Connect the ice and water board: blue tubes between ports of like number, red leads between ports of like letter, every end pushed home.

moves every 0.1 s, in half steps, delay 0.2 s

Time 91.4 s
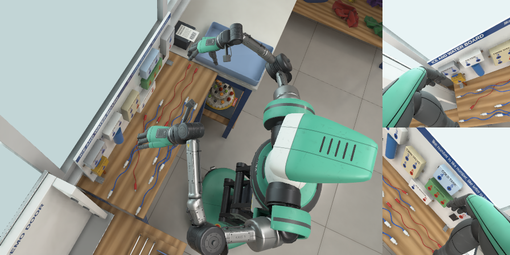C568 R541804447500600500402500517096t515488623i521606624m504606625r487607622l472604602e628810448 L496777344500600500598500481096t515512623i521394624m504394625r487393622l472396602e534761260

hold
Lm500502500
Li498500500m500519499r500511501l500502501
Li496500500m500544485r500542494l502524507
Li495500500m501556462r502564467l506554496
Lm502543456r503552448l507562468
Li498500500m502519468r502525453l504539454
Lr501504475l501512464
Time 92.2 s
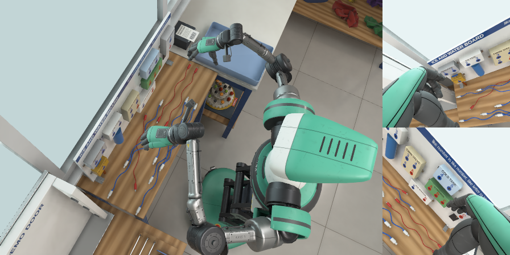C568 R541804447500600500402500517096t515488623i521606624m504606625r487607622l472604602e628810448 L496777344500600500598500481077t515512623i517395624m505447601r488448604l476435606e534761260

Lm501501494l500500483
Lm500500495r500500497
Rm500498500 Ll501500497
Ri498500500m500481499r500489501l500498501
Ri496500500m500456485r500458494l502476507
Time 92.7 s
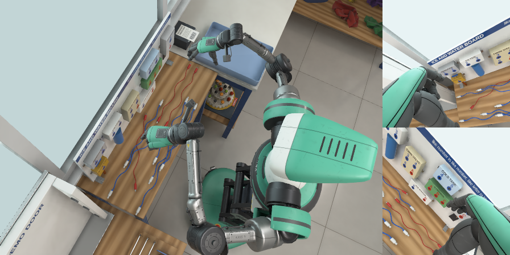C568 R541804447500600500402500517096t515488623i521606624m504606625r487607622l472604602e628810448 L496777344500600500598500481072t515512623i516395624m506457575r490460567l478462561e534761260

Ri495500500m502444462r502436467l506446496
Rm502457456r503448447l507438468
Ri498500500m502481468r502476454l504461454
Rm501495486r501496475l502487462
Rm500499494r500500493l500501483
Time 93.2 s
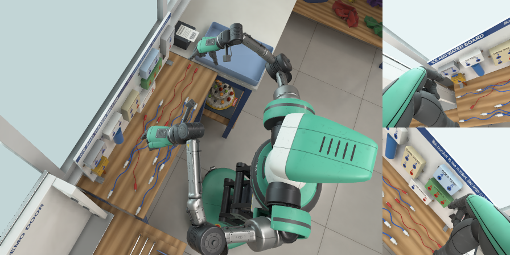C568 R541804447500600500402500517072t515488623i516604624m506545586r490540581l478542588e628810448 L496777344500600500598500481072t515512623i516395624m506456574r490460566l479461560e534761260

Rm500500495
R500506500r500500498l501500498e495510498 L500506500e494520505
R500520500e488532497 L500520500e483556515
R497538499e480556496 L498540501e476590523
R497552499e479568494 L496552502e476604528
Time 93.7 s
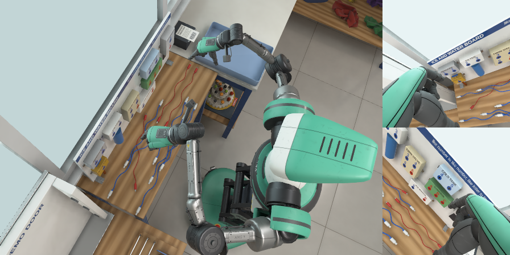C568 R541804447500600500402500517072t515488623i516605624m506544575r490540567l479539560e627811448 L496778344500600500598500481072t515512623i516395624m506456574r490460566l479461560e534762260

R498554501e481570494 L496554502e479602526
R500548500e482564495 L500550500e482594527
R502538499e481556498 L504540498e484586530
R504520498e480540501 L504522498e489568532
Re487520500 L504504500e494538525
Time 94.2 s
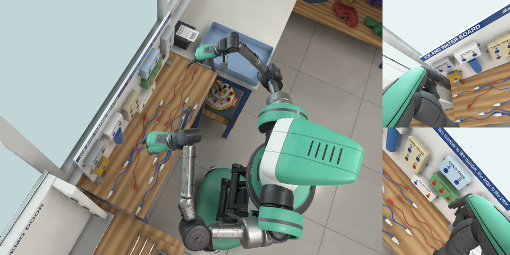C568 R540818447501600500402501517072t515488623i516605624m506544574r490540566l479539560e623828446 L496791344500600501598500481072t515512623i516395624m506456574r490460566l479461560e528787266

hold
hold
hold
hold
B502499499
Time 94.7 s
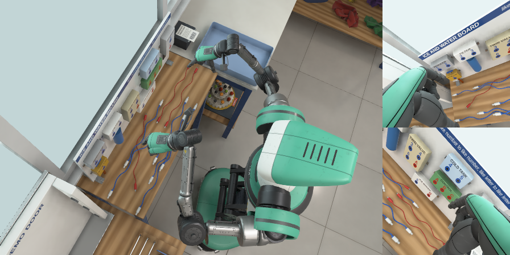C568 R541819447500600500402500517072t515488623i516605624m506544574r490540566l479539560e620833446 L496793344500600501598500481072t515512623i516395624m506456574r490460566l479461560e527796271

B508494493
B517485484
B525477475
B530473470
B532472469
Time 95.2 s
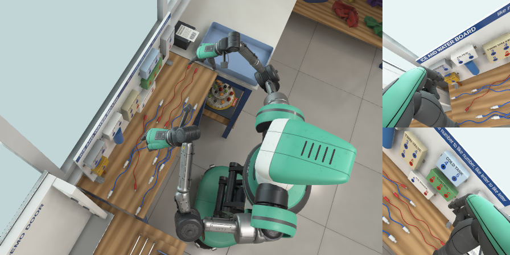C568 R542818452500600501402500520072t515488623i516605624m506544574r490540566l479539560e620833449 L494792350500600501598501478072t515512623i516395624m506456574r490460566l479461560e523796276

B529474472
B523480478
B513489487
hold
hold
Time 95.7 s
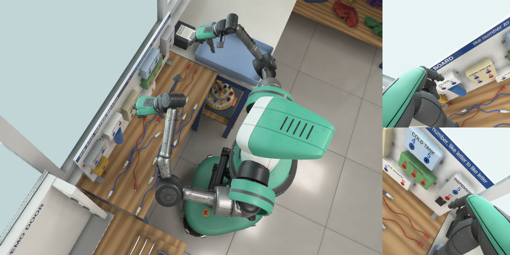C568 R542820477501600500405501530072t515488623i516605624m506544574r490540566l479539560e621833464 L484793381500600500595500469072t515512623i516395624m506456574r490460566l479461560e507796302

hold
hold
hold
hold
hold
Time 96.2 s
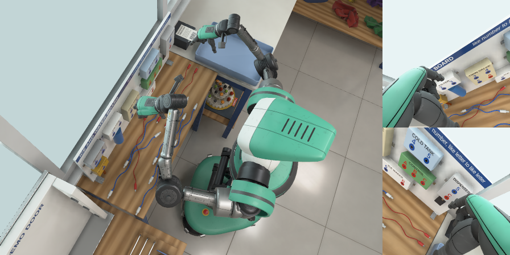C568 R543819475500600500405500530072t515488623i516605624m506544574r490540566l479539560e621833465 L485793379500600501595500469072t515512623i516395624m506456574r490460566l479461560e506796303

hold
hold
hold
R491512487504500498500t500502501i500498501e512494501 L492516493496500502500t500498501i500502501e498498483
R481526469508500498500t500507501i499493501e521488503 L484534481493502504500t500493501i500507501e499498462
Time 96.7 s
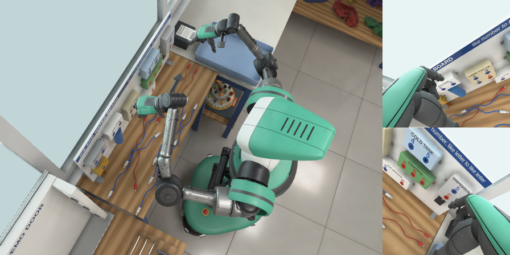C568 R543819476500600500405500530072t515488623i516605624m506544574r490540566l479539560e621833465 L485793380500600501595500469072t515512623i516395624m506456574r490460566l479461560e506796304

R468540449513500496500t500512501i499489501e519488502 L474556464487502506500t500488501i500511501e494494438
R459550431516502497500t500514501i500488501e507486505 L466572454486502507500t500486501i500512501e502488426
R454556424518502496500i500487500e501474511 L462582450484502508500i500513500e503486423
R453560423518500496500i500487500e493458517 L462584450484502508500i499513500e502504437
R455554431518500496500t500503498i500488500e478450519 L466578452484502508500t500497498i500512500e503520452
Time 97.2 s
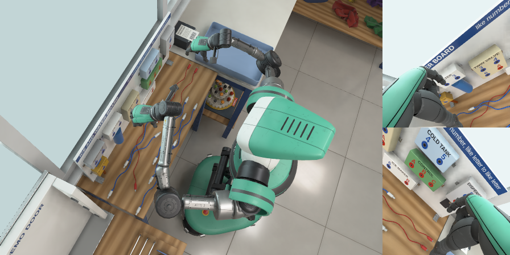C568 R536829465503599510405500531052t515501626i515593625m506544574r490540566l479539560e624830466 L479806372495599491594502467052t515499626i516407625m506456574r490460566l479461560e505795292

R460554437516502497500t500507499i500488500e457478512 L468574458484502508500t500493499i500512500
R460554437516502497500t500511500i500488500 L468574458484502508500t500489500i500512500
R456558428518500496500t500511500i500488500 L465580455484502508500t500489500i500512500
R451558422520500495500t500511500i500490500 L462582450482502509500t500489500i500510500
R450560420520500495500t500510500i500495500 L462584450482504509500t500490500i500505500
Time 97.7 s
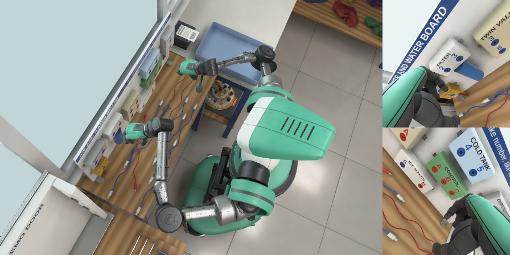C568 R525844447508596526405499532032t515512624i515573625m506544574r490540566l479539560e615825469 L470826359487596477594504465032t515488624i515427625m506456574r490460566l479461560e506799280

R452560421521500497500t500510500i500496500 L462584450482504509500t500490500i500504500
R456560424521500497500t500503500i500498500 L464584449482502509500t500497500i500501500
R456560424520500495500t501515496i503481494m500500499r500501498l500500498 L465584450482502509500t501485496i502519494m500500498r500499498l500500498
R454560424518500496500t500502500i500499500m500500501r500501500l500500499 L463584451482502509500t500498500i500501500m500500501r500499500l500500499
R452560425519500497500t500507498i500494498m500500499 L462586450482502509500t500493498i500506498m500501500
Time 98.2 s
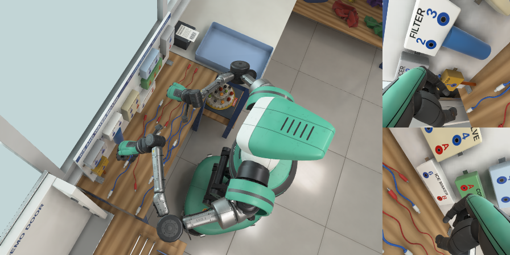C568 R513859428512590542405498532015t515524624i515565626m506543574r490540566l479539560e590841457 L459848346480590462593505462015t515476624i516435625m506456574r490460566l479461560e508807271

R452562425519500497500t502522492i503483492m500500498r500500498l500501499 L462586450483504511500t502477492i503517492m500500498r500500498l500500498
R454560424520502495500t500499501i499506501m501500500r500500501l500500501 L463584451483504511500t499501501i499494501m500499500r500501500l500500501
R454560424520500495500m500500501r500500501 L465584450482502509500t500496500i500501500m500500499r500500499l501500500e507522492
R455560426518500496500 L465584450482502509500t499511503i498486504m500500502r500500502l501500501e505522497
R455560426518500496500t499495501 L463584451485504510500e504522503
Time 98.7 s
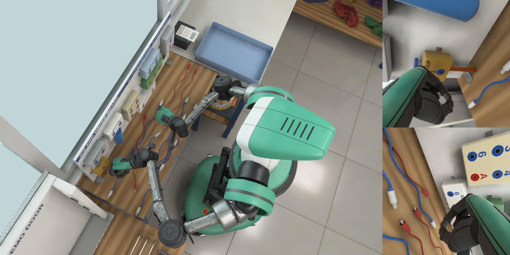C568 R501875408517580557405497532000t516537622i518555623m507543573r490540565l479539559e572849439 L449870332472581448591506459000t516463622i517445623m506456573r490460565l478461559e511815267

R460552437514500497500 L468572458487504509500r500500501e505524502
R470538452511500499500 L477552467490502507500t500503501
R482524473506500499500 L489532481493500504500
L495512494496500502500
R500502500
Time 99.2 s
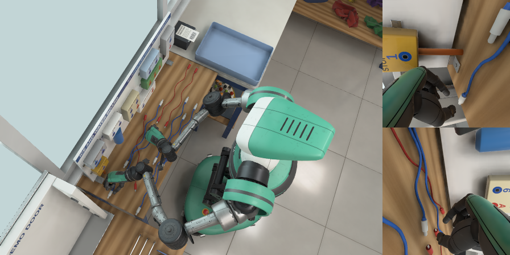C568 R491887392520571568405495532010t515529624i515565625m506544574r490540566l479539560e560850418 L441888321466571439590506457011t515471624i515435625m506456575r490460566l479461559e512821267

hold
hold
hold
L498512501
L497524504500502500500
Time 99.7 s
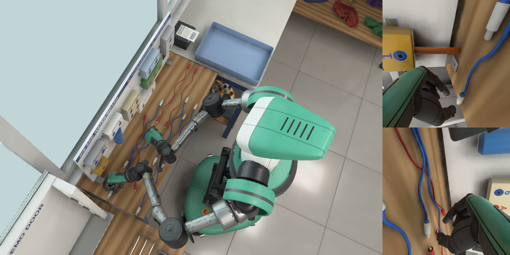C568 R491888392520571568405495532010t515529624i515565625m506544574r490540566l479539560e560850416 L440889321465571438590506457011t515472624i515435625m506456575r490460566l479461559e512822268

L499530503
L500528500
L500522500
L500516500
hold
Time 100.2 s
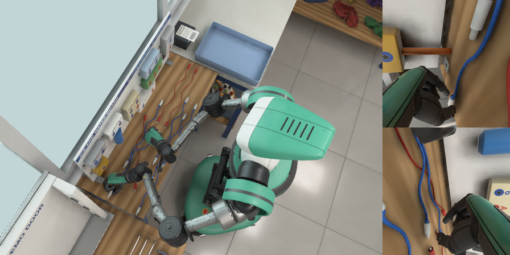C568 R491888392520571568405495532010t515529624i515565625m506544574r490540566l479539560e560850416 L440895321465571439590506456011t515472624i515435625m506456575r490460566l479461559e512824270

hold
Lt504500500
hold
Lt504496500i500502500
L501504497t503495500i500504500
L501502497
Lt503495500i500504500
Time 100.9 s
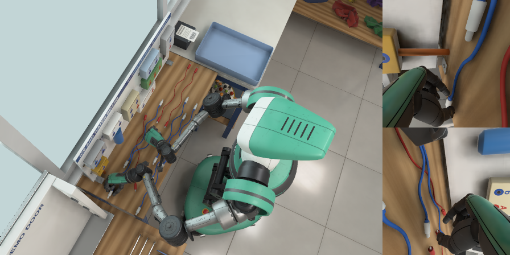C568 R491888392520571568405495532010t515529624i515565625m506544574r490540566l479539560e560850416 L440896321465571439590506456010t512471624i515436625m506456575r490460566l479461559e512825270

Lt503495500i501505500
Lt503495500
Lt503495500i501506500
L501502497t502497500i501506500
L501500497t502497499i500505498m500500499
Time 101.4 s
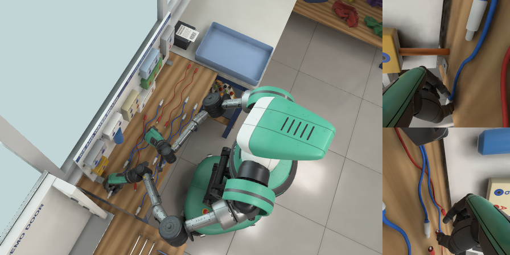C568 R491888392520571568405495532010t515529624i515565625m506544574r490540566l479539560e560850416 L440896321465571439590506456003t513466624i516440626m506456575r490460566l479461559e512825270

L501496497500502500500t502492497i501509496m500500497r500500498l500500499
R500500500500504500500 L502490499500508500500t502488496i502512495r500500497l500500497
R498502501500516500500 L502486499500518500500t501491497i501507497m500500497
R496502500501528502500 L504486500502528499500t501495499i501504499m500500497r500500497
R495502498501534502500e503522429 L504490498502534499500m500500497r500500497l501499498e511478459
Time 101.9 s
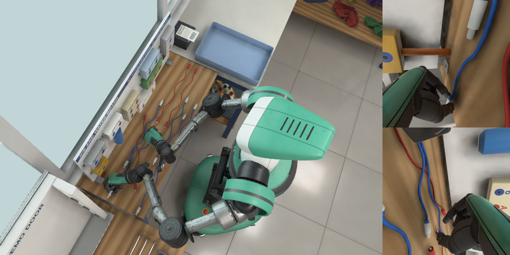C568 R491888392521571567406496534010t515529624i515565625m506544574r490540566l479539560e559850416 L440894321462571440588507452001t514465624i516442625m506456572r490460564l479461557e513824269

R495502498500536500500e516532410 L504492498500536500500t501495499i501505499m500500497l500499498
R498508501499536498500e513520409 L505492497500536500500m500500497r500499498
R498506501500536500500e500498422 L504490500500534500500l500499499
R499506503501530502500e493488439 L504494500500530500500r500499499
R498506501501524502500 L504496500502524499500
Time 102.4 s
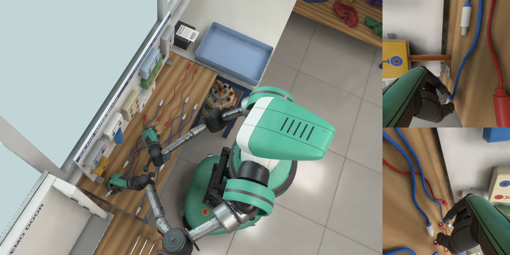C568 R490890392541571557421496562010t515529624i515565625m506544574r490540566l479539560e560854398 L440892321446571454569507428001t514465624i516441626m506456568r490459560l479460555e516820258

R498502501500512500500 L502496499502514499500
L500498500
R500498500500500500500
hold
hold
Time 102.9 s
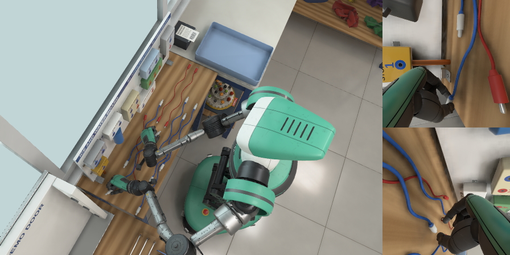C568 R490891392549571551431496572010t515529624i515565625m506544574r490540566l479539560e558851389 L441891322440571463558507419001t514465624i516442626m506456567r490459560l479459554e519817253

R504510505500492500500
R507520510500484500500e519526529
R507528510500484500500e513520531
R503530505e502506523
R501524502500496500500e497498512
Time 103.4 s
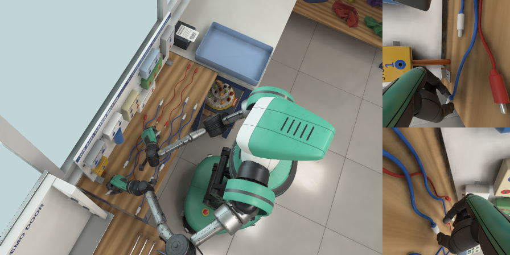C568 R491893393546571554426496567010t515529624i515565625m506544574r490540566l479539560e560854392 L441891322440571463558507419001t514465624i516442626m506456567r490459560l479459554e519817253

R501516502e497498508
R500508500500500500500
Rt503500501
hold
Rt505499501
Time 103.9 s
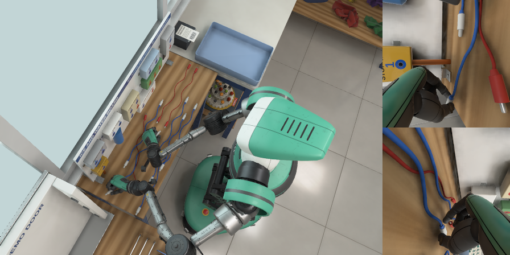C568 R491897393544571556424496565010t512529624i515565625m506544574r490540566l479539560e560854395 L441891322440571463558507419001t514465624i516442626m506456567r490459560l479459554e519817253

Rt504502500i500498500
Rt504505500i500496500
hold
Rt503505500i500495500
Rt503506500i500495500
Rt503506500i501494500
Rt503506500i501493500
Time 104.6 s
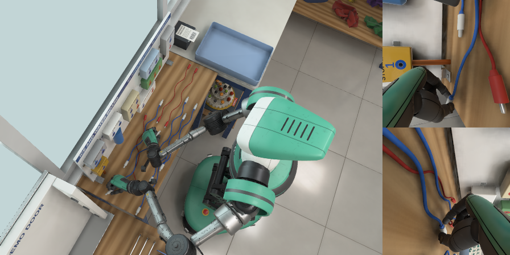C568 R491897393544571555425496565007t512532624i515562626m506544574r490540566l479539560e560854395 L441891322440571463558507419001t514465624i516442626m506456567r490459560l479459554e519817253

Rt503506500i501492500
Rt503503499i501494498
Rt503507497i502491496m500500499r500500498l500500499
Rt503512496i502487495m500500497r500500497l501500497
Rt503513496i502485495
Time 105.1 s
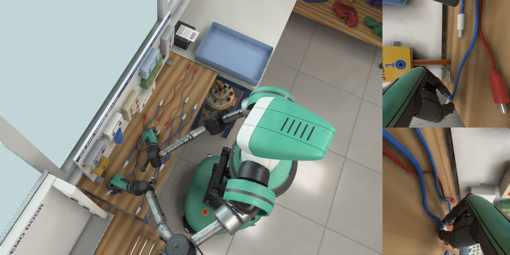C568 R491897393544571556424495565001t512536625i515559627m506544574r490540566l479539560e560854395 L441891322440571463558507419001t514465624i516442626m506456567r490459560l479459554e519817253

Rt503511497m500500497r500500497l501501497
Rm500500497r500500497l501501497
Rm500500497
Rm500500497r500500497l500500498 Lt500495498
Rm500500497l500500498
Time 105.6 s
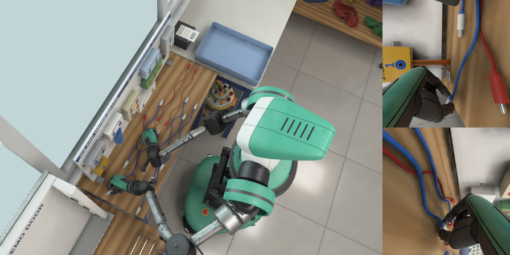C568 R491897393544571556424495565000t513537624i515559626m506544571r490540562l479540556e560854395 L441891322440571463558507419001t514465624i516442626m506456567r490459560l479459554e519817253

R504504500
Rm500500497r500501497l500501498e499500507
Le507518496
Le516536492
Rm500500497r499501499l500501499 Le522544489
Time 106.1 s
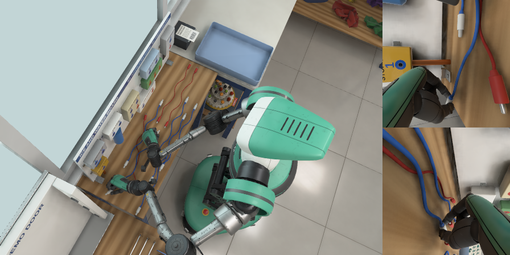C568 R491897393544571556424495565000t513537624i515559626m506544567r490540559l479540553e560854395 L441891322440571463558507419001t513465624i516442626m506456567r490459560l479459554e519817253

L500500500e522544491
Le522544496
Rt502510497i503485495m500501499r500501499 Le523544498
Le526546498
Le525548501
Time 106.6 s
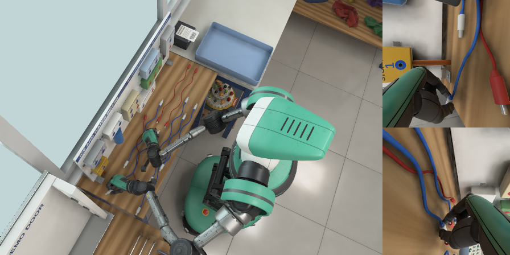C568 R491897393544571556424495565000t513537624i515559626m506544563r490542557l478542551e559853396 L441891322440571463558507419001t513465624i516442626m506456567r490459560l479459554e524828251

R503504501 Le527548505
L499500503e529548508
Le530550512
R503504501 L501500502e532552516
Le534554519
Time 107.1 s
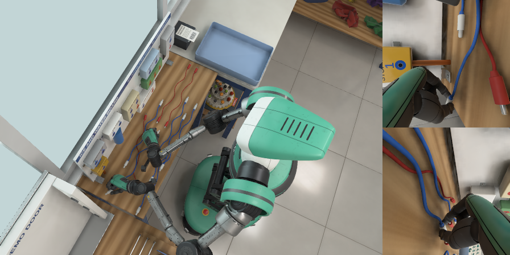C568 R491897393544571556425495565000t513537624i516559626m506545562r490542556l478542551e559853396 L441891322440571463558507419001t513465624i516442626m506456567r490459560l479459554e531840252

Le536554524
L501498502498502501500e537554531
Le540554536
L499498503e542554544
Le541552551
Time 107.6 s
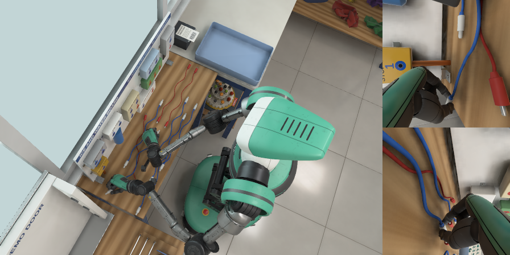C568 R491897393544571556424495565000t513537624i516559626m506545562r490542556l478542551e559853396 L441891322440571463558507419001t513465624i516442626m506456567r490459560l479459554e540853257

Le542548558
Le541544562
R503500501 Le534534557
R503490501 L502498499
R501478497500498500500 L501492497500504500500
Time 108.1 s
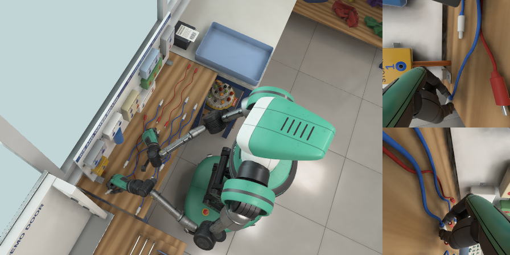C568 R491897393544571556424495565000t513537624i516559626m506545562r490542556l478542551e559853396 L440891322440571463558506419001t513465624i516442626m506456567r490459560l479459554e550866271

R494466487500490500500t502507498i501490496 L502484490500510500500
R486464476500482500500t501505499i500493498m500500501e492492511 L506478484501516502500
R479470466500472500500m500499502r500500501l500500501e486486513 L506474481501518502500
R475478459500466500500m500499503r500500502l501499502e485484514 L506472479500520500500
R474480455500462500500t502507498m500499503e482478518 L503472479500520500500
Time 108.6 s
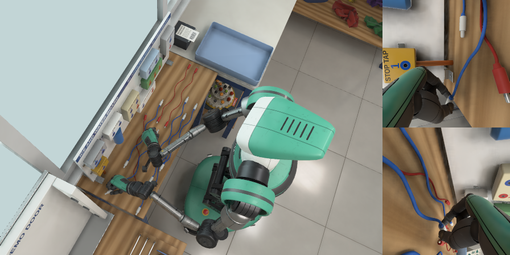C568 R490891391540571558420495560002t513535625i516558626m506545563r490542556l478542551e559853398 L441888320438571467553507415001t513465624i516442626m506456567r490459560l479459554e552867270

R474482455500462500500e478474519 L502476477500520500500
R472482456498462501500t502508497i501492497r500500501l500500501e477470520 L502476477500520500500
R472482456497462499500t501506498i501493497e477468520 L504478476499520498500
R472482456499462498500t501508498i501492497e476464519 L504478476499520498500
R473482458500462500500t502509497i502491497m500500499r500500499l500500499e476460519 L502476477500520500500
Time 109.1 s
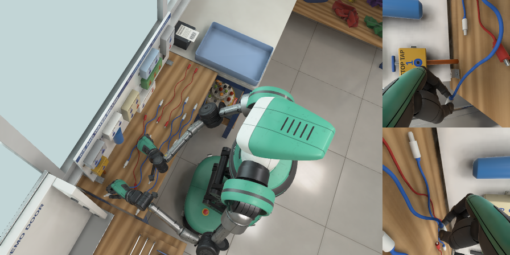C568 R482886380518571568405495531001t513535625i516558626m506544566r490542558l479541553e554847402 L442881315432570478536507407001t513465624i516442626m506456567r490459560l479459554e550859256

R473482458498462501500t502508498i501493498e482466518 L502476477500522500500
R474482457498462501500t502509497i501492497e488476512 L501476475502522499500
R474482457500462500500t502510497i501490497m500500499r500500499 L501476475502520499500
R473480458500460500500t501507498i501494498 L502476477500520500500
R473482458497460499500 L505478478500520500500e498474479
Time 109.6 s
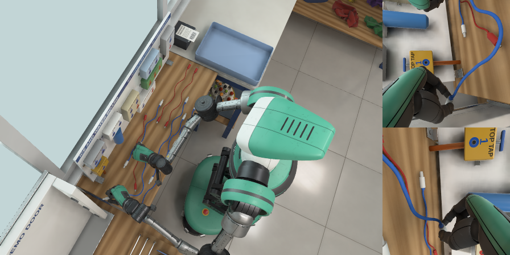C568 R474881368494571570400495496001t513535624i516558626m507544565r490542558l478541553e548838406 L442875309429570491518506402001t513465624i516442626m506456567r490459560l479459554e549848244

R473482458497462499500t501508498i501492498m500500501r500500501 L502478477499520498500
R474482460500462500500t502509498 L502478477499520498500
R471480459500462500500t502510498i502490497m500500499r500501500 L502474477500520500500
R472482460498460501500t502511497i502488496r500501498l500501499 L502476477500520500500
R474482460498460501500t502512496i502487495m500501498 L502476477500520500500
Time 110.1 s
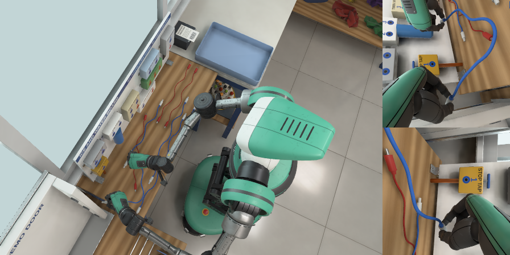C568 R466877357470571563408495462001t513535624i516558626m507544566r490542558l478541552e547835408 L443869304429570504500506400001t513465624i516442626m506456567r490459560l479459554e548841238

R472482460498462501500t502513496 L502476477500520500500t502496499
R472482460500462500500t502512496m500501499e491478504 L502476477500520500500
R472482460500460500500e491476504 L500476478500522500500
R470482461500460500500e492476502 L500476478500522500500
R470482461497462499500 L502476477500520500500
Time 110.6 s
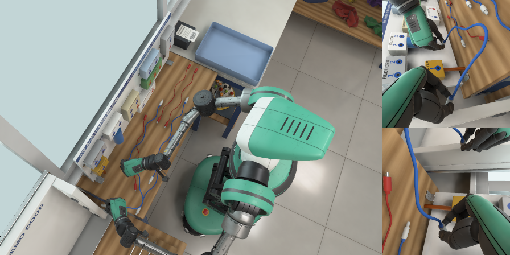C568 R457872345450571549426494432001t513536625i516558626m507545564r490543557l478542551e545831409 L444863298431570517482506402002t514465624i516442626m506456567r490459560l479459554e547838237

R471484468497466499500 L502478477499520498500
R467486478498472501500 L500476478499520498500
R469490491500480500500 L501478479500518500500
R474494502 L500484482500514500500
R481496507t502509497i501492497l500500499 L501488488500508500500
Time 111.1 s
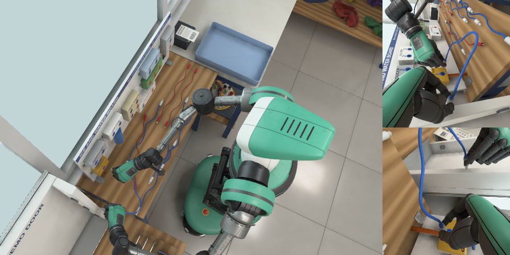C568 R449868335437571530451494413001t513535624i516558626m507546563r490543557l478542551e543825408 L444857292435570530463506407002t514465624i516442626m506456567r490459560l479459554e543836239

R491498504498500501500t502506498i501495498m500499500l501500500
Rm500499502r500499501l501499501
Ri501494498r500499502l501499502
Rm500499502
R498502501500502500500
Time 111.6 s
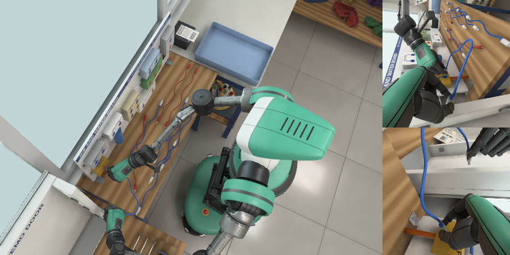C568 R445867336436572527455493411001t513535624i516559625m507545564r490543557l478541551e542824406 L444855290437570534457506410002t514465624i516442626m506456567r490459560l479459554e541835239

R495504503499506498500
R491504504498510496500
R488500508
R488498508
R489498505
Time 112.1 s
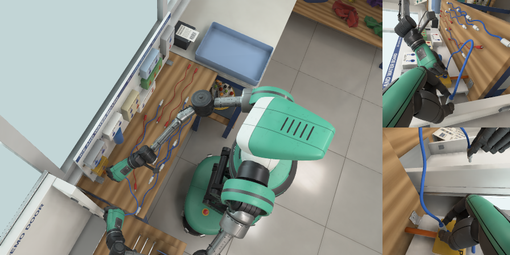C568 R444868336438573529452493413001t514535624i516559625m507544566r490542558l479541553e542824404 L444855290437570534457506410002t514465624i516442626m506456567r490459560l479459554e541835239

R491500504
hold
Rt499508498i501492498m500500501r500500501l500500501
Rt499509498i501491498
Rt500510497i502490497m500501499r499500499l500500499
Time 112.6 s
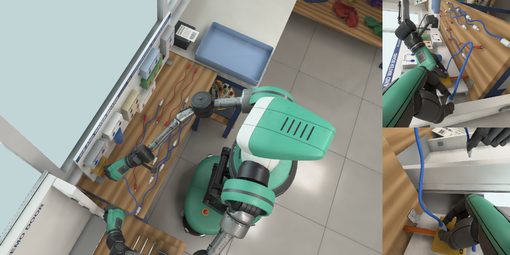C568 R441868337438573529451493413001t514535624i516559625m507544566r490542558l479541553e542823403 L444855290437570534457506410002t514465624i516442626m506456567r490459560l479459554e541835239

R495500504t500514495i502485495
R494500505t502522492i504478491
R491500509499500498500t502525490i504476489m500500499r500501499l500501499
R487502511m500500498r500501498
R484502512 L498500501
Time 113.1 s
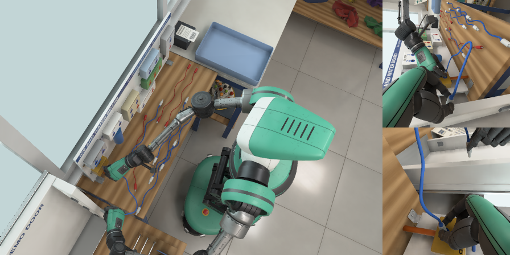C568 R441868337438573529451493413000t514536624i516558626m507545565r490542558l478541552e542823403 L445854290437570534457506410002t514465624i516442626m506456567r490459560l479459554e541835239

R485504514502498499500
R486504511
hold
hold
hold
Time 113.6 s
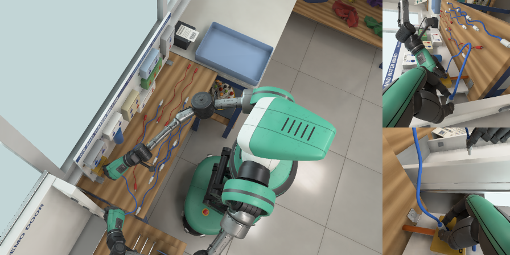C568 R440868338439574528452494412000t514536624i517557625m507545563r490543556l478542551e542823402 L445854290437570534457506410002t514465624i516442626m506456567r490459560l479459554e541835239

R486504513 Lt500495499i501506498
hold
R487504515
hold
hold
R496502506t500519493i502483493
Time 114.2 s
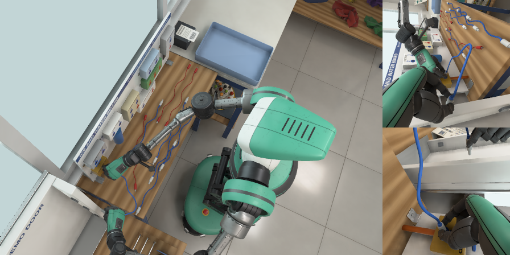C568 R440868338439574528452494412000t515536624i517557625m507545563r490543556l478542551e542823402 L445854290437570534457506410002t514466624i516442626m506456567r490459560l479459554e541835239

R504502500t500507498i500494498
R509504496503498501500t501499500i500501500
R514504493504494500500t501498500
R521502492509490500500t501498500i500501500
R522500491510490502500t501498500i500501500
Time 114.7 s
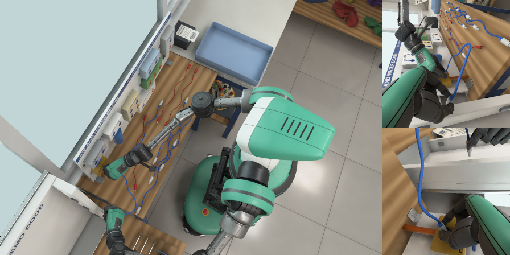C568 R440868338438573529452494412001t513535624i517558626m507545563r490543556l478542551e542823403 L444855290437570534457506410002t514466624i516442626m506456567r490459560l479459554e541835239

R517500494t501496500i500503500
R508500498502498499500i500503499
Rt500498500i499503500m500499505r500499502l500499501
R498498501m500498507r500498506l501497503
Rt500504500i498498500m499499511r500498510l501498508
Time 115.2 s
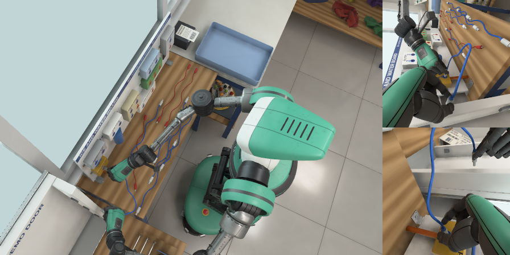C568 R445868336436571529458499409008t515530625i517562626m507545563r490543556l478542551e542823405 L444855290437570534457506410002t514466624i516442626m506456567r490459560l479459554e541835239

Rt500506500i499494500r500499508
Ri500494500
Rt500505500i500494500
Rt500505500i501494500
Rt500505500i500497500
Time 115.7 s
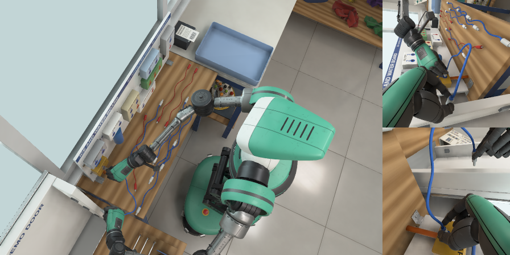C568 R444868336436572529458499409001t515535625i516559626m506543574r490540566l479539559e542823405 L444855290437570534457506410002t514466624i516442626m506456567r490459560l479459554e541835239

Rt500505498i501493498m500500499
Rt502515495i503483494m500500497r500500497l500500498
Rt503523491i505475490
Rt503525490i505474489m500500497r500500497l501500497
Rt502518494i503482493m501500497r500500497
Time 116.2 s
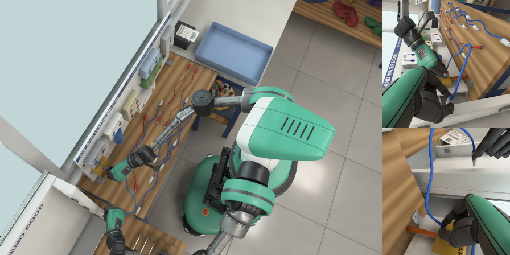C568 R444868336436572529458499409000t515537625i516555626m506543574r490541566l478539559e542823405 L444855290437570534457506410002t514466624i516442626m506456567r490459560l479459554e541835239

Rt502515495i503486495m501500497r500500497l501501498
Rm500500497l501501498
Rm500500497r500500497l500500498
Rt501515495m500500497l500500498
R499500503
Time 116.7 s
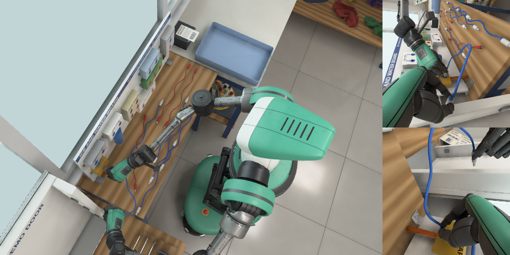C568 R444868336436572529458499409000t515537625i517554626m507543569r490540561l479540555e542823405 L444855290437570534457506410002t514466624i516442626m506456567r490459560l479459554e541835239

R497500504m500500497r500501497l500501498
R494500505
R488500508t501517494i501482493m500501498l500501498
R484500512t501520492i501480491m500501498r500501499
R479500517t501523491i502477490l500501499
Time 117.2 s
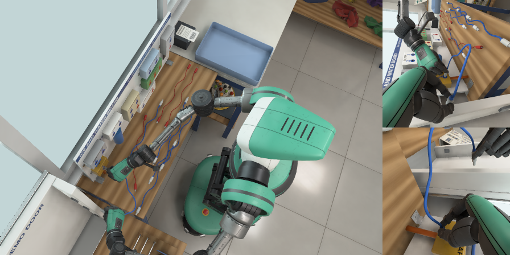C568 R444868336436572529458499409000t516537625i518554627m506544564r490541557l478541552e542823405 L444854290437570534457506410002t514466624i516442626m506456567r490459560l479459554e541835239

R476502523t501525489i503475488m500501499r500501499
R472504525t500527488i501472486r500501499
R468504529t500528487i503471485
R465504533
hold
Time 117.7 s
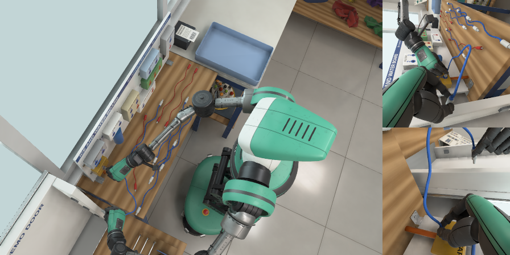C568 R443868336437572527459498409000t518538625i518554626m507545562r490542556l478542551e542823404 L445854289437569534457506410002t514466624i516442626m506456567r490459560l479459554e542835239

R467506534t499524491i503475489 L491504504499502498500
Rt499520492i503479491m500500501r500500501
Rt498515495i501484494m500499502l501499501
Rt498509497i501490496m500499504r500499503l501499503
hold
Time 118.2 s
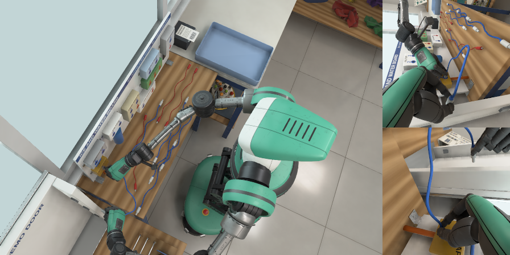C568 R442867337436572527459498409000t518538625i516554626m506545563r490542556l478542551e542822403 L445854289437570535457506410002t514466624i516442626m506456567r490459560l479459554e541835239

Ri502490497m500499504r500499504l500499503
hold
Rm500500503 L494504505
R481508525t497507498i500493498m500500502r500500502l501500502e499494503 L493500512
R490508516t497500499i499502499m500500504l501499503e500494504 L494492523
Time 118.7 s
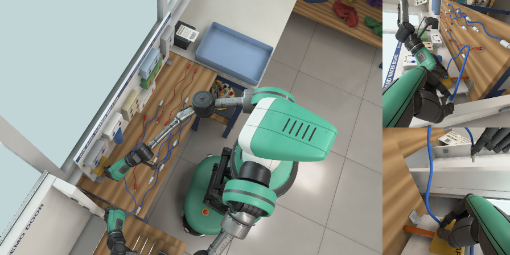C568 R442867337436572527459498409000t518537625i517555626m506543568r490541561l478540555e542822403 L445854289437570535457506410002t514466624i516442626m506456567r490459560l479459554e541835239

R498504505t497493500i498509499m500500505r500500503 L495482540499498498500
R506500499t498492500i498510499l500499503 L500476554
R514488497t498491500i498510499r500500502 L504468558
R523474498t499496500r500500502 L506466557
R529464519i500501500r500499501 L508464556501498502500
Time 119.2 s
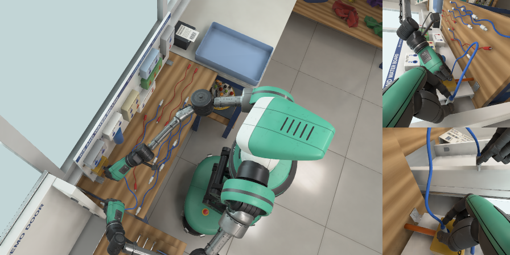C568 R443867337437572529458499409008t515531625i516563626m507544574r490541564l479539558e542821404 L444850299438571534457506410002t513466624i516442625m506456567r490459560l479459554e539835240

R535462545498500501500r500499501 L508466556
R538458564t500501500 L507466559
R540452572498500501500 L504466563502498499500t502494499i500504499
R540448574498500501500 L505466560
R542448573498500501500e532476584 L506466557
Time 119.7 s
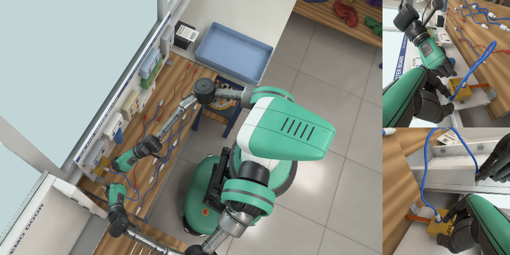C568 R451858346436571528458498409011t515528625i515565625m507544574r490540566l479539559e544820418 L446841313437570533458506409002t513466624i516442625m506456567r490459560l479459554e535835244

R543446570498500501500e536472578 L505466556e474492519
R543446570497500499500e540476574 L504468554
R541448569497500499500e541474567 L495472549501498502500
R540448567498500501500 L487482542
R533458555498500501500 L480490528
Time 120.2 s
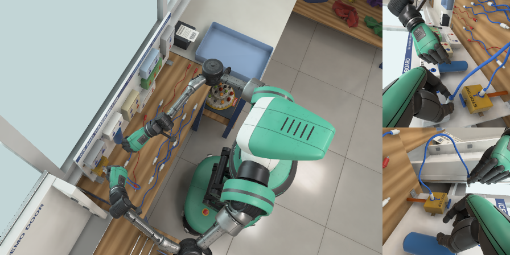C568 R462844365434571526458495409011t515529625i515565625m507544574r490540566l479539559e552815439 L447833328437570533459506409001t514465624i516441626m506456567r490459560l479459554e528833249

R524468540 L480496514
R513482522 L487498506
hold
hold
hold
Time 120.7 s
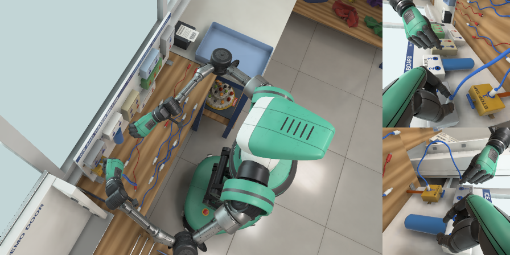C568 R468836376434570526459494409011t515529625i515565625m507544574r490540566l479539559e561810451 L443831334436570533460506409001t514465624i516441626m506456567r490459560l479459554e523833256

hold
hold
L494500501497500495500
L487498502496500491500
L485498505496500493500
L485498505498500496500
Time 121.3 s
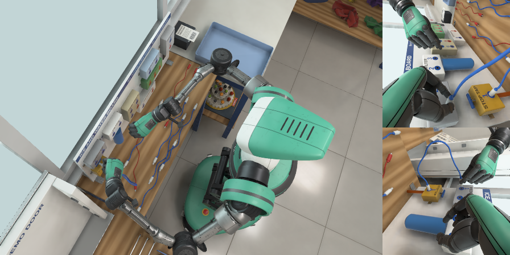C568 R468836376434571526458494409011t515529625i515565625m507544574r490540566l479539559e561810451 L442831334437571533460506409001t514465624i516441626m506456567r490459560l479459554e523833256

L489500505
L493498504
L496498502
Lt500496499i501506498
L498500501
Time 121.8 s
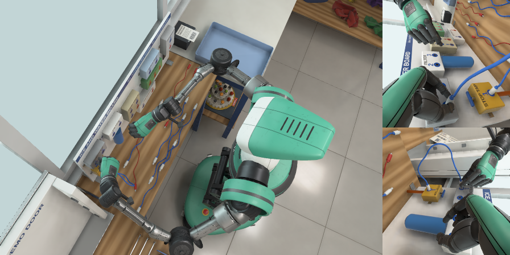C568 R468836376434571526458494409011t515529625i515565625m507544574r490540566l479539559e561810451 L439831335440574531460506409001t514465624i516442626m506456567r490459560l479459554e519831260

hold
hold
Lt500493498
L497500504t500489496i501509496m500500499r500499499l500500499
L494500505500498500500t501483494i502515494r500499498
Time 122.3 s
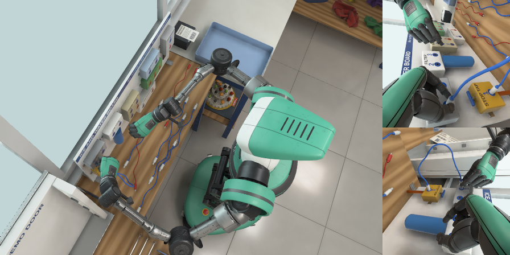C568 R468836376434571526458494409011t515529625i515565625m507544574r490540566l479539559e561810451 L439831335440574531460506409002t514466625i516443625m506456567r490459560l479459554e519831260

L490500507499496498500t501479492i503519492m500499498l500500498
L488502508499496498500t502478491i504521491m500500497r499499498
L488502508500496500500t502477490i504522490m500500497r499499498l500499498
L488502508t502477491m500500498
hold
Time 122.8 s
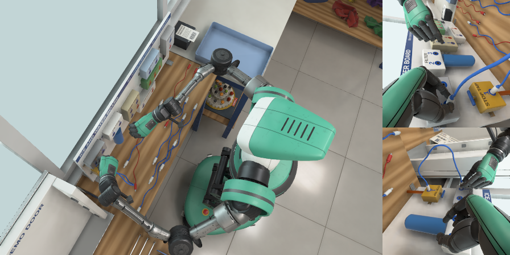C568 R468836376434570526458494409011t515529625i515565625m507544574r490540566l479539559e561810451 L438831335440574530462506408000t514464624i516443625m507455565r490458558l478459552e519831261

hold
hold
L496502502t500483494i501517493
L504502498t500494498i500506498
L509502496499502503500t500501500i501500500
L514504493496506506500t501501500i501499500
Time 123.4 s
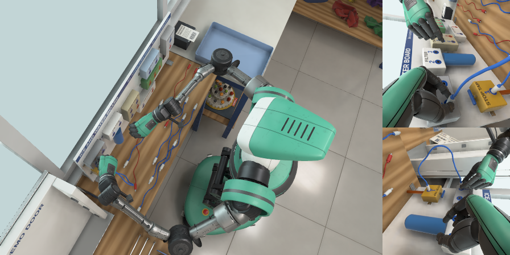C568 R468836376434570526458494409011t515529625i515565625m507544574r490540566l479539559e561810451 L438831336440574529463506407000t514464624i517443625m507455563r490457556l478458551e518831262

L522504489495508509500t502501500i501498500
L524504486496508511500t501502500i500498500
L515502490499506507500t501502500i500497500
Lm500501503r500500502l500501501
Li499498500m500500506r500502504l501502505
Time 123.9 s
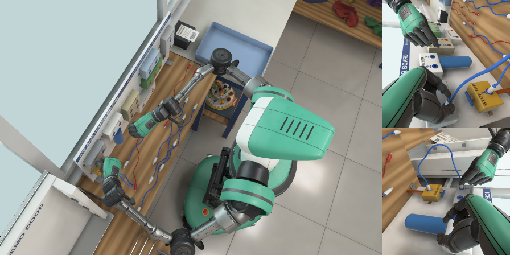C568 R468836376434571526458494409011t515529625i515565625m507544574r490540566l479539559e561810451 L441832334437571530458502409004t515467624i518441625m507455563r490457556l478458551e521832257

L501500502t500501500i498498500m500500506r500501504l500501503
Lm500500506r500502506l501501505
Lm500500502r500501505l501501504
Lm500500502
Lm500500502r500500502l500501502
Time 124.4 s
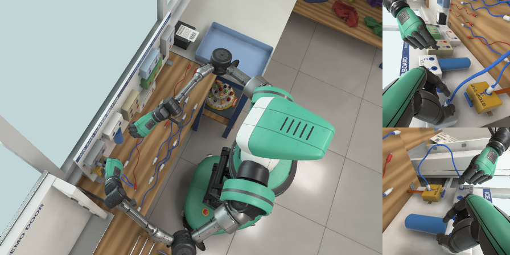C568 R468836376434571526458494409011t515529625i515565625m507544574r490540566l479539559e561810451 L442832334436570531457501410008t515469624i516437625m507456570r490459561l478460555e522832257

Lt500496500i500504500m500500504r500500502l500500502
L500500500r500500501l500500501
Lt500496500i500505500
Lt500496500i500505500
L500500500t500496500i500505500
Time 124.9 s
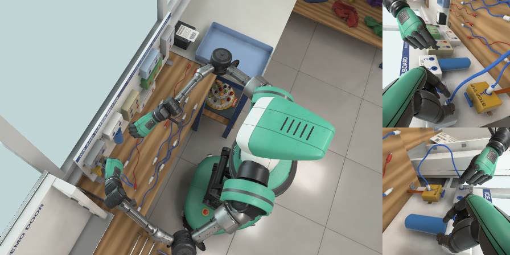C568 R468836376434571526458494409011t515529625i515565625m507544574r490540566l479539559e561810451 L442832333436570531457501410003t515466624i516440625m507456574r490460566l478461560e522832257

Li501505500
L500500500t500496500i500503500
Lt500495500i500501500
Li500500499
Lt500494498i501508498
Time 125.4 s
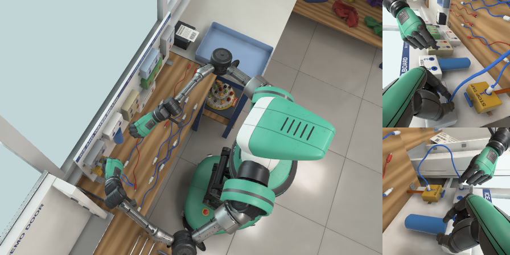C568 R468836376434571526458494409011t515529625i515565625m507544574r490540566l479539559e561810451 L442832333436570531457501410000t515463625i516444626m507456574r490460566l478461560e522832257

Lt501485494i503519493m500500497r500500498l501500498
Lt503476489i505528488r500500497
Lt503473488i506529486m500500497l501500497
Lm500500497r500500497
Lm500500497r500500497l501499497
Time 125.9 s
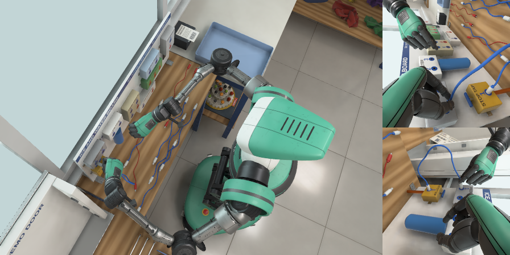C568 R468836376434571526458494409011t515529625i515565625m507544574r490540566l479539559e561810451 L442832333436570531457501410000t515461624i516445626m507456572r490460564l479461558e522832257

Lm500500497
Lm500500497r500500497l500500498
L496500502m500500497l500500498
L493500504m500500497r500499497l500500498
L487498504m500500497r500499497l500499498
L481498507m500500497
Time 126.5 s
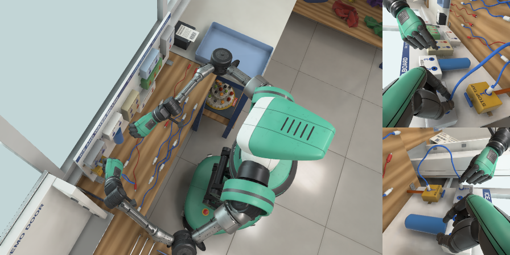C568 R468836376434571526458494409011t515529625i515565625m507544574r490540566l479539559e561810451 L442832333436570531457501410000t515461624i516445626m507456567r490460559l479460554e522832257

L476500510r500499498l500499499
L472502511m500499498l500499499
L469502510r500499499
L474504510r500499499
hold
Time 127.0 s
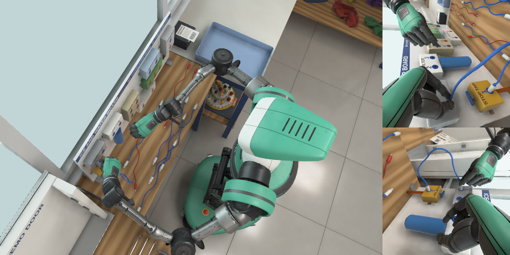C568 R469835375434570526458494409011t515529625i515565625m507544574r490540566l479539559e561810451 L440831334437571532457501410000t516461624i516445626m507455563r490458556l478459551e520832259

hold
hold
R495514513497508499500 L485504505
R501524524497516499500 L492504502t501482492i503520491m500500502r500501502l500501501
R509536538499526498500 L497500499t500498497i501503497m500502506r500502506l500501503
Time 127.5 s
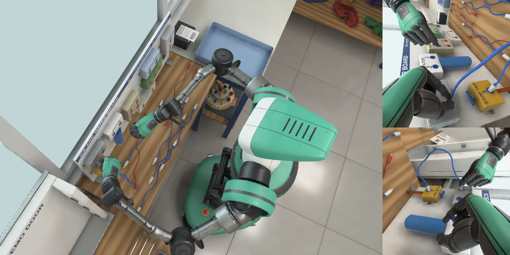C568 R469835375434570526458494409011t515529625i515565625m507544574r490540566l479539559e561810451 L440831334437571531457501410000t516461624i516445626m507455562r490457556l478459551e520831260

R517542545500534500500 L505496497t499509500i499492499m499500508l500501505
R524548549500540500500 L516486497500498500500t497510500i495490499m500502508l501501504
R527546547500540500500 L524472499500496500500t497510501i496489500m500500506r500500502
R527544547502540499500 L535472512500486500500t499505500i498495500m500500502r500500502l500500502
R525546548502540499500 L541482525501478502500t500501500m500500502r500500502l500500502
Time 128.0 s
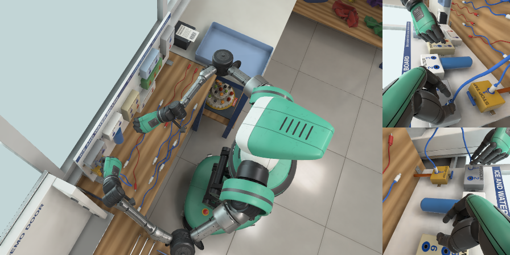C568 R473846387444571543434493425011t515529625i515565625m507544574r490540566l479539559e565816453 L442829334436571531458501409007t515469624i516438625m506456571r490460562l478460556e521832258

R523548551500540500500 L542504540503474501500i500501500r500500502
R523548551500538500500e509518500 L535522545502470499500t500499500r500500502l500500502
R522546549500538500500 L527540547502468499500r500500502
R522546549502540499500 L520552541502468499500
R524548549502540499500 L517562534503470501500l501501501
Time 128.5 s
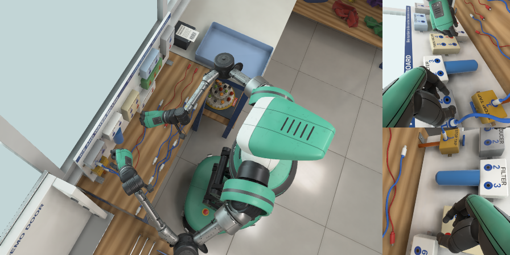C568 R480858401463571559412494452011t515529625i515565625m507544574r490540566l479539559e568823454 L451829341431570516479502402011t515472624i515435625m507457574r490460565l478460558e524832254

R524546549500540500500 L513566527503470501500
R523546551500540500500 L512572525503470501500
R521546552500538500500 L510576524501468502500
R519546553502538499500 L509578522501468502500
R521546552502540499500e500516491 L506578522500470500500
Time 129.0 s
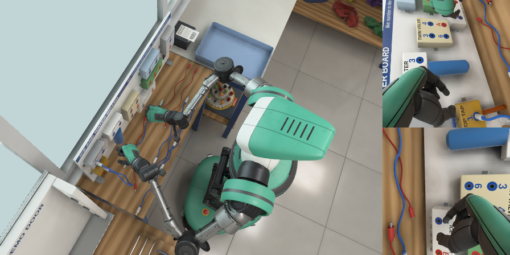C568 R487871414487572569401494486011t515529625i515565625m507544574r490540566l479539559e570829452 L454847349429570498507504400011t515471624i515435625m507457574r490460566l479461560e527841257

R521546552500540500500e500514491 L505578520502470499500
R519546553500538500500 L505578520503468501500
R516546555500538500500 L504578518501468502500
R511544555500538500500 L504578518501470502500
R508534547500530500500 L502578517501470502500
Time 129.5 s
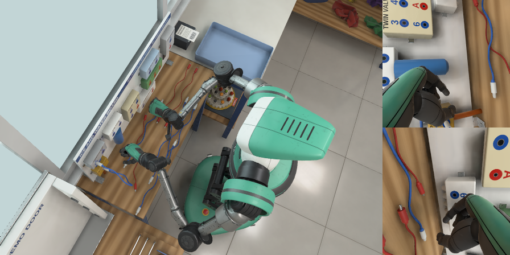C568 R493883428512571569402495521011t515529625i515565625m507544574r490540566l479539559e571834450 L456867354432571479535506406011t515471624i515435625m507457574r490460566l479461560e532853267

R505524533500520500500 L501576515500470500500
R502512517500512500500 L502560513500476500500
L502540508501484502500
L502520504
hold
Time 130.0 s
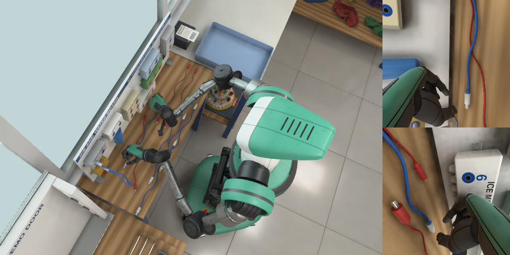C568 R495890437526571565409496542011t515529625i515565625m507544574r490540566l479539559e570837448 L457886357439571464556506418011t515471624i515435625m507457574r490460566l479461560e539862280

hold
hold
R499512503502498499500
R497524504
R497530504
R498528501
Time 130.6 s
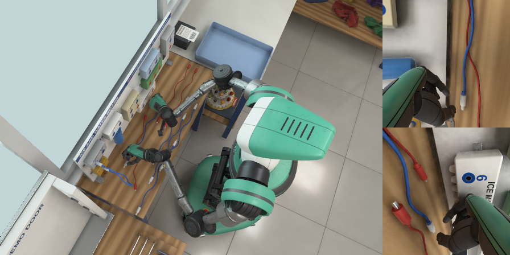C568 R495891437526571565409495541011t515529625i515565625m507544574r490540566l479539559e570838447 L457887357440571463558507419011t515471624i515435625m507457574r490460566l479461560e540863281

R498522501
R500514500
R500508500
Rt502500500
Rt504500500
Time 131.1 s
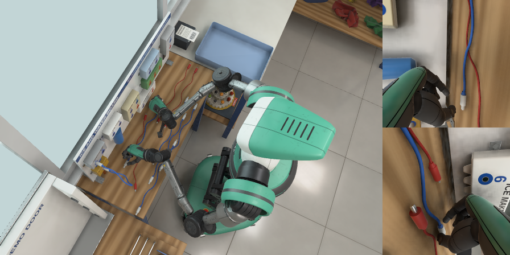C568 R494897438526571566409495541011t513529624i515565625m507544574r490540566l479539559e570840446 L457887357440571463558507419011t515471624i515435625m507457574r490460566l479461560e540863281

hold
R504504503t504503500i500497500
R505504502t503505500i500495500
R507502501
Rt503505500i501494500
Rt503505500i501494500
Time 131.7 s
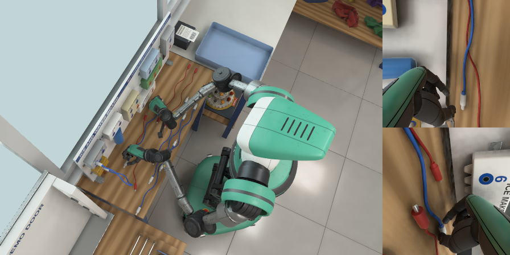C568 R495897437526571566409496541007t512531624i515563626m507544574r490540566l479539559e570840446 L457887357440571463558507419011t515471624i515435625m507457574r490460566l479461560e540863281

Ri501494500
Rt502502500i501493499
Rt502503499i501494498
R503502501t502508498i501491497m500500498r500500498l500500498
R503496501500498500500t503512496i502487495m500500497r500500497l501500497 L500500500500498500500
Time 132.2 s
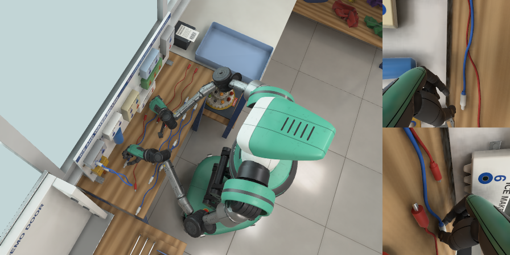C568 R495897437526571566409495541002t513534625i516558626m507544574r490540566l479539559e571840446 L457887357440571463558507419011t515471624i515435625m507457574r490460566l479461560e540863281

R503488501500492500500i502488496e505488515 L500500500500494500500
R502486499500482500500t502511497i502489497m500500497r500500497l501501497e512484525 L499502503500484500500
R503488496500472500500t501507498i501493498m500500497r500500497e521484530 L497502504500472500500
R504490498500466500500t501506499i501494498m500500497l500500498 L498504505500466500500
R504492498500464500500m500500497r499501498l500501498 L497504504500464500500e493498554
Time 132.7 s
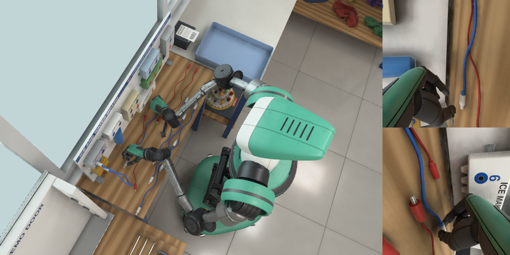C568 R495895437520571568405495532001t514535624i516557626m507544571r491540562l479539556e572838449 L457888357443571459564507423011t515471624i515435625m507457574r490460566l479461560e540864284

R504494498499464498500m500500497 L497504504498462501500e484490550
R504492498499466498500t501507498 L497502504498464501500e476484547
R504492498500470500500i501493498r500501499 L497502504500468500500
R504496498500476500500i501494498 L496502502500476500500
Rr500501500 L499502503500486500500
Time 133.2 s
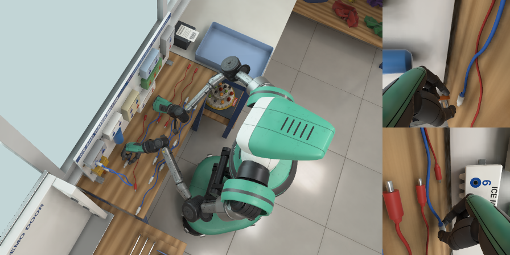C568 R495893437498571571400495501001t514534625i516558626m507544567r490541560l479541553e580834457 L456889358459571442585506448011t515471624i515435625m507457574r490460566l479461560e537863297

R500498500498496501500t500506498 L500500500
R499498498
R499498498500500500500
hold
hold
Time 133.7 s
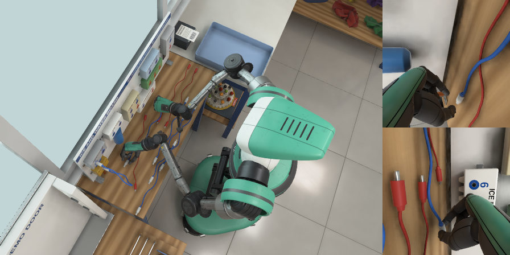C568 R495892437491571570400495493001t514534624i516558626m507544566r490542559l479541553e584832460 L456889358465571439590506456011t515471624i515435625m507457574r490460566l479461560e536862302

L501512502500504500500
L500524504500508500500
L499530503
L500526500
L500520500
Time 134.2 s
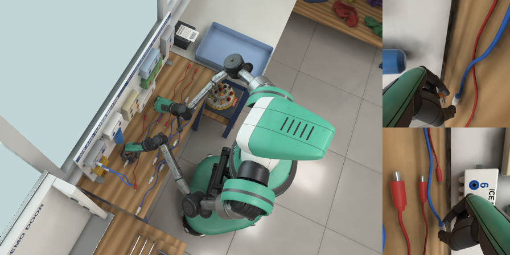C568 R495892437492571570400495493001t514534624i516558626m507544566r490542560l479541553e583832460 L456893358463571440588506453011t515471624i515435625m507457574r490460566l479461560e537863301

L500512500
L500508500
R500500500 Lt503500500
Lt505500501
Lt504497500i500502500
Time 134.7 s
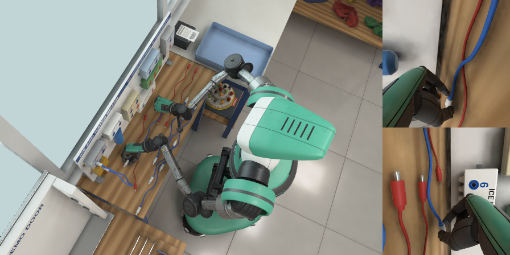C568 R495892437492571570400495493001t514534624i516558626m507544566r490542560l479541553e583832460 L456896359463571440588506453010t511471624i515435625m507457574r490460566l479461560e537863301

Lt504493499i501506499m500500498r500500498l500499498
L498506496t505488497i502511497m500500497r500500497l501500497
Li502511497m500500497
Lt503492498m500500497r500500497l501500497
Lm500500497r500500497
Lm500500497l500500498
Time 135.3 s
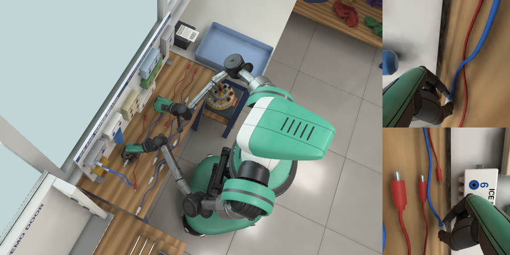C568 R495892437492571570400495493001t514534624i516558626m507544566r490542560l479541553e584832460 L456896359462571440588507453001t513464622i516439624m507457571r490460563l479461557e537863301

Li501508498m500500497r500500497l500500498
Lm500500497l500500498
L501502497
R499498498 L501494497t502494499i501508498m500500497r499499498l500499498
R498494496500496500500 L501482497499502498500
R496480487500490500500 L501464497500506500500t501495499i501506498m500499498
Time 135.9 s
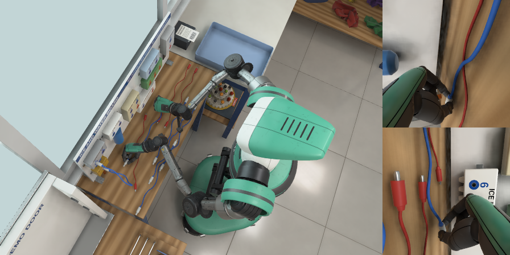C568 R495892437492571570400495493001t514534624i516558626m507544566r490542560l479541553e584832460 L456896359462571440588507453000t513463622i516440624m507456566r491460559l479461553e537863301

R493466477500486500500 L502452495500512500500t501498499i500502499r500499499l500499499
R489458468500482500500 L502448490500522500500t501499500i500501500m500499500r500498500l500499500
R486454462500478500500 L500448487500530500500m499500502r500499501l500500501e490492443
R485454461500476500500 L501448484500536500500
R486456462500476500500 L501446484499538498500t500496499i501504499
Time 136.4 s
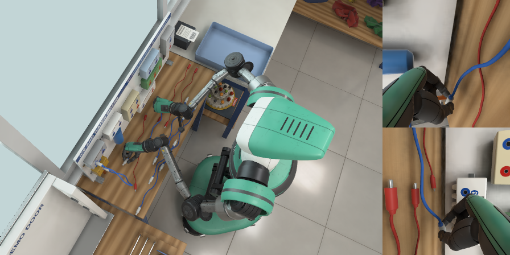C568 R493886432485571569401495484001t514534624i516558626m507544566r490542560l479541553e584830461 L456887358457571444583506445002t514465623i516440624m507456564r490458557l478459552e537863296

R487456464500476500500 L501448484499538498500t500497499i501503499m500500501
R485456465498476501500 L499448485502538499500t500496499i501504499
R485456465498476501500e494476505 L497448484502538499500t500495498i500505498m500500499r500500499
R486458462500476500500 L496446482500538500500t500494498i500506498r500499499l500499499
R486456462500476500500 L497446481500538500500t500493498i501507498m500499498r500499498
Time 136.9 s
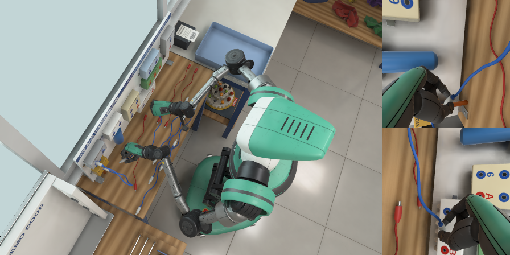C568 R489875422470571564407495463001t514534624i516558626m507544566r490542560l479541553e583825462 L456873354441571461560506420001t514464623i516440625m506456566r490458558l478459553e534859279

R484456463500476500500 L498448483500538500500t500492498i501508498m500499498
R484456463500476500500 L497448484500538500500t501492498l500500499
R486458462500476500500 L497446484501538497500t501491497i501509497
R487458464498476501500 L496446482501538497500
R485456465497476499500 L496448482502538499500
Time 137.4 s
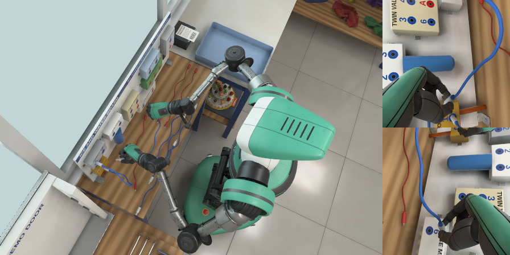C568 R484863412457571556418495443001t514534624i516558626m507544566r490542560l479541553e581820463 L455859351431570483529506404001t514464623i516441625m506455563r490457557l478458552e531850264

R485456465500476500500 L496448482500538500500
R485456465500476500500 L497448484499538498500
R485458465500476500500 L497448484501538497500
R483456466500476500500e482470495 L494448483502538499500
R484456463500476500500 L494448483502536499500
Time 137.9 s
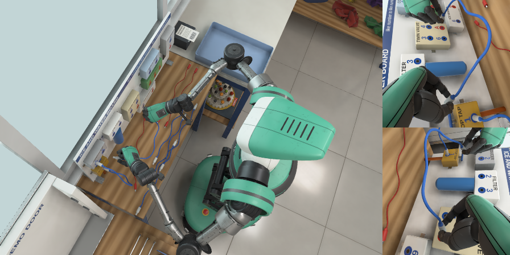C568 R480852402446571545432494427001t514534624i516558626m507544566r490542560l479541553e578815462 L454845347429570508495506400001t514464623i516441625m506455563r490457556l478459551e528838254

R484456463498478501500 L493450486500536500500
R485458465498476501500 L488458493500530500500t500493498i501508498
R486460467500478500500 L481472503500522500500t500496499i501504499
R488466475500482500500 L479486508t500498499i501503499m500501501r500500501l501500501
R491476482500486500500 L480496510m500501502r500501502l501500502
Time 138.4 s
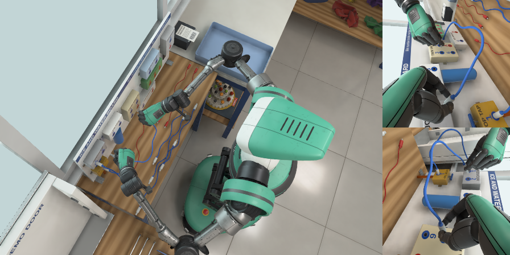C568 R476841392437571532449494414001t514534624i516558626m507544566r490542560l479541553e573809461 L452833344435570530464506407001t514464623i516441625m506455563r490457556l478459551e524832253

R496488491 L489500505499500498500m500501503l501501502
Lr500501502
R502498499
hold
hold
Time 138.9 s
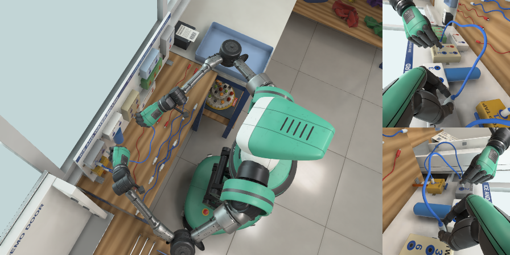C568 R474836388434571526458494409001t514534624i516558626m507544566r490542560l479541553e571806459 L448831346437571533460506409001t513465623i516441625m506456566r490458559l479459553e521832258

L496498500496498491500
L492498502490496480500
L489496505488496470500
L487496506486496467500
L487496506486496471500
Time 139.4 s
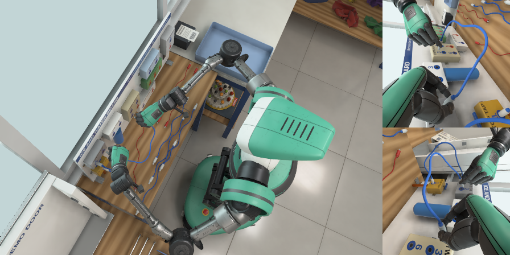C568 R474836388434571526458494409001t514534624i516558626m507544566r490542560l479541553e571806460 L448831346442576530461506408001t513465623i516441625m506456566r490458559l479460553e519830260

L491496504489496477500
L496496502493498486500m500500501l500500501
hold
Lt501496500
hold
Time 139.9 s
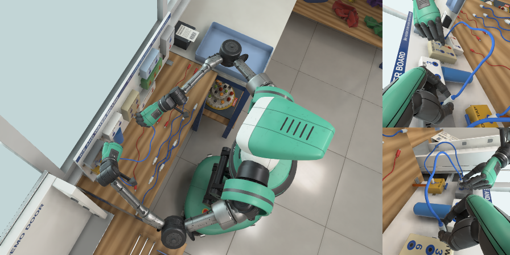C568 R474836388434571526458494409001t514534624i516558626m507544566r490542560l479541553e571806460 L446831347460590520465505406001t513465623i516441625m506456566r490458559l479460553e512824270

L498500501
L494500501498498496500
L490500503496498493500
L489500505
L489498505499500498500
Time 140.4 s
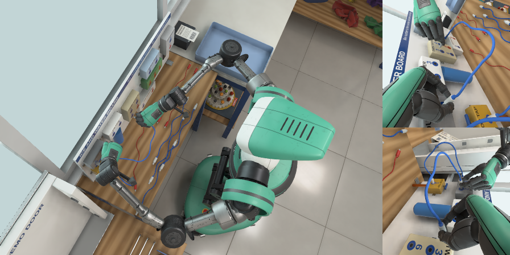C568 R474836388434571526458494409001t514534624i516558626m507544566r490542560l479541553e571806460 L445831347461590519466505406001t514464624i516441625m506456567r490458559l478460554e512823270

hold
Lt501498499i500502499
Lt501502501i499497501m500500508r500501507l501501506
Lt500499501i499499502
Lm500500506
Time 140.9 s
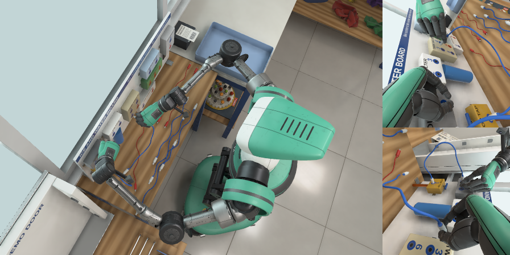C568 R474836388434571526458494409001t514534624i516558626m507544566r490542560l479541553e571806460 L444831348464591518466505406000t515461623i517444624m506456567r490458559l478460554e510822273

Lt500497501i500503501l500500501
Lt500496500i500505500
Li501506500
Lt501497499i501504499
L506502499500498500500
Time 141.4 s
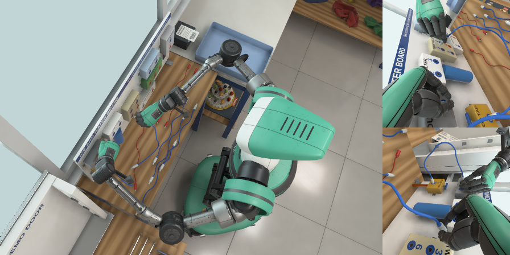C568 R474836388434571526458494409001t513535624i516558626m507544566r490542560l479541553e571806460 L444831348464591518466505406000t515459625i516444626m506456574r490459566l479461560e510822273

L524510495500492500500t500503500i499498499
L541524493501482502500t500510500i499491500
L553544494504474505500t500513500i499488500
L553560499505468506500t500511500i499490500e548534430
L545574505505466506500
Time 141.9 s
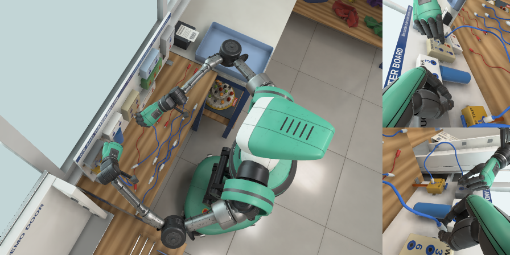C568 R474836388434571526458494409001t513535624i516558626m507544566r490542560l479541553e571806460 L448833347462591515472505404000t515461624i516444625m506456574r490459566l479461560e513825268

L534580510504464505500
L528586511504464505500
L525584510505464506500
L525584510505466506500
L525586510505466506500
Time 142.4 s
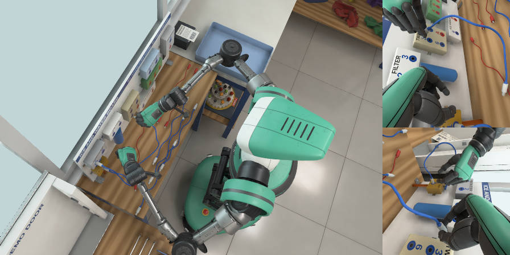C568 R474836388434571526458494409001t513535624i516558626m507544566r490542560l479541553e571806460 L458852347454589506503508400012t515472624i515434625m506456574r490460566l479461560e524834255

L525586510505464506500
L524584513505464506500
L521582512504464507500
L519576511504468507500
L515560508503474505500
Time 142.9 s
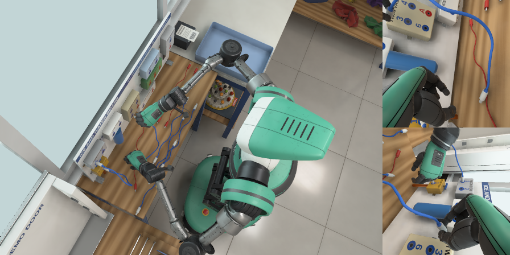C568 R474836388434571526458494409001t513535624i516558626m507544566r490542560l479541553e571806460 L464875350450586495533514407012t515472624i515434625m506456574r490460566l479461560e533846255

L511540504502482504500
L505518502
hold
hold
L501508502
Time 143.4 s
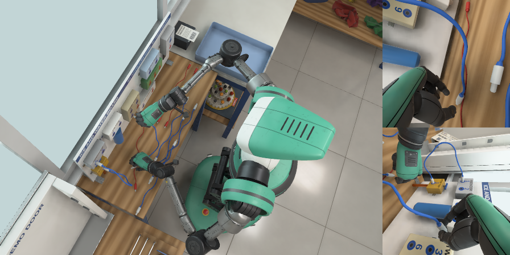C568 R474836388434571526458494409001t513535624i516558626m507544566r490542560l479541553e571806460 L468888351448585487551518416012t515472624i515434625m506456574r490460566l479461560e541856261

L502518504
L504524507
L503522505
L503518505
L502514504
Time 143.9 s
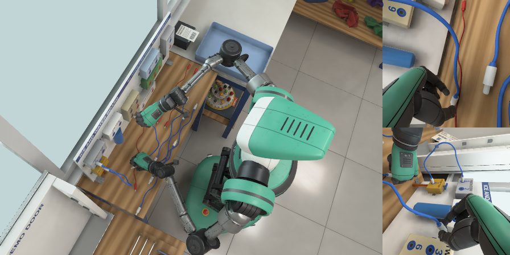C568 R474836388434571526458494409001t513535624i516558626m507544566r490542560l479541553e571806460 L468892352448585487551517416012t515472624i515434625m506456574r490460566l479461560e542857262

L503508501
L502504499
hold
hold
L500504500501500497500t501495500i500505500
hold
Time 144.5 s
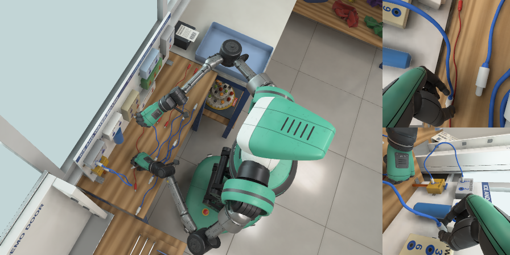C568 R474836388434571526458494409001t513535624i516558626m507544566r490542560l479541553e571806459 L468894353448584487551518416011t514471624i515434625m506456574r490460566l479461560e542858263

Li500505500
Lt502496500i500505500
Lt502496500i500505500
Lt502496500i501505500
Lt502499500i500503499
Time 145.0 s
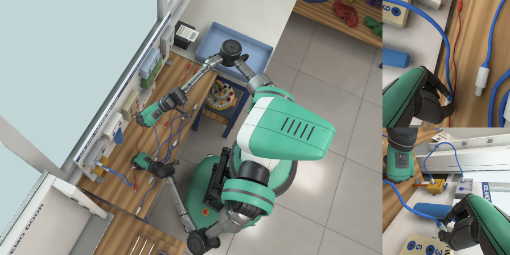C568 R474836388434571526458494409001t513535624i516558626m507544566r490542560l479541553e571806460 L468895353449585487551517416004t513467624i516440626m506456574r490460566l479461560e542858263

L500500500t503495498i501506497m500500499r500500499l500500499
L499492498t503490497i502510496m500500497r500500497l500500497
L498478496t503488496i502511496l501500497
L494458496499506503500t501492498i501507498m500500497r500500497
L490442494498514505500t501496499i500504499m500500497r500500497l501499498
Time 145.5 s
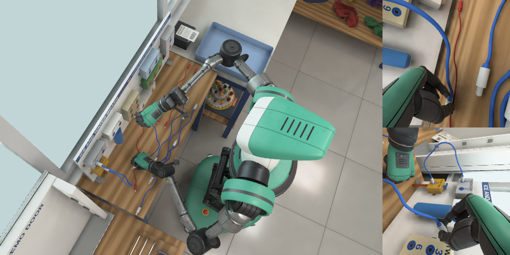C568 R474836388434571526458494409001t513535624i516558626m507544566r490542560l479541553e571806460 L468894353449585487551517416002t514466624i516443625m506456572r490460564l479461558e542858262

L486430489497524508500m500500497l500500498
R500500500 L484426486497532508500m500500497r500500497l500500498
L481422485495536509500t501495499m500500497r500499498l500499498
L480420485495536509500t501494498i501506498
L480420485495536509500t501492498i501507498m500500497r500499498
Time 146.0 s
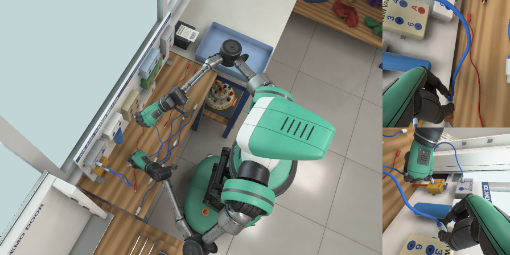C568 R474836388434571526458494409001t513534624i516558626m507544566r490542560l479541553e571806460 L465877351442582495533518407002t514466624i516442625m507456568r490460560l479460555e537850256

L480422485495536509500t501491497i501508497l500499498
L479422484495536509500t501490497i502510497m500500497r499499498
L479422484495538509500t501489497m500499498r499499498
L479422484495538509500m500499498l500500499
L480422485495536509500i501510496r500499498
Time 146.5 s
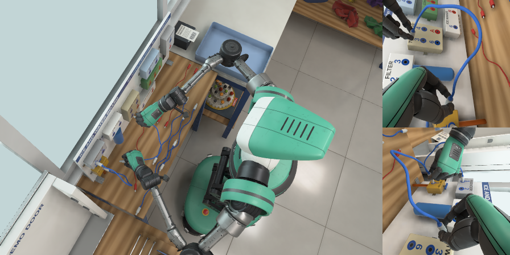C568 R474836388434571526458494409001t513534624i516558626m507544566r490542560l479541553e571806460 L459856348436576511499514401001t514466624i516443625m507456564r490458558l479459552e531833247

R501500502 L480422485495536509500t502490497i501511496
L479424488495536509500
L475438494495530509500
L472456502496522506500
R500498500499500498500 L475478508499512503500t502492497i502509497
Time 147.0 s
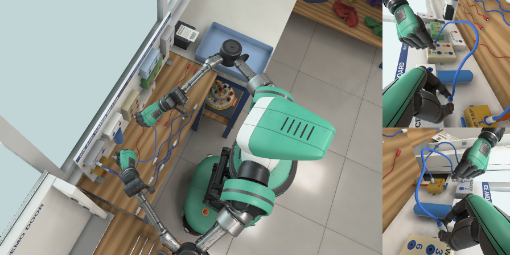C568 R474836388434571526458494409001t513534624i516558626m507544566r490542560l479541553e571806460 L454836344436571529467508406002t513465624i516443625m507455563r490457556l478459551e526824246

L479490508t501495498i501505498
L489498505t501496499i501504499m500501502r500500501l500500501
L496500502r500501502
Lm500501503r500501503l501501502
hold
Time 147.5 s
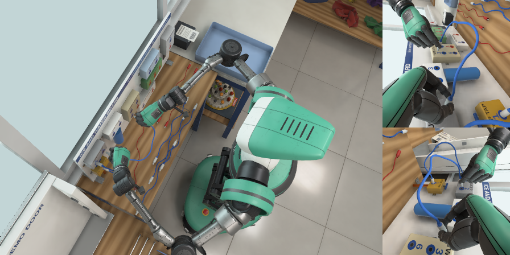C568 R474836388435571525458494409001t513534624i516558626m507544566r490542560l479541553e571805460 L449832346437570533460507409002t513466624i516442625m507455564r490457556l478459552e522824252

L500500500499500498500
L495498503496500491500
L488496503493502486500
L485496505494502487500
L486498507496500493500
L489498505
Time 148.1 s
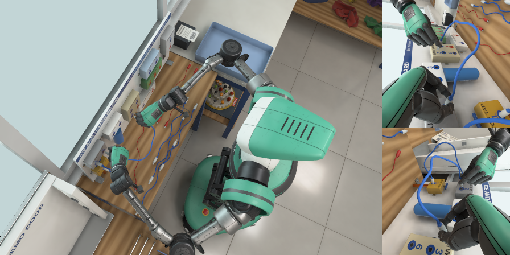C568 R474836388435571526458494409001t513534624i516558626m507544566r490542560l479541553e571805460 L447832346441574531460507409002t514466624i516442626m507456566r490458559l479460553e519823255

L493498504
L496498502
hold
Lt500495499i500506498
Lt501494498i501507497r500500499
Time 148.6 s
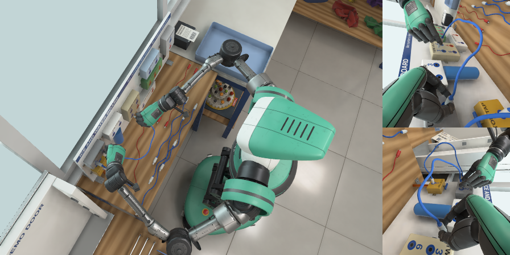C568 R474836388435571526458494409001t513534624i516558626m507544566r490542560l479541553e571805460 L445831347444577530460507409002t514466624i516442626m507456566r490458559l479460553e517823259

L497500499t501492498i501509497m500499499r500499498l500499499
L494500501t501486496i502514495
L491500504500502500500t502479492i503521491m500500498
L488502508t502477491i504522490m500500498l500500499
L487502509499502498500i502522490r500500499
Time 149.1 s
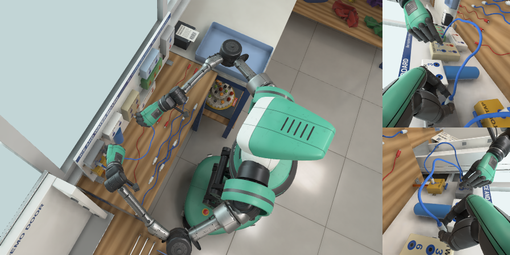C568 R474836388435571525458494409001t513534624i516558626m507544566r490542560l479541553e571805460 L445831347444577530460507409002t514465624i516443625m507455565r490458558l478459552e517823259

L488502508499502498500
L490500507500502500500t504477491
Lm500500499l500499499
hold
hold
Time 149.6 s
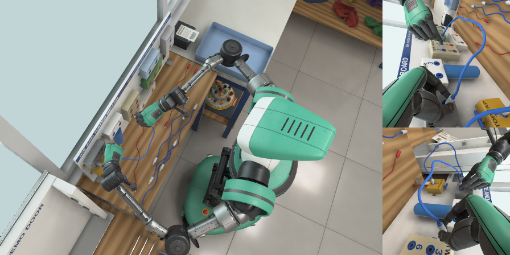C568 R474836388434571526458494409001t513534624i516558626m507544566r490542560l479541553e571805460 L443832348445577531458506409000t514465624i516444625m507455563r490458557l478459552e515823261

L494500505
L492500506
hold
hold
L492500506
L490500507
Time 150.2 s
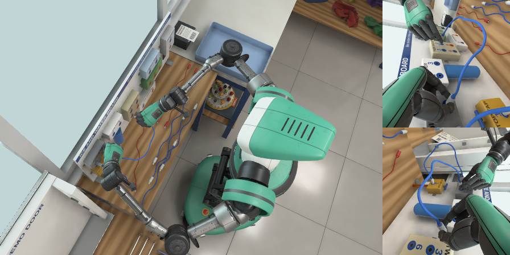C568 R474835388434571526458494409001t513534624i516558626m507544566r490542560l479541553e571805460 L443831348445577531458506409000t515465624i516444625m507455563r490458556l478458551e515823262

hold
Lt501477491r499499499
hold
hold
L496502502t500488496i502511496
L502502499t501500500i500501500r501501500
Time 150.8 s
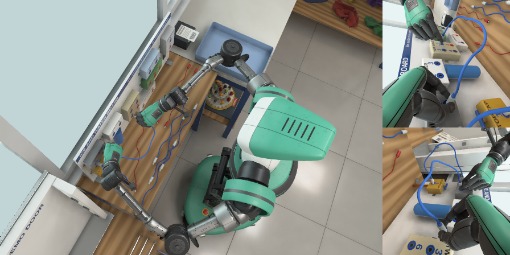C568 R474835388434571526458494409001t513534624i516558626m507544566r490542560l479541553e571805460 L443831349445578531458506410000t516465624i516444625m507455563r490457556l478458551e515822262

L504502498501500502500t500501500i500499500
L507504496500500504500t500502500i499499500
L516504492500500509500i500498500
L523504489500500513500t501502500i500498500
L523502489501502515500i500498499
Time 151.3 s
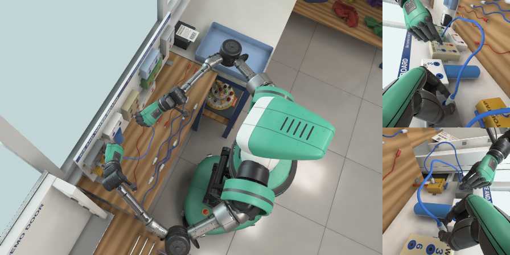C568 R474836388435571525458494409001t513534624i516558626m507544566r490542560l479541553e571805460 L444832348443576531458505409004t515468624i516442625m507455563r490458556l478458551e516823260

L517500489499502512500
L509500496i500499500m500500502r500500502l500501501
L504500500501500502500t499500500i499498501r500501504l501502503
Lm500501507r500503504l501502506
Li499499500m500501504r500501506l500501504
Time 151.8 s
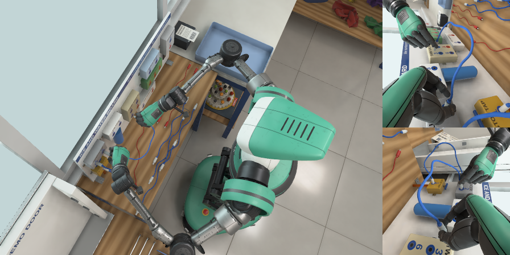C568 R474836388435571525458494409001t513534624i516558626m507544566r490542560l479541553e571805460 L448832346436571531457501410007t516469624i516439625m507455563r491458557l478458551e520824254

Lt499497500i500503500m499501509r499501507l500501506
L500500500t500495500i501505500
L500502500l501501503
Lt500496500i501506500r500500501
Lt500496500i501505500
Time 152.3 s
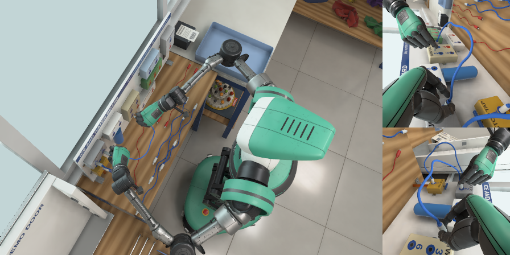C568 R474836388435571526458494409001t513534624i516558626m507544566r490542560l479541553e571805460 L448832346436570532457502410002t515466624i516441626m506457573r490460566l478461559e521824254

Lt499496500i500505500
Lt500499500i500502499
R500500500 Lt500491497i501511496m500500499r500500499l500500499
Lt501483494i503518493m500500497r500500497l500500497
L496498502t502479492i504522491l501500497
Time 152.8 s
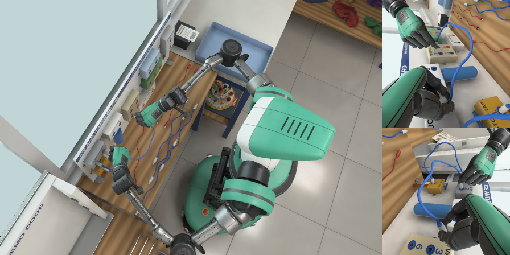C568 R474836388435571525458494409001t513534624i516558626m507544566r490542560l479541553e571805460 L448832346436570532457502410000t515464625i516444626m506457574r490460566l479461559e521824254

L495496503t502479492m500500497r500500497
L488496503t502477491i504522490m500500497r500500497l501499497
L483496506t502475489i504524488m500500497
L478498509t503473488i505526487m501500497r500500497
L474500510t502473488m501500497r500499497l500500498
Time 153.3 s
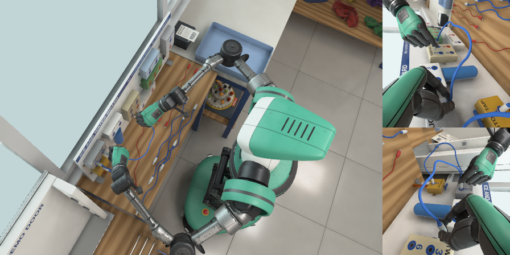C568 R474836388434571526458494409001t513534624i516558626m507544566r490542560l479541553e571805460 L447832346436571531457502410000t516463625i517447626m506457570r490460562l479461555e520824254

L472502511i504526487m500500497l500500498
L469502510
L469502510m500500497r500499498l500499498
hold
hold
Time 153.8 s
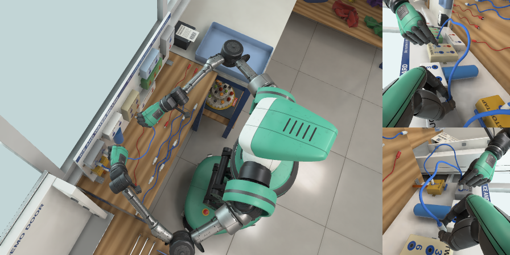C568 R475835387434571526458494409001t513534624i516558626m507544566r490542560l479541553e571805459 L446832347437571532456502410000t519461624i517450625m506457565r490459558l479460553e519824257

Lm500499499r500499499l500499499
hold
L481500503t498478491i503518491m500499501l500500501e498492496
L497502499t496491496i500504497m500500505r500501504l501502502
L505504497t495504500i498490501m500499508r500503505l501502504
L505500497t496509500i498486501m500499507r500501508l501502507
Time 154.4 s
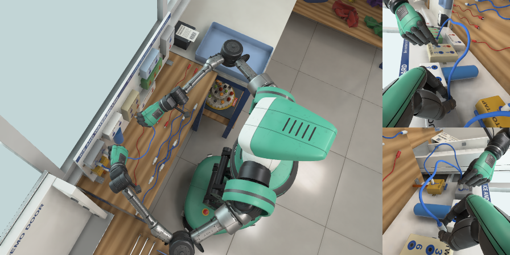C568 R475835388434571526458494409001t513534624i516558626m507544566r490542560l479541553e571806460 L446832347437571532457502410000t520461624i518451624m507456564r490458557l478459551e519824256

L505494497t497510501i498485502l500501506
L507492496t497509501m500500502
L507494496t499503500i500497500r500500502
Lt500499500i500501500m500501501l500500501
L499500498
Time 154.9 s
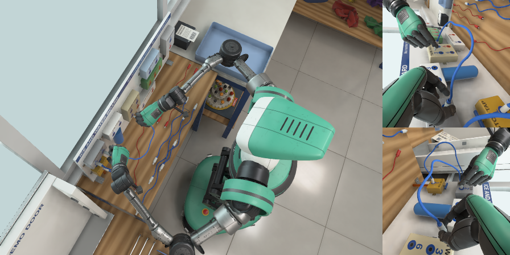C568 R474836388435571526458494409001t513534624i516558626m507544566r490542560l479541553e571806460 L447832346436570532457502410011t515471625i515435626m507455572r490459565l479461559e520823254

Lm499501501
Li500501500m499501502
Lt500495500i501506500
Lm500500501
L501500502t500495500i500506500
Lt500495500i500506500
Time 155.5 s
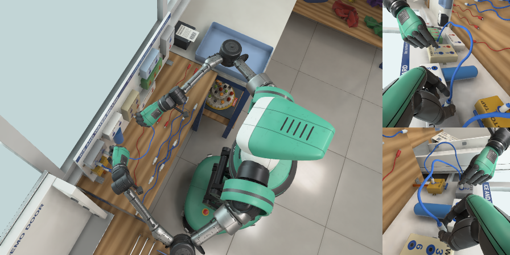C568 R474836388435571525458494409001t513534624i516558626m507544566r490542560l479541553e571806460 L448832346436570532457502410007t515469624i516438626m506457574r490460566l479461559e520823253

Lt500495500i500506500
Lt500495500i501504500
Lt501492498i502510497
Lt502481493i504521492m500500497r500500497l500499498
Lt503472488i506530486l501500497
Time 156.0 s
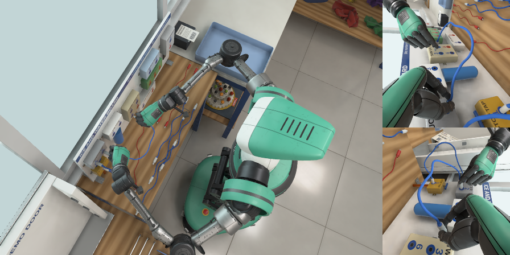C568 R474836388435571525458494409001t513534624i516558626m507544566r490542560l479541553e571806460 L448832346436570532457502410000t515463625i516444627m506456574r490460566l479461559e520823253

Lt503469487i506529486m500500497l501499497
Lm500500497r500500497l501499497
Lm500500497
Lm500500497r500500497l500500498
Lt502474489i505526488m500500497r499500497l500500498
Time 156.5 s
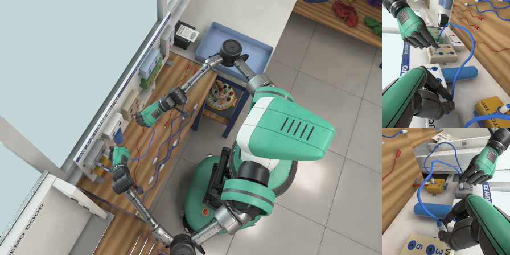C568 R474836388435571525458494409001t513534624i516558626m507544566r490542560l479541553e571806460 L448832346436570532457502410000t515462625i516447626m506456571r491460563l479460556e520823253

hold
L496500502t502473488i505527487m500500497r500499497l500499498
L492498502t503472488i506529486m500500497r500499498
L487498504t503471487l500499498
L481498507i506530485m500499498r500499499
L475498508
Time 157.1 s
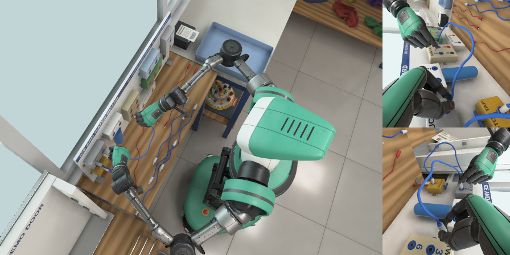C568 R474836388435571526458494409001t513534624i516558626m507544566r490542560l479541553e571806460 L448832346436571532457502410000t516462625i516446626m506456565r490459558l479459552e520823254

L469500510
L468502511r499499499
L468502511
Lt499472488i505528487r499499499
Lt497478491i504522490r500499500
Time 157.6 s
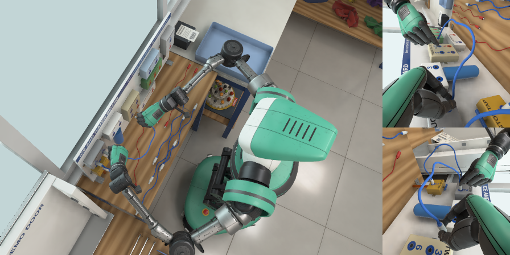C568 R475835387434571526458494409001t513534624i516558626m507544566r490542560l479541553e571806459 L446831347437571532456502410000t520462625i516447626m506455563r490458557l478459551e518823256

Lt496483494i503516494m500500501r500500501l500500501
Lt495489496i501511496m500501502
R488502493 L482510504t495491497i500509497m500501503r500501502
R480500477 L490510503t496499499i498501499m500501505r500502503l501501504
R468496453500502500500 L496504500t497506499i498490500m500501507r500502506l501503504
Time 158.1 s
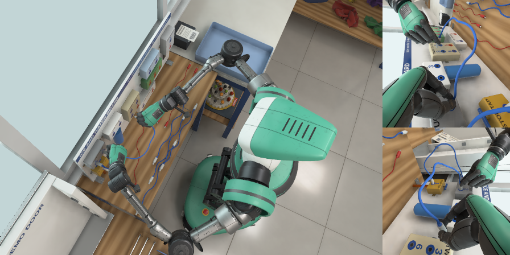C568 R475835388434571526458494409001t513534624i516558626m507544566r490542560l479541553e571806460 L445830347437571532456502410000t519462625i518448626m506456565r490458557l478459552e518823257

R462494432 L503500496t497508499i498487499m500501507r500501504l500501504
R459490420500502500500t501508498e436492442 L508488489t497508499i498486498m500500505
R461488415500502500500e437488435 L514472482r500500502l500500502
R464486426e444490436 L510460462504500498500t500502500i500497500
R463488447499502503500t501508498i501492498r500500499e458494447 L501458437505500497500i500500501r500500502l501500502
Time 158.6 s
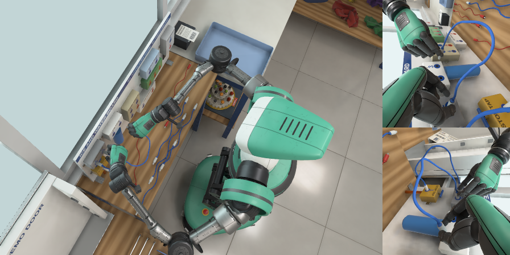C568 R466834372435571526457494410001t513535624i516558626m507544566r490542560l479541553e560805450 L446829346436570531457502410009t515471624i515436624m506457574r490460562l478460557e519823255

R465494475t501509497i501491497m500500499r500501498l500500499 L493466432505500497500r500500502
R471496494t502510497i502490497m500501498 L492474446505500497500t500499500r500500502l501500502
R483500506500500500500t501507498i501494498 L496488469i500501500
Rm499500500 L498494487
R499498503m500499501r500499501l500500501
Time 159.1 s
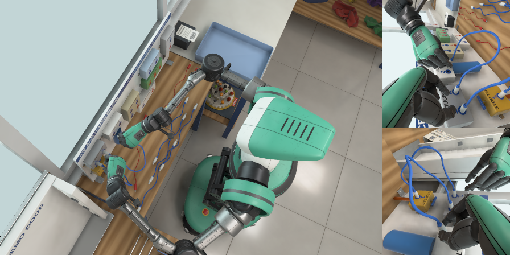C568 R458832363435571527456493411001t513535624i516557626m507545565r490542558l478541553e550803438 L446820332438570535457506410011t515472624i515434625m506457574r490460566l479461559e523819248

Rt502506498
Rm500500501
R500500500499500498500
R496500502496502491500
R491498504493502486500
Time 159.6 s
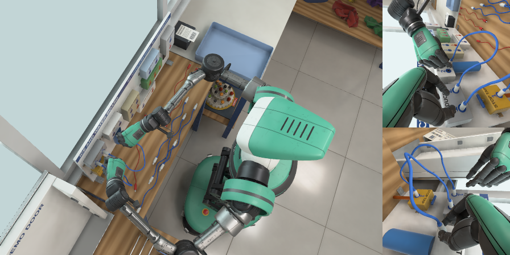C568 R457832363435571527456494411001t514535624i516558626m506544566r490542559l478541553e550803438 L446820331438570534457506410010t515471624i515435625m506457574r490460566l479461560e523819248

R489498505491504482500
R491498504492504484500
R495498504496502491500
hold
hold
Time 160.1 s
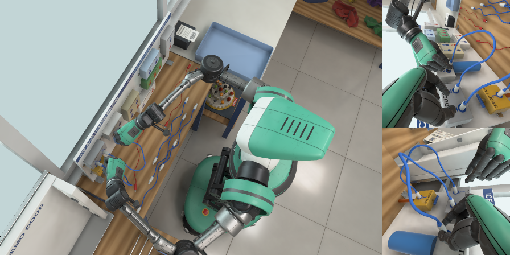C568 R455832364446580524453494412002t514535624i516558626m506544566r490542559l478541553e549802436 L446820331438570534457506410010t515471624i515435625m506457574r490460566l479461560e523819248

hold
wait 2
R496500502499496498500
R491500504497494499500
R489500505
R491500504500498500500
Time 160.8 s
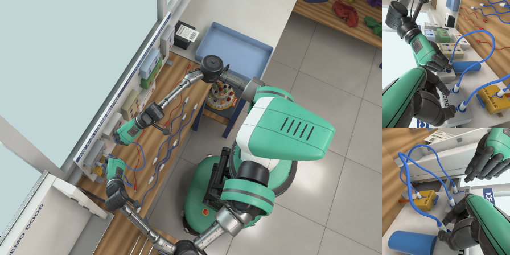C568 R455832365446581523454494412002t514535624i516558626m506544566r490542559l478541553e549802436 L446820331438570534457506410010t515471624i515435625m506457574r490460566l479461560e523819248

R495500503
hold
Rt500507498
Rt499509498i501493498
Ri501492498
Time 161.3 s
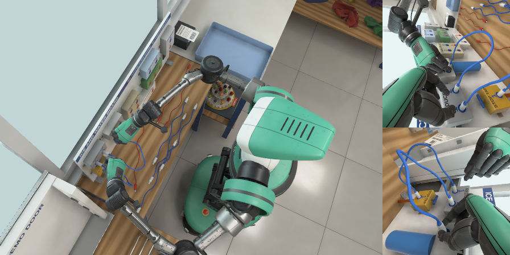C568 R453832365445581521456493411001t515534624i516558626m506544566r490542559l478541553e549803435 L446820331438570534457506410010t515471624i515435625m506457574r490460566l479461560e523819248

R495500503t500514496i502487496
R491500504500498500500t501519493i503481493m500500499r500501499l501500499
R488500508500496500500t502521492i504479491m500500498r500501498l500501498
R485502510499496498500t502524490i504477490m500500497
R483504511t501525490i504476489m500501498r499501498
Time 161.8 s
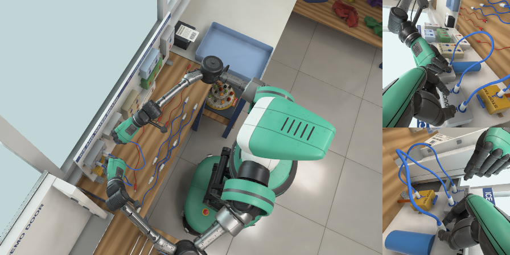C568 R453832365445581521456493410000t514535624i516557626m506544566r490542559l478541553e548803435 L446820331438570534457506410010t515471624i515435625m506457574r490460566l479461560e523819248

R484504512500498500500t500524490m500501498
hold
Ri502477489
hold
hold
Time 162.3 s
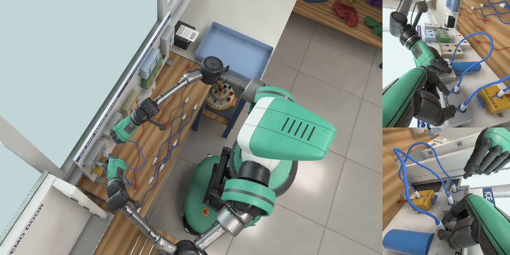C568 R452832366445581519459493409000t516536624i519557626m506545563r489543556l478542551e548803435 L447820331437570534457506410010t515471624i515435625m506457574r490460566l479461560e523819248

hold
R495502504t499518493i502482493
R503502501t500506498i501494498
R504502500501500502500t501499500i501500500
R507502496504500505500t501499500i501501500
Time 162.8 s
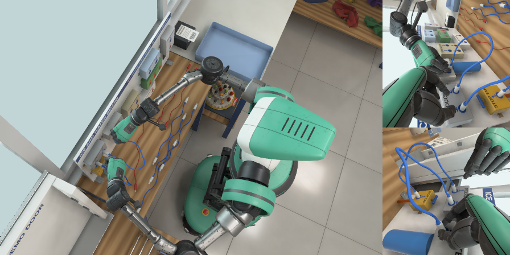C568 R452832366445581519459493409000t515536624i516556626m506545563r489543556l478542551e548803435 L447820331438570534457506410010t515471624i515435625m506457574r490460566l479461560e523819248

R518502491510500511500t501498500i500501500
R525504488514502515500t501498500i500502500
R526504490514502515500t501496500i500505499m500500502r500499501l500499501
R521502492511502513500t500496500i499505499m500501504r500500503l500500503e503492505
Rt500498500i499503499m500499505r500498506l500499504
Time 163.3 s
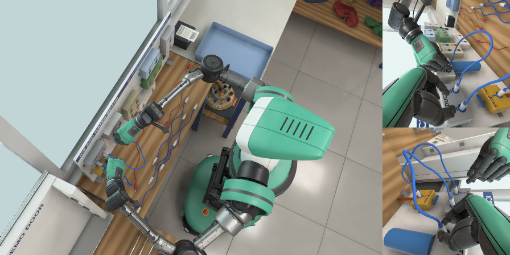C568 R455833365440576524459496409005t515533624i517559626m506545563r489543556l478542551e549803437 L446820331438570534457506410010t515471624i515435625m506457574r490460566l479461560e523819248

Rm500498507r500499503
R500500500m500499505r501497504l501497504
Rr500499505l501498503
Rt499503500i499499500m500500504r500499505l501499504
Rt500504500i500497500
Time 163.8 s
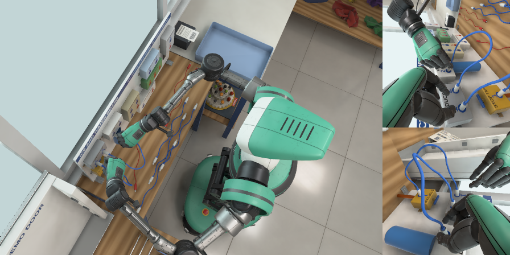C568 R457833364436571528458498409009t515530624i516564625m506544570r490541561l478540556e550802438 L446820331438570534457506410010t515471624i515435625m506457574r490460566l479461560e523819248

R500502500502500499500t500504500
Rt500504500i500496500
Rt500504500i500496500
Rt500504500
Rt500504500i501496500
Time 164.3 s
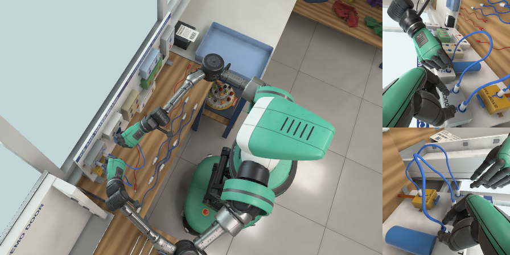C568 R457833364436571529458499409003t515534624i516561625m506544574r490540566l478539560e550802438 L446820331438570534457506410010t515471624i515435625m506457574r490460566l479461560e523819248

R500498500t500504500i501496500
R498498501t500499500
R495498504t500506498i500495498
R490496507t501516494i502485494m500500498r500500497l501500498
R486498511t502526489i504477489m500500497
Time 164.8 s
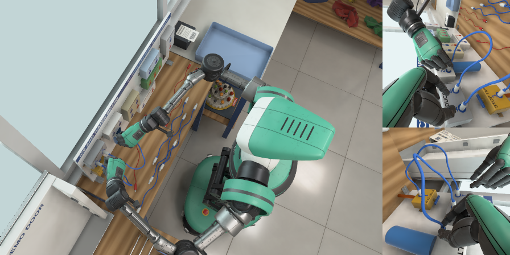C568 R457833364436571529458499409000t515537625i516557626m506544574r490540566l478539560e550802437 L446820331438570534457506410010t515471624i515435625m506457574r490460566l479461560e523819248

R480498514t502528488i505475488l501501497
R476502519m500500497r500500497l501501497
R471504523m500500497
R468506525m500500497r500500497l500500498
R465506528m500500497r500500497l500500498
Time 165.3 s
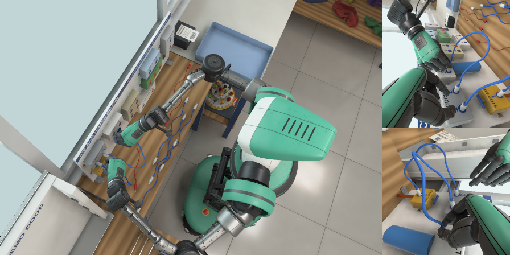C568 R456832364436572528459499409000t517538624i517555625m506544571r490540563l479540556e550802437 L447819331437570534457506410010t515471624i515435625m506457574r490460566l479461560e523819248

Rt501524490i504479490m500500497l500500498
R472504525501502502500t499521492i503482492m500500497r500501497l500501498
Rt498515495i502487495m500500497
Rt497509497i501493498m500500499r500502500l500501500
R474506524i500494498m500500502r500501502l501500502
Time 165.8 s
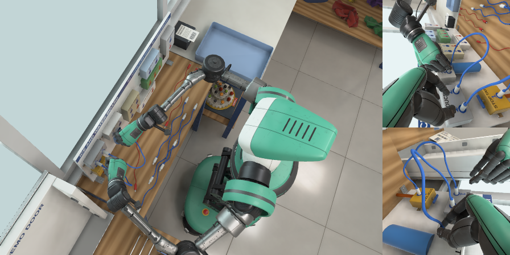C568 R455832365436572527459499409000t519538624i517555625m507544566r490540559l479540553e549802437 L447819331437570534457506410010t515471624i515435625m506457574r490460566l479461560e523819248

hold
R477506522t497508498i500495499r500500502 L497506504
R486504516t496503499i499500500m500499503r500500502l501499502 L513506505499494498500
R493504508t496495499i499506500m500500505l500499504 L533508508499488498500
R503500501t496492500i498509500m500500505r500500502l500499504 L554508514500482500500
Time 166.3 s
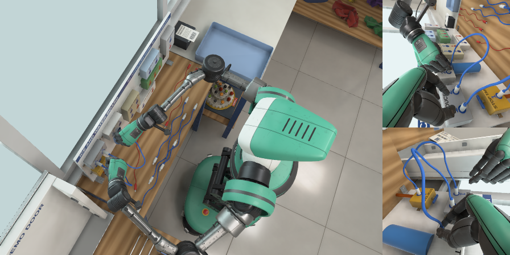C568 R455832365436572527459498409000t519537625i517555625m507544567r490541561l479541555e549802437 L448820331437570534458506410010t515471624i515435625m506457574r490460566l479461560e524819247

R512492497t496491500i498510500m500500505r500500502l500499504 L570508519500478500500
R522480494500502500500t498494500i499507500m500500502l500500502 L579506530500476500500
R531472505501508502500t500498500i500503500m500500501r500500502l500500501 L581506538500476500500
R544476527499516503500i500500501 L576508547502476499500
R553494550498524501500i500499500e533490544 L569514555502476499500
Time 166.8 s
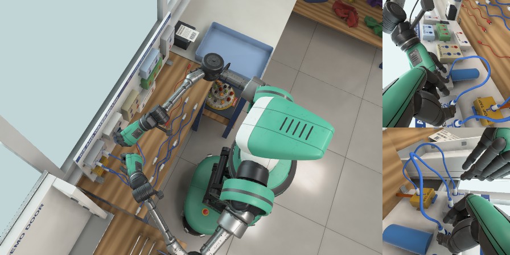C568 R457830365436571529457499410012t515528624i515566625m507544574r490541564l479539560e550802438 L464822336432570522475506403010t515471624i515435625m506457574r490460566l479461560e532816238

R554516565500530500500i500499500r500499501 L562518563500476500500
R552536570500532500500 L554522565500476500500
R549552569500534500500r500499501 L545530560500476500500
R548558566500534500500 L535540554500474500500
R548558561500534500500 L524554544500474500500
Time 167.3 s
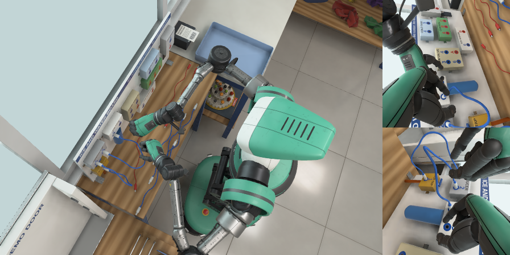C568 R471832379444571543437497422011t515528624i515565625m507544574r490540565l479539560e557801448 L480827350429570507496506400010t515471624i515435625m506457574r490460566l479461560e528819243

R549560559500534500500 L510568531502476499500e486542545
R550562556500534500500 L499582516500476500500e499540525
R550562553500534500500 L490592503500476500500
R551560551500534500500e522522514 L482594491501478502500
R552560548500534500500 L474596484501478502500
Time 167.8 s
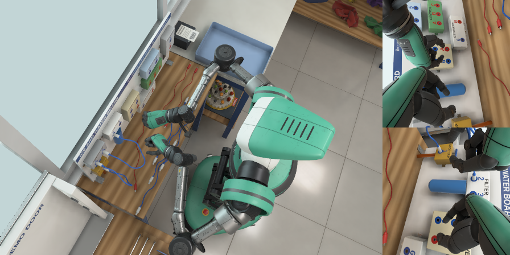C568 R484848396459571557417497445011t515528624i515565625m507544574r490540566l479539560e566809455 L484844358430571491519506402010t515471624i515435625m506457574r490460566l479461560e522831256

R552562548500534500500 L468594476498478501500
R551564546500534500500 L468586476500480500500
R551562546500532500500 L472568480500486500500
R547556542500530500500 L482546486500490500500
R535544532500524500500 L492520493
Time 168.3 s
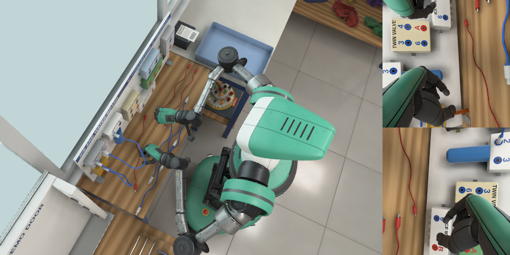C568 R499864409478571567404496472011t515528624i515565625m507544574r490540566l479539560e572817458 L477868353433571478537507408010t515471624i515435625m506457574r490460566l479461560e527840257

R523528520502516499500e503506501
R512512510
hold
R500500500500500500500
hold
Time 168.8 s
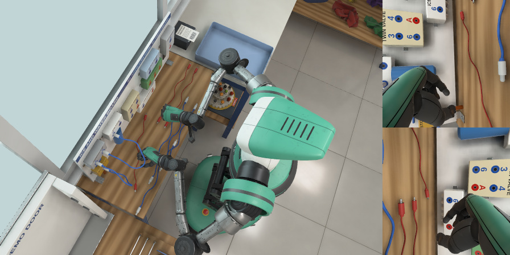C568 R506873415488571570401496487011t515528624i515565625m507544574r490540566l479539560e575821459 L475872351434571476540507409010t515471624i515435625m506457574r490460566l479461560e529842257

B500498499
B498492496
B494482491
B490472486
B487463482
B486457479
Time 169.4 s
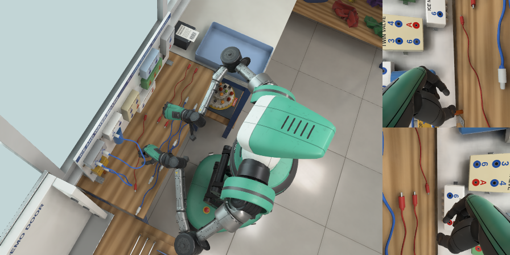C568 R509873420490571570401497489011t515528624i515565625m507544574r490540566l479539560e578821462 L477872357433571478539507408010t515471624i515435625m506457574r490460566l479461560e529842260

B485455477
B485456477
B486459479
B488465482
L499500498 B491474486
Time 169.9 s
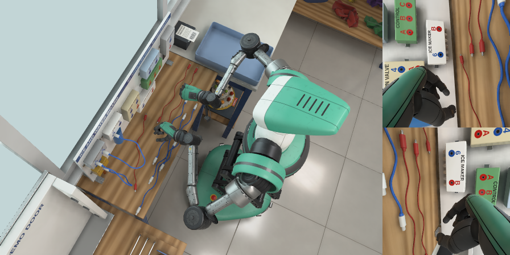C568 R531873447495571570400496497011t515528624i515565625m507544574r490540566l479539560e601821482 L494872386432571482531507405010t515471624i515435625m506457574r490460566l479461560e537842284

B495484492
hold
hold
hold
hold
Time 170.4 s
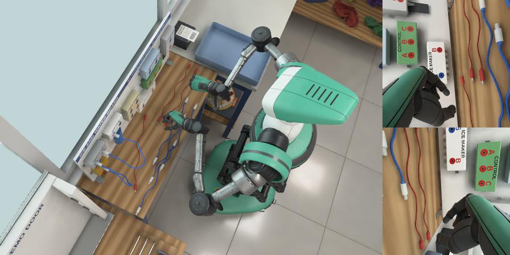C568 R541873458497571570400496500011t515528624i515565625m507544574r490540566l479539560e615821492 L502872398431571485528506404010t515471624i515435625m506457574r490460566l479461560e542842297

hold
R500508522500506500500 L500506513500496500500
R493516541500512500500 L495514522500490500500
R485528565500520500500 L488526535500482500500
R481536585499526503500 L486532545500476500500
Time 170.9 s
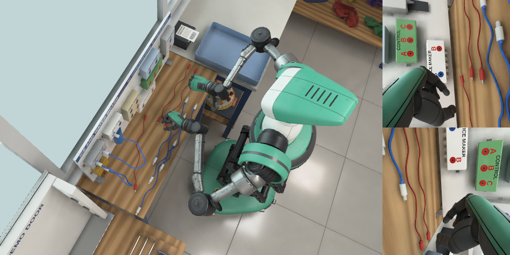C568 R540874460499571571400496503011t515528624i515565625m507544574r490540566l479539560e614821492 L501873399431571483530507405010t515471624i515435625m506457574r490460566l479461560e542843298

R481542598499530503500 L488536553498474501500
R482542600501532502500e499506498 L489534554499474503500
R481538598501530502500e491504495 L488534553501476502500
R480536592499528503500 L486534549501476502500
R483530575499524503500 L488528539500480500500
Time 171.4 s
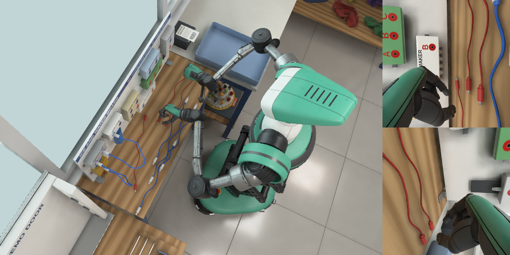C568 R536884483517571569404496528011t515528624i515565625m507544574r490540566l479539560e616823492 L498882411437571469550506414010t515471624i515435625m506457574r490460566l479461560e542851317

R488522553501516502500 L492520529500486500500
R495510527501508502500 L495510513
hold
hold
hold
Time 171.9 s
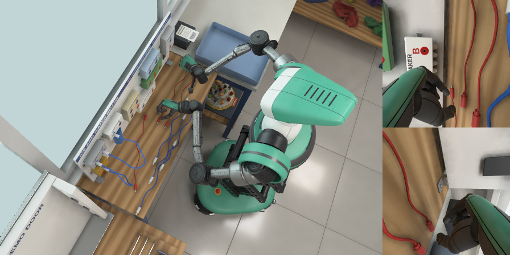C568 R533890497527571565410495543011t515528624i515565625m507544574r490540566l479539560e614825490 L495887418441571460561506421010t515471624i515435625m506457574r490460566l479461560e545854332

R500500500
hold
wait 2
R497498499
hold
hold
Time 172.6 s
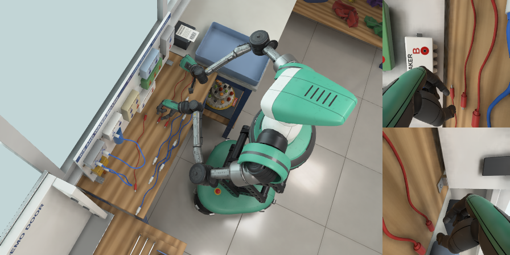C568 R533890497526571565410495542011t515528624i515565625m507544574r490540566l479539560e614825490 L495887418441571461560506421010t515471624i515435625m506457574r490460566l479461560e545854332

hold
R501512497500502500500
R501524497
R501532497501502497500
R499530498
R500522500500502500500
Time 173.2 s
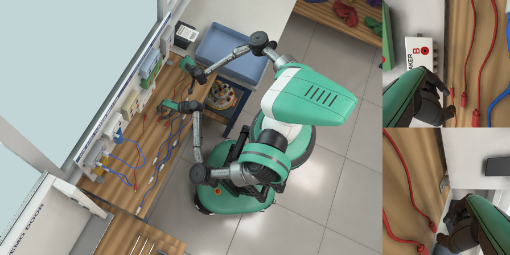C568 R532892497527571565410495543011t515528624i515565625m507544574r490540566l479539560e613826490 L495887418441571461560506421010t515471624i515435625m506457574r490460566l479461560e545854332

R502514499
R502508499
hold
hold
Rt504499500
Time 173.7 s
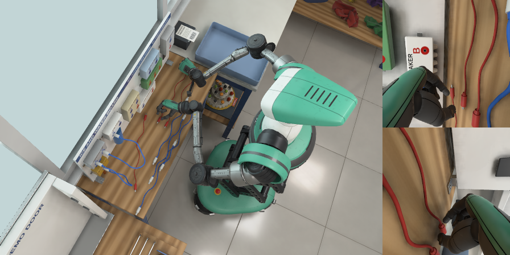C568 R532897496528571565411495544010t513529624i515565625m507544574r490540566l479539560e612829488 L495887418441571461560506421010t515471624i515435625m506457574r490460566l479461560e545854332

R502504504t504502500i500498500
Rt503504500i500496500
R503502505
Ri501495500
Rt503504500i501495500
Ri501495500
Rt502504500i500494500
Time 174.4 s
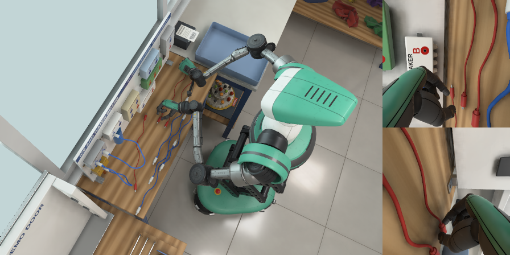C568 R532897497528571564411495544006t513532624i515561625m507544574r490540566l479539560e612829488 L495887418441571461560506421010t515471624i515435625m506457574r490460566l479461560e545854332

Rt502504500i501493499
R501502502t502501500i501497499
R503496501500498500500t502505498i501493497m500500499r500500499l500500499 L501500502500498500500
R503490501500492500500t503510497i502490496m500500497r500500497l500500497 L499500503500494500500
R502486499500482500500t502510497l501500497 L499500503500484500500
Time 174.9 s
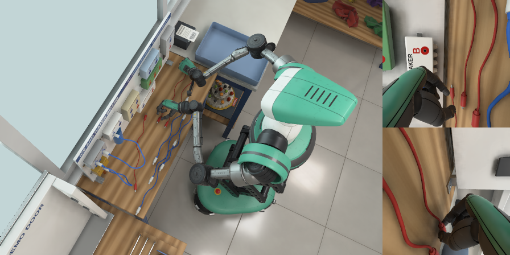C568 R532897497528571565411495544002t513534625i516558626m507544574r490540566l479539560e612829488 L495887418441571461560506421010t515471624i515435625m506457574r490460566l479461560e545854332

R501488497500472500500t501507498i501495498m500500497r500500497e528478520 L498502501500474500500
R504490498499466498500t500505499i500496499m500500497r500500497l501501498 L496504502501466502500
R504490498500464500500m500500497l500500498 L495504503501462502500
R505494497500464500500m500500497r500501498l500500498 L495504503500462500500
R505494497500466500500l500501498 L496504502500464500500
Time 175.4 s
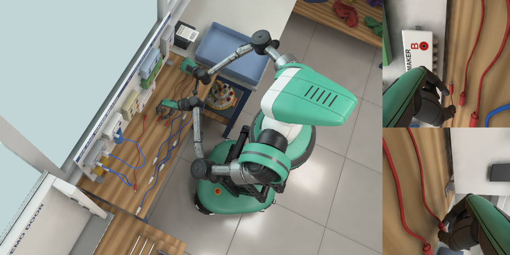C568 R532894496516571569404495527002t515534624i516557625m507544570r490540562l479540556e618825492 L495888418449571451573507432010t515471624i515435625m506457574r490460566l479461560e546855340

R503494496499470498500i501494498 L498504501500470500500
R501494497500476500500i501495498r499501499 L498502501500476500500
R502496499498486501500 L498502501500486500500
hold
hold
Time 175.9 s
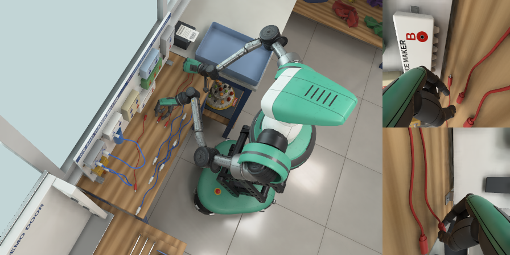C568 R532893496496571570400495499002t514534624i516557625m507544567r490541560l479541554e628821496 L495889418466571439590506457010t515471624i515435625m506457574r490460566l479461560e550853353

hold
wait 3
L499498498
hold
hold
L500500500
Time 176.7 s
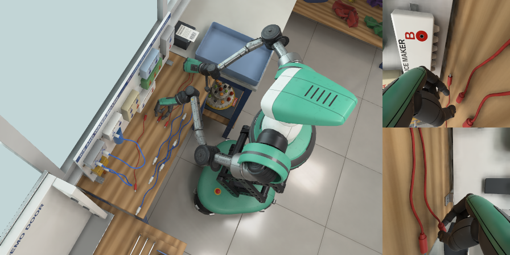C568 R532893496494571570400495497002t514534624i516557625m507544567r490541559l479541554e629821496 L495889418467571438591506459010t515471624i515435625m506457574r490460566l479461560e550853354

hold
L500506500500502500500
L499516503500506500500
L498526501500506500500
L500528500500504500500
L500524500e499500498
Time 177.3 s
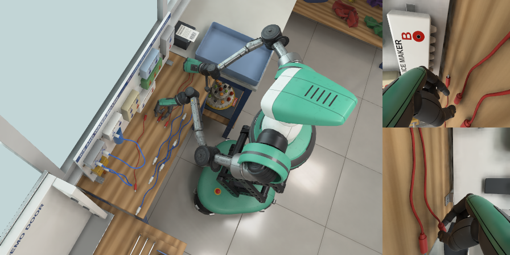C568 R532893496494571570400495497002t514534624i516557625m507544567r490541559l479541554e629821496 L494892418465571439590506456010t515471624i515435625m506457574r490460566l479461560e550853353

L500516500
L500508500
L500506500
Lt503501501
Lt504500501
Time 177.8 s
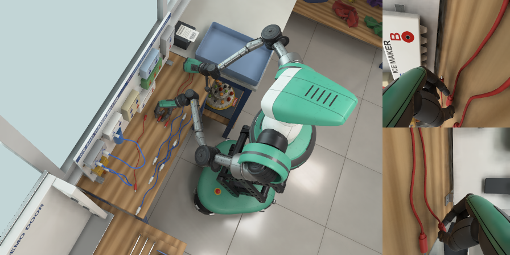C568 R532893496494571570400495497002t514534624i516557625m507544567r490541559l479541554e629821496 L494896418465571439589506455010t512471624i515435625m506457574r490460566l479461560e551854353

Lt504496499i501505499m500500499r500500499l500500499
Lt504491498i501509498m500500497r500500497l500500497
Lt504488497i501511497
Lt503491498m500500497r500500497l501500497
Lt503494498i501507498m500500497r500500497l501499497
Lm500500497
Lm500500497r500500497l500500498
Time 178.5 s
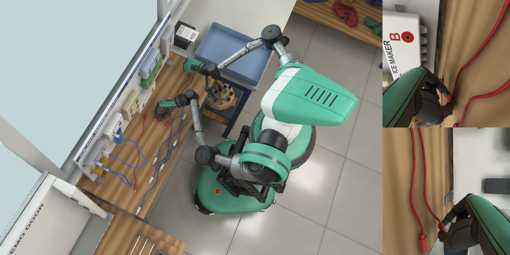C568 R532893496494571570400495497002t514534624i516557625m507544567r490541559l479541554e629821496 L494896418464571439589506455001t513464623i516441624m506457571r490460563l479461557e551854353

Lt502494499m500500497r500499497l500500498
L501502497
L501496497i501507498m500500497r500499497l500499498
R497498499 L501484497
R497492495500494500500 L501472502500504500500t502495499i501506499m500499498r500499498l500499498
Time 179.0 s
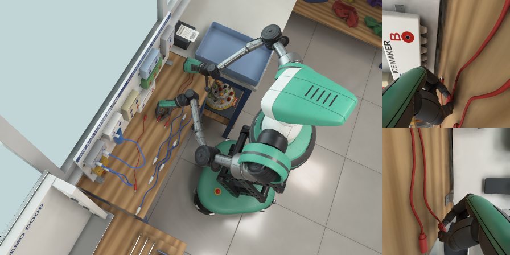C568 R532893496494571570400495497002t514534624i516557625m507544567r490541559l479541554e629821496 L494896418464571439589507455000t513464623i516441624m506456566r490459559l479460553e551854353

R497484490500488500500 L504466507500512500500t501498500i500502500l500499499
R497478486500482500500 L505470511500522500500t500499500i500501500m500499500r500499500l500499500
R497476484500478500500 L507478514500530500500m500500502r500499502l501500502
R496478482500476500500 L508486516500534500500t500497499i501503499
R494482483500474500500 L508488516500538500500m500500502r500500502
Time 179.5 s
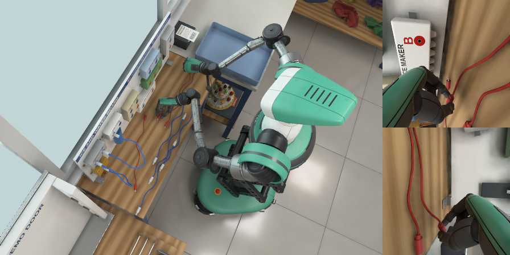C568 R531890494489571569401495489002t514534624i516557625m507544567r490541559l479541554e631819497 L495890420460571442585506448002t514465624i516441625m506456564r490458557l478458551e549853350

R495484485500474500500e516482506 L506488517500538500500l500501501
R496486487500476500500 L506488517500538500500m500500501
R496486487500476500500 L507486519500538500500
R497488486500476500500 L506488517500538500500
R495486485498474501500 L506488517500538500500
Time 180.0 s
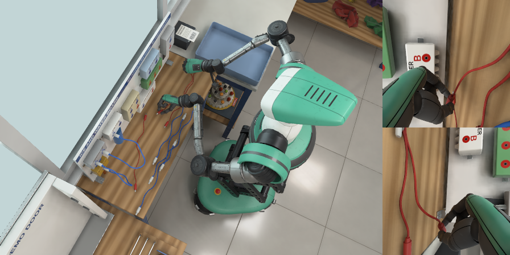C568 R529885490474571565406495467002t514534624i516557625m507544567r490541559l479541554e635815499 L496886425443571459564506423002t514465623i516441625m507456566r490458559l479459554e546854341

R495486485498474501500 L506488517500538500500e481484465
R495486485500476500500 L506486517502538499500
R496486487500476500500 L503486516502538499500t500496499
R496488487500476500500 L503488516499538498500t500495499i500505499
R494488487500476500500 L503488516499538498500t500494499i500506499m500500499r499500499l500499499
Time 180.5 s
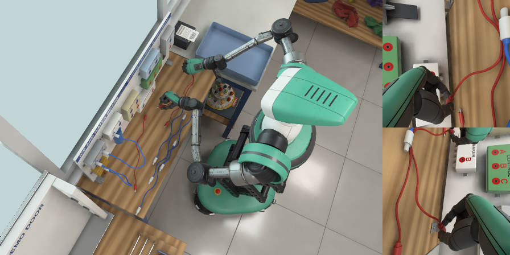C568 R528882486459571557415494447002t514534624i516557625m507544567r490541559l479541554e639812499 L497883430432570480534507406002t514465623i516441625m507456566r490458559l478460554e541851332

R494488487500476500500 L503488516500538500500t501493498i501507498m500500498r499499498l500499498
R496486487498474501500 L503488516502538499500t501492497i501508497m500500497
R496486487498474501500 L503488516502538499500t501491497i501509497m500499498r500499498
R495488489500476500500 L503488516499538498500l500500499
R494488487500476500500 L501488515499538498500t501490497m500499499
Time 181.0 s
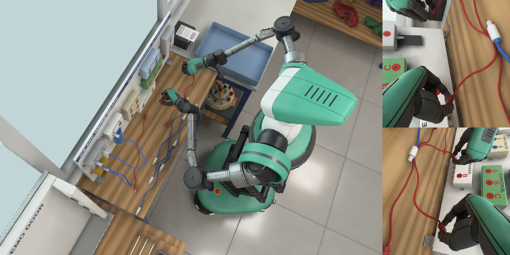C568 R526878481447571547429494429002t514534624i516557625m507544567r490541559l479541554e640808500 L498880436429570505499506400001t514465624i516442625m507456565r490457557l478459552e537846325

R493488486500476500500 L500486518500538500500
R494486487500476500500 L494488516500534500500
R494486487500476500500 L488490517501526497500
R496488491500478500500 L481494516501516497500
R496492493499484498500 L479496512t501494499i501506498
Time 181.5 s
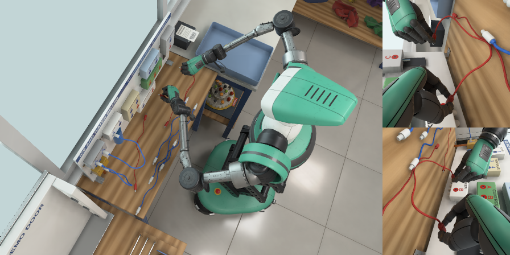C568 R524875477438571534447493416002t514534624i516557625m507544567r490541559l479541554e636798500 L498877441434570528467506406001t513464623i516442625m507455563r490457556l478459551e531836322

R498494496501490497500 L484498508t501497500i501503499m500501501e492486511
Lm500501502r500501501l501500501e495492504
Lm500501503r500501502l501501502
Lt501495499i500504499
hold
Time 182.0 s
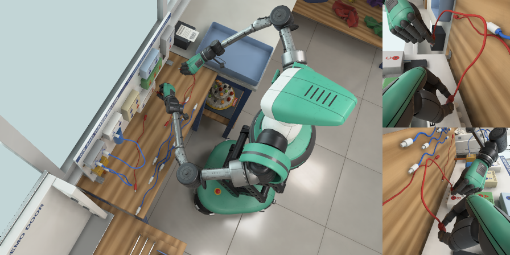C568 R523873476434571526458494409002t514534624i516557625m507544567r490541559l479541554e630789498 L494876444437571532460506409002t513465624i516441625m507455564r490457557l478459551e529831325

hold
hold
R501500497
hold
hold
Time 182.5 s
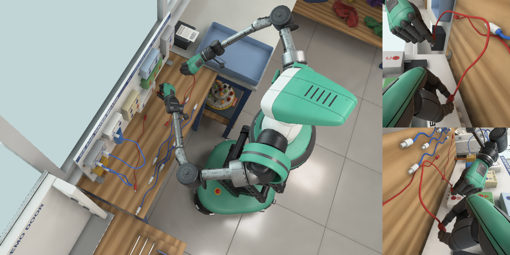C568 R523873476434571526458494409002t514534624i516557625m507544567r490541559l479541554e630789498 L494876444437571532460506409001t514464624i516441625m507456566r490458558l479460553e529831325

hold
L494500501498500496500
L486498503496500493500
L483498506496500493500
L485498505
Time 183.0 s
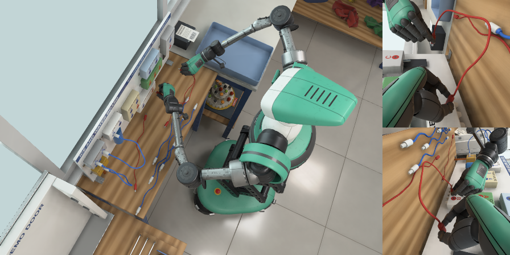C568 R523873475434571526458494409002t514534624i516557625m507544567r490541559l479541554e630789498 L494876444438572532460506408001t514464624i516441625m507456566r490458558l479460553e528831325

L487498506
L491498504
L495498503
Lt499495498i501506498m500500501r500500501l500500501
Lt499494498i501507498
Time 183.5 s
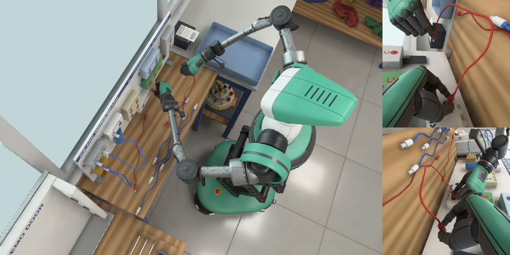C568 R523873475434571526458494409002t514534624i516557625m507544567r490541559l479541554e630789498 L491876446440574531460506408001t514464624i516441625m507456566r490458558l479460553e528828328

Lt499493498i501508498m500500499r500500499l500499499
Lt499492497m500500498r500499498
L496500500500502500500t500485495i502515495
L492500502t502476489i505523489
L488500503501504502500t502474488i505526487m500499499r500500499l500500499
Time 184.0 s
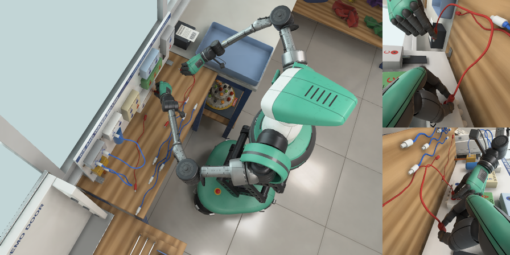C568 R523873475434571526458494409002t514534624i516557625m507544567r490541559l479541554e630789498 L490876446440574531460506408000t514464624i516442625m507456565r490458558l478459553e528828328

L485502505t502473488
L487504504501502502500t505481492i504518491m500499499r500500499
L488500503t506481492
L495498503t503504503i499496503m499502511r500502509l501502508
Lt502502503
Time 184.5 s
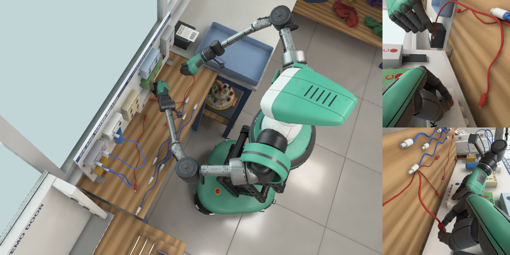C568 R523873475434571526458494409002t514534624i516557625m507544567r490541559l479541554e630789498 L487876447440573533458506409000t512457621i517449623m507455564r490457557l478459552e527828330

Lt501501502i499499502
L496502500t500499501i500503500
Lt500495499i501507498m500499500
Lt501484494i503518493m500500497r500500498l500500498
Lt502474488i505527487r500500497l501500497
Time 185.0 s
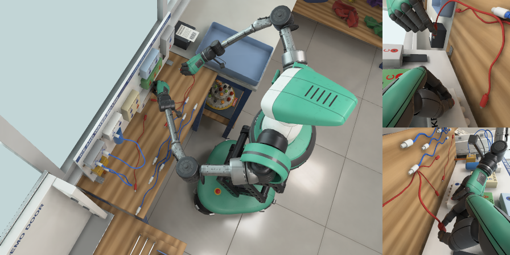C568 R523873475434571526458494409002t514534624i516557625m507544567r490541559l479541554e630789498 L487876447440573533458506410000t516458624i516446626m506457575r490460566l479461559e527827330

L500500500t503473487i506527486m500500497
Lm500500497r500500497l501499497
Li506527486m500500497r500500497
Lm500500497l500500498
Lm501500497r500500497l500500498
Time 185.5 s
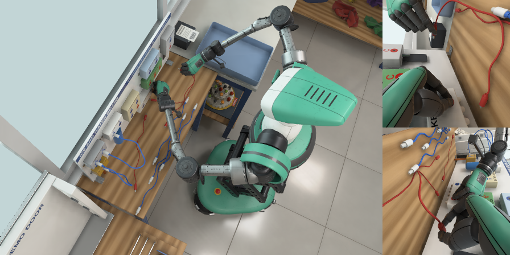C568 R523873475434571526458494409002t514534624i516557625m507544567r490541559l479541554e630789498 L487876447440573533458506409000t516456624i517448625m506457570r490460562l479460556e527828330

Lt503477488i505524487r500500498
Lt501490494i502511494m500500502r500500501l500500501
Lt500508499i500494500m500500506l501502503
Lt499515500i499487501r500500506l500501505
Lt499515501i499487502m500500502
Lt499510501i499491501m500500502r500500504l500500503
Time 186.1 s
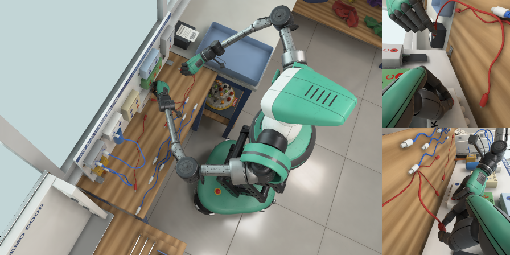C568 R523873475434571526458494409002t514534624i516557625m507544567r490541559l479541554e630789498 L487876447440573533458506409000t516459623i517446625m506457571r490460561l479461556e527828330

hold
Lt500501501i499498500l500500501
L502500499
L507500496t500499501i499499500
L515502495499500503500
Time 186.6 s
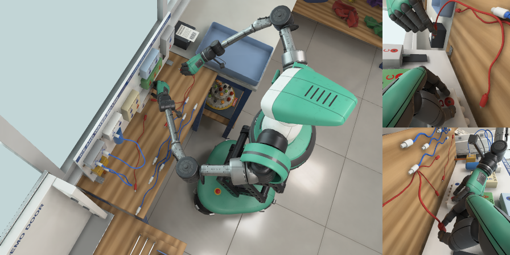C568 R523873475434571526458494409002t514534624i516557625m507544567r490541559l479541554e630789498 L487876447440573533458506410011t515472624i516435626m507457574r490460566l479461560e527828330

L524502490496502506500
L530504488496502506500
L528504489496502506500
L521502492498500505500
L509500496
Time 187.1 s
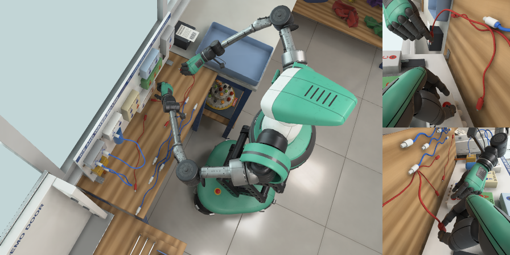C568 R523873475434571526458494409002t514534624i516557625m507544567r490541559l479541554e630789498 L492877445438571532457503410010t515471625i515435626m507457574r490460566l479461560e528829327

hold
hold
L497512499502494499500t500501499i500498500
L494526496504484498500
L487542495504474498500t500501500
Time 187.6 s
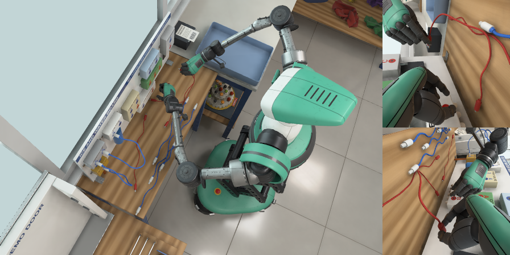C568 R523873475434571526458494409002t514534624i516557625m507544567r490541559l479541554e630789498 L494877444436570531457502410010t515471625i515435626m507457574r490460566l479461560e528830326

L479550499506468499500
L477544502506470499500
L478530504504478500500
L484514503502488499500
L496506500500496500500
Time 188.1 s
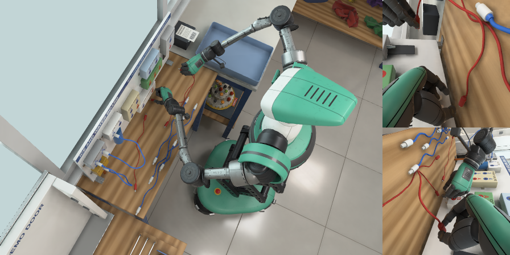C568 R523873475434571526458494409002t514534624i516557625m507544567r490541559l479541554e630789498 L489887443432571519479507402012t515472625i515433626m507457574r490460566l479461560e534841329

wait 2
L500498500
hold
L501498502
L501498502
hold
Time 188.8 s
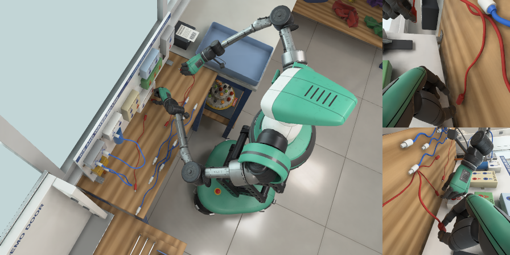C568 R523873475434571526458494409002t514534624i516557625m507544567r490541559l479541554e630789498 L488889443431571517483507402012t515472625i515433626m507457574r490460566l479461560e535843330

hold
L496510502
L493522504
L494530501
L496528500501498502500
L497522499
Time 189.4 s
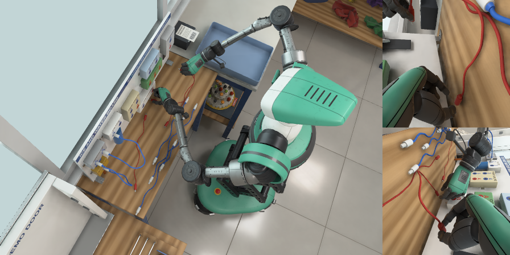C568 R523873475434571526458494409002t514534624i516557625m507544567r490541559l479541554e630789498 L487891444431571517483507402012t515472625i515433626m507457574r490460566l479461560e536844332

L503514501500500500500
L502508499
hold
hold
L499502498t503496500i500503500
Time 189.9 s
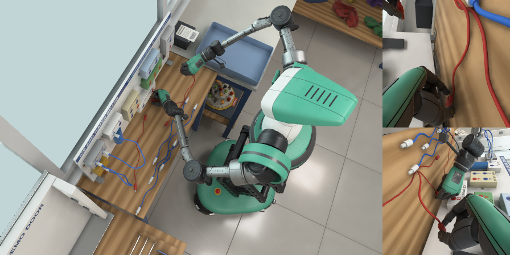C568 R523873475434571526458494409002t514534624i516557625m507544567r490541559l479541554e630789498 L487895444431570517483507402012t512472624i515433626m507457574r490460566l479461560e537846333

L501502497t503494500i501505500
hold
L503500501t503494500i501505500
Lt502494500i500506500
L502502499t502495500i500506500
Lt502494500i501507500
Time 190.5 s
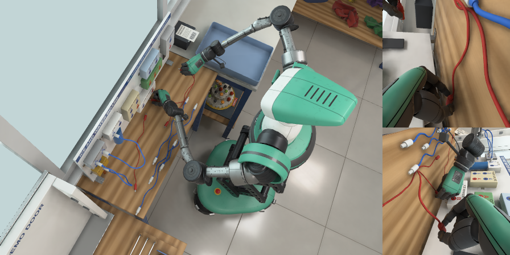C568 R523873475434571526458494409002t514534624i516557625m507544567r490541559l479541554e630789498 L487895444431570517483507402005t513467625i516437626m507457574r490460566l479461560e537846333

L499498498t502496498i501505498
L500490500t503492497i502510496m500500498r500500498l500499498
L502478499500502500500t502488495i502514494m500500497r500500497l501500497
L517462494500506500500t501490497i501509497m500500497l501499497
L532452489500514500500t500493498i500505498m500500497r500500497l501499497
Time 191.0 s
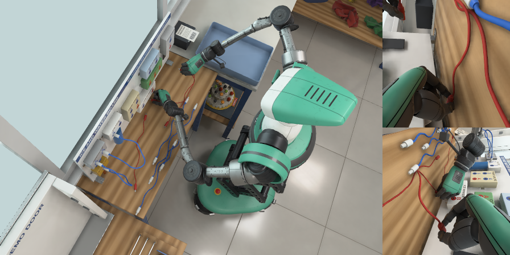C568 R523873475434571526458494409002t514534624i516557625m507544567r490541559l479541554e630789498 L487895444431570517483507402001t514465625i516441626m507457574r490460565l478461559e537846332

L543442488500522500500m500500497r500500497l500500498
L543436492500528500500i501507498m500500497l500500498
L527442500499526498500t501491498i501509498m500500497r500499498l500500498
L506454508499520498500t501490497i501510497m500500497r500499498l500499498e473446495
L489474510499512498500t501489497i502511497m500500497r500499497l500499498
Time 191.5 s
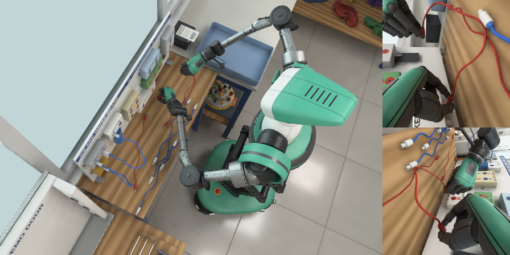C568 R523873475434571526458494409002t514534624i516557625m507544567r490541559l479541554e630789498 L495882442434570527469507405001t514465624i516441626m507456569r490460561l479460555e532839324

L485490510t501493498i501507498m500500497
L489498505t501494498i501506498m500499499r499499499
L496498502
Lm500500501r499499501l500500501
R500498500498498501500 Lm500500501r500500501
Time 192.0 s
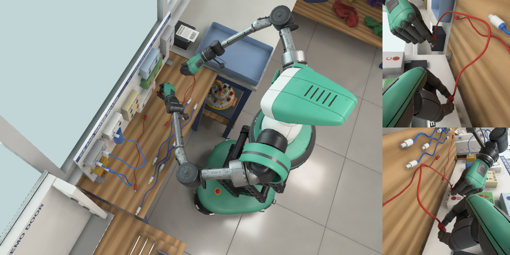C568 R523873475434571526458494409002t514534624i516557625m507544567r490541559l479541554e630789498 L494876444437571533460506409001t514465625i516442626m507456565r490459558l479459552e528831325

hold
R500500500500500500500
hold
hold
hold
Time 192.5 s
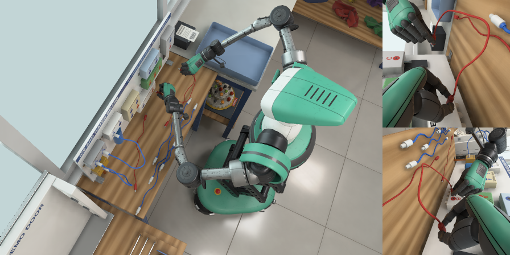C568 R523873475434571525459493409002t514534624i516557625m507544567r490541559l479541554e630789498 L494876444437571533460506409001t514465624i516442626m507455566r490458559l478459553e528830325

hold
hold
R503498501 L502502499
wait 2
R500500500
hold
L498500501
L492500502499504498500
L486498503
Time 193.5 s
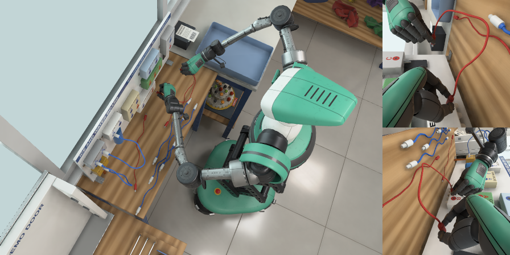C568 R523873476434571525458494409002t514534624i516557625m507544567r490541559l479541554e630789498 L495876444437571533460506409001t514465624i516442626m507455566r490458559l478459553e528831325

L482498504t500493498m500501501r500500501
L487500504500502500500
L489498505
L493498504
hold
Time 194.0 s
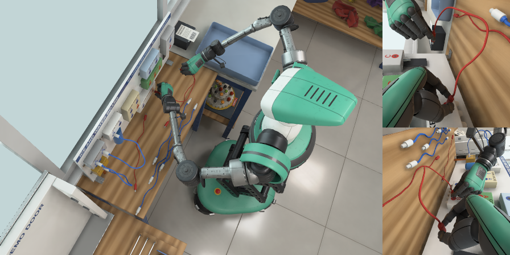C568 R523873476434571525458494409002t514534624i516557625m507544567r490541559l479541554e630789498 L491876445439571534458506410001t514465624i516442626m507456567r490458559l478459553e527828327

Lt499492498i501507498r500500499
Lt499491497i501508497m500499499
Lt499490497i501509497m500499498r500499498l500499499
L495500503t500484494i503515494
L493500504500504500500t501476490i504523490
L488500503500506500500t502474489i505525489m500500498r500499499l501500499
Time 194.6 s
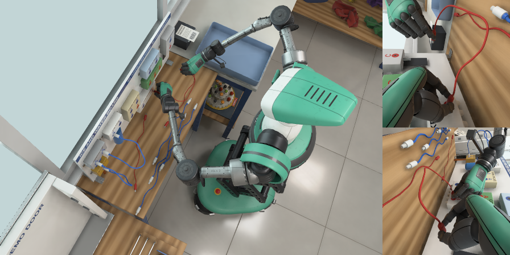C568 R523873475434571525458494409002t514534624i516557625m507544567r490541559l479541554e630789498 L491876446439571534457506410001t514464624i516442626m507456566r490458559l478459553e527828327

L487500504500506500500r500499498
L487500506501504502500l500500499
L489500505501502502500
hold
hold
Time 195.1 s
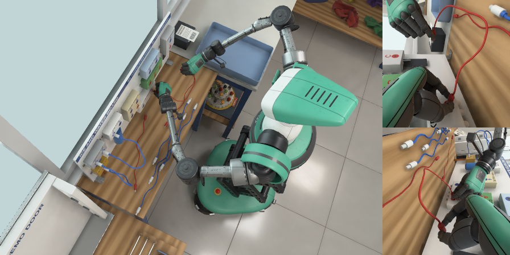C568 R524873475434571525458494409002t514534624i516557625m507544567r490541559l479541554e630789498 L490876446440571536454506411000t515463624i516442625m507455564r490457556l478458552e527826328

L496500502t499481493i503519492
L504500498t499494498i501507498
L510502497498498501500t500501500i500499500
L517504494496496502500t501501500i500499500
L524504490495496504500t501501500i500498500
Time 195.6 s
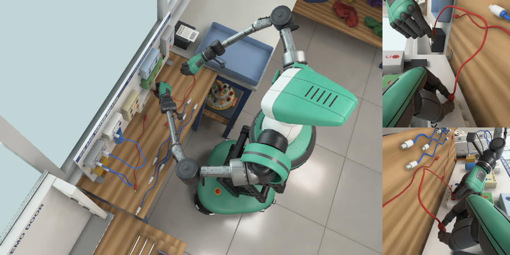C568 R523873475434571525458494409002t514534624i516557625m507544567r490541559l479541554e630789498 L490876446440571537454506412000t515464624i516442626m507455564r490457556l478458551e527826328

L525502488494496505500t501501500i500498500e502506490
L516502492495496504500t501503500i500497500e500500496
Lt500503500m500500502r500502502l500501502e500500500
Lt500503500m500503504r500502504l501502503
Lm499501507r500502507l501502506
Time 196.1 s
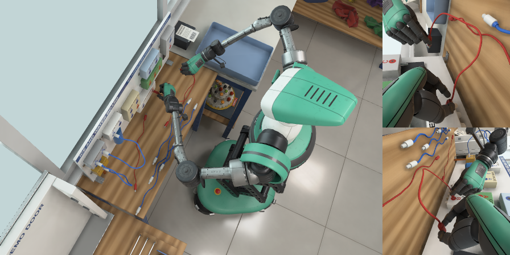C568 R523873476434571525458494409002t514534624i516557625m507544567r490541559l479541554e630789498 L495877444436570532457501410004t515466624i516439626m507455563r490457556l478458551e527828326

Lt499497500i500504500m499500509r500501508l501502507
L500500500t499495500i500506500r500501506
L499502503t500495500i501507500
Lt500496500i501507500
Lt500496500i501507499
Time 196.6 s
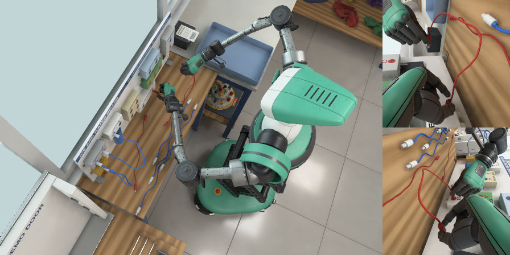C568 R523873476434571525458494409002t514534624i516557625m507544567r490541559l479541554e630789498 L494877444436570531457501410003t515467624i516440626m506457573r490460565l479461559e527828326

Lt500496500
Lt501492498i502510497m500500499r500500499l500499499
Lt502484494i503518493m500500497r500500497l501500498
L497498499t502477490i504525489l501500497
L494496501t502478491m500500497r500500497l501500497
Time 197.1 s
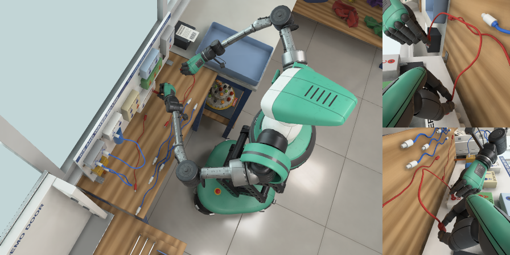C568 R523873476434571525458494409002t514534624i516557625m507544567r490541559l479541554e630789498 L494877444436570531457501410000t515463625i517446626m506456574r490460566l479461559e527828326

L489494501t501484494i502517493m500500497r500500497
L481492503t502482493i503519492m500500497r500500497l501500497
L477494502t501480492i502521491m500500497r500500497l500500498
L476496505t500478491i499522489m500500497r500500497l500500498
L472496507m500500497r500499497l500499498
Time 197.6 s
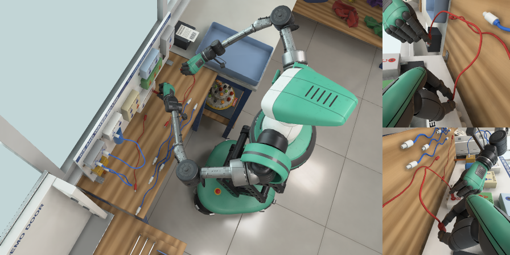C568 R524873475434571525458494409002t514534624i516557625m507544567r490541559l479541554e630789498 L494876444437571531457501410000t517463624i519448626m506456569r490460561l479461555e527827327

Li505524489m500500497l500499498
Lm500500497
L482500500r499499499l500499499
Lm500499498r499499499l500499499
hold
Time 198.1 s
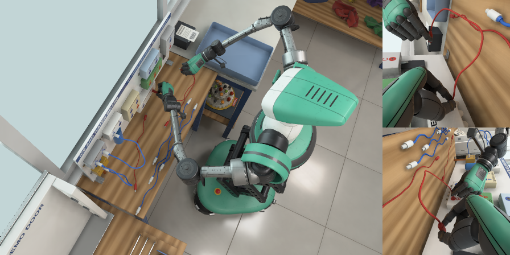C568 R524873475434571525458493409002t514534624i516557625m507544567r490541559l479541554e630789498 L492876445437571532456502410000t519463624i516447626m506456564r491459558l479460552e527826328

hold
R489494492 L487502500t499479492i504523490r500499499l500499499
R480486481500502500500 L494502501t498487495i502513494m500501503r500500502l500500501
R469476468 L500498500t497501499i500498499m500501506r500501504l501502506
R465470459499504498500 L505494496t497508500i499489499m500502509r500502508l501502505
R462464454499504498500 L507480488t497509500i499488499m500501508l500501503
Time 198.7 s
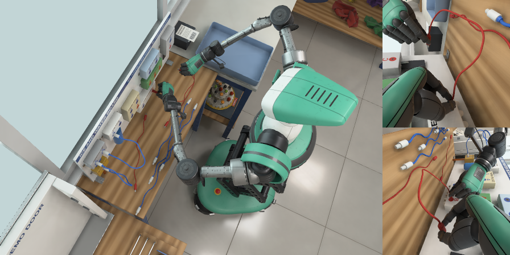C568 R521871473434571526458493410002t514534624i516557625m507544567r490541559l479541554e629788498 L492876445437571531457501410000t518463624i516446626m506456564r490458557l478459552e527827328

R462462450500504500500 L508468476i498488499m500500505r500500504l500500502
R464460449500504500500 L497462453502500499500t499503500i499495500r500500502
R463462451499504498500 L485462432i500500501m500500501r500500502
R461462452500504500500 L474462419504500498500m500500501l500500502
R460462450500504500500 L468462416504500498500
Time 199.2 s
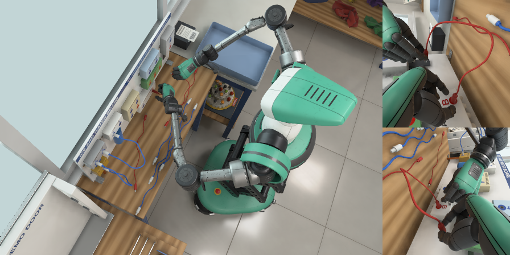C568 R512862461436572528454494411002t514534624i516557625m507544567r490541559l479541554e621785495 L493869438436570532457502410012t515472624i515433625m506456573r490460565l478461557e526825321

R461462452500504500500 L467460414504500498500
R461462457500504500500 L469460415
R463470469 L470460417502500499500
R464482486 L470462421501500497500
R470490499 L476470436501500497500e519478453
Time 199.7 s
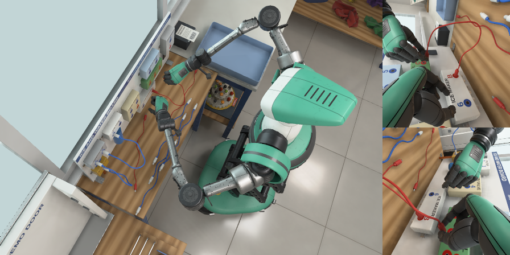C568 R501853449438572530451494413002t514534624i516557625m507544567r490541559l479541554e611779488 L485859416437570534457505410011t515472624i515435626m506457574r490460566l478461559e529817301

R478496506 L483478455502500499500e515482466
R489498505 L490488476
R497500504
hold
hold
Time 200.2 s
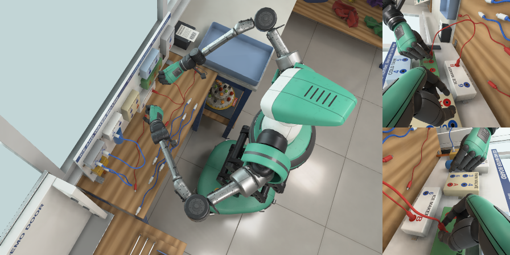C568 R496851448438572530451494413002t514534624i516557625m507544567r490541559l479541554e605775483 L480853403437570535457507410011t515472624i515435626m506457574r490460566l478461559e534812290

R497502504501502502500
R495504507
R493502508
R490498507
R489498505
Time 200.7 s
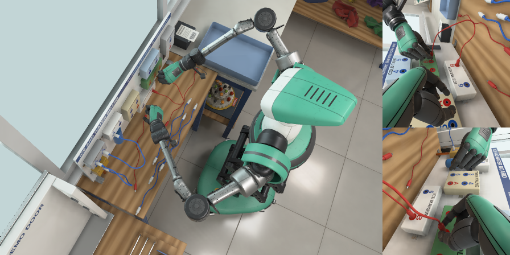C568 R495852449437572530451494413002t514534624i516557625m507544567r490541559l479541554e605777484 L480853403437570535457506410011t515472624i515435626m506457574r490460566l478461559e534812290

R491500504
hold
Rt500507498
Rt500508498i501494499m500500499
R498500501t500509497i501493498m500501498r500501498l500500499
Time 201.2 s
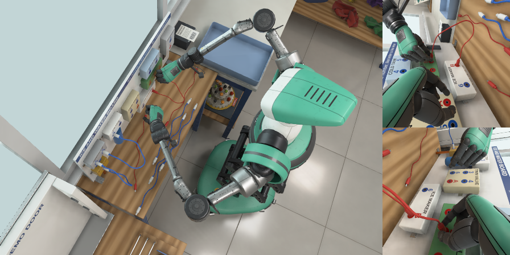C568 R493852450437572530451494413002t514534624i516557625m507544567r490541559l479541554e603776482 L480853403437570535457506410011t515472624i515435626m506457574r490460566l478461559e534812290

Rt500512496i501490497
R495500503500502500500t502519493i503482493
R489500505500504500500t502525490i504476489m500500498l500500499
R486500507500504500500r500501499
R486500507500504500500i503476489r500501498l500501499
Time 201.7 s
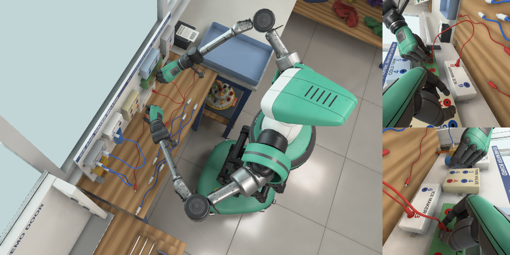C568 R493852450438572531450494414001t514535624i517557626m507545565r490542558l478541553e603776482 L480853403437570535457506410011t515472624i515435626m506457574r490460566l478461559e534812290

Rt503525489m500500499
R490502507500502500500
hold
hold
hold
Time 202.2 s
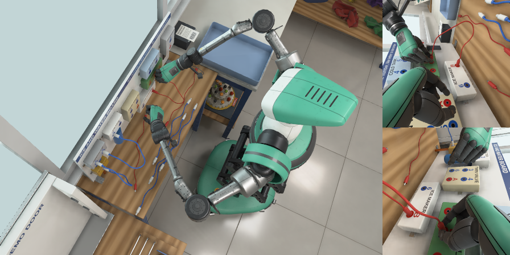C568 R492852450439572532448494415000t515536624i517556625m507545563r490543556l478542551e602776481 L481853403437570535457506410011t515472624i515435626m506457574r490460566l478461559e534812290

Rt502523491i504477490
R497502504t500511496i501489496
R502500499t500499500i501500500
R504502500500498500500i501501500
R508502498502496499500t501499500i501502500
R517500494504490498500t501499500i500502500
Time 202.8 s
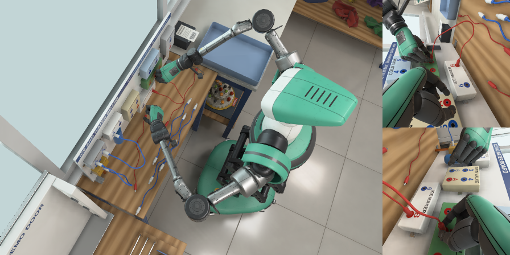C568 R492852450439572532448494415002t514534624i516557626m507545563r490543556l478542551e603777482 L480853403437570535457506410011t515472624i515435626m506457574r490460566l478461559e534812290

R522500491506486499500t501497500i500502500
R523500493506486499500t500497500i499502500
R518500496505490497500t500498500i499503500m500500501r500500501l500500501
R510500497m500500502r500498503l501498503
Rm500499507r500497504l500499503 L500500500
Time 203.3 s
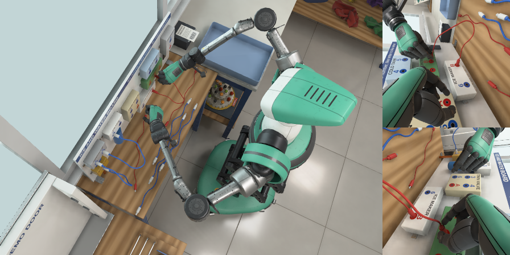C568 R496852449436571529456497410007t515531624i517561626m507545563r490543556l478542551e604773481 L480853403437570535457506410011t515472624i515435626m506457574r490460566l478461559e534812290

Rm500499504r500497504l501498505
Ri499500500r500499505l500500503
Rt501501501i500496500m499500506r500500506l501499505
R499500498t500503501i500494500
R497502499t500504501i500493500
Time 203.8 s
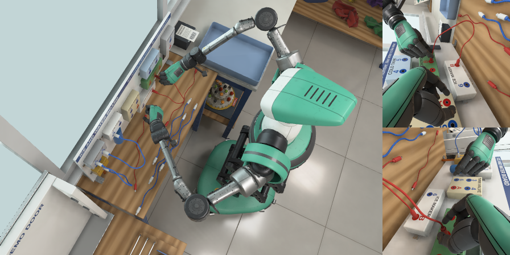C568 R497852449436572529458499409008t515530624i516563626m507544568r490540561l478540556e604771480 L480853403437570535457506410011t515472624i515435626m506457574r490460566l478461559e534812290

Rt500505500i501493500
Rt500506500i501493500
Rt500506499i500498499
Rt500502499i501495498
Rt501511497i502487496m500500499r500500499l500500499
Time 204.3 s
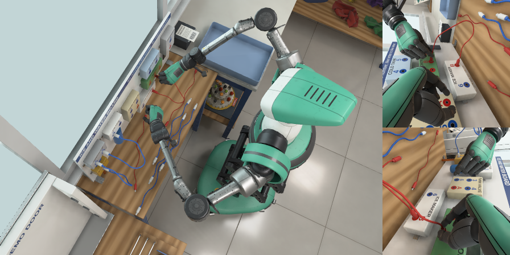C568 R497852448436572529458499409000t515535625i516555627m506544574r490540566l479539560e604771480 L480853403438570535457506410011t515472624i515435626m506457574r490460566l478461559e534812290

R496498502t502519493i504480492m500500497r500500497l500500497
R495498504t503525490i505476489l501500497
R491496509m500500497r500500497
R486494513m500500497r500500497l501501498
R483494515501500502500m500500497l501500498
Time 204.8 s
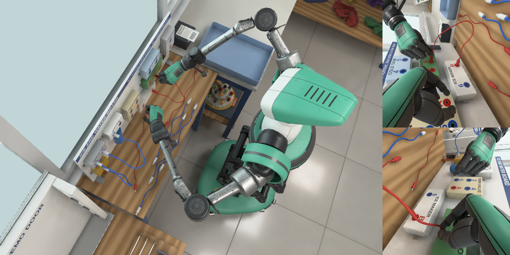C568 R497852448436572529458499409000t515535625i517551626m506544572r490540564l479539557e604771480 L480853403437570535457506410011t515472624i515435626m506457574r490460566l478461559e534812290

R479498517i504477490m500500497r500500497l500500498
R477502520m500500497r500500497l500500498
hold
Rm501500497r500501497l500501498
hold
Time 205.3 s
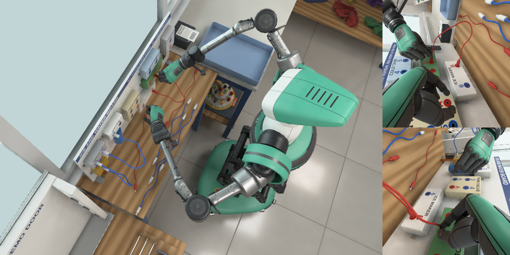C568 R495851449436572528459498409000t517535625i517551626m506544568r490540560l479540554e602769477 L481853403437570535457506410011t515472624i515435626m506457574r490460566l478461559e534812290

Rm500500497l500501498
Rt500524491r500501499 L495504504
R490502512t499517494i502485494m500500501r500500501l500500501 L500510504499492498500
R495502507t498504498i499501499m500500506r500499503l500499503 L505518506499484498500
R501500502t497494500i497512500m500498508r500499507l501498507 L512524512499476498500
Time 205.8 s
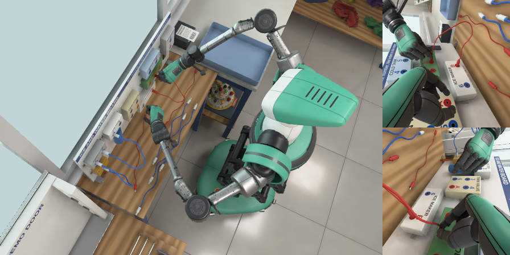C568 R495851449436572527459498409000t518535625i518551626m506544564r490541557l478541552e602769477 L481853403437570535457506410011t515472624i515435626m506457574r490460566l478461559e534812290

R509496496t497492500i494513499m500499508 L520528513500468500500
R517482494500502500500t498491500i496513498m500500506r500500504 L523530511500464500500
R530472497500504500500t499496500i498506499m500500502r500500503l500500502 L522528509501462502500
R544474512500514500500t500499500i500501500m500501501 L522528509501462502500
R556488524498522501500t500501500 L523528511501462502500
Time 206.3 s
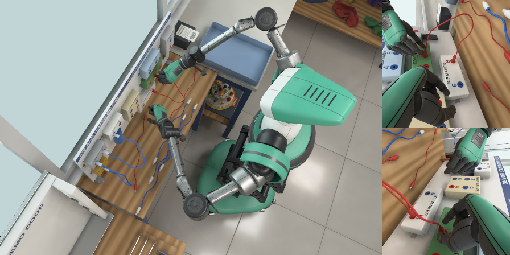C568 R497850449436572529457498410009t515529624i515564625m506543573r490540564l479539558e604769479 L484860405432571519479506403011t515472624i515435626m506457574r490460566l478461559e533816291

R560508537498526501500 L521528512500462500500
R558524545498528501500e566582563 L520528515500462500500
R552538548500530500500e559584552 L521530512498462501500
R549546550500530500500e552574537 L520530510498462501500
R548550548499530503500e543558524 L520532508500462500500
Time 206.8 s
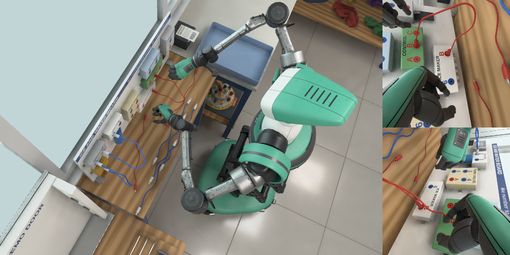C568 R510848456442571540441497419011t515529624i515565625m507543574r491540566l479539559e620778492 L490867406430571496513507401011t515472624i515435626m506457574r490460566l478461559e533828300

R547552546499530503500e537550517 L520530510500462500500
R546556544500530500500 L520530510498462501500
R544558545500530500500 L520528510498462501500
R544560545499530503500 L520530510500462500500
R544560545499530503500 L520530510500462500500e512524565
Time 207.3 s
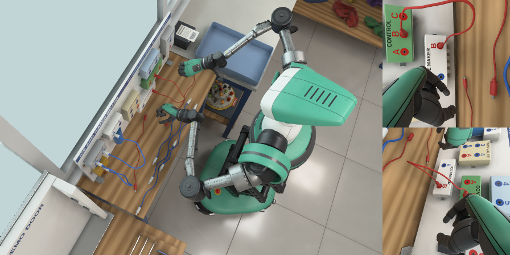C568 R523861469455571554422497438011t515529624i515565625m507543574r491540566l479539559e631794499 L495875408435571472546506411011t515472624i515435626m506457574r490460566l478461559e533838315

R543560543500530500500 L519530511498462501500
R542560544500530500500 L519530511499462503500
R542562544498530501500 L520532508500464500500
R539558543499530503500 L518528509500466500500
R532546533501524502500 L512522507500472500500
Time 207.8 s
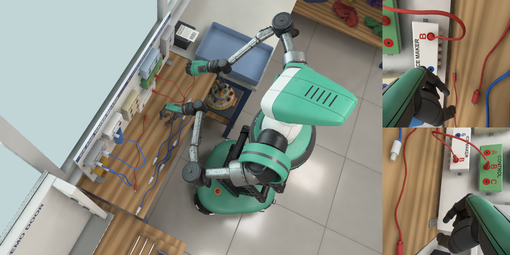C568 R535877482470571564408495462011t515529624i515565625m507543574r491540566l479539559e637804500 L501884410449571451573506432011t515472624i515435626m506457574r490460566l478461559e536845331

R523534524500516500500 L509516505500480500500
R512518512500508500500 L505508502500488500500
hold
hold
hold
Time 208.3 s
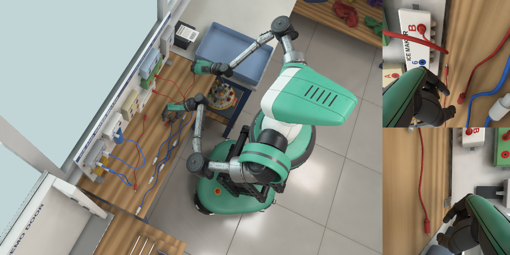C568 R543888490481571568402494479011t515529624i515565625m507543574r491540566l479539559e638809500 L504889411461571441586506450011t515472624i515435626m506457574r490460566l478461559e541849342

L495510498
L492522497
L493528499500498500500
L496528500
L500522500
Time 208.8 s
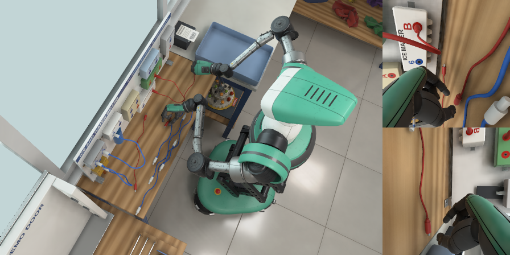C568 R543888490481571568402494479011t515529624i515565625m507543574r491540566l479539559e638809500 L503892411461571441587506451011t515472624i515435626m506457574r490460566l478461559e541849342

L500514500
Lt501500500
L499506498
Lt504500501
hold
L501504497t504498501i500504500
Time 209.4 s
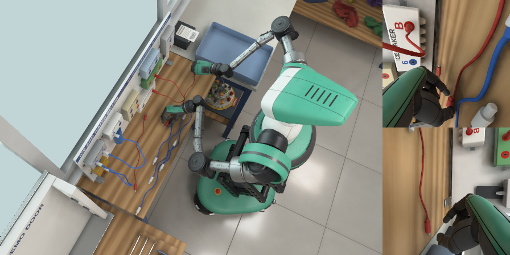C568 R543888490481571568402494479011t515529624i515565625m507543574r491540566l479539559e638809500 L503896411462571441587506451011t512471624i515435626m506457574r490460566l478461559e543850343

L503504496t503494500i500506500
L505502496t503494500i500506500
L505502496t503493500i501507500
Lt503494500i501507500
Lt502494500i501508500
Lt502496499i501506498
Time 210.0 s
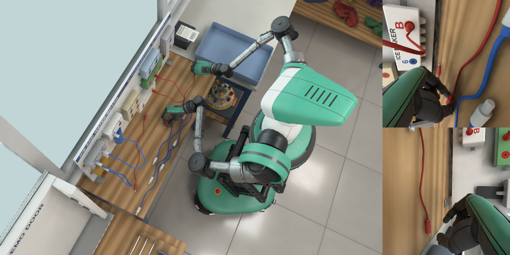C568 R543888490481571568402494479011t515529624i515565625m507543574r491540566l479539559e638809500 L504896411462571441587506451003t513466625i515440627m506457574r490460566l478461559e543851342

Lt503492497i502510496m500500498r500499498l501500499
L501500497t503487495i502513494m500500497r500500497l501500497
R500500500500502500500e491492500 L501494497500502500500t504485495m500500497
R498500501500506500500e487494500 L502490499500508500500t503487496m500500497r500500497
R497500499500516500500 L503486501500518500500t502491497i502509497m500500497r500500497l501499498e484488477
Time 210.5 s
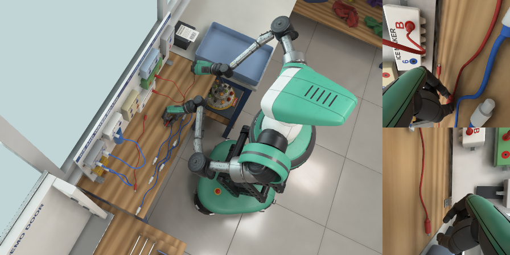C568 R543888490481571568402494480011t515529624i515565625m507543574r491540566l479539559e638809500 L504895411462571441587506451001t513465624i516443626m506456572r490460564l479461557e543851342

R497504499500526500500 L502488499500528500500t501494498i501506498m500500497l500499498
R495504498500534500500 L504490498500532500500m500500497r500500497l500500498
R493504499501536497500 L504494498499534498500t501493498m500500497r500499498l500499498
R493504499501538497500 L504492498500536500500
R496504500500536500500 L504492498500536500500i501507498r500498499
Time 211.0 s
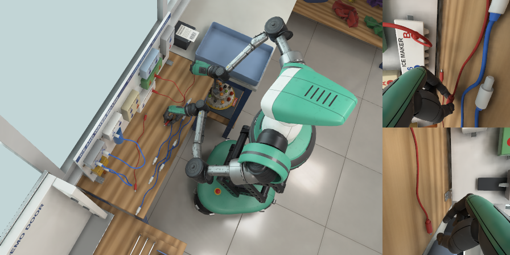C568 R543889490496571570400494500011t515529624i515565625m507543574r491540566l479539559e630809499 L504893411450571450575506434002t514466624i516443626m506456568r490460560l479460554e540848335

R497502499500532500500 L504494498500530500500i501506498
R497502499500524500500 L504494498500524500500
R498502501500514500500 L502496499500514500500
hold
hold
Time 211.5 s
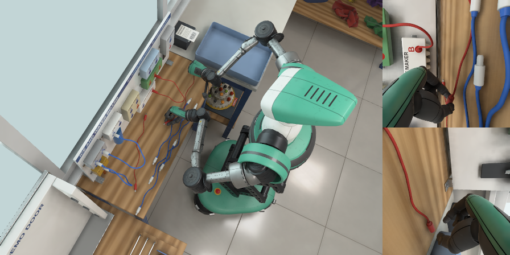C568 R542890490515571568404495527011t515529624i515565625m507543574r491540566l479539559e619813495 L505891411438570465554506416001t514466624i516442626m506456566r490458559l479459553e537846324

hold
R499510498502502499500
R498520496502504499500e483506493
R499528498500504500500e482510491
R500526500
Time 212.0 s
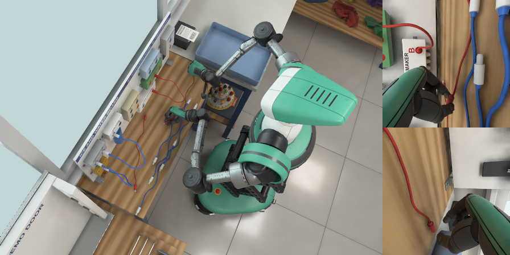C568 R542892490517571568404495529011t515529624i515565625m507543574r491540566l479539559e618814495 L505891411438571466554506416001t514466624i516442626m506456566r490458559l479459553e537845323

R502522499
R500514500
R500506500
Rt502500500
hold
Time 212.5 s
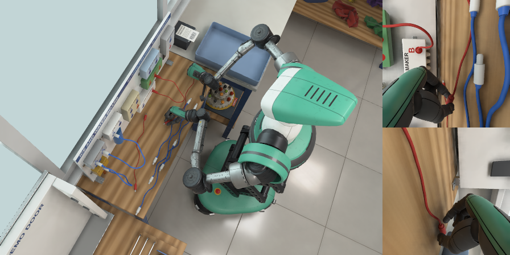C568 R542897490518571568405495530011t513529624i515565625m507543574r491540566l479539559e615816493 L505891411438571466554506416001t514466624i516442626m506456566r490458559l479459553e537845323

Rt504500500
Rt503502500i500498500
Rt503504500i500496500
hold
Rt502504500i500496500
Rt502504500i500496500
Rt502504500i500496500
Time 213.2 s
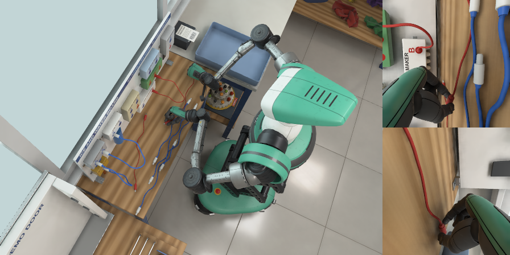C568 R542897489518571568405495530008t513530624i515562625m507543574r491540566l479539559e615816493 L505891411438571466554506416001t514466624i516442626m506456566r490458559l479459553e537845323

Rt503505500i501495500
Ri501495500
Rt502505500i501494500
Rt502503499i501496498
Rt502507498i501492497m500500498r500501499l500500499
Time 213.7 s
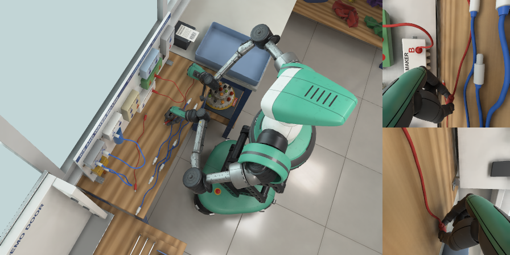C568 R542897490518571568405495530002t513534625i516559626m507544574r491540566l479539559e615816493 L505891411438571466554506416001t514466624i516442626m506456566r490458559l479459553e537845323

Rt503511496i502488495m500500497r500500497l501500497
Rt503512496m500500497
Ri502488496m500500497r500500497
Rm500500497r500500497l500500498
Rm500500497l500500498
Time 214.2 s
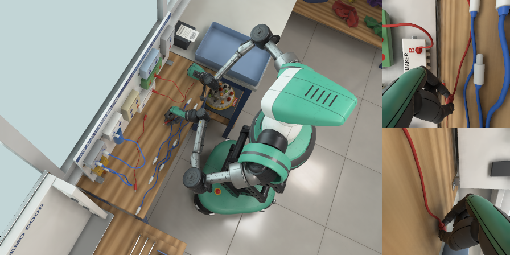C568 R542897490518571568405495530000t513535624i516558626m507544571r491540563l479539557e615816493 L505891411438571466554506416001t514466624i516442626m506456566r490458559l479459553e537845323

Rm500500497r499500497l500500498
Rm500500497r499500497l500501498
R503500501
R501490502t502511497m500500497r500501498l500501498 L501496502
R501480502 L503492505500502500500
R499464503500494500500t501507498i501491497m500500497r500501498l500501498 L505474515502510499500
R496454502500488500500t501505499i501495499m500501499r500502499l500501499 L510458524500518500500t500493498m500500501r500500501l500501501
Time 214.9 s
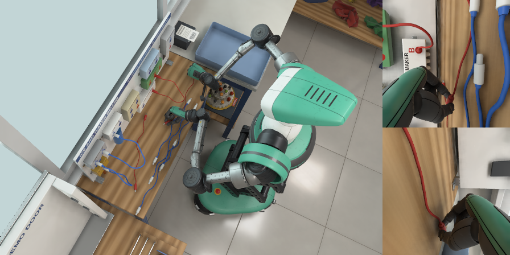C568 R542896490518571568405495530001t514535624i516558626m507544566r490540558l478540553e615816493 L505891411438571466554506416001t514466624i516442626m506456566r490458559l479459553e537845323

R491446504500478500500m500500501r500501500l500500501 L511442532500522500500e481472503
R489446505500470500500i501494498r500501502 L511436537500526500500
R487448506500464500500m500500502e551466517 L509432536500526500500
R487448506500462500500t501506498e552466515 L505432533499526498500
R487448506500464500500t501508498i501493498e555470513 L503432534499526498500
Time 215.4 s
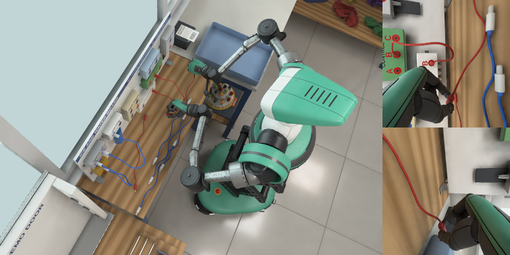C568 R540885491508571570401495516002t514534624i516558626m507544565r490542558l478541553e623810497 L507879419433571476540507409001t513466624i516442626m506456567r490458560l479460554e533840324

R487448504500464500500t501509497i501492497m500500499r500500499e556476510 L504436536502528499500
R486446503498464501500t501510497i501490497m500500498l501501499e554480507 L506436539502528499500
R487450500498462501500t501511497r500501498e551482504 L504440540500526500500
R487448500500462500500t501512496i502488496m500500498l500501498e546480502 L506442544500526500500
R487448500500464500500 L507448546502526499500
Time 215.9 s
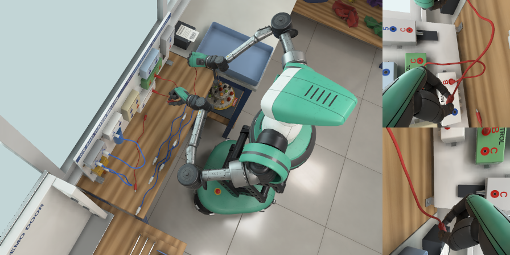C568 R535871492484571568402495482001t514535624i516557625m507545565r490542558l478541553e636803500 L508862429430571493517506402001t513465624i516442626m506456567r490458560l479460554e529832325

R484448499500464500500r499500499 L505450547502526499500
R484448499500464500500 L506452548500526500500t501492498i501508498m500500499r500500499l500500499
R485448501499464498500 L504460549500526500500t501491497i501510497m500499498r499500498l500499499
R485448501497464499500 L503470552502526499500t502489497i502511497m500500497r499499497l500499498
R485446501498462501500e512482497 L498482550502528499500t502488497i502512496m500500497
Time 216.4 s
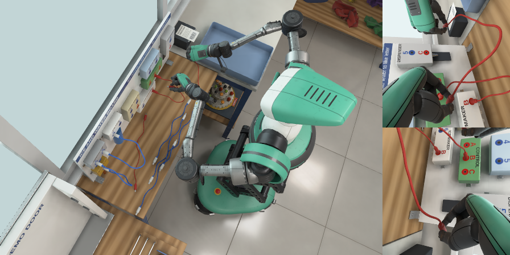C568 R531858491462571560413495451001t513535624i516557626m507545563r490543556l478542551e646798500 L509849441430571509493506400001t513465624i516442626m506456567r490458560l478460554e526825330

R485446501500462500500e505488497 L495496549500528500500t502487496i502513495m500499498r500499498l500499498
R483446502500464500500e497492499 L489510546500526500500
R482450500500464500500e491494500 L485524543500524500500i502512496m500499499
R482448500500462500500 L477524536502520499500
R484450499500464500500 L474518528502514499500
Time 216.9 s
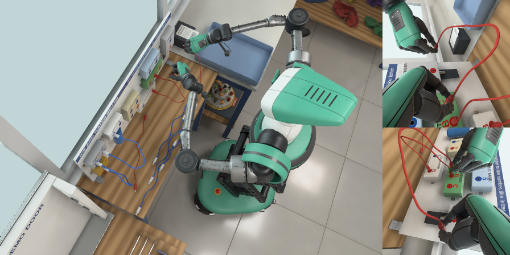C568 R526844491445571544434494426001t513535624i516557626m507545563r489543556l478542551e649794500 L509845455434571525470506405001t513465624i516443626m506455564r490457556l478458551e526821337

R488460497500470500500 L474510519
R491470495500478500500 L479504512t502490497i501511496
R496484497500488500500t501508498i501492497 L489500505t502493498i501508497
Rt501505499i501495498m500500501l501500501 Lt502494499i501506498m500501501r500500501l501501501
Rm500500502r500500502l501499502 Lm500501502r500501502l501501502
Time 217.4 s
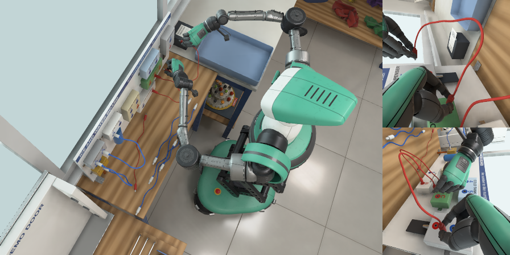C568 R521833490435571527457494410001t513535624i516557626m507545563r489543556l478542551e645794500 L503850462438571532460507409001t513465624i516443626m507455563r490457556l478458551e527821341

Rr500499502 Lm500501503
Rm499500502 Lt501493498r500501502
L494502501
L488502503
L486500507
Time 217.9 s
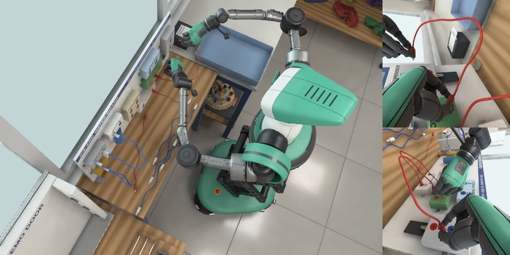C568 R521832490435571526458494409002t513534624i516558625m507545565r490542558l478541553e644794500 L502849463438571532460507409002t513466625i516442626m507456566r490458558l479459553e527820342

L486498507
L487500506
L488500503
hold
Lt500493498i501507498m500500501l500500501
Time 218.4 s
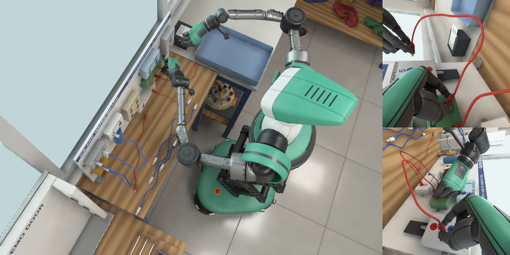C568 R521832490435571526458494409002t513534624i516558625m506545566r490542558l478541553e644794500 L499850464438571532460507409002t514465625i516442626m507456566r490458559l479459553e527820344

R498500501 Lt500492498i501508498
Lt500490497i501509497m500500499r500499499l500500499
Lt500489497i501511497m500500497r500499498
Lt500488496i502512496l500499498
Lt500487496i502512496m500499498r500499498
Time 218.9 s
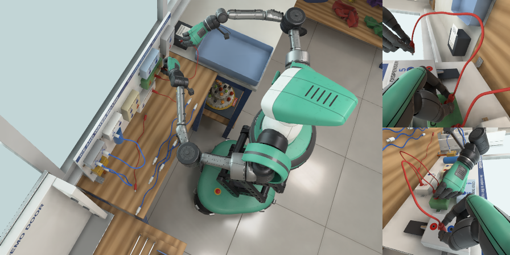C568 R521832490434571526458494409002t513534624i516558625m506545566r490542558l478541553e644794500 L499850464438571532460507409001t514465624i516442626m507456567r490458559l478459554e527820344

hold
L496500502t501482494i503517493
L490500503500502500500t503474489i505525488
L486502503500504500500
L484502503500504500500t503473489m500500499
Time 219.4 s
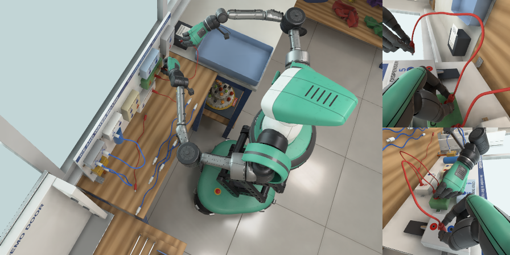C568 R521832490434571526458494409002t513534624i516558625m506545566r490542558l478541553e644794500 L499850464438571532460507409001t514465624i516443626m507455564r490457557l478458552e527820344

L484502503500504500500t502474489
hold
hold
hold
hold
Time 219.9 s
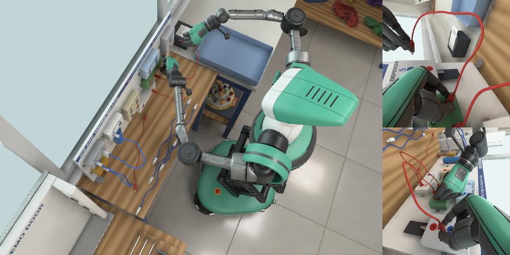C568 R522832490434571526458494409002t513534624i516558625m506545566r490542558l478541553e644794500 L498850465439571535457507410000t515465624i516444626m507455563r490457557l478458552e527819344

L496502500t500485495i503514495
L502502499t500499500i500501500
L505502497498500501500t500501500i500499500
L509502496t500502500i499499500e496494495
L516502492497500504500i499499499
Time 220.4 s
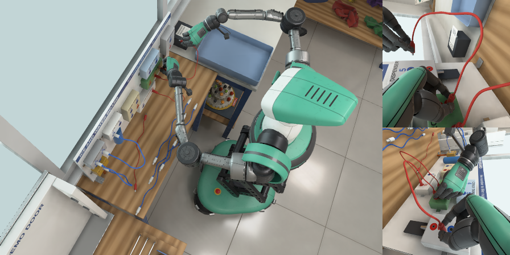C568 R521832490435571526458494409002t513534624i516558625m506545566r490542558l478541553e644794500 L498850465439571535457507410002t515466625i516442626m507455563r490457557l478458552e527820344

L522500487495500504500t501502499i500498499
L523500489495500504500t501504499i499495499m500500502r500502502l500501501
L518502491495500503500t500503500i499495500m500501507r500501503l501503503
L511502495t500501500m500501505r500503504l500501503
Li500499500m500501507r500501506l501501506
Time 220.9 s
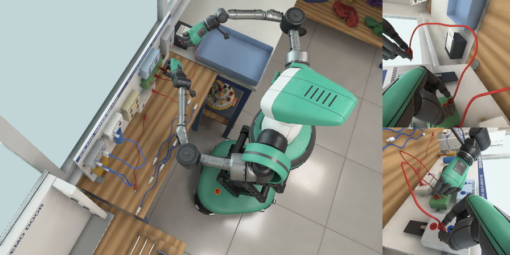C568 R521832490434571526458494409002t513534624i516558625m506545566r490542558l478541553e644794500 L502850462437570532457502410008t515469624i515439625m507455564r490458558l478459552e526819342

Lm499499504
Li500501500r500500504l501501504
L499500498t500498500i500502500m500500504r500500503
Lt500496500i500504500m500501503
L497502499i500505500l500500501
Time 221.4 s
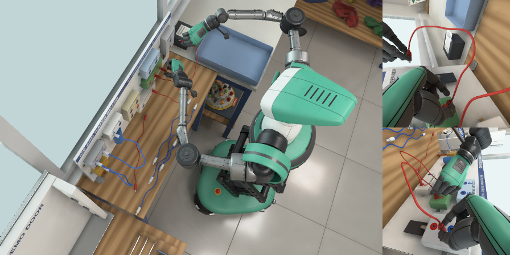C568 R521832490435571526458494409002t513534624i516558625m506545566r490542558l478541553e644794500 L503850462437571531457501410009t515470624i515436625m506455572r490460565l479461559e526819342

Lt500497500i501505500
L500502500t500497500i501505500
Li501505500
Lt500497500i500505500
L500498500t500497501i500505500
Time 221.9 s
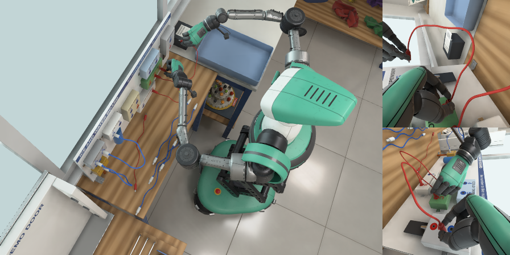C568 R521832490435571526458494409002t513534624i516558625m506545566r490542558l478541553e644794500 L503851462437571531457501410000t515465624i516443626m506456574r490460566l479461560e526819342

L498498501t500496500i500500499
L492496502t500499500i500501499
L487496504t500491497i502512496m500500499r500500499l500500499
L483496506t501483494i503521493m500500497r500500497l500500497
L480498505t501481493i504522492l501500497
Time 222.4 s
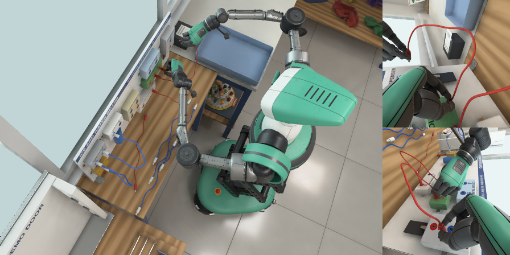C568 R521832490434571526458494409002t513534624i516558625m506545566r490542558l478541553e644794500 L502850462437571531457501410000t516463625i516444626m506456574r490460566l479461560e526819342

L475500503m500500497r500500497
L476502505t497487495i495513494m500500497r500500497l501499498
Lt498491497i499509497m500500497l500500498
Lr500499498l500499498
hold
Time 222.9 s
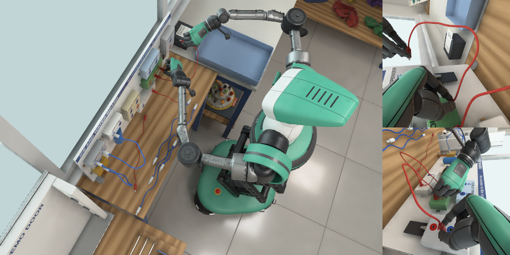C568 R522831490434571526458494409002t513534624i516558625m506545566r490542558l478541553e644794500 L502850463437571532456502410000t517465625i517449625m506456570r490460562l479460556e526818343

hold
Rt502507498i501495499m500499501r500500501l501500501 Lm500500501r500500501l500500501
R495506498 L484506499t499492498i501506498
R491512495 L490504498t499498499i500498500m500500503r500500502l500500502
R488520490500502500500 L497502499t498504499i499490500m500500505r500501503l500500503
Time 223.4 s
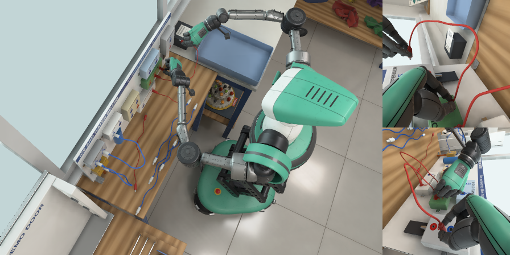C568 R522832490434571526458494409001t514535624i516558626m506544566r490542559l479541553e644794500 L501849463437571532456502410000t517465625i517448626m506456569r490459561l479460555e526818344

R490526485e497498499 L505496497t498506500i498487500r500501503l500500502
R492526484500502500500e496498500 L510486493t498506499i498486498r500501503l500500502
R495524485e493498499 L514476484t499504500
R495526485500502500500 L508472461502500499500t500501500i500497500l500501501
R493524486 L497476439504500498500i500500501l500501501
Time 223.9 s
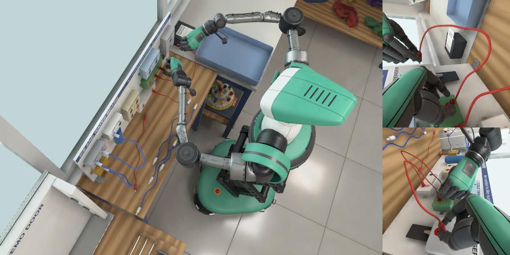C568 R519837487435571526457494410001t514535624i516558626m506544567r490542559l479541554e643794500 L502848462437571531457501410010t515471624i515436625m506456574r490460565l479460558e526818343

R484520490500502500500 L484488421505500497500
R477512498t500505499 L477502416505500497500
R477504507 L477508429i500501500e502502426
R482502509 L483508452504500498500e502496450
L491506478
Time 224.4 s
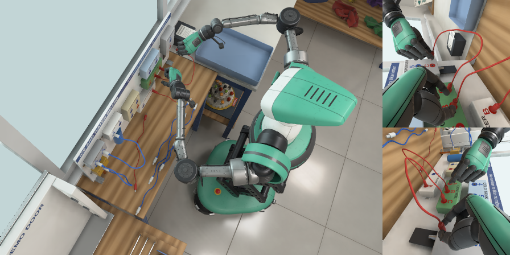C568 R516842485435571527456494411001t514535624i516558626m506544567r490542559l479541554e639795500 L500844445437570534457505410011t515471625i515434625m506456574r490460566l478461559e524818326

hold
R500498500
hold
hold
R495500503499500498500
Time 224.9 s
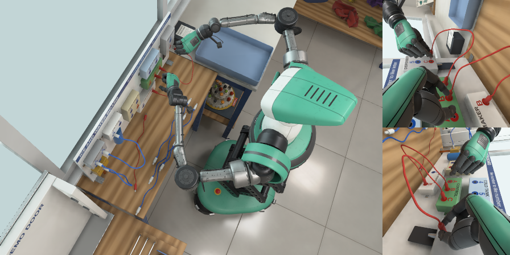C568 R514843486435571527456494411001t514535624i516558626m506544567r490542559l479541554e637795500 L498845441438570535457507410011t515471625i515435625m506456574r490460566l478461559e525817319

R490502507498500496500
R487502509
R486500507499500498500
R487498506
R491498504
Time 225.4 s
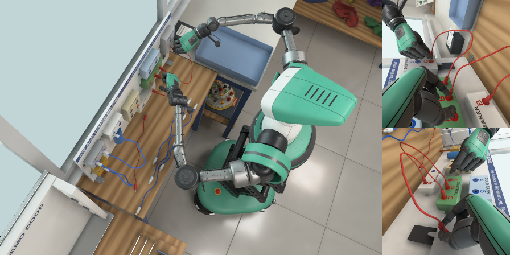C568 R512843487436572527456494411001t514535624i516558626m506544567r490542559l479541554e634795499 L498845440438570535457507410011t515471625i515435625m506456574r490460566l478461559e525817319

R495498503
Rt500507498i500493498
Rt501508497i501492497m500501499r500500499l500500499 L500500500
Rt501509497i501491497m500501498r500500498
Rt501510497i502490497r500501498l500501498
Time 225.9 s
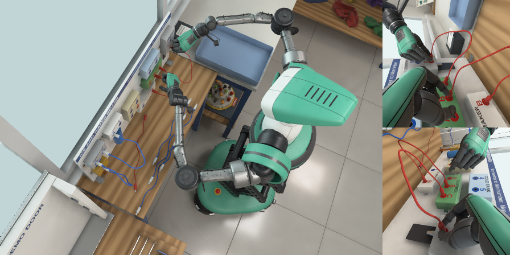C568 R511843488437573526456494411001t514535624i516558626m506544567r490542559l479541554e632795499 L498845440438570535457507410011t515471625i515435625m506456574r490460566l478461559e525817319

R498500501t500512496i501489496m500501497r500501498
Rt501513496i502487496
R495500503501500502500t502521492i503480492m500500499
R491500504502500504500t503525490i505476489
R487502506502500504500r500500499
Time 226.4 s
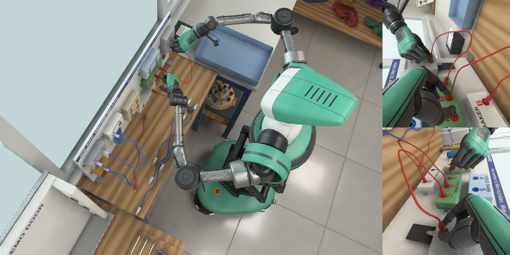C568 R510843488436573526456494411001t514535624i516557626m506545563r490543557l478542552e632795499 L498845440438570535457507410011t515471625i515435625m506456574r490460566l478461559e525817319

R485502505503500505500t502526489i503476488m500500499l500500499
R486500507i505476489
hold
hold
hold
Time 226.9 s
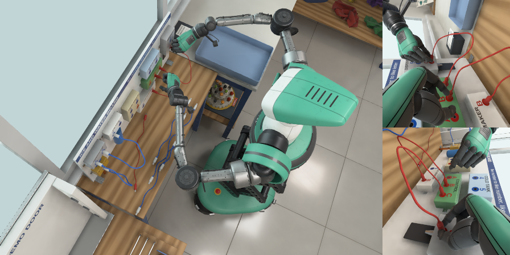C568 R509843488434570527456494410000t516536624i516556625m506545563r490543556l478542551e632796499 L499845440438570535457507410011t515471625i515435625m506456574r490460566l478461559e525817319

R490502507
Rt500521492i504479491
R495502503t500509497i502491497
R502500499t500499500i500501500
R507502496t500499500
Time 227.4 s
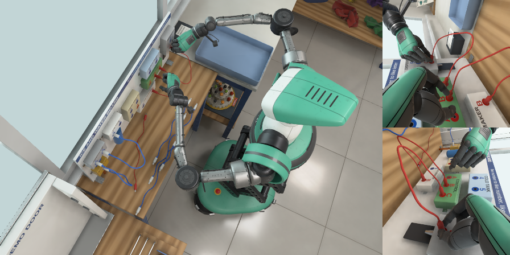C568 R509843488434570527456494410000t516536624i516556625m506545563r490543556l478542551e632796499 L498845440438570535457507410011t515471625i515435625m506456574r490460566l478461559e525817319

R514502493504498498500t500498500i500501500
R522502491505496496500t500498500i500501500e514488502
R527502491506496495500t500496500i499503500
R520500495i499504499
R509502496t500499500i499503499
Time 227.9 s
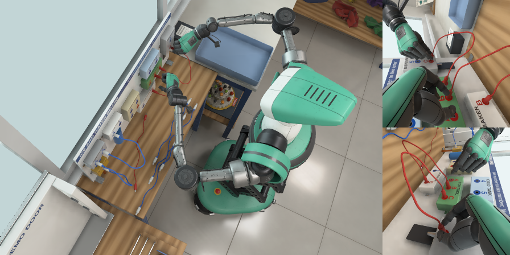C568 R512843487435571528457497410005t516533624i516559626m506545563r490543556l478542551e634795499 L498845440438570535457507410011t515471625i515435625m506456574r490460566l478461559e525817319

Rm500499504r500500503l500499503
Ri500501500r500499504
R500500500t499501500m500499511r500498510l501498508
R499500498t499504500i500496500
R499502498l501499505
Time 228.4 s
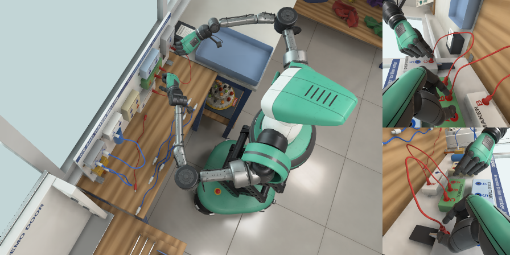C568 R514843486435571529458498409008t516531624i515563625m506544566r490542559l478541553e636794499 L498845440438570535457507410011t515471625i515435625m506456574r490460566l478461559e525817319

Rt500504500i500496500
R498502501t500504500i500496500
Ri500496500
Rt500504500i501496500
Rt500501499i500498499
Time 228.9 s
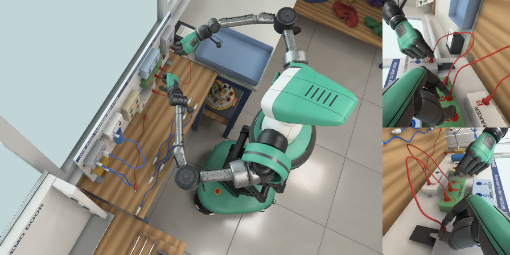C568 R514844486436571529458498409000t515536624i516558625m506544574r490541566l479539559e636794499 L498845440438570535457507410011t515471625i515435625m506456574r490460566l478461559e525817319

R500498500t500506498i501494498m500500498r500500498l500500499
R496496502t500508497i501492497m500500497r500500497l500500497
R494492505t501509498i502491498l501500497
R488492508i501491497m500500497r500500497
R483492511t500507498i501494498m500500497r500500497l501501498
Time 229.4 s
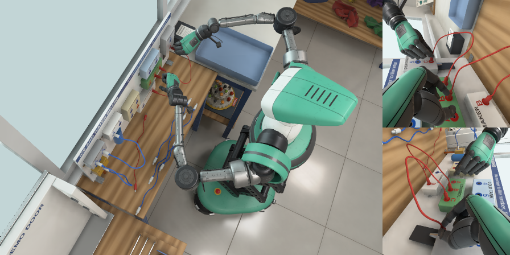C568 R514844486436571529458498409000t516537624i516556625m506544572r490541564l478539558e635794499 L498845440438570535457507410011t515471625i515435625m506456574r490460566l478461559e525817319

R479494512m500500497
R477498516i501494498r500501498
R479502517
R481502516
Rm500500501
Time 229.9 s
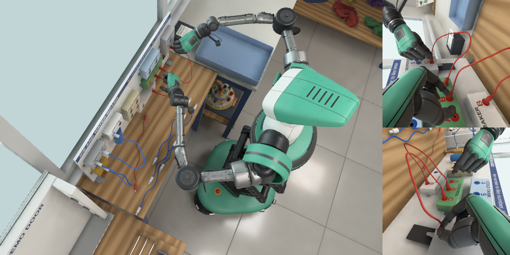C568 R513842486436571528458498409000t519537624i517555625m506544568r490541561l479540555e633794499 L499845440438570535457507410011t515471625i515435625m506456574r490460566l478461559e525817319

Rr500500501
Rl500500501
hold
R481504516
R478504519
R477506520
R476506523
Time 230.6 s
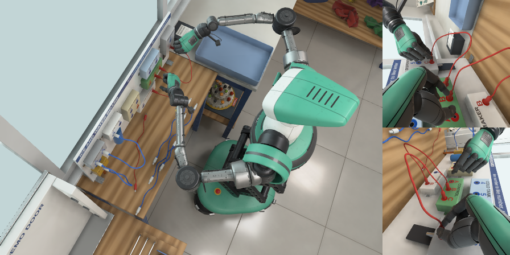C568 R513842486436572528459498409000t519537624i517555625m506544569r490541562l479540556e633794499 L499845440438570535457507410011t515471625i515435625m506456574r490460566l478461559e525817319

hold
R484504517
hold
hold
hold
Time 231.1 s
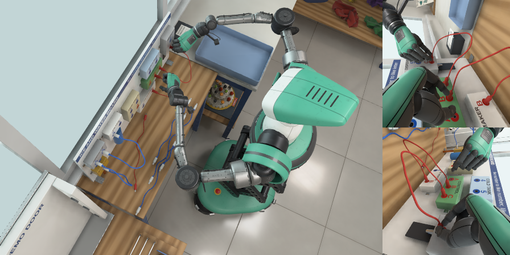C568 R511842488436571528458498409000t523539624i516558626m506544569r490541562l479540556e632794499 L499845440438570535457507410011t515471625i515435625m506456574r490460566l478461559e525817319

R490504507t496503500i501495499 L497502499499496498500
R494502505t499500500i500499500 L504500494499492498500
R498500501t500499500i500501500 L508496485500486500500
R503496496t500498500i500501500 L512492479498480501500
R512486492t499498500i500502500 L517490476500478500500
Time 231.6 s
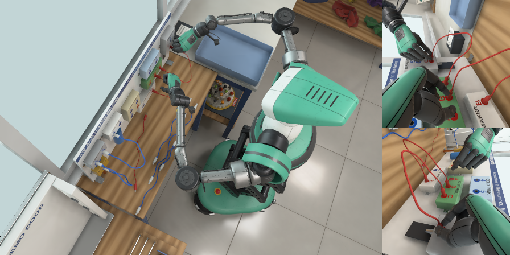C568 R511842488436571528458498409000t524538624i516559626m506544569r490541562l479540556e632794499 L499845439437570533460507408011t515471625i515435625m506456574r490460566l478461559e525817319

R521478488500504500500t499497500i500503500 L521488474500478500500
R533480482500514500500t496494500i499506499m500500502r500500501l500500501e535472499 L521488474500478500500
R545486474500522500500t494494500r500500502l500500502e546468498 L521486474500476500500
R554496469500528500500t494495501m500499503l500499503e553482499 L519488475500476500500
R555504467498532501500t495497500i499501500m500500502r500500502e552508501 L519488475501478502500
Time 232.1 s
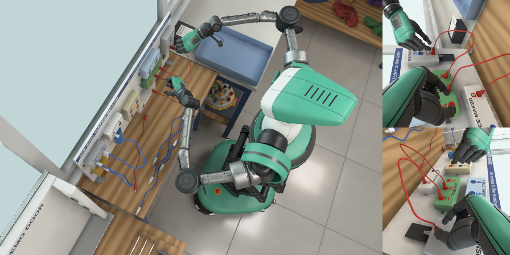C568 R516838485438571533452499412005t522533624i516563626m506544570r490541562l479540556e637791499 L504842432432570520479507402011t515471625i515435625m506456574r490460566l478461559e526819316

R555510467498534501500m500500502e546522502 L519490475500480500500
R554512469498534501500m500500502r500499501 L517492476498480501500
R542506477498530501500r500499501 L515492481498482501500
R531504485498522501500 L512494488500486500500
R516500492500512500500r500500501 L505496493
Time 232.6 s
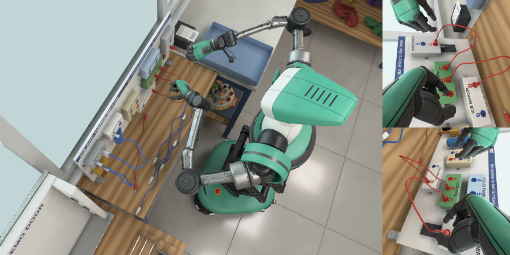C568 R531840478449571549430498429010t516529624i515565625m506543573r490541565l479539559e650793499 L508840425429570506498507400011t515471625i515435625m506456574r490460566l478461559e526820315

R505500497
hold
hold
hold
B501507500
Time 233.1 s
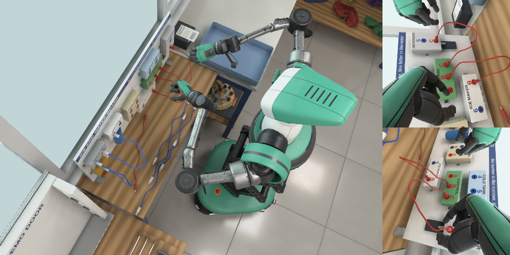C568 R534840477452571552424498435010t516529624i515565625m506543574r490541566l479539559e652794499 L509839424429570503503507400011t515471625i515435625m506456574r490460566l478461559e526820316

B504521500
B508537500
B511548500
B512555500
B512556500
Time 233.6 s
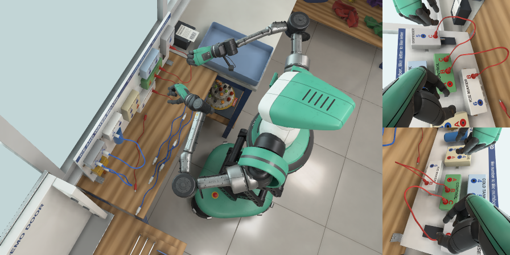C568 R529840470452571552424497435010t516529624i515565625m506543574r490541566l479539559e648794493 L504839417428570503503507400011t515471625i515435625m506456574r490460566l478461559e521820310

B511551500
B509541499
B505527499
B502512500
hold
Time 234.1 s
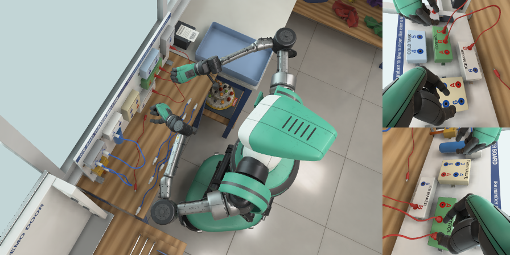C568 R511840447453571553424498435010t516529624i515565625m506543574r490541566l479539559e631794471 L486839394429570504502508400011t515471625i515435625m506456574r490460566l478461559e504820288

hold
hold
hold
hold
hold
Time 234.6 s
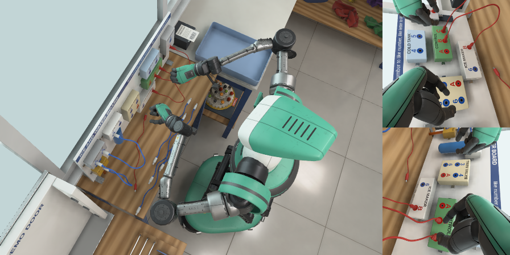C568 R512840447452571552424497435010t516529624i515565625m506543574r490541566l479539559e629794469 L487839394429570503503507400011t515471625i515435625m506456574r490460566l478461559e503820286

hold
hold
R504512494500506500500 L503510496500492500500
R506526481500514500500 L505524487500484500500
R508544467500524500500 L507542479500474500500
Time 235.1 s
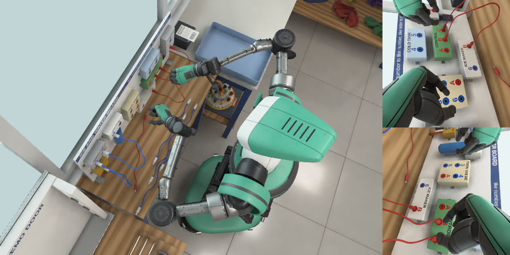C568 R511840446453571552424498435010t516529624i515565625m506543574r490541566l479539559e629794469 L486839393429570503503507400011t515471625i515435625m506456574r490460566l478461559e502820286

R511554459500530500500 L509552473500468500500
R513560458501534502500 L508558471500462500500
R516562459499534503500 L510560471500462500500
R519562462499534503500e421514494 L510560471498462501500
R524560464499534503500e419516489 L508558471498460501500
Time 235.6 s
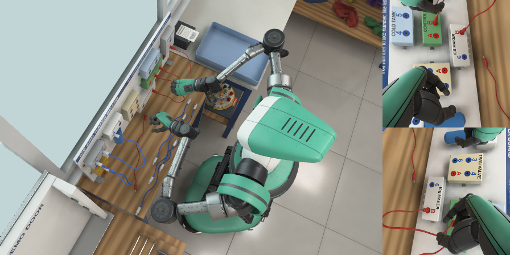C568 R515853438467571562411497455010t516529624i515565625m506543574r490541566l479539559e619796469 L488852386431571484530508405011t515471625i515435625m506456574r490460566l478461559e504826289

R532558469501536502500 L507558470500460500500
R537556475500536500500 L507558470500462500500
R542554482500534500500 L507560468500462500500e515528522
R547554486500534500500 L506560466498460501500
R549554492501536502500 L504558467498462501500
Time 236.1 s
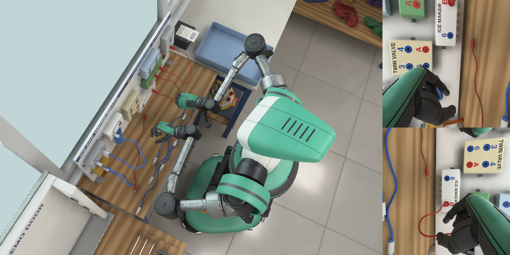C568 R523869430487571569401496485010t516529624i515565625m506543574r490541566l479539559e600801467 L491867378441571461561507421011t515471625i515435625m506456574r490460566l478461559e508836295

R551554495501536502500 L503560465499462498500
R552552501500534500500e475540485 L500558464500462500500
R551550504500532500500e483536488 L499556467500464500500
R541540507500526500500 L501544475500472500500e546560502
R529528506500520500500 L499530480500478500500e564572495
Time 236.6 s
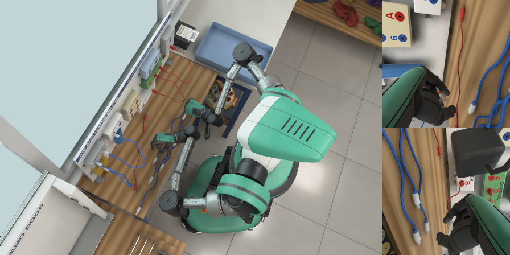C568 R537883429508571570401495516010t516529624i515565625m506543574r490541566l479539559e591812463 L492883368458571443584507447011t515471625i515435625m506456574r490460566l478461559e512844299

R515516504 L502518486e548550494
Le517516498
R502500499500500500500
L498500501500500500500
hold
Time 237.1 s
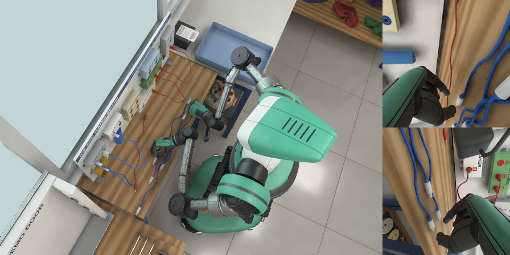C568 R543888430516571569404495528010t516529624i515565625m506543574r490541566l479539559e590818461 L492889364466571438591507458011t515471625i515435625m506456574r490460566l478461559e522855298

R500500500 L495510498
L492522497
L493530495
L496528497
L499522498
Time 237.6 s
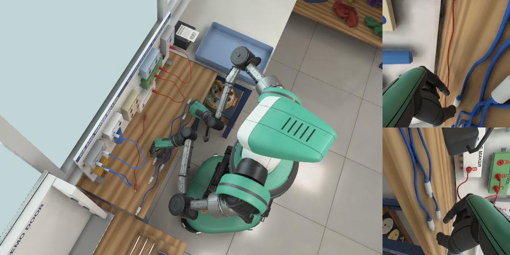C568 R543888430516571569404495528010t516529624i515565625m506543574r490541566l479539559e590818461 L491892363466571438591506458011t515471625i515435625m506456574r490460566l478461559e523856298

L500516500
hold
hold
Lt504501500
hold
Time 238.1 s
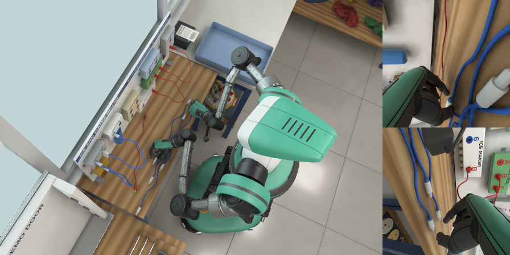C568 R543888430516571569404495528010t516529624i515565625m506543574r490541566l479539559e590818461 L491896364466571438591506458010t512471624i515435625m506456574r490460566l478461559e524857298

Lt504497500i500503500
Lt503496500i500505500
hold
Lt503495500i501506500
Lt503495500i501507500
Lt503495500
Lt502495500i501509499
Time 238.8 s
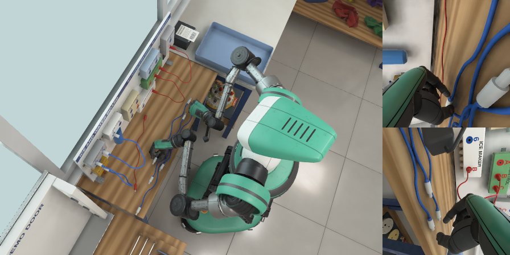C568 R543888430516571569404495528010t516529624i515565625m506543574r490541566l479539559e590818461 L491896364466571438591507458006t512468624i515439626m506456574r490460566l478461559e524857298

Lt502495500i501510499
Lt502496499i501509497
Lt503492497i502512495m500500498r500499498l501500498
Lt504488495i503514494m500500497r500500497
Lt504487496i502513495m500500497l501499497
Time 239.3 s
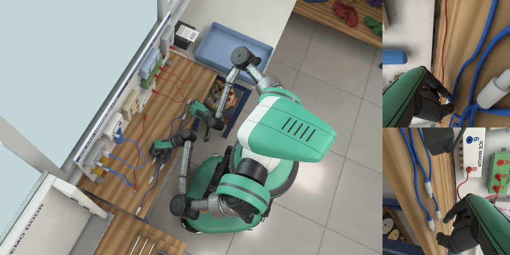C568 R543888430516571569404495528010t516529624i515565625m506543574r490541566l479539559e590818461 L490896364466571438591507458001t512466625i516443627m506456574r490460566l478461559e524857298

Lt503486496i503516495m500500497r500500497
Lt502487497m500500497r500500497l500500498
Lm500500497l500500498
R495500498 Lm500500497r500500497l500500498
R491500495500502500500 L501502497
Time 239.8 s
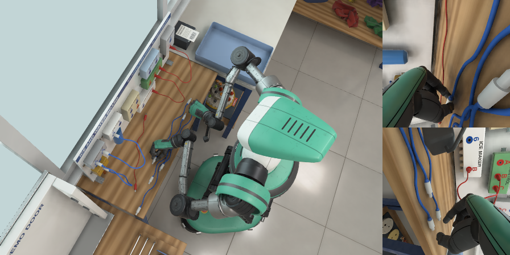C568 R543888430516571569404495528010t516529624i515565625m506543574r490541566l479539559e590818461 L490895364466571438591507458000t513465624i516443627m506456569r491460561l479460556e524857298

R480502490500508500500 L501492493499504498500m500500497r499499497l500499498
R470506484500512500500 L497480486499508498500
R458506478500512500500 L489472468500518500500t502489496i501514495m500500497l500499498
R454504474500514500500 L480470450500526500500t502492498i500510497m500499498r500499499
R449502469500514500500 L474480433500534500500t502493498i501509497m500499500r500498500
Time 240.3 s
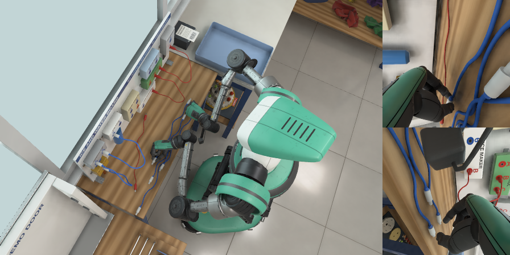C568 R539889427520571567406495533010t516529624i515565625m506543574r490541566l479539559e585820459 L490893362464571440589507454000t513465625i517443627m506456565r490460558l478459553e523856295

R446500466500514500500e449514456 L470490425500536500500i501508498l500500501e490448378
R444500467500514500500e449512454 L471500423500536500500t502491497m500500502r500499501e500436377
R445500469498514501500e455512453 L471502427500536500500t501491498m500501502r500500501
R454500474498512501500 L480506441499530498500i502509497
R469498482500508500500 L488506457499520498500i502510497r500500501
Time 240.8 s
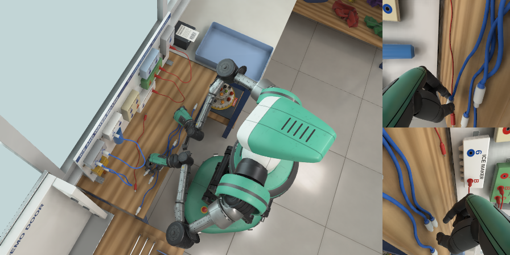C568 R525890419529571564411496546010t516529624i515565625m506543574r490541566l479539559e573824448 L482890344446571454570507429002t514466625i516443627m506455565r490458558l478459553e520845268

R485498492 L494504478500510500500
R495500498 L496502493
hold
hold
hold
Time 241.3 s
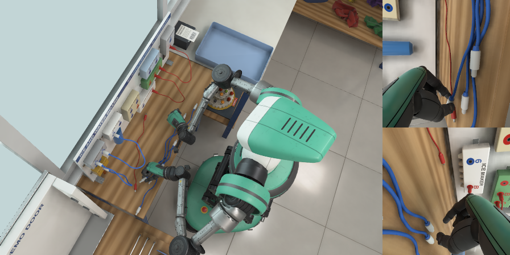C568 R519890416533571562414496550010t516529624i515565625m506543574r490541566l479539559e567826441 L480891337441571461561507421001t514466625i516443627m506456566r490458559l478459553e523835254

hold
L499498498
L497498499
hold
hold
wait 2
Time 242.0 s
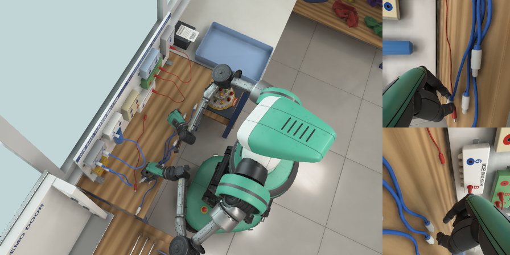C568 R519890416532571562413496550010t516529624i515565625m506543574r490541566l479539559e568826442 L479891337441571461561507421001t514466625i516443627m506456566r490458559l478459553e523835254

R502510495500492500500
R504522489500486500500 Li501508497l501501501
R505528491500486500500
R502528495500490500500
R499524498
R499516498
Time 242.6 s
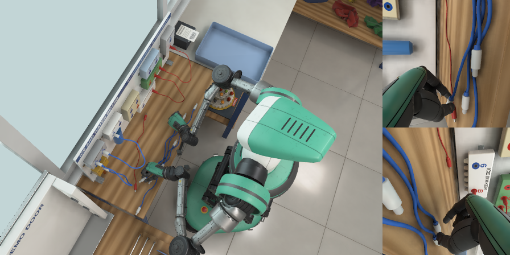C568 R520894414527571565410496543010t516529624i515565625m506543574r490541566l479539559e568827441 L479891337441571461561507421001t514466625i516443627m506456566r490458559l479460554e523835254

R500510500t501499501
hold
hold
Rt505498501
Rt504501501i500497500
Rt504504501i501495500
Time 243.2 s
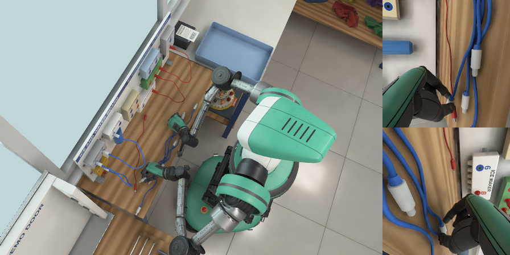C568 R519897413527571565409496542009t512530624i515565625m506543574r490541566l479539559e568829440 L479891337441571461561507421001t514466625i516443626m506456566r490458559l479460554e523835254

Rt504501500
R503504505t504498500i501495500
Ri500495500
Ri500495500
R502504504t503499501i500498500
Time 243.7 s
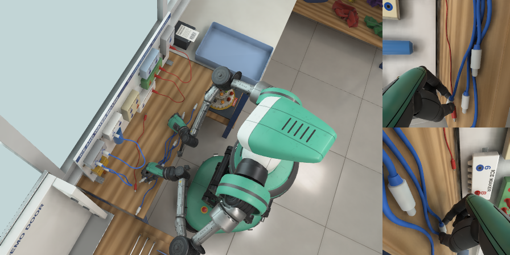C568 R520897413527571565409496542005t512532624i516560625m506543574r490541566l479539559e568829440 L479891337441571461561507421001t514466625i516443626m506456566r490458559l479460554e523835254

Rt504504500i501495499m500500499r500500499
Rt504509499i501491497m500500497r500500497l500500498
Rt504512497i502488495l501500497
Ri502489496m500500497r500500497
Rt505512497m500500497r500500497l501501497
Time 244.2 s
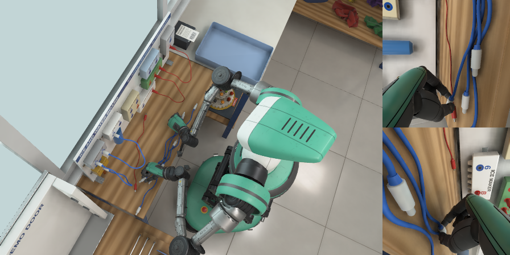C568 R520897413527571565409496542003t511532624i516556625m506543573r490541565l479539559e568829441 L479891337441571461561507421001t514466625i516443626m506456566r490458559l479460554e523835254

Rm500500497
Rm500500497r500500497l500500498
Rm500500497r500500497l500500498
hold
R500500504m500500497r500501497l500501498
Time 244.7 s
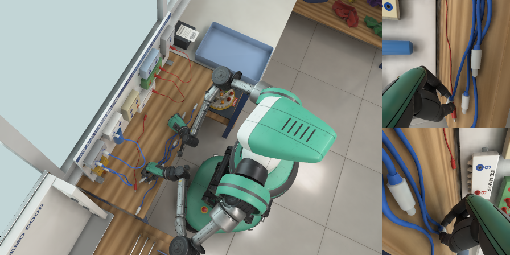C568 R520897413526571565409496542001t511533624i517554625m507543568r490540560l479540554e568829441 L479891337441571461561507421001t514466625i516443627m506456566r490458559l479460554e523835254

R498490505 L499498503500502500500
R495478504 L501496506500504500500
R495470503500492500500t503510498i501491497m500501498r499501499l500501499 L501490515500510500500
R491468500500484500500t502506498i501495498e501470515 L503484525500516500500
R485474501500474500500t502505499i501495499m500501500r499501501l500500501e503466521 L503480530500522500500
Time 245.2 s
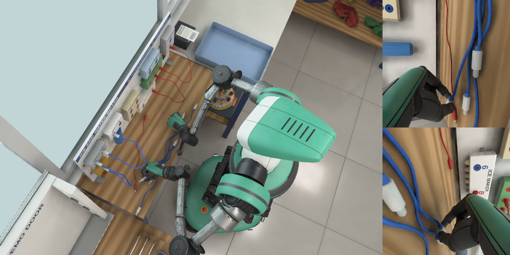C568 R519894414526571565409496541001t514533624i517555625m507544565r491541557l479541552e568828441 L479890338440571462559507420001t514466625i516443626m506456566r490458559l479460554e523835253

R480482501500466500500m500500502e509468522 L503480534500524500500
R479486502498462501500r500500502e515470526 L501480535500524500500
R477486502498462501500m500499502l501500501e518468527 L501480535500524500500
R477488502500462500500 L501480533500524500500
R477488502500462500500t500506499i500494498m500500501r500500501 L501480533502524499500
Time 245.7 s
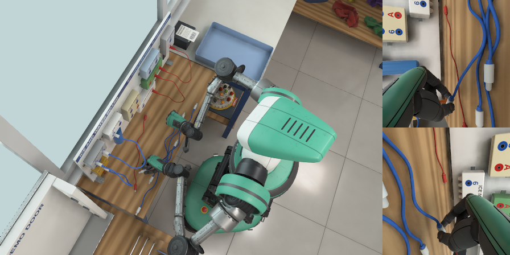C568 R514888414507572570401495515003t515532624i517555626m507544565r490542558l478541553e570820447 L479885347434570474542506410001t514466625i516443626m506456566r490458559l479460554e522833254

R479486503500462500500i500495498 L501480533502524499500
R478486504498462501500i500494498 L501480533500526500500
R478488504498462501500t501507498i501493498e529470528 L501480533500526500500
R478488504500462500500t501509497i501492497m500500499r500500499l500500499e528468526 L501480533500524500500
R478486504500460500500t501510497i501491496m500500498r500501498e532470524 L501480533500524500500
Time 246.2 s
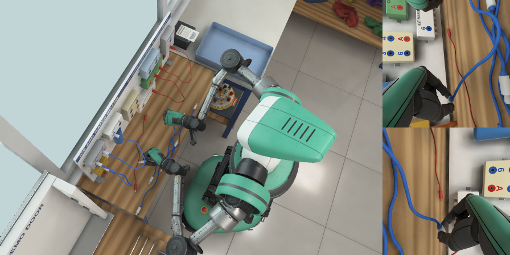C568 R506885415483572568402495480002t514532625i516555626m507544567r490542559l479541553e576813454 L479880356430570490521506402001t514466625i516443626m506456566r490458559l479460554e520830254

R478486504498460501500t501511497i502490496m500500497l500501498e533474522 L501480535502524499500
R478488504498462501500t501512497i502489496r500501498 L501480535502524499500
R478488504500462500500m500501498 L501482533500524500500
R477488507500462500500 L498478532500524500500
R477488507498460501500r500500499 L499478534500524500500
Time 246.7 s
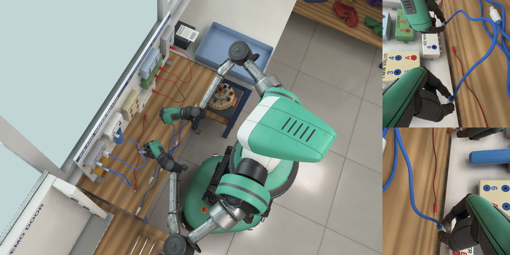C568 R500882416460571557415494448001t514533624i516555625m507544564r490543557l478542551e583805460 L480875366429570505499507400001t514466625i516443626m506456566r490458559l479460554e518828255

R476488505498460501500 L501480535500526500500
R476486505500462500500 L501482533500526500500
R476486505500462500500 L499480534500524500500
R474488506498462501500 L498480532499524498500
R471490510497470499500 L501480533501524497500
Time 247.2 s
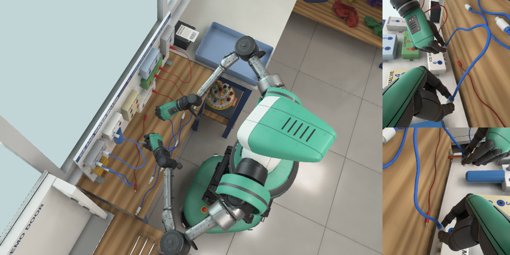C568 R492879416442571540438494422002t514533624i516555625m507545563r490543556l478542551e590801463 L479870375432570521477506403001t514466625i516443626m506456566r490458559l479460554e514824258

R470494512499480498500 L500482531502522499500
R472496511500488500500t501509497i501490496 L499484525500518500500
R478498509t501505498i501494498 L498488519500514500500e486476513
Ri501495498m500499501r500500501l500499501
Rm500499502r500499502l501499502 L501498502
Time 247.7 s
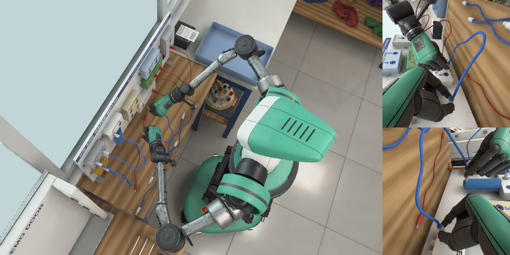C568 R485877418435571527455493411002t514533624i516555625m507545563r490543556l478542551e589798462 L479865383437570533459506409001t514466625i516443626m506456566r490458559l479460554e510819263

R500498500m500499503
R500498500r500499502
hold
hold
R494498501496504493500
R487498502494506487500
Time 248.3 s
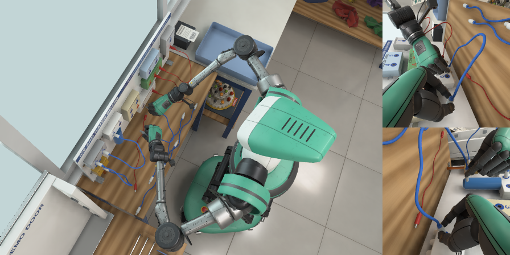C568 R484877419435571527455493411002t514533624i516555625m507544566r490542559l479541553e588798462 L480865384438570534457506410001t514466625i516443626m506456566r490458559l479460554e509817264

R482496504495504489500m500500501l500500501
R485498505t501505499
R488498508
R492500506
R495500503
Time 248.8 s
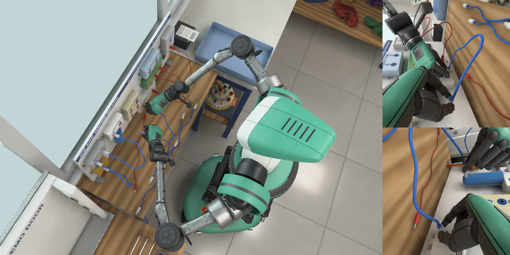C568 R481877419441576526453493412002t514533624i516555625m507544567r490542559l479541554e583793459 L479865384438570534457506410001t514466625i516443626m506456566r490458559l479460554e509817264

Rt501502500
Rt500499501i499504502m499499507r500499507l500498506
Rt500501501i500501502
Rt500503501i500500501
Rt500502500i500498500
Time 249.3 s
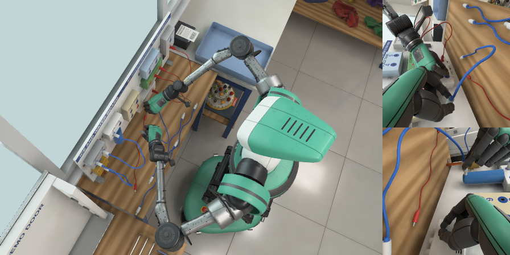C568 R480877420441576526453493412000t515537624i517551624m507544568r490541560l478540555e582793458 L479865384438570534457506410001t514466625i516443626m506456566r490458559l479460554e509817264

R504502503501506497500t500494500i499509500
R507506505501512497500t500489500i498514500
R512512507502520499500
R519520511502528499500e504512505
R522522514504534498500t500498500
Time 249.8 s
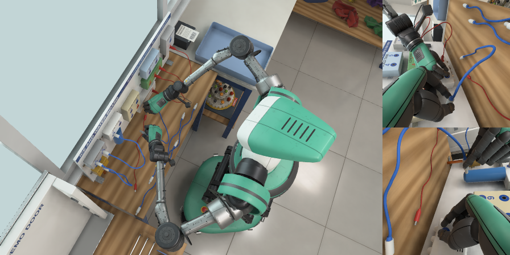C568 R480878421443577529449494414003t515533624i516558626m506543574r490540566l478539560e582792458 L479865384438570534457506410001t514466625i516443626m506456566r490458559l479460554e509817264

R522524514504536498500
R522524514504538498500e505532506
R520524515504538498500
R521524516504536498500
R520524515504534500500
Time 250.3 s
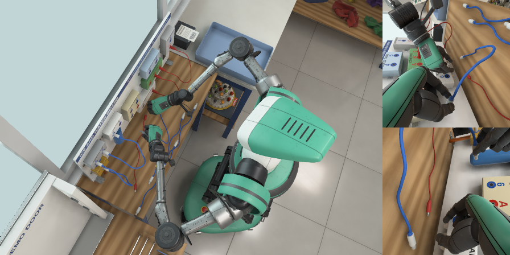C568 R486883425455577546426497433012t515528624i515565626m506543574r490540566l478539560e582797459 L479865384438570534457506410001t514466625i516443626m506456566r490458559l479460554e509817264

R517520512504530500500
R513514509502524499500
R510508506502516499500
hold
hold
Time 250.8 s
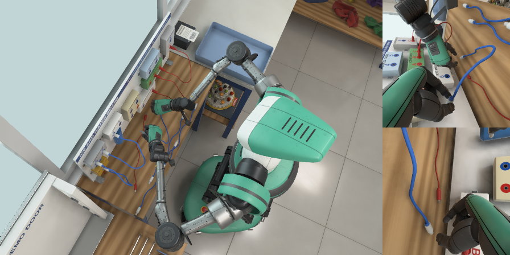C568 R491889429471576559410500457012t515528624i515565626m506543574r490540566l478539560e581803458 L479865384438570534457506410001t514466625i516443626m506456566r490458559l479460554e509817264

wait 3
R498500501
hold
hold
R499502498
R501510497
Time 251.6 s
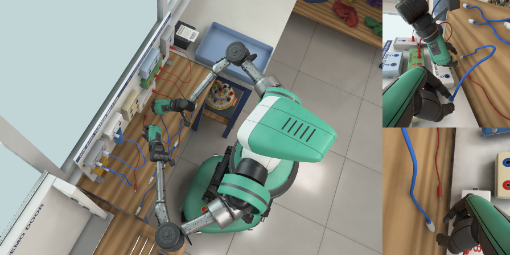C568 R492890430473575560409500459012t515528624i515565626m506543574r490540566l478539560e580804458 L479865384438570534457506410001t514466625i516443626m506456566r490458559l479460554e509817264

R501520497
R501526497500498500500
R501526497
R502522499e493508495
R502514499
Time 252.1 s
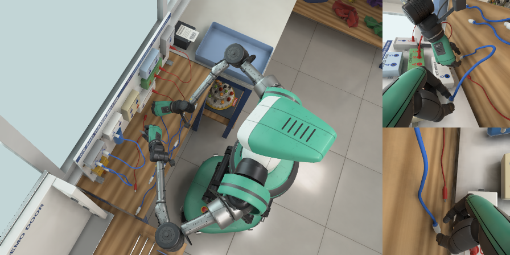C568 R492894429473575560409500459012t515528624i515565626m506543574r490540566l478539560e579806457 L479865384438570534457506410001t514466625i516443626m506456566r490458559l479460554e509817264

R500508500
hold
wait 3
Rt500506500i500495500
hold
Ri501494500
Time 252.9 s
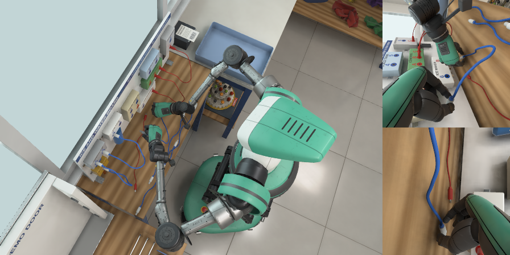C568 R492897429473575560409500459012t515528624i515565626m506543574r490540566l478539560e578808456 L480865384438570534457506410001t514466625i516443626m506456566r490458559l479460554e509817264

Rt501505500i501493500
Rt500505500i501493500
Ri501492499
R503502501499500498500t500502499i501494498
Rt501506498i502490497m500500499r500500499l501500499
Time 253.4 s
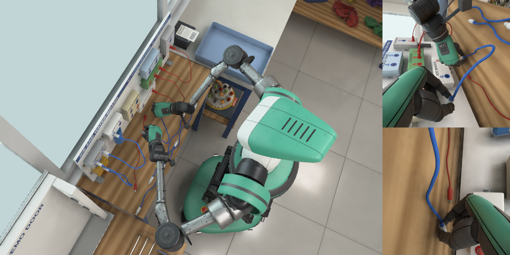C568 R492897429473575560409500458002t515535625i515560627m506543574r490540566l478539560e578808456 L479865384438570534457506410001t514466625i516443626m506456566r490458559l479460554e509817264

Rt501511496i502487495m501500497r500500497l501500497
Rt501513496
Ri502486495m500500497r500500497
Rt502513496m500500497r500500497l501501497
Rm500500497
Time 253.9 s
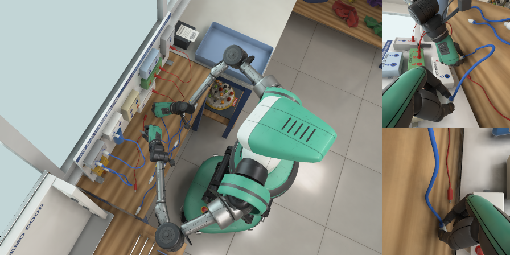C568 R492897429473576559409500458000t515535624i516558626m507543572r490540564l479539558e578808456 L479865384438570534457506410001t514466625i516443626m506456566r490458559l479460554e509817264

Rm500500497r500500497
Rm500500497r500500497l500500498
R500500500
R501494502m500500497r500501497l500500498
R501484502
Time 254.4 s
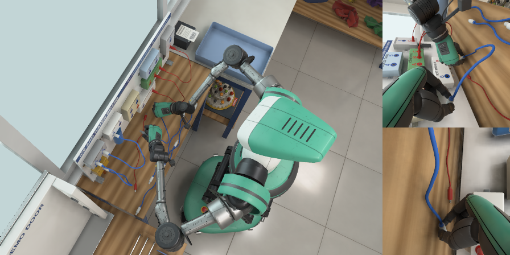C568 R492897429473576559409500458000t515536624i516558626m506544567r490540560l479540554e578808456 L480865384438570534457506410001t514466625i516443626m506456566r490458559l479460554e509817264

R499472498500496500500t501509497i501490497m500500497l500501498
R498464492501490502500t501506498i501493498m500501499r499502499l500501499e520494515
R498464487499482503500m500501501r499501501l500501500e529496519
R498468483500472504500m500500502l500500502
R495468480500464504500r500500502
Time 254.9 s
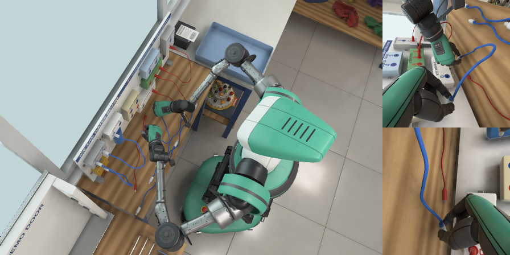C568 R492892428471576559410500456001t515535624i516558626m507544564r490542557l479541552e581806458 L479865384438570534457506410001t514466625i516443626m506456566r490458559l479460554e509817264

R498474477500462504500
R497474479500462504500t501507498m500500501
R496476478500462504500t501509498i501491498
R497474479498462505500t501510497i501490497m500500499r500500499l500501499
R497474479498462505500t502511497i502489496m500501498r500500498
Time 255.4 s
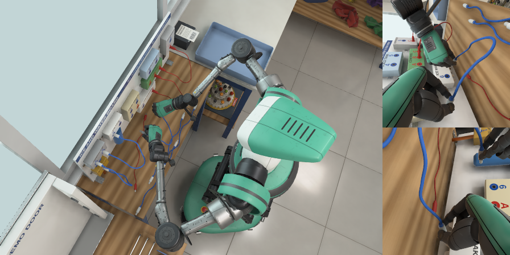C568 R490884423452574547428497431001t515535624i516558626m507544566r490542559l478541553e587803462 L479865384438570534457506410001t514466625i516443626m506456566r490458559l479460554e509817264

R490478485500466504500t501512496i502488495r500501498l500501498
R480484492500474504500t502511497i502489497m500501498r500501498
R476488501499484503500t501507498i501493498m500500499 L500498500
R478494506t501506498i501493498m500499501r500499501l501499501
R486498507500498500500r500499502
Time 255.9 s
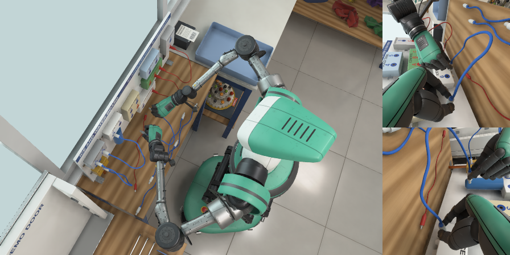C568 R487878418436571529452494412001t515535624i516558626m507545564r490543557l478542552e590799463 L480865384438570534457506410001t514466625i516443626m506456566r490458559l479460554e509817264

R493500504m500499502l501499502
hold
hold
hold
R495500504497496495500
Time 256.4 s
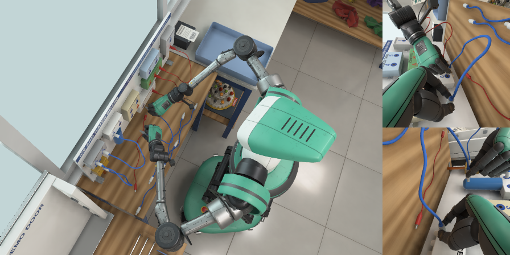C568 R484877418435571527455493411001t515535624i516558626m507544566r490542559l479540553e588799462 L480865384438570534457506410001t514466625i516443626m506456566r490458559l479460554e509817264

R491498509496492491500
R487494511496492493500t501508498m500500501r500500501
R487496509t501507498
R488498508
R491500504
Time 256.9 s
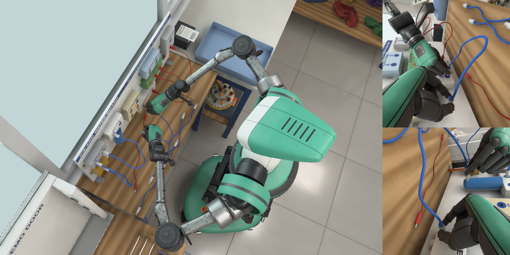C568 R482877420437575522459493409001t515535624i516558626m507544566r490542559l479540553e585795460 L479865384438570534457506410001t514466625i516443626m506456566r490458559l479460554e509817264

hold
R496498502500500500500
Rt500508498i501491498m500500499r500500499
Rt500510497i501490497l500501499
Rt500511497i502489496m500501498r500501498
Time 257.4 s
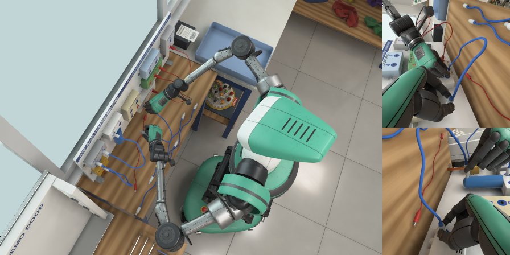C568 R480877420437575522460493409001t516535624i516558626m507544567r490542559l479540554e584795459 L480865384438570534457506410001t514466625i516443626m506456566r490458559l479460554e509817264

Ri502488496m500501498r500501498l500501498
Rt500512496m500501498r499501498
Rt500513496i502487496m500500498 L500500500
Rt501517494i503482493
R495500504t502524490i505475489
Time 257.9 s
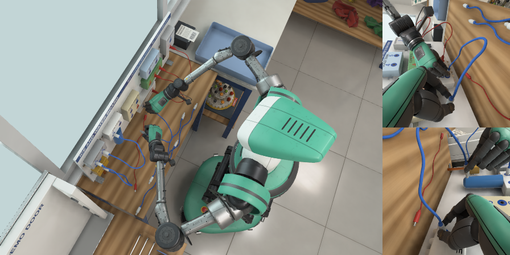C568 R480877420438575522460493409001t516535624i516558626m507545564r490543557l478542552e584794459 L480865384438570534457506410001t514466625i516443626m506456566r490458559l479460554e509817264

R492500506500498500500t502525490
R488500508r500500499
R485498510501498502500i505475489
R485500510
R488500508
R488500508
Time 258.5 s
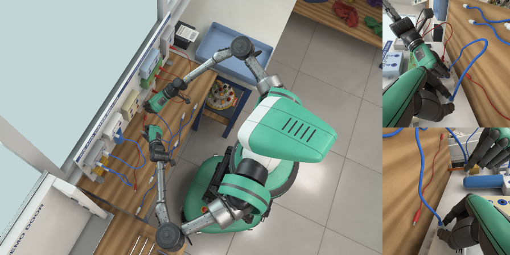C568 R479877421437575521461493408000t517536624i516557626m507545563r490543556l478542551e583795459 L480865384438570535457506410001t514466625i516443626m506456566r490458559l479460554e509817264

Rt499524490
hold
hold
R495500504t499520492i504478491
R502500499t499509497i501491497
R507502496505502502500t501500500i500501500
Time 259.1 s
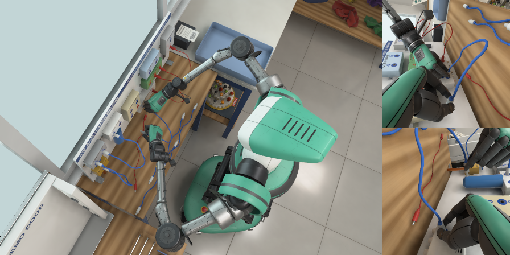C568 R479877421437575520462493408000t518536624i516557626m507545563r490543556l478542551e582795459 L480864384438570535457506410001t514466625i516443626m506456566r490458559l479460554e509817264

R514504493508502503500t501499500
R520504490508504503500t501498500i500501500
R523504489508506503500t501498500i500501500
R516502492t500496500i499504499m500500501r500500501
R507502496503502501500t499496500i499505499m500499505r500500503l500498504
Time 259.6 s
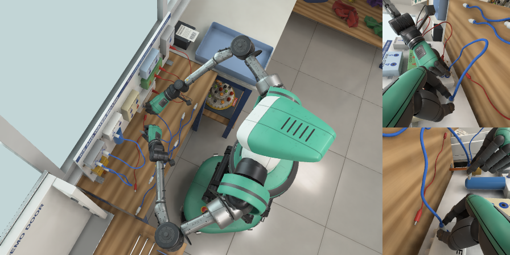C568 R481878420436573525460496409003t517534624i516560627m507545563r490543556l478542551e584795460 L479865384438570534457506410001t514466625i516443626m506456566r490458559l479460554e509817264

Rt498498500i499504499m500499504r500499504l500499503
Ri500501500m499499507r500498507l501498506
Rt498504500i500496500m499500507r500498507l501499506
Rt499506500i501495500
R500500500i501494500
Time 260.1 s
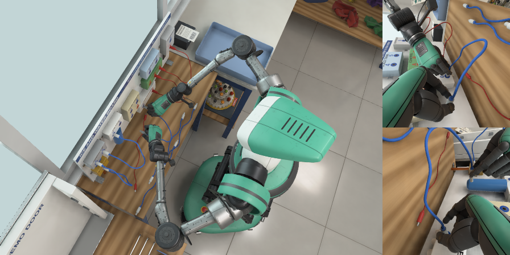C568 R483878419436571528458498409009t516530624i515564625m507544568r490542561l478540555e585795460 L479865384438570534457506410001t514466625i516443626m506456566r490458559l479460554e509817264

Rt500505500i501494500
Rt500505500i500495500m500500501
Ri501494500
Rt500504498i501494498
Rt501515495i503484494m500500497r500500498l500500498
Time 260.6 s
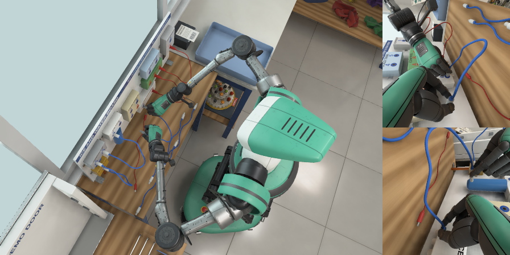C568 R483878419436571528458498409000t515537625i516557626m506544574r490541566l479539560e585795460 L480865384438570534457506410001t514466625i516443626m506456566r490458559l479460554e509817264

Rt502524490i504475489r500500497l501500497
R495498503t502526490i504474489m500500497
R492496506m500500497r500500497l501501497
R487494511t502523491i503478490m500500497r500500497
R480494514t502526489i504475488m500500497l500500498
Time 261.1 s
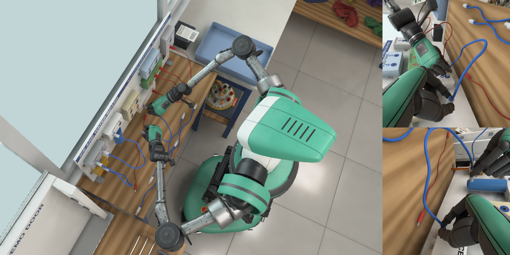C568 R483878419436572528458498409000t516538625i517554626m506544571r490540563l479539557e585795460 L480865384438570534457506410001t514466625i516443626m506456566r490458559l479460554e509817264

R476494519t502528487i504473486m500500497r500500497l500500498
R472492520t502529487m500500497l500500498
R471492523m500500497r500501497l500501498
R468494525504502503500m500500497l500501498
hold
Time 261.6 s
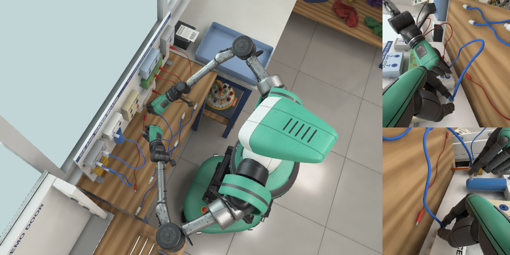C568 R482877420437572527459498409000t517538625i517554626m506544567r490540559l479540554e584794459 L480864384438570535457506410001t514466625i516443626m506456566r490458559l479460554e509817264

R476496523m500501498r500501498l500501498
R495504503500500500500
Rt500525489i503475488r500501499
hold
hold
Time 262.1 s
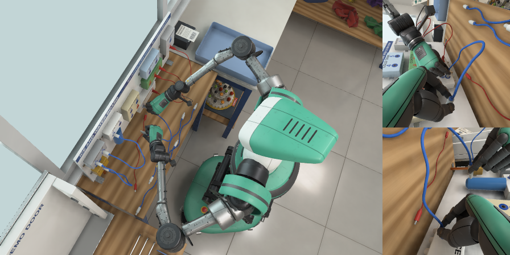C568 R482877420437572527459498409000t517538625i517554626m506545563r490542556l478541551e583794459 L480864384438570535457506410001t514466625i516443626m506456566r490458559l479460554e509817264

Rt501527488i504473487
Rt501528487i504472486r500501500
R492502506500500500500
Rt501528488i505473487 L497500504
Rt500518493i503482492m500500502r500499502l500499501 L496496506
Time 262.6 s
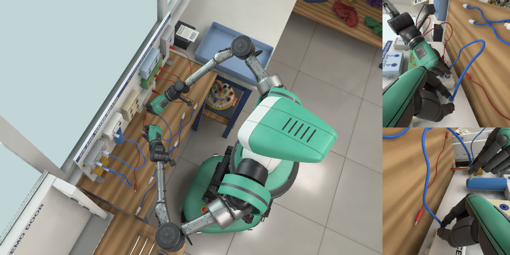C568 R482878420437573527459498409000t517538625i517554626m506545563r490542556l478542551e583794459 L480865384438570535457506410001t514466625i516443626m506456566r490458559l479460554e509817264

R494500505t499502498i500499498m500499504r500498506l500499503 L495490513499498498500
R494498505t498492499i499509499m500499506r500499506l500499505 L495484522499496498500
R497490504t498490499i499511499r500499504l501499505 L493480528499496498500
R508474503t497490500i498511500r500500502l501499503 L494478529499496498500
R522460505t499495500i499506500m500500502r500500502l500500502 L494476529
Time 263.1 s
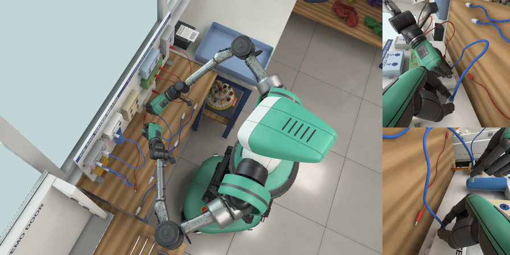C568 R481878420437573526459498409000t517536624i516557625m506544567r490541561l478540554e583793459 L479863386438571533459506409001t514466625i516443626m506456566r490458559l479460554e508817266

R532442520499502503500t500499501i500501501m500500502r500500502l500500502 L496476529500496500500
R540430536497502504500m500500502r500500502 L493476528500496500500
R543426548495502504500i500498500m500500502 L488482526500496500500
R540430550495502504500t500501500m500500502r500499501l501500501 L481486525
R531444541m500500502r500499501 L477494518
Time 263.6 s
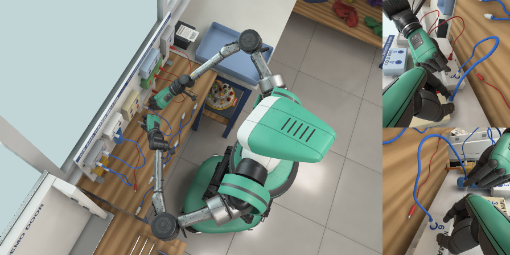C568 R487866424436572527459497409013t515528624i515567626m506544571r490541564l478540558e592784461 L477857394438572531462506408001t514466625i516443626m506456566r490458559l479460554e505816274

R522460527498500501500m500500502 L481496511
R511480513l500499501 L488500503
hold
L500500500
hold
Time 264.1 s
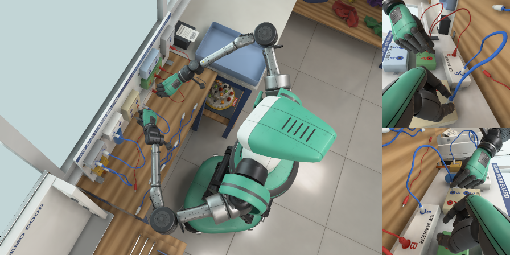C568 R494853433434571525458493409011t515529624i515565625m506543574r490540566l479539559e604776463 L473855398437572530463506407001t514466625i516443626m506456566r490458559l479460554e503815278

hold
hold
R503498501
L503500501
hold
hold
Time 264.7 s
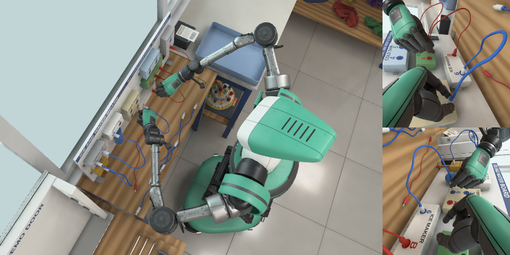C568 R494853433434571525458494409011t515529624i515565625m506543574r490540566l479539560e604776463 L473855398437572530463506407001t514466625i516443626m506456566r490458559l479460554e503815278

hold
L496498500
L492498502501498502500
L489500505
L487500506
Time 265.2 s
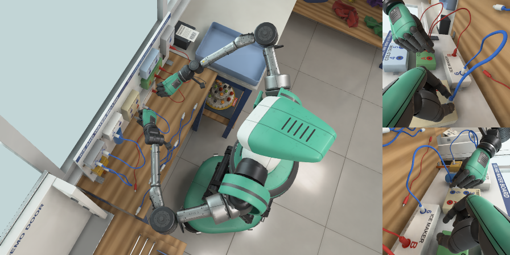C568 R494853433434571525458494409011t515529624i515565625m506543574r490540566l479539560e604776463 L473855398437572530463506407001t514466625i516443626m506456566r490458559l479460554e503815279

L489500505
L493500504
L496500502
hold
L498498501
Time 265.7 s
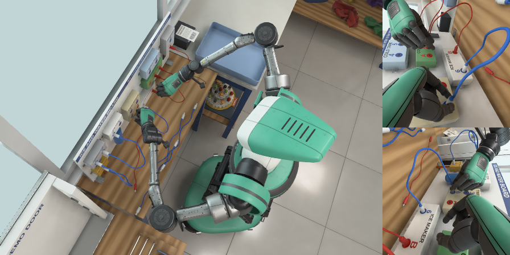C568 R494853433434571525458494409011t515529624i515565625m506543574r490540566l479539560e604776463 L470856400437571530463506407001t514466625i516443626m506456566r490458559l479460554e503816280

hold
Lt501490497i501510498
L495500503t501485495i502514496r500500499l500499499
L488500503t502481493i503519493m500499498r500500498
L485500505t502479492i504522491l500499498
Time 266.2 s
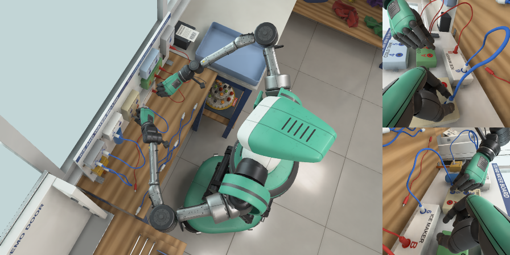C568 R494853433434571525458494409011t515529624i515565625m506543574r490540566l479539560e604776463 L470855400436571530463506407001t514465625i516443627m506456566r490458559l479460554e503815280

L483500506t502477491i504524490m500499497r500499498
L487502504499500498500t503475490i505526489
Lt502474489i505526488l500500499
Lr499500499
hold
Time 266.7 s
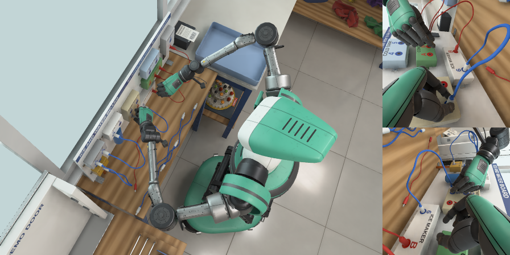C568 R495853433434571525458494409011t515529624i515565625m506543574r490540566l479539560e604776463 L469855401437572530463506407000t514465625i516444627m506455563r490457557l478459552e502815282

Lt501480493i503520492r500500499
L497500499t500493498i501507498r501500500
L505500496t500501500i500499500
L508502494499502503500t500501500i500499500
L513504491497506504500t501502500i500499500
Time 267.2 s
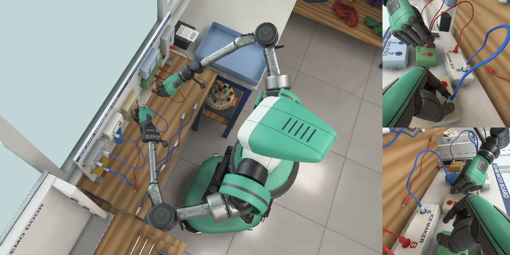C568 R494853433434571525458494409011t515529624i515565625m506543574r490540566l479539560e604776463 L469855400437572530463506407002t514465625i516443627m506455563r490457556l478459551e502815282

L519502489495510504500t501502500i500498500
L521500488494510505500t501505500i499494499m500500502r500500502l500500501
L513500491t500505500i499493498m500499504r499501504l500501503
L505502496t500502500i499495499m500500505r499501503
Lt501499500i500499500m500502507r499502506l501502505
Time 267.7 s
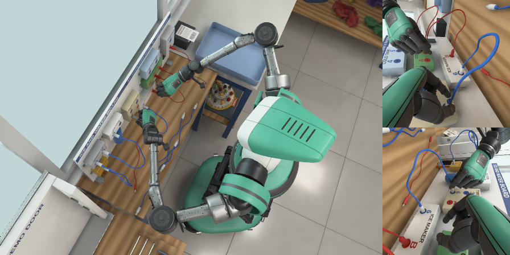C568 R494853433434571525458494409011t515529624i515565625m506543574r490540566l479539560e604776463 L473856398436570531457502410008t515470625i516439626m506455564r491457557l478459552e503814279

Li500501500r500501505l500500503
Lt500495500i500503500m500501506r500501506l501501505
Lt500493500i501506500
hold
Lt500494500i500506500
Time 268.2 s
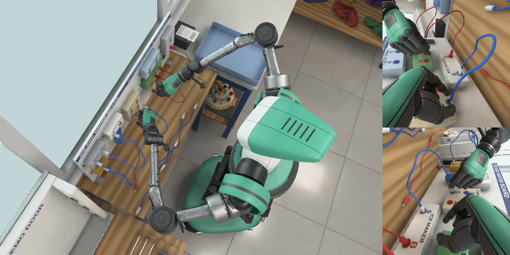C568 R494853433434571525458494409011t515529624i515565625m506543574r490540566l479539560e604776463 L473856398436571531457502410007t515468625i515437626m506457573r490460565l478461558e503814279

Lt500494500i500506500
Lt500494500i501506500
Lt500493499i501502499
Lt499492499i500501499
Lt500491497i501510497m500500499r500500499
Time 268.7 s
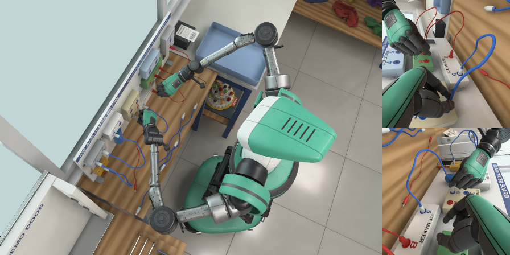C568 R494853433434571525458494409011t515529624i515565625m506543574r490540566l479539560e604776463 L473856398436571531457502410000t515462626i516443627m506456575r490460566l479461559e503814279

Lt500491497i501513497m500500498r500500498l500500499
Lm500500497r500500497l500499498
Lm500500497
L496500500t501488496r500500498l500500498
L492500502t500488496i502510497
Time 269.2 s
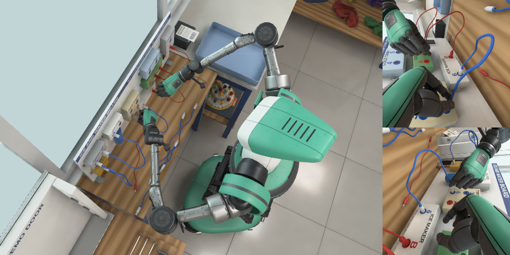C568 R494853433434571525458494409011t515529624i515565625m506543574r490540566l479539560e604776463 L473856398436571531457502410000t515462626i516446626m506456572r490460564l478460558e503814279

L488498503m500500499
L482498504r500499499
L476498505
L472498507
L468498507i501510497
L469500509t497486496i501512496l501499500
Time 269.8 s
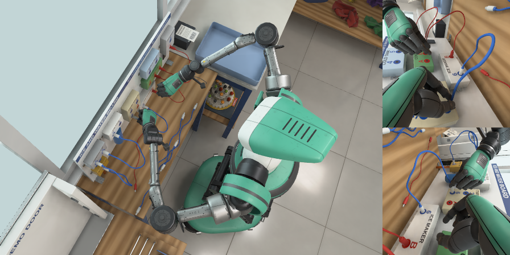C568 R495853433434571525458494409011t515529624i515565625m506543574r490540566l479539560e604776463 L472856398437571531457502410000t516463626i517447626m506456570r490459562l478461556e503814280

L468502507t495488496i501511496m500500499l501499499
hold
hold
hold
R496508497500502500500 L483504502t495487496m500500501l500500501
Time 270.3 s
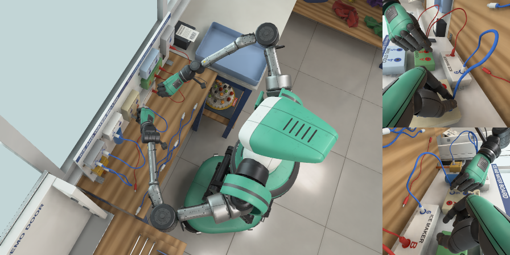C568 R495853433434571526458494409011t515529624i515565625m506543574r490540566l479539560e604776463 L470855399437571532457502410000t521462626i517446626m506456569r490459562l479460556e502813281

R503512492498504501500 L491502500t495492497i500505498m500500502r500500501
R508516485497506504500 L499500498t494501498i499496499m500500503r500500502l500500502
R516518479498508505500 L506494495t495508498i499490499m500500504r500501503
R522518476498510505500 L513482489500498500500t495508499i499489499r500501503l500500502
R523518473498512505500 L521474483500494500500i499490499r500500502
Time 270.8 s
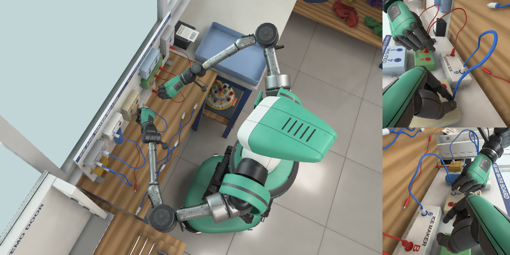C568 R496855431434570527455492411011t515529624i515565625m506543574r490540566l479539560e606778464 L471855399437571531457502410000t518464625i516444626m506456572r490459563l479460557e502814280

R524518472498512505500 L524476472500482500500i499496500r500500501
R524518472498512505500 L523484464500472500500t500501500l500501501
R523518473498510505500e517550512 L517494458501466502500
R520520472498510505500e514554511 L512502456501464502500e507508488
R518520473500510504500e510552506 L509512455500462500500l501500500
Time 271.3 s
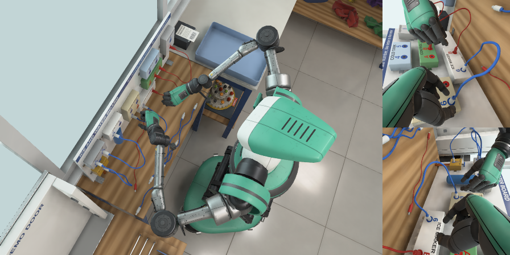C568 R502860425434567533446488416011t515529624i515565625m506543574r490540566l479539560e610788468 L476850392433571522471502404011t515471624i515435625m507456574r490460566l478460559e504814275

R518518473500512504500 L506520457500462500500
R519516475499512503500 L501524457501462502500
R520518472499510503500 L499528458501462502500
R519520471499510503500 L498528459500462500500
R519522471499510503500 L497530462500462500500
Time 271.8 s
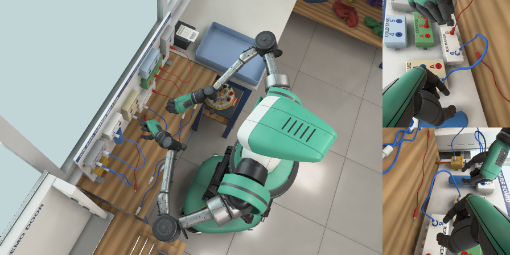C568 R508864418435565539439486422011t515529624i515565625m506543574r490540566l479539560e612799469 L477854380429570499504503400011t515471624i515435625m507456574r490460566l479461559e506817272

R519520471501512502500 L497528462500462500500
R519520471500512500500 L499528461501464502500
R516520470500512500500 L499530461501464502500
R516520470500510500500 L497532462500462500500
R514520469502510499500e456516488 L495534462498462501500e500516518
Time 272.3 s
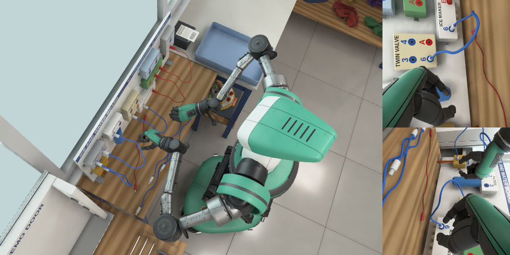C568 R513870411439565546431485429011t515529624i515565625m506543574r490540566l479539560e607805468 L476862368433570476537504407011t515471624i515435625m507456574r490460566l479461559e507823272

R511520468501512497500 L495534462498462501500
R508520467501512497500 L492532461501462502500
R505520469499512498500 L491532460500462500500
R502520468499512498500 L494532461500462500500
R499520467500512496500 L494532461500462500500
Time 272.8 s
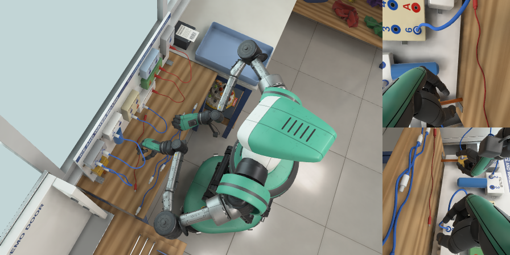C568 R516875403445565552424486437011t515529624i515565625m506543574r490540566l479539560e596811465 L475871357445570455567505425011t515471624i515435625m507456574r490460566l479461559e508828276

R498520468500512496500 L492532461501462502500
R495520467500514496500e448524467 L492530461501464502500
R494520465500514496500e449526465 L492530461500464500500
R492520466500512496500e453524463 L491530458500462500500
R490522467499512494500 L488530457500462500500
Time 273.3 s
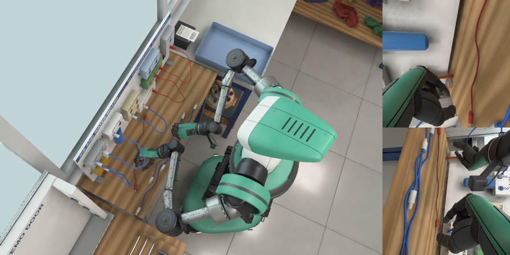C568 R516881395454568558416489446011t515529624i515565625m506543574r490540566l479539560e584818458 L474879346463570440588505452011t515471624i515435625m507456574r490460566l479461559e509834278

R489518468497512495500 L485528456501462502500
R490518467497512495500 L479524452501464502500e503506501
R490518469497512495500 L478522451500466500500e502502499
R490514476498510496500 L482516460500472500500
R494508483499506498500 L488510470500480500500
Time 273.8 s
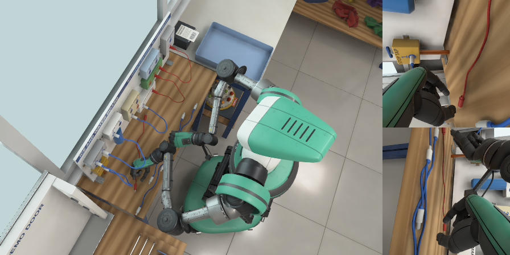C568 R514886386464571561411493456011t515529624i515565625m506543574r490540566l479539560e573825448 L471887334485571431599506484011t515471624i515435625m507456574r490460566l479461559e511838280

R497504490499504498500 L493504486500490500500
L497500495
R501500502500500500500
hold
L500502500
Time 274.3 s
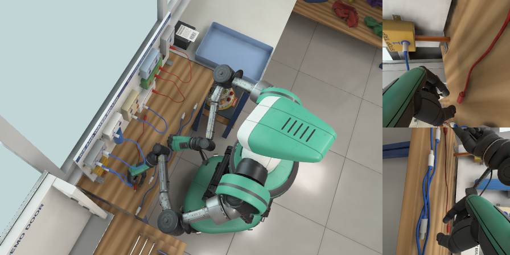C568 R513888383469572562408494460011t515529624i515565625m506543574r490540566l479539560e570828443 L469889329494571430600505497011t515471624i515435625m507456574r490460566l479461559e511838279

L497512499
L495522498
L495528498
L497530499
L500524500
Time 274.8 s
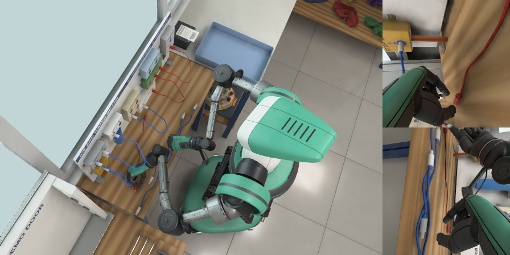C568 R513888383468572562408494460011t515529624i515565625m506543574r490540566l479539560e570828443 L468892328494571430600506497011t515471624i515435625m507456574r490460566l479461559e512839279

L500514500
hold
L501506497
R499500498 Lt504500500
Lt505500501
Lt504498501i500502500
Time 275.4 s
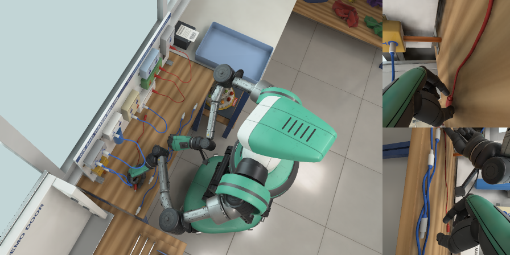C568 R513888383468572562408494460011t515529624i515565625m506543574r490540566l479539560e570828443 L468896329494571430600506496010t512471624i515435625m507456574r490460566l479461559e513841280

Lt503496500i500504500
Lt503495500
Lt503494500i501505500
Li501506500
Lt503495500i501506500
L500506496500500500500t503494500i501507500
Li501509499
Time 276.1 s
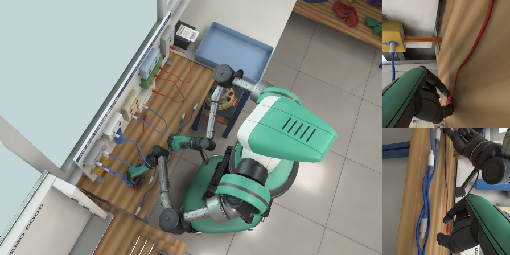C568 R513888383468572562408494460011t515529624i515565625m506543574r490540566l479539560e570828443 L468896329493571430600506496005t512467625i515438626m507456574r490460566l479461559e513841280

Lt502498500i501506499
Lt503494498i502509497m500500499r500500499
Lt503490496i502513495m500500497r500500497l500500498
Lt504487495i503515494
L503506496t503488496m500500497r500500497l501500497
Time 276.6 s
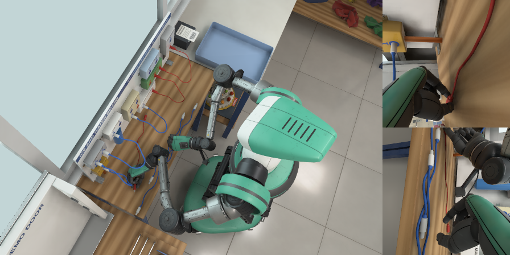C568 R513888383468572562408494460011t515529624i515565625m506543574r490540566l479539560e570828443 L468896329493571430600507496001t513464625i515440627m506456574r490460566l479461559e513841280

Li503515495m500500497r500500497
Lm500500497l501499498
Lm500500497r500500497l500500498
hold
R497500499 Lm500500497r500500497l500500498
R494502501500502500500 L503502496
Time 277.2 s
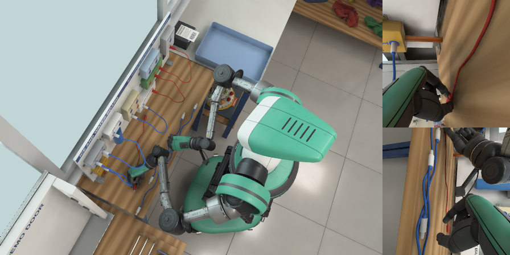C568 R513888383468572562408494460011t515529624i515565625m506543574r490540566l479539560e570828443 L467896329493571430600507496000t514463624i516440626m507456568r490460560l479460555e513841280

R479510503500510500500 L507494492499502498500m500500497r500499498l500499498
R461514506500518500500 L514482482499504498500
R439512507500526500500e474512460 L521474461500512500500t501490497i501513496m500499497r500499498l500499498
R422508509500530500500e466508450 L527472438500518500500t501493498i500509497m500499498r499499499
R410502506500532500500e462508441 L528482420500522500500t501494499i500508498m500500501r499498500l500499500
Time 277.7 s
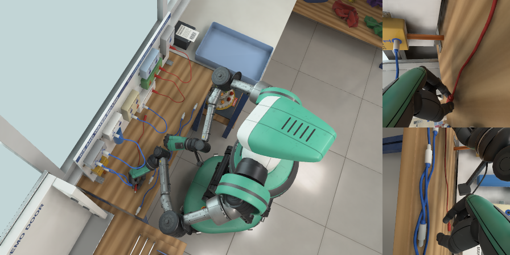C568 R507890384474572565405495469011t515529624i515565625m506543574r490540566l479539560e568830440 L469893326491571430600506494000t514464624i517441626m507456564r490459558l479459552e513840278

R403496503501532502500e461506430 L520490413500524500500t501492497i501509497l500500501
R402492499501530502500 L515498412499524498500t502490497i502510497m500500501
R404488496501528502500 L515502417499524498500t501492498i501507498m500500501
R423492493498524501500e480516418 L513504436500518500500r500501501l501500501
R447494492499516503500e493522435 L509504455500512500500m500500502
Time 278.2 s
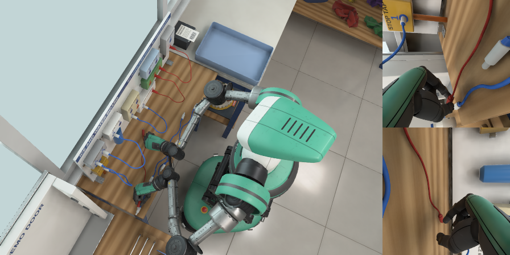C568 R484891385495571570400496497011t515529624i515565625m506543574r490540566l479539560e559832423 L474890305477571433596506473001t514465624i516442626m507455564r490457557l478459552e520829253

R474500497501508502500 L506504477r500501501
L504500494500502500500
hold
hold
hold
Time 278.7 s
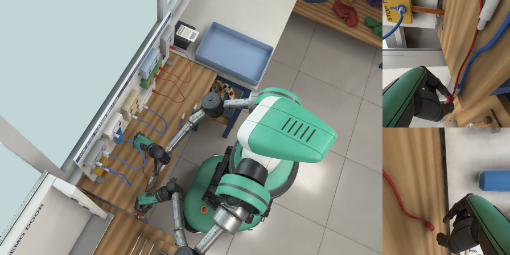C568 R475890384502571570400495508011t515529624i515565625m506543574r490540566l479539560e556834409 L476891297471571436594507465001t514464625i516441626m507455566r490458559l479459553e527821243

hold
R500498500 L497500499
hold
hold
hold
R502506499500492500500
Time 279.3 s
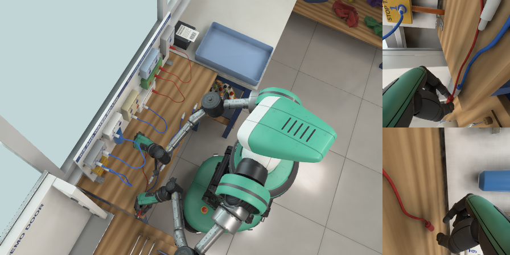C568 R475890384502571570400495507011t515529624i515565625m506543574r490540566l479539560e556834409 L476891297471571435594507465001t514464625i516441626m507455566r490458559l479459553e526821243

R504512498500484500500e513516522
R504518500500478500500e519526531
R505522502497478499500e519522531
R504524503500486500500
R501522502500494500500
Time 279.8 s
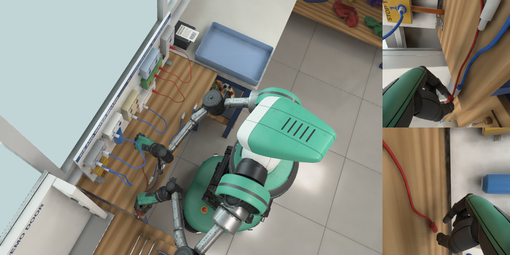C568 R475893384493571570400495496011t515529624i515565625m506543574r490540566l479539560e558837413 L476891297471571435594507465001t514464625i516441626m507455566r490458559l479459553e526821243

R501520497
R499512498
R500506500
R501504502t503500500
hold
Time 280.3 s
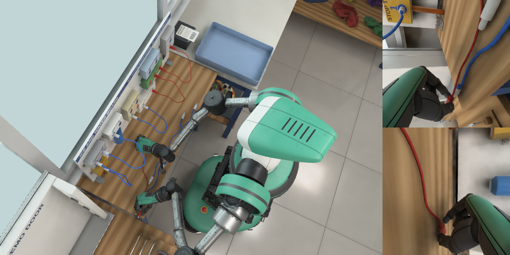C568 R475897384490572569401495491011t512528624i515565625m506543574r490540566l479539560e560840414 L476891297471571435594507465001t514464625i516441626m507455566r490458559l479459553e526821243

Rt504500500
Rt504503500i500498500
Rt503505500i500496500
Ri500496500
Rt503505500i501495500
Rt503505500i501495500
Rt503505500i501495500
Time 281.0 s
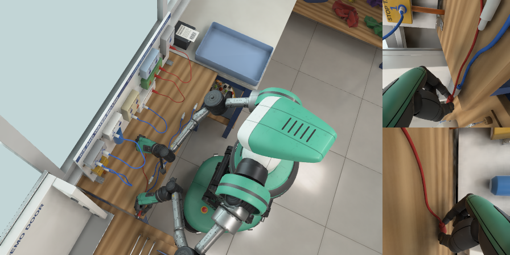C568 R475897384490572569400495491007t512531624i515562625m506544574r490540566l479539560e560840414 L476891297471571435594507465001t514464625i516441626m507455566r490458559l479459553e526821243

Rt502505500i500494500
Rt502505500i501493500
R501504502500500500500t502503499i501495498
Rt503507498i502492497m500500499r500500499l500501499
Rt503511496i502488495m500500497r500500497l501500497
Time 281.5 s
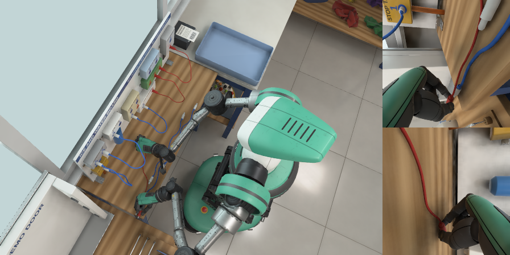C568 R475897384490572569401495491002t513535625i515559627m506544574r490540566l479539560e560840414 L476891297471571435594507465001t514464625i516441626m507455566r490458559l479459553e526821243

Rt503512496i502487495
Rt503512496i502486495m500500497r500500497l501500497
Rm500500497r500500497l501500497
Rm500500497
Rm500500497r500500497l500500498
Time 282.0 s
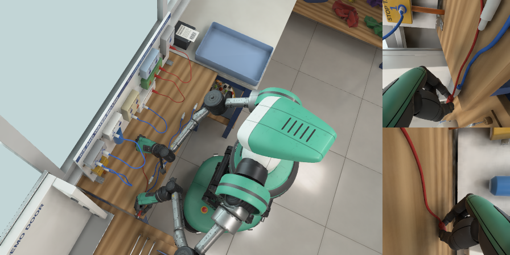C568 R475897384490571569401494491000t513536624i516558626m506544571r491540562l479539556e560840414 L476891297471571435594507465001t514464625i516441626m507455566r490458559l479459553e526821243

Rm500500497r500500497l500500498
hold
R501500502m500500497r499501498l500501498
R503492501 L500498504500502500500
R503478501 L501496511500506500500
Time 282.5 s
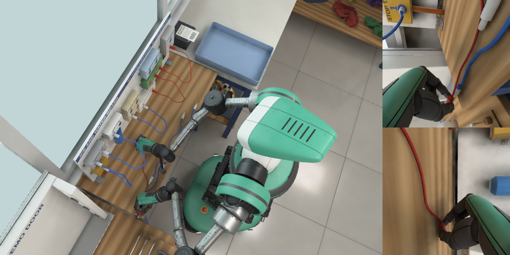C568 R475897384490571569401494491000t513536624i516558626m506544566r491540558l479539553e560840414 L476891297471571435594507465001t514464625i516441626m507455566r490458559l479459553e526821243

R504456498500496500500t501508498i501490497m500501498r500501499l500501499 L507486532500514500500
R506440495500490500500t501505499i501494498m500501499r500502500 L511476555500522500500
R510428493500484500500t501506499m500500501l500501501 L512466574500530500500
R513422491500478500500r500501501e501466548 L514462582500534500500
R515418490500474500500t501508498i501493498m500499502r500500501e502460550 L514460589500538500500e480502519
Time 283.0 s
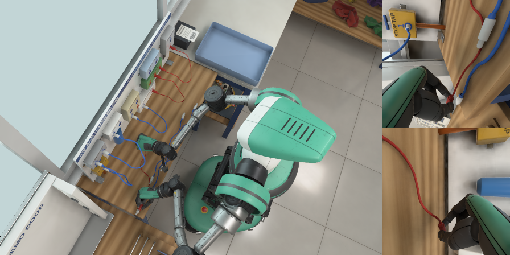C568 R476887383486572568401495486002t514534625i516558626m507545564r490542557l478541551e560837418 L477888306464571439589507454001t514464625i516441626m507455566r490458559l479459553e526822244

R515418490500474500500t501509498i501492498 L514460587500538500500
R514422493500474500500t501510497i502491497m500500499 L511462586502538499500
R514426497501474497500t501511497i502489497r500501499l500500499 L511462586502536499500
R514430506501474497500t501511496i502488496m500501498r500501498 L511460586500536500500
R517438516500474500500t501510497i501489497m500501498 L511460586500538500500t500492498r500500501l500501501
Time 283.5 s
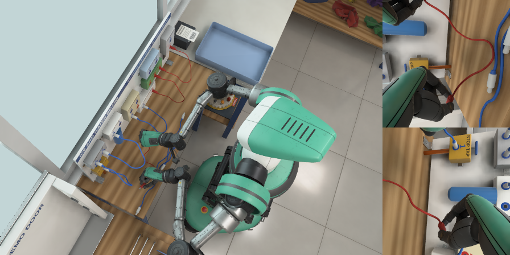C568 R479866381470571563407494463001t514535625i516558626m507544565r490542558l478541553e561829431 L479878329446571455569506428001t513464625i516441626m507455566r490458559l479459553e521823249

R519450529500476500500t501507498i501493498m500500499 L512460583500538500500
R518458538500476500500t501508497i501492497e541470560 L512458583502538499500e476492529
R517468549500474500500t501506498i501493498m500499502r500499501l501500501 L512456583502538499500t501491497i502509497r500500499l501500500e476488532
R519476557500474500500t501507498r500499502 L511458581502536499500t502489497i502510497m500500499r500499498l501499499
R519482566499476498500m500500502 L511462581500536500500t502488496i502511496m500500498l500499498
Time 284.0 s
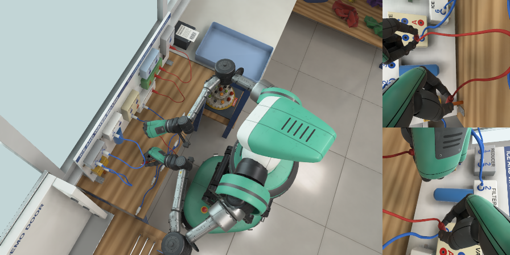C568 R483852387456571555418494443001t514535624i516558626m507545564r490543557l478541552e568821444 L482867352434571475541506409001t512464625i516441626m507455566r490458560l478460554e515824256

R521486570499478498500l500499501 L510464580500538500500t502487496i502512496m500500497r500499498
R519488571500478500500t501508498i501492497 L507464579502538499500t502486495i502513495r500499498l500499498
R521490570500478500500t501507498i501494498m500500501 L507464579502538499500
R521492570498478501500 L506466581502538499500t502487496i501513496
R521492570499480498500r500500501 L505468582500538500500t503487496e477480545
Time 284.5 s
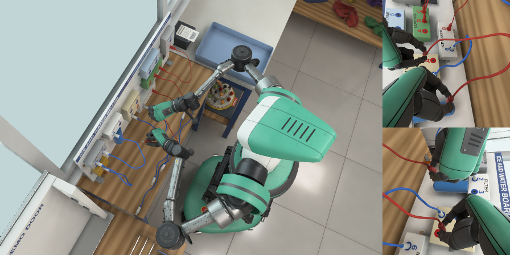C568 R487848404445571545433494426002t514534624i516557626m507544566r490542559l478540553e586816460 L484857374429571498509506401000t512464624i517442626m507455564r490457557l478458551e510822265

R521494570499482498500 L503476583500538500500e478480546
R521494570500482500500 L498488583502538499500e482484549
R520496568500482500500 L494506579502536499500
R520494568500484500500 L489518574502534499500
R522496567499486498500 L482522562502528499500
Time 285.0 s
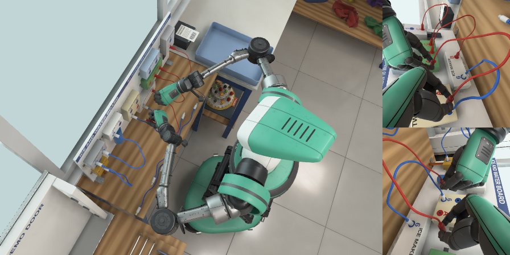C568 R492846422438571534447494416001t514535624i516558626m507544566r490542559l478540553e605810468 L484851397433571522475506403000t512464624i516442626m507455563r490457556l478458551e504818278

R520496564500486500500 L476520547500520500500
R516496550500488500500 L476512528500510500500
R510496535500492500500 L480506514t504489496i502511496m500499499r500500499
R506498517 L488502503t503492498i501508498
L496500500t503493498i501506498m500500501r500501501l500501501
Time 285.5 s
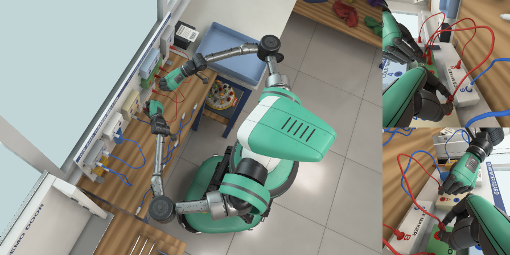C568 R497845437434570526457493410001t514535624i516558626m507544566r490542559l478540553e617807470 L480855410438571534457506410000t512464624i516442626m507455563r490457556l478458551e501817288

Lm500501503r500501502l501501502
Li501507498r500501503
R501500497500498500500 Lt501493498m500501503
hold
R500498500 L502500499
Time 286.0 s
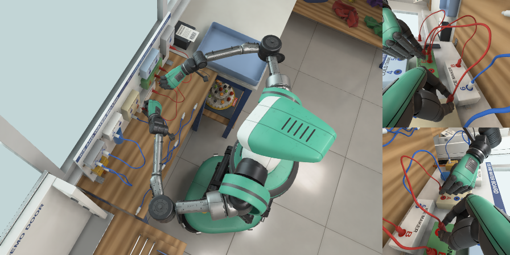C568 R497845439434570525458493409001t514535624i516558626m507544566r490542559l478540553e618807470 L479855411438571534458506410001t514464624i516441626m507456565r490458558l479459553e501816289

R500498500 L503500501500502500500
hold
hold
hold
L495500498499504498500
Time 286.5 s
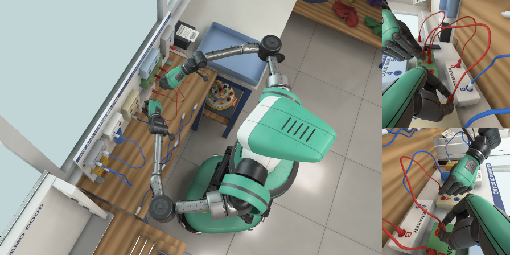C568 R497845439434570525459493409001t514535624i516558626m507544566r490542559l478540553e618807470 L479855411438571535457506410000t514464624i516441626m507456567r490458559l479459553e501816289

L487500500499506498500
L483498502
L484498503500502500500
L487498506
L489500505
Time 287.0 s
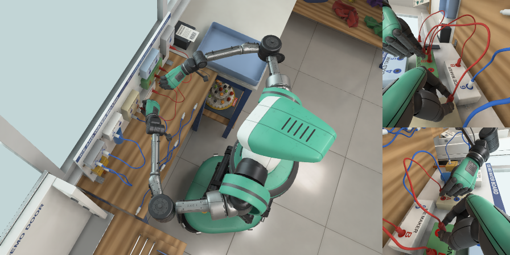C568 R497845439434570525459493409001t514535624i516558626m507544566r490542559l478540553e618807470 L476855411440571536454506411000t514464624i516441626m507456567r490458559l479459553e501815290

L495500503
hold
Lt499492498i501508498l500500501
Lt499491497i501509497m500500499
Lt500490497i502511497r500500499l500500499
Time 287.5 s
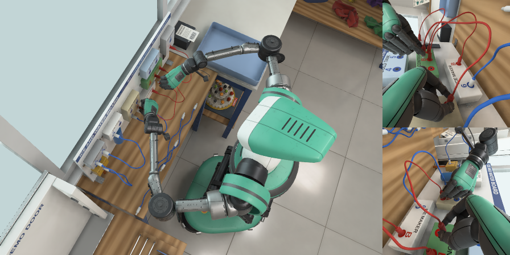C568 R497845439434570525459493409001t514535624i516558626m507544566r490542559l478540553e618807470 L475855412440571536454506411000t514464624i516441626m507456567r490458559l479459553e501815291

L496500502500502500500t501484494i503516494l500500499
L492500502t502476491i504523490m500499499
L488500503502504499500t503473488i505527487m500499498r500499498l500499499
L487500506i504526488
Rt500507498i501493498 L487502506500502500500t503474489m500500498l500499499
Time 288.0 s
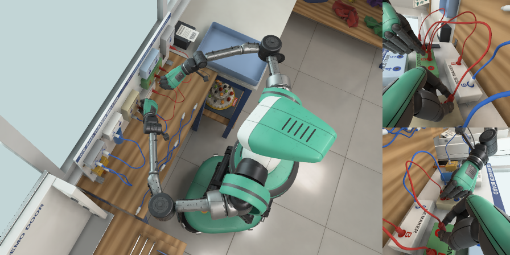C568 R497845438434570525459493409001t514535624i516558626m507544566r490542559l478540553e618807470 L474855412441572537453506412000t514463624i517442626m507456565r490458558l478459553e501814291

hold
hold
hold
hold
L498500501t501481493i503518493e499492498
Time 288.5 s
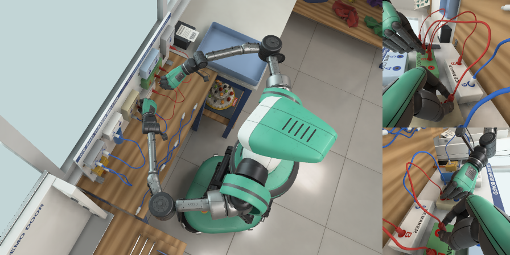C568 R497845438433570525459493409001t513535624i516558626m507544566r490542559l478540553e618807470 L473855413441572538452507413000t514463624i516443626m507455563r490457557l478458551e501814291

L504500498t500494498i501506498
L505502497t500501500i500499500
L510502497499498503500t501501500i500499500
L517502494495496504500t501502500i500499500
L525502492494494505500t501502500i500498500
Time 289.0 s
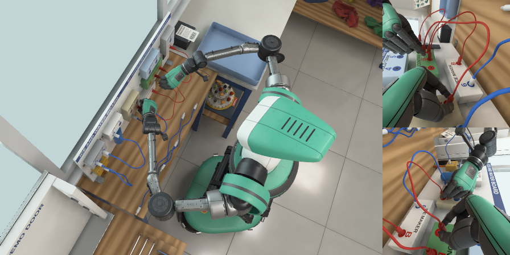C568 R497845439434571525459493409001t513535624i516558626m507544566r490542559l478540553e618807470 L474856412441571538452507413002t513465624i516441626m507455563r490457557l478458551e501813291

L523502493495492504500t501505499i499495499m500500502r500501502l500501501
L517502494497494504500l500502503
L509500496498496501500t501503500i500498499m499501507r500502506l501502505
Lt501500501m499501504r500500504l501501503
Lr500501503
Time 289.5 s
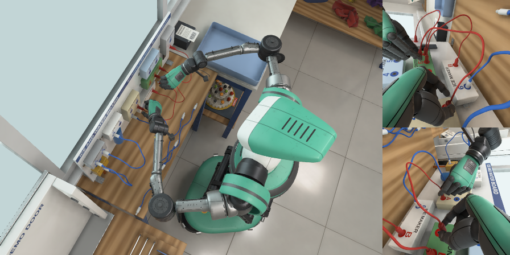C568 R497845439434570525459493409001t513535624i516558626m507544566r490542559l478540553e618807470 L478856410436570532456502410009t514470624i515436625m507455565r490458558l478460553e501815290

Lt500499500m500501504r500500502l500500502
Lt500497500i500501501m500500506r500501504l500501504
L498500501t500494500i500504501
L494500501t500495500i500505500
Lt500495500i501507500
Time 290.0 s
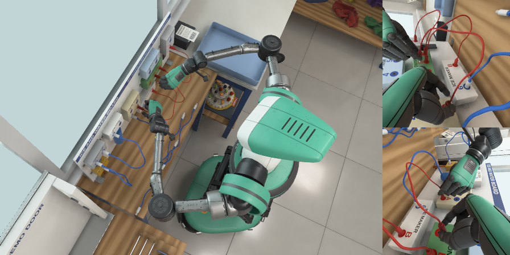C568 R497845439434570525459493409001t513535624i516558626m507544566r490542559l478540553e618807470 L479856410437571531457502410007t515469625i516436626m506457573r490460564l478461558e501815290

Lt500495500i501507500
Lt500495500i501506500
Lt500495500i501507499
L498500501t500497499i500505499
L496500502t501490496i502512496m500500498r500500499l501500499
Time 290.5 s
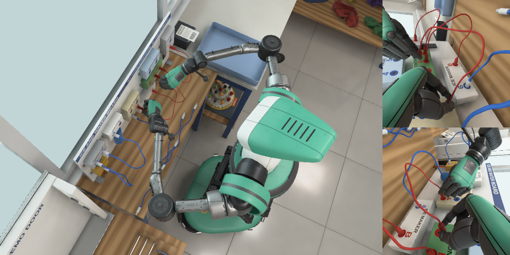C568 R497845439434570525459493409001t513535624i516558626m507544566r490542559l478540553e618807470 L478856410437571531457502410000t515462625i516444627m506457575r490460566l478461560e501815290

L492498502t501483494i503518493m500500497r500500497l501500497
L488496503t502477491i504524490m500500497
L482496504t502475490i504525489m500500497r500500497
L476498505t502474489i503526488m500500497r500500497l501500497
L471498505t501479492i503520491m500500497
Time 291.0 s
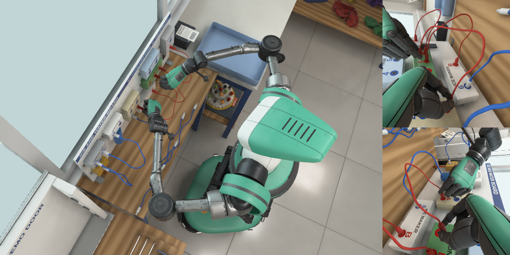C568 R497845438434570525459493409001t513535624i516558626m507544566r490542559l478540553e618807470 L478856411437571532457502410000t516461625i518447626m506456572r491460563l479461557e501814291

L467498505t500485495i502514495m500500497r499500497
Lt500491497i501508497m500500497r499499498l500499499
hold
L467498505t500489497i501509497m500500501r500499501l500499501
Lt500486496i501510496
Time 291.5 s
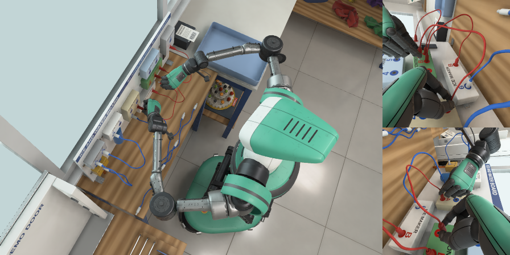C568 R498844438433570525459493409001t513535624i516558626m507544566r490542559l478540553e618807470 L478856411438572532456502410000t516462625i517449625m506456567r490460559l479461554e501814292

Lt500487497i501509497l500500501
Lt500486496i502510496m500500501r500500501
hold
hold
Lt498486495i501516494
Lt498484495i501517494
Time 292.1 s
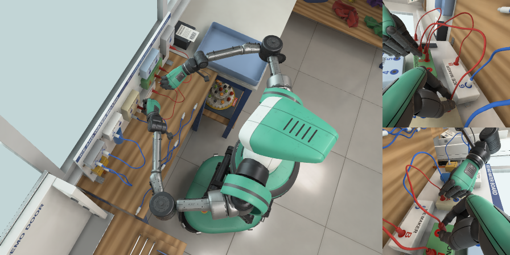C568 R498844438433570525459493409001t513535624i516558626m507544566r490542559l478540553e618807470 L476856411437571532456502410000t518462626i518444627m506456569r490459561l479460555e501814292

Lt498483494i501519493m500500499r500499499
R494504501t502507498 L483500502t498486495i502516494m500499500
R493508499 L493500499t498495497i501506497m500500502r500500502l500500502
R493514495499502498500 L504500498t498506499i500495499m500500505r500502503l500500503
R494516492 L513498496t498509499i498491499m500500505r500502504
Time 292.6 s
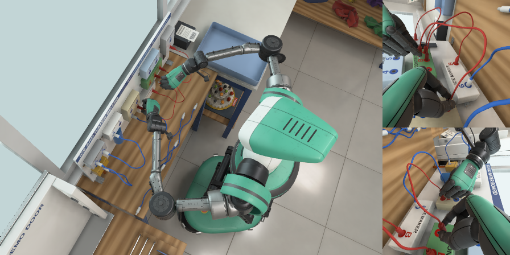C568 R498845438433570525459493409001t513535624i516558626m507544566r490542559l478540553e618807470 L476856411437571532456501410000t517462626i516445627m506456568r490459561l479460555e501814292

R497516488502504499500 L522486489t498510499i498490499m500501503r500501503
R498516487 L524472481t499506500m500500502l500500501
R494512492500502500500e487494500 L525464465502500499500i500497500
R484510499500502500500e482496500 L525462441505500497500r500499501e508482434
R478506504 L523468433507500496500i500501500l500501501e512482425
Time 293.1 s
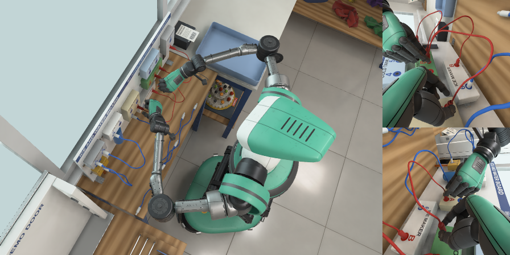C568 R496849436435571527457494410001t514535624i516558626m507544566r490542559l478540553e616808470 L479853409437571531457502410010t515471624i515435625m506457574r490460565l478460558e501814289

R478504506 L516476441505500497500t500499500
R485500505 L510486462
R493500504 L506494484l501500500
L504498498
R501500502
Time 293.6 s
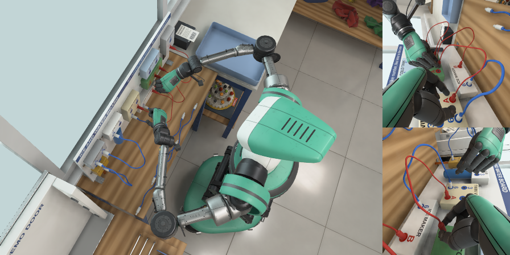C568 R492850437435571527456494410001t514535624i516558626m507544566r490542559l478540553e612808469 L485846395438570535457506410011t515471624i515435625m506456574r490460566l478461559e504811274

L500498500502500499500
R500498500
L500500500500500500500
R496500502 L500500500
R492502506499500498500
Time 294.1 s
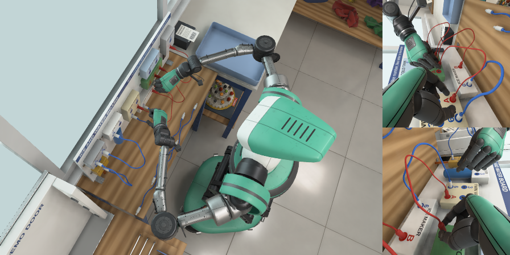C568 R491851437435571527456494410001t514535624i516558626m507544566r490542559l478540553e612808469 L485846395438570535457507410010t515471624i515435625m506456574r490460566l479461559e504811273

R488502508
R486500507
R487498506
R489498505
R493500504
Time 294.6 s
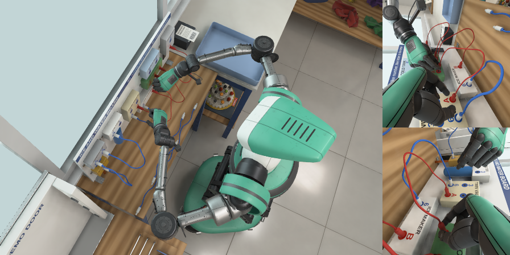C568 R489851439436572527456494410001t514535624i516558626m507544566r490542559l478540553e610808469 L485846395438570535457506410010t515471624i515435625m506456574r490460566l479461559e504811273

R495500503
Rt499507498
Rt499508498i501491497r500500499
Rt499509498i501490497m500500499l500501499
Rt500510497i502489496m500500498r499501498
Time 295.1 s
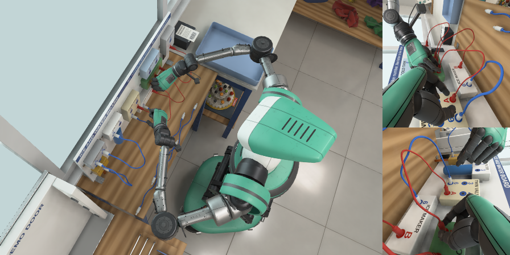C568 R488851439436572527456494410001t514535624i516558626m507544566r490542559l478540553e608809469 L485846395438570535457506410010t515471624i515435625m506456574r490460566l479461559e504811273

Rt500512496i502489496m500500497r499501498l500501498
Rt500513496i502488496r500501498
Rt501517494i503484494
R493498504t502525490i504476489
R489498505499500498500t502526489i504475488
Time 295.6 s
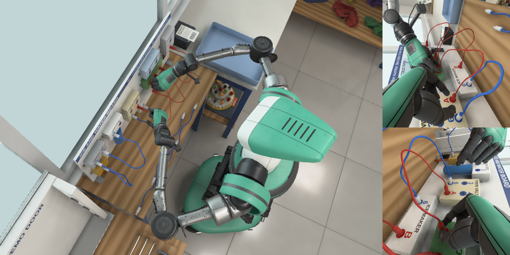C568 R488851439436572527456494410001t514535624i516557626m507544564r490543557l478541552e608809469 L485846395438570535457506410010t515471624i515435625m506456574r490460566l479461559e504811273

R487498504t502526489i503475488m500501499
R487500504499500498500
hold
R488500503
hold
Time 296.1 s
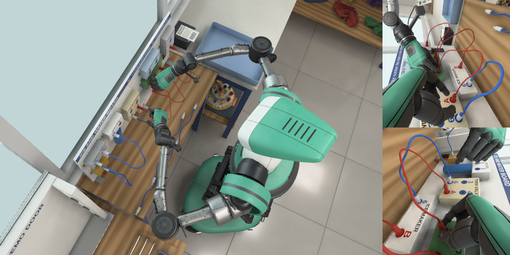C568 R487851440437573526456494411000t514536624i518557626m507545563r490543557l478541551e607809468 L485846395438570535457506410010t515471624i515435625m506456574r490460566l479461559e504811273

hold
R496502502t502523491i503477490
R502502499t501511496i501489496
R504502498t501500500i501500500
R505502497503498501500t501499500i501501500
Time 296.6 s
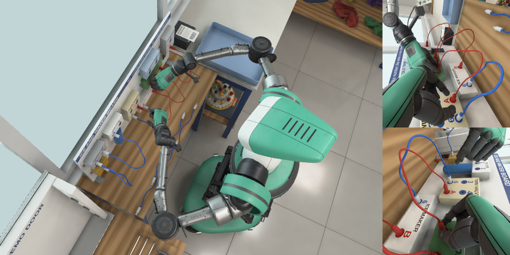C568 R487851440437573526456494411000t514536624i517557626m507545563r490543557l478541551e607809468 L485846395438570535457506410010t515471624i515435625m506456574r490460566l479461559e504811273

R514502493504498500500t501499500i501502500
R523502489506496499500t500498500
R524500490507496501500t500497500i500503500
R517502494t500496500i498505499m500499505r500500503l500499501
R510502497503500501500t501498500i498504499m500498507r500500504l501498505
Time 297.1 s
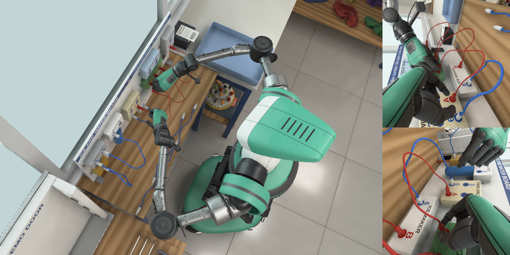C568 R489851439436572527457496410004t514533624i518560626m507545563r490543557l478541551e609808469 L485846395438570535457506410010t515471624i515435625m506456574r490460566l479461559e504811273

Rm500499508r500498506l500499504
Ri499500500m500498504r500499503
Rm500499503r500500502l500500502
Rt500503500m499500504r500499504l501499504
R497500499t500505500i500496500l501499504
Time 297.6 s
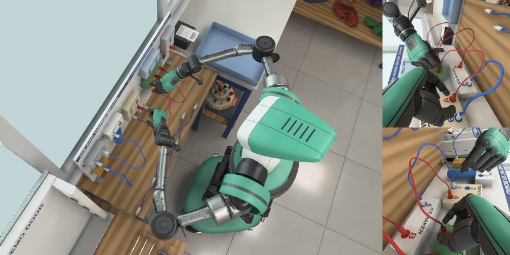C568 R492852438435571529458498409008t515530624i516564625m507543571r490541562l478540555e612808469 L485846395438570535457506410010t515471624i515435625m506456574r490460566l479461559e504811273

Rt500505500
R498502501t500505500i500495500
Rt500504500i500495500
R500500500t500504500i501495500
Rt500504500i501495500
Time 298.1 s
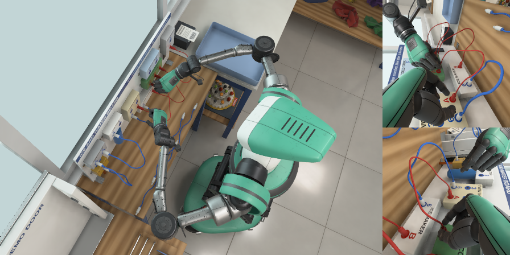C568 R491852438435571529458498409000t515536624i516559625m506543574r490540566l479539559e611808469 L485846395438570535457506410010t515471624i515435625m506456574r490460566l479461559e504811273

R500498500t500505498i501495498
R498498501t501514495i502487495m500500497r500500498l500501498
R493496504t502522491i503479491r500500497l501500497
R489494505t502523491i504478491m500500497
R487492509t502525490i502476489m500500497r500500497l501501497
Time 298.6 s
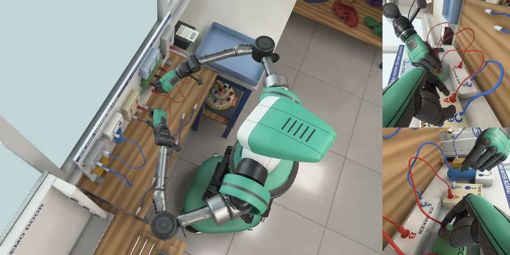C568 R491852438435571529458498409000t515538624i517556625m506543573r490540565l479539558e611808469 L485846395438570535457506410010t515471624i515435625m506456574r490460566l479461559e504811273

R481494511m501500497r500500497l501500498
R477494516m501500497l500500498
R478498515m500500497r500500497l500500498
R482498513
R482498513501500502500m500500497r500500497l500501498
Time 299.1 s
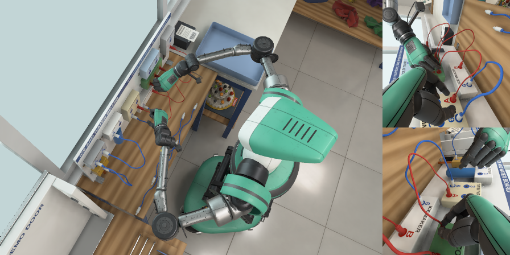C568 R490851439436571528458498409000t518539624i518556626m507543568r491540561l479539555e609808469 L486846395438570535457506410010t515471624i515435625m506456574r490460566l479461559e504811273

hold
Rm500500497r499501498l500501498
R483500511t500524490 L494504501
R488500508t499516493i502483493m500500501r500500501l500500501 L494510492500496500500
R495500504t497502498i499497498m500500506l501498503 L492516479500492500500
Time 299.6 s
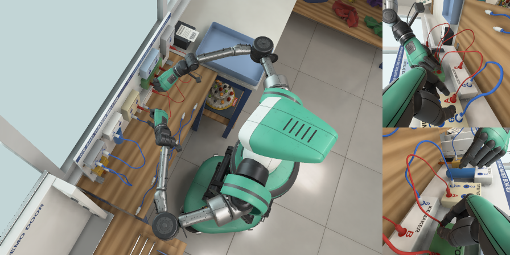C568 R489850439436572528459498409000t519539624i518556626m506544564r490541557l479541552e608809468 L486846395438570535457506410010t515471624i515435625m506456574r490460566l479461559e504811273

R500498500t496492500i497506500r500499506l500499505 L491524462499486498500
R507494496t496491500i496508499m500500506l500499504e512488503 L492530448500482500500
R515482490501504502500t496491500i497508500m500500506 L493534441500480500500
R525476483500508500500t499495500m500499503r500500502l500500502 L494534438500480500500
R534480470500518500500t500499500i500501500m500500502r500500502 L494532438500478500500
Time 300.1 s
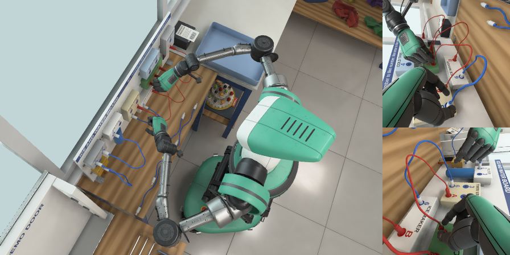C568 R490850438436571528458498409005t515532624i516561625m506543571r490540563l478539556e610808469 L484851386434570528467507406010t515471624i515435625m506456574r490460566l479461559e507813267

R540490458500528500500r500500502l501500502 L494532438500478500500
R540504449500534500500i500499500r500500502 L493532439500480500500
R537512444500536500500t500501500 L493534439500480500500
R532520442498538501500l500500501 L493534439500478500500
R529526441499538503500 L493532439498478501500
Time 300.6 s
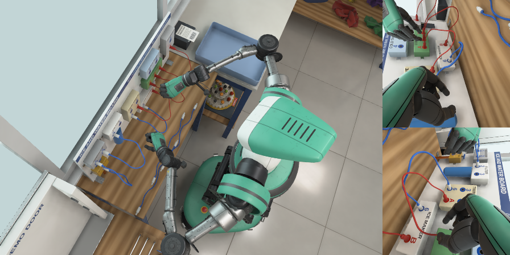C568 R500847429443571542440499420009t515530624i515563625m507543574r490540565l479539559e614806469 L482860369431570515485507401010t515471624i515435625m506456574r490460566l479461559e514816255

R526530440499538503500 L493530439498480501500
R526532440501538502500 L493530439500480500500
R525534441501538502500 L493532439500478500500
R523536442501538502500 L493530439500478500500
R519538444500540500500e411544454 L493528439499478498500
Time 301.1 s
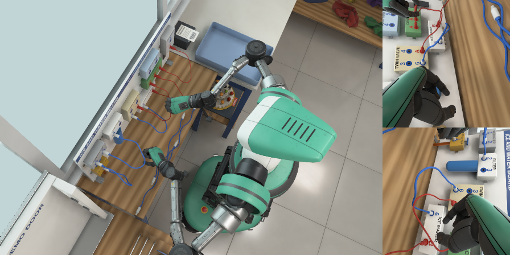C568 R508855415459571558417498445008t515530624i515563625m507543574r490540566l479539560e603814467 L480868353429570502504507400010t515471624i515435625m506456574r490460566l479461559e522817246

R518538445500540500500e411544446 L492528437499480498500
R518538445501538502500e418546438 L492528437500480500500
R517540447501538502500e428548430 L492526437498478501500
R514540451501538502500e437548426 L493524436498478501500
R511540454500536500500e444540427 L494524438500480500500
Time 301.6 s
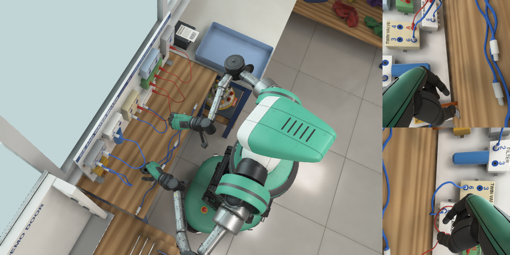C568 R514865401481571568403496476008t515530624i515563625m507543574r490540566l479539560e582826454 L478876336430571489523507403010t515471624i515435625m506456574r490460566l479461559e529814239

R507536459500532500500e439500439 L493520445500482500500
R501532466500528500500e419424448 L494516452500484500500
R499530476500526500500e420400446 L494514456500484500500
R496536478500532500500e434426432 L494518447500482500500
R494546470498536501500e448464421 L495520440498480501500
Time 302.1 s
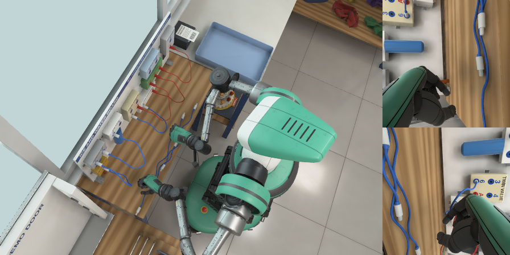C568 R517874390501570571400496506008t515530624i515563625m507543574r490540566l479539560e564827437 L476881321433571477539507408010t515471624i515435625m506456574r490460566l479461559e534810235

R490550467497538504500e460490417 L493520436498480501500
R488548470497536504500e473506426 L493518439500480500500
R489540477498528501500e485514443 L496516451499484498500
R492528484498520501500e493516459 L499510465499488498500
R498514492498510501500e497508479 L498504483
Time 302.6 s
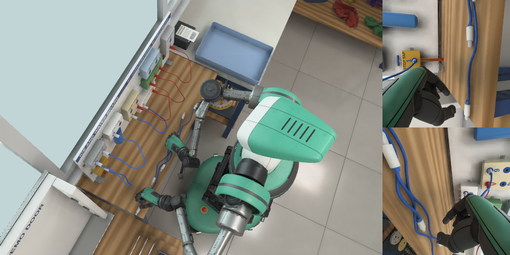C568 R516887382523571567407495537008t515530624i515563625m507543574r490540566l479539560e552818417 L475887305438571466554507416010t515471624i515435625m506456574r490460566l479461559e537807232

R501506497 L500500496
R500500500
R500498500500500500500
hold
hold
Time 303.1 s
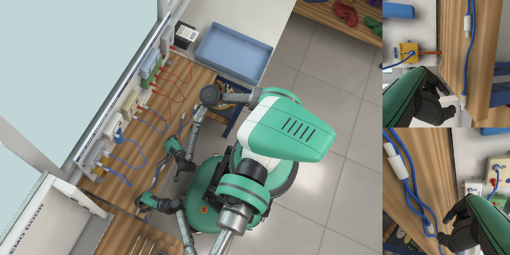C568 R516890380527571565410496543008t515530624i515563625m507543574r490540566l479539560e551820412 L475888302440571463558506418010t515471624i515435625m506456574r490460566l479461559e538806232

R500506500496500491500e505512506
R500512500491500482500e511524513
R500516500489498477500e513534514
R503520501489498477500e512532512
R501520502492500484500e512528505
R501520502e509524500
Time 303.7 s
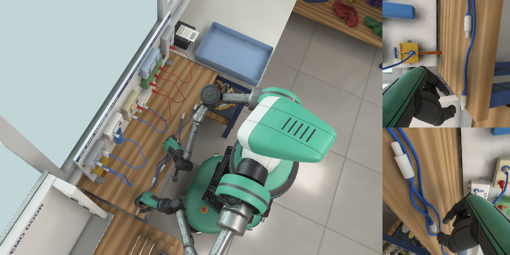C568 R516892380535571562410507542008t515530624i515563625m507543574r490540566l479539560e552824414 L475888302440571463557506418010t515471624i515435625m506456574r490460566l479461559e538806232

R498514501e506520499
R495508503e504516500
R489502505e504512500
R487500506501500502500e506510499
R491502504505498511500e508516498
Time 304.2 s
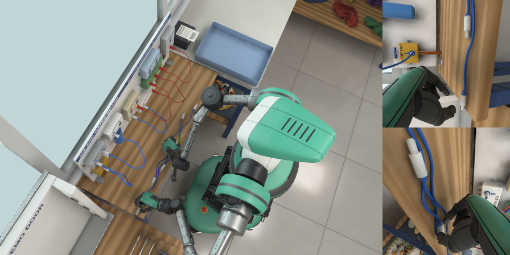C568 R516896380540570559411515542008t515530624i515563625m507543574r490540566l479539560e555830414 L475888302440571463557506418010t515471624i515435625m506456574r490460566l479461559e538806232

R498504501510498520500e505514496
R502506499511500523500e498504492
R502506499511500522500e492488488
R500504500507500514500
Rt502500500
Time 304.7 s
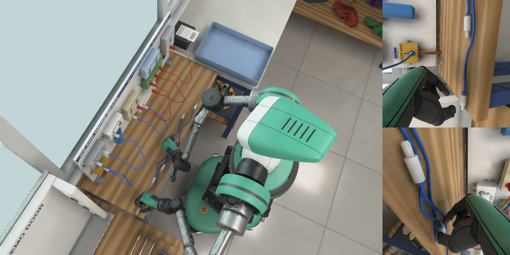C568 R514897381532571563409503542008t515530624i515563625m507543574r490540566l479539560e556832414 L475888302440571463557506418010t515471624i515435625m506456574r490460566l479461559e538806232

Rt503501500
Rt504501500
Rt503503500i500498500
Rt503505500i501496500 L500500500
R501502502
Rt503505500i501496500
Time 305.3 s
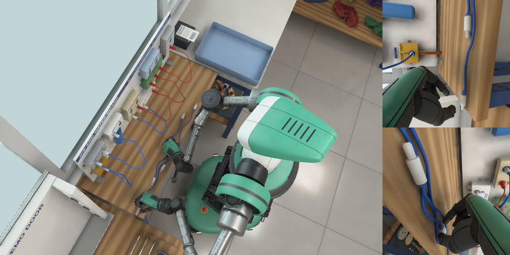C568 R514897381527571565409496542008t512530624i515563625m507543574r490540566l479539560e555831412 L475888302440571463557506418010t515471624i515435625m506456574r490460566l479461559e538806232

Rt502505500i500495500
Rt502505500i500495500
Rt502501500i500498500
Rt503505499i501494498m500500499l500500499
Rt503509497i502490496m500500497r500500497l500500497
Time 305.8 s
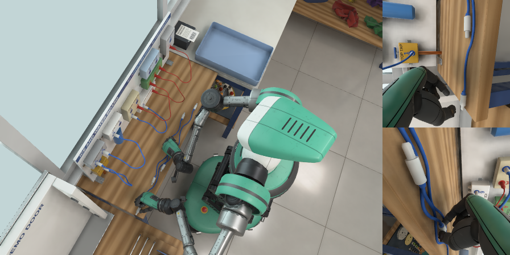C568 R514897381527571565409496542002t513534625i516559626m507543574r490540566l479539560e555831412 L475888302440571463557506418010t515471624i515435625m506456574r490460566l479461559e538806232

Rt503512496i502488495l501500497
Rm500500497r500500497
Rt503512496i502488496m500500497r500500497l501501498
Rm500500497l501501498
hold
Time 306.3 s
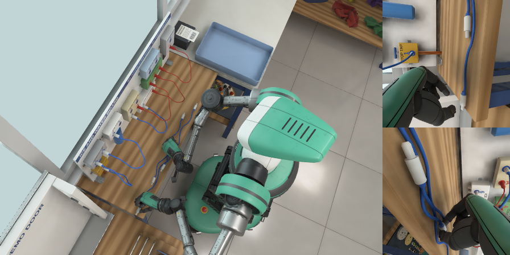C568 R514897381527571565409496542000t513535624i516558625m507543571r490540563l479539557e555831412 L475888302440571463557506418010t515471624i515435625m506456574r490460566l479461559e538806232

Rm500500497r500500497l500500498
R501500502e496492502
R500494500e494486501
R502482499t502510498i502489497m500500497r500501498l500501498e489474501
R501466497t501506499i501493498e485460501
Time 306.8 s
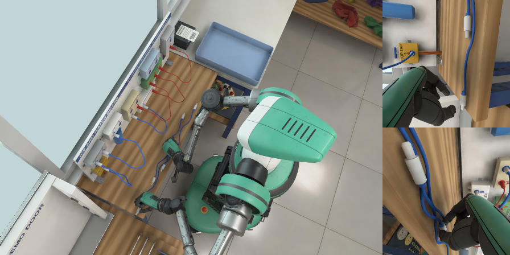C568 R514897381527571565409496542000t513536624i516558625m507544567r490540559l479540554e555830412 L475888302440571463557506418010t515471624i515435625m506456574r490460566l479461559e538806232

R500456496t501505499i501494498m500501499r500502499l500501499e482448500
R499452494500498500500r499502500l500500501e485448501
R499460494500488500500t501506498m500500502r499501501e494466510 L500500500500498500500
R501472493499476498500e503488521 L500500500500494500500
R502482495499468498500e510504531 L499502503500484500500
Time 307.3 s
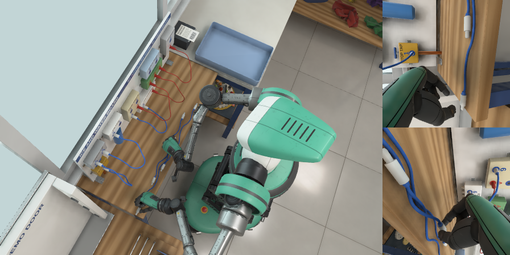C568 R514888381526571565409495541002t514535625i516558626m507544565r490541558l478541552e551820412 L475888302440571463557506418010t515471624i515435625m506456574r490460566l479461559e538806232

R504486494500464500500e510500533 L498502505500474500500
R505488496500462500500 L498504505500466500500
R503490496502462499500 L497504504500464500500
R500490496502466499500 L495504503498462501500
R503492496500474500500 L495504504498464501500
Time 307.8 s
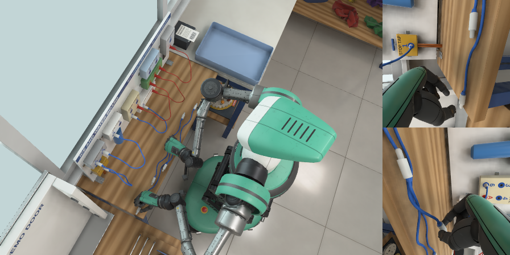C568 R513883379507571570401496514001t514535624i516558626m507544566r490542558l478541553e552818420 L475888302447571454571507430010t515471624i515435625m506456574r490460566l479461559e534811235

R502494499499486498500 L497504504498468501500
R502498499499494498500 L499504503500474500500e476522528
R500500500 L501502502500486500500
hold
hold
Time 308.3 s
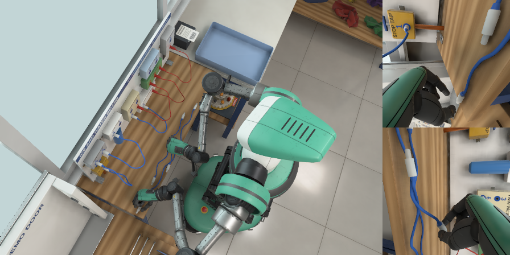C568 R513881378494571570400496495001t514535624i516558626m507544566r490542558l478541553e553814424 L474890302463571440588506454010t515471624i515435625m506456574r490460566l479461559e527820242

hold
hold
R494494501
R485486501503502501500
R476476501
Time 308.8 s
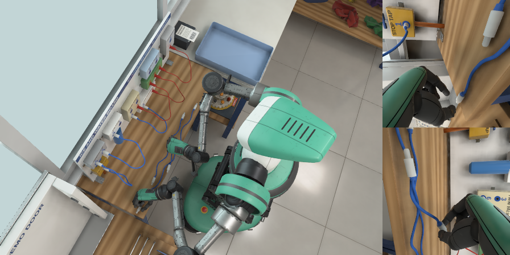C568 R513881378494571570400496495001t514535624i516558626m507544566r490542558l478541553e553813424 L474890302464571439589506455010t515471624i515435625m506456574r490460566l479461559e526820243

R470468499504504500500
R473464500505502502500
R479462499507500501500t500506498r500500501l501500501
R486458498507500501500
R488454497507500501500e495470494
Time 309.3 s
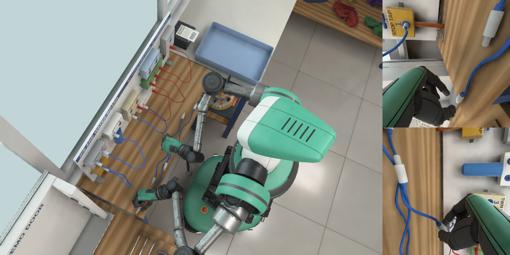C568 R507874379495568573400496496001t514535624i516558626m507544566r490542558l478541553e552811423 L474890302464571439589506455010t515471624i515435625m506456574r490460566l479461559e526820243

R490454498507498501500
R492454497509498500500
R495464498
R495474498504500500500
R497486499
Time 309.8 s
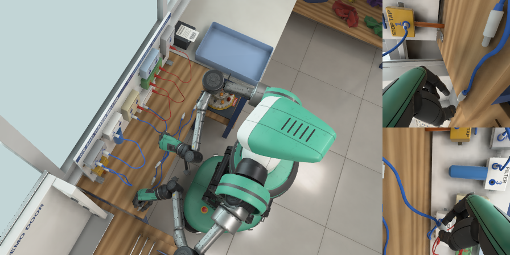C568 R504863378493563577400496495001t513535624i516558626m507544566r490542559l479541554e551804421 L474890302464571439589506455010t515471624i515435625m506456574r490460566l479461559e526820243

R500494500
hold
hold
L507508510500506500500
L514516520500512500500
L516524519500512500500
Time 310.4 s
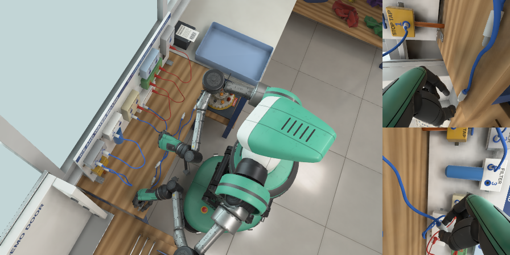C568 R503860378493562578400496495001t513535624i516558626m507544566r490542559l479541554e551803420 L474890302464571439589506455010t515471624i515435625m506456574r490460566l479461559e526820243

L511528513500508500500
L504524505500504500500
L501516502
L500508500
Lt503500500
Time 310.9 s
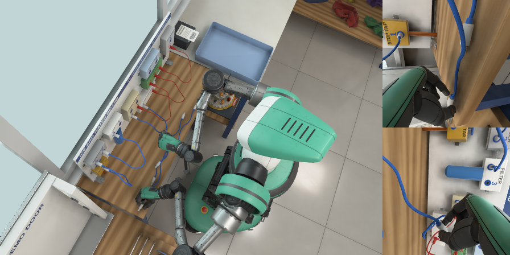C568 R503860378493562578400496495001t513535624i516558626m507544566r490542559l479541554e551803420 L477895306460571442585506448010t514471624i515435625m506456574r490460566l479461559e526823244

hold
Lt505501500
Lt504498500i500502500
Lt503496500i500504500
hold
Lt503496500i501505500
Lt503495500i501505500
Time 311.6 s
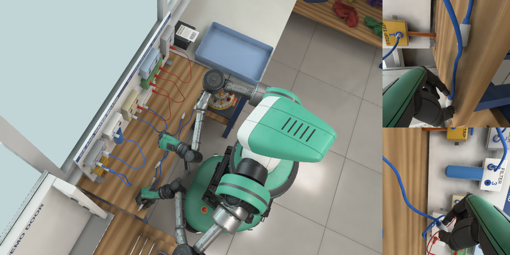C568 R504860378493562578400496495001t513535624i516558626m507544566r490542559l479541554e551803420 L477896306460571442585506448010t512471624i515436625m506456574r490460566l479461559e525824245

Li501505500
Lt503496501i501506500
Lt502496500i501507499
Lt502495500i501508499
L501506497t502496499i501506498
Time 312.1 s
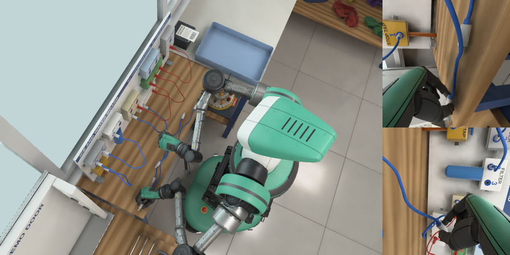C568 R503860378493562578400496495001t513535624i516558626m507544566r490542559l479541554e551803420 L477896306459571442585507448003t513466624i515440626m506456574r490460566l479461559e525824245

Lt503492498i502510497m500500498r500500498l500500499
Lt503488496i502514495m500500497r500500497l500500497
Lt503487496
Lt503487496i503515495m500500497r500500497
Lm500500497r500500497l501499498
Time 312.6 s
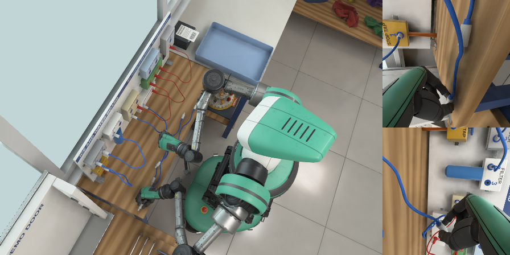C568 R503860378493562578400496495001t513535624i516558626m507544566r490542559l479541554e551803420 L477896306459570442585507448001t513465625i516442626m506456573r490460565l479461558e525824245

Lm500500497l501499498
Lm500500497r500500497l501499498
Lm500500497l500500498
L504504498i502515495m500500497r499500497l500500498
L504496498
R496498502500498500500 L504484498499502498500m500500497r500499498l500499498
R493494504499496498500 L502472499500506500500t502489497i502512496r500499498
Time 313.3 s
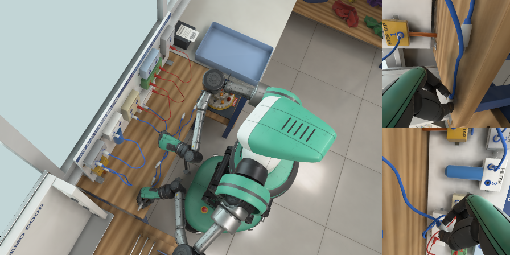C568 R503860378493562578400496495001t513535624i516558626m507544566r490542559l479541554e551803420 L477896306459571442585507448000t514464624i516442626m506456566r490460559l479460553e525824245

R487490506497492499500 L503468501500512500500t501493498i501509497m500499498l500499499
R485488510496490497500 L504474503500522500500t502494498i501508498m500499500r500499500
R483486511496488497500 L504482503500530500500t502493498m500500501r500499501l500500501
R481486511495486498500 L505490502500534500500i501507498m500501502r500499502l500501502
R480486510495486498500 L504490503500536500500t501492498m500501502
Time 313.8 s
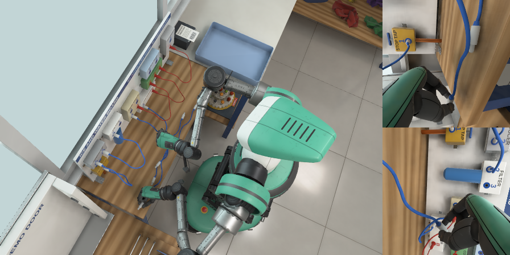C568 R500858380490563577401497489001t513535624i516558625m507544566r490542559l479541554e552801423 L477889306453570447578507438002t514466625i516443626m506455564r490459557l478459551e528819241

R481488511494486496500 L504488503502538499500i501508497
R483488511494484496500 L502486504502538499500
R483486511495482498500e518484531 L502482504500538500500
R483486511495482498500e518480527 L500478504500540500500t501490497i502509497
R486488511494480496500e522484532 L500472504500540500500t500491498i501508498
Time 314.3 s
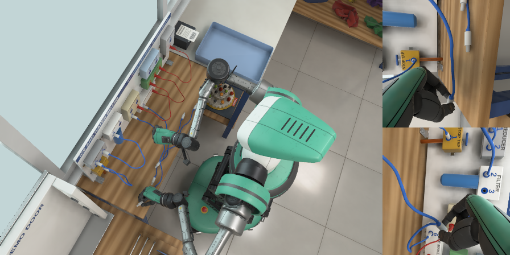C568 R495855382481567571403498476001t513535624i516558625m507544566r490542559l479541554e555798430 L477886308438571466554507416001t514466625i516443626m506456566r490458559l478460553e536809234

R486486511493480495500 L498466505500540500500t500490497i501509497
R486490511493478495500 L500462509502538499500t500492498i501508498m500500499r500500499
R485490514491478495500 L501460511502538499500t501491497i502510497e536470487
R485488514492476497500 L503454514500538500500t501490497i502511497l501499499
R485488514491476495500 L503448519500538500500t501491498i502510497
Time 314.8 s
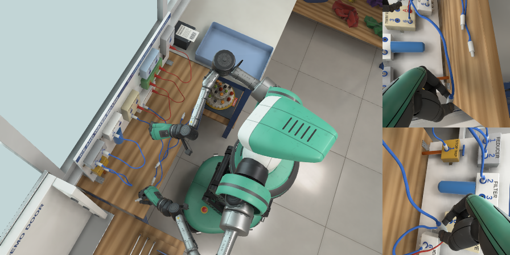C568 R490852384471572563409500458001t513535624i516558626m507544566r490542559l479541554e561794438 L477878311430570489521506403001t514465625i516442626m506456566r490458558l478460553e545798229

R485486514491476495500 L506440522500536500500t501493498i501508497
R485488514493474495500 L508434525500534500500
R485488514493474495500 L510428529502532499500t501491497i501509497
R484488517491476495500 L507422532502530499500t500490497i501511497
R486488516491476495500t500505499 L504416536500526500500t501489496i502512496m500499499r499499499l500500499
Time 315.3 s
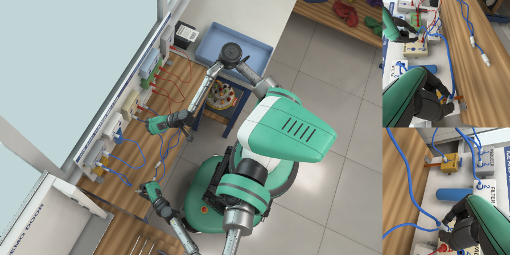C568 R486849387462577550421500439001t513535624i516558626m507544566r490542559l479541554e568794447 L479863317430570512489506401001t514465625i516442626m506456565r490458558l479459552e550786229

R486488516491474495500e525486519 L502414541500524500500t501488496i502513495m500499498
R486488516491474495500e520488515 L495416549500520500500t501492498i502510497
R484488517491476495500t499507498i501493498 L486418554501518502500t501490497
R484488517493478495500 L475424559501516502500t501491497
R484490517493478495500t500506498i501494498 L465434566502512499500t501490497
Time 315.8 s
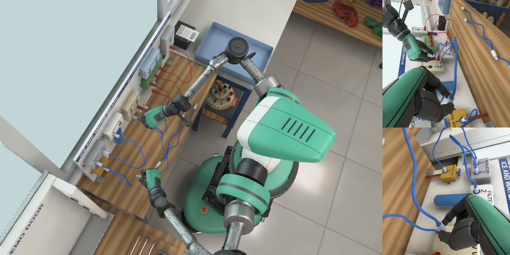C568 R481847391455582535436498423001t513535624i516558625m507544566r490542559l479541554e575791453 L479842328434571526468506405002t514465624i516443626m506455564r490457557l478459552e549767237

R483490515493476495500 L455446571502510499500t501489497i502512496r500500499
R481488516492478497500 L447454575501508502500t501488496i502513495
R477490518494482496500 L441464575501506502500t501487496i502514495m500500499
R475494517496488497500 L440474574501504502500
R476496514497494499500 L447484559503504501500t502487496
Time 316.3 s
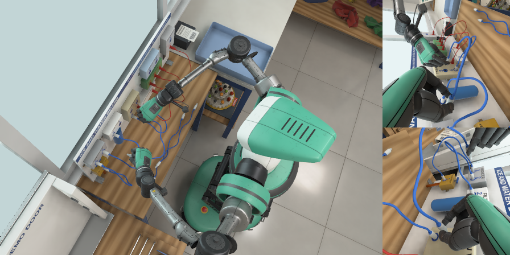C568 R476844394453586520452494412001t512535624i516558625m507544566r490542559l479541554e577791455 L469827346437571533459506409001t513465624i517443626m506455563r490457556l478459551e538757250

R480500510 L460490542
L478494519
R497498499 Lt503489497i501512496
Lt502492498i500508497
L501498497501500502500t502493499i500507498m500500502r500500501l500500501
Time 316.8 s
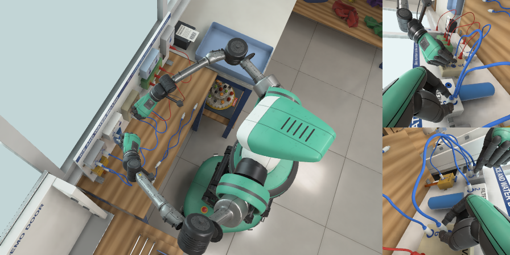C568 R471844397453587517456493411001t512535624i516558625m507544566r490542559l479541554e575794454 L459824358438571534457506410001t513465624i517443626m507455563r490457556l478459551e527757263

Lt502493498m500501503r500501502
L500500500t502492498l500501502
Lm500501502r500501502
hold
hold
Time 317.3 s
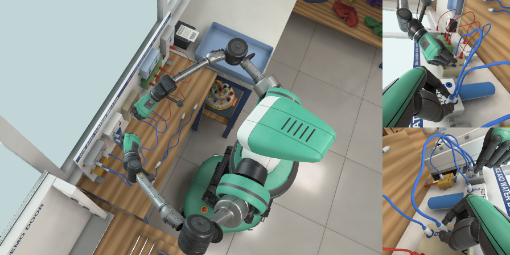C568 R471843397453587517456493411001t512535624i516558625m507544566r490542559l479541554e575794454 L459824358438570535457506410001t514465625i516442626m507456565r490458558l478459553e527757262

R497500499503508501500
R493502499505518502500t502506499e496472491
R488500499506520504500
R486498503504514503500
R487500504501508502500
R490500507
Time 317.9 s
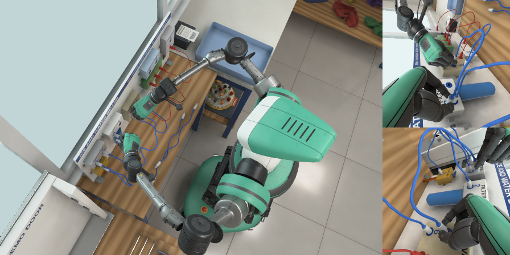C568 R470844397454585524447495415001t513535624i516558625m507544566r490542559l479541554e574790452 L459824358438570535457506410001t514465625i516442626m507456566r490459559l478460553e527757262

R493500504
R496498502
Rt500507498
Rt500509497i501492498r500500499l500500499
Rt500510497i501491497m500500499r500501498
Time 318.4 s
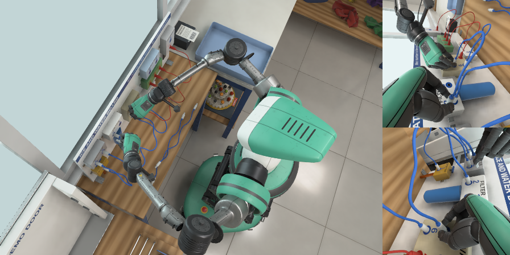C568 R468844398454585526444495417001t514535625i516558625m507544566r490542559l479541554e573790451 L459824357438570535457506410001t514465625i516442626m507456566r490459559l478460553e527757262

R497500504t501516495i502485495
R495500504501498502500t502523491i504477490m500501498l500500499 Lt500493498m500500501
R492500506t502524490i504476489r500501499l500501498
R487502509501498502500t502524490m500501498r500501498
R487502509501498502500
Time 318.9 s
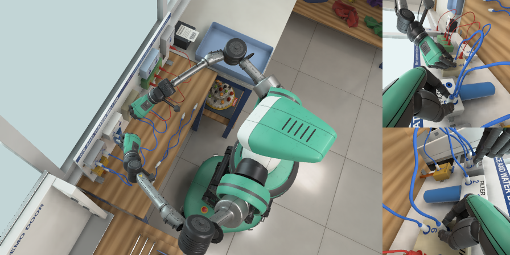C568 R468844398454585526445495417000t514536624i516557625m507544565r490542558l478541553e573790451 L459824357438570535457506410001t514465625i516442626m507456566r490459559l478460553e527757262

R487504509501498502500
Ri503477490
hold
hold
hold
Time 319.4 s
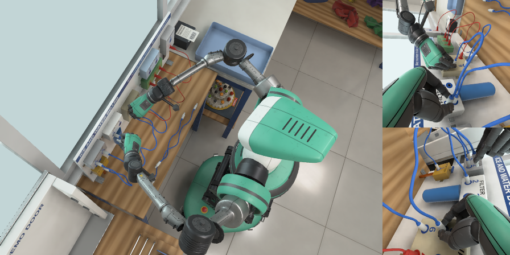C568 R467844399452584525447495416000t515536624i517557625m507545563r490543556l478542551e572791451 L459823357438570535457506410001t513465625i516442626m507456567r490459559l478460553e527757262

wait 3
R497502504500500500500t500514495i502487495
R503502501t500501500i500499500
R505502497504498503500t500499500i500501500
R512502497506494508500t501498500i500501500
R522504494511490514500t501498500i500502500
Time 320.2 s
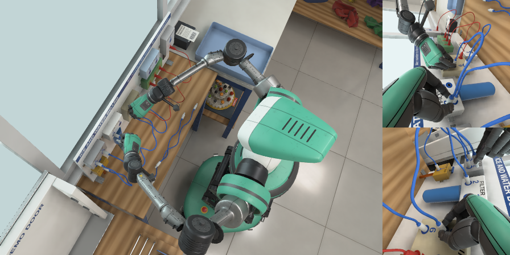C568 R467844398452584525447495416001t514535624i516557626m507545563r490543556l478542551e572791451 L459824357438570535457506410001t513465625i516442626m507456567r490459559l478460553e527757262

R529504490515486517500t501498500e520490515
R528502489515484517500t500497500i499503499e520494515
R521502492512488516500i499503499
R512504497507492510500
Rm500498503r500498503l501498502
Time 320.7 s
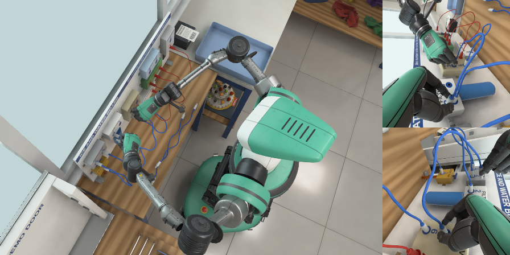C568 R471844397440575528455497411006t515531625i516560626m507545563r490543556l478542551e577790454 L459824357438570535457506410001t513465625i516442626m507456567r490459559l478460553e527757262

Rm500499504r500499503l500499503
Rm499499508r500498506l501498506
Rt500504500i500499500m499500509r500498508l501499507
R502500499t500505500i500496500
Rt500505500
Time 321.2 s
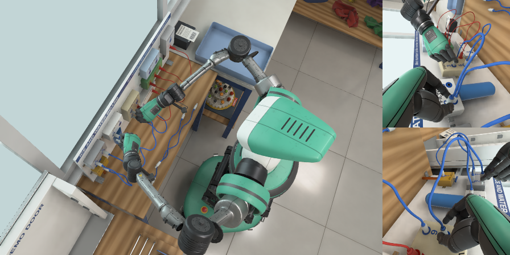C568 R473844396435571528459498409009t514530624i515563625m507544567r490542560l478540554e578791455 L459824357438570535457506410001t513465625i516442626m507456567r490459559l478460553e527757262

R500502500t500505500i500496500
Rt500505500i500496500
Rt500505500i500496500
Rt500503500i500496500
Ri500499500
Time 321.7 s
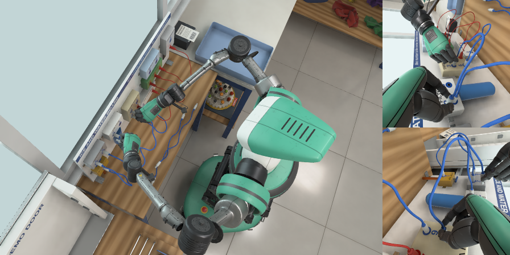C568 R473845396435571528459498409000t515537625i516559625m506544574r490540566l479539560e578791455 L459824357438570535457506410001t513465625i516442626m507456567r490459559l478460553e527757262

R498498501t501513496i502489496m500500498r500501499l500500499
R495498503t503523491i504479491m500500497r500500497l500500497
R492496506t503529487i505473487
R487496511m500500497r500500497
R482496513i505475488m500500497r500500497l501501498
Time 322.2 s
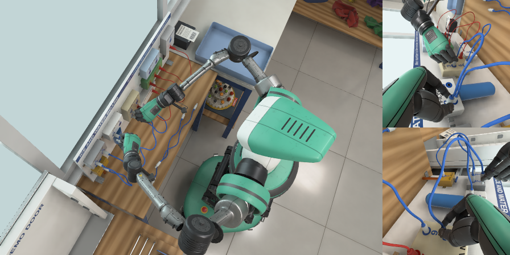C568 R472844396436571528459498409000t515539625i516556625m506544572r490540564l479539558e578791455 L459824357438570535457506410001t513465625i516442626m507456567r490459559l478460553e527757262

R477498516t503528487m500500497r500500497l501501498
R471500519m500500497r500500497l501501498
R470502521m500500497r500500497l500500498
R471502523
R475502521503502501500m500500497r500501497l500500498
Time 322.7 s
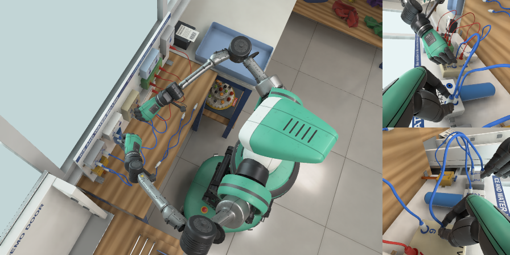C568 R471844397436571527459498409000t516539625i516555625m506544568r490540560l479540555e577791454 L460823357437570535457506410001t513465625i516442626m507456567r490459559l478460553e527757262

hold
Rm500500497l500501498
hold
R477502520t501527488r499501499 L492504506
R485502514t501519492i503483492m500500502r500500501l500500501 L498502514
R493502508t499503498i500497498m500498504r500499504l501499504 L506502526
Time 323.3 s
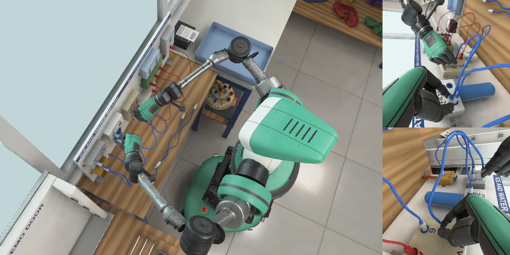C568 R471844397436572528459499409000t517539625i516556625m506544564r490541557l478541552e576790454 L460823357437570535457506410001t513465625i516442626m507456567r490459559l478460553e527757262

R501500502t498491500i498508500m500500506r500499508l501498507 L514504538499498498500
R510494497t498489500i498509500m500500505l500499504 L519506544
R520480499t498488500i498509501m500500503 L524510544500498500500
R529468506498500501500t499494500m500500502r500500502l500500502 L524516540500498500500
R542466531496500502500t500499500i500501500m500500502r500500502e548480525 L523522538500498500500
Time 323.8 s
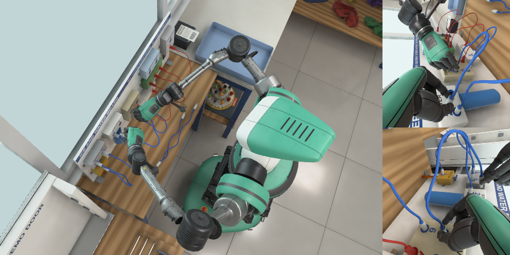C568 R472843397436571529458499409007t515531624i515563625m506544570r490540564l479540557e577791455 L463824365438571534458506410001t513465625i516442626m507456567r490459559l478460553e526755266

R550472558496500502500m500500502 L520526537500498500500
R555482580495500503500i500499500m500500502 L506524535
R553490585494500501500m500500502 L493518532
R542496573496500500500 L485510523
R530496552498500501500 L484502512
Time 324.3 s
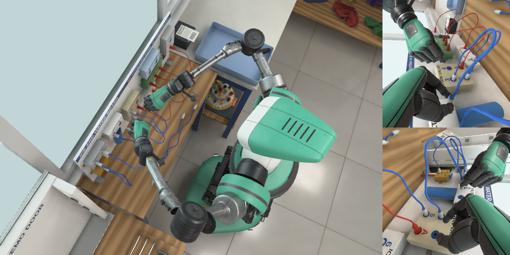C568 R483836410434571526458495409011t515528624i515566625m506543573r490540566l479539559e592788463 L466830374437571532460506409001t513465625i516442626m507456567r490459559l478460553e521757272

R515498526 L488498503
Lt502493498
hold
hold
L496500502499500498500
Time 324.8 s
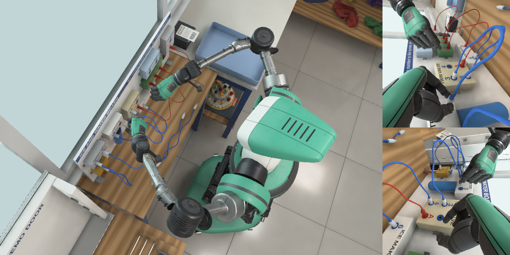C568 R488836419434571525459494409011t515528624i515565626m506543574r490540566l479539559e604790467 L464831377437571533460506409001t513465625i516442626m507456567r490459559l478460553e518758275

L490500503497500495500
L487500504
L487498506500500496500
L487498506
L488498503
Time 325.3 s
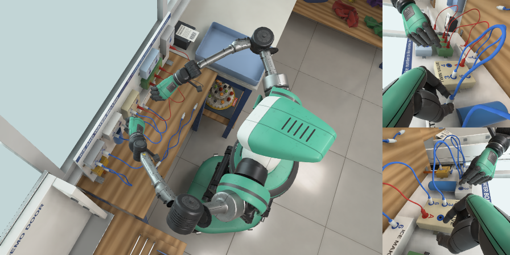C568 R488836419434571525458494409011t515528624i515565626m506543574r490540566l479539559e603790467 L462831378439573532460506409001t513465625i516442626m507456567r490459559l478460553e518757278

L490500503
L493500504
hold
hold
Lt502491497i502508497l501500500
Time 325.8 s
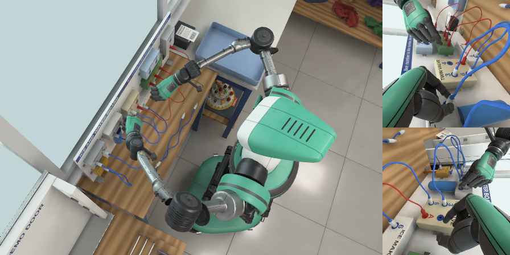C568 R488836419434571525458494409011t515528624i515565626m506543574r490540566l479539559e603790467 L459831379440573532460507409001t513465625i516442626m507456567r490459559l478460553e517758279

Lt501492498i501507498
Lt501491498i501508498m500500499
Lt502492498i501507498
L496498502t502488496i502512496
L493500504t503482494i503518493m500499499r500499499l500499499
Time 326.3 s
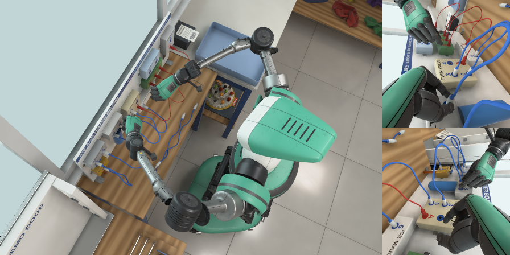C568 R488836419434571525458494409011t515528624i515565626m506543574r490540566l479539559e603790467 L459831379440573532460507409001t513465625i516442626m507456567r490459559l479460553e517758280

L491500504500498500500t502483494i502516494m500499498r500499498
L487500506t502481493i503518493l500499498
L486500507498496501500t502478492i503520492m500500498r500499498
L484502508t502476491i504523490
Lt503474489i504525488
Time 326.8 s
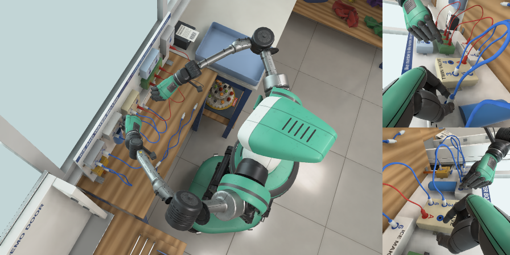C568 R489835419434570526458494409011t515528624i515565626m506543574r490540566l479539559e603790467 L458831379440573532460507408000t515465624i517443626m507455564r490458558l478459552e517758281

Lm500500499r500500499
Lt502475490
Li505524489
Li504523490
L492502502t500488496i502511496
L499500498t500500499i500499500
L505502497t500501500
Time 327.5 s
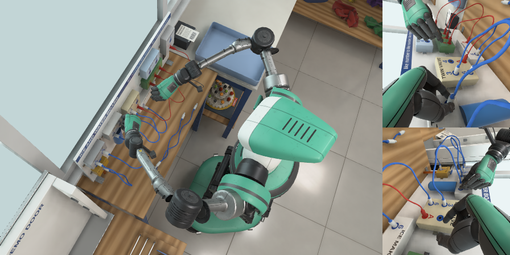C568 R489835419434570526458494409011t515528624i515565626m506543574r490540566l479539559e603790467 L458831380439573531461506408000t515465624i516444626m507455563r490457556l478459551e517758282

L507502496501502502500t500502500i499499500
L513502494500504504500t500502500i499499499
L519502489496504506500t501503500i500497500
L522502487495504507500t501504500i499494499m500500502r500502503l500501503
L520504490496504506500t500502500i499495500m500501507r500502506
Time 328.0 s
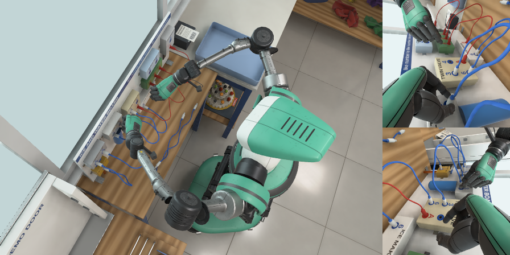C568 R488836420434571525458494409011t515528624i515565626m506543574r490540566l479539559e603790467 L459831379438572531460506408004t514468625i516441626m507455563r490457556l478459551e517758280

L511504495497504504500i499498500m500501505r500500505l501503504
Lt500499500m500502505r500500503l501501504
Li500501500m500501504r500500502
L502500499r500500502l500499503
Lr500500502l500500502
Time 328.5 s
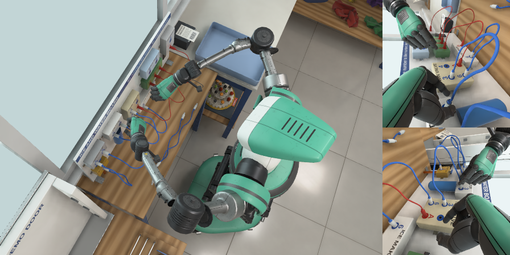C568 R488836419434571525458494409011t515528624i515565626m506543574r490540566l479539559e603790467 L463832377436570531457501410009t515470624i515436626m507457568r490458562l479461556e519756278

Lt500499500i500502500m499499503r500501503l500500502
Lt500495500i501506500
L499500498t500495500
Lt500495500i501507500
Lt500495500i501506500
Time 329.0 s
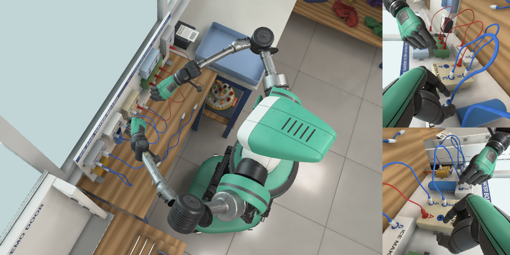C568 R488836419434571525458494409011t515528624i515565626m506543574r490540566l479539559e603790467 L463832377436571531457501410006t515469625i515438626m506457573r490460565l478461559e519756278

Lt500495500i501506500
Lt500495500i500502499
Lt500493499i500501499
Lt500491498i501511497
L495500503t501481493i503520492m500500497r500500498l501500498
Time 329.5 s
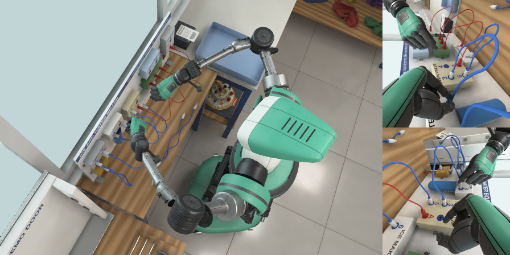C568 R488836419434571525458494409011t515528624i515565626m506543574r490540566l479539559e603790467 L463832377436571531457501410000t515463625i516444627m506457574r490460566l478461559e519756278

L491498504t502478491i504523490r500500497
L485498505t501484494i502517494m500500497l501500497
L481498507t498489496i498511496m501500497r500500497
L475496508t499488496i500513495r500499498l500499498
L469496509t499486496i500513495
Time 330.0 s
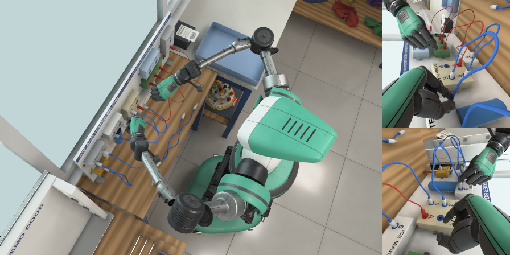C568 R489835419434571525458494409011t515528624i515565626m506543574r490540566l479539559e603790467 L463832377437571531457501410000t517463625i519446626m506457571r490460563l479461557e519756279

L465498510t498484495i501514495
L461498510t497482495i502515495m500500499r500500499
L461500510502498504500t495486496i501510497
L463502507
Lm500500501r500500501l500501501
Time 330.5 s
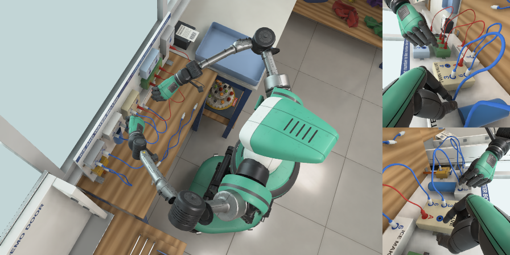C568 R490835419434570526458494409011t515528624i515565626m506543574r490540566l479539559e603790467 L461831378438572531456501410000t521465626i517449626m507457569r490459561l479460555e518757281

hold
hold
hold
L483504502t495489496i502511496
L497502499t494494497i500504498m499500502r500500501l500500501
L504498498t494503499i499495500m499500504r500500502l500500502
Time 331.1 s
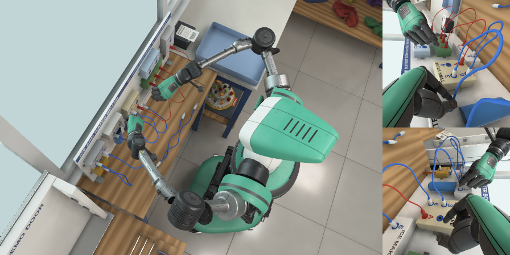C568 R490835419434570526458494409011t515528624i515565626m506543574r490540566l479539559e603790467 L460830379438571532456502410000t521463626i516447626m507457569r490459562l478460556e517757281

L509490496t495508499i499490499m500500505r500501503l501501503
L514478493t497509500i499489499m500500502r500500502l500500502
L519474493t499507500m500500501r500500502l500500502
L513480496t499502500i499496500l500500501
hold
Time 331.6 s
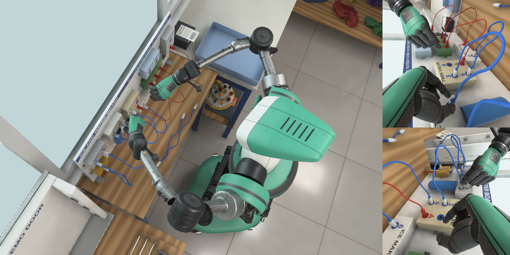C568 R488836420434571525458494409011t515528624i515565626m506543574r490540566l479539559e603790467 L462829378436570531457501410006t515469624i516438625m506457574r490460565l479461559e520755279

Li500501500
hold
hold
hold
L517498489500494500500
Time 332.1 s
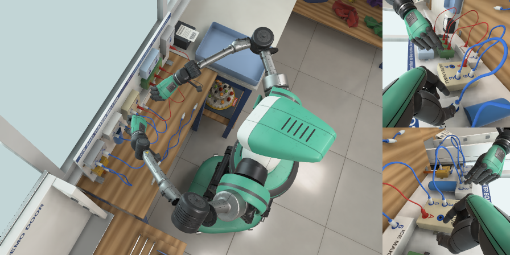C568 R488836419434571525458494409011t515528624i515565626m506543574r490540566l479539559e603790467 L463826377436570531457501410010t515471624i515435625m506457574r490460566l479461560e522753278

L535498481500488500500
L552496470501482502500
L565494464502478499500
L569494459502476499500
L568496462500476500500
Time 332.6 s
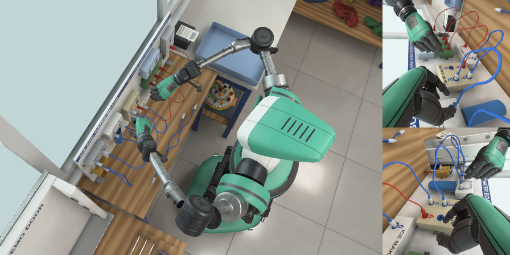C568 R488836419434571525458494409011t515528624i515565626m506543574r490540566l479539559e603790467 L470826373434570527464502407010t514471624i515435625m506457574r490460566l479461560e526750275

L556498468500480500500
L541498475500484500500
L522498487e519492493
L509500496e506496499
Le501498502
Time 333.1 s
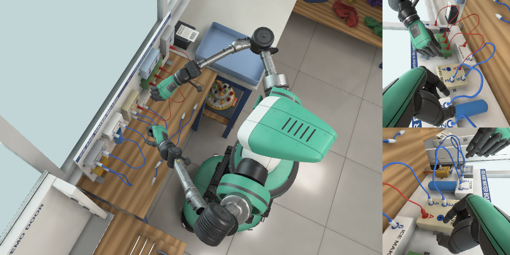C568 R489836419434571525458494409011t515528624i515565626m506543574r490540566l479539559e603790467 L485825364430570515482503402010t514471624i515435625m506457574r490460566l479461560e539744269

hold
hold
L496496497501498502500
L487486491502494504500e502506486
L473474482506490508500
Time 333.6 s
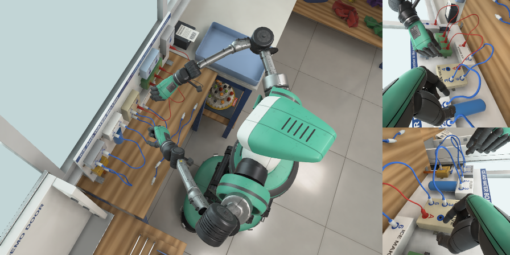C568 R488836419434571525458494409011t515528624i515565626m506543574r490540566l479539559e603790467 L486825364430570514483503401010t514471624i515435625m506457574r490460566l479461560e540743268

L461462470510486511500
L452454457511482514500e510530444
L446448444512478516500e508544429
L445450433512476516500e507556423
L446456426511474513500e508566425
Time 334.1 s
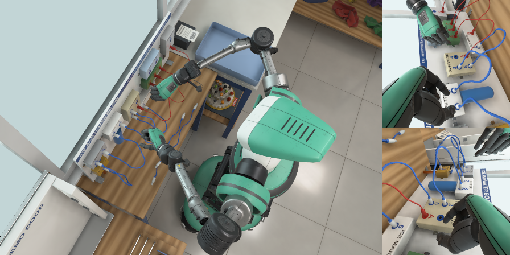C568 R488836419434571525458494409011t515528624i515565626m506543574r490540566l479539559e603790467 L478817357424564511493508401010t514471624i515435625m506457574r490460566l479461560e541747260

L453468423509472509500e504580427
L461482425504474505500e500592431
L473496435502480499500e493600441
L486514449499486494500e486608453
L497524466497492490500e480610468
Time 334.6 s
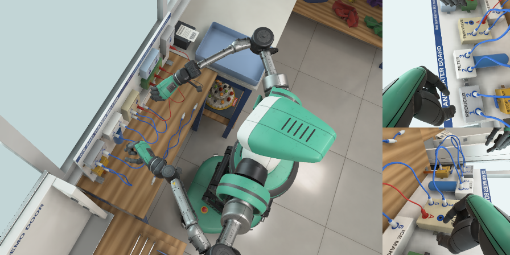C568 R488836419434571525458494409011t515528624i515565626m506543574r490540566l479539559e603790467 L465807338417555498514517402010t514471624i515435625m506457574r490460566l479461560e543766240

L509532487496500487500e475610481
L519536506493508486500e468606498
L528536524490516485500e463600507
L535530534489522487500e464588518
L538524541490526489500
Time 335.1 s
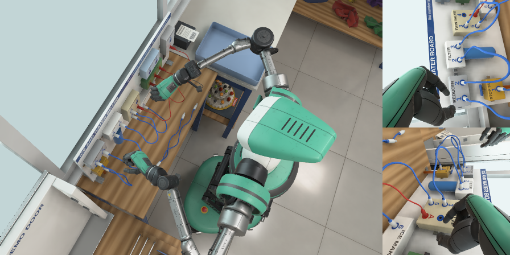C568 R488836419434571525458494409011t515528624i515565626m506543574r490540566l479539559e603790467 L465814331422563494519513403010t514471624i515435625m506457574r490460566l479461560e538794233

L539522543491528491500
L535510539493526495500
L528508531494520496500
L522504523496514497500
L512502512499508498500
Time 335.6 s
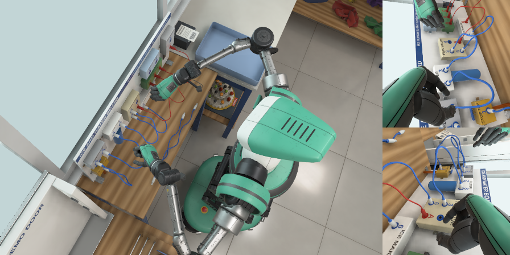C568 R488836419434571525458494409011t515528624i515565626m506543574r490540566l479539559e603790467 L475821342428569505497504400010t514471624i515435625m506457574r490460566l479461560e529813239

L504500505500504500500
hold
hold
R512510497500508500500 L499504521500492500500
R525522492499516498500 L501510544500486500500
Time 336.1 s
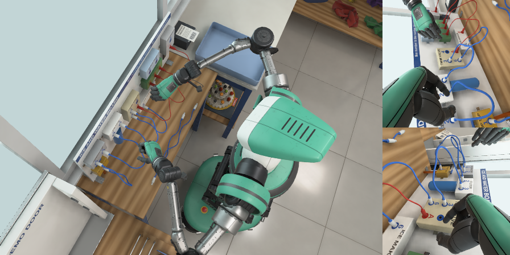C568 R488836419434571525458494409011t515528624i515565626m506543574r490540566l479539559e603790467 L478821345429570509490503401010t514471624i515435625m506457574r490460566l479461560e527816241

R539538488499526498500 L509520573500478500500
R547548486500534500500 L520530591500470500500
R550550484500540500500 L539536594501466502500
R549548487500542500500 L558540583503466501500
R547546486501542502500e484530499 L573542567503466501500
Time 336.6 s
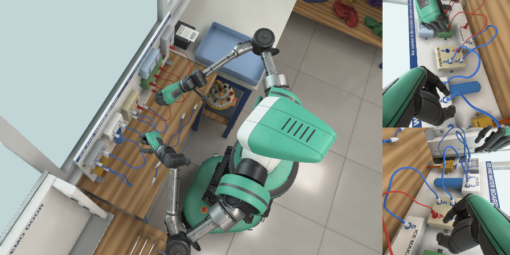C568 R496843417440571536443494418011t515528624i515565626m506543574r490540566l479539559e606794468 L479826358429571498505503400010t514471624i515435625m506457574r490460566l479461560e515829260

R544546485501540502500e473526495 L577546549501466502500
R539546490500540500500 L576556532501468502500
R540548496500540500500 L568568516501468502500
R541548502500538500500 L551578500503468501500
R545554509500536500500 L533588486502468499500
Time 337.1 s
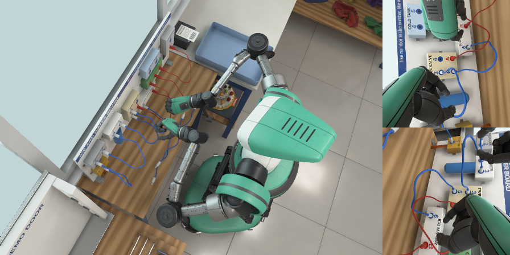C568 R509856415457571555418494444011t515528624i515565626m506543574r490540566l479539559e601803467 L497838373432570478534504406010t514471624i515435625m506457574r490460566l479461560e510840290

R548564521502534499500 L512592474500468500500
R551570531502532499500e503534496 L494594470500470500500
R553572541500530500500e516530501 L482596467500470500500
R558568545500526500500e529526504 L475596463500470500500
R567566545502524499500 L472596460501470502500
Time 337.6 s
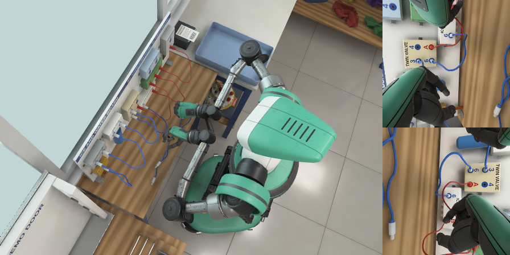C568 R521871420477571566404494473011t515528624i515565626m506543574r490540566l479539559e598813466 L504861369441571461560505420010t514471624i515435625m506457574r490460566l479461560e517850292

R570554544502520499500 L470588461503472501500e519512471
R561542533500516500500 L475572468502478499500
R545526523500512500500 L481550476500486500500
R525514510 L489528487500492500500
R509504505
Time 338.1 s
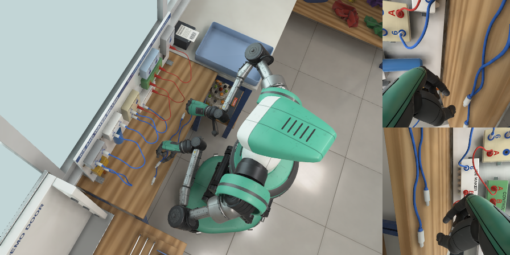C568 R538886431491571569400494493011t515528624i515565626m506543574r490540566l479539559e608818467 L497884359453571448578506438010t514471624i515435625m506457574r490460566l479461560e522854285

hold
hold
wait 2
L500510500
L500520500
L500526500
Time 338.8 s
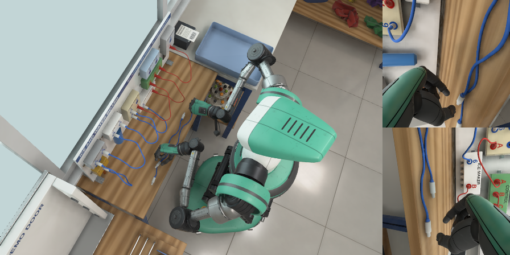C568 R541888433493571570400494495011t515528624i515565626m506543574r490540566l479539559e610819467 L496888357455571446580506441010t514471624i515435625m506457574r490460566l479461560e523855284

L500526500
L500522500
L500516500
hold
hold
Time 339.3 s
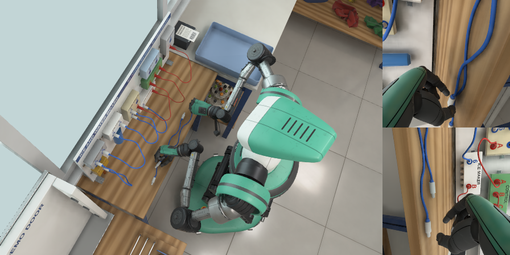C568 R541888433493571570400494495011t515528624i515565626m506543574r490540566l479539559e610819467 L496894357455571446580506441010t514471624i515435625m506457574r490460566l479461560e525856284

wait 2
L500500500501500502500t501497500i500502500
Lt500495500i500504500
hold
Lt500496500i500504500
Lt500496500i500504500
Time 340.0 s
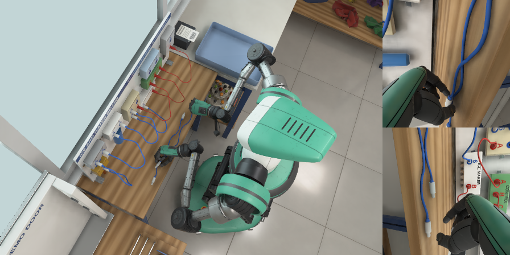C568 R541888433493571570400494495011t515528624i515565626m506543574r490540566l479539559e610819467 L496895357454571446580507441007t515469624i515437625m506457574r490460566l479461560e525857284

Lt500496500i500504500
Lt500498499i500502499
L499496498t501494498i501506498m500500499r500500499l500500499
R500500500500502500500 L499492498500502500500t502490496i502510496m500500497r500500497l501500497
R500500500500506500500 L500486500500508500500t502489496i502510496
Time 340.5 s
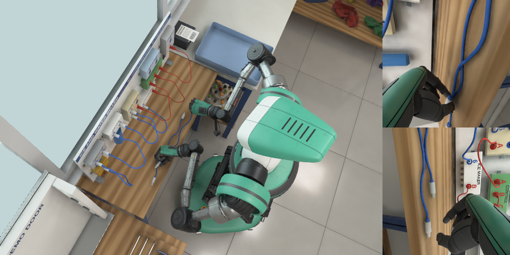C568 R541888433493571570400494495011t515528624i515565626m506543574r490540566l479539559e610819467 L496895357454571446580507441002t515465625i516440626m506457574r490460566l479461560e525857284

R497502499500516500500 L503486501500518500500t501489497i502511497m500500497r500500497l501499497
R496502500500526500500 L504488500500528500500i501510497m500500497r500500497l501500497
R494504501500534500500 L504492498500534500500m500500497
R493504499500536500500 L503492496500536500500m500500497r499500497l500500498e486468453
R493504499500538500500e449522478 L504492498500536500500
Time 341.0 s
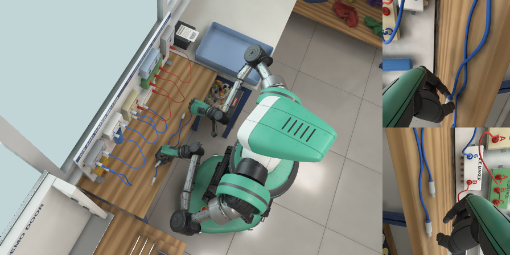C568 R541888433500571570400495506011t515528624i515565626m506543574r490540566l479539559e606821466 L496892358448571452573507431000t515464624i516441625m506456570r491460562l479461556e524854280

R496504500502536499500 L504492498499534498500m500500497r500499497l500500498
R496502500502532499500 L504492498499530498500
R498504501499524498500 L504496498500524500500m500500497r500499498l500499498
R498502501500514500500 L502498499502514499500
Lm500499498r499499499
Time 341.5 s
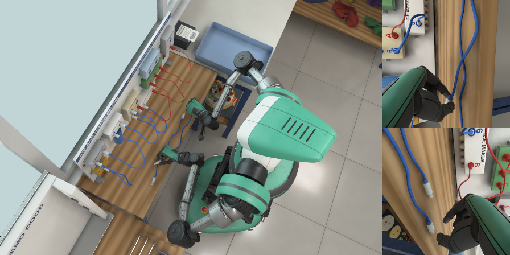C568 R541890432523571567407495537011t515528624i515565626m506543574r490540566l479539559e594827460 L496890358436571470548506413001t515464624i516441625m506456566r490459558l479461553e522846268

R500498500500500500500 L500498500
Lm500499498r500499499l500499499
hold
hold
R499512498500496500500
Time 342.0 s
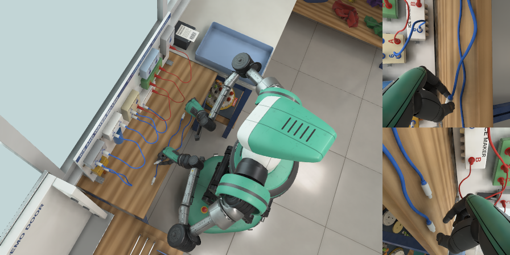C568 R541890433527571565410496543011t515528624i515565626m506543574r490540566l479539559e593828459 L497890358434571474543507410001t515464624i516441625m506455563r490458556l478459551e522844265

R497522495500494500500
R497528495500494500500
R499526498
R500522500
R500514500
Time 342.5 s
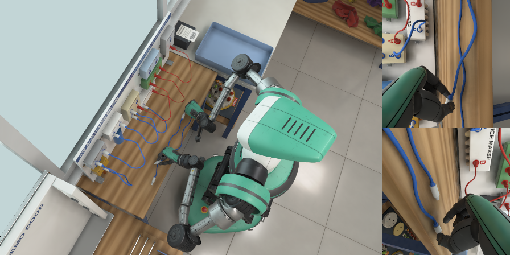C568 R540894432525571566408496540011t515528624i515565626m506543574r490540566l479539559e593830459 L497890358434571474543507410001t515464624i516441625m506455562r490458556l478459551e522844265

R500506500
hold
hold
Rt503504500i501494500
hold
Rt503504500i501494500
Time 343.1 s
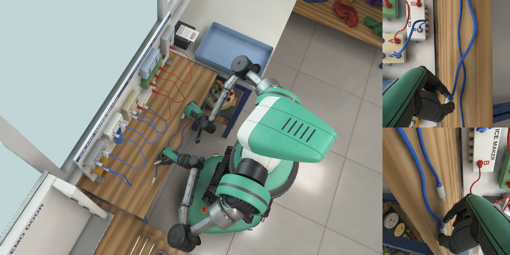C568 R540897432525571566408496540011t512529624i515565626m506543574r490540566l479539559e593831458 L497890358434571474543507410001t515464624i516441625m506455562r490458556l478459551e522844265

Rt503505500i501493499
Rt502504500i501493499
Rt502504500i501492499
Rt502505500
Rt502503499i501496498
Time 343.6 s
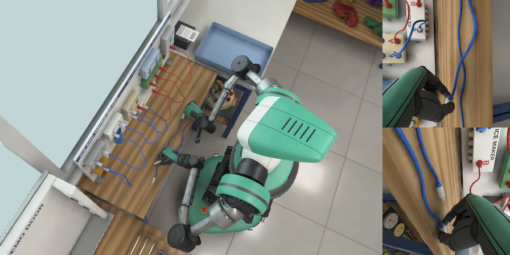C568 R540896432525571566408495540003t513533624i516559626m506543574r490540566l479539559e593831458 L497890358434571474543507410001t515464624i516441625m506455562r490458556l478459551e522844265

Rt503508498i502492497m500500498r500500498l500500499
Rt503512496i502488495m500500497r500500497l500500497
Rl501500497
Ri502487496m500500497r500500497
Rm500500497r500500497l501501498
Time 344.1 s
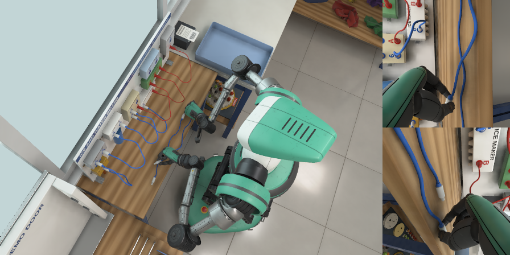C568 R540896432525571566408495539001t513535624i516558626m506543572r490540564l478540557e593831458 L497890358434571474543507410001t515464624i516441625m506455562r490458556l478459551e522844265

Rm500500497l500500498
Rm500500497r500500497l500500498
Rm500500497l500500498
R501496502m500500497r500501497l500501498 L501498502
R501486502 L502496504
R498468501500498500500t502509497i502490496m500500497r500501498l500501498e498480510 L505486511500504500500
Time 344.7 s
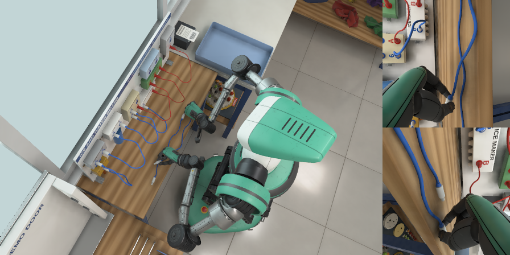C568 R540896432525571566408495539001t513535624i516557626m507544567r490540560l479540554e593831458 L497890358434571474543507410001t515464624i516441625m506455562r490458556l478459551e522844265

R494448496500492500500t501506499i501494498m500501498r500501499 L511470522500510500500
R485432492500484500500t501505499m500501500r499502499l500501500 L515454531500516500500
R478420491500476500500i500495499r499501501l500500501 L517444539500520500500
R469416495500470500500m500500502 L517440545500520500500
R462416501500468500500r500500502l501499502e516446519 L516436546500520500500
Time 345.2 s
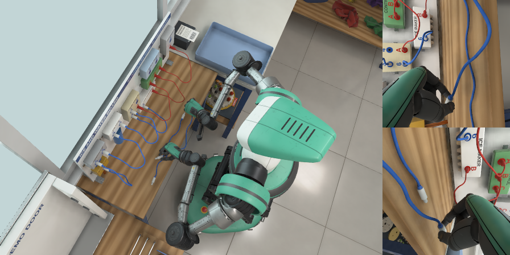C568 R537885431519571567405495532002t514533625i516557626m507545564r490542557l478541552e593826461 L499883363433571480535507407001t515464624i516441625m506455562r490458556l478459551e520844267

R457418503500468500500t501506498i501494498e520446519 L513436545500522500500
R453420508500468500500t501508498i501493497l501500500e527450518 L509438545500522500500
R452426512500466500500t502509498i502492497m500500499r500500499l500500499e535454516 L507442546500522500500
R456432515500466500500t502510497i502491497m500500498r500501498l500501498 L504446545500520500500
R460438518500466500500t502511497i501490497r500501497 L500452547502520499500
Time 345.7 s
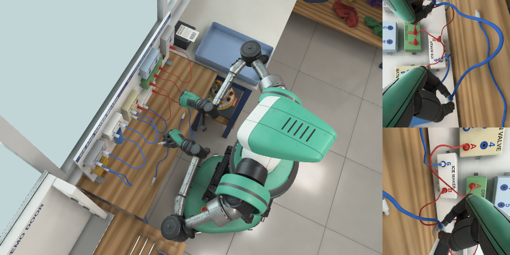C568 R526863432499571570400495503002t513533624i516556626m507545566r490542559l479541553e598813466 L502866376430571493517506402001t515464624i516441625m506455562r490458556l478459551e515841273

R466448517498464501500t502512496i501489496m500500498 L493458550502522499500
R472456516498464501500l500500499 L488464553500522500500e478476528
R477464516498464501500i502488496 L482470553500520500500
R482472518500462500500i502489496 L479472553499522498500
R486476516500462500500 L475474550502522499500
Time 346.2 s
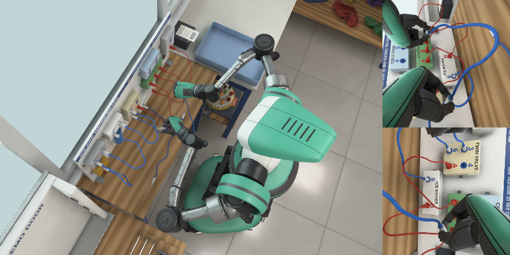C568 R515849435477571566404495471001t513534624i516556626m507545563r490543557l478542551e610805469 L501855389429571506498506400001t515464624i516441625m506455562r490458556l478459551e510836281

R489480514498462501500 L474474546502522499500
R493484512498462501500 L471476541500520500500
R493486512500462500500 L469474537500520500500
R493488512500462500500 L468476531502522499500
R493488512498462501500 L465478524502522499500
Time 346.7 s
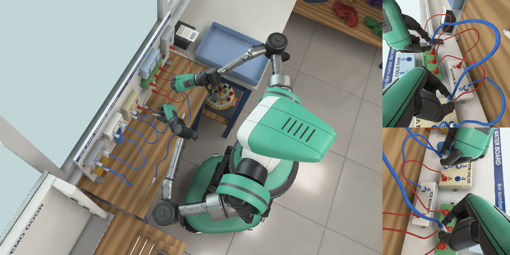C568 R511844439456571554420495441001t513534624i516556626m507545563r490543556l478542551e624802470 L494849402432571519479506402001t515464624i516441625m506455562r490458556l478459551e506831287

R493490512498462501500 L460480519500520500500
R491488513500462500500 L460482518500518500500
R490490512500462500500 L459486516502514499500
R491492509501466502500 L462492514502508499500
R494494505501474502500 L472498511
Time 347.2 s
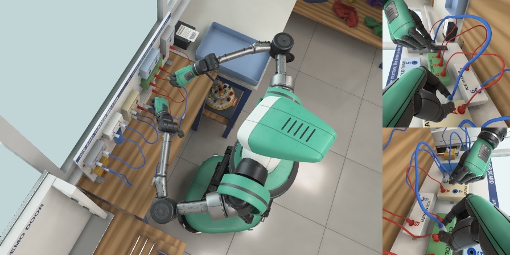C568 R509841442440571536444494417001t513534624i516556626m507545563r490543556l478542551e630801469 L485843408437571531462506408001t515464624i516441625m506455562r490458556l478459551e504825289

R497494504500484500500t503510497i502491497 L484498508
Rt503506498i501494498
Rt502505499i500495499m500500501r500500501l501500501
R501500497i500495498m500500502r500499502l501499502
Rm500500503
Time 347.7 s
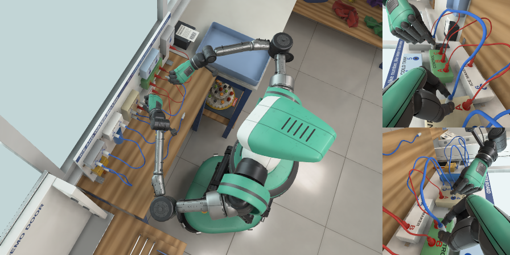C568 R507839443434571526458494410002t514534624i517557626m507545563r490543556l478542551e629801469 L479843411438571533460507409001t515464624i516441625m506455562r490458556l478459551e503823291

Rr500499502
hold
L498500501
L493500499496504497500
L488500499495506494500
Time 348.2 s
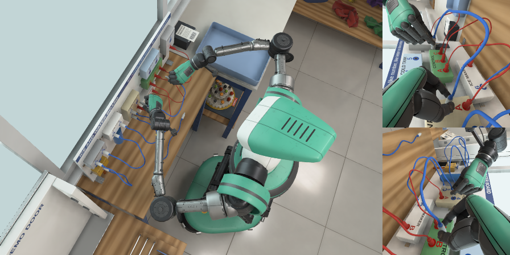C568 R507840442434571526458494410002t515534624i516557626m507545566r490541559l479540553e629801469 L479843411438571533460507409001t515464624i516441625m506455562r490458556l478459551e503823291

L486500503497504495500
L485500505
L487498504
Rt500506498m500499501l500500501 L489498505500502500500
L495498503
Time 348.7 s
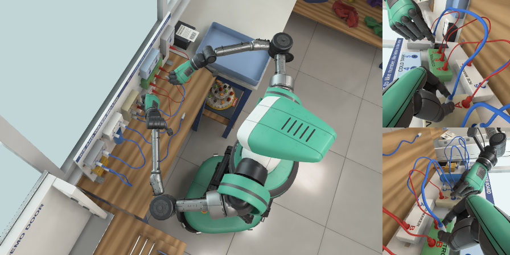C568 R507840442434571526458494410002t515534624i516557626m507545566r490541559l479540553e629801469 L476843411441574533457506410001t515464624i516441625m506455562r490458556l478459551e502822292

L496498502500500500500
Le497492499
Re498490501 L498500501
hold
Lt499490496r499499500
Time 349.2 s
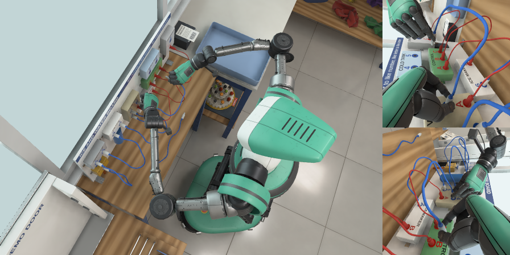C568 R507840442434571526458494410002t514534624i516557626m507544567r490541559l478540554e629801469 L475843412441574533457506410001t516464624i516441625m506455562r490458556l478459551e502821293

hold
hold
hold
hold
L494502501t500484494i503517493m500500501
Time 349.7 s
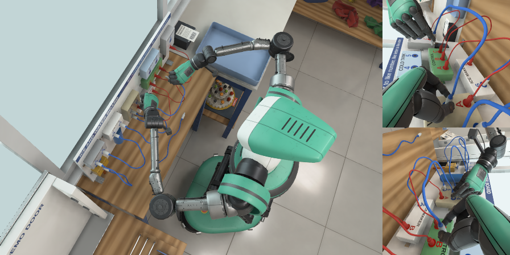C568 R507840442434571526458494410002t514534624i516557626m507544567r490541559l478540554e629800469 L475843412441574533457506410001t515464624i516441625m506455562r489457556l478459551e502821293

Rt499505499 L492502502501502502500t501478491i504522490
L488502503501504502500
L485502505501504502500t501477491
L486502507t500478491
L486502507502502504500m500500499
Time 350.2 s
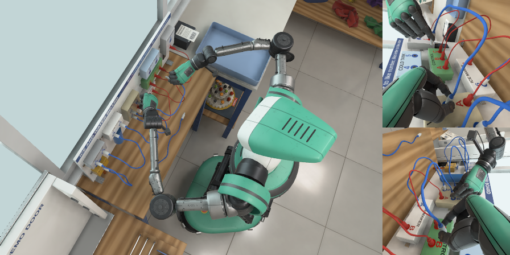C568 R507839442434571526458494409002t513534624i516557625m507544567r490541559l478540554e629800469 L475843412442573535455506411000t516464624i519442625m506455563r489457556l478459551e502821293

hold
hold
hold
L496502502t500484495i499516494
L502502499t500495499i499505499
L507502496499498503500t500501500i501500500
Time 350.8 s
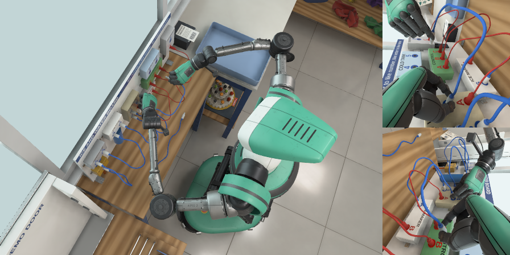C568 R507839442434571526458494409002t513534624i516557625m507544567r490541559l478540554e629800469 L474843412441572536454506412000t517464624i520442625m506455562r489457556l478459551e502821293

L513502496497496504500t501501500i502499500
Rt502506499 L523502493496496506500t501502499i501499499
L526500490495496507500i500498499
L518500491
Lt500502500i499498500m500501503r500501502l500501501
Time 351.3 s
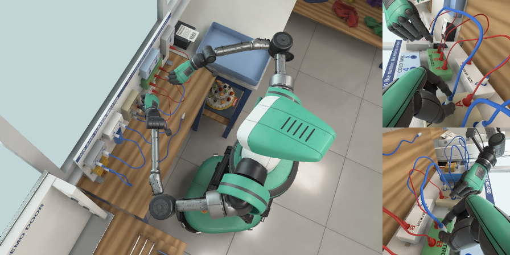C568 R507840443434571526458494410002t513534624i516557626m507544567r490541559l478540554e629800469 L476843411438571533456504410004t516467624i520440625m506455562r489457556l478459551e502821292

L500500500t499502501i498498501m500501506r500500504l501503503
Li497498501m500500507r500501504l501502505
Lt498502501m500500506r501503504l501501503
Li498500500m500500506r501502504l500500502
Lt499501500m500500502r500501505l500499503
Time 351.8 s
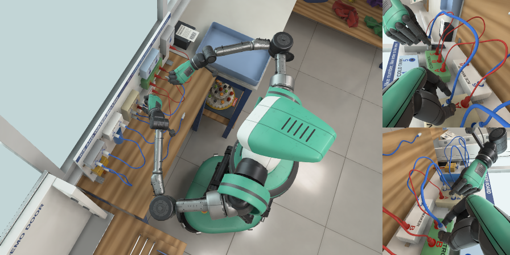C568 R507840442434571526458494410002t514534625i516557626m507544567r490541559l478540554e629800469 L478843410437571532457501410007t516469624i518437626m506456568r490458560l478461554e502821291

L500498500i499500500m500500502
Lm500500502r500500502l500499503
Lm500500502r500500501
Lm500500501
Ll501501501
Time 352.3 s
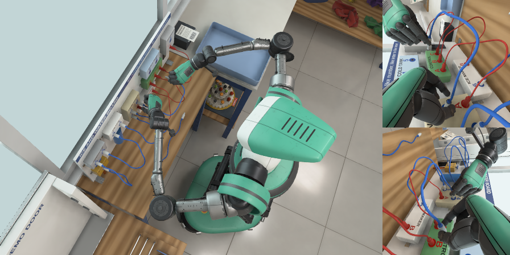C568 R507840442434571526458494410002t514534625i516557626m507544567r490541559l478540554e629800469 L478843410437571532456501410009t515470624i516437626m507456573r490460565l478460558e502821291

Lt500495500i500506500
L502500499
Li501506500
Lt500496500i501507500
Lt500496500i501506500
Lt500496500i501507499
Lt500495500i500502499
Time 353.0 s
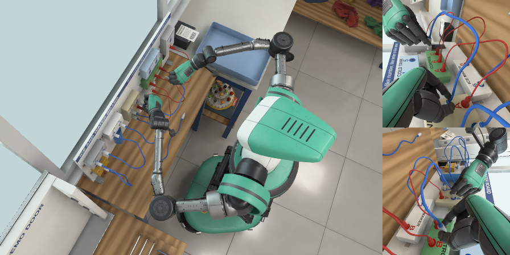C568 R507840442434571526458494410002t514534625i516557626m507544567r490541559l478540554e629800469 L479843410437571532456501410000t515465624i516443626m507456574r490460566l479461560e502821291

Lt500496500
L496500500t501489496i502514495m500500499r500500499l500500499
L490498503t502478492i504524490m500500497r500500497l500500497
L485498505t503471487i506531485
L478498506501498502500t502473489i505528487m500500497r500500497
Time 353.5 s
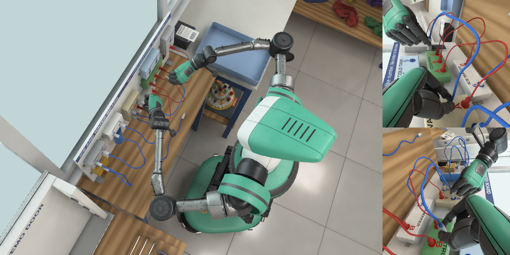C568 R507840442434571526458494410002t514534625i516557626m507544567r490541559l478540554e629800469 L479843410437571532456501410000t515464625i516446626m507456574r490460566l479461559e502821291

L474498506t502472488i505529486m500500497r500500497l501499498
L467498505t502471487i505530485m500500497l501499498
L463500507m500500497r500500497l501499498
L461500508m500500497r500500497l500500498
L461502508m500500497l500500498
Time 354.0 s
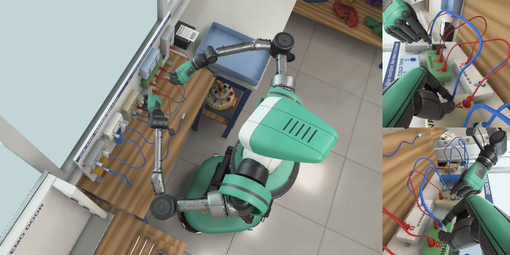C568 R508839442434571526458494410002t514534625i516557626m507544567r490541559l478540554e629800469 L478843411437571532456501410000t517464625i517447626m507456569r490460561l479460555e502821293

L467504505m500500497r500499497l500500498
Lm500500497l500499498
Lm500499498
Lm500499498r500499499l500499499
R489500501 L472504502t501474489i504526487m500499500r500499500
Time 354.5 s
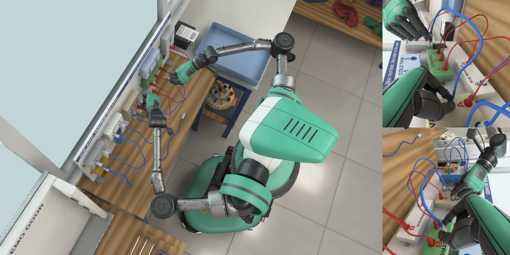C568 R508839442434571526458494410002t514534625i516557626m507544567r490541559l478540554e629800469 L477842412437571532456502410000t517464625i517448626m507456564r490459557l479459552e502821293

R486494498 L480504501t500487495i502512495m500501504r500501502l501501503
R479486493 L490502498t499502499i499494499m500502508r500501506l500501503
R472476489 L501500497t498508500i498489499m500500506l501502507
R471468485500502500500 L509492496t497509500i497488499m500500506l500501505
R473464482 L518480491i497490499m500500502r500500502
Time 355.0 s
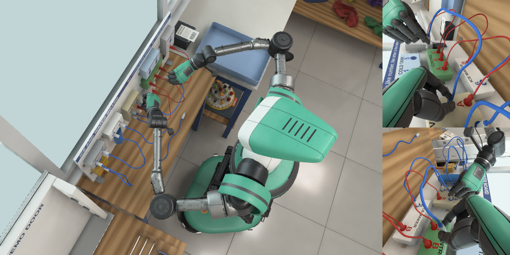C568 R505837441434571526458494409002t514534625i516557626m507544567r490541559l478540554e627800469 L476842411436570532457501410000t517464624i518444626m507457568r491460561l479460554e502821293

R477462480500502500500 L514464478i499497500m500500502r500500502l500500502
R478462482500502500500 L504458458502500499500t500501500m500500502
R474470488500502500500 L492456442505500497500t500499500r500500502
R469478495501502502500 L484460430505500497500
R470486502 L482466435505500497500t500499500i500501500
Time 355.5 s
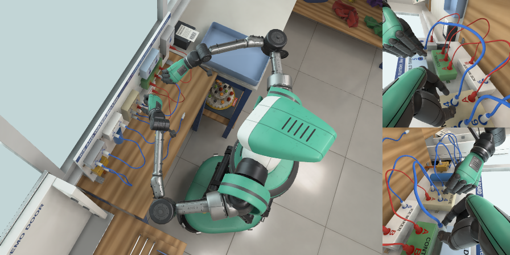C568 R499828437435571527456494410002t514534625i516557626m507544567r490541559l478540554e620796470 L479835405436570532457502410012t515472624i515434625m507456573r490460564l479461559e502819288

R477494507 L485474452e508482454
R486498507 L492484470501500497500
hold
R499500503
hold
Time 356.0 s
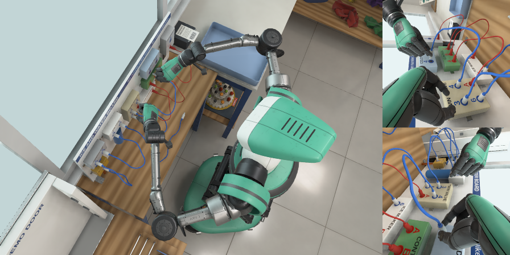C568 R492826437435571527456494411002t514534625i516557626m507544567r490541559l478540554e614795469 L475828392438570535457506410011t515471624i515435625m507456574r490460565l479461560e504815275

hold
hold
R496500502496504493500
R491500504494506487500
R488498503495506489500
R487498504496504493500
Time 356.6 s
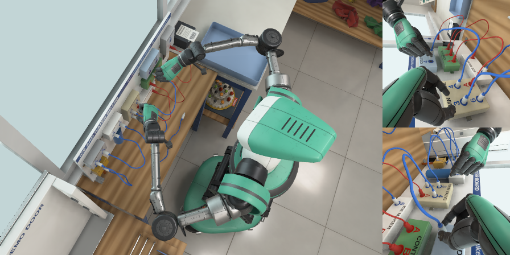C568 R492826438436572527455494411002t514534625i516557626m507544567r490541559l478540554e613795469 L475828392438570534457506410011t515471624i515435625m507456574r490460565l479461560e504815274

R487498506
R489500505499500498500
R493500504
R495500503
R496498502
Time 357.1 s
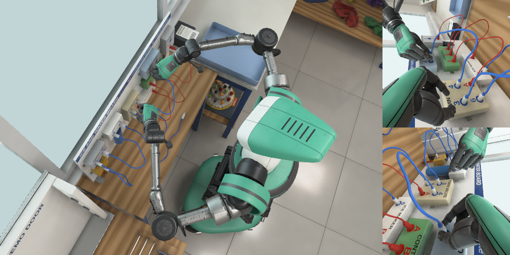C568 R489826439442577527452494413002t514534625i516557626m507544567r490541559l478540554e608794468 L475828392438570534457506410011t515471624i515435625m507456574r490460565l479461560e504815274

hold
hold
hold
R493500504t500508497i501493498
R489500505500498500500t500512496i502489497m500501499r500500499l500500499
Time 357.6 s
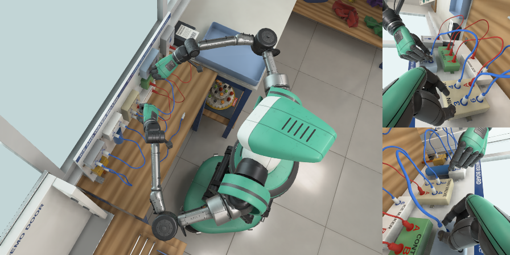C568 R489826439442577527452494413002t514534625i516557625m507544567r490541559l478540554e607794468 L475828392438570534457506410011t515471624i515435625m507456574r490460565l479461560e504815274

R486500507499496498500t500516494i502485494m500501498r500501498l500501498
R487502506499496498500t502509497i502490496m500500497
Rt503510497i502489496m500500497r500501498l500501498
Rt502499502i500501502m499499509r500498508l501498507
R502498499
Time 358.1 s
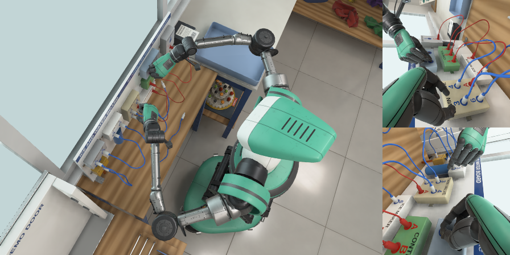C568 R486826441442577525454494412000t513541622i517550624m507544565r490542558l478541552e605794468 L475828392438570534457506410011t515471624i515435625m507456574r490460565l479461560e504815274

Rt500501502i499500501
Rt501504501
Rt501507498i501492498
Rt502516494i503483494m500500497r500500498l500500498
Rt502517493i503482493r500500497
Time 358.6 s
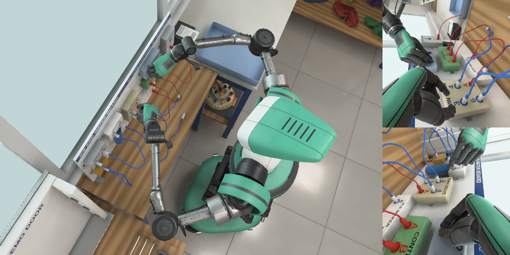C568 R486826441442577525454494412000t514540625i516552626m506543574r490540566l479539559e605794468 L475828392438570534457506410011t515471624i515435625m507456574r490460565l479461560e504815274

Rt502512495i502487495m501500497l501500497
Rt502508497i501492497m501500498r500500498
Rt501502498i499500499m501500500r499500500l501500500
R501500497t501494499i499511501m500500503r500500502l500500502
R505500497503498501500t501490499i498516501m499500504
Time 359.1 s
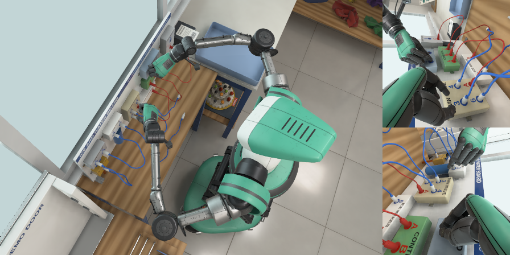C568 R486826441442577525454494412000t514540625i517549625m507543571r490540563l479539556e605794468 L475828392438570534457506410011t515471624i515435625m507456574r490460565l479461560e504815274

R513502494504498503500r500500502
R521502492507496505500r500500502l500500502
R527502491511494508500
R526500490511494508500t500500501l500500501
R521502492507496505500e520496504
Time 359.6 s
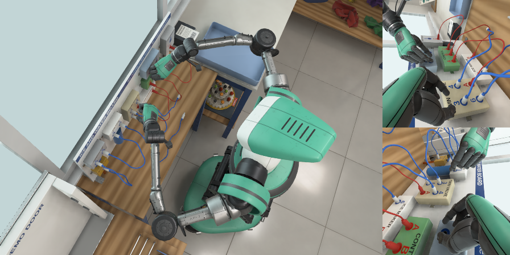C568 R488826440440575526455496411009t515530624i516564626m506544574r490540565l479539559e607795468 L475828392438570534457506410011t515471624i515435625m507456574r490460565l479461560e504815274

hold
hold
hold
hold
R504504500497506504500t500498500i499503500
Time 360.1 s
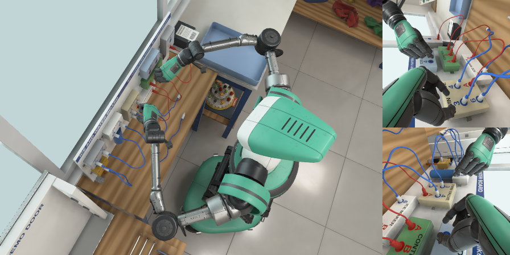C568 R492827438436571528458499409009t515530625i516564626m506544574r490540566l479539560e612794469 L475828392438570534457506410011t515471624i515435625m507456574r490460565l479461560e504815274

R508512498494512505500
R512520497488520508500
R516526497486526511500
R520528495484530512500
R521528492482530513500
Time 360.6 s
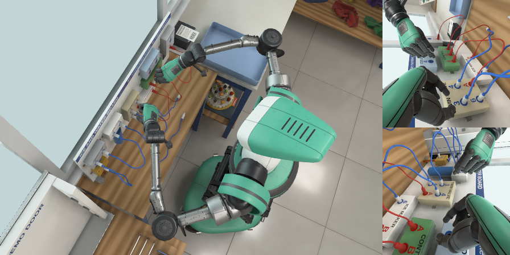C568 R493829438436570531451493413012t515528625i515567626m506544574r490540566l479539560e614795469 L475828392438570534457506410011t515471624i515435625m507456574r490460565l479461560e504815274

R518528491482530513500
R516526492482532513500
R512524492482532513500
R508524494483532515500
R506524495483532515500
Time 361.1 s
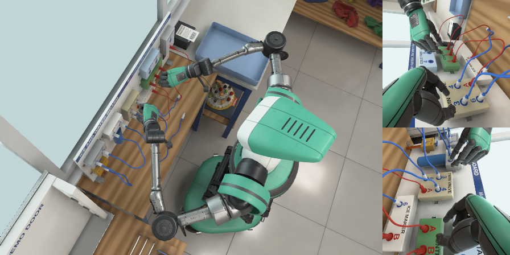C568 R498836437438569537431475432013t515528625i515567626m506544574r490540566l479539560e621801470 L475828392438570534457506410011t515471624i515435625m507456574r490460565l479461560e504815274

R508524494483532515500
R512524497482532513500
R516524497482532513500
R521524498483532515500
R525524501483532515500e495518498
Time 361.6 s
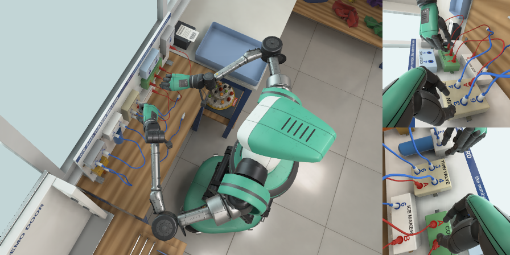C568 R501843436441568544419457460013t515528625i515567626m506544574r490540566l479539560e621810469 L475828392438570534457506410011t515471624i515435625m507456574r490460565l479461560e504815274

R531524505484532512500
R537524507484530512500
R544532512484530512500
R551538517484530512500
R558548523484530512500
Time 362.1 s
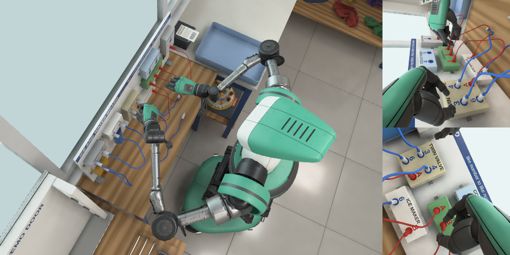C568 R508849437446569549419443491013t515528625i515567626m506544574r490540566l479539560e620815469 L475828392438570534457506410011t515471624i515435625m507456574r490460565l479461560e504815274

R563558525484530512500
R566570526484530512500
R562578527484528512500
R547584524485528510500
R527584518485528510500e477538489
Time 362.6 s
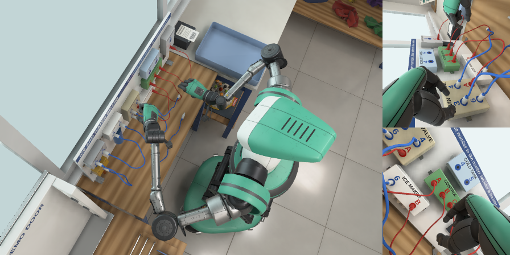C568 R524863443452571552427435522013t515528625i515567626m506544574r490540566l479539560e627820467 L475828392438570534457506410011t515471624i515435625m507456574r490460565l479461560e504815274

R499582512485528510500e454548487
R478574506486526511500
R471560501488522508500
R473538500492516506500
R484518499
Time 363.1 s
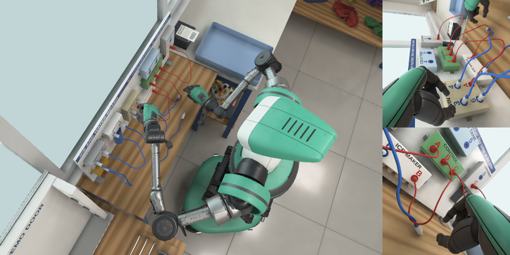C568 R529885447458574553443433548013t515528625i515567626m506544574r490540566l479539560e620831464 L475829392438570534457506410011t515471624i515435625m507456574r490460565l479461560e504815274

L502498499
hold
hold
R490506498
R481512498
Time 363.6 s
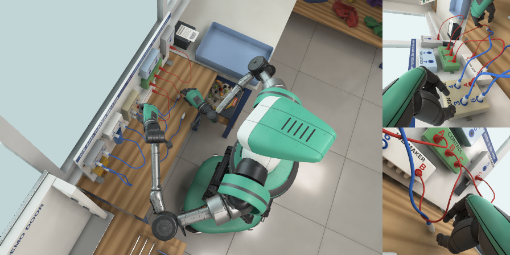C568 R525890447460575553448434554013t515528625i515567626m506544574r490540566l479539560e615836461 L475828392438570534457506410011t515471624i515435625m507456574r490460565l479461560e504815274

R477514498
R479514497
R481512498
R487508500
Ri500499500
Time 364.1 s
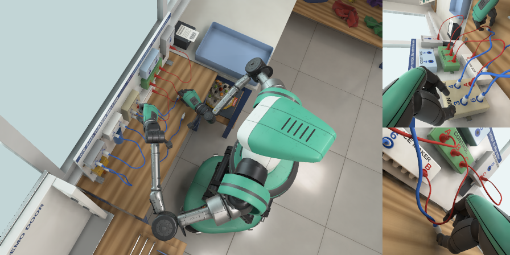C568 R521893446460575553448434554013t515528625i515567626m506544574r490540566l479539560e612838460 L475828392438570534457506410011t515471624i515435625m507456574r490460565l479461560e504815274

hold
Rt502497501
Rt502496501
R500502500
Rt501500501i500496500
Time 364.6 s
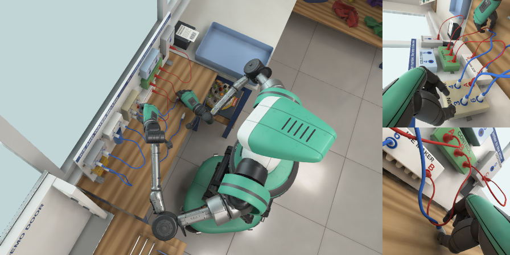C568 R519894446460575553448434554010t514530624i515566626m506544574r490540566l479539560e610839459 L475828392438570534457506410011t515471624i515435625m507456574r490460565l479461560e504815274

Rt501503501i500494500
R499502503499502498500t501504500i501493499
R499502503t501505500i501493500
Rt500505500i501494500
hold
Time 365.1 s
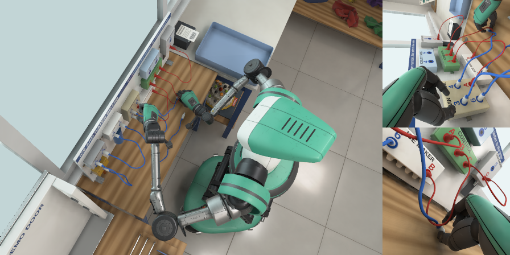C568 R519894446460575553448434554004t515533625i515561626m506543574r490540566l479539560e610839459 L475828392438570534457506410011t515471624i515435625m507456574r490460565l479461560e504815274

Rt500501499
Rt501504498i501494498m500500499r500500499l500500499
Rm500500497r500500497l500500497
R503494501t501504499i501495498
R506484499i500497499m500500497r500500497
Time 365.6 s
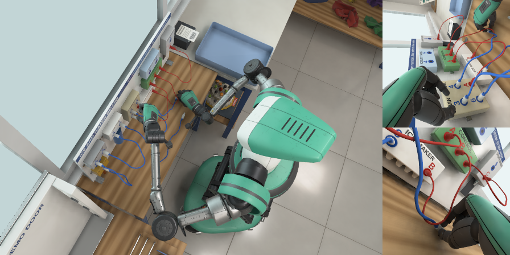C568 R519894446461575553448434555000t515537624i516555626m506543574r490540566l479539560e610840459 L475828392438570534457506410011t515471624i515435625m507456574r490460565l479461560e504815274

R505470488502496499500m501500497r500500497l501501498
R501456475505490497500t499499501i499501501m500500503r500500503l500500503e498482510 L503500501
R491446453510484493500t499502501i500498501m500500504
R485440438513476491500
R486434435514472489500t500504500i501496499
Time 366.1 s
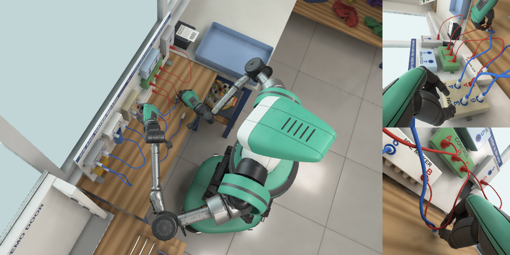C568 R520888444459575553446434552000t515539624i517552625m506543570r490540562l479540556e611837460 L475828392438570534457506410011t515471624i515435625m507456574r490460565l479461560e504815274

R489432445516470488500t500506500i501495499
R492434461516470488500t501507500 L500500500
R496440478517472489500t500507499e511458519
R497462490510482493500t501506498
R499486498t501511496i502489496m500500498r500500498l501500498
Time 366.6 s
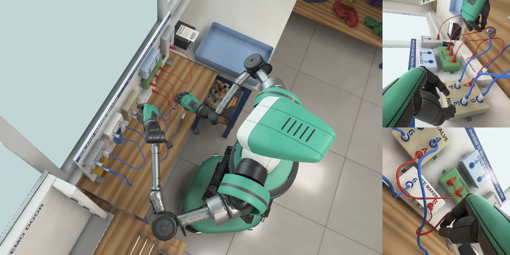C568 R517871430454572552429435527000t515541626i517552626m506544574r490540566l478539560e610832463 L475828392438570534457506410011t515471624i515435625m507456574r490460565l479461560e504815274

R500500500500498500500t501515495i502485494m500500497r500500497l501500497
Ri502485494m500500497r500500497
Rt502515495m500500497r500500497l501500497
Rm500500497r500500497
Rm500500497r500500497l501500498
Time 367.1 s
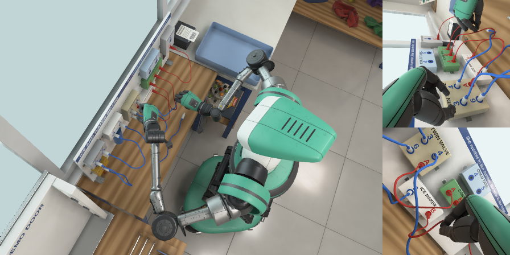C568 R516866429452571552426436518000t514542625i517552626m506544572r490540563l479539557e611828464 L475829392438570534457506410011t515471624i515435625m507456574r490460565l479461560e504815274

Rm500500497r500500497l500500498
Rm500500497r500500497l500500498
Rm500500497l500500498
Rm500500497r500501498l500501498
Rm500500497
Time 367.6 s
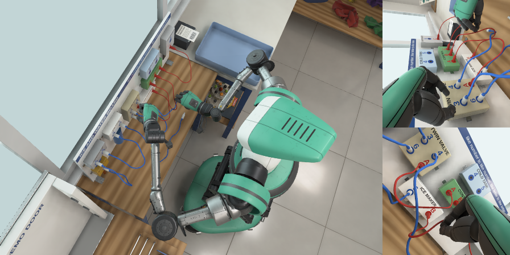C568 R516867429451571552426436518000t514543625i517552626m506544567r490540559l479539554e611828464 L475829392438570534457506410011t515471624i515435625m507456574r490460565l479461560e504815274

Rm500501498l500501499
Rm500501498r499501499l500501499
hold
Rr499501499l500501499
Rr500502499
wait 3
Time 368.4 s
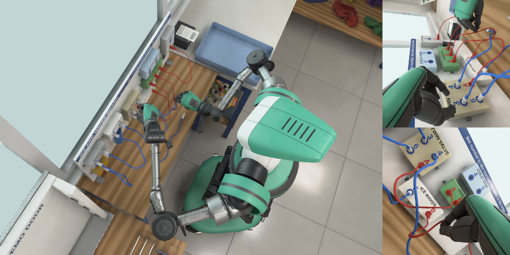C568 R516867429451571552426436518000t514543625i517552626m506545562r490543556l478542551e611828464 L475829392438570534457506410011t515471624i515435625m507456574r490460565l479461560e504815274

hold
hold
hold
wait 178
R511498495t502513495i502487495m500500501 L505504502503500505500t500505500i500496500
R522498489t502504498i501496498m500499504r500498502l501499503 L513510505505502511500
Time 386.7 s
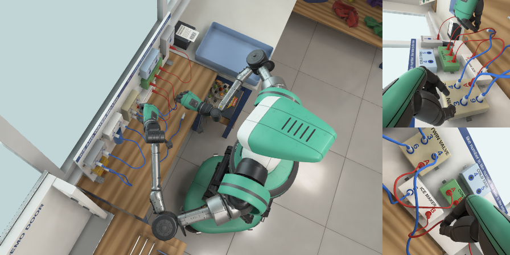C568 R516867429451571552426436518000t514543625i517552626m506545562r490543556l478542551e611828464 L475829392438570534457506410011t515471624i515435625m507456574r490460565l479461560e504815274

R530496483499500498500t501492500i499508500m500498508r500498507 L524516508508502516500
R526492481498502496500t501486500i498514500m500500507r500498506l501498507 L531518509511502522500
R496472491494506492500t501487500m500500504l500499504 L534522510511504523500
R465454506489508487500m500500502r500500502 L532522511512504525500
R454436529486510485500i500503500m500500502r500500502l500500502 L530522512512504525500
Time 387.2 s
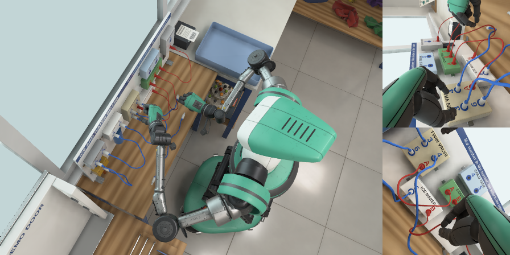C568 R521866426452571551425436519000t515537625i516557625m506543569r490541561l479540555e612828464 L479831394431561538456506411017t515476624i515431625m507456574r490460565l479461560e506818273

R464428549485510483500m500500502r500500502e491452513 L531524514512504525500
R486422562485512483500m500500502r500500502e511444517 L533522513512504525500
R505422569485512483500m500500502r500500502l500500501e527444518 L535522512512504525500
R522424567485510483500 L532522511512504525500
R532424565485510483500 L529524510512504525500
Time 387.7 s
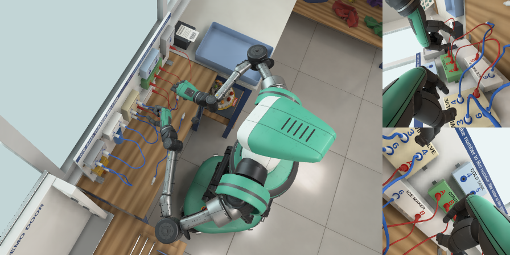C568 R514850434467583546419450532012t515528625i515566626m506544573r490540565l479539559e609820467 L487836398421540547451505413017t515476624i515431625m507456574r490460565l479461560e509828271

R540424563486510485500 L527524509512504525500
R545428560488510484500 L527528509512504525500
R550428558488510484500 L527532509512504525500
R554428556488510484500 L524532508512504525500
R552430557486510485500 L523532506512502525500
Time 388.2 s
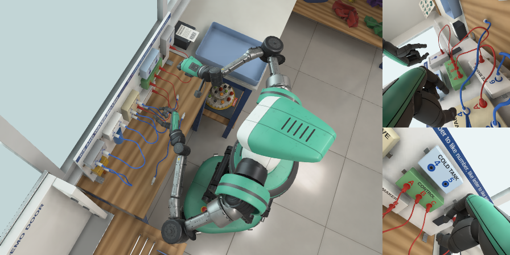C568 R522831451484591538417467545012t515528625i515566626m506544574r490540566l478539559e621808470 L494842401416516553447503415017t515476624i515431625m507456574r490460565l479461560e517842271

R550434553487508486500 L523532506514502524500
R541444542490506489500 L518528505510502520500
R528460531494506492500 L512520503507502514500
R515480517497504495500 L505510502504502507500
hold
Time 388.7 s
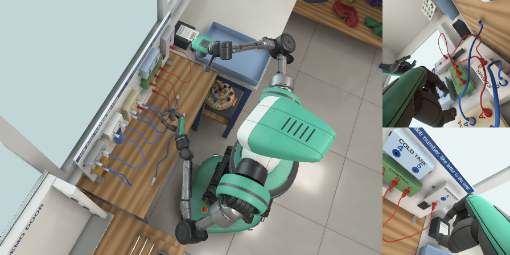C568 R536814465498596528417483553012t515528625i515566626m506544574r490540566l478539559e631801469 L500850402417493555445501417017t515476624i515431625m507456574r490460565l479461560e531857272

hold
R497500499
hold
L498500501
L491508509
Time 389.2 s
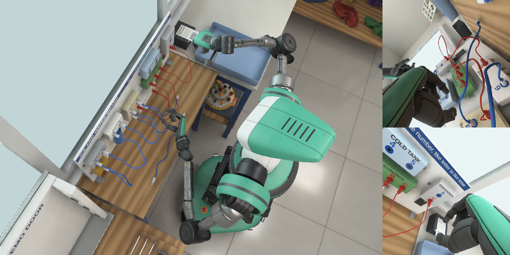C568 R538811467501596527418485555012t515528625i515566626m506544574r490540566l478539559e631801469 L501851403418490556444501417017t515476624i515431625m507456574r490460565l479461560e534860272

L481518516
L477524520
L476526519
L479522517
L484516512
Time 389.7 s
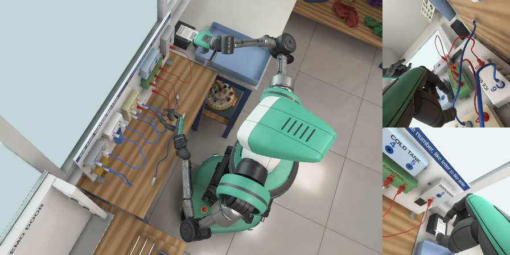C568 R537811467501596527418485555012t515528625i515566626m506544574r490540566l478539559e631801469 L498854405417490555444501417017t515476624i515431625m507456574r490460565l479461560e535862275

L490508507
hold
hold
hold
L500500500499498503500t501495500i500504500
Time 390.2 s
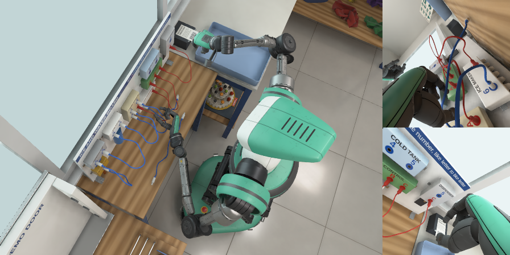C568 R537812467501596527418485555012t515528625i515566626m506544574r490540566l478539559e631801469 L494858408417490556444501417017t515476624i515431625m507456574r490460565l479461560e537864279

hold
L502500499500500500500t500495500i500505500
Lt500496500i500505500
Lt500496500i500505500
Li500505500
Lt500496500i501505500
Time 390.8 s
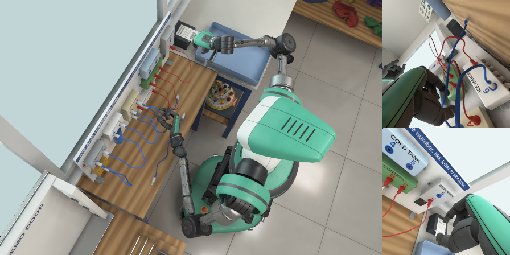C568 R537812467501596527418485555012t515528625i515566626m506544574r490540566l478539559e631801469 L494858408417489555445500417009t515470624i515436625m507456574r490460565l479461560e537864279

Lt500496500i501504500
L500498500
L502494499502500499500i500503499
L508482498506502495500t500494498i501507498m500500499r500500499l500500499
L513472500511502490500t500499500i500501500m500500501r500500501l501500500
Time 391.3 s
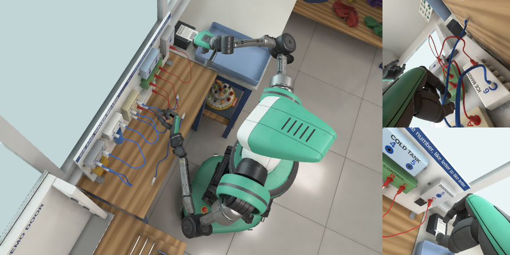C568 R537812467501596527418485555012t515528625i515566626m506544574r490540566l478539559e631801469 L494858408417489555445500417000t515465624i516443626m507456574r490460565l479461560e537864279

L515464499512502488500t500496499i500503499m499500500r499500500l500500499
L517462498514502487500t501494498i501505498m500500497r500500498l500500498
L517460498514504487500t500501500i500499500m500501500r500500501l500500501
L518460500514504487500t500498500i500502500m500501500r500499500l501500500
L518460500514504487500t500494498i501505498m500500498r500499498l500499498
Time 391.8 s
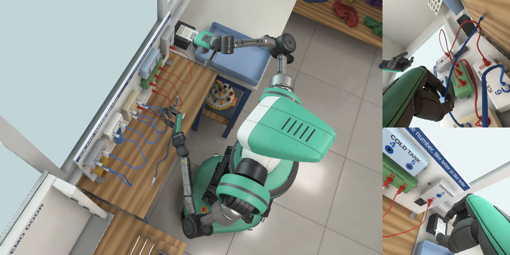C568 R537812467501596527418485555012t515528625i515566626m506544574r490540566l478539559e631801469 L497851408417491556444512418000t516461623i517448624m506456573r490460565l479461559e538864278

L518460500515504486500t500491497i501508497m500500497r500500497l501500497
L519458502516504483500t499502501i499495502m500500502r500501501l500500501
L522454505518506482500t499503501i499492502r500500502
L520454504520506481500i499492502m500500502r500500502l500500502
L520454504522508481500i499497500m500499501r500500501l500500501
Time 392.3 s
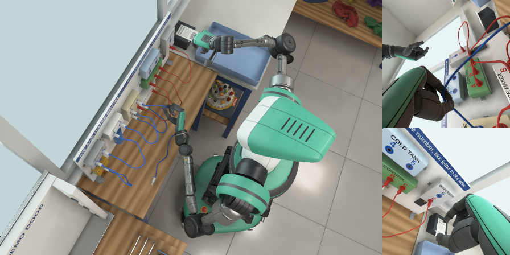C568 R537812467501596527418485555012t515528625i515566626m506544574r490540566l478539559e631801469 L501841408419495558443530423000t516461624i517449624m506457571r490460563l479461557e540866280

L518456505522508481500t499499500i499500500
L518454505520506481500i500502500
L518456505520506481500t499498500
L516458506520506481500t500499500
L513464505517506485500
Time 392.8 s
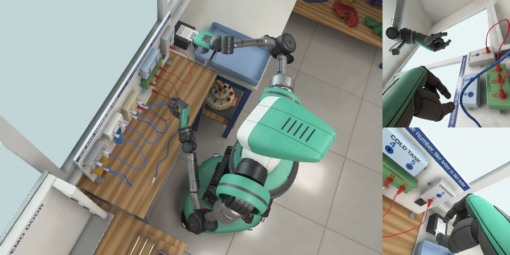C568 R537812467501596527418485555012t515528625i515566626m506544574r490540566l478539559e631801469 L506829410422498562446553434000t515464625i516443626m506456574r490460566l479461559e545869285

L510474502512504488500
L504486500
hold
hold
hold
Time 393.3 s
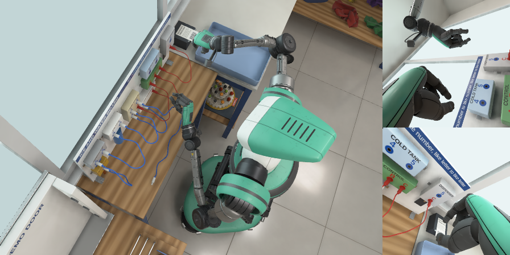C568 R537812467501596527418485555012t515528625i515566626m506544574r490540566l478539559e631801469 L509821411424500565451567444000t515463625i516444626m506456574r490460566l479461559e549871289

hold
hold
L499502503
hold
L500500500
hold
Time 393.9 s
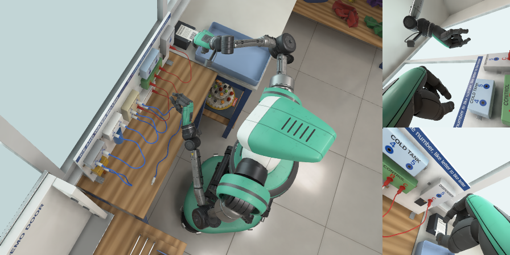C568 R537812467501596527418485555012t515528625i515566626m506544574r490540566l478539559e631801469 L509821411424500565451567444000t515463625i516444626m506456574r490460566l479461559e549871290

hold
L495518494495500509500t501502500i500498500
L488538488490502516500t500507500i499492500
L480558483485502525500t500510500i499490500
L476568478483502528500
L473574477480502532500
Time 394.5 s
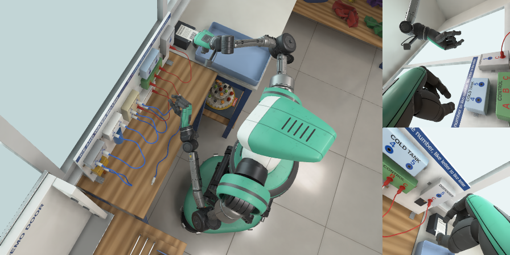C568 R538812467501596527418485555012t515528625i515566626m506544574r490540566l478539559e631801469 L508826409425497566446560441004t515467625i516440626m506456574r490460566l479461559e548871286

L473574477480502532500
L473574477480502532500
L475572481481502529500
L476560496486502522500
L477548511491502513500
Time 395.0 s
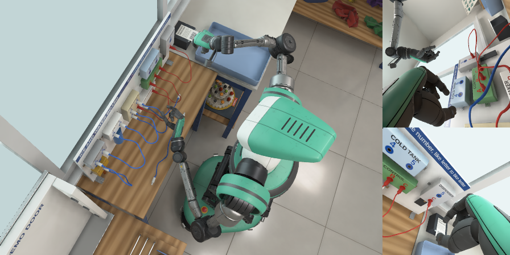C568 R537812467501596527418485555012t515528625i515566626m506544574r490540566l478539559e631801469 L501846404428487569432531434013t515473625i515434626m506456575r490460566l479461559e547868276

L477536522e504508531
L481526525498500501500e506510535
L486518522e502506528
R502500499 L490512516
hold
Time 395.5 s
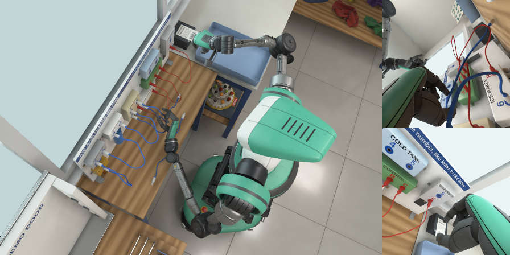C568 R537812467501596527418485555012t515528625i515566626m506544574r490540566l478539559e631800469 L495856407430485570429521433013t515473625i515434626m506456575r490460566l479461559e548869280

L498502501
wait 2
Lt500492500i500506500
hold
Li500506500
Lt500494500i501506500
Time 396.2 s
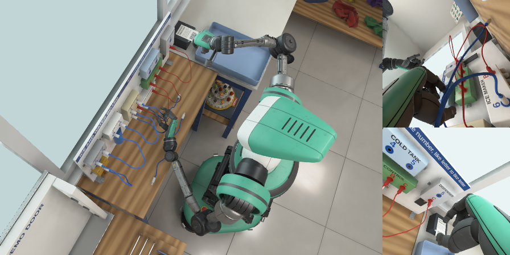C568 R538811467501596527418485555012t515528625i515566626m506544574r490540566l478539559e631800469 L494857409430485570429521433012t515472625i515435626m506456575r490460566l479461559e547869283

Lt500494500i501506500
Lt500494500i501506500
Lt500494499i501506499
Lt501495498i501505498m500500499
Lt501491497i501509497m500500497r500499498l500500498
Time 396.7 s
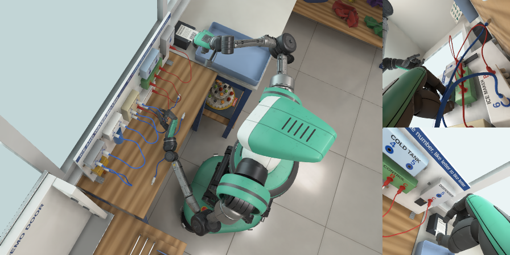C568 R538811467501596527418485555012t515528625i515566626m506544574r490540566l478539559e631800469 L494857409430485570429521433000t515461625i516444626m506456574r490460566l479461559e547869283

Lt501493498i501507498r500500497
Lt500496499i500504499m500500497l501500497
Li501504499m500500497r500500497
Lm500500497l500499498
hold
Lr499499499l500499499
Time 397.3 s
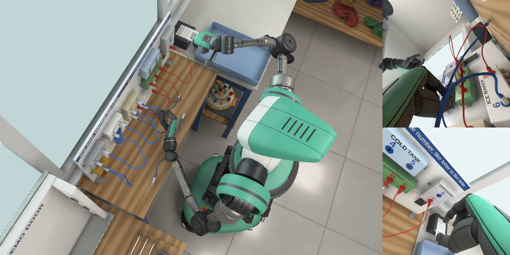C568 R538811467501596527418485555012t515528625i515566626m506544574r490540566l478539559e631800469 L494857409430485570429521433000t515458624i516447626m506456571r490460563l479461557e547869283

Lm500500499
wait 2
L503494501500498500500
L506484499499494498500
L513474498500492496500
L517466498499490494500t501494498i501506498
L520460499498488492500t501490496i501510496m500500499r500499499l500500499
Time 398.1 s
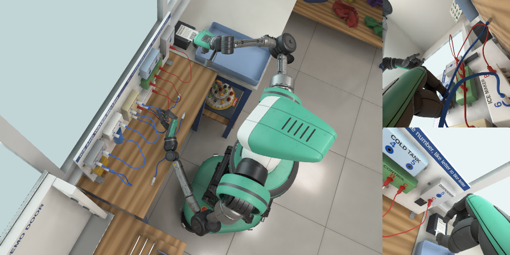C568 R537811467501596527418485555012t515528625i515566626m506544574r490540566l478539559e631800469 L495856409429486569430522432000t515458624i517447626m506456568r490459561l479459555e547869282

L520458499498488492500t501488496i501512496m500500497r500499497l500500498
L519458497498488492500i502512496
L520458499500488491500m500500497r500499497l500499498
L521456501505492488500m500499498l500499498
L519456502511500486500t501487495m500499498r500499498
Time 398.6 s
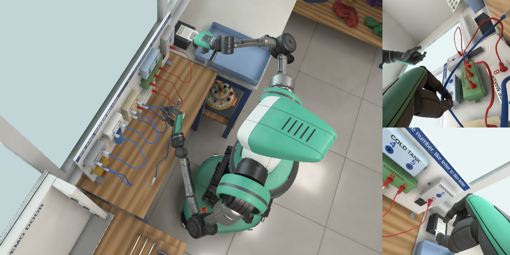C568 R538811467501596527418485555012t515528625i515566626m506544574r490540566l478539559e631800469 L499846408421492561439525425000t515458624i517448626m506456566r490458559l478459554e542866279

L520454504516504483500
L520454504520506481500l500500499
L522452505522508481500
L522452505522508481500
L522450505522508481500
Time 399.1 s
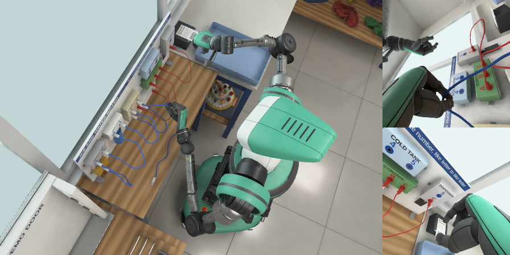C568 R537812467501596527418485555012t515528625i515566626m506544574r490540566l478539559e631800469 L503835409420497560445541428000t515459624i518449626m506455563r490457556l478458551e542867282

L522450505522508481500
L524454504519506484500i501510496
L522460500516506488500
L520472499512504492500
L515482499
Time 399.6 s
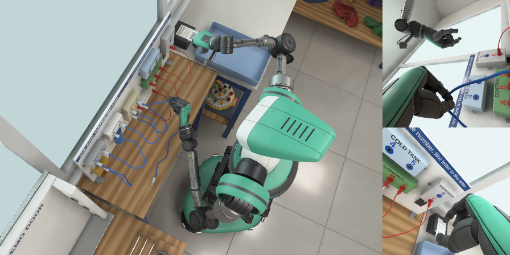C568 R537812467501596527418486555012t515528625i515566626m506544574r490540566l478539559e631800469 L507825411423500564450562440000t516462625i518451625m506455563r490457556l478458551e546870287

hold
hold
L510494497
hold
hold
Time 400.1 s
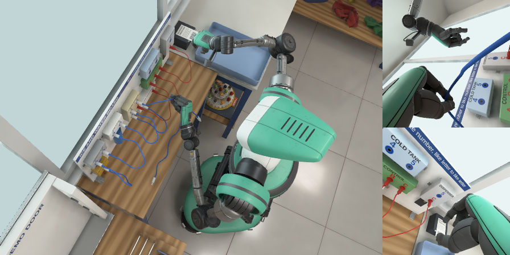C568 R537812467501596527418485555012t515528625i515566626m506544574r490540566l478539559e631800469 L508822411424500565451567444000t516462625i518452625m506455563r490457556l478458551e548871289

hold
hold
hold
hold
hold
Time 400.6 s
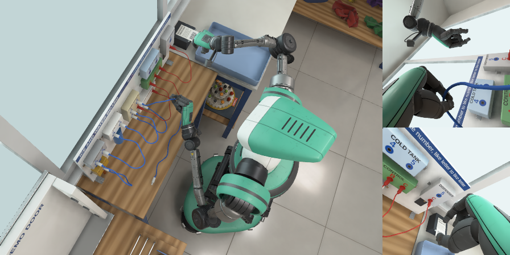C568 R538812467501596527418485555012t515528625i515566626m506544574r490540566l478539559e631800469 L509821411425499566451567444000t515461625i517451625m506455563r490457556l478458551e549871289

hold
hold
hold
hold
hold
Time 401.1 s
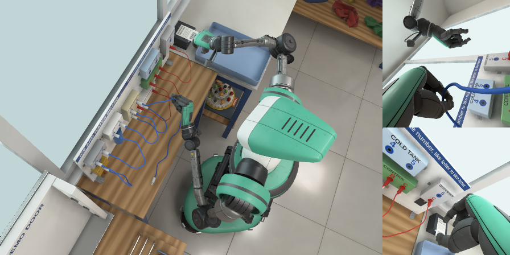C568 R537812467501596527418485555012t515528625i515566626m506544574r490540566l478539559e631800469 L509821411425499566451567444000t515460625i517450625m506455563r490457556l478458551e549871289

hold
hold
hold
hold
hold
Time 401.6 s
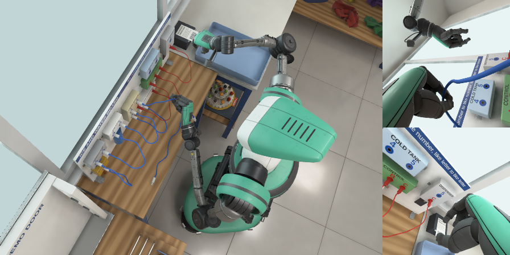C568 R537812467501596527418485555012t515528625i515566626m506544574r490540566l478539559e631800469 L509821411425499566451567444000t515460625i517450625m506455563r490457556l478458551e549871289

hold
hold
hold
hold
hold
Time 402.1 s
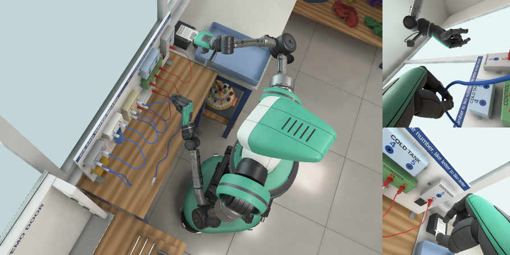C568 R537812467501596527418485555012t515528625i515566626m506544574r490540566l478539559e631800469 L509821411424499566451567444000t514460625i517450625m506455563r490457556l478458551e549871289

hold
hold
hold
hold
hold
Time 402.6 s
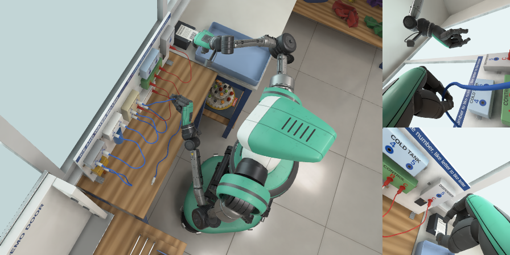C568 R537812467501596527418485555012t515528625i515566626m506544574r490540566l478539559e631800469 L509821411424499566451567444000t514460625i517450625m506455563r490457556l478458551e549871289

hold
hold
hold
hold
hold
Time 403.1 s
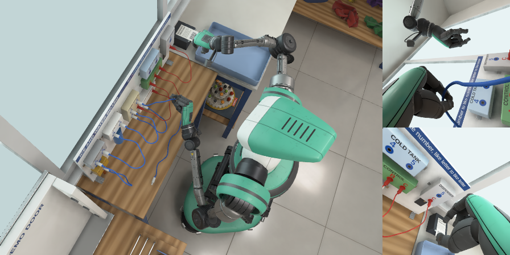C568 R537812467501596527418485555012t515528625i515566626m506544574r490540566l478539559e631800469 L509821411424499566451567444000t514460625i517450625m506455563r490457556l478458551e549871289

hold
hold
hold
hold
hold
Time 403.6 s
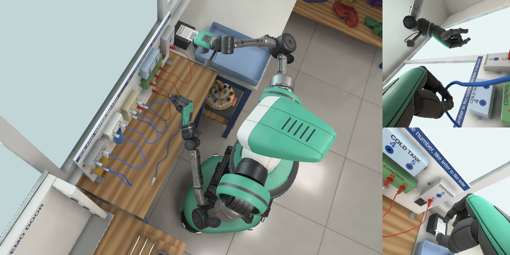C568 R537812467501596527418485555012t515528625i515566626m506544574r490540566l478539559e631800469 L509821411424499566451567444000t514460625i517450625m506455563r490457556l478458551e549871289

hold
hold
Le484494494
Le472490489
Le468486489
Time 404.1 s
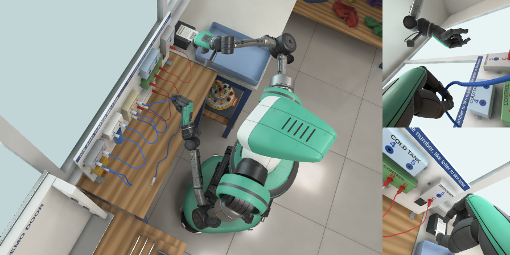C568 R537812467501596527418485555012t515528625i515566626m506544574r490540566l478539559e631800469 L509821411424499566451567444000t514460625i517450625m506455563r490457556l478458551e549871289

Le465482488
Le460478486
Le455474484
Le448468485
Le444460485
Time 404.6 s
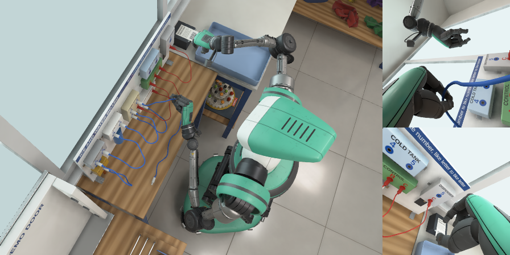C568 R537811467501596527418485555012t515528625i515566626m506544574r490540566l478539559e631801469 L509821411425499566451567444000t514460625i517450625m506455563r490457556l478458551e540867286

Le440454487
Le438450488
L499500498e440446491
Le442440495
Le445438498
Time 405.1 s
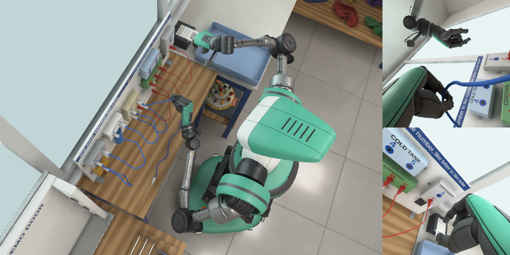C568 R537812467501596527418485555012t515528625i515566626m506544574r490540566l478539559e631801469 L509821411425499566451567444000t514460625i517450625m506455563r490457556l478458551e526857283

Le450436502
Le456438506
L502498504503500496500e474462510
L505496511507502492500
L509494522514506489500
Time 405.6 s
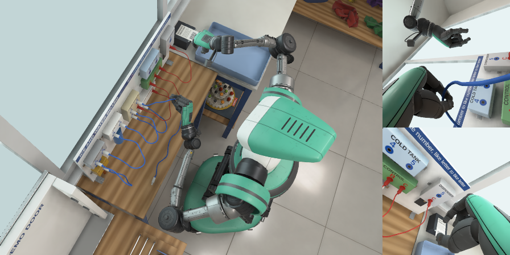C568 R537811467501596527418485555012t515528625i515566626m506544574r490540566l478539559e631801469 L509821411425499566451567445000t514460625i517450625m506455563r490457556l478458551e512841282

L513492531519510484500
L517490539522512481500
L518490540525512479500
L516490541525510479500e513522554
L516490541525510479500
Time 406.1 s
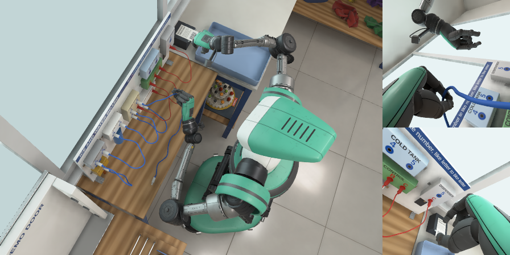C568 R537812467501596527418485555012t515528625i515566626m506544574r490540566l478539559e631801469 L512820418430498571457581460000t514460624i517450625m506455563r490457556l478458551e513844290

L516490541525512479500
L516492541525512479500
L516492541525510479500t502486496
L516492537524510481500
L512494530518508487500e509498542
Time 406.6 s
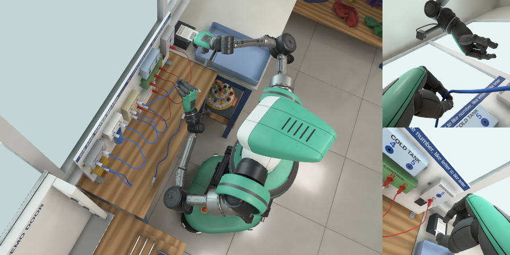C568 R537811467501596527418485555012t515528625i515566626m506544574r490540566l478539559e631801469 L516817430437494577472595484000t514459624i517450625m506455563r490457556l478458551e517849304

L507494519511506490500e501490529
L504496509e498492514
L501498502501500497500
Lt502487495
hold
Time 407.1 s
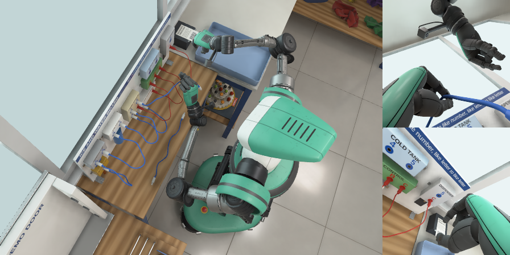C568 R537812467501596527418485555012t515528625i515566626m506544574r490540566l478539559e631800469 L518816435440491580480598497000t514459625i517449625m506455563r490457556l478458551e519849313

hold
L500500500
hold
hold
hold
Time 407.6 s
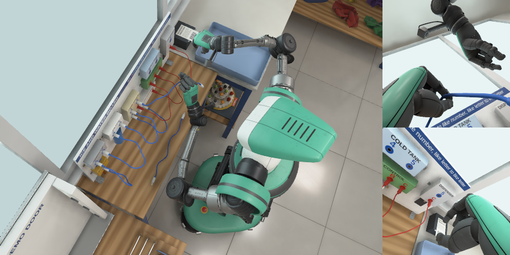C568 R538812467501596527418485555012t515528625i515566626m506544574r490540566l478539559e631800469 L518816435440491579481598497000t514458625i517449625m506455563r490457556l478458551e520849313

hold
hold
hold
hold
hold
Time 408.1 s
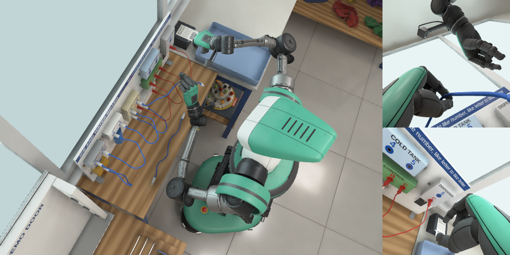C568 R538811467501596527418485555012t515528625i515566626m506544574r490540566l478539559e631800469 L518816435440491579481598497000t514458624i517449625m506455563r490457556l478458551e520849313

R502506495493500499500
R505514487486500498500
R507524479477500498500
R511532472470500497500
R511536468465500497500
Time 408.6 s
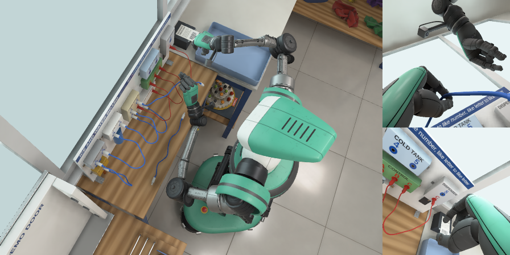C568 R538814465502598521418490556012t515528625i515566626m506544574r490540566l478539559e632801469 L518816435440491579481598497000t514458624i517449625m506455563r490457556l478458551e520849313

R513536467463500498500
R511536468463500498500
R511538468465500497500
R510540466465500497500
R513540467464500495500
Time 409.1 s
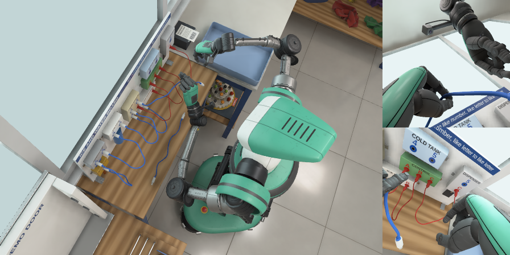C568 R541823455505599489418510556012t515528625i515566626m506544574r490540566l478539559e637801468 L518816435440491579481598497000t514458624i517449625m506455563r490457556l478458551e520849313

R513538467464500495500
R512536470465502497500
R508530476472502498500
R506520484482500500500
R502510490491500500500
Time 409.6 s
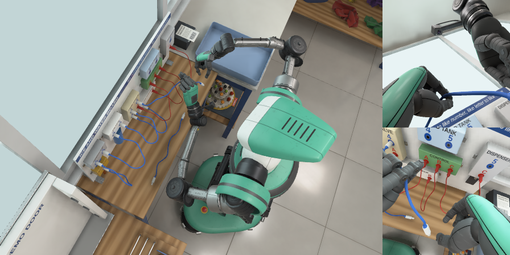C568 R545833446508591459419530550012t515528625i515566626m506544574r490540566l478539559e643801466 L518816435440491579481598497000t514458624i517449625m506455563r490457556l478458551e520849313

hold
R500500500
hold
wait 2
R497502490
R493506481502498499500
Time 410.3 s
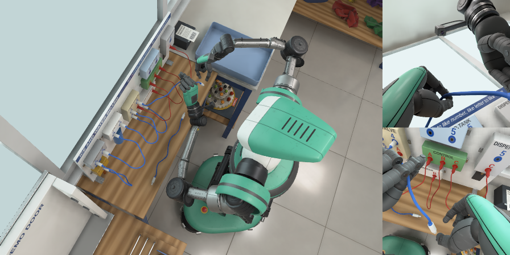C568 R545835444509588454419533549012t515528625i515566626m506544574r490540566l478539559e644801466 L518816435440491579481598497000t514458624i517449625m506455563r490457556l478458551e520849313

R491508478504498498500
R491510478
R493508481
R496506487
hold
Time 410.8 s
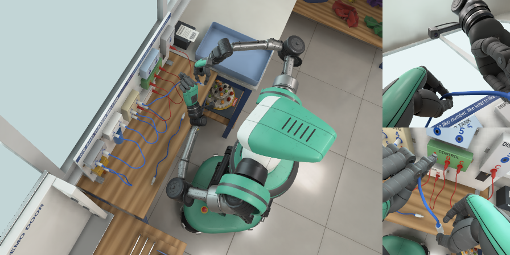C568 R543837439510589456419533549012t515528625i515566626m506544574r490540566l478539559e642802467 L518816435440491579481598497000t514458624i517449625m506455563r490457556l478458551e520849313

hold
hold
Rt500507500i500495500
R499500498
Ri500494500
R500500500500498500500t500506500i501494500
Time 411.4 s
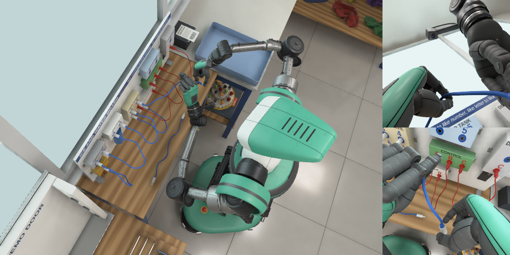C568 R543838438510589456419533549008t515531625i515564626m506544574r490540566l478539559e641802467 L518816435440491579481598497000t514458624i517449625m506455563r490457556l478458551e520849313

Rt500506500i501494500
R500498500t500504499i501497499
Rt500508497i501493497m500500499r500500499l501500499
Rt501512495i502488495m500500497r500500497l501500497
hold
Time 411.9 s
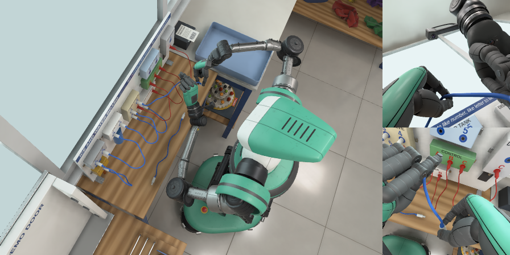C568 R543838438510589456419533548002t515535626i516560626m506544574r490540566l478539559e640802467 L518816435440491579481598497000t514458624i517449625m506455563r490457556l478458551e520849313

Rt501513496i502488496m500500497r500500497
Rm500500497r500500497l500500498
Rm500500497l500500498
Rm500500497r500500497l500501498
hold
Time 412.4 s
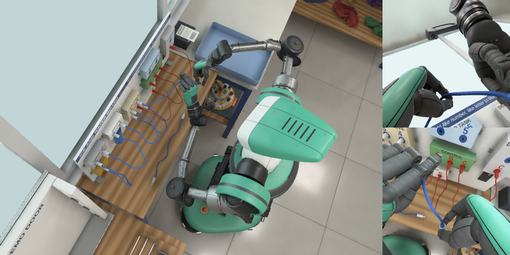C568 R543838438510589456419533548000t515536625i516559625m506544570r490540562l479539556e640802467 L518816435440491579481598497000t514458624i517449625m506455563r490457556l478458551e520849313

Rm500500497r500501497l500501498
Lt502494498i501505498m500501502r500501502l501500501
Lt501506500i499493500m500500506r500503504l501501503
Rm500500497r499501498l500501498 Lt501514500i498485500m500503509r500502506l501503506
Lt501515500i498485500m500501509l501502507
Lt500513500r500500503
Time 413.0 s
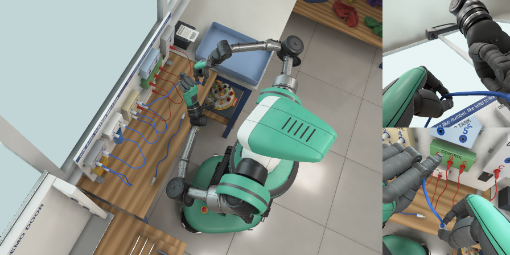C568 R543838438510589456419533548000t515536625i516559625m506544566r490541558l479541553e640802467 L518816435440491579481598497000t515460625i517448625m506456565r490458558l478459552e520849313

Rt502512496m500501499r500502499 Lt500505500r500500502
Lt500501500r500500502
Lr500500502l500500501
Lr500500502
L501500497r500500502
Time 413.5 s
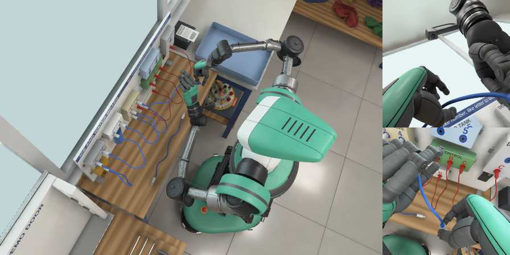C568 R543838438510589456419533548001t516536625i516559625m507545563r490543556l478542551e640802467 L518816435440491579481598497015t515475625i515433625m506457574r490460564l479461559e520849313

L504502489
L510504480
L514504469
L516504461
L519506453
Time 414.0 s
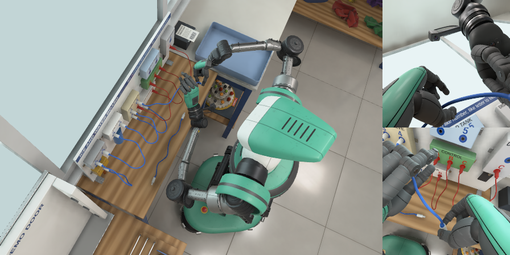C568 R543838438510589456419533548001t516536625i516559625m507545563r490543556l478542551e640802467 L520817433440491579481598497014t515474625i515433625m506457574r490460566l479461560e520850312

L522504449
L520504455
L516502463t500499500
L508500480
hold
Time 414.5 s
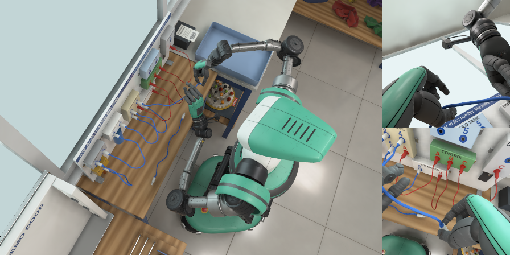C568 R543838438510589456419533548001t516536625i516559625m507545563r490543556l478542551e640802467 L524818421440491579481598496015t516474625i515433625m506457574r490460566l479461560e520852302

hold
L500506500t499501499i500497500
L502512499t499508499i500492500
L501520497t499515499i500487500
L502524499t499520499i500486500
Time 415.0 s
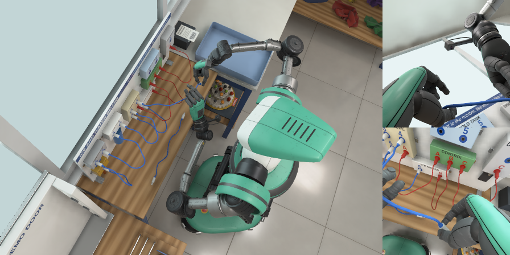C568 R543838438510589456419533548001t516536625i516559625m507545563r490543556l478542551e640802467 L525819419440491579481598497016t516475624i515432625m506457574r490460566l479461560e520853299

L500526500t500514500
L500526500t500505501
L500526500t500498501e498500501
L500528500
L500526500
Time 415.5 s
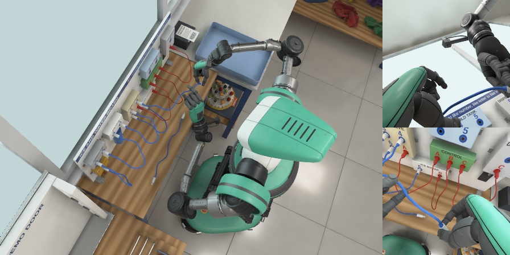C568 R543838438510589456419533548001t516536625i516559625m507545563r490543556l478542551e640802467 L525825419440491579481598497042t515494624i515417626m506457574r490460566l479461560e521854299

L500524500
L500522500
L500518500
hold
hold
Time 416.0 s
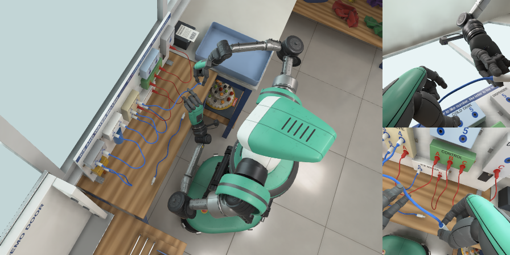C568 R543838438510589456419533548001t516536625i516559625m507545563r490543556l478542551e640802467 L525832419440491579481598497040t515491625i515416626m506457574r490460566l479461560e522855299

hold
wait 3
Rt503512496i501488496 L499498498
hold
hold
hold
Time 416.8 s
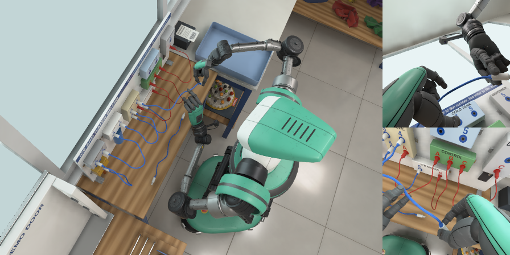C568 R543838438510589456419533548001t517536625i516559625m507545563r490543556l478542551e640802467 L525832419440491579481598497040t515491625i515416626m506457574r490460566l479461560e522855299

hold
Rt500512496 L506500486t500499500i499503500
L513500471t500493500i499508500
R495498498504494503500 L517498456498500501500t501489500i500512500
R488496497507488505500 L516498450496500502500t500490500i500512500
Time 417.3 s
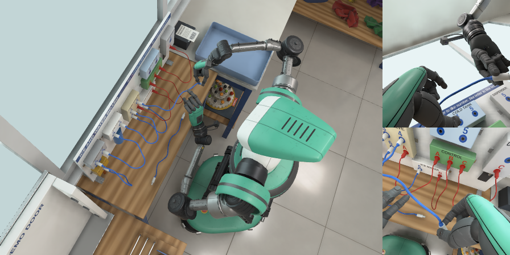C568 R543838438510589456419533548001t518536625i516559625m507545563r490543556l478542551e640802467 L526832417440491579481598496039t515491625i515418626m506457574r490460566l479461560e522855298

R479494497512480510500 L502496459490502503500t500490500i500512500
R474492497512472512500 L488494475481502503500t500490500i500506500
R472490498513468514500 L476490487476502505500t500500499
R470490499516468514500 L473490491476502505500t500495499i501508499m500500499r500500499l500500499
R471490496516468514500t499512496e485498505 L471490492476502505500t500498500i500502500m499500500r500501500l501500500
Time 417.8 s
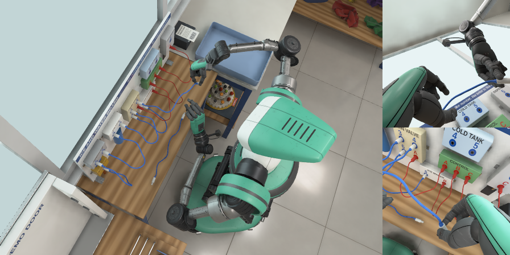C568 R538836438510593465409523535001t517537625i516559625m507545563r490543556l478542551e637803468 L526832408441498580479597487015t515475625i515433626m506457574r490460566l479461560e520853286

R471492496516468514500 L473490491476502505500r500501500
R471490496514468515500 L473488491476502505500t500501500i500498500m500500501r500500501
R472492498513468514500 L473490491473502504500t500498500
R472492498514470515500 L471490492473502504500i500499500e479454475
R472492498516470514500 L472490493476502505500
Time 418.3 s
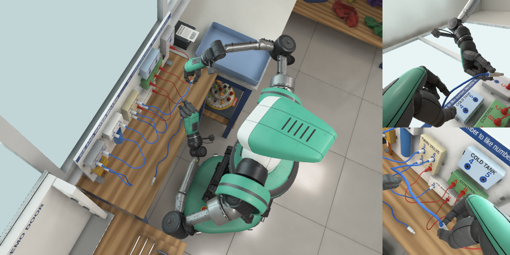C568 R530834438505598480401507509001t517537625i516559625m507545563r490543556l478542551e632804469 L519830406442513580474590466013t515474624i515436625m506457574r490460566l479461560e516844277

R471492496516468514500 L474490493476502505500
R471490496514468515500 L473490491475502503500
R474492497513468514500 L471490492475502503500
R474492497515468513500 L472490493474502506500
R473492500516468514500 L472490493474502506500
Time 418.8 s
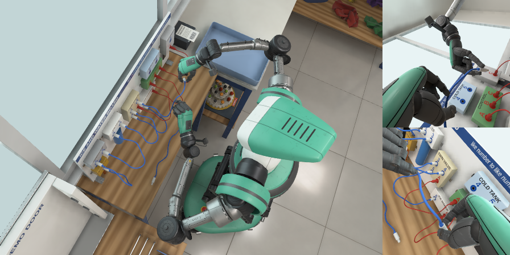C568 R522832437496600493402495481001t517537625i516559626m507545563r490543556l478542551e627805469 L512828404443529576470579447011t515472624i516435625m506457575r490460567l479461560e511832271

R472492498514470515500 L471490492475502503500
R472492498514470515500 L474490493475502503500
R474492497516468514500 L474490493473502504500
R475492499516468514500 L472490493473502504500
R473494500515468513500 L471490492475502503500
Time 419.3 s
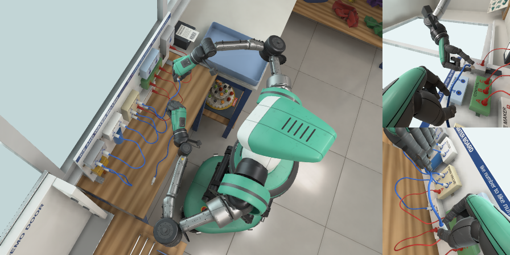C568 R515831437483599504413487453001t517537625i516559626m507545563r490543556l478542551e622807470 L505826402442543569465564431010t515471624i515435625m506457575r490460567l479461560e507817268

R473494500513468514500 L472492493475502503500
R473492500514468515500t498511496i502487496 L472492493475502503500e500414504
R475492499516468514500 L472490493474502506500t499500500e502412508
R475492499516468514500 L474488493474502506500i499501500e509412513
R475496499515468513500 L474492493473502504500
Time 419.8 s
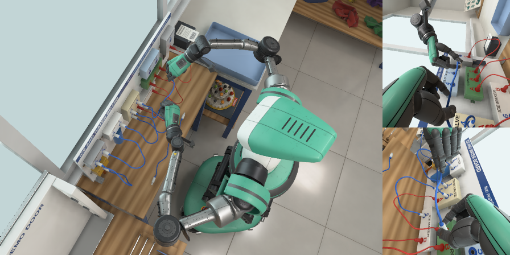C568 R507828437469594510432485428000t517537624i515560626m507545563r490543556l478542551e615809469 L498824400441556559461545419011t515471624i515435626m506457575r490460567l479461560e505798268

R473494500515468513500 L475492494475502503500
R471490501516468514500 L473488495475500503500i500502499
R472492502513470514500 L475490494473500504500
R471496505512476510500e471500494 L475490494473502504500
R469496509508482507500 L475490494476502505500
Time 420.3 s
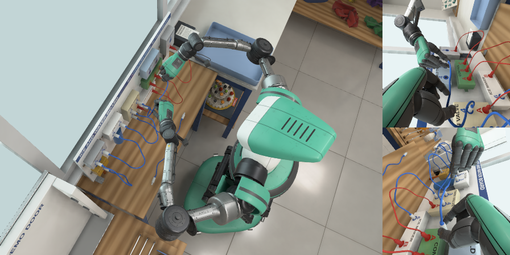C568 R499827437454588511458489410000t517538624i515561626m507545563r490543556l478542551e608811468 L491823398440565546458523412011t515471624i515434626m506457575r490460567l479461560e509775272

R472498511504490505500t497507498i502487496 L479492494482500504500
R478498511t497505498i502488496 L485494496486500503500
Rt497504499i502490497 L492496497i500502499
R496498502i502489497m500500501r500499501l500500501 L496496497i500502500
Rt500506498
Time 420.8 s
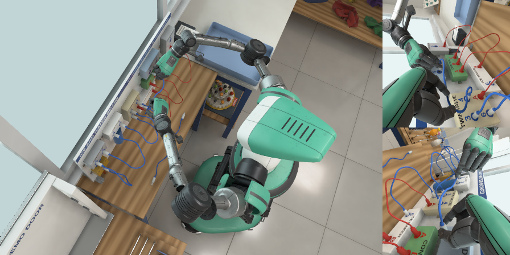C568 R492826439449585510468492406001t515537624i515560626m507545563r490543556l478542551e600812466 L485821396438570535456506410010t515471624i515435625m506457575r490460567l479461560e523750285

Ri501491497m500499502 Li500501500
Li499500500
Li500499500
R502500499502502504500
R501500497505508506500 Li500499500
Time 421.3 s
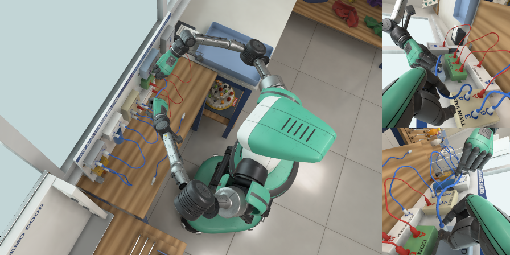C568 R492826439449585510468492406001t515536624i516559626m507544565r490542557l478542552e600812466 L485821396438570535457506410010t515471624i515436625m506457574r490460567l479461560e525748287

R498500496507514510500
R497500495505516511500
R500502496504514509500
hold
hold
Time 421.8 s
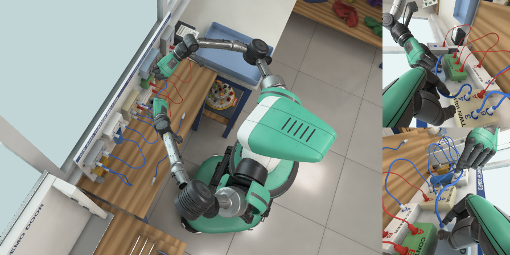C568 R492826439444581519459493409001t514535624i516559626m507544565r490542557l478542552e603812467 L485821396438570535457506410010t515471624i515436625m506457575r490460567l479461560e525748287

hold
R496498502
R491498504
R488498503
R490498503t501508498r500500501
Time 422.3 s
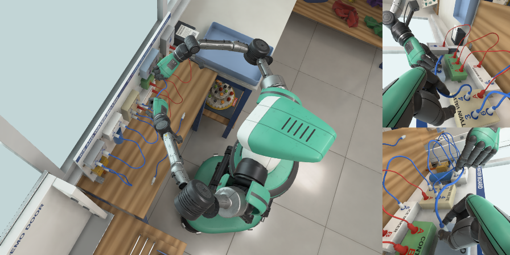C568 R491826439444580520458494410001t514535624i516559626m507544565r490542557l478542552e604812467 L485821396438570535457506410010t515471624i515436625m506457575r490460567l479461560e525748287

hold
R499500503500502500500
R499500503t501509497i502491497
Rm500501499r500500499l501500500
Rt501511497i502489496
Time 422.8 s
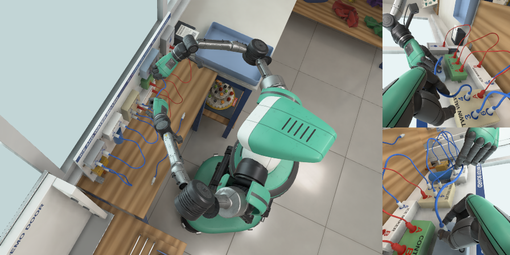C568 R490826440444580521457494410001t515536624i516559626m507544565r490542558l478542552e603812467 L486821396438570535457506410010t515471624i515436625m506457575r490460567l479461560e525748287

R496500502t501516495i502484494
R492500502t501519494i502481493r500501499
R488500503t502521492i503479491m500500499l500500499
R487502506t502523491i505477490
R486502507t501523490i505476489
R487502509
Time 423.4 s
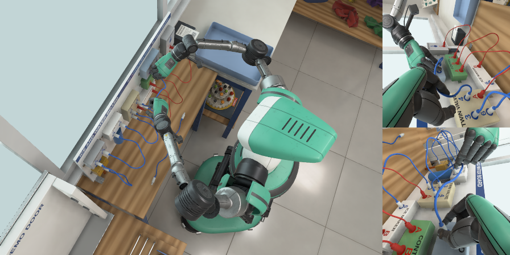C568 R489826440444580521457494410000t517537624i516559625m507545564r490543557l478542552e602812467 L486821396438570535457506410010t515471624i515436625m506457575r490460567l479461560e525748287

L497502504
R490502507501500502500t499523490
hold
hold
R491504509
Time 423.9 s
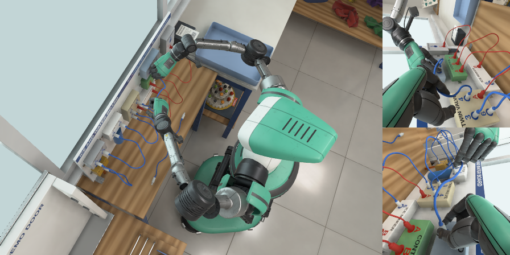C568 R488826440444580520458494410000t518537624i516558625m507545563r490543556l478542551e600812466 L486821396438570535457506410010t515471624i515436625m506457575r490460567l479461560e524748287

R490504512
Rt498523491i505476489
hold
hold
R495502504t498512496i502487496
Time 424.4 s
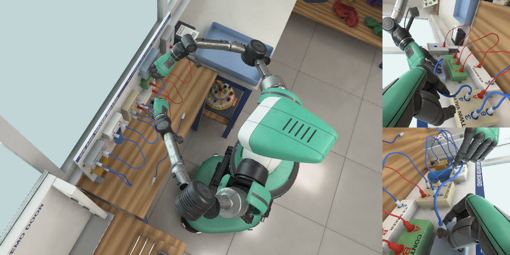C568 R488826440444580520458493410000t518537624i516558625m507545563r490543556l478542551e600812466 L486821395438570535457506410010t515471624i515436625m506457575r490460567l479461560e524748287

R502502499t500500499i500500501
R507502496504502505500t500499500i500501500
R513504494509500509500t501499500i500501500
R518504491515498513500t501499500i500501499
R522502489517498516500t501498499i500502499
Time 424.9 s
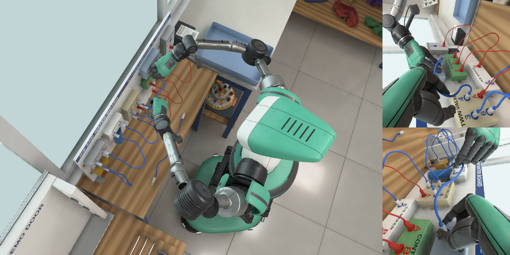C568 R489826440442578523457494410003t518535624i516560626m507545563r490543556l478542551e602812467 L485821396438570535457506410010t515471624i515436625m506457575r490460567l479461560e524748287

R516502492t500497500i499503499
R507500496504500505500t500498500
Rt499498500i500501500m500499505r500498503l500498504
Rt498498500m500499504r500499503l500499503
Rt497498500m500499508r500498507l501498506
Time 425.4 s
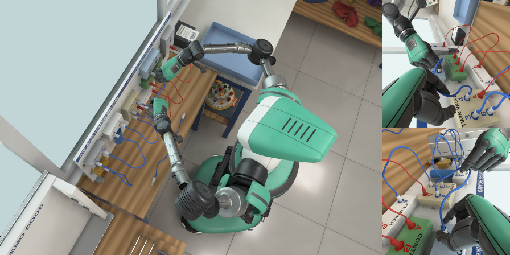C568 R492826439435570529458499409007t518532624i515564625m507545563r490543556l478542551e609812468 L486821396438570535457506410010t515471624i515436625m506457575r490460567l479461560e524748287

Rm500500504
Rt498504500i500497500m499500507r500499506l501499505
R499500498
R498500496i500496500
Rt500504500i500496500m500500501
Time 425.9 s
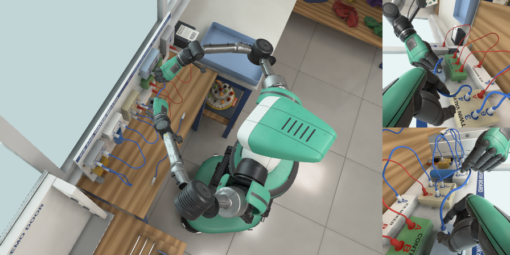C568 R492826439435571529458499409006t515532624i516562625m506544572r490541565l479539558e609812468 L486821396438570535457506410010t515471624i515436625m506457575r490460567l479461560e524748287

Rt500504500i500496500
Ri500496500
Rt500504500i501496500
Rt500501500i500499500
R499500503t501510497i502490497m500500499r500500499l500500499
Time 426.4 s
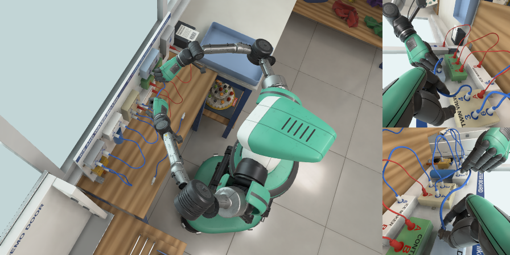C568 R492826438435571529458499409000t515537624i516557626m506544574r490541566l479539559e608813468 L485821396438570535457506410010t515471624i515436625m506457575r490460567l479461560e524748287

R495498504t502519493i503482493m500500497r500500497l500500497
R490498507t502524490i504476489l501500497e496494500
R487498509t502525489i504476488m500500497r500500497
R482498513t502526489i504475488m500500497r500500497l501501497
R477500516m500500497
R474502519m500500497r500500497
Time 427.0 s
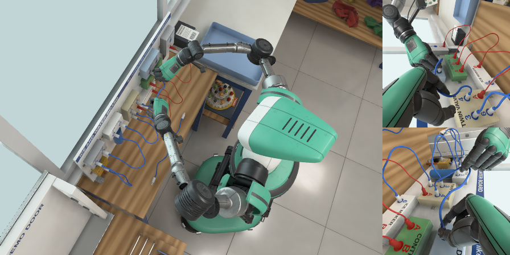C568 R491826439436571529458499409000t516539624i518555625m506544571r490540563l479539557e608812468 L486821396438570535457506410010t515471624i515435625m506457575r490460567l479461560e524748287

R472504520m500500497r500500497l500500498
R470504521
Rt501522491i503479491m500500497r499501498l500500498
Rt500516494i502484494l500501499
Rt499511496i501490496m500501499r499502500l500501500
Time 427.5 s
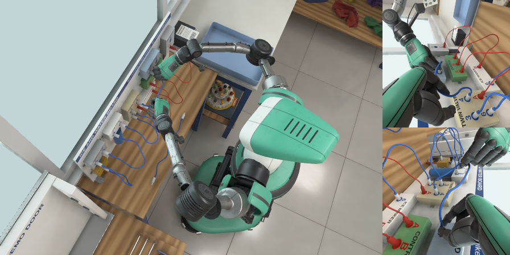C568 R490825440436571528459499409000t517539624i517555625m506544567r491540559l479540553e605812467 L487821395438570535457506410010t515471624i515435625m506457575r490460567l479461560e524748287

Rt498507498i501493498m500500502r500501501l500500502
R485504510t497506498i500494498r500500502 Lt500506500i499493500
R495504504t496500499i499501499l500500503 L494504505504504498500t500511500i499486500
R502502499t496494500i498507500m500500506r500497504l500500503 L495502507507508496500t501513500i500484500
R506496495t497491500i498509500m500500504r500497504l500500503 L499502507511512495500i500491500
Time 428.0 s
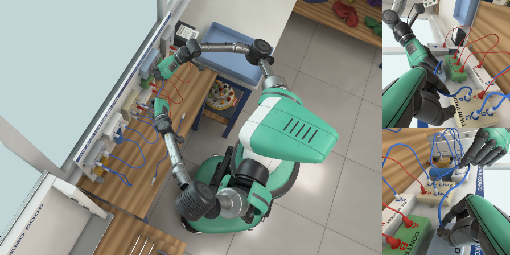C568 R490825440436571528459499409000t519538625i517555626m506544567r490542559l478540554e605812468 L486821395438570535457506410012t515472624i515434625m506457575r490460567l479461560e524748287

R516482492t498491500i498509500l500500503 L505498506514516493500i500498500
R527466491i499505500m500500502r500500502 L509496505514516493500
R534458492t500498500i500501500m500500502 L509496505515516495500
R540458496m500500502r500501501l500499501 L508498507515516495500
R541464498t500501500i500499500m500500502r500501501 L507496505514516493500
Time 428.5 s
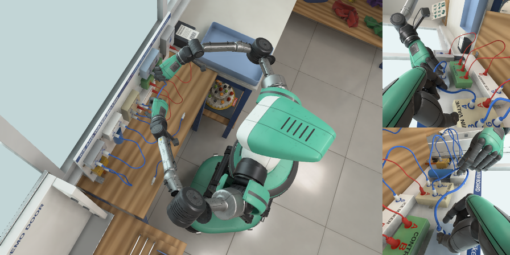C568 R492822439436571529458499409011t515529624i515565625m506544571r490539564l478540558e608811468 L487821398445569548448517416031t515485624i515421625m506457575r490460567l479461560e519755282

R535468499r500501501l501499501 L510490502513514494500
R526480498r500501501 L518484496509510496500
L527472487505506497500
Rr500500501 L532462480i501501500
L536460478
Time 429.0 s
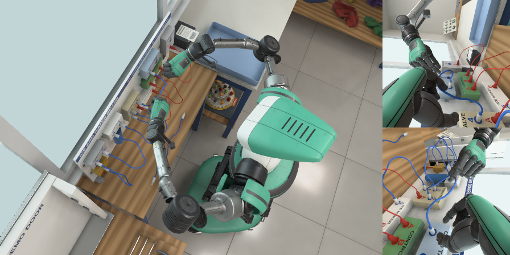C568 R502814438435571529458499409011t515529624i515565625m506544574r490540565l479539559e615807469 L490819399456565562439529426031t515485624i515421625m506457575r490460567l479461560e516760278

R500498500 L536460478e529482468
L534460479e529486468
L527464482i499500500
L522474485
L513484491
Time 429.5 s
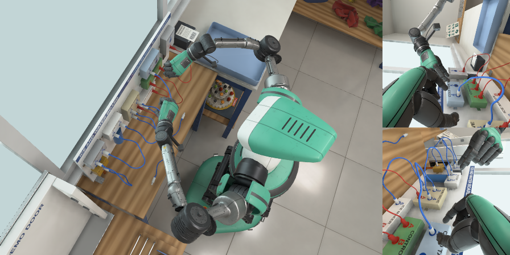C568 R502813438435571529458499409010t515529624i515565625m506544574r490540566l479539559e615807469 L499809394456564563438529427031t515485624i516422625m506457575r490460567l479461560e523755270

L505492497
hold
hold
hold
R507512501498506501500 L500516500500494500500t499494500i500506500
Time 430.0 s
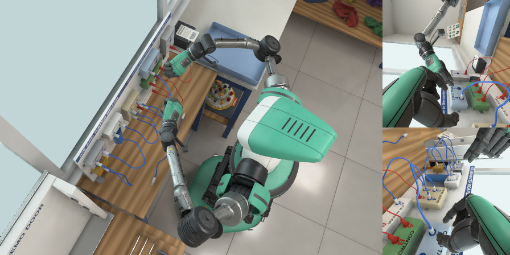C568 R502813438435571529458499409010t515529624i515565625m506544574r490540566l479539559e615807469 L502805392456564563438529427031t515485624i515422625m506457575r490460567l479461560e527753268

R514526502498514501500 L500532500497486499500t499489500i500511500
R521542503500522500500 L500554500496476500500t500488500i501512500
R527554505500528500500 L500570500493468499500t500498500i500502500r500500499
R529562506500532500500 L497580495493464499500t501494499i501506499m500500498r500500498l500500499e437596495
R527564505498532501500 L496578493493462499500t500497500i500503500m500499500r500500499l499500500e446584508
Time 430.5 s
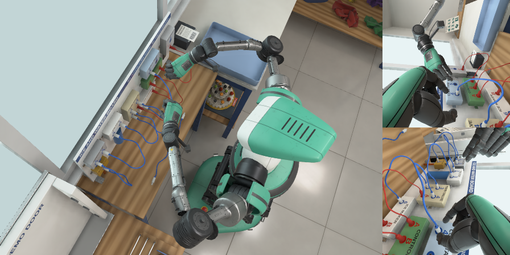C568 R505818439438571534450499413010t515529624i515565625m506544574r490540566l479539559e620808470 L502811392451565558445528421017t515476625i515431625m506457574r490460567l479461560e522759267

R524564504499532503500 L496578493496462500500t500498500i500503500e456566524
R523566502501532502500 L496580493496462500500t500495499i500506499m500500499r500500499l500500499
R519568497500532500500 L496582493493462499500t499500500i500501500m500500501r500500501l501500500
R513568496498534501500 L497582490493462499500t500496499i500504499m500500499r500499500
R510568493498534501500 L500580487493464499500t500501501i500497501m500500501r500500501l500500501
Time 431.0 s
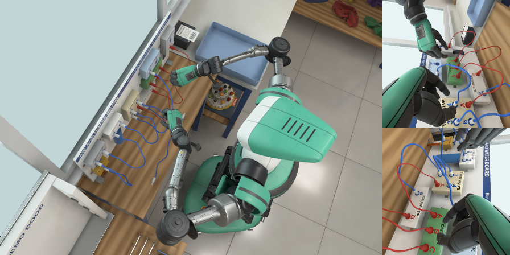C568 R512835440450570550428498431010t515529624i515565625m506544574r490540566l479539559e628809469 L500832389436569535475524406011t515472624i515436625m506456574r490460565l478461559e509778270

R510568488501532502500 L503580479493464499500e477536558
R512566483501532502500e463536493 L505576469493464499500e482532555
R514562478501534502500 L508572461494466501500
R515558472501534502500 L505568451494466501500i499500500
R518558469500534500500 L499566443493466499500e493540521
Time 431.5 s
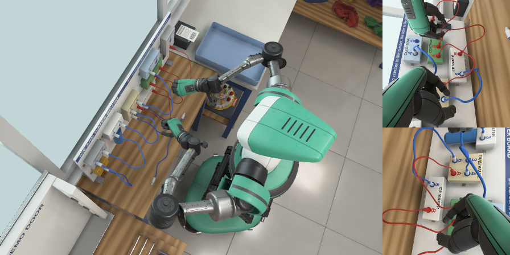C568 R516853438466571562411497455010t515529624i515565625m506544574r490540566l479539559e623818468 L500853384430571508507518402010t515471625i516436626m507456574r490460566l479461560e502788285

R522556467500532500500 L489562436493466499500e495536509
R524556466500532500500 L484558435493468499500e497532499
R525556465501534502500 L479554430493470499500e500530487
R524554464501534502500 L477550429495470498500
R517554463500534500500 L475546426496470500500e506544457
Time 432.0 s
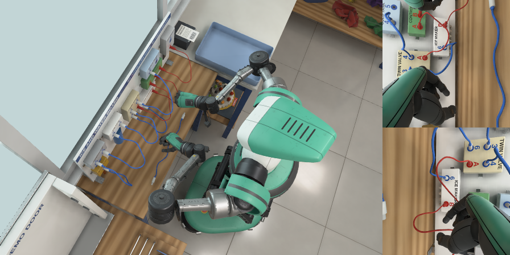C568 R522868431486571569401496484010t515529624i515565625m506544574r490540566l479539559e612831463 L499870368432572484536513408011t515471625i515435626m507456574r490460566l478461560e500799289

R509554464500532500500 L476544423496472500500e511546454
R499554467500532500500 L477542422493472499500e515548444
R490550469501532502500 L479538426495474498500
R486540476501526502500 L484530439496480500500
R488528484500518500500 L488520457496486500500e511516472
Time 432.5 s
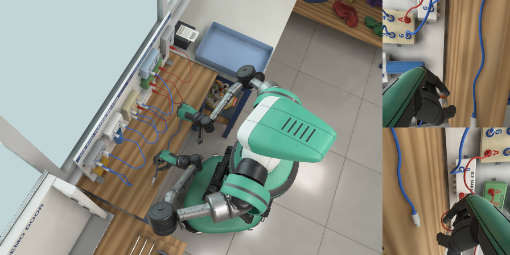C568 R527883422507571570401495515010t515529624i515565625m506544574r490540566l479539559e600846452 L493883348440571463559509420011t515471625i515435626m507456574r490460566l478461560e502809278

R493514495 L494510478498492501500
R497504499498502501500
hold
hold
R500510500
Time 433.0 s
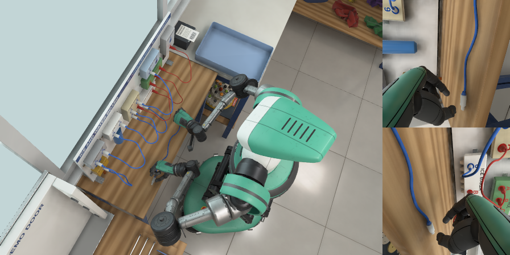C568 R525889418517571568404495529010t515529624i515565625m506544574r490540566l479539559e594851444 L491888338445570455568507427011t515471625i515435626m507456574r490460566l478461560e505813271

R498522501
R498530501
R501528502
R501522502
R500514500
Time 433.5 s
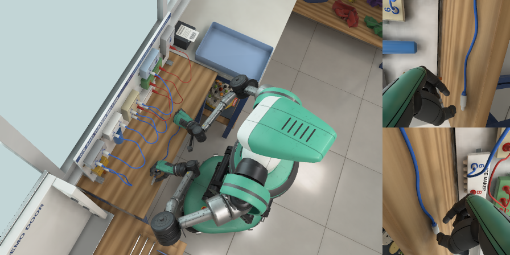C568 R524893419517571568404495529010t515529624i515565625m506544574r490540566l479539559e595852444 L491888338445570455568507427011t515471625i515435626m507456574r490460566l478461560e505813272

hold
hold
hold
Rt502504500i500496500
hold
Ri500496500
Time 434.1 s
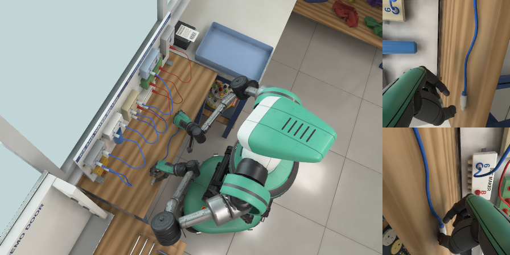C568 R524896418517571568404495529010t513529624i515565625m506544574r490540566l479539559e595853443 L491888338445570455568507427011t515471625i515435626m507456574r490460566l478461560e505813272

Rt502505500i500495500
hold
Rt502505500i500495500
Rt502500500i501494500
Rt503504499i501495499
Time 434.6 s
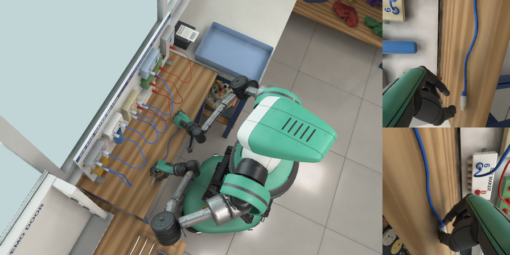C568 R524896418517571568404495529004t513533624i516559626m506544574r490540566l479539559e595853443 L491888338445570455568507427011t515471625i515435626m507456574r490460566l478461560e505813272

Rt503509497i502492496m500500497r500501498l500500498
R501502502t503513496i502489495r500500497
Rm500500497l501500497
Rm500500497r500500497
Rm500500497r500500497l501501498
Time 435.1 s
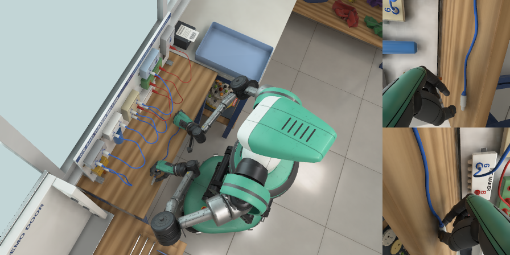C568 R524896419516571568404495529001t513534624i516557625m506544572r490540564l479539558e595853443 L491888338445570455568507427011t515471625i515435626m507456574r490460566l478461560e505813272

Rm500500497r500500497l500500498
hold
R500498500m500500497r500500497l500500498
R502494499500498500500
R502486499500492500500t502509497i501491497m500500497r500501497l500501498 L500500500500498500500
R502484499500482500500t501506499i501494499m500500497l500501498e510482524 L498500501500490500500
R502486499500470500500t501505499i501495499m500500498r499502499l500501499e518474533 L497502504500478500500
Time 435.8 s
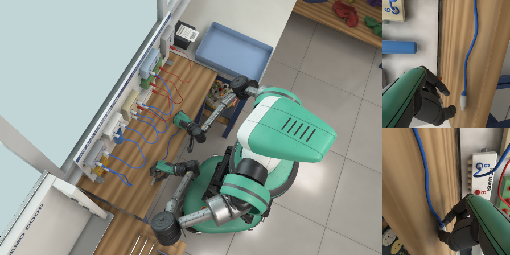C568 R524896419516571568404495528001t514535624i516557625m506544567r490540559l479540554e595853443 L491888338445570455568507427011t515471625i515435626m507456574r490460566l478461560e505813272

R504490498502464499500m500500501r499502501 L498504505500468500500
R504490498500462500500l500500501 L497504504500464500500
R504492498499466498500r500500501 L497506504499464498500
R505492497499470498500 L496506502500464500500
R504494498500480500500m500500501l501500501 L496504502500466500500
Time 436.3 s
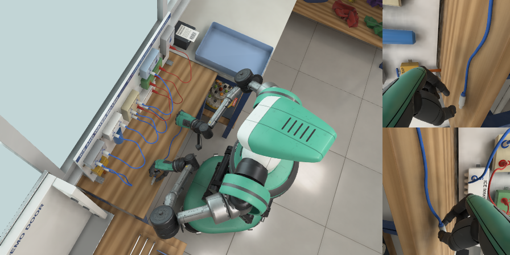C568 R524893418498571570400495503002t514534624i516557626m507544565r490542558l478541552e601847451 L491888338455571445582507443011t515471625i515435626m507456574r490460566l478461560e504818278

R502496499500490500500r500500501 L496502502500470500500
R500500500 L499502503500480500500
hold
L500500500
hold
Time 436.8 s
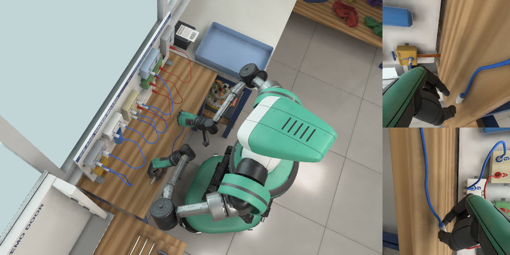C568 R524892418488571569401495487002t514534624i516557626m507544567r490542559l479541554e605844455 L490890338473571435594506467011t515471625i515435626m507456574r490460566l478461560e504823286

hold
L501506502500512500500e496490497
L501514502500522500500
L500524500500522500500
L500528500500516500500
L502526499
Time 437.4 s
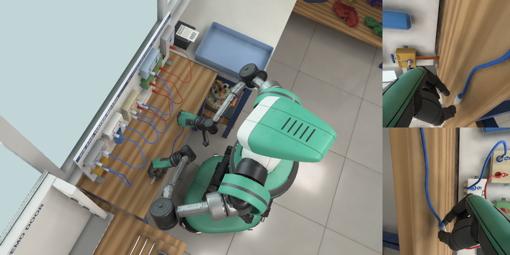C568 R524892418488571569401495487002t514534624i516557626m507544567r490542560l479541554e605844455 L490891339468571437592506460011t515471625i515435626m507456574r490460566l478461560e503822285

L500518500
hold
L499506498t503500500
Lt504500500
Lt505500500
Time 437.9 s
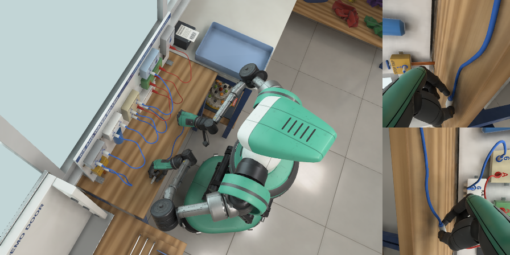C568 R525892418488571569401495487002t514534624i516557626m507544567r490542560l479541554e605844455 L490896339463571439589506454010t512471624i515435626m507456574r490460566l478461560e504823285

Lt505496500i501504500
Lt504495500i501506500
hold
Lt503494500i501508499
Lt503495500i501509499
Lt503495500i501509499
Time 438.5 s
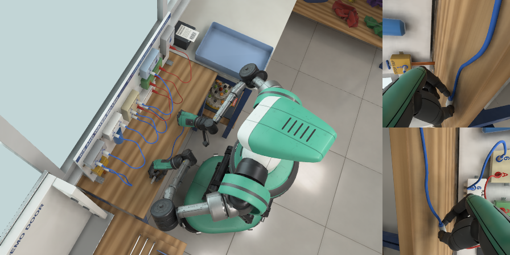C568 R524892418488571569401495487002t514534624i516557626m507544567r490542560l479541554e605844455 L490896339463571440588507454007t512469624i515437626m507456574r490460566l478461560e504824285

Lt502494500i501509499
Lt502498499
Rt500505499 Lt503494498i502510497m500500499r500500499l500500499
Lt503490497i502514495m500500497r500500497l501500497
Lt503488496i503516494
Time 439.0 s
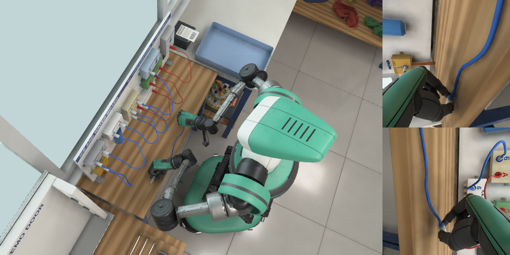C568 R524892418488571569401495487002t514534624i516557626m507544567r490542560l479541554e605844455 L490896339463571440588507454002t513465625i515441627m507456574r490460566l478461560e504823285

Lm500500497r500500497
Lt503488496i503517494m500500497r500500497l501500497
Lm500500497
Lt502489497m500500497r500500497
Lm500500497r500500497l500500498
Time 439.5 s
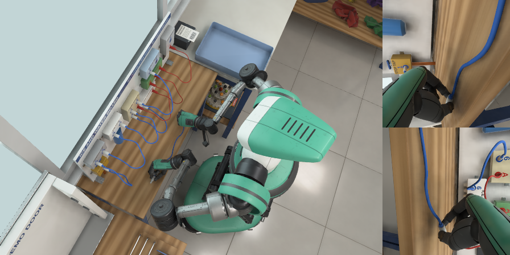C568 R524892418488571569401495487002t513534625i516557626m507544567r490542560l479541554e605844455 L490896339463571440588507454000t513464624i516441627m507456570r490460562l479461556e504823285

L503502496
R498496501 L505494497m500500497r500499498l500499498
R499488503500498500500 L506482499499502498500
R497466508500492500500 L507464510499506498500t502490497i502513496m500500497r499499498
R496444515500484500500e517458530 L512450525500512500500t502493498i502509497m500499498r499499499l500499499
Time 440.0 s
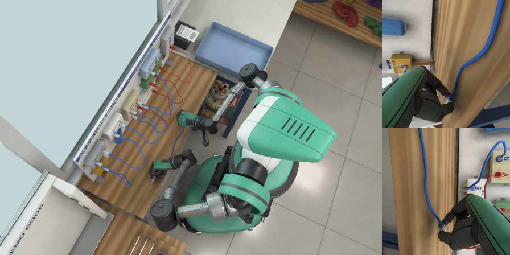C568 R524891418488571569401495487002t513534625i516557626m507544567r490542560l479541554e605844455 L490895339463571440588507454000t513465624i516443626m507456566r491460558l479460553e504823285

R490426525500480500500e524444535 L524440544500520500500t501494499i501508498m500499500r499498500l500499500
R485416529498478501500e529438537 L532434560500528500500t501493498m500500502
R478414533498476501500 L534432570500534500500r500499502l500500501e488466535
R473416536500474500500 L534432570500536500500m500501502e489464532
R473416540500474500500t501508498i501493498m500500499r500500499 L532428571500536500500e492462533
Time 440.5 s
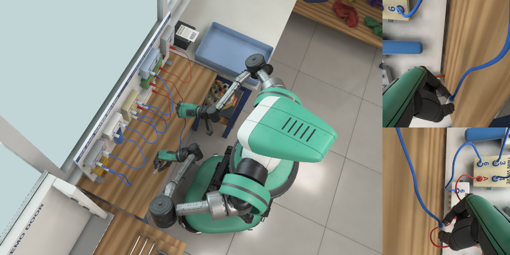C568 R521874423476571566404495471002t513534625i516557626m507544567r490542560l479541554e610833462 L495881349453571447579506439002t513466625i516443627m507455565r490458558l479459552e502818287

R478420546500476500500t501509497i501492497r500500498l500500499 L532428569500536500500e494462529
R489428550500476500500t501510497i501491497m500500498r500501498l500500498 L530428570500536500500e495462527
R497432557500476500500t502511497i502490496m500501497r500501498 L527428569500536500500e496458524
R506440562498474501500t502512496i502489496r500501498l500501498 L521428570500536500500
R509448564498474501500 L517426572500536500500t501491497l501500501
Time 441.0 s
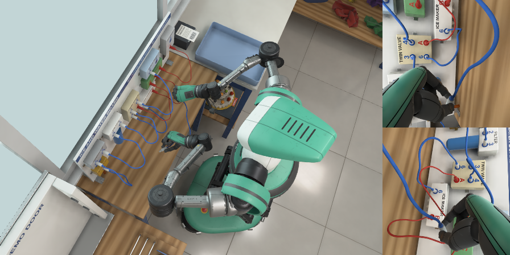C568 R515854434462571559413495450001t513534624i516557625m507544565r490542558l478541552e620817468 L503862368438570465555506417001t513466625i516443627m507456566r490458559l478459553e500808296

R513456567498476501500 L511426573500536500500
R512462570500476500500 L504428572502536499500i502509497
R510466571500476500500 L498430574502536499500t502490497i502511496m500499499r500500499l500500499
R510470571499476498500 L493434577502536499500t502489497i502512496m500499498r500500498e503468505
R508472572499476498500 L490440580500536500500t502487496i502513495r500499497l500499498e503470512
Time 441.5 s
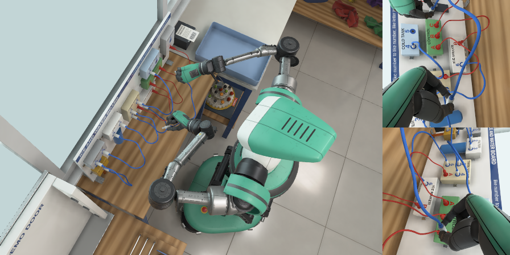C568 R517842451449571549427494432001t512535624i517557625m507545563r490543556l478542551e638806468 L506843388430570486525506403001t513466624i516443627m507456566r490458559l479459554e500798300

R508472572500474500500 L488444584500536500500t502486496i502514495m500500498e504472513
R508472572500474500500t503510497i501491497m500500499 L485446588502536499500m500500498
R508474572500474500500t503506498i500495498 L483450588502536499500t502487496l500500499
R507478568500474500500t503505499i500496499m500499501r500500501l501499501 L483460588502536499500
R504476567500476500500t502505499m500499503r500499502l501499502 L482462591502536499500
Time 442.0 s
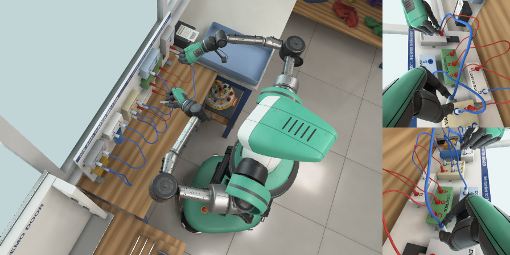C568 R519834470440571537443494418002t513534624i517557625m507545563r490543556l478542551e643802466 L503828411429570509493506400001t514465624i516443626m507455563r490457557l478458551e501790304

R494480556500482500500 L481468594502536499500
R484486545500488500500t500505499i501494498m500500503r500499502l500500502 L481474589500534500500
R480492528500494500500 L484482572502528499500
R482496513 L490488552502520499500
R489498505 L493496526
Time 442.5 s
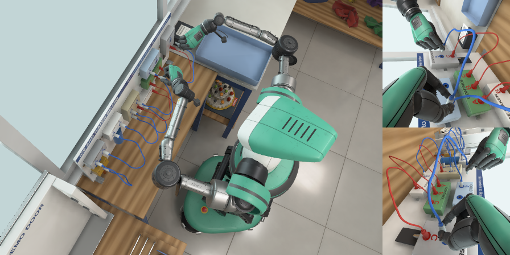C568 R517829485434571526458494410002t514534624i516558626m507544566r490542559l478541553e635804468 L500819435436570530463505407001t514465624i516443626m507455563r490457556l478458551e503789315

L496498506501504502500
Lt501489497i502512496r500500499
R501500497 Lt501492498i501508497
Lt501493498i501507498m500500501r500501501l501500501
Lt501492498m500501502r500501502l501501502
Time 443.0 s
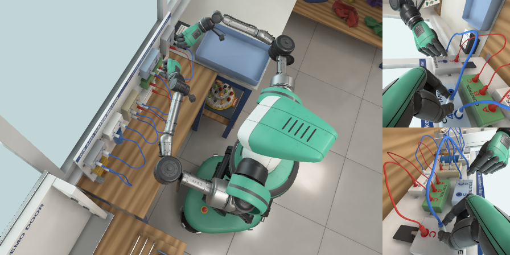C568 R515829486434571526458494410002t514534625i516557625m507544567r490542559l478541554e631805469 L498817440438570535457506410001t513465624i516443626m507455563r490457556l478458551e504790319

L500502500m500501503r500501503
R500500500 Ll500501502
L502502499
hold
hold
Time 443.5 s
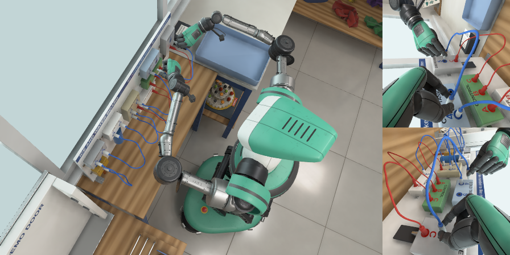C568 R515829486434571526458494410002t514534625i516557625m507544567r490542559l478541554e632805469 L498818440438570535457506410001t513465624i516442627m507456566r490458559l478460553e504790319

Rt499506498
R496500502499496498500
R491500504496492493500
R486500507496492491500
R486500507
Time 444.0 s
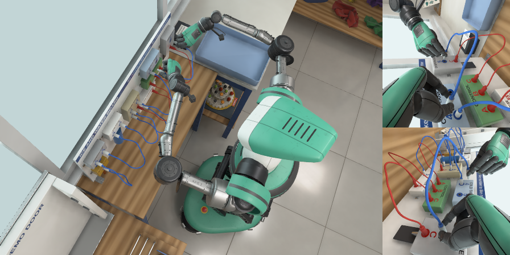C568 R514830486435572524459494409002t513534624i516557625m507544567r490542559l478541554e631805469 L499818440438570535457506410001t513465624i516442627m507456566r490458559l478460553e504790319

R487500506
R489498505
R493498504
hold
Rt501506498i501494498
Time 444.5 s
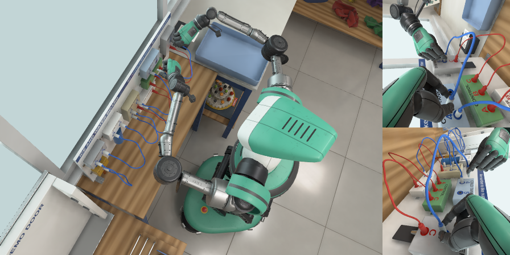C568 R511830488437574521462493408002t513534624i516557625m507544567r490542559l478541554e624806469 L499818440438570535457506410001t513465624i516442627m507456566r490458559l478460553e504790319

Rt501508498i501493498m500500499r500501499l501500499
Rt501509497i501492497m500500498r500501498
Rt500510497i501491497m500500497l500500498
Rt500511497i501489496r500501498l500501498
Ri502489496
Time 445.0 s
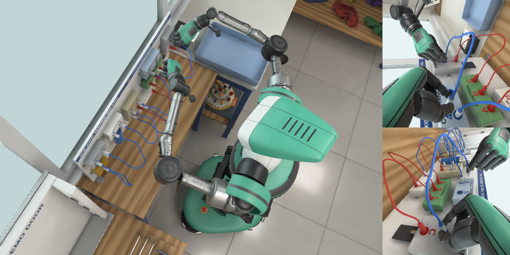C568 R511830488437574521461493408001t514535624i516557625m507544566r490542558l479541553e623806469 L499818440438570535457506410001t513465624i516442627m507456566r490458559l478460553e504790319

R496500500t501517495i503484494
R492500502t502523491i504478490
R487500504t502523491i504477490
R485502505501502502500t502523491m500501499
R484502503r499500499
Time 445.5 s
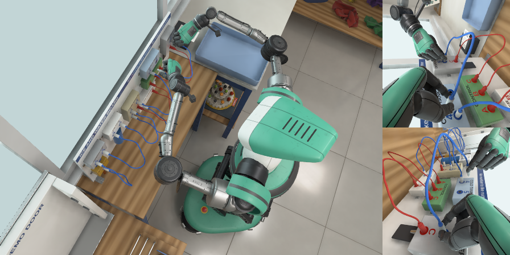C568 R511830488437574521461493408000t514535624i517557625m507544564r490543557l478542551e623806470 L499818440438570535457506410001t513465624i516442627m507456566r490458559l478460553e504790319

R488502503
hold
hold
hold
hold
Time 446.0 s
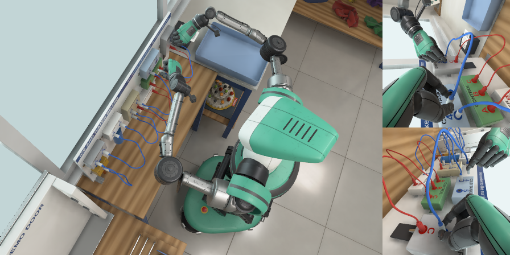C568 R510830488436574522461493408000t514535624i516556625m507545563r490543556l478542551e622807470 L499818440438570535457506410001t513465624i516442627m507456566r490458559l478460553e504790319

R496502502t500512496i502488496
R502502499t499500500i500499500
R507502496503502501500t500499500i500501500
R514502493508502503500t501498500i500501500
R522502489511504504500t501498500i500502500
R526502490508504503500t501498500i500502500
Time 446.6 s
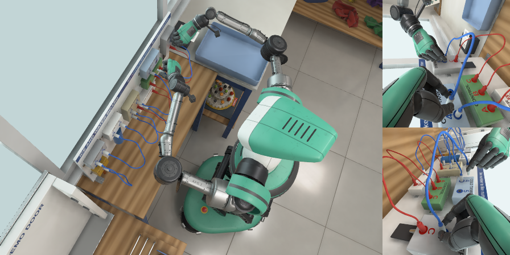C568 R510830488436574523460494408003t514534624i516558626m507545563r490543556l478542551e623806470 L498818440438570535457506410001t513465624i516442627m507456566r490458559l478460553e504790319

R517502494505502502500t500497500i499503499
R505500497t500499500i499503499m500500501r500500501
Rt500499500m500501503r500500503l500500503 L498500501
Rm500498506r500499504l501498505
Rm500496506r500498507l500499503
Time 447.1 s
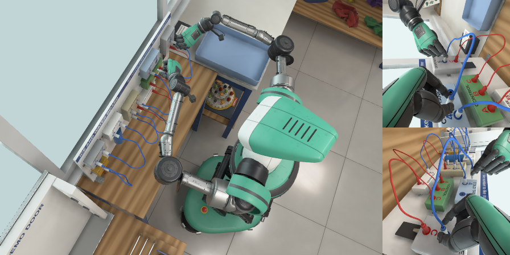C568 R514830487435570529458499409008t514530624i516561625m507545563r490543556l478542551e631805469 L499818440438570535457506410001t513465624i516442627m507456566r490458559l478460553e504790319

Rm499498506r500499504l501498505
R502498499m499500505r500500503
R502498499r500500502
Rr500500502l500500502
Rm500501502
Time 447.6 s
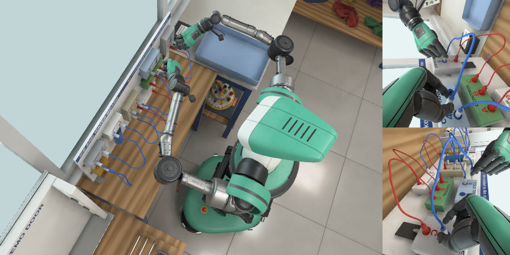C568 R514830487435571529458499409008t514530624i515563625m506543571r490541563l479540557e630805469 L499818440438570535457506410001t513465624i516442627m507456566r490458559l478460553e504790319

Rr500499501l500500501
Rm500500501r500499501
Rt500505500i500497500
R499498498
Ri500497500
Rt500504500i500496500
Rt500504500
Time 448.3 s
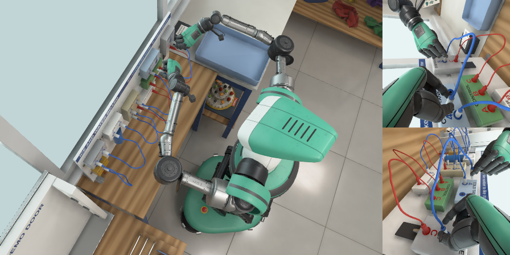C568 R514830487435571529458499409004t515534624i515561625m506543574r490540566l478539559e631805469 L498818441438570535457506410001t513465624i516442627m507456566r490458559l478460553e504790319

Rt500504500i500496500 Lt500493498m500500501
Rt500505500i500496500
Rt500499500i500496500
R498500501t500501500i500497500
R495498503t501510497i501491497m500500499r500500499l501500499
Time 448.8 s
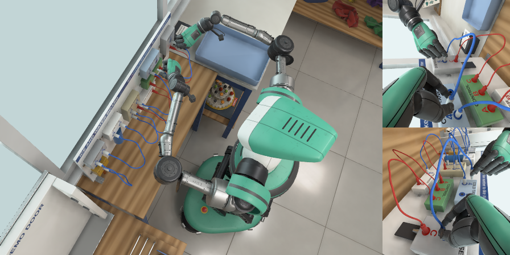C568 R514830486435571529458499409000t515538625i516557626m506543574r490540566l478539559e631805469 L499818441438570535457506410001t513465624i516442627m507456567r490458559l478460553e504790319

R491498504m500500498r500500498l501500498
R486498507m500500497
R482498509r500500498l500500498
R478498511m500500498
R475500512i501493498
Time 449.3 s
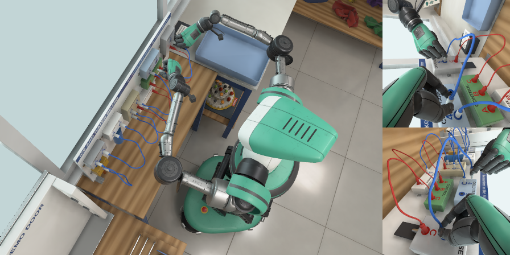C568 R514830487436571529458499409000t517539625i516555625m506543572r490540564l479539558e629806469 L499818440438570535457506410001t513465624i516442627m507456567r490458559l478460553e504790319

R474502515 L493504504499500498500
R474504515 L493504504
hold
hold
hold
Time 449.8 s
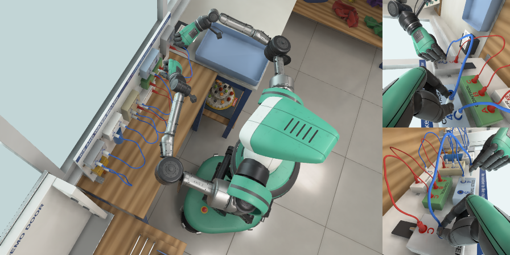C568 R512829487436571528459499409000t519538625i516555625m506543570r490540563l479539557e626806469 L499818440438570535457506410001t513465624i516442627m507456567r490458559l478460553e505790319

hold
R488506503t493507498i501494498 L498508514
R494504501t493500499i500500499m500500502r500500501l500500501 L505516529499496498500e510500524
R499502498t492493500i499507500r500500502l500500502e509496500 L512526543499494498500e517500543
R505496496t493490500i499509500m500500502 L517528552499494498500
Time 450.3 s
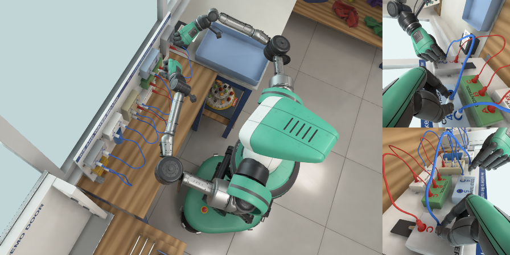C568 R511828488435571529458499409000t523539625i516555626m506543570r490540563l479539557e626806469 L500818441438570535457506410001t513465624i516442627m507456567r490458559l478460553e505790320

R511484495t493490500i499509500m500500502r500500502 L511522550500494500500
R520476495498500501500t498494499m500500502l501500501 L501520539t501492498i502510497
R531470500496500502500t499498500i499502500 L490508525t501491497i502511496m500500499r500500499
R539472508495500503500 L485502514502500499500t501492498i502510497m500500498l501499499
R537482511495500503500t500501500 L487500504t501493498i501508498m500500499
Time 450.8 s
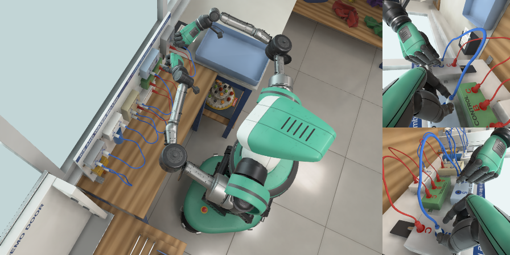C568 R513826487435571528458499409011t515528625i515565625m506544574r490540565l478539559e629805469 L501825453437571531461506408001t513465624i516442627m507456567r490458559l478460553e510792332

R529488513495500503500 Lt501492498i501507498l501500500
R515494508 Lm500500501r500500501
hold
R500500500 L500498500
hold
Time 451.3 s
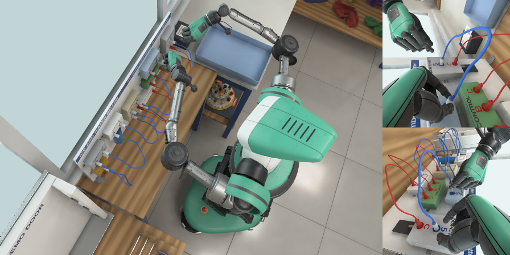C568 R521821490434570526458494409011t515529624i515565625m506544574r490540566l479539559e635803468 L499825454437571531461506408001t513466624i516443626m507456566r490458558l479459553e510793334

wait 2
R500500500
L502498499
R500502500
hold
R500500500
hold
L498500501499498498500
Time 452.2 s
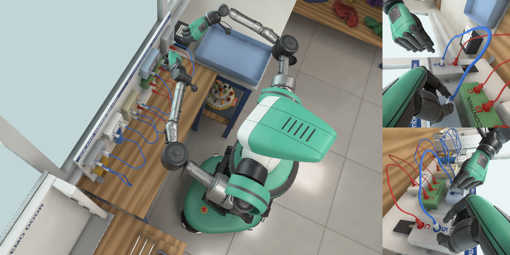C568 R521822490434570526458494409010t515529624i515565625m506544574r490540566l479539559e635803468 L500825454437571531461506408001t513465624i516443626m507456566r490458559l479459553e511793334

L494500505498494496500
L493500508498494496500t503492498l500500501
L488500508498496496500
L487498506499498498500
L488498503
hold
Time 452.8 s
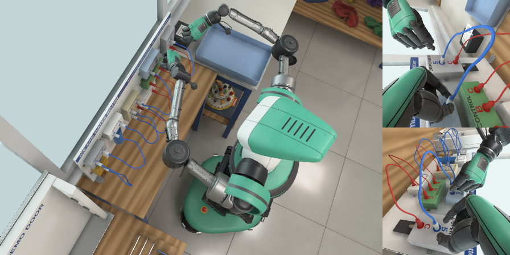C568 R521822490434570526458494409010t515529624i515565625m506544574r490540566l479539559e635803468 L498825456438573528465506407001t513466624i516443626m507456566r490458559l479459554e512793336

hold
hold
L498500501
hold
hold
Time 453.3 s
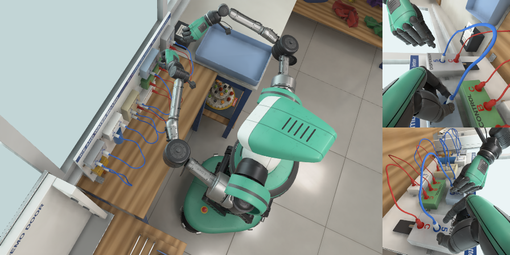C568 R521822490434570526458494409010t515529624i515565625m506544574r490540566l479539559e635803468 L497825456438573528465506407001t514466625i516443626m507456566r490458559l479459554e512793337

L494500501t500489497i501509497
L490500503500502500500t501486496i502512496m500500499r500500499l500500499
L487500504500504500500t501485495i502514495m500499498r499499498l500499498
L482500504501504502500t501483494i502517494
L482502504501504502500t501481493i503519493m500499498r500499498l500499498
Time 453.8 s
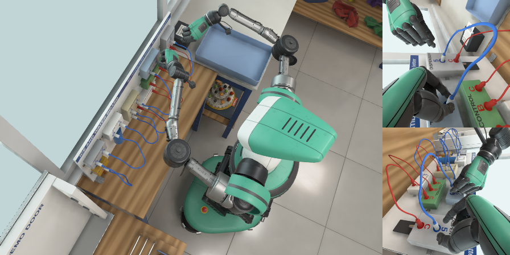C568 R521822490434570526458494409010t515529624i515565625m506544574r490540566l479539559e635803468 L496825457438573528464506407001t514465625i516443626m507456566r490458559l479459554e512793337

L479502503t500479492i503521491m500500498
Lt500477491i504524490r500500498
Lt500475490i499526488
Lt506481492
Li501523488
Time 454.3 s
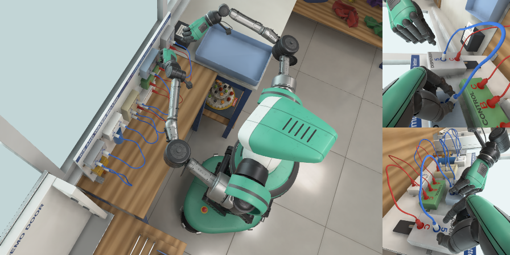C568 R521821490434570526458494409010t515529624i515565625m506544574r490540566l479539559e635803468 L494824457438573531462506408000t511459622i526446626m507455563r490457557l478458551e512794337

L493508499499500498500t505486495i503516493
L497506499t502496499i501504499
L502502499t500501500i500497501
L505502497498502501500t500503500i500497500
L508504494t500504500i500497500
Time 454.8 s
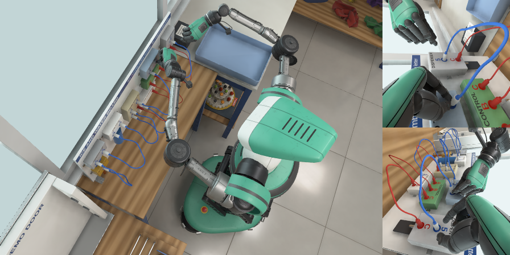C568 R521822490434570526458494409010t515529624i515565625m506544574r490540566l479539559e635803468 L494824458439573531462507408000t510458622i517449625m507455563r490457556l478458551e512794337

L517506489497504504500t500504500i500497500
L524508486496506506500t501507501i499492500m500500502r500501502l500501501e494490487
L524508486496506506500t504510502i499491500r500503503l500500503
L517506489496504506500t506511502i499492500m500501507r500502506l500501504
L508504494t505507501i499497500m500501504r500501504l501503504
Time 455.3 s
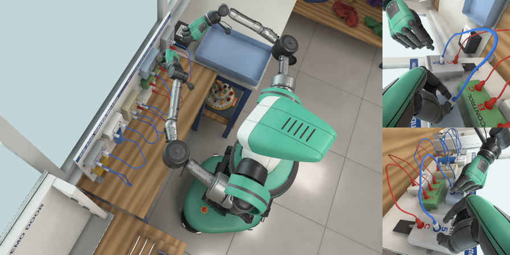C568 R521822490434570526458494409010t515529624i515565625m506544574r490540566l479539559e635803468 L497825456438572531459504409000t509463622i517443625m507455563r490458556l478458551e511793335

L504500498t502501500m499501507r500500503l501502505
Lt500497500m499500505r500500502
Lm499500505r500500502
Li500502500m500500503r500500504l500500502
L501500497t500496500i500504500
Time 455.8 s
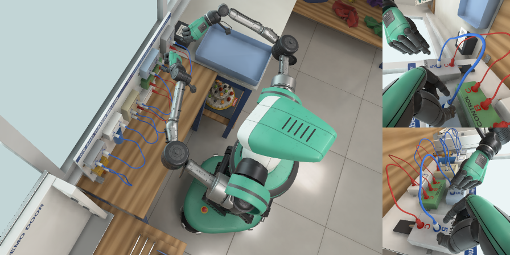C568 R521822490434571526458494409010t515529624i515565625m506544574r490540566l479539559e635803468 L500826454436570531457501410010t515471624i515436625m506457572r490460562l478461558e511792334

L503502496t500496500
L501504497t500496500i500504500
Lt500496500i500504500
Lt500496500i500504500
Lt500496500i500505500
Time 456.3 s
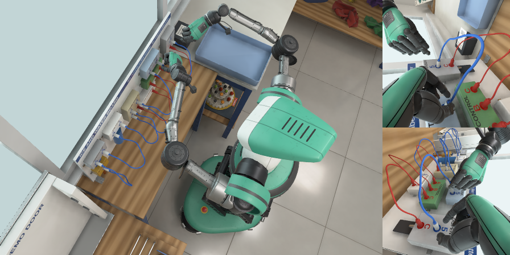C568 R521822490434570526458494409010t515529624i515565625m506544574r490540566l479539559e635803468 L500826454436571531457501410003t515466624i516440625m506457574r490460566l478461560e511792334

Lt500496500i501505500
Lt500495500i500500499
L495498503t500495500i500499500
L491496504t500494499
L487496506t500494498i501507498
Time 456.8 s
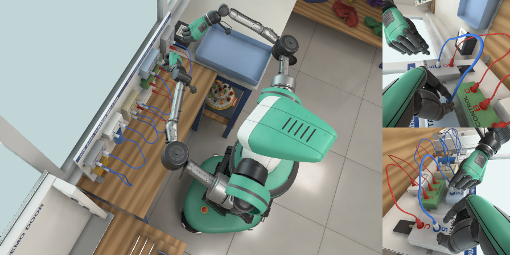C568 R521822490434570526458494409010t515529624i515565625m506544574r490540566l479539559e635803468 L500826454436571531457501410000t515463625i516444626m506457574r490460566l478461560e511792334

L486496507t501484494i503519494m500500497r500499498l501499498
L480498505t500486494i503517494r500500497
L473500504t499491497i502510497m500500497l501500497
L465502506m500500497r500500497l500500498
L461504506
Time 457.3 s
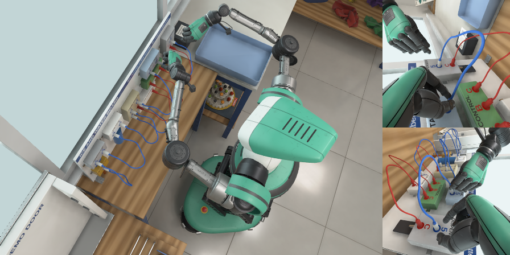C568 R521821490434570526458494409010t515529624i515565625m506544574r490540566l479539559e635803468 L499825455437571531457501410000t518461625i516443626m506457572r490459564l479460558e511792335

L458506505
L454506507
L456508506
hold
hold
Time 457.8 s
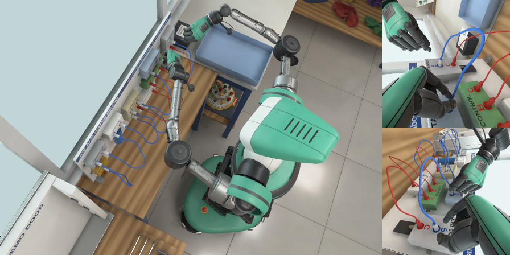C568 R523821489434570526458494409010t515529624i515565625m506544574r490540566l479539559e635803468 L498825456437571532456501410000t521461625i518443626m506457569r490460562l479460556e512793336

hold
hold
hold
L471510505t492492498
L487506502t491494498i500510497m500500501r500500501
L504504498t490500499i499503498m500500503r500500502l500500502
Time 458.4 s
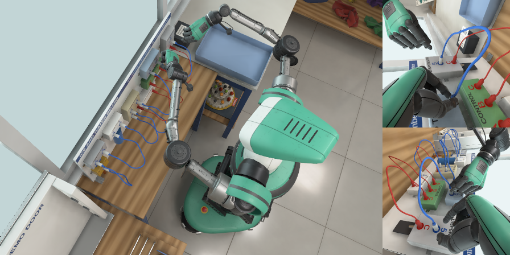C568 R522821489434570526458494409010t515529624i515565625m506544574r490540566l479539559e635803468 L496824455437571532456502410000t526461624i517442626m506457569r490460562l479460556e512793336

L508504498t490507500i499497499m500501503r500500503
L509504496t492508500i500495499m500500502
L511504495t493508500i500495500m500500502r500500502l500500501
L515506495t497504500i499496500r500500502l500500501
Lt499501500i499499500
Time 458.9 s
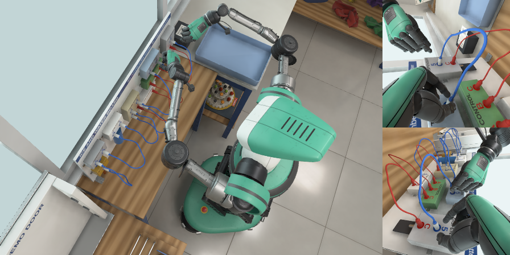C568 R520822490434571526458494409010t515529624i515565625m506544574r490540566l479539559e635803468 L498825455436571531457501410005t516468624i516439625m506457573r490460565l478460558e511793335

L504502498
Ll501501501
Lt501500500
Lt500496500i500503500
L500500500t501495500i501505500
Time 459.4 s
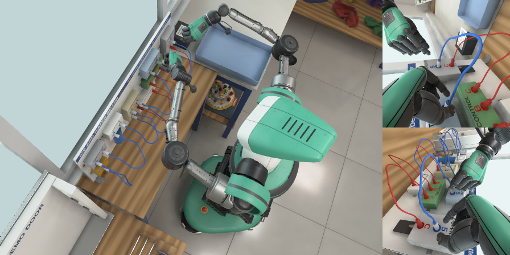C568 R521822490434570526458494409010t515529624i515565625m506544574r490540566l479539559e635803468 L500826454436571531457501410008t514470624i515437625m506457574r490460566l479461560e511793334

Lt500495500
Lt500495500i500505500
Lt500495500i500505500
Lt500495500i500505500
L497500499t500494500i501506500
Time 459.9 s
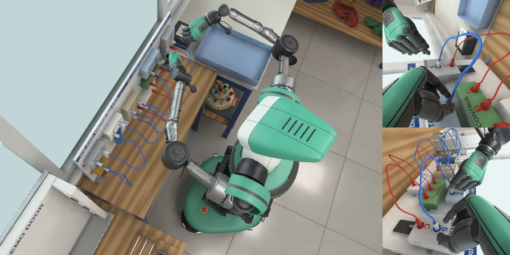C568 R521822490434570526458494409010t515529624i515565625m506544574r490540566l479539559e635803468 L500826454436571531457501410000t515464625i516443626m506457574r490460566l479461560e511793335

Lt500494499i500501499
L495500503t500494499i501504499
L488500503t501486495i502514495m500500499r500500498l500499499e502494499
L485498505t502477491i504524491m500500497r500500497l500500497
L478500506500500500500t502471487i505530486l501500497
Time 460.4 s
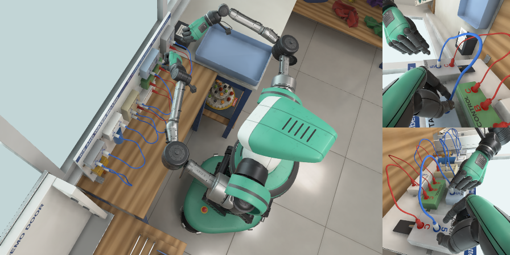C568 R521822490434570526458494409010t515529624i515565625m506544574r490540566l479539559e635803468 L500826454436571531457501410000t516461625i516444626m506457574r490460566l479461560e511793335

L470500506m500500497r500500497l501500497
L462502505i505528486m500500497r500500497l501499497
L456504506i504528486m500500497
L453506508m500500497r500500497l500500498
L455506509m500500497r500500497l500500498
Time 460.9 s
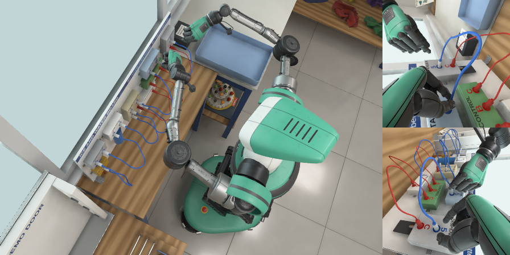C568 R522821489434570526458494409010t515529624i515565625m506544574r490540566l479539559e635803468 L499825455437571532456501410000t517461625i517446626m506457569r490460562l479460555e512792335

L457508508
Lm500500497r500499497l500499498
hold
hold
R500506500t500497500i500503500 L470508503t500471487i504528486m500499499l500499499
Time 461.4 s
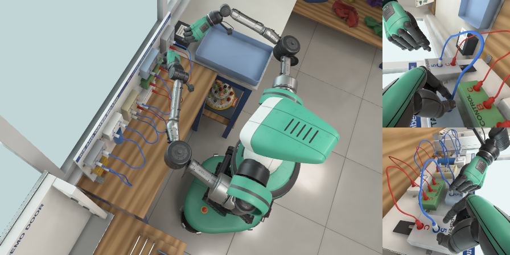C568 R522821489434570526458494409010t515529624i515565625m506544574r490540566l479539559e635803468 L498825455438571532456501410000t518462625i517446626m506457565r490459558l479460552e512793336

R513506494t500491500i500509500 L485504501t499483492i502516492m500500501r500500501l500500501
R531504485t500486500i500514500 L497500499t497506498i499493499m500500506r500501504l501501504
R545502478 L509494496t497522499i498477499m500502508r500501508l501502507
R556498473 L522482489t497526500i499474500m500502506
R561496470 L539474483i499478500m500501503
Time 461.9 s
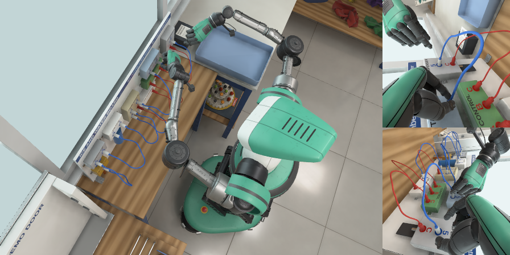C568 R527822487434570526458494409026t515519624i515575625m506544574r490540566l479539559e640802467 L498825455437571531457501410000t517464624i516443625m506457568r491460560l479460554e511792335

R563496469 L560480473t500509500i500492500m500499503r500500502l500500502e494478483
R561498470 L581492465t500501500i500499500e495476480
R559498471e558488465 L590504456i500502500e491482478
R558498472e557488461 L593506454499502498500m500499501e492484484
R558500472e554492460 L595510453
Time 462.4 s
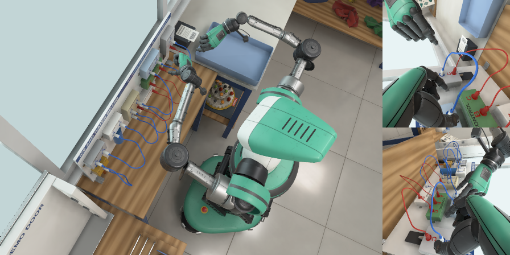C568 R543821480434570526458494409032t515515624i515579625m506544574r490540566l479539559e657797460 L513821449436570531457501410033t515486624i515420626m506457574r491460566l479461560e510788331

R559498471e550490458 L597510453
R560496473e551490453 L597508453
R557500475500500500500 L592510455
R543498479 L574506464
R530498483 L552506475
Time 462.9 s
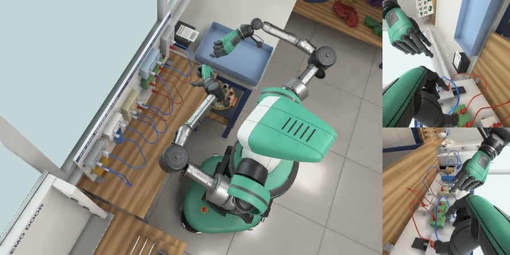C568 R558821472434570526458495409032t515514624i515579625m506544574r490540566l479539559e671794449 L538824436437571532456502410032t515486624i515421625m506456575r491460566l479461560e509785329

R516500492 L525504488
L507500496
hold
hold
R500500500
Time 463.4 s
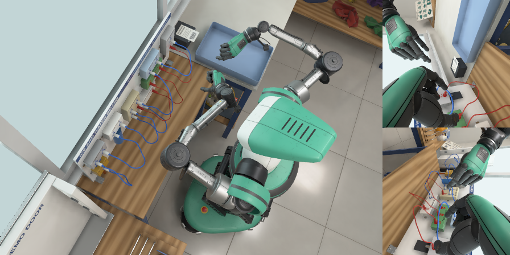C568 R564820470434570526458495409032t515514624i515579625m506544574r490540566l479539559e677794442 L547825432437571532456501410032t515486624i515421625m506456575r491460566l479461560e511784331

R499502503
R497510508504504498500
R493520517507510496500
R490530525511516495500
R484536532515520495500e495502507
R483540537521522497500e495504507
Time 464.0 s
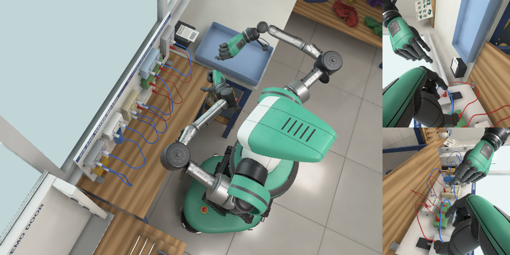C568 R563823472436570530455497411032t515514624i515579625m506544574r490540566l479539559e676793443 L547825432437571532456501410032t515486624i515421625m506456575r491460566l479461560e511784331

R481540543524522499500e495500507
R479540544528522502500e493498508
R473534540530520507500e493498508
R468526531534518515500e493500508
R463518520535512521500e491500509
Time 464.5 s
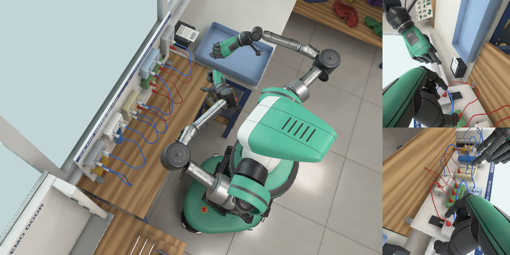C568 R559833483445564554439513422032t515514624i515579625m506544574r490540566l479539559e675793445 L547825432437571532456501410032t515486624i515421625m506456575r491460566l479461560e511784331

R458506505533504526500e490498512
R455506491523500533500
R455502480506498544500
R461512470485494547500e480502519
R473520467468492544500e480502519
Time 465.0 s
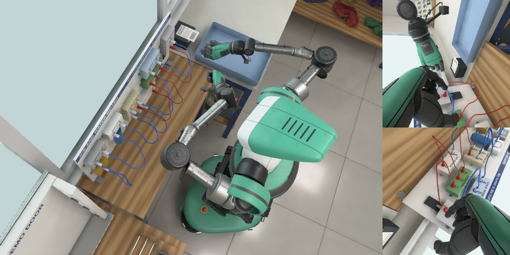C568 R549836488441535572429519432032t515514624i515579625m506544574r490540566l479539559e672793448 L547824432437571532456501410032t515486624i515421625m506456575r491460566l479461560e511784331

R481528456455484540500e478504519
R492528451450478534500e482502518
R500532440449472527500e482506518
R508530434450468520500e483508515
R513530431452466515500e485506514
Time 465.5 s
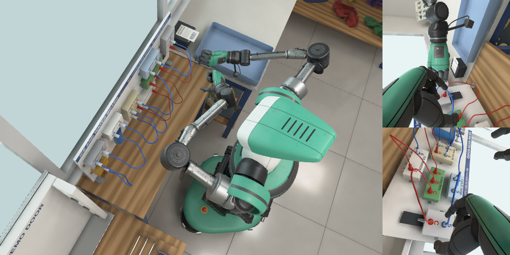C568 R541841477423529556437472428032t515514624i515579625m506544574r490540566l479539559e667794452 L547825432437571532456501410032t515486624i515421625m506456575r491460566l479461560e511784331

R520528432455466509500e486506511
R523524438461468506500e487506511
R524520444466470503500e491506509
R525516455471474501500e492508506
R521512465479480499500
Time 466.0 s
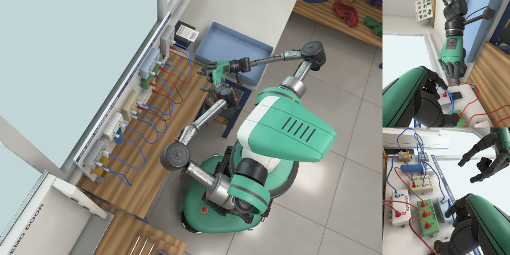C568 R545849459408535518462436433032t515514624i515579625m506544574r490540566l479539559e663796456 L547825432437571532456501410032t515486624i515421625m506456575r491460566l479461560e511784331

R512508479486488498500
R505502491
R501500497
hold
hold
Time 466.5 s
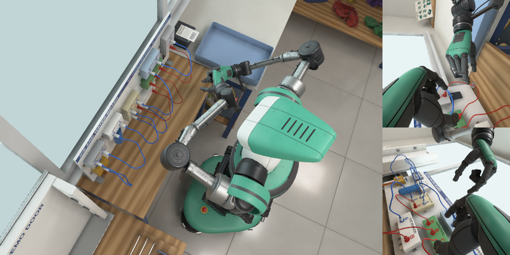C568 R550852450407537498472425441032t515514624i515579625m506544574r490540566l479539559e662797457 L547825432437571532456501410032t515486624i515421625m506456575r491460566l479461560e511784331

R493500499t500504500i500497500
R484502499500498500500t500510500i500491500 L500500500
R477502498t500512500i500488500
R474504497t500511500i500488500
R472504498t501502499i501496499
R470504499t501510497i501489497m500500498r500500498l500500499
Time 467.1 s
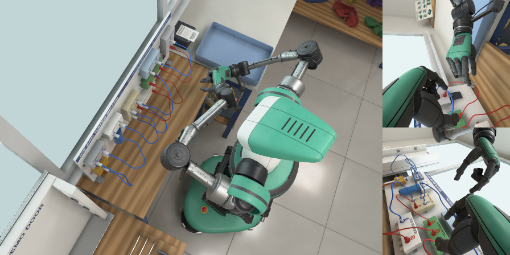C568 R547852450407537497472425440021t515522624i515572625m506544574r490540566l479539559e660798458 L547825432437571532456501410032t515486624i515421625m506456575r491460566l479461560e511784331

R469502500t500502500i500497500m499500500r500500501l500500501
R466504503t500501501m500500501r500500501
R454504511t499497501i499504501m500500501r500500501l500500501
R443504519498500501500t501508498i501491497m500500499r500500499l500500499
R435504523t500501500i499500500m500501500r500500499l500500499
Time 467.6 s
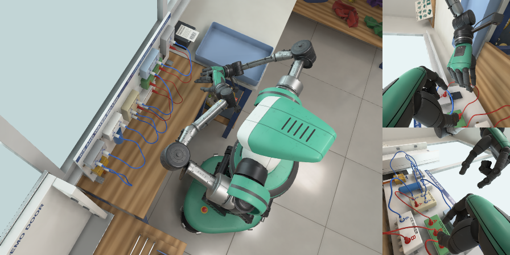C568 R539853450407537497472425440008t515530624i515563625m506543574r490540566l479539560e654802461 L547825432437571532456501410032t515486624i515421625m506456575r491460566l479461560e511784331

R434502525500500500500t501507499i501494499m500500499
R434502525t501513496i502488496m500500497r500500497l500500498
R438502524t500497501i500503501m500500501r500500501l500500501
R445496520t499493502r500500501
R452492519m500500502
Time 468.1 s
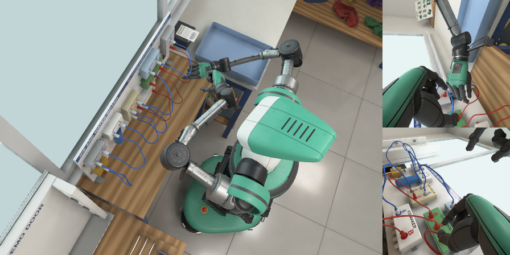C568 R522855455407537496473424441000t516537622i516556623m506544573r490540565l478539559e642809466 L547825432437571532456501410032t515486624i515421625m506456575r491460566l479461560e511784331

R460488518i499504501
R463486516
R465484515
R464484513e473498504
R467488510
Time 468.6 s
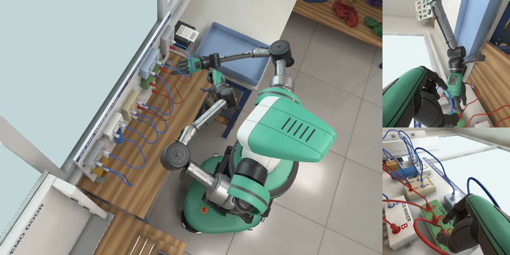C568 R510853460407536496473424441009t515530624i515563626m506544574r490540566l478539560e633813468 L547825432437571532456501410032t515486624i515421625m506456575r491460566l479461560e511784331

R471494505
R480502501
R488502497
hold
R499500498
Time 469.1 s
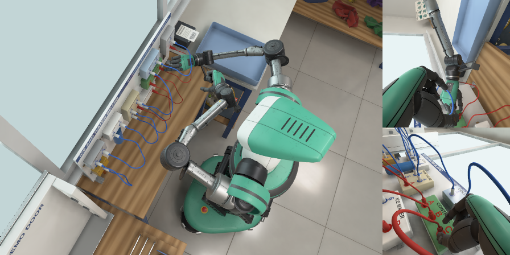C568 R502851462407537496473424441009t515530624i515563626m506544574r490540566l478539560e626814469 L547825432437571532456501410032t515486624i515421625m506456575r491460566l479461560e511784331

hold
hold
R501502497t500506500i500495500
R502502495
Ri501494500
Rt500505500i501494500
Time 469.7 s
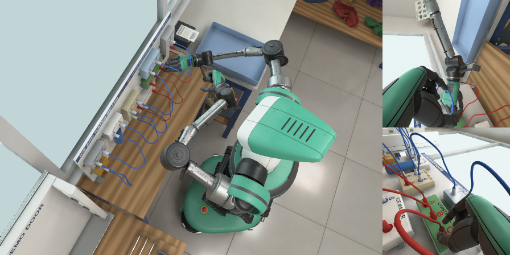C568 R501852462407537497473424441006t515532625i515561626m506544574r490540566l478539560e625814469 L547825432437571532456501410032t515486624i515421625m506456575r491460566l479461560e511784331

Rt500505500i501494500
R500500500t500500499i501494500
Rt501505498i501495498l501500499
R498500501t501514495i502487494m500500498r500501498l501500498
R495500503t503523492i504478490m500500497r500500497l501500497
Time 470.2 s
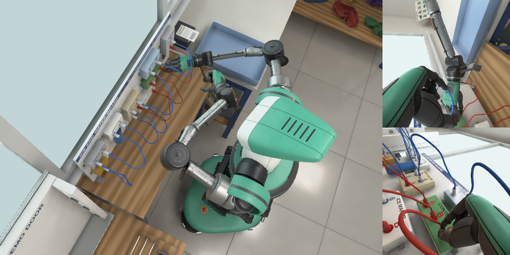C568 R502852461407536497473424441000t515536625i516555626m506544574r490540566l478539560e626814469 L547825432437571532456501410032t515486624i515421625m506456575r491460566l479461560e511784331

R494500505t502525490i504477489m500500497
R488498508m500500497r500500497l501500497
R483500511m500500497r500500497
R479500512m500500497l501500498
R478502515t502523491m500500497r500500497l500500498
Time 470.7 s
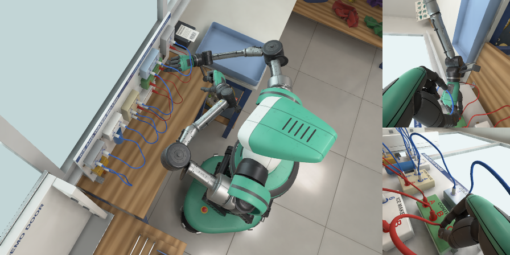C568 R501851462407537496473424441000t516538624i517554625m506544570r490540562l479539556e625814469 L548824432437571532456501410032t515486624i515421625m506456575r491460566l479461560e511784331

R478502513
Rm500500497r500501497l500500498
Rt500520492i503480491m500500497l500501498
Rt499514495i502486494
Rt498511497i501489496m500501499r499501500l500501500
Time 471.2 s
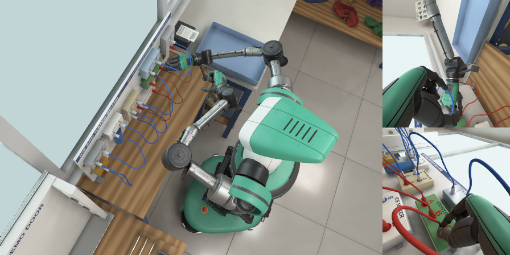C568 R501851463407536496473424441000t518538624i517554625m506544566r490540558l479539553e624815469 L548824432437571532456501410032t515486624i515421625m506456575r491460566l479461560e511784331

R487504504t498507498i500494498m500500502r500500501l500500501
R495504498t497499499i499503499m500500504r500500506l500499503
R497504495t498493500i499509500m500499508r500499505l500499506
R500502496t498492500i499510500
R503498496t499492500i499509500m500500505r500500502
R508494498t499496500i499504500r500500502l500500502
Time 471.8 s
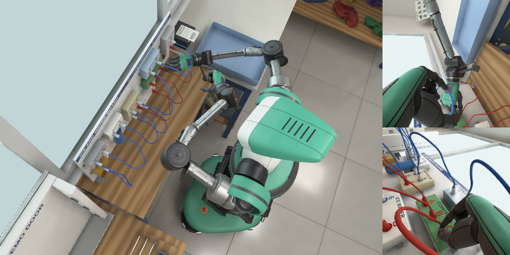C568 R501851462407537496472424441000t516536624i516557625m506544569r490540562l478539555e625814469 L547825432437571532456501410032t515486624i515421625m506456575r491460566l479461560e511784331

R517486498t500499500i500501500m500500502r500500502
R523480498t500501500i500499500r500500502l501500501
R520480486
R514484473
R499492462
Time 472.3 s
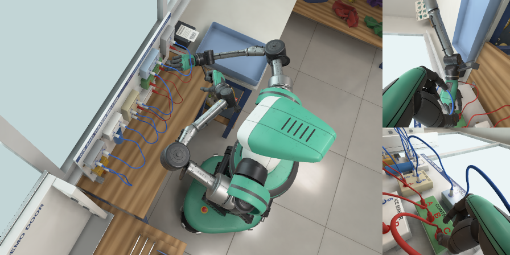C568 R504849462407536497472424441010t515529624i515565625m506543574r490540565l478539560e628813469 L547825432437571532456501410032t515486624i515421625m506456575r491460566l479461560e511784331

R485500461
R474508464496500502500
R469512473495500503500t501501500
R470516484
R475514490496500502500
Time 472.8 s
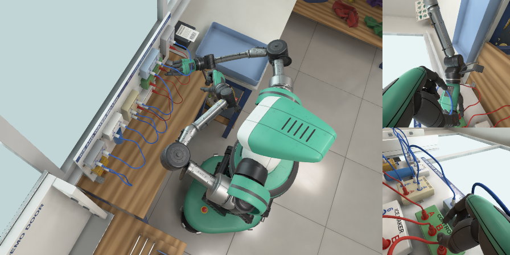C568 R503848453407536496473424441010t514529624i515564625m506543574r490540566l479539560e629813468 L547825432437571532456501410032t515486624i515421625m506456575r491460566l479461560e511784331

R481510494
R486508494
hold
R497502499
hold
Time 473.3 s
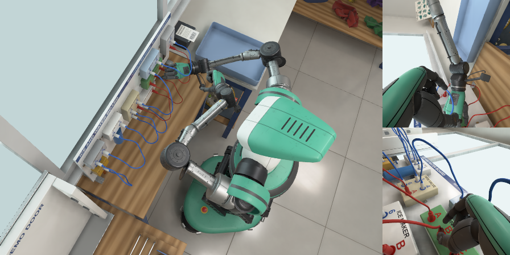C568 R497851450406535495474422444009t515530624i515564625m506543574r490540566l479539560e623817468 L547825432437571532456501410032t515486624i515421625m506456575r491460566l479461560e511784331

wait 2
Ri499501500
Rt500504500i500496500
hold
Rt500504500
Rt500504500i500496500
Rt500504500i500496500
Rt500502500i500496500
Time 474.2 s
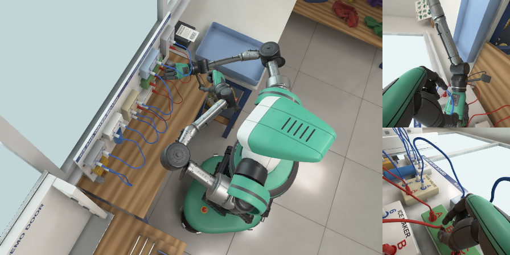C568 R496851450406535495473422444004t515534624i516561625m506543575r490540566l479539560e622817468 L547825432437571532456501410032t515486624i515421625m506456575r491460566l479461560e511784331

Rt500499500i501495500
R500498500t500498500i501496500
R497498504i501495500
R494500505t501509497i501493497m500500499r500500499l500500499
R488502508t501519494i502485493m500500497r500500497l500500497
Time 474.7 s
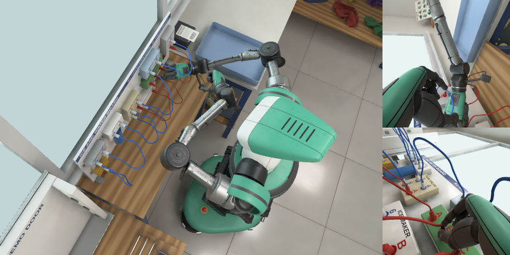C568 R496851450406535495474422444000t515535624i516555626m506543575r490540566l479539560e622817468 L547825432437571532456501410032t515486624i515421625m506456575r491460566l479461560e511784331

R486502511t501517495i502487494
R485500514t500510498i501493498m500500497r500500497
R480502514t500508498i501494498m500500497r500501498l500501498
hold
hold
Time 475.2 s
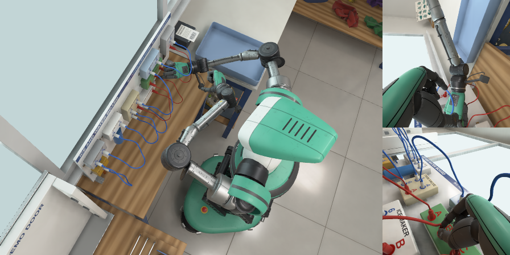C568 R496851451406535495474422444000t516537624i516554625m506543572r490540563l479539557e621818468 L548824432437571532456501410032t515486624i515421625m506456575r491460566l479461560e511784331

R482504513
hold
Rl500499500
R488502508t498504499i500497499m500500501r500500501l500499501
R494502501t498498500i499504500m500500502r500500502l500500502
R498502496t498493500i499508500l500500502
R502502495t498493500i499509500m500500502r500500502
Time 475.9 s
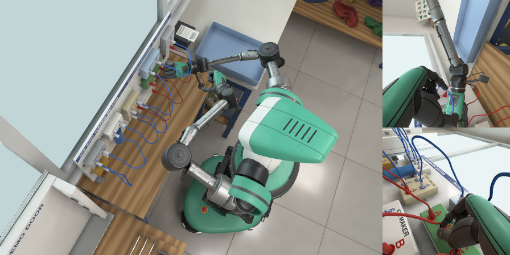C568 R496851451406535495474422443000t517537624i517555625m506544569r490541562l478540556e621818468 L548824431437571532456501410032t515486624i515421625m506456575r491460566l479461560e511784331

R505500496t499493500i499508500m500500502r500500502l500500502
R510496497t499497500i499503500m500500502
R519494497m500500502r500500502
R531498496t500501500r500499501l501499501
R544506490
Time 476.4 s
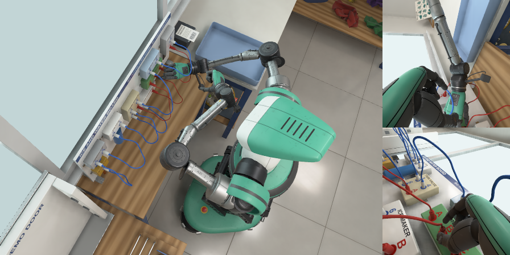C568 R496851451406535495473422444010t515529624i515565625m507544573r490541565l478540559e622817468 L547825432437571532456501410032t515486624i515421625m506456575r491460566l479461560e511784331

R553512481
R559514476
R562512472
R570510470
R577506467
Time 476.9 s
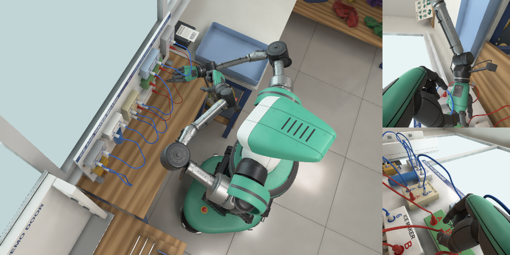C568 R508853447406535496473422444009t515530624i515564625m507543574r490540566l479539560e632815468 L547825432437571532456501410032t515486624i515421625m506456575r491460566l479461560e511784331

R582504467
R580504468
R568504471
R554502478
R530502488
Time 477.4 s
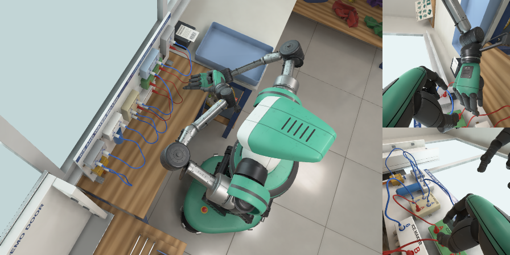C568 R528855439406535496473422443009t515530624i515564625m507543574r490540566l479539560e646807465 L547825432437571532456501410032t515486624i515421625m506456575r491460566l479461560e511784331

hold
hold
hold
R516498501t500496500i500503500
R532496502t500491500i500508500
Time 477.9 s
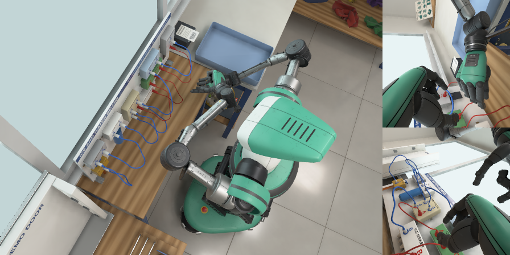C568 R535855436406535496473422443009t515530624i515564625m507543574r490540566l479539560e650804463 L547825432437571532456501410032t515486624i515421625m506456575r491460566l479461560e511784331

R548494503t500487500i500512500e537476484
R554492505t500490500
R551492504500500500500
R541498502
R522498500
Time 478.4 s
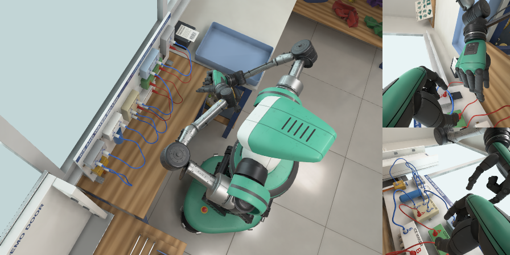C568 R544854437406535496473422443026t515519624i515575625m507544574r490540566l479539560e657800460 L547825432437571532456501410032t515486624i515421625m506456575r491460566l479461560e511784331

hold
hold
hold
hold
hold
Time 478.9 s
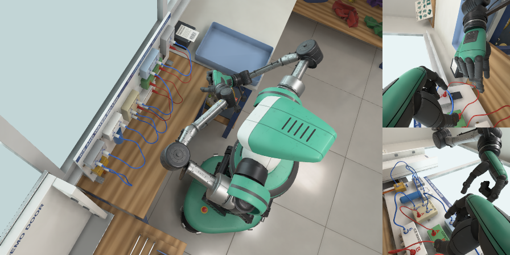C568 R550854438407535496473422443029t515517624i515577625m507544574r490540566l479539560e660797458 L547825432437571532456501410032t515486624i515421625m506456575r491460566l479461560e511784331

hold
hold
hold
hold
hold
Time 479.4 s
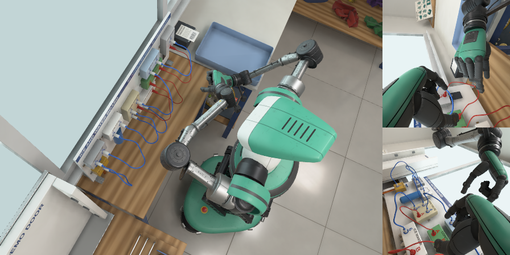C568 R550853438407535496473422443029t515517624i515577625m507544574r490540566l479539560e660797458 L547825432437571532456501410032t515486624i515421625m506456575r491460566l479461560e511784331

hold
hold
hold
hold
hold
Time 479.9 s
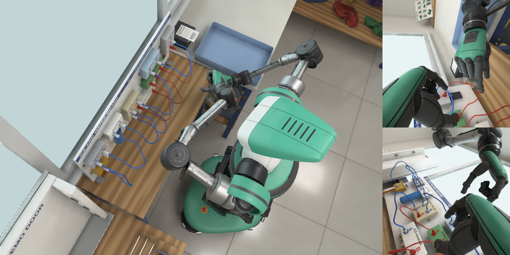C568 R550853438407535496473422443029t515517624i515577625m507544574r490540566l479539560e660797458 L547825432437571532456501410032t515486624i515421625m506456575r491460566l479461560e511784331

done
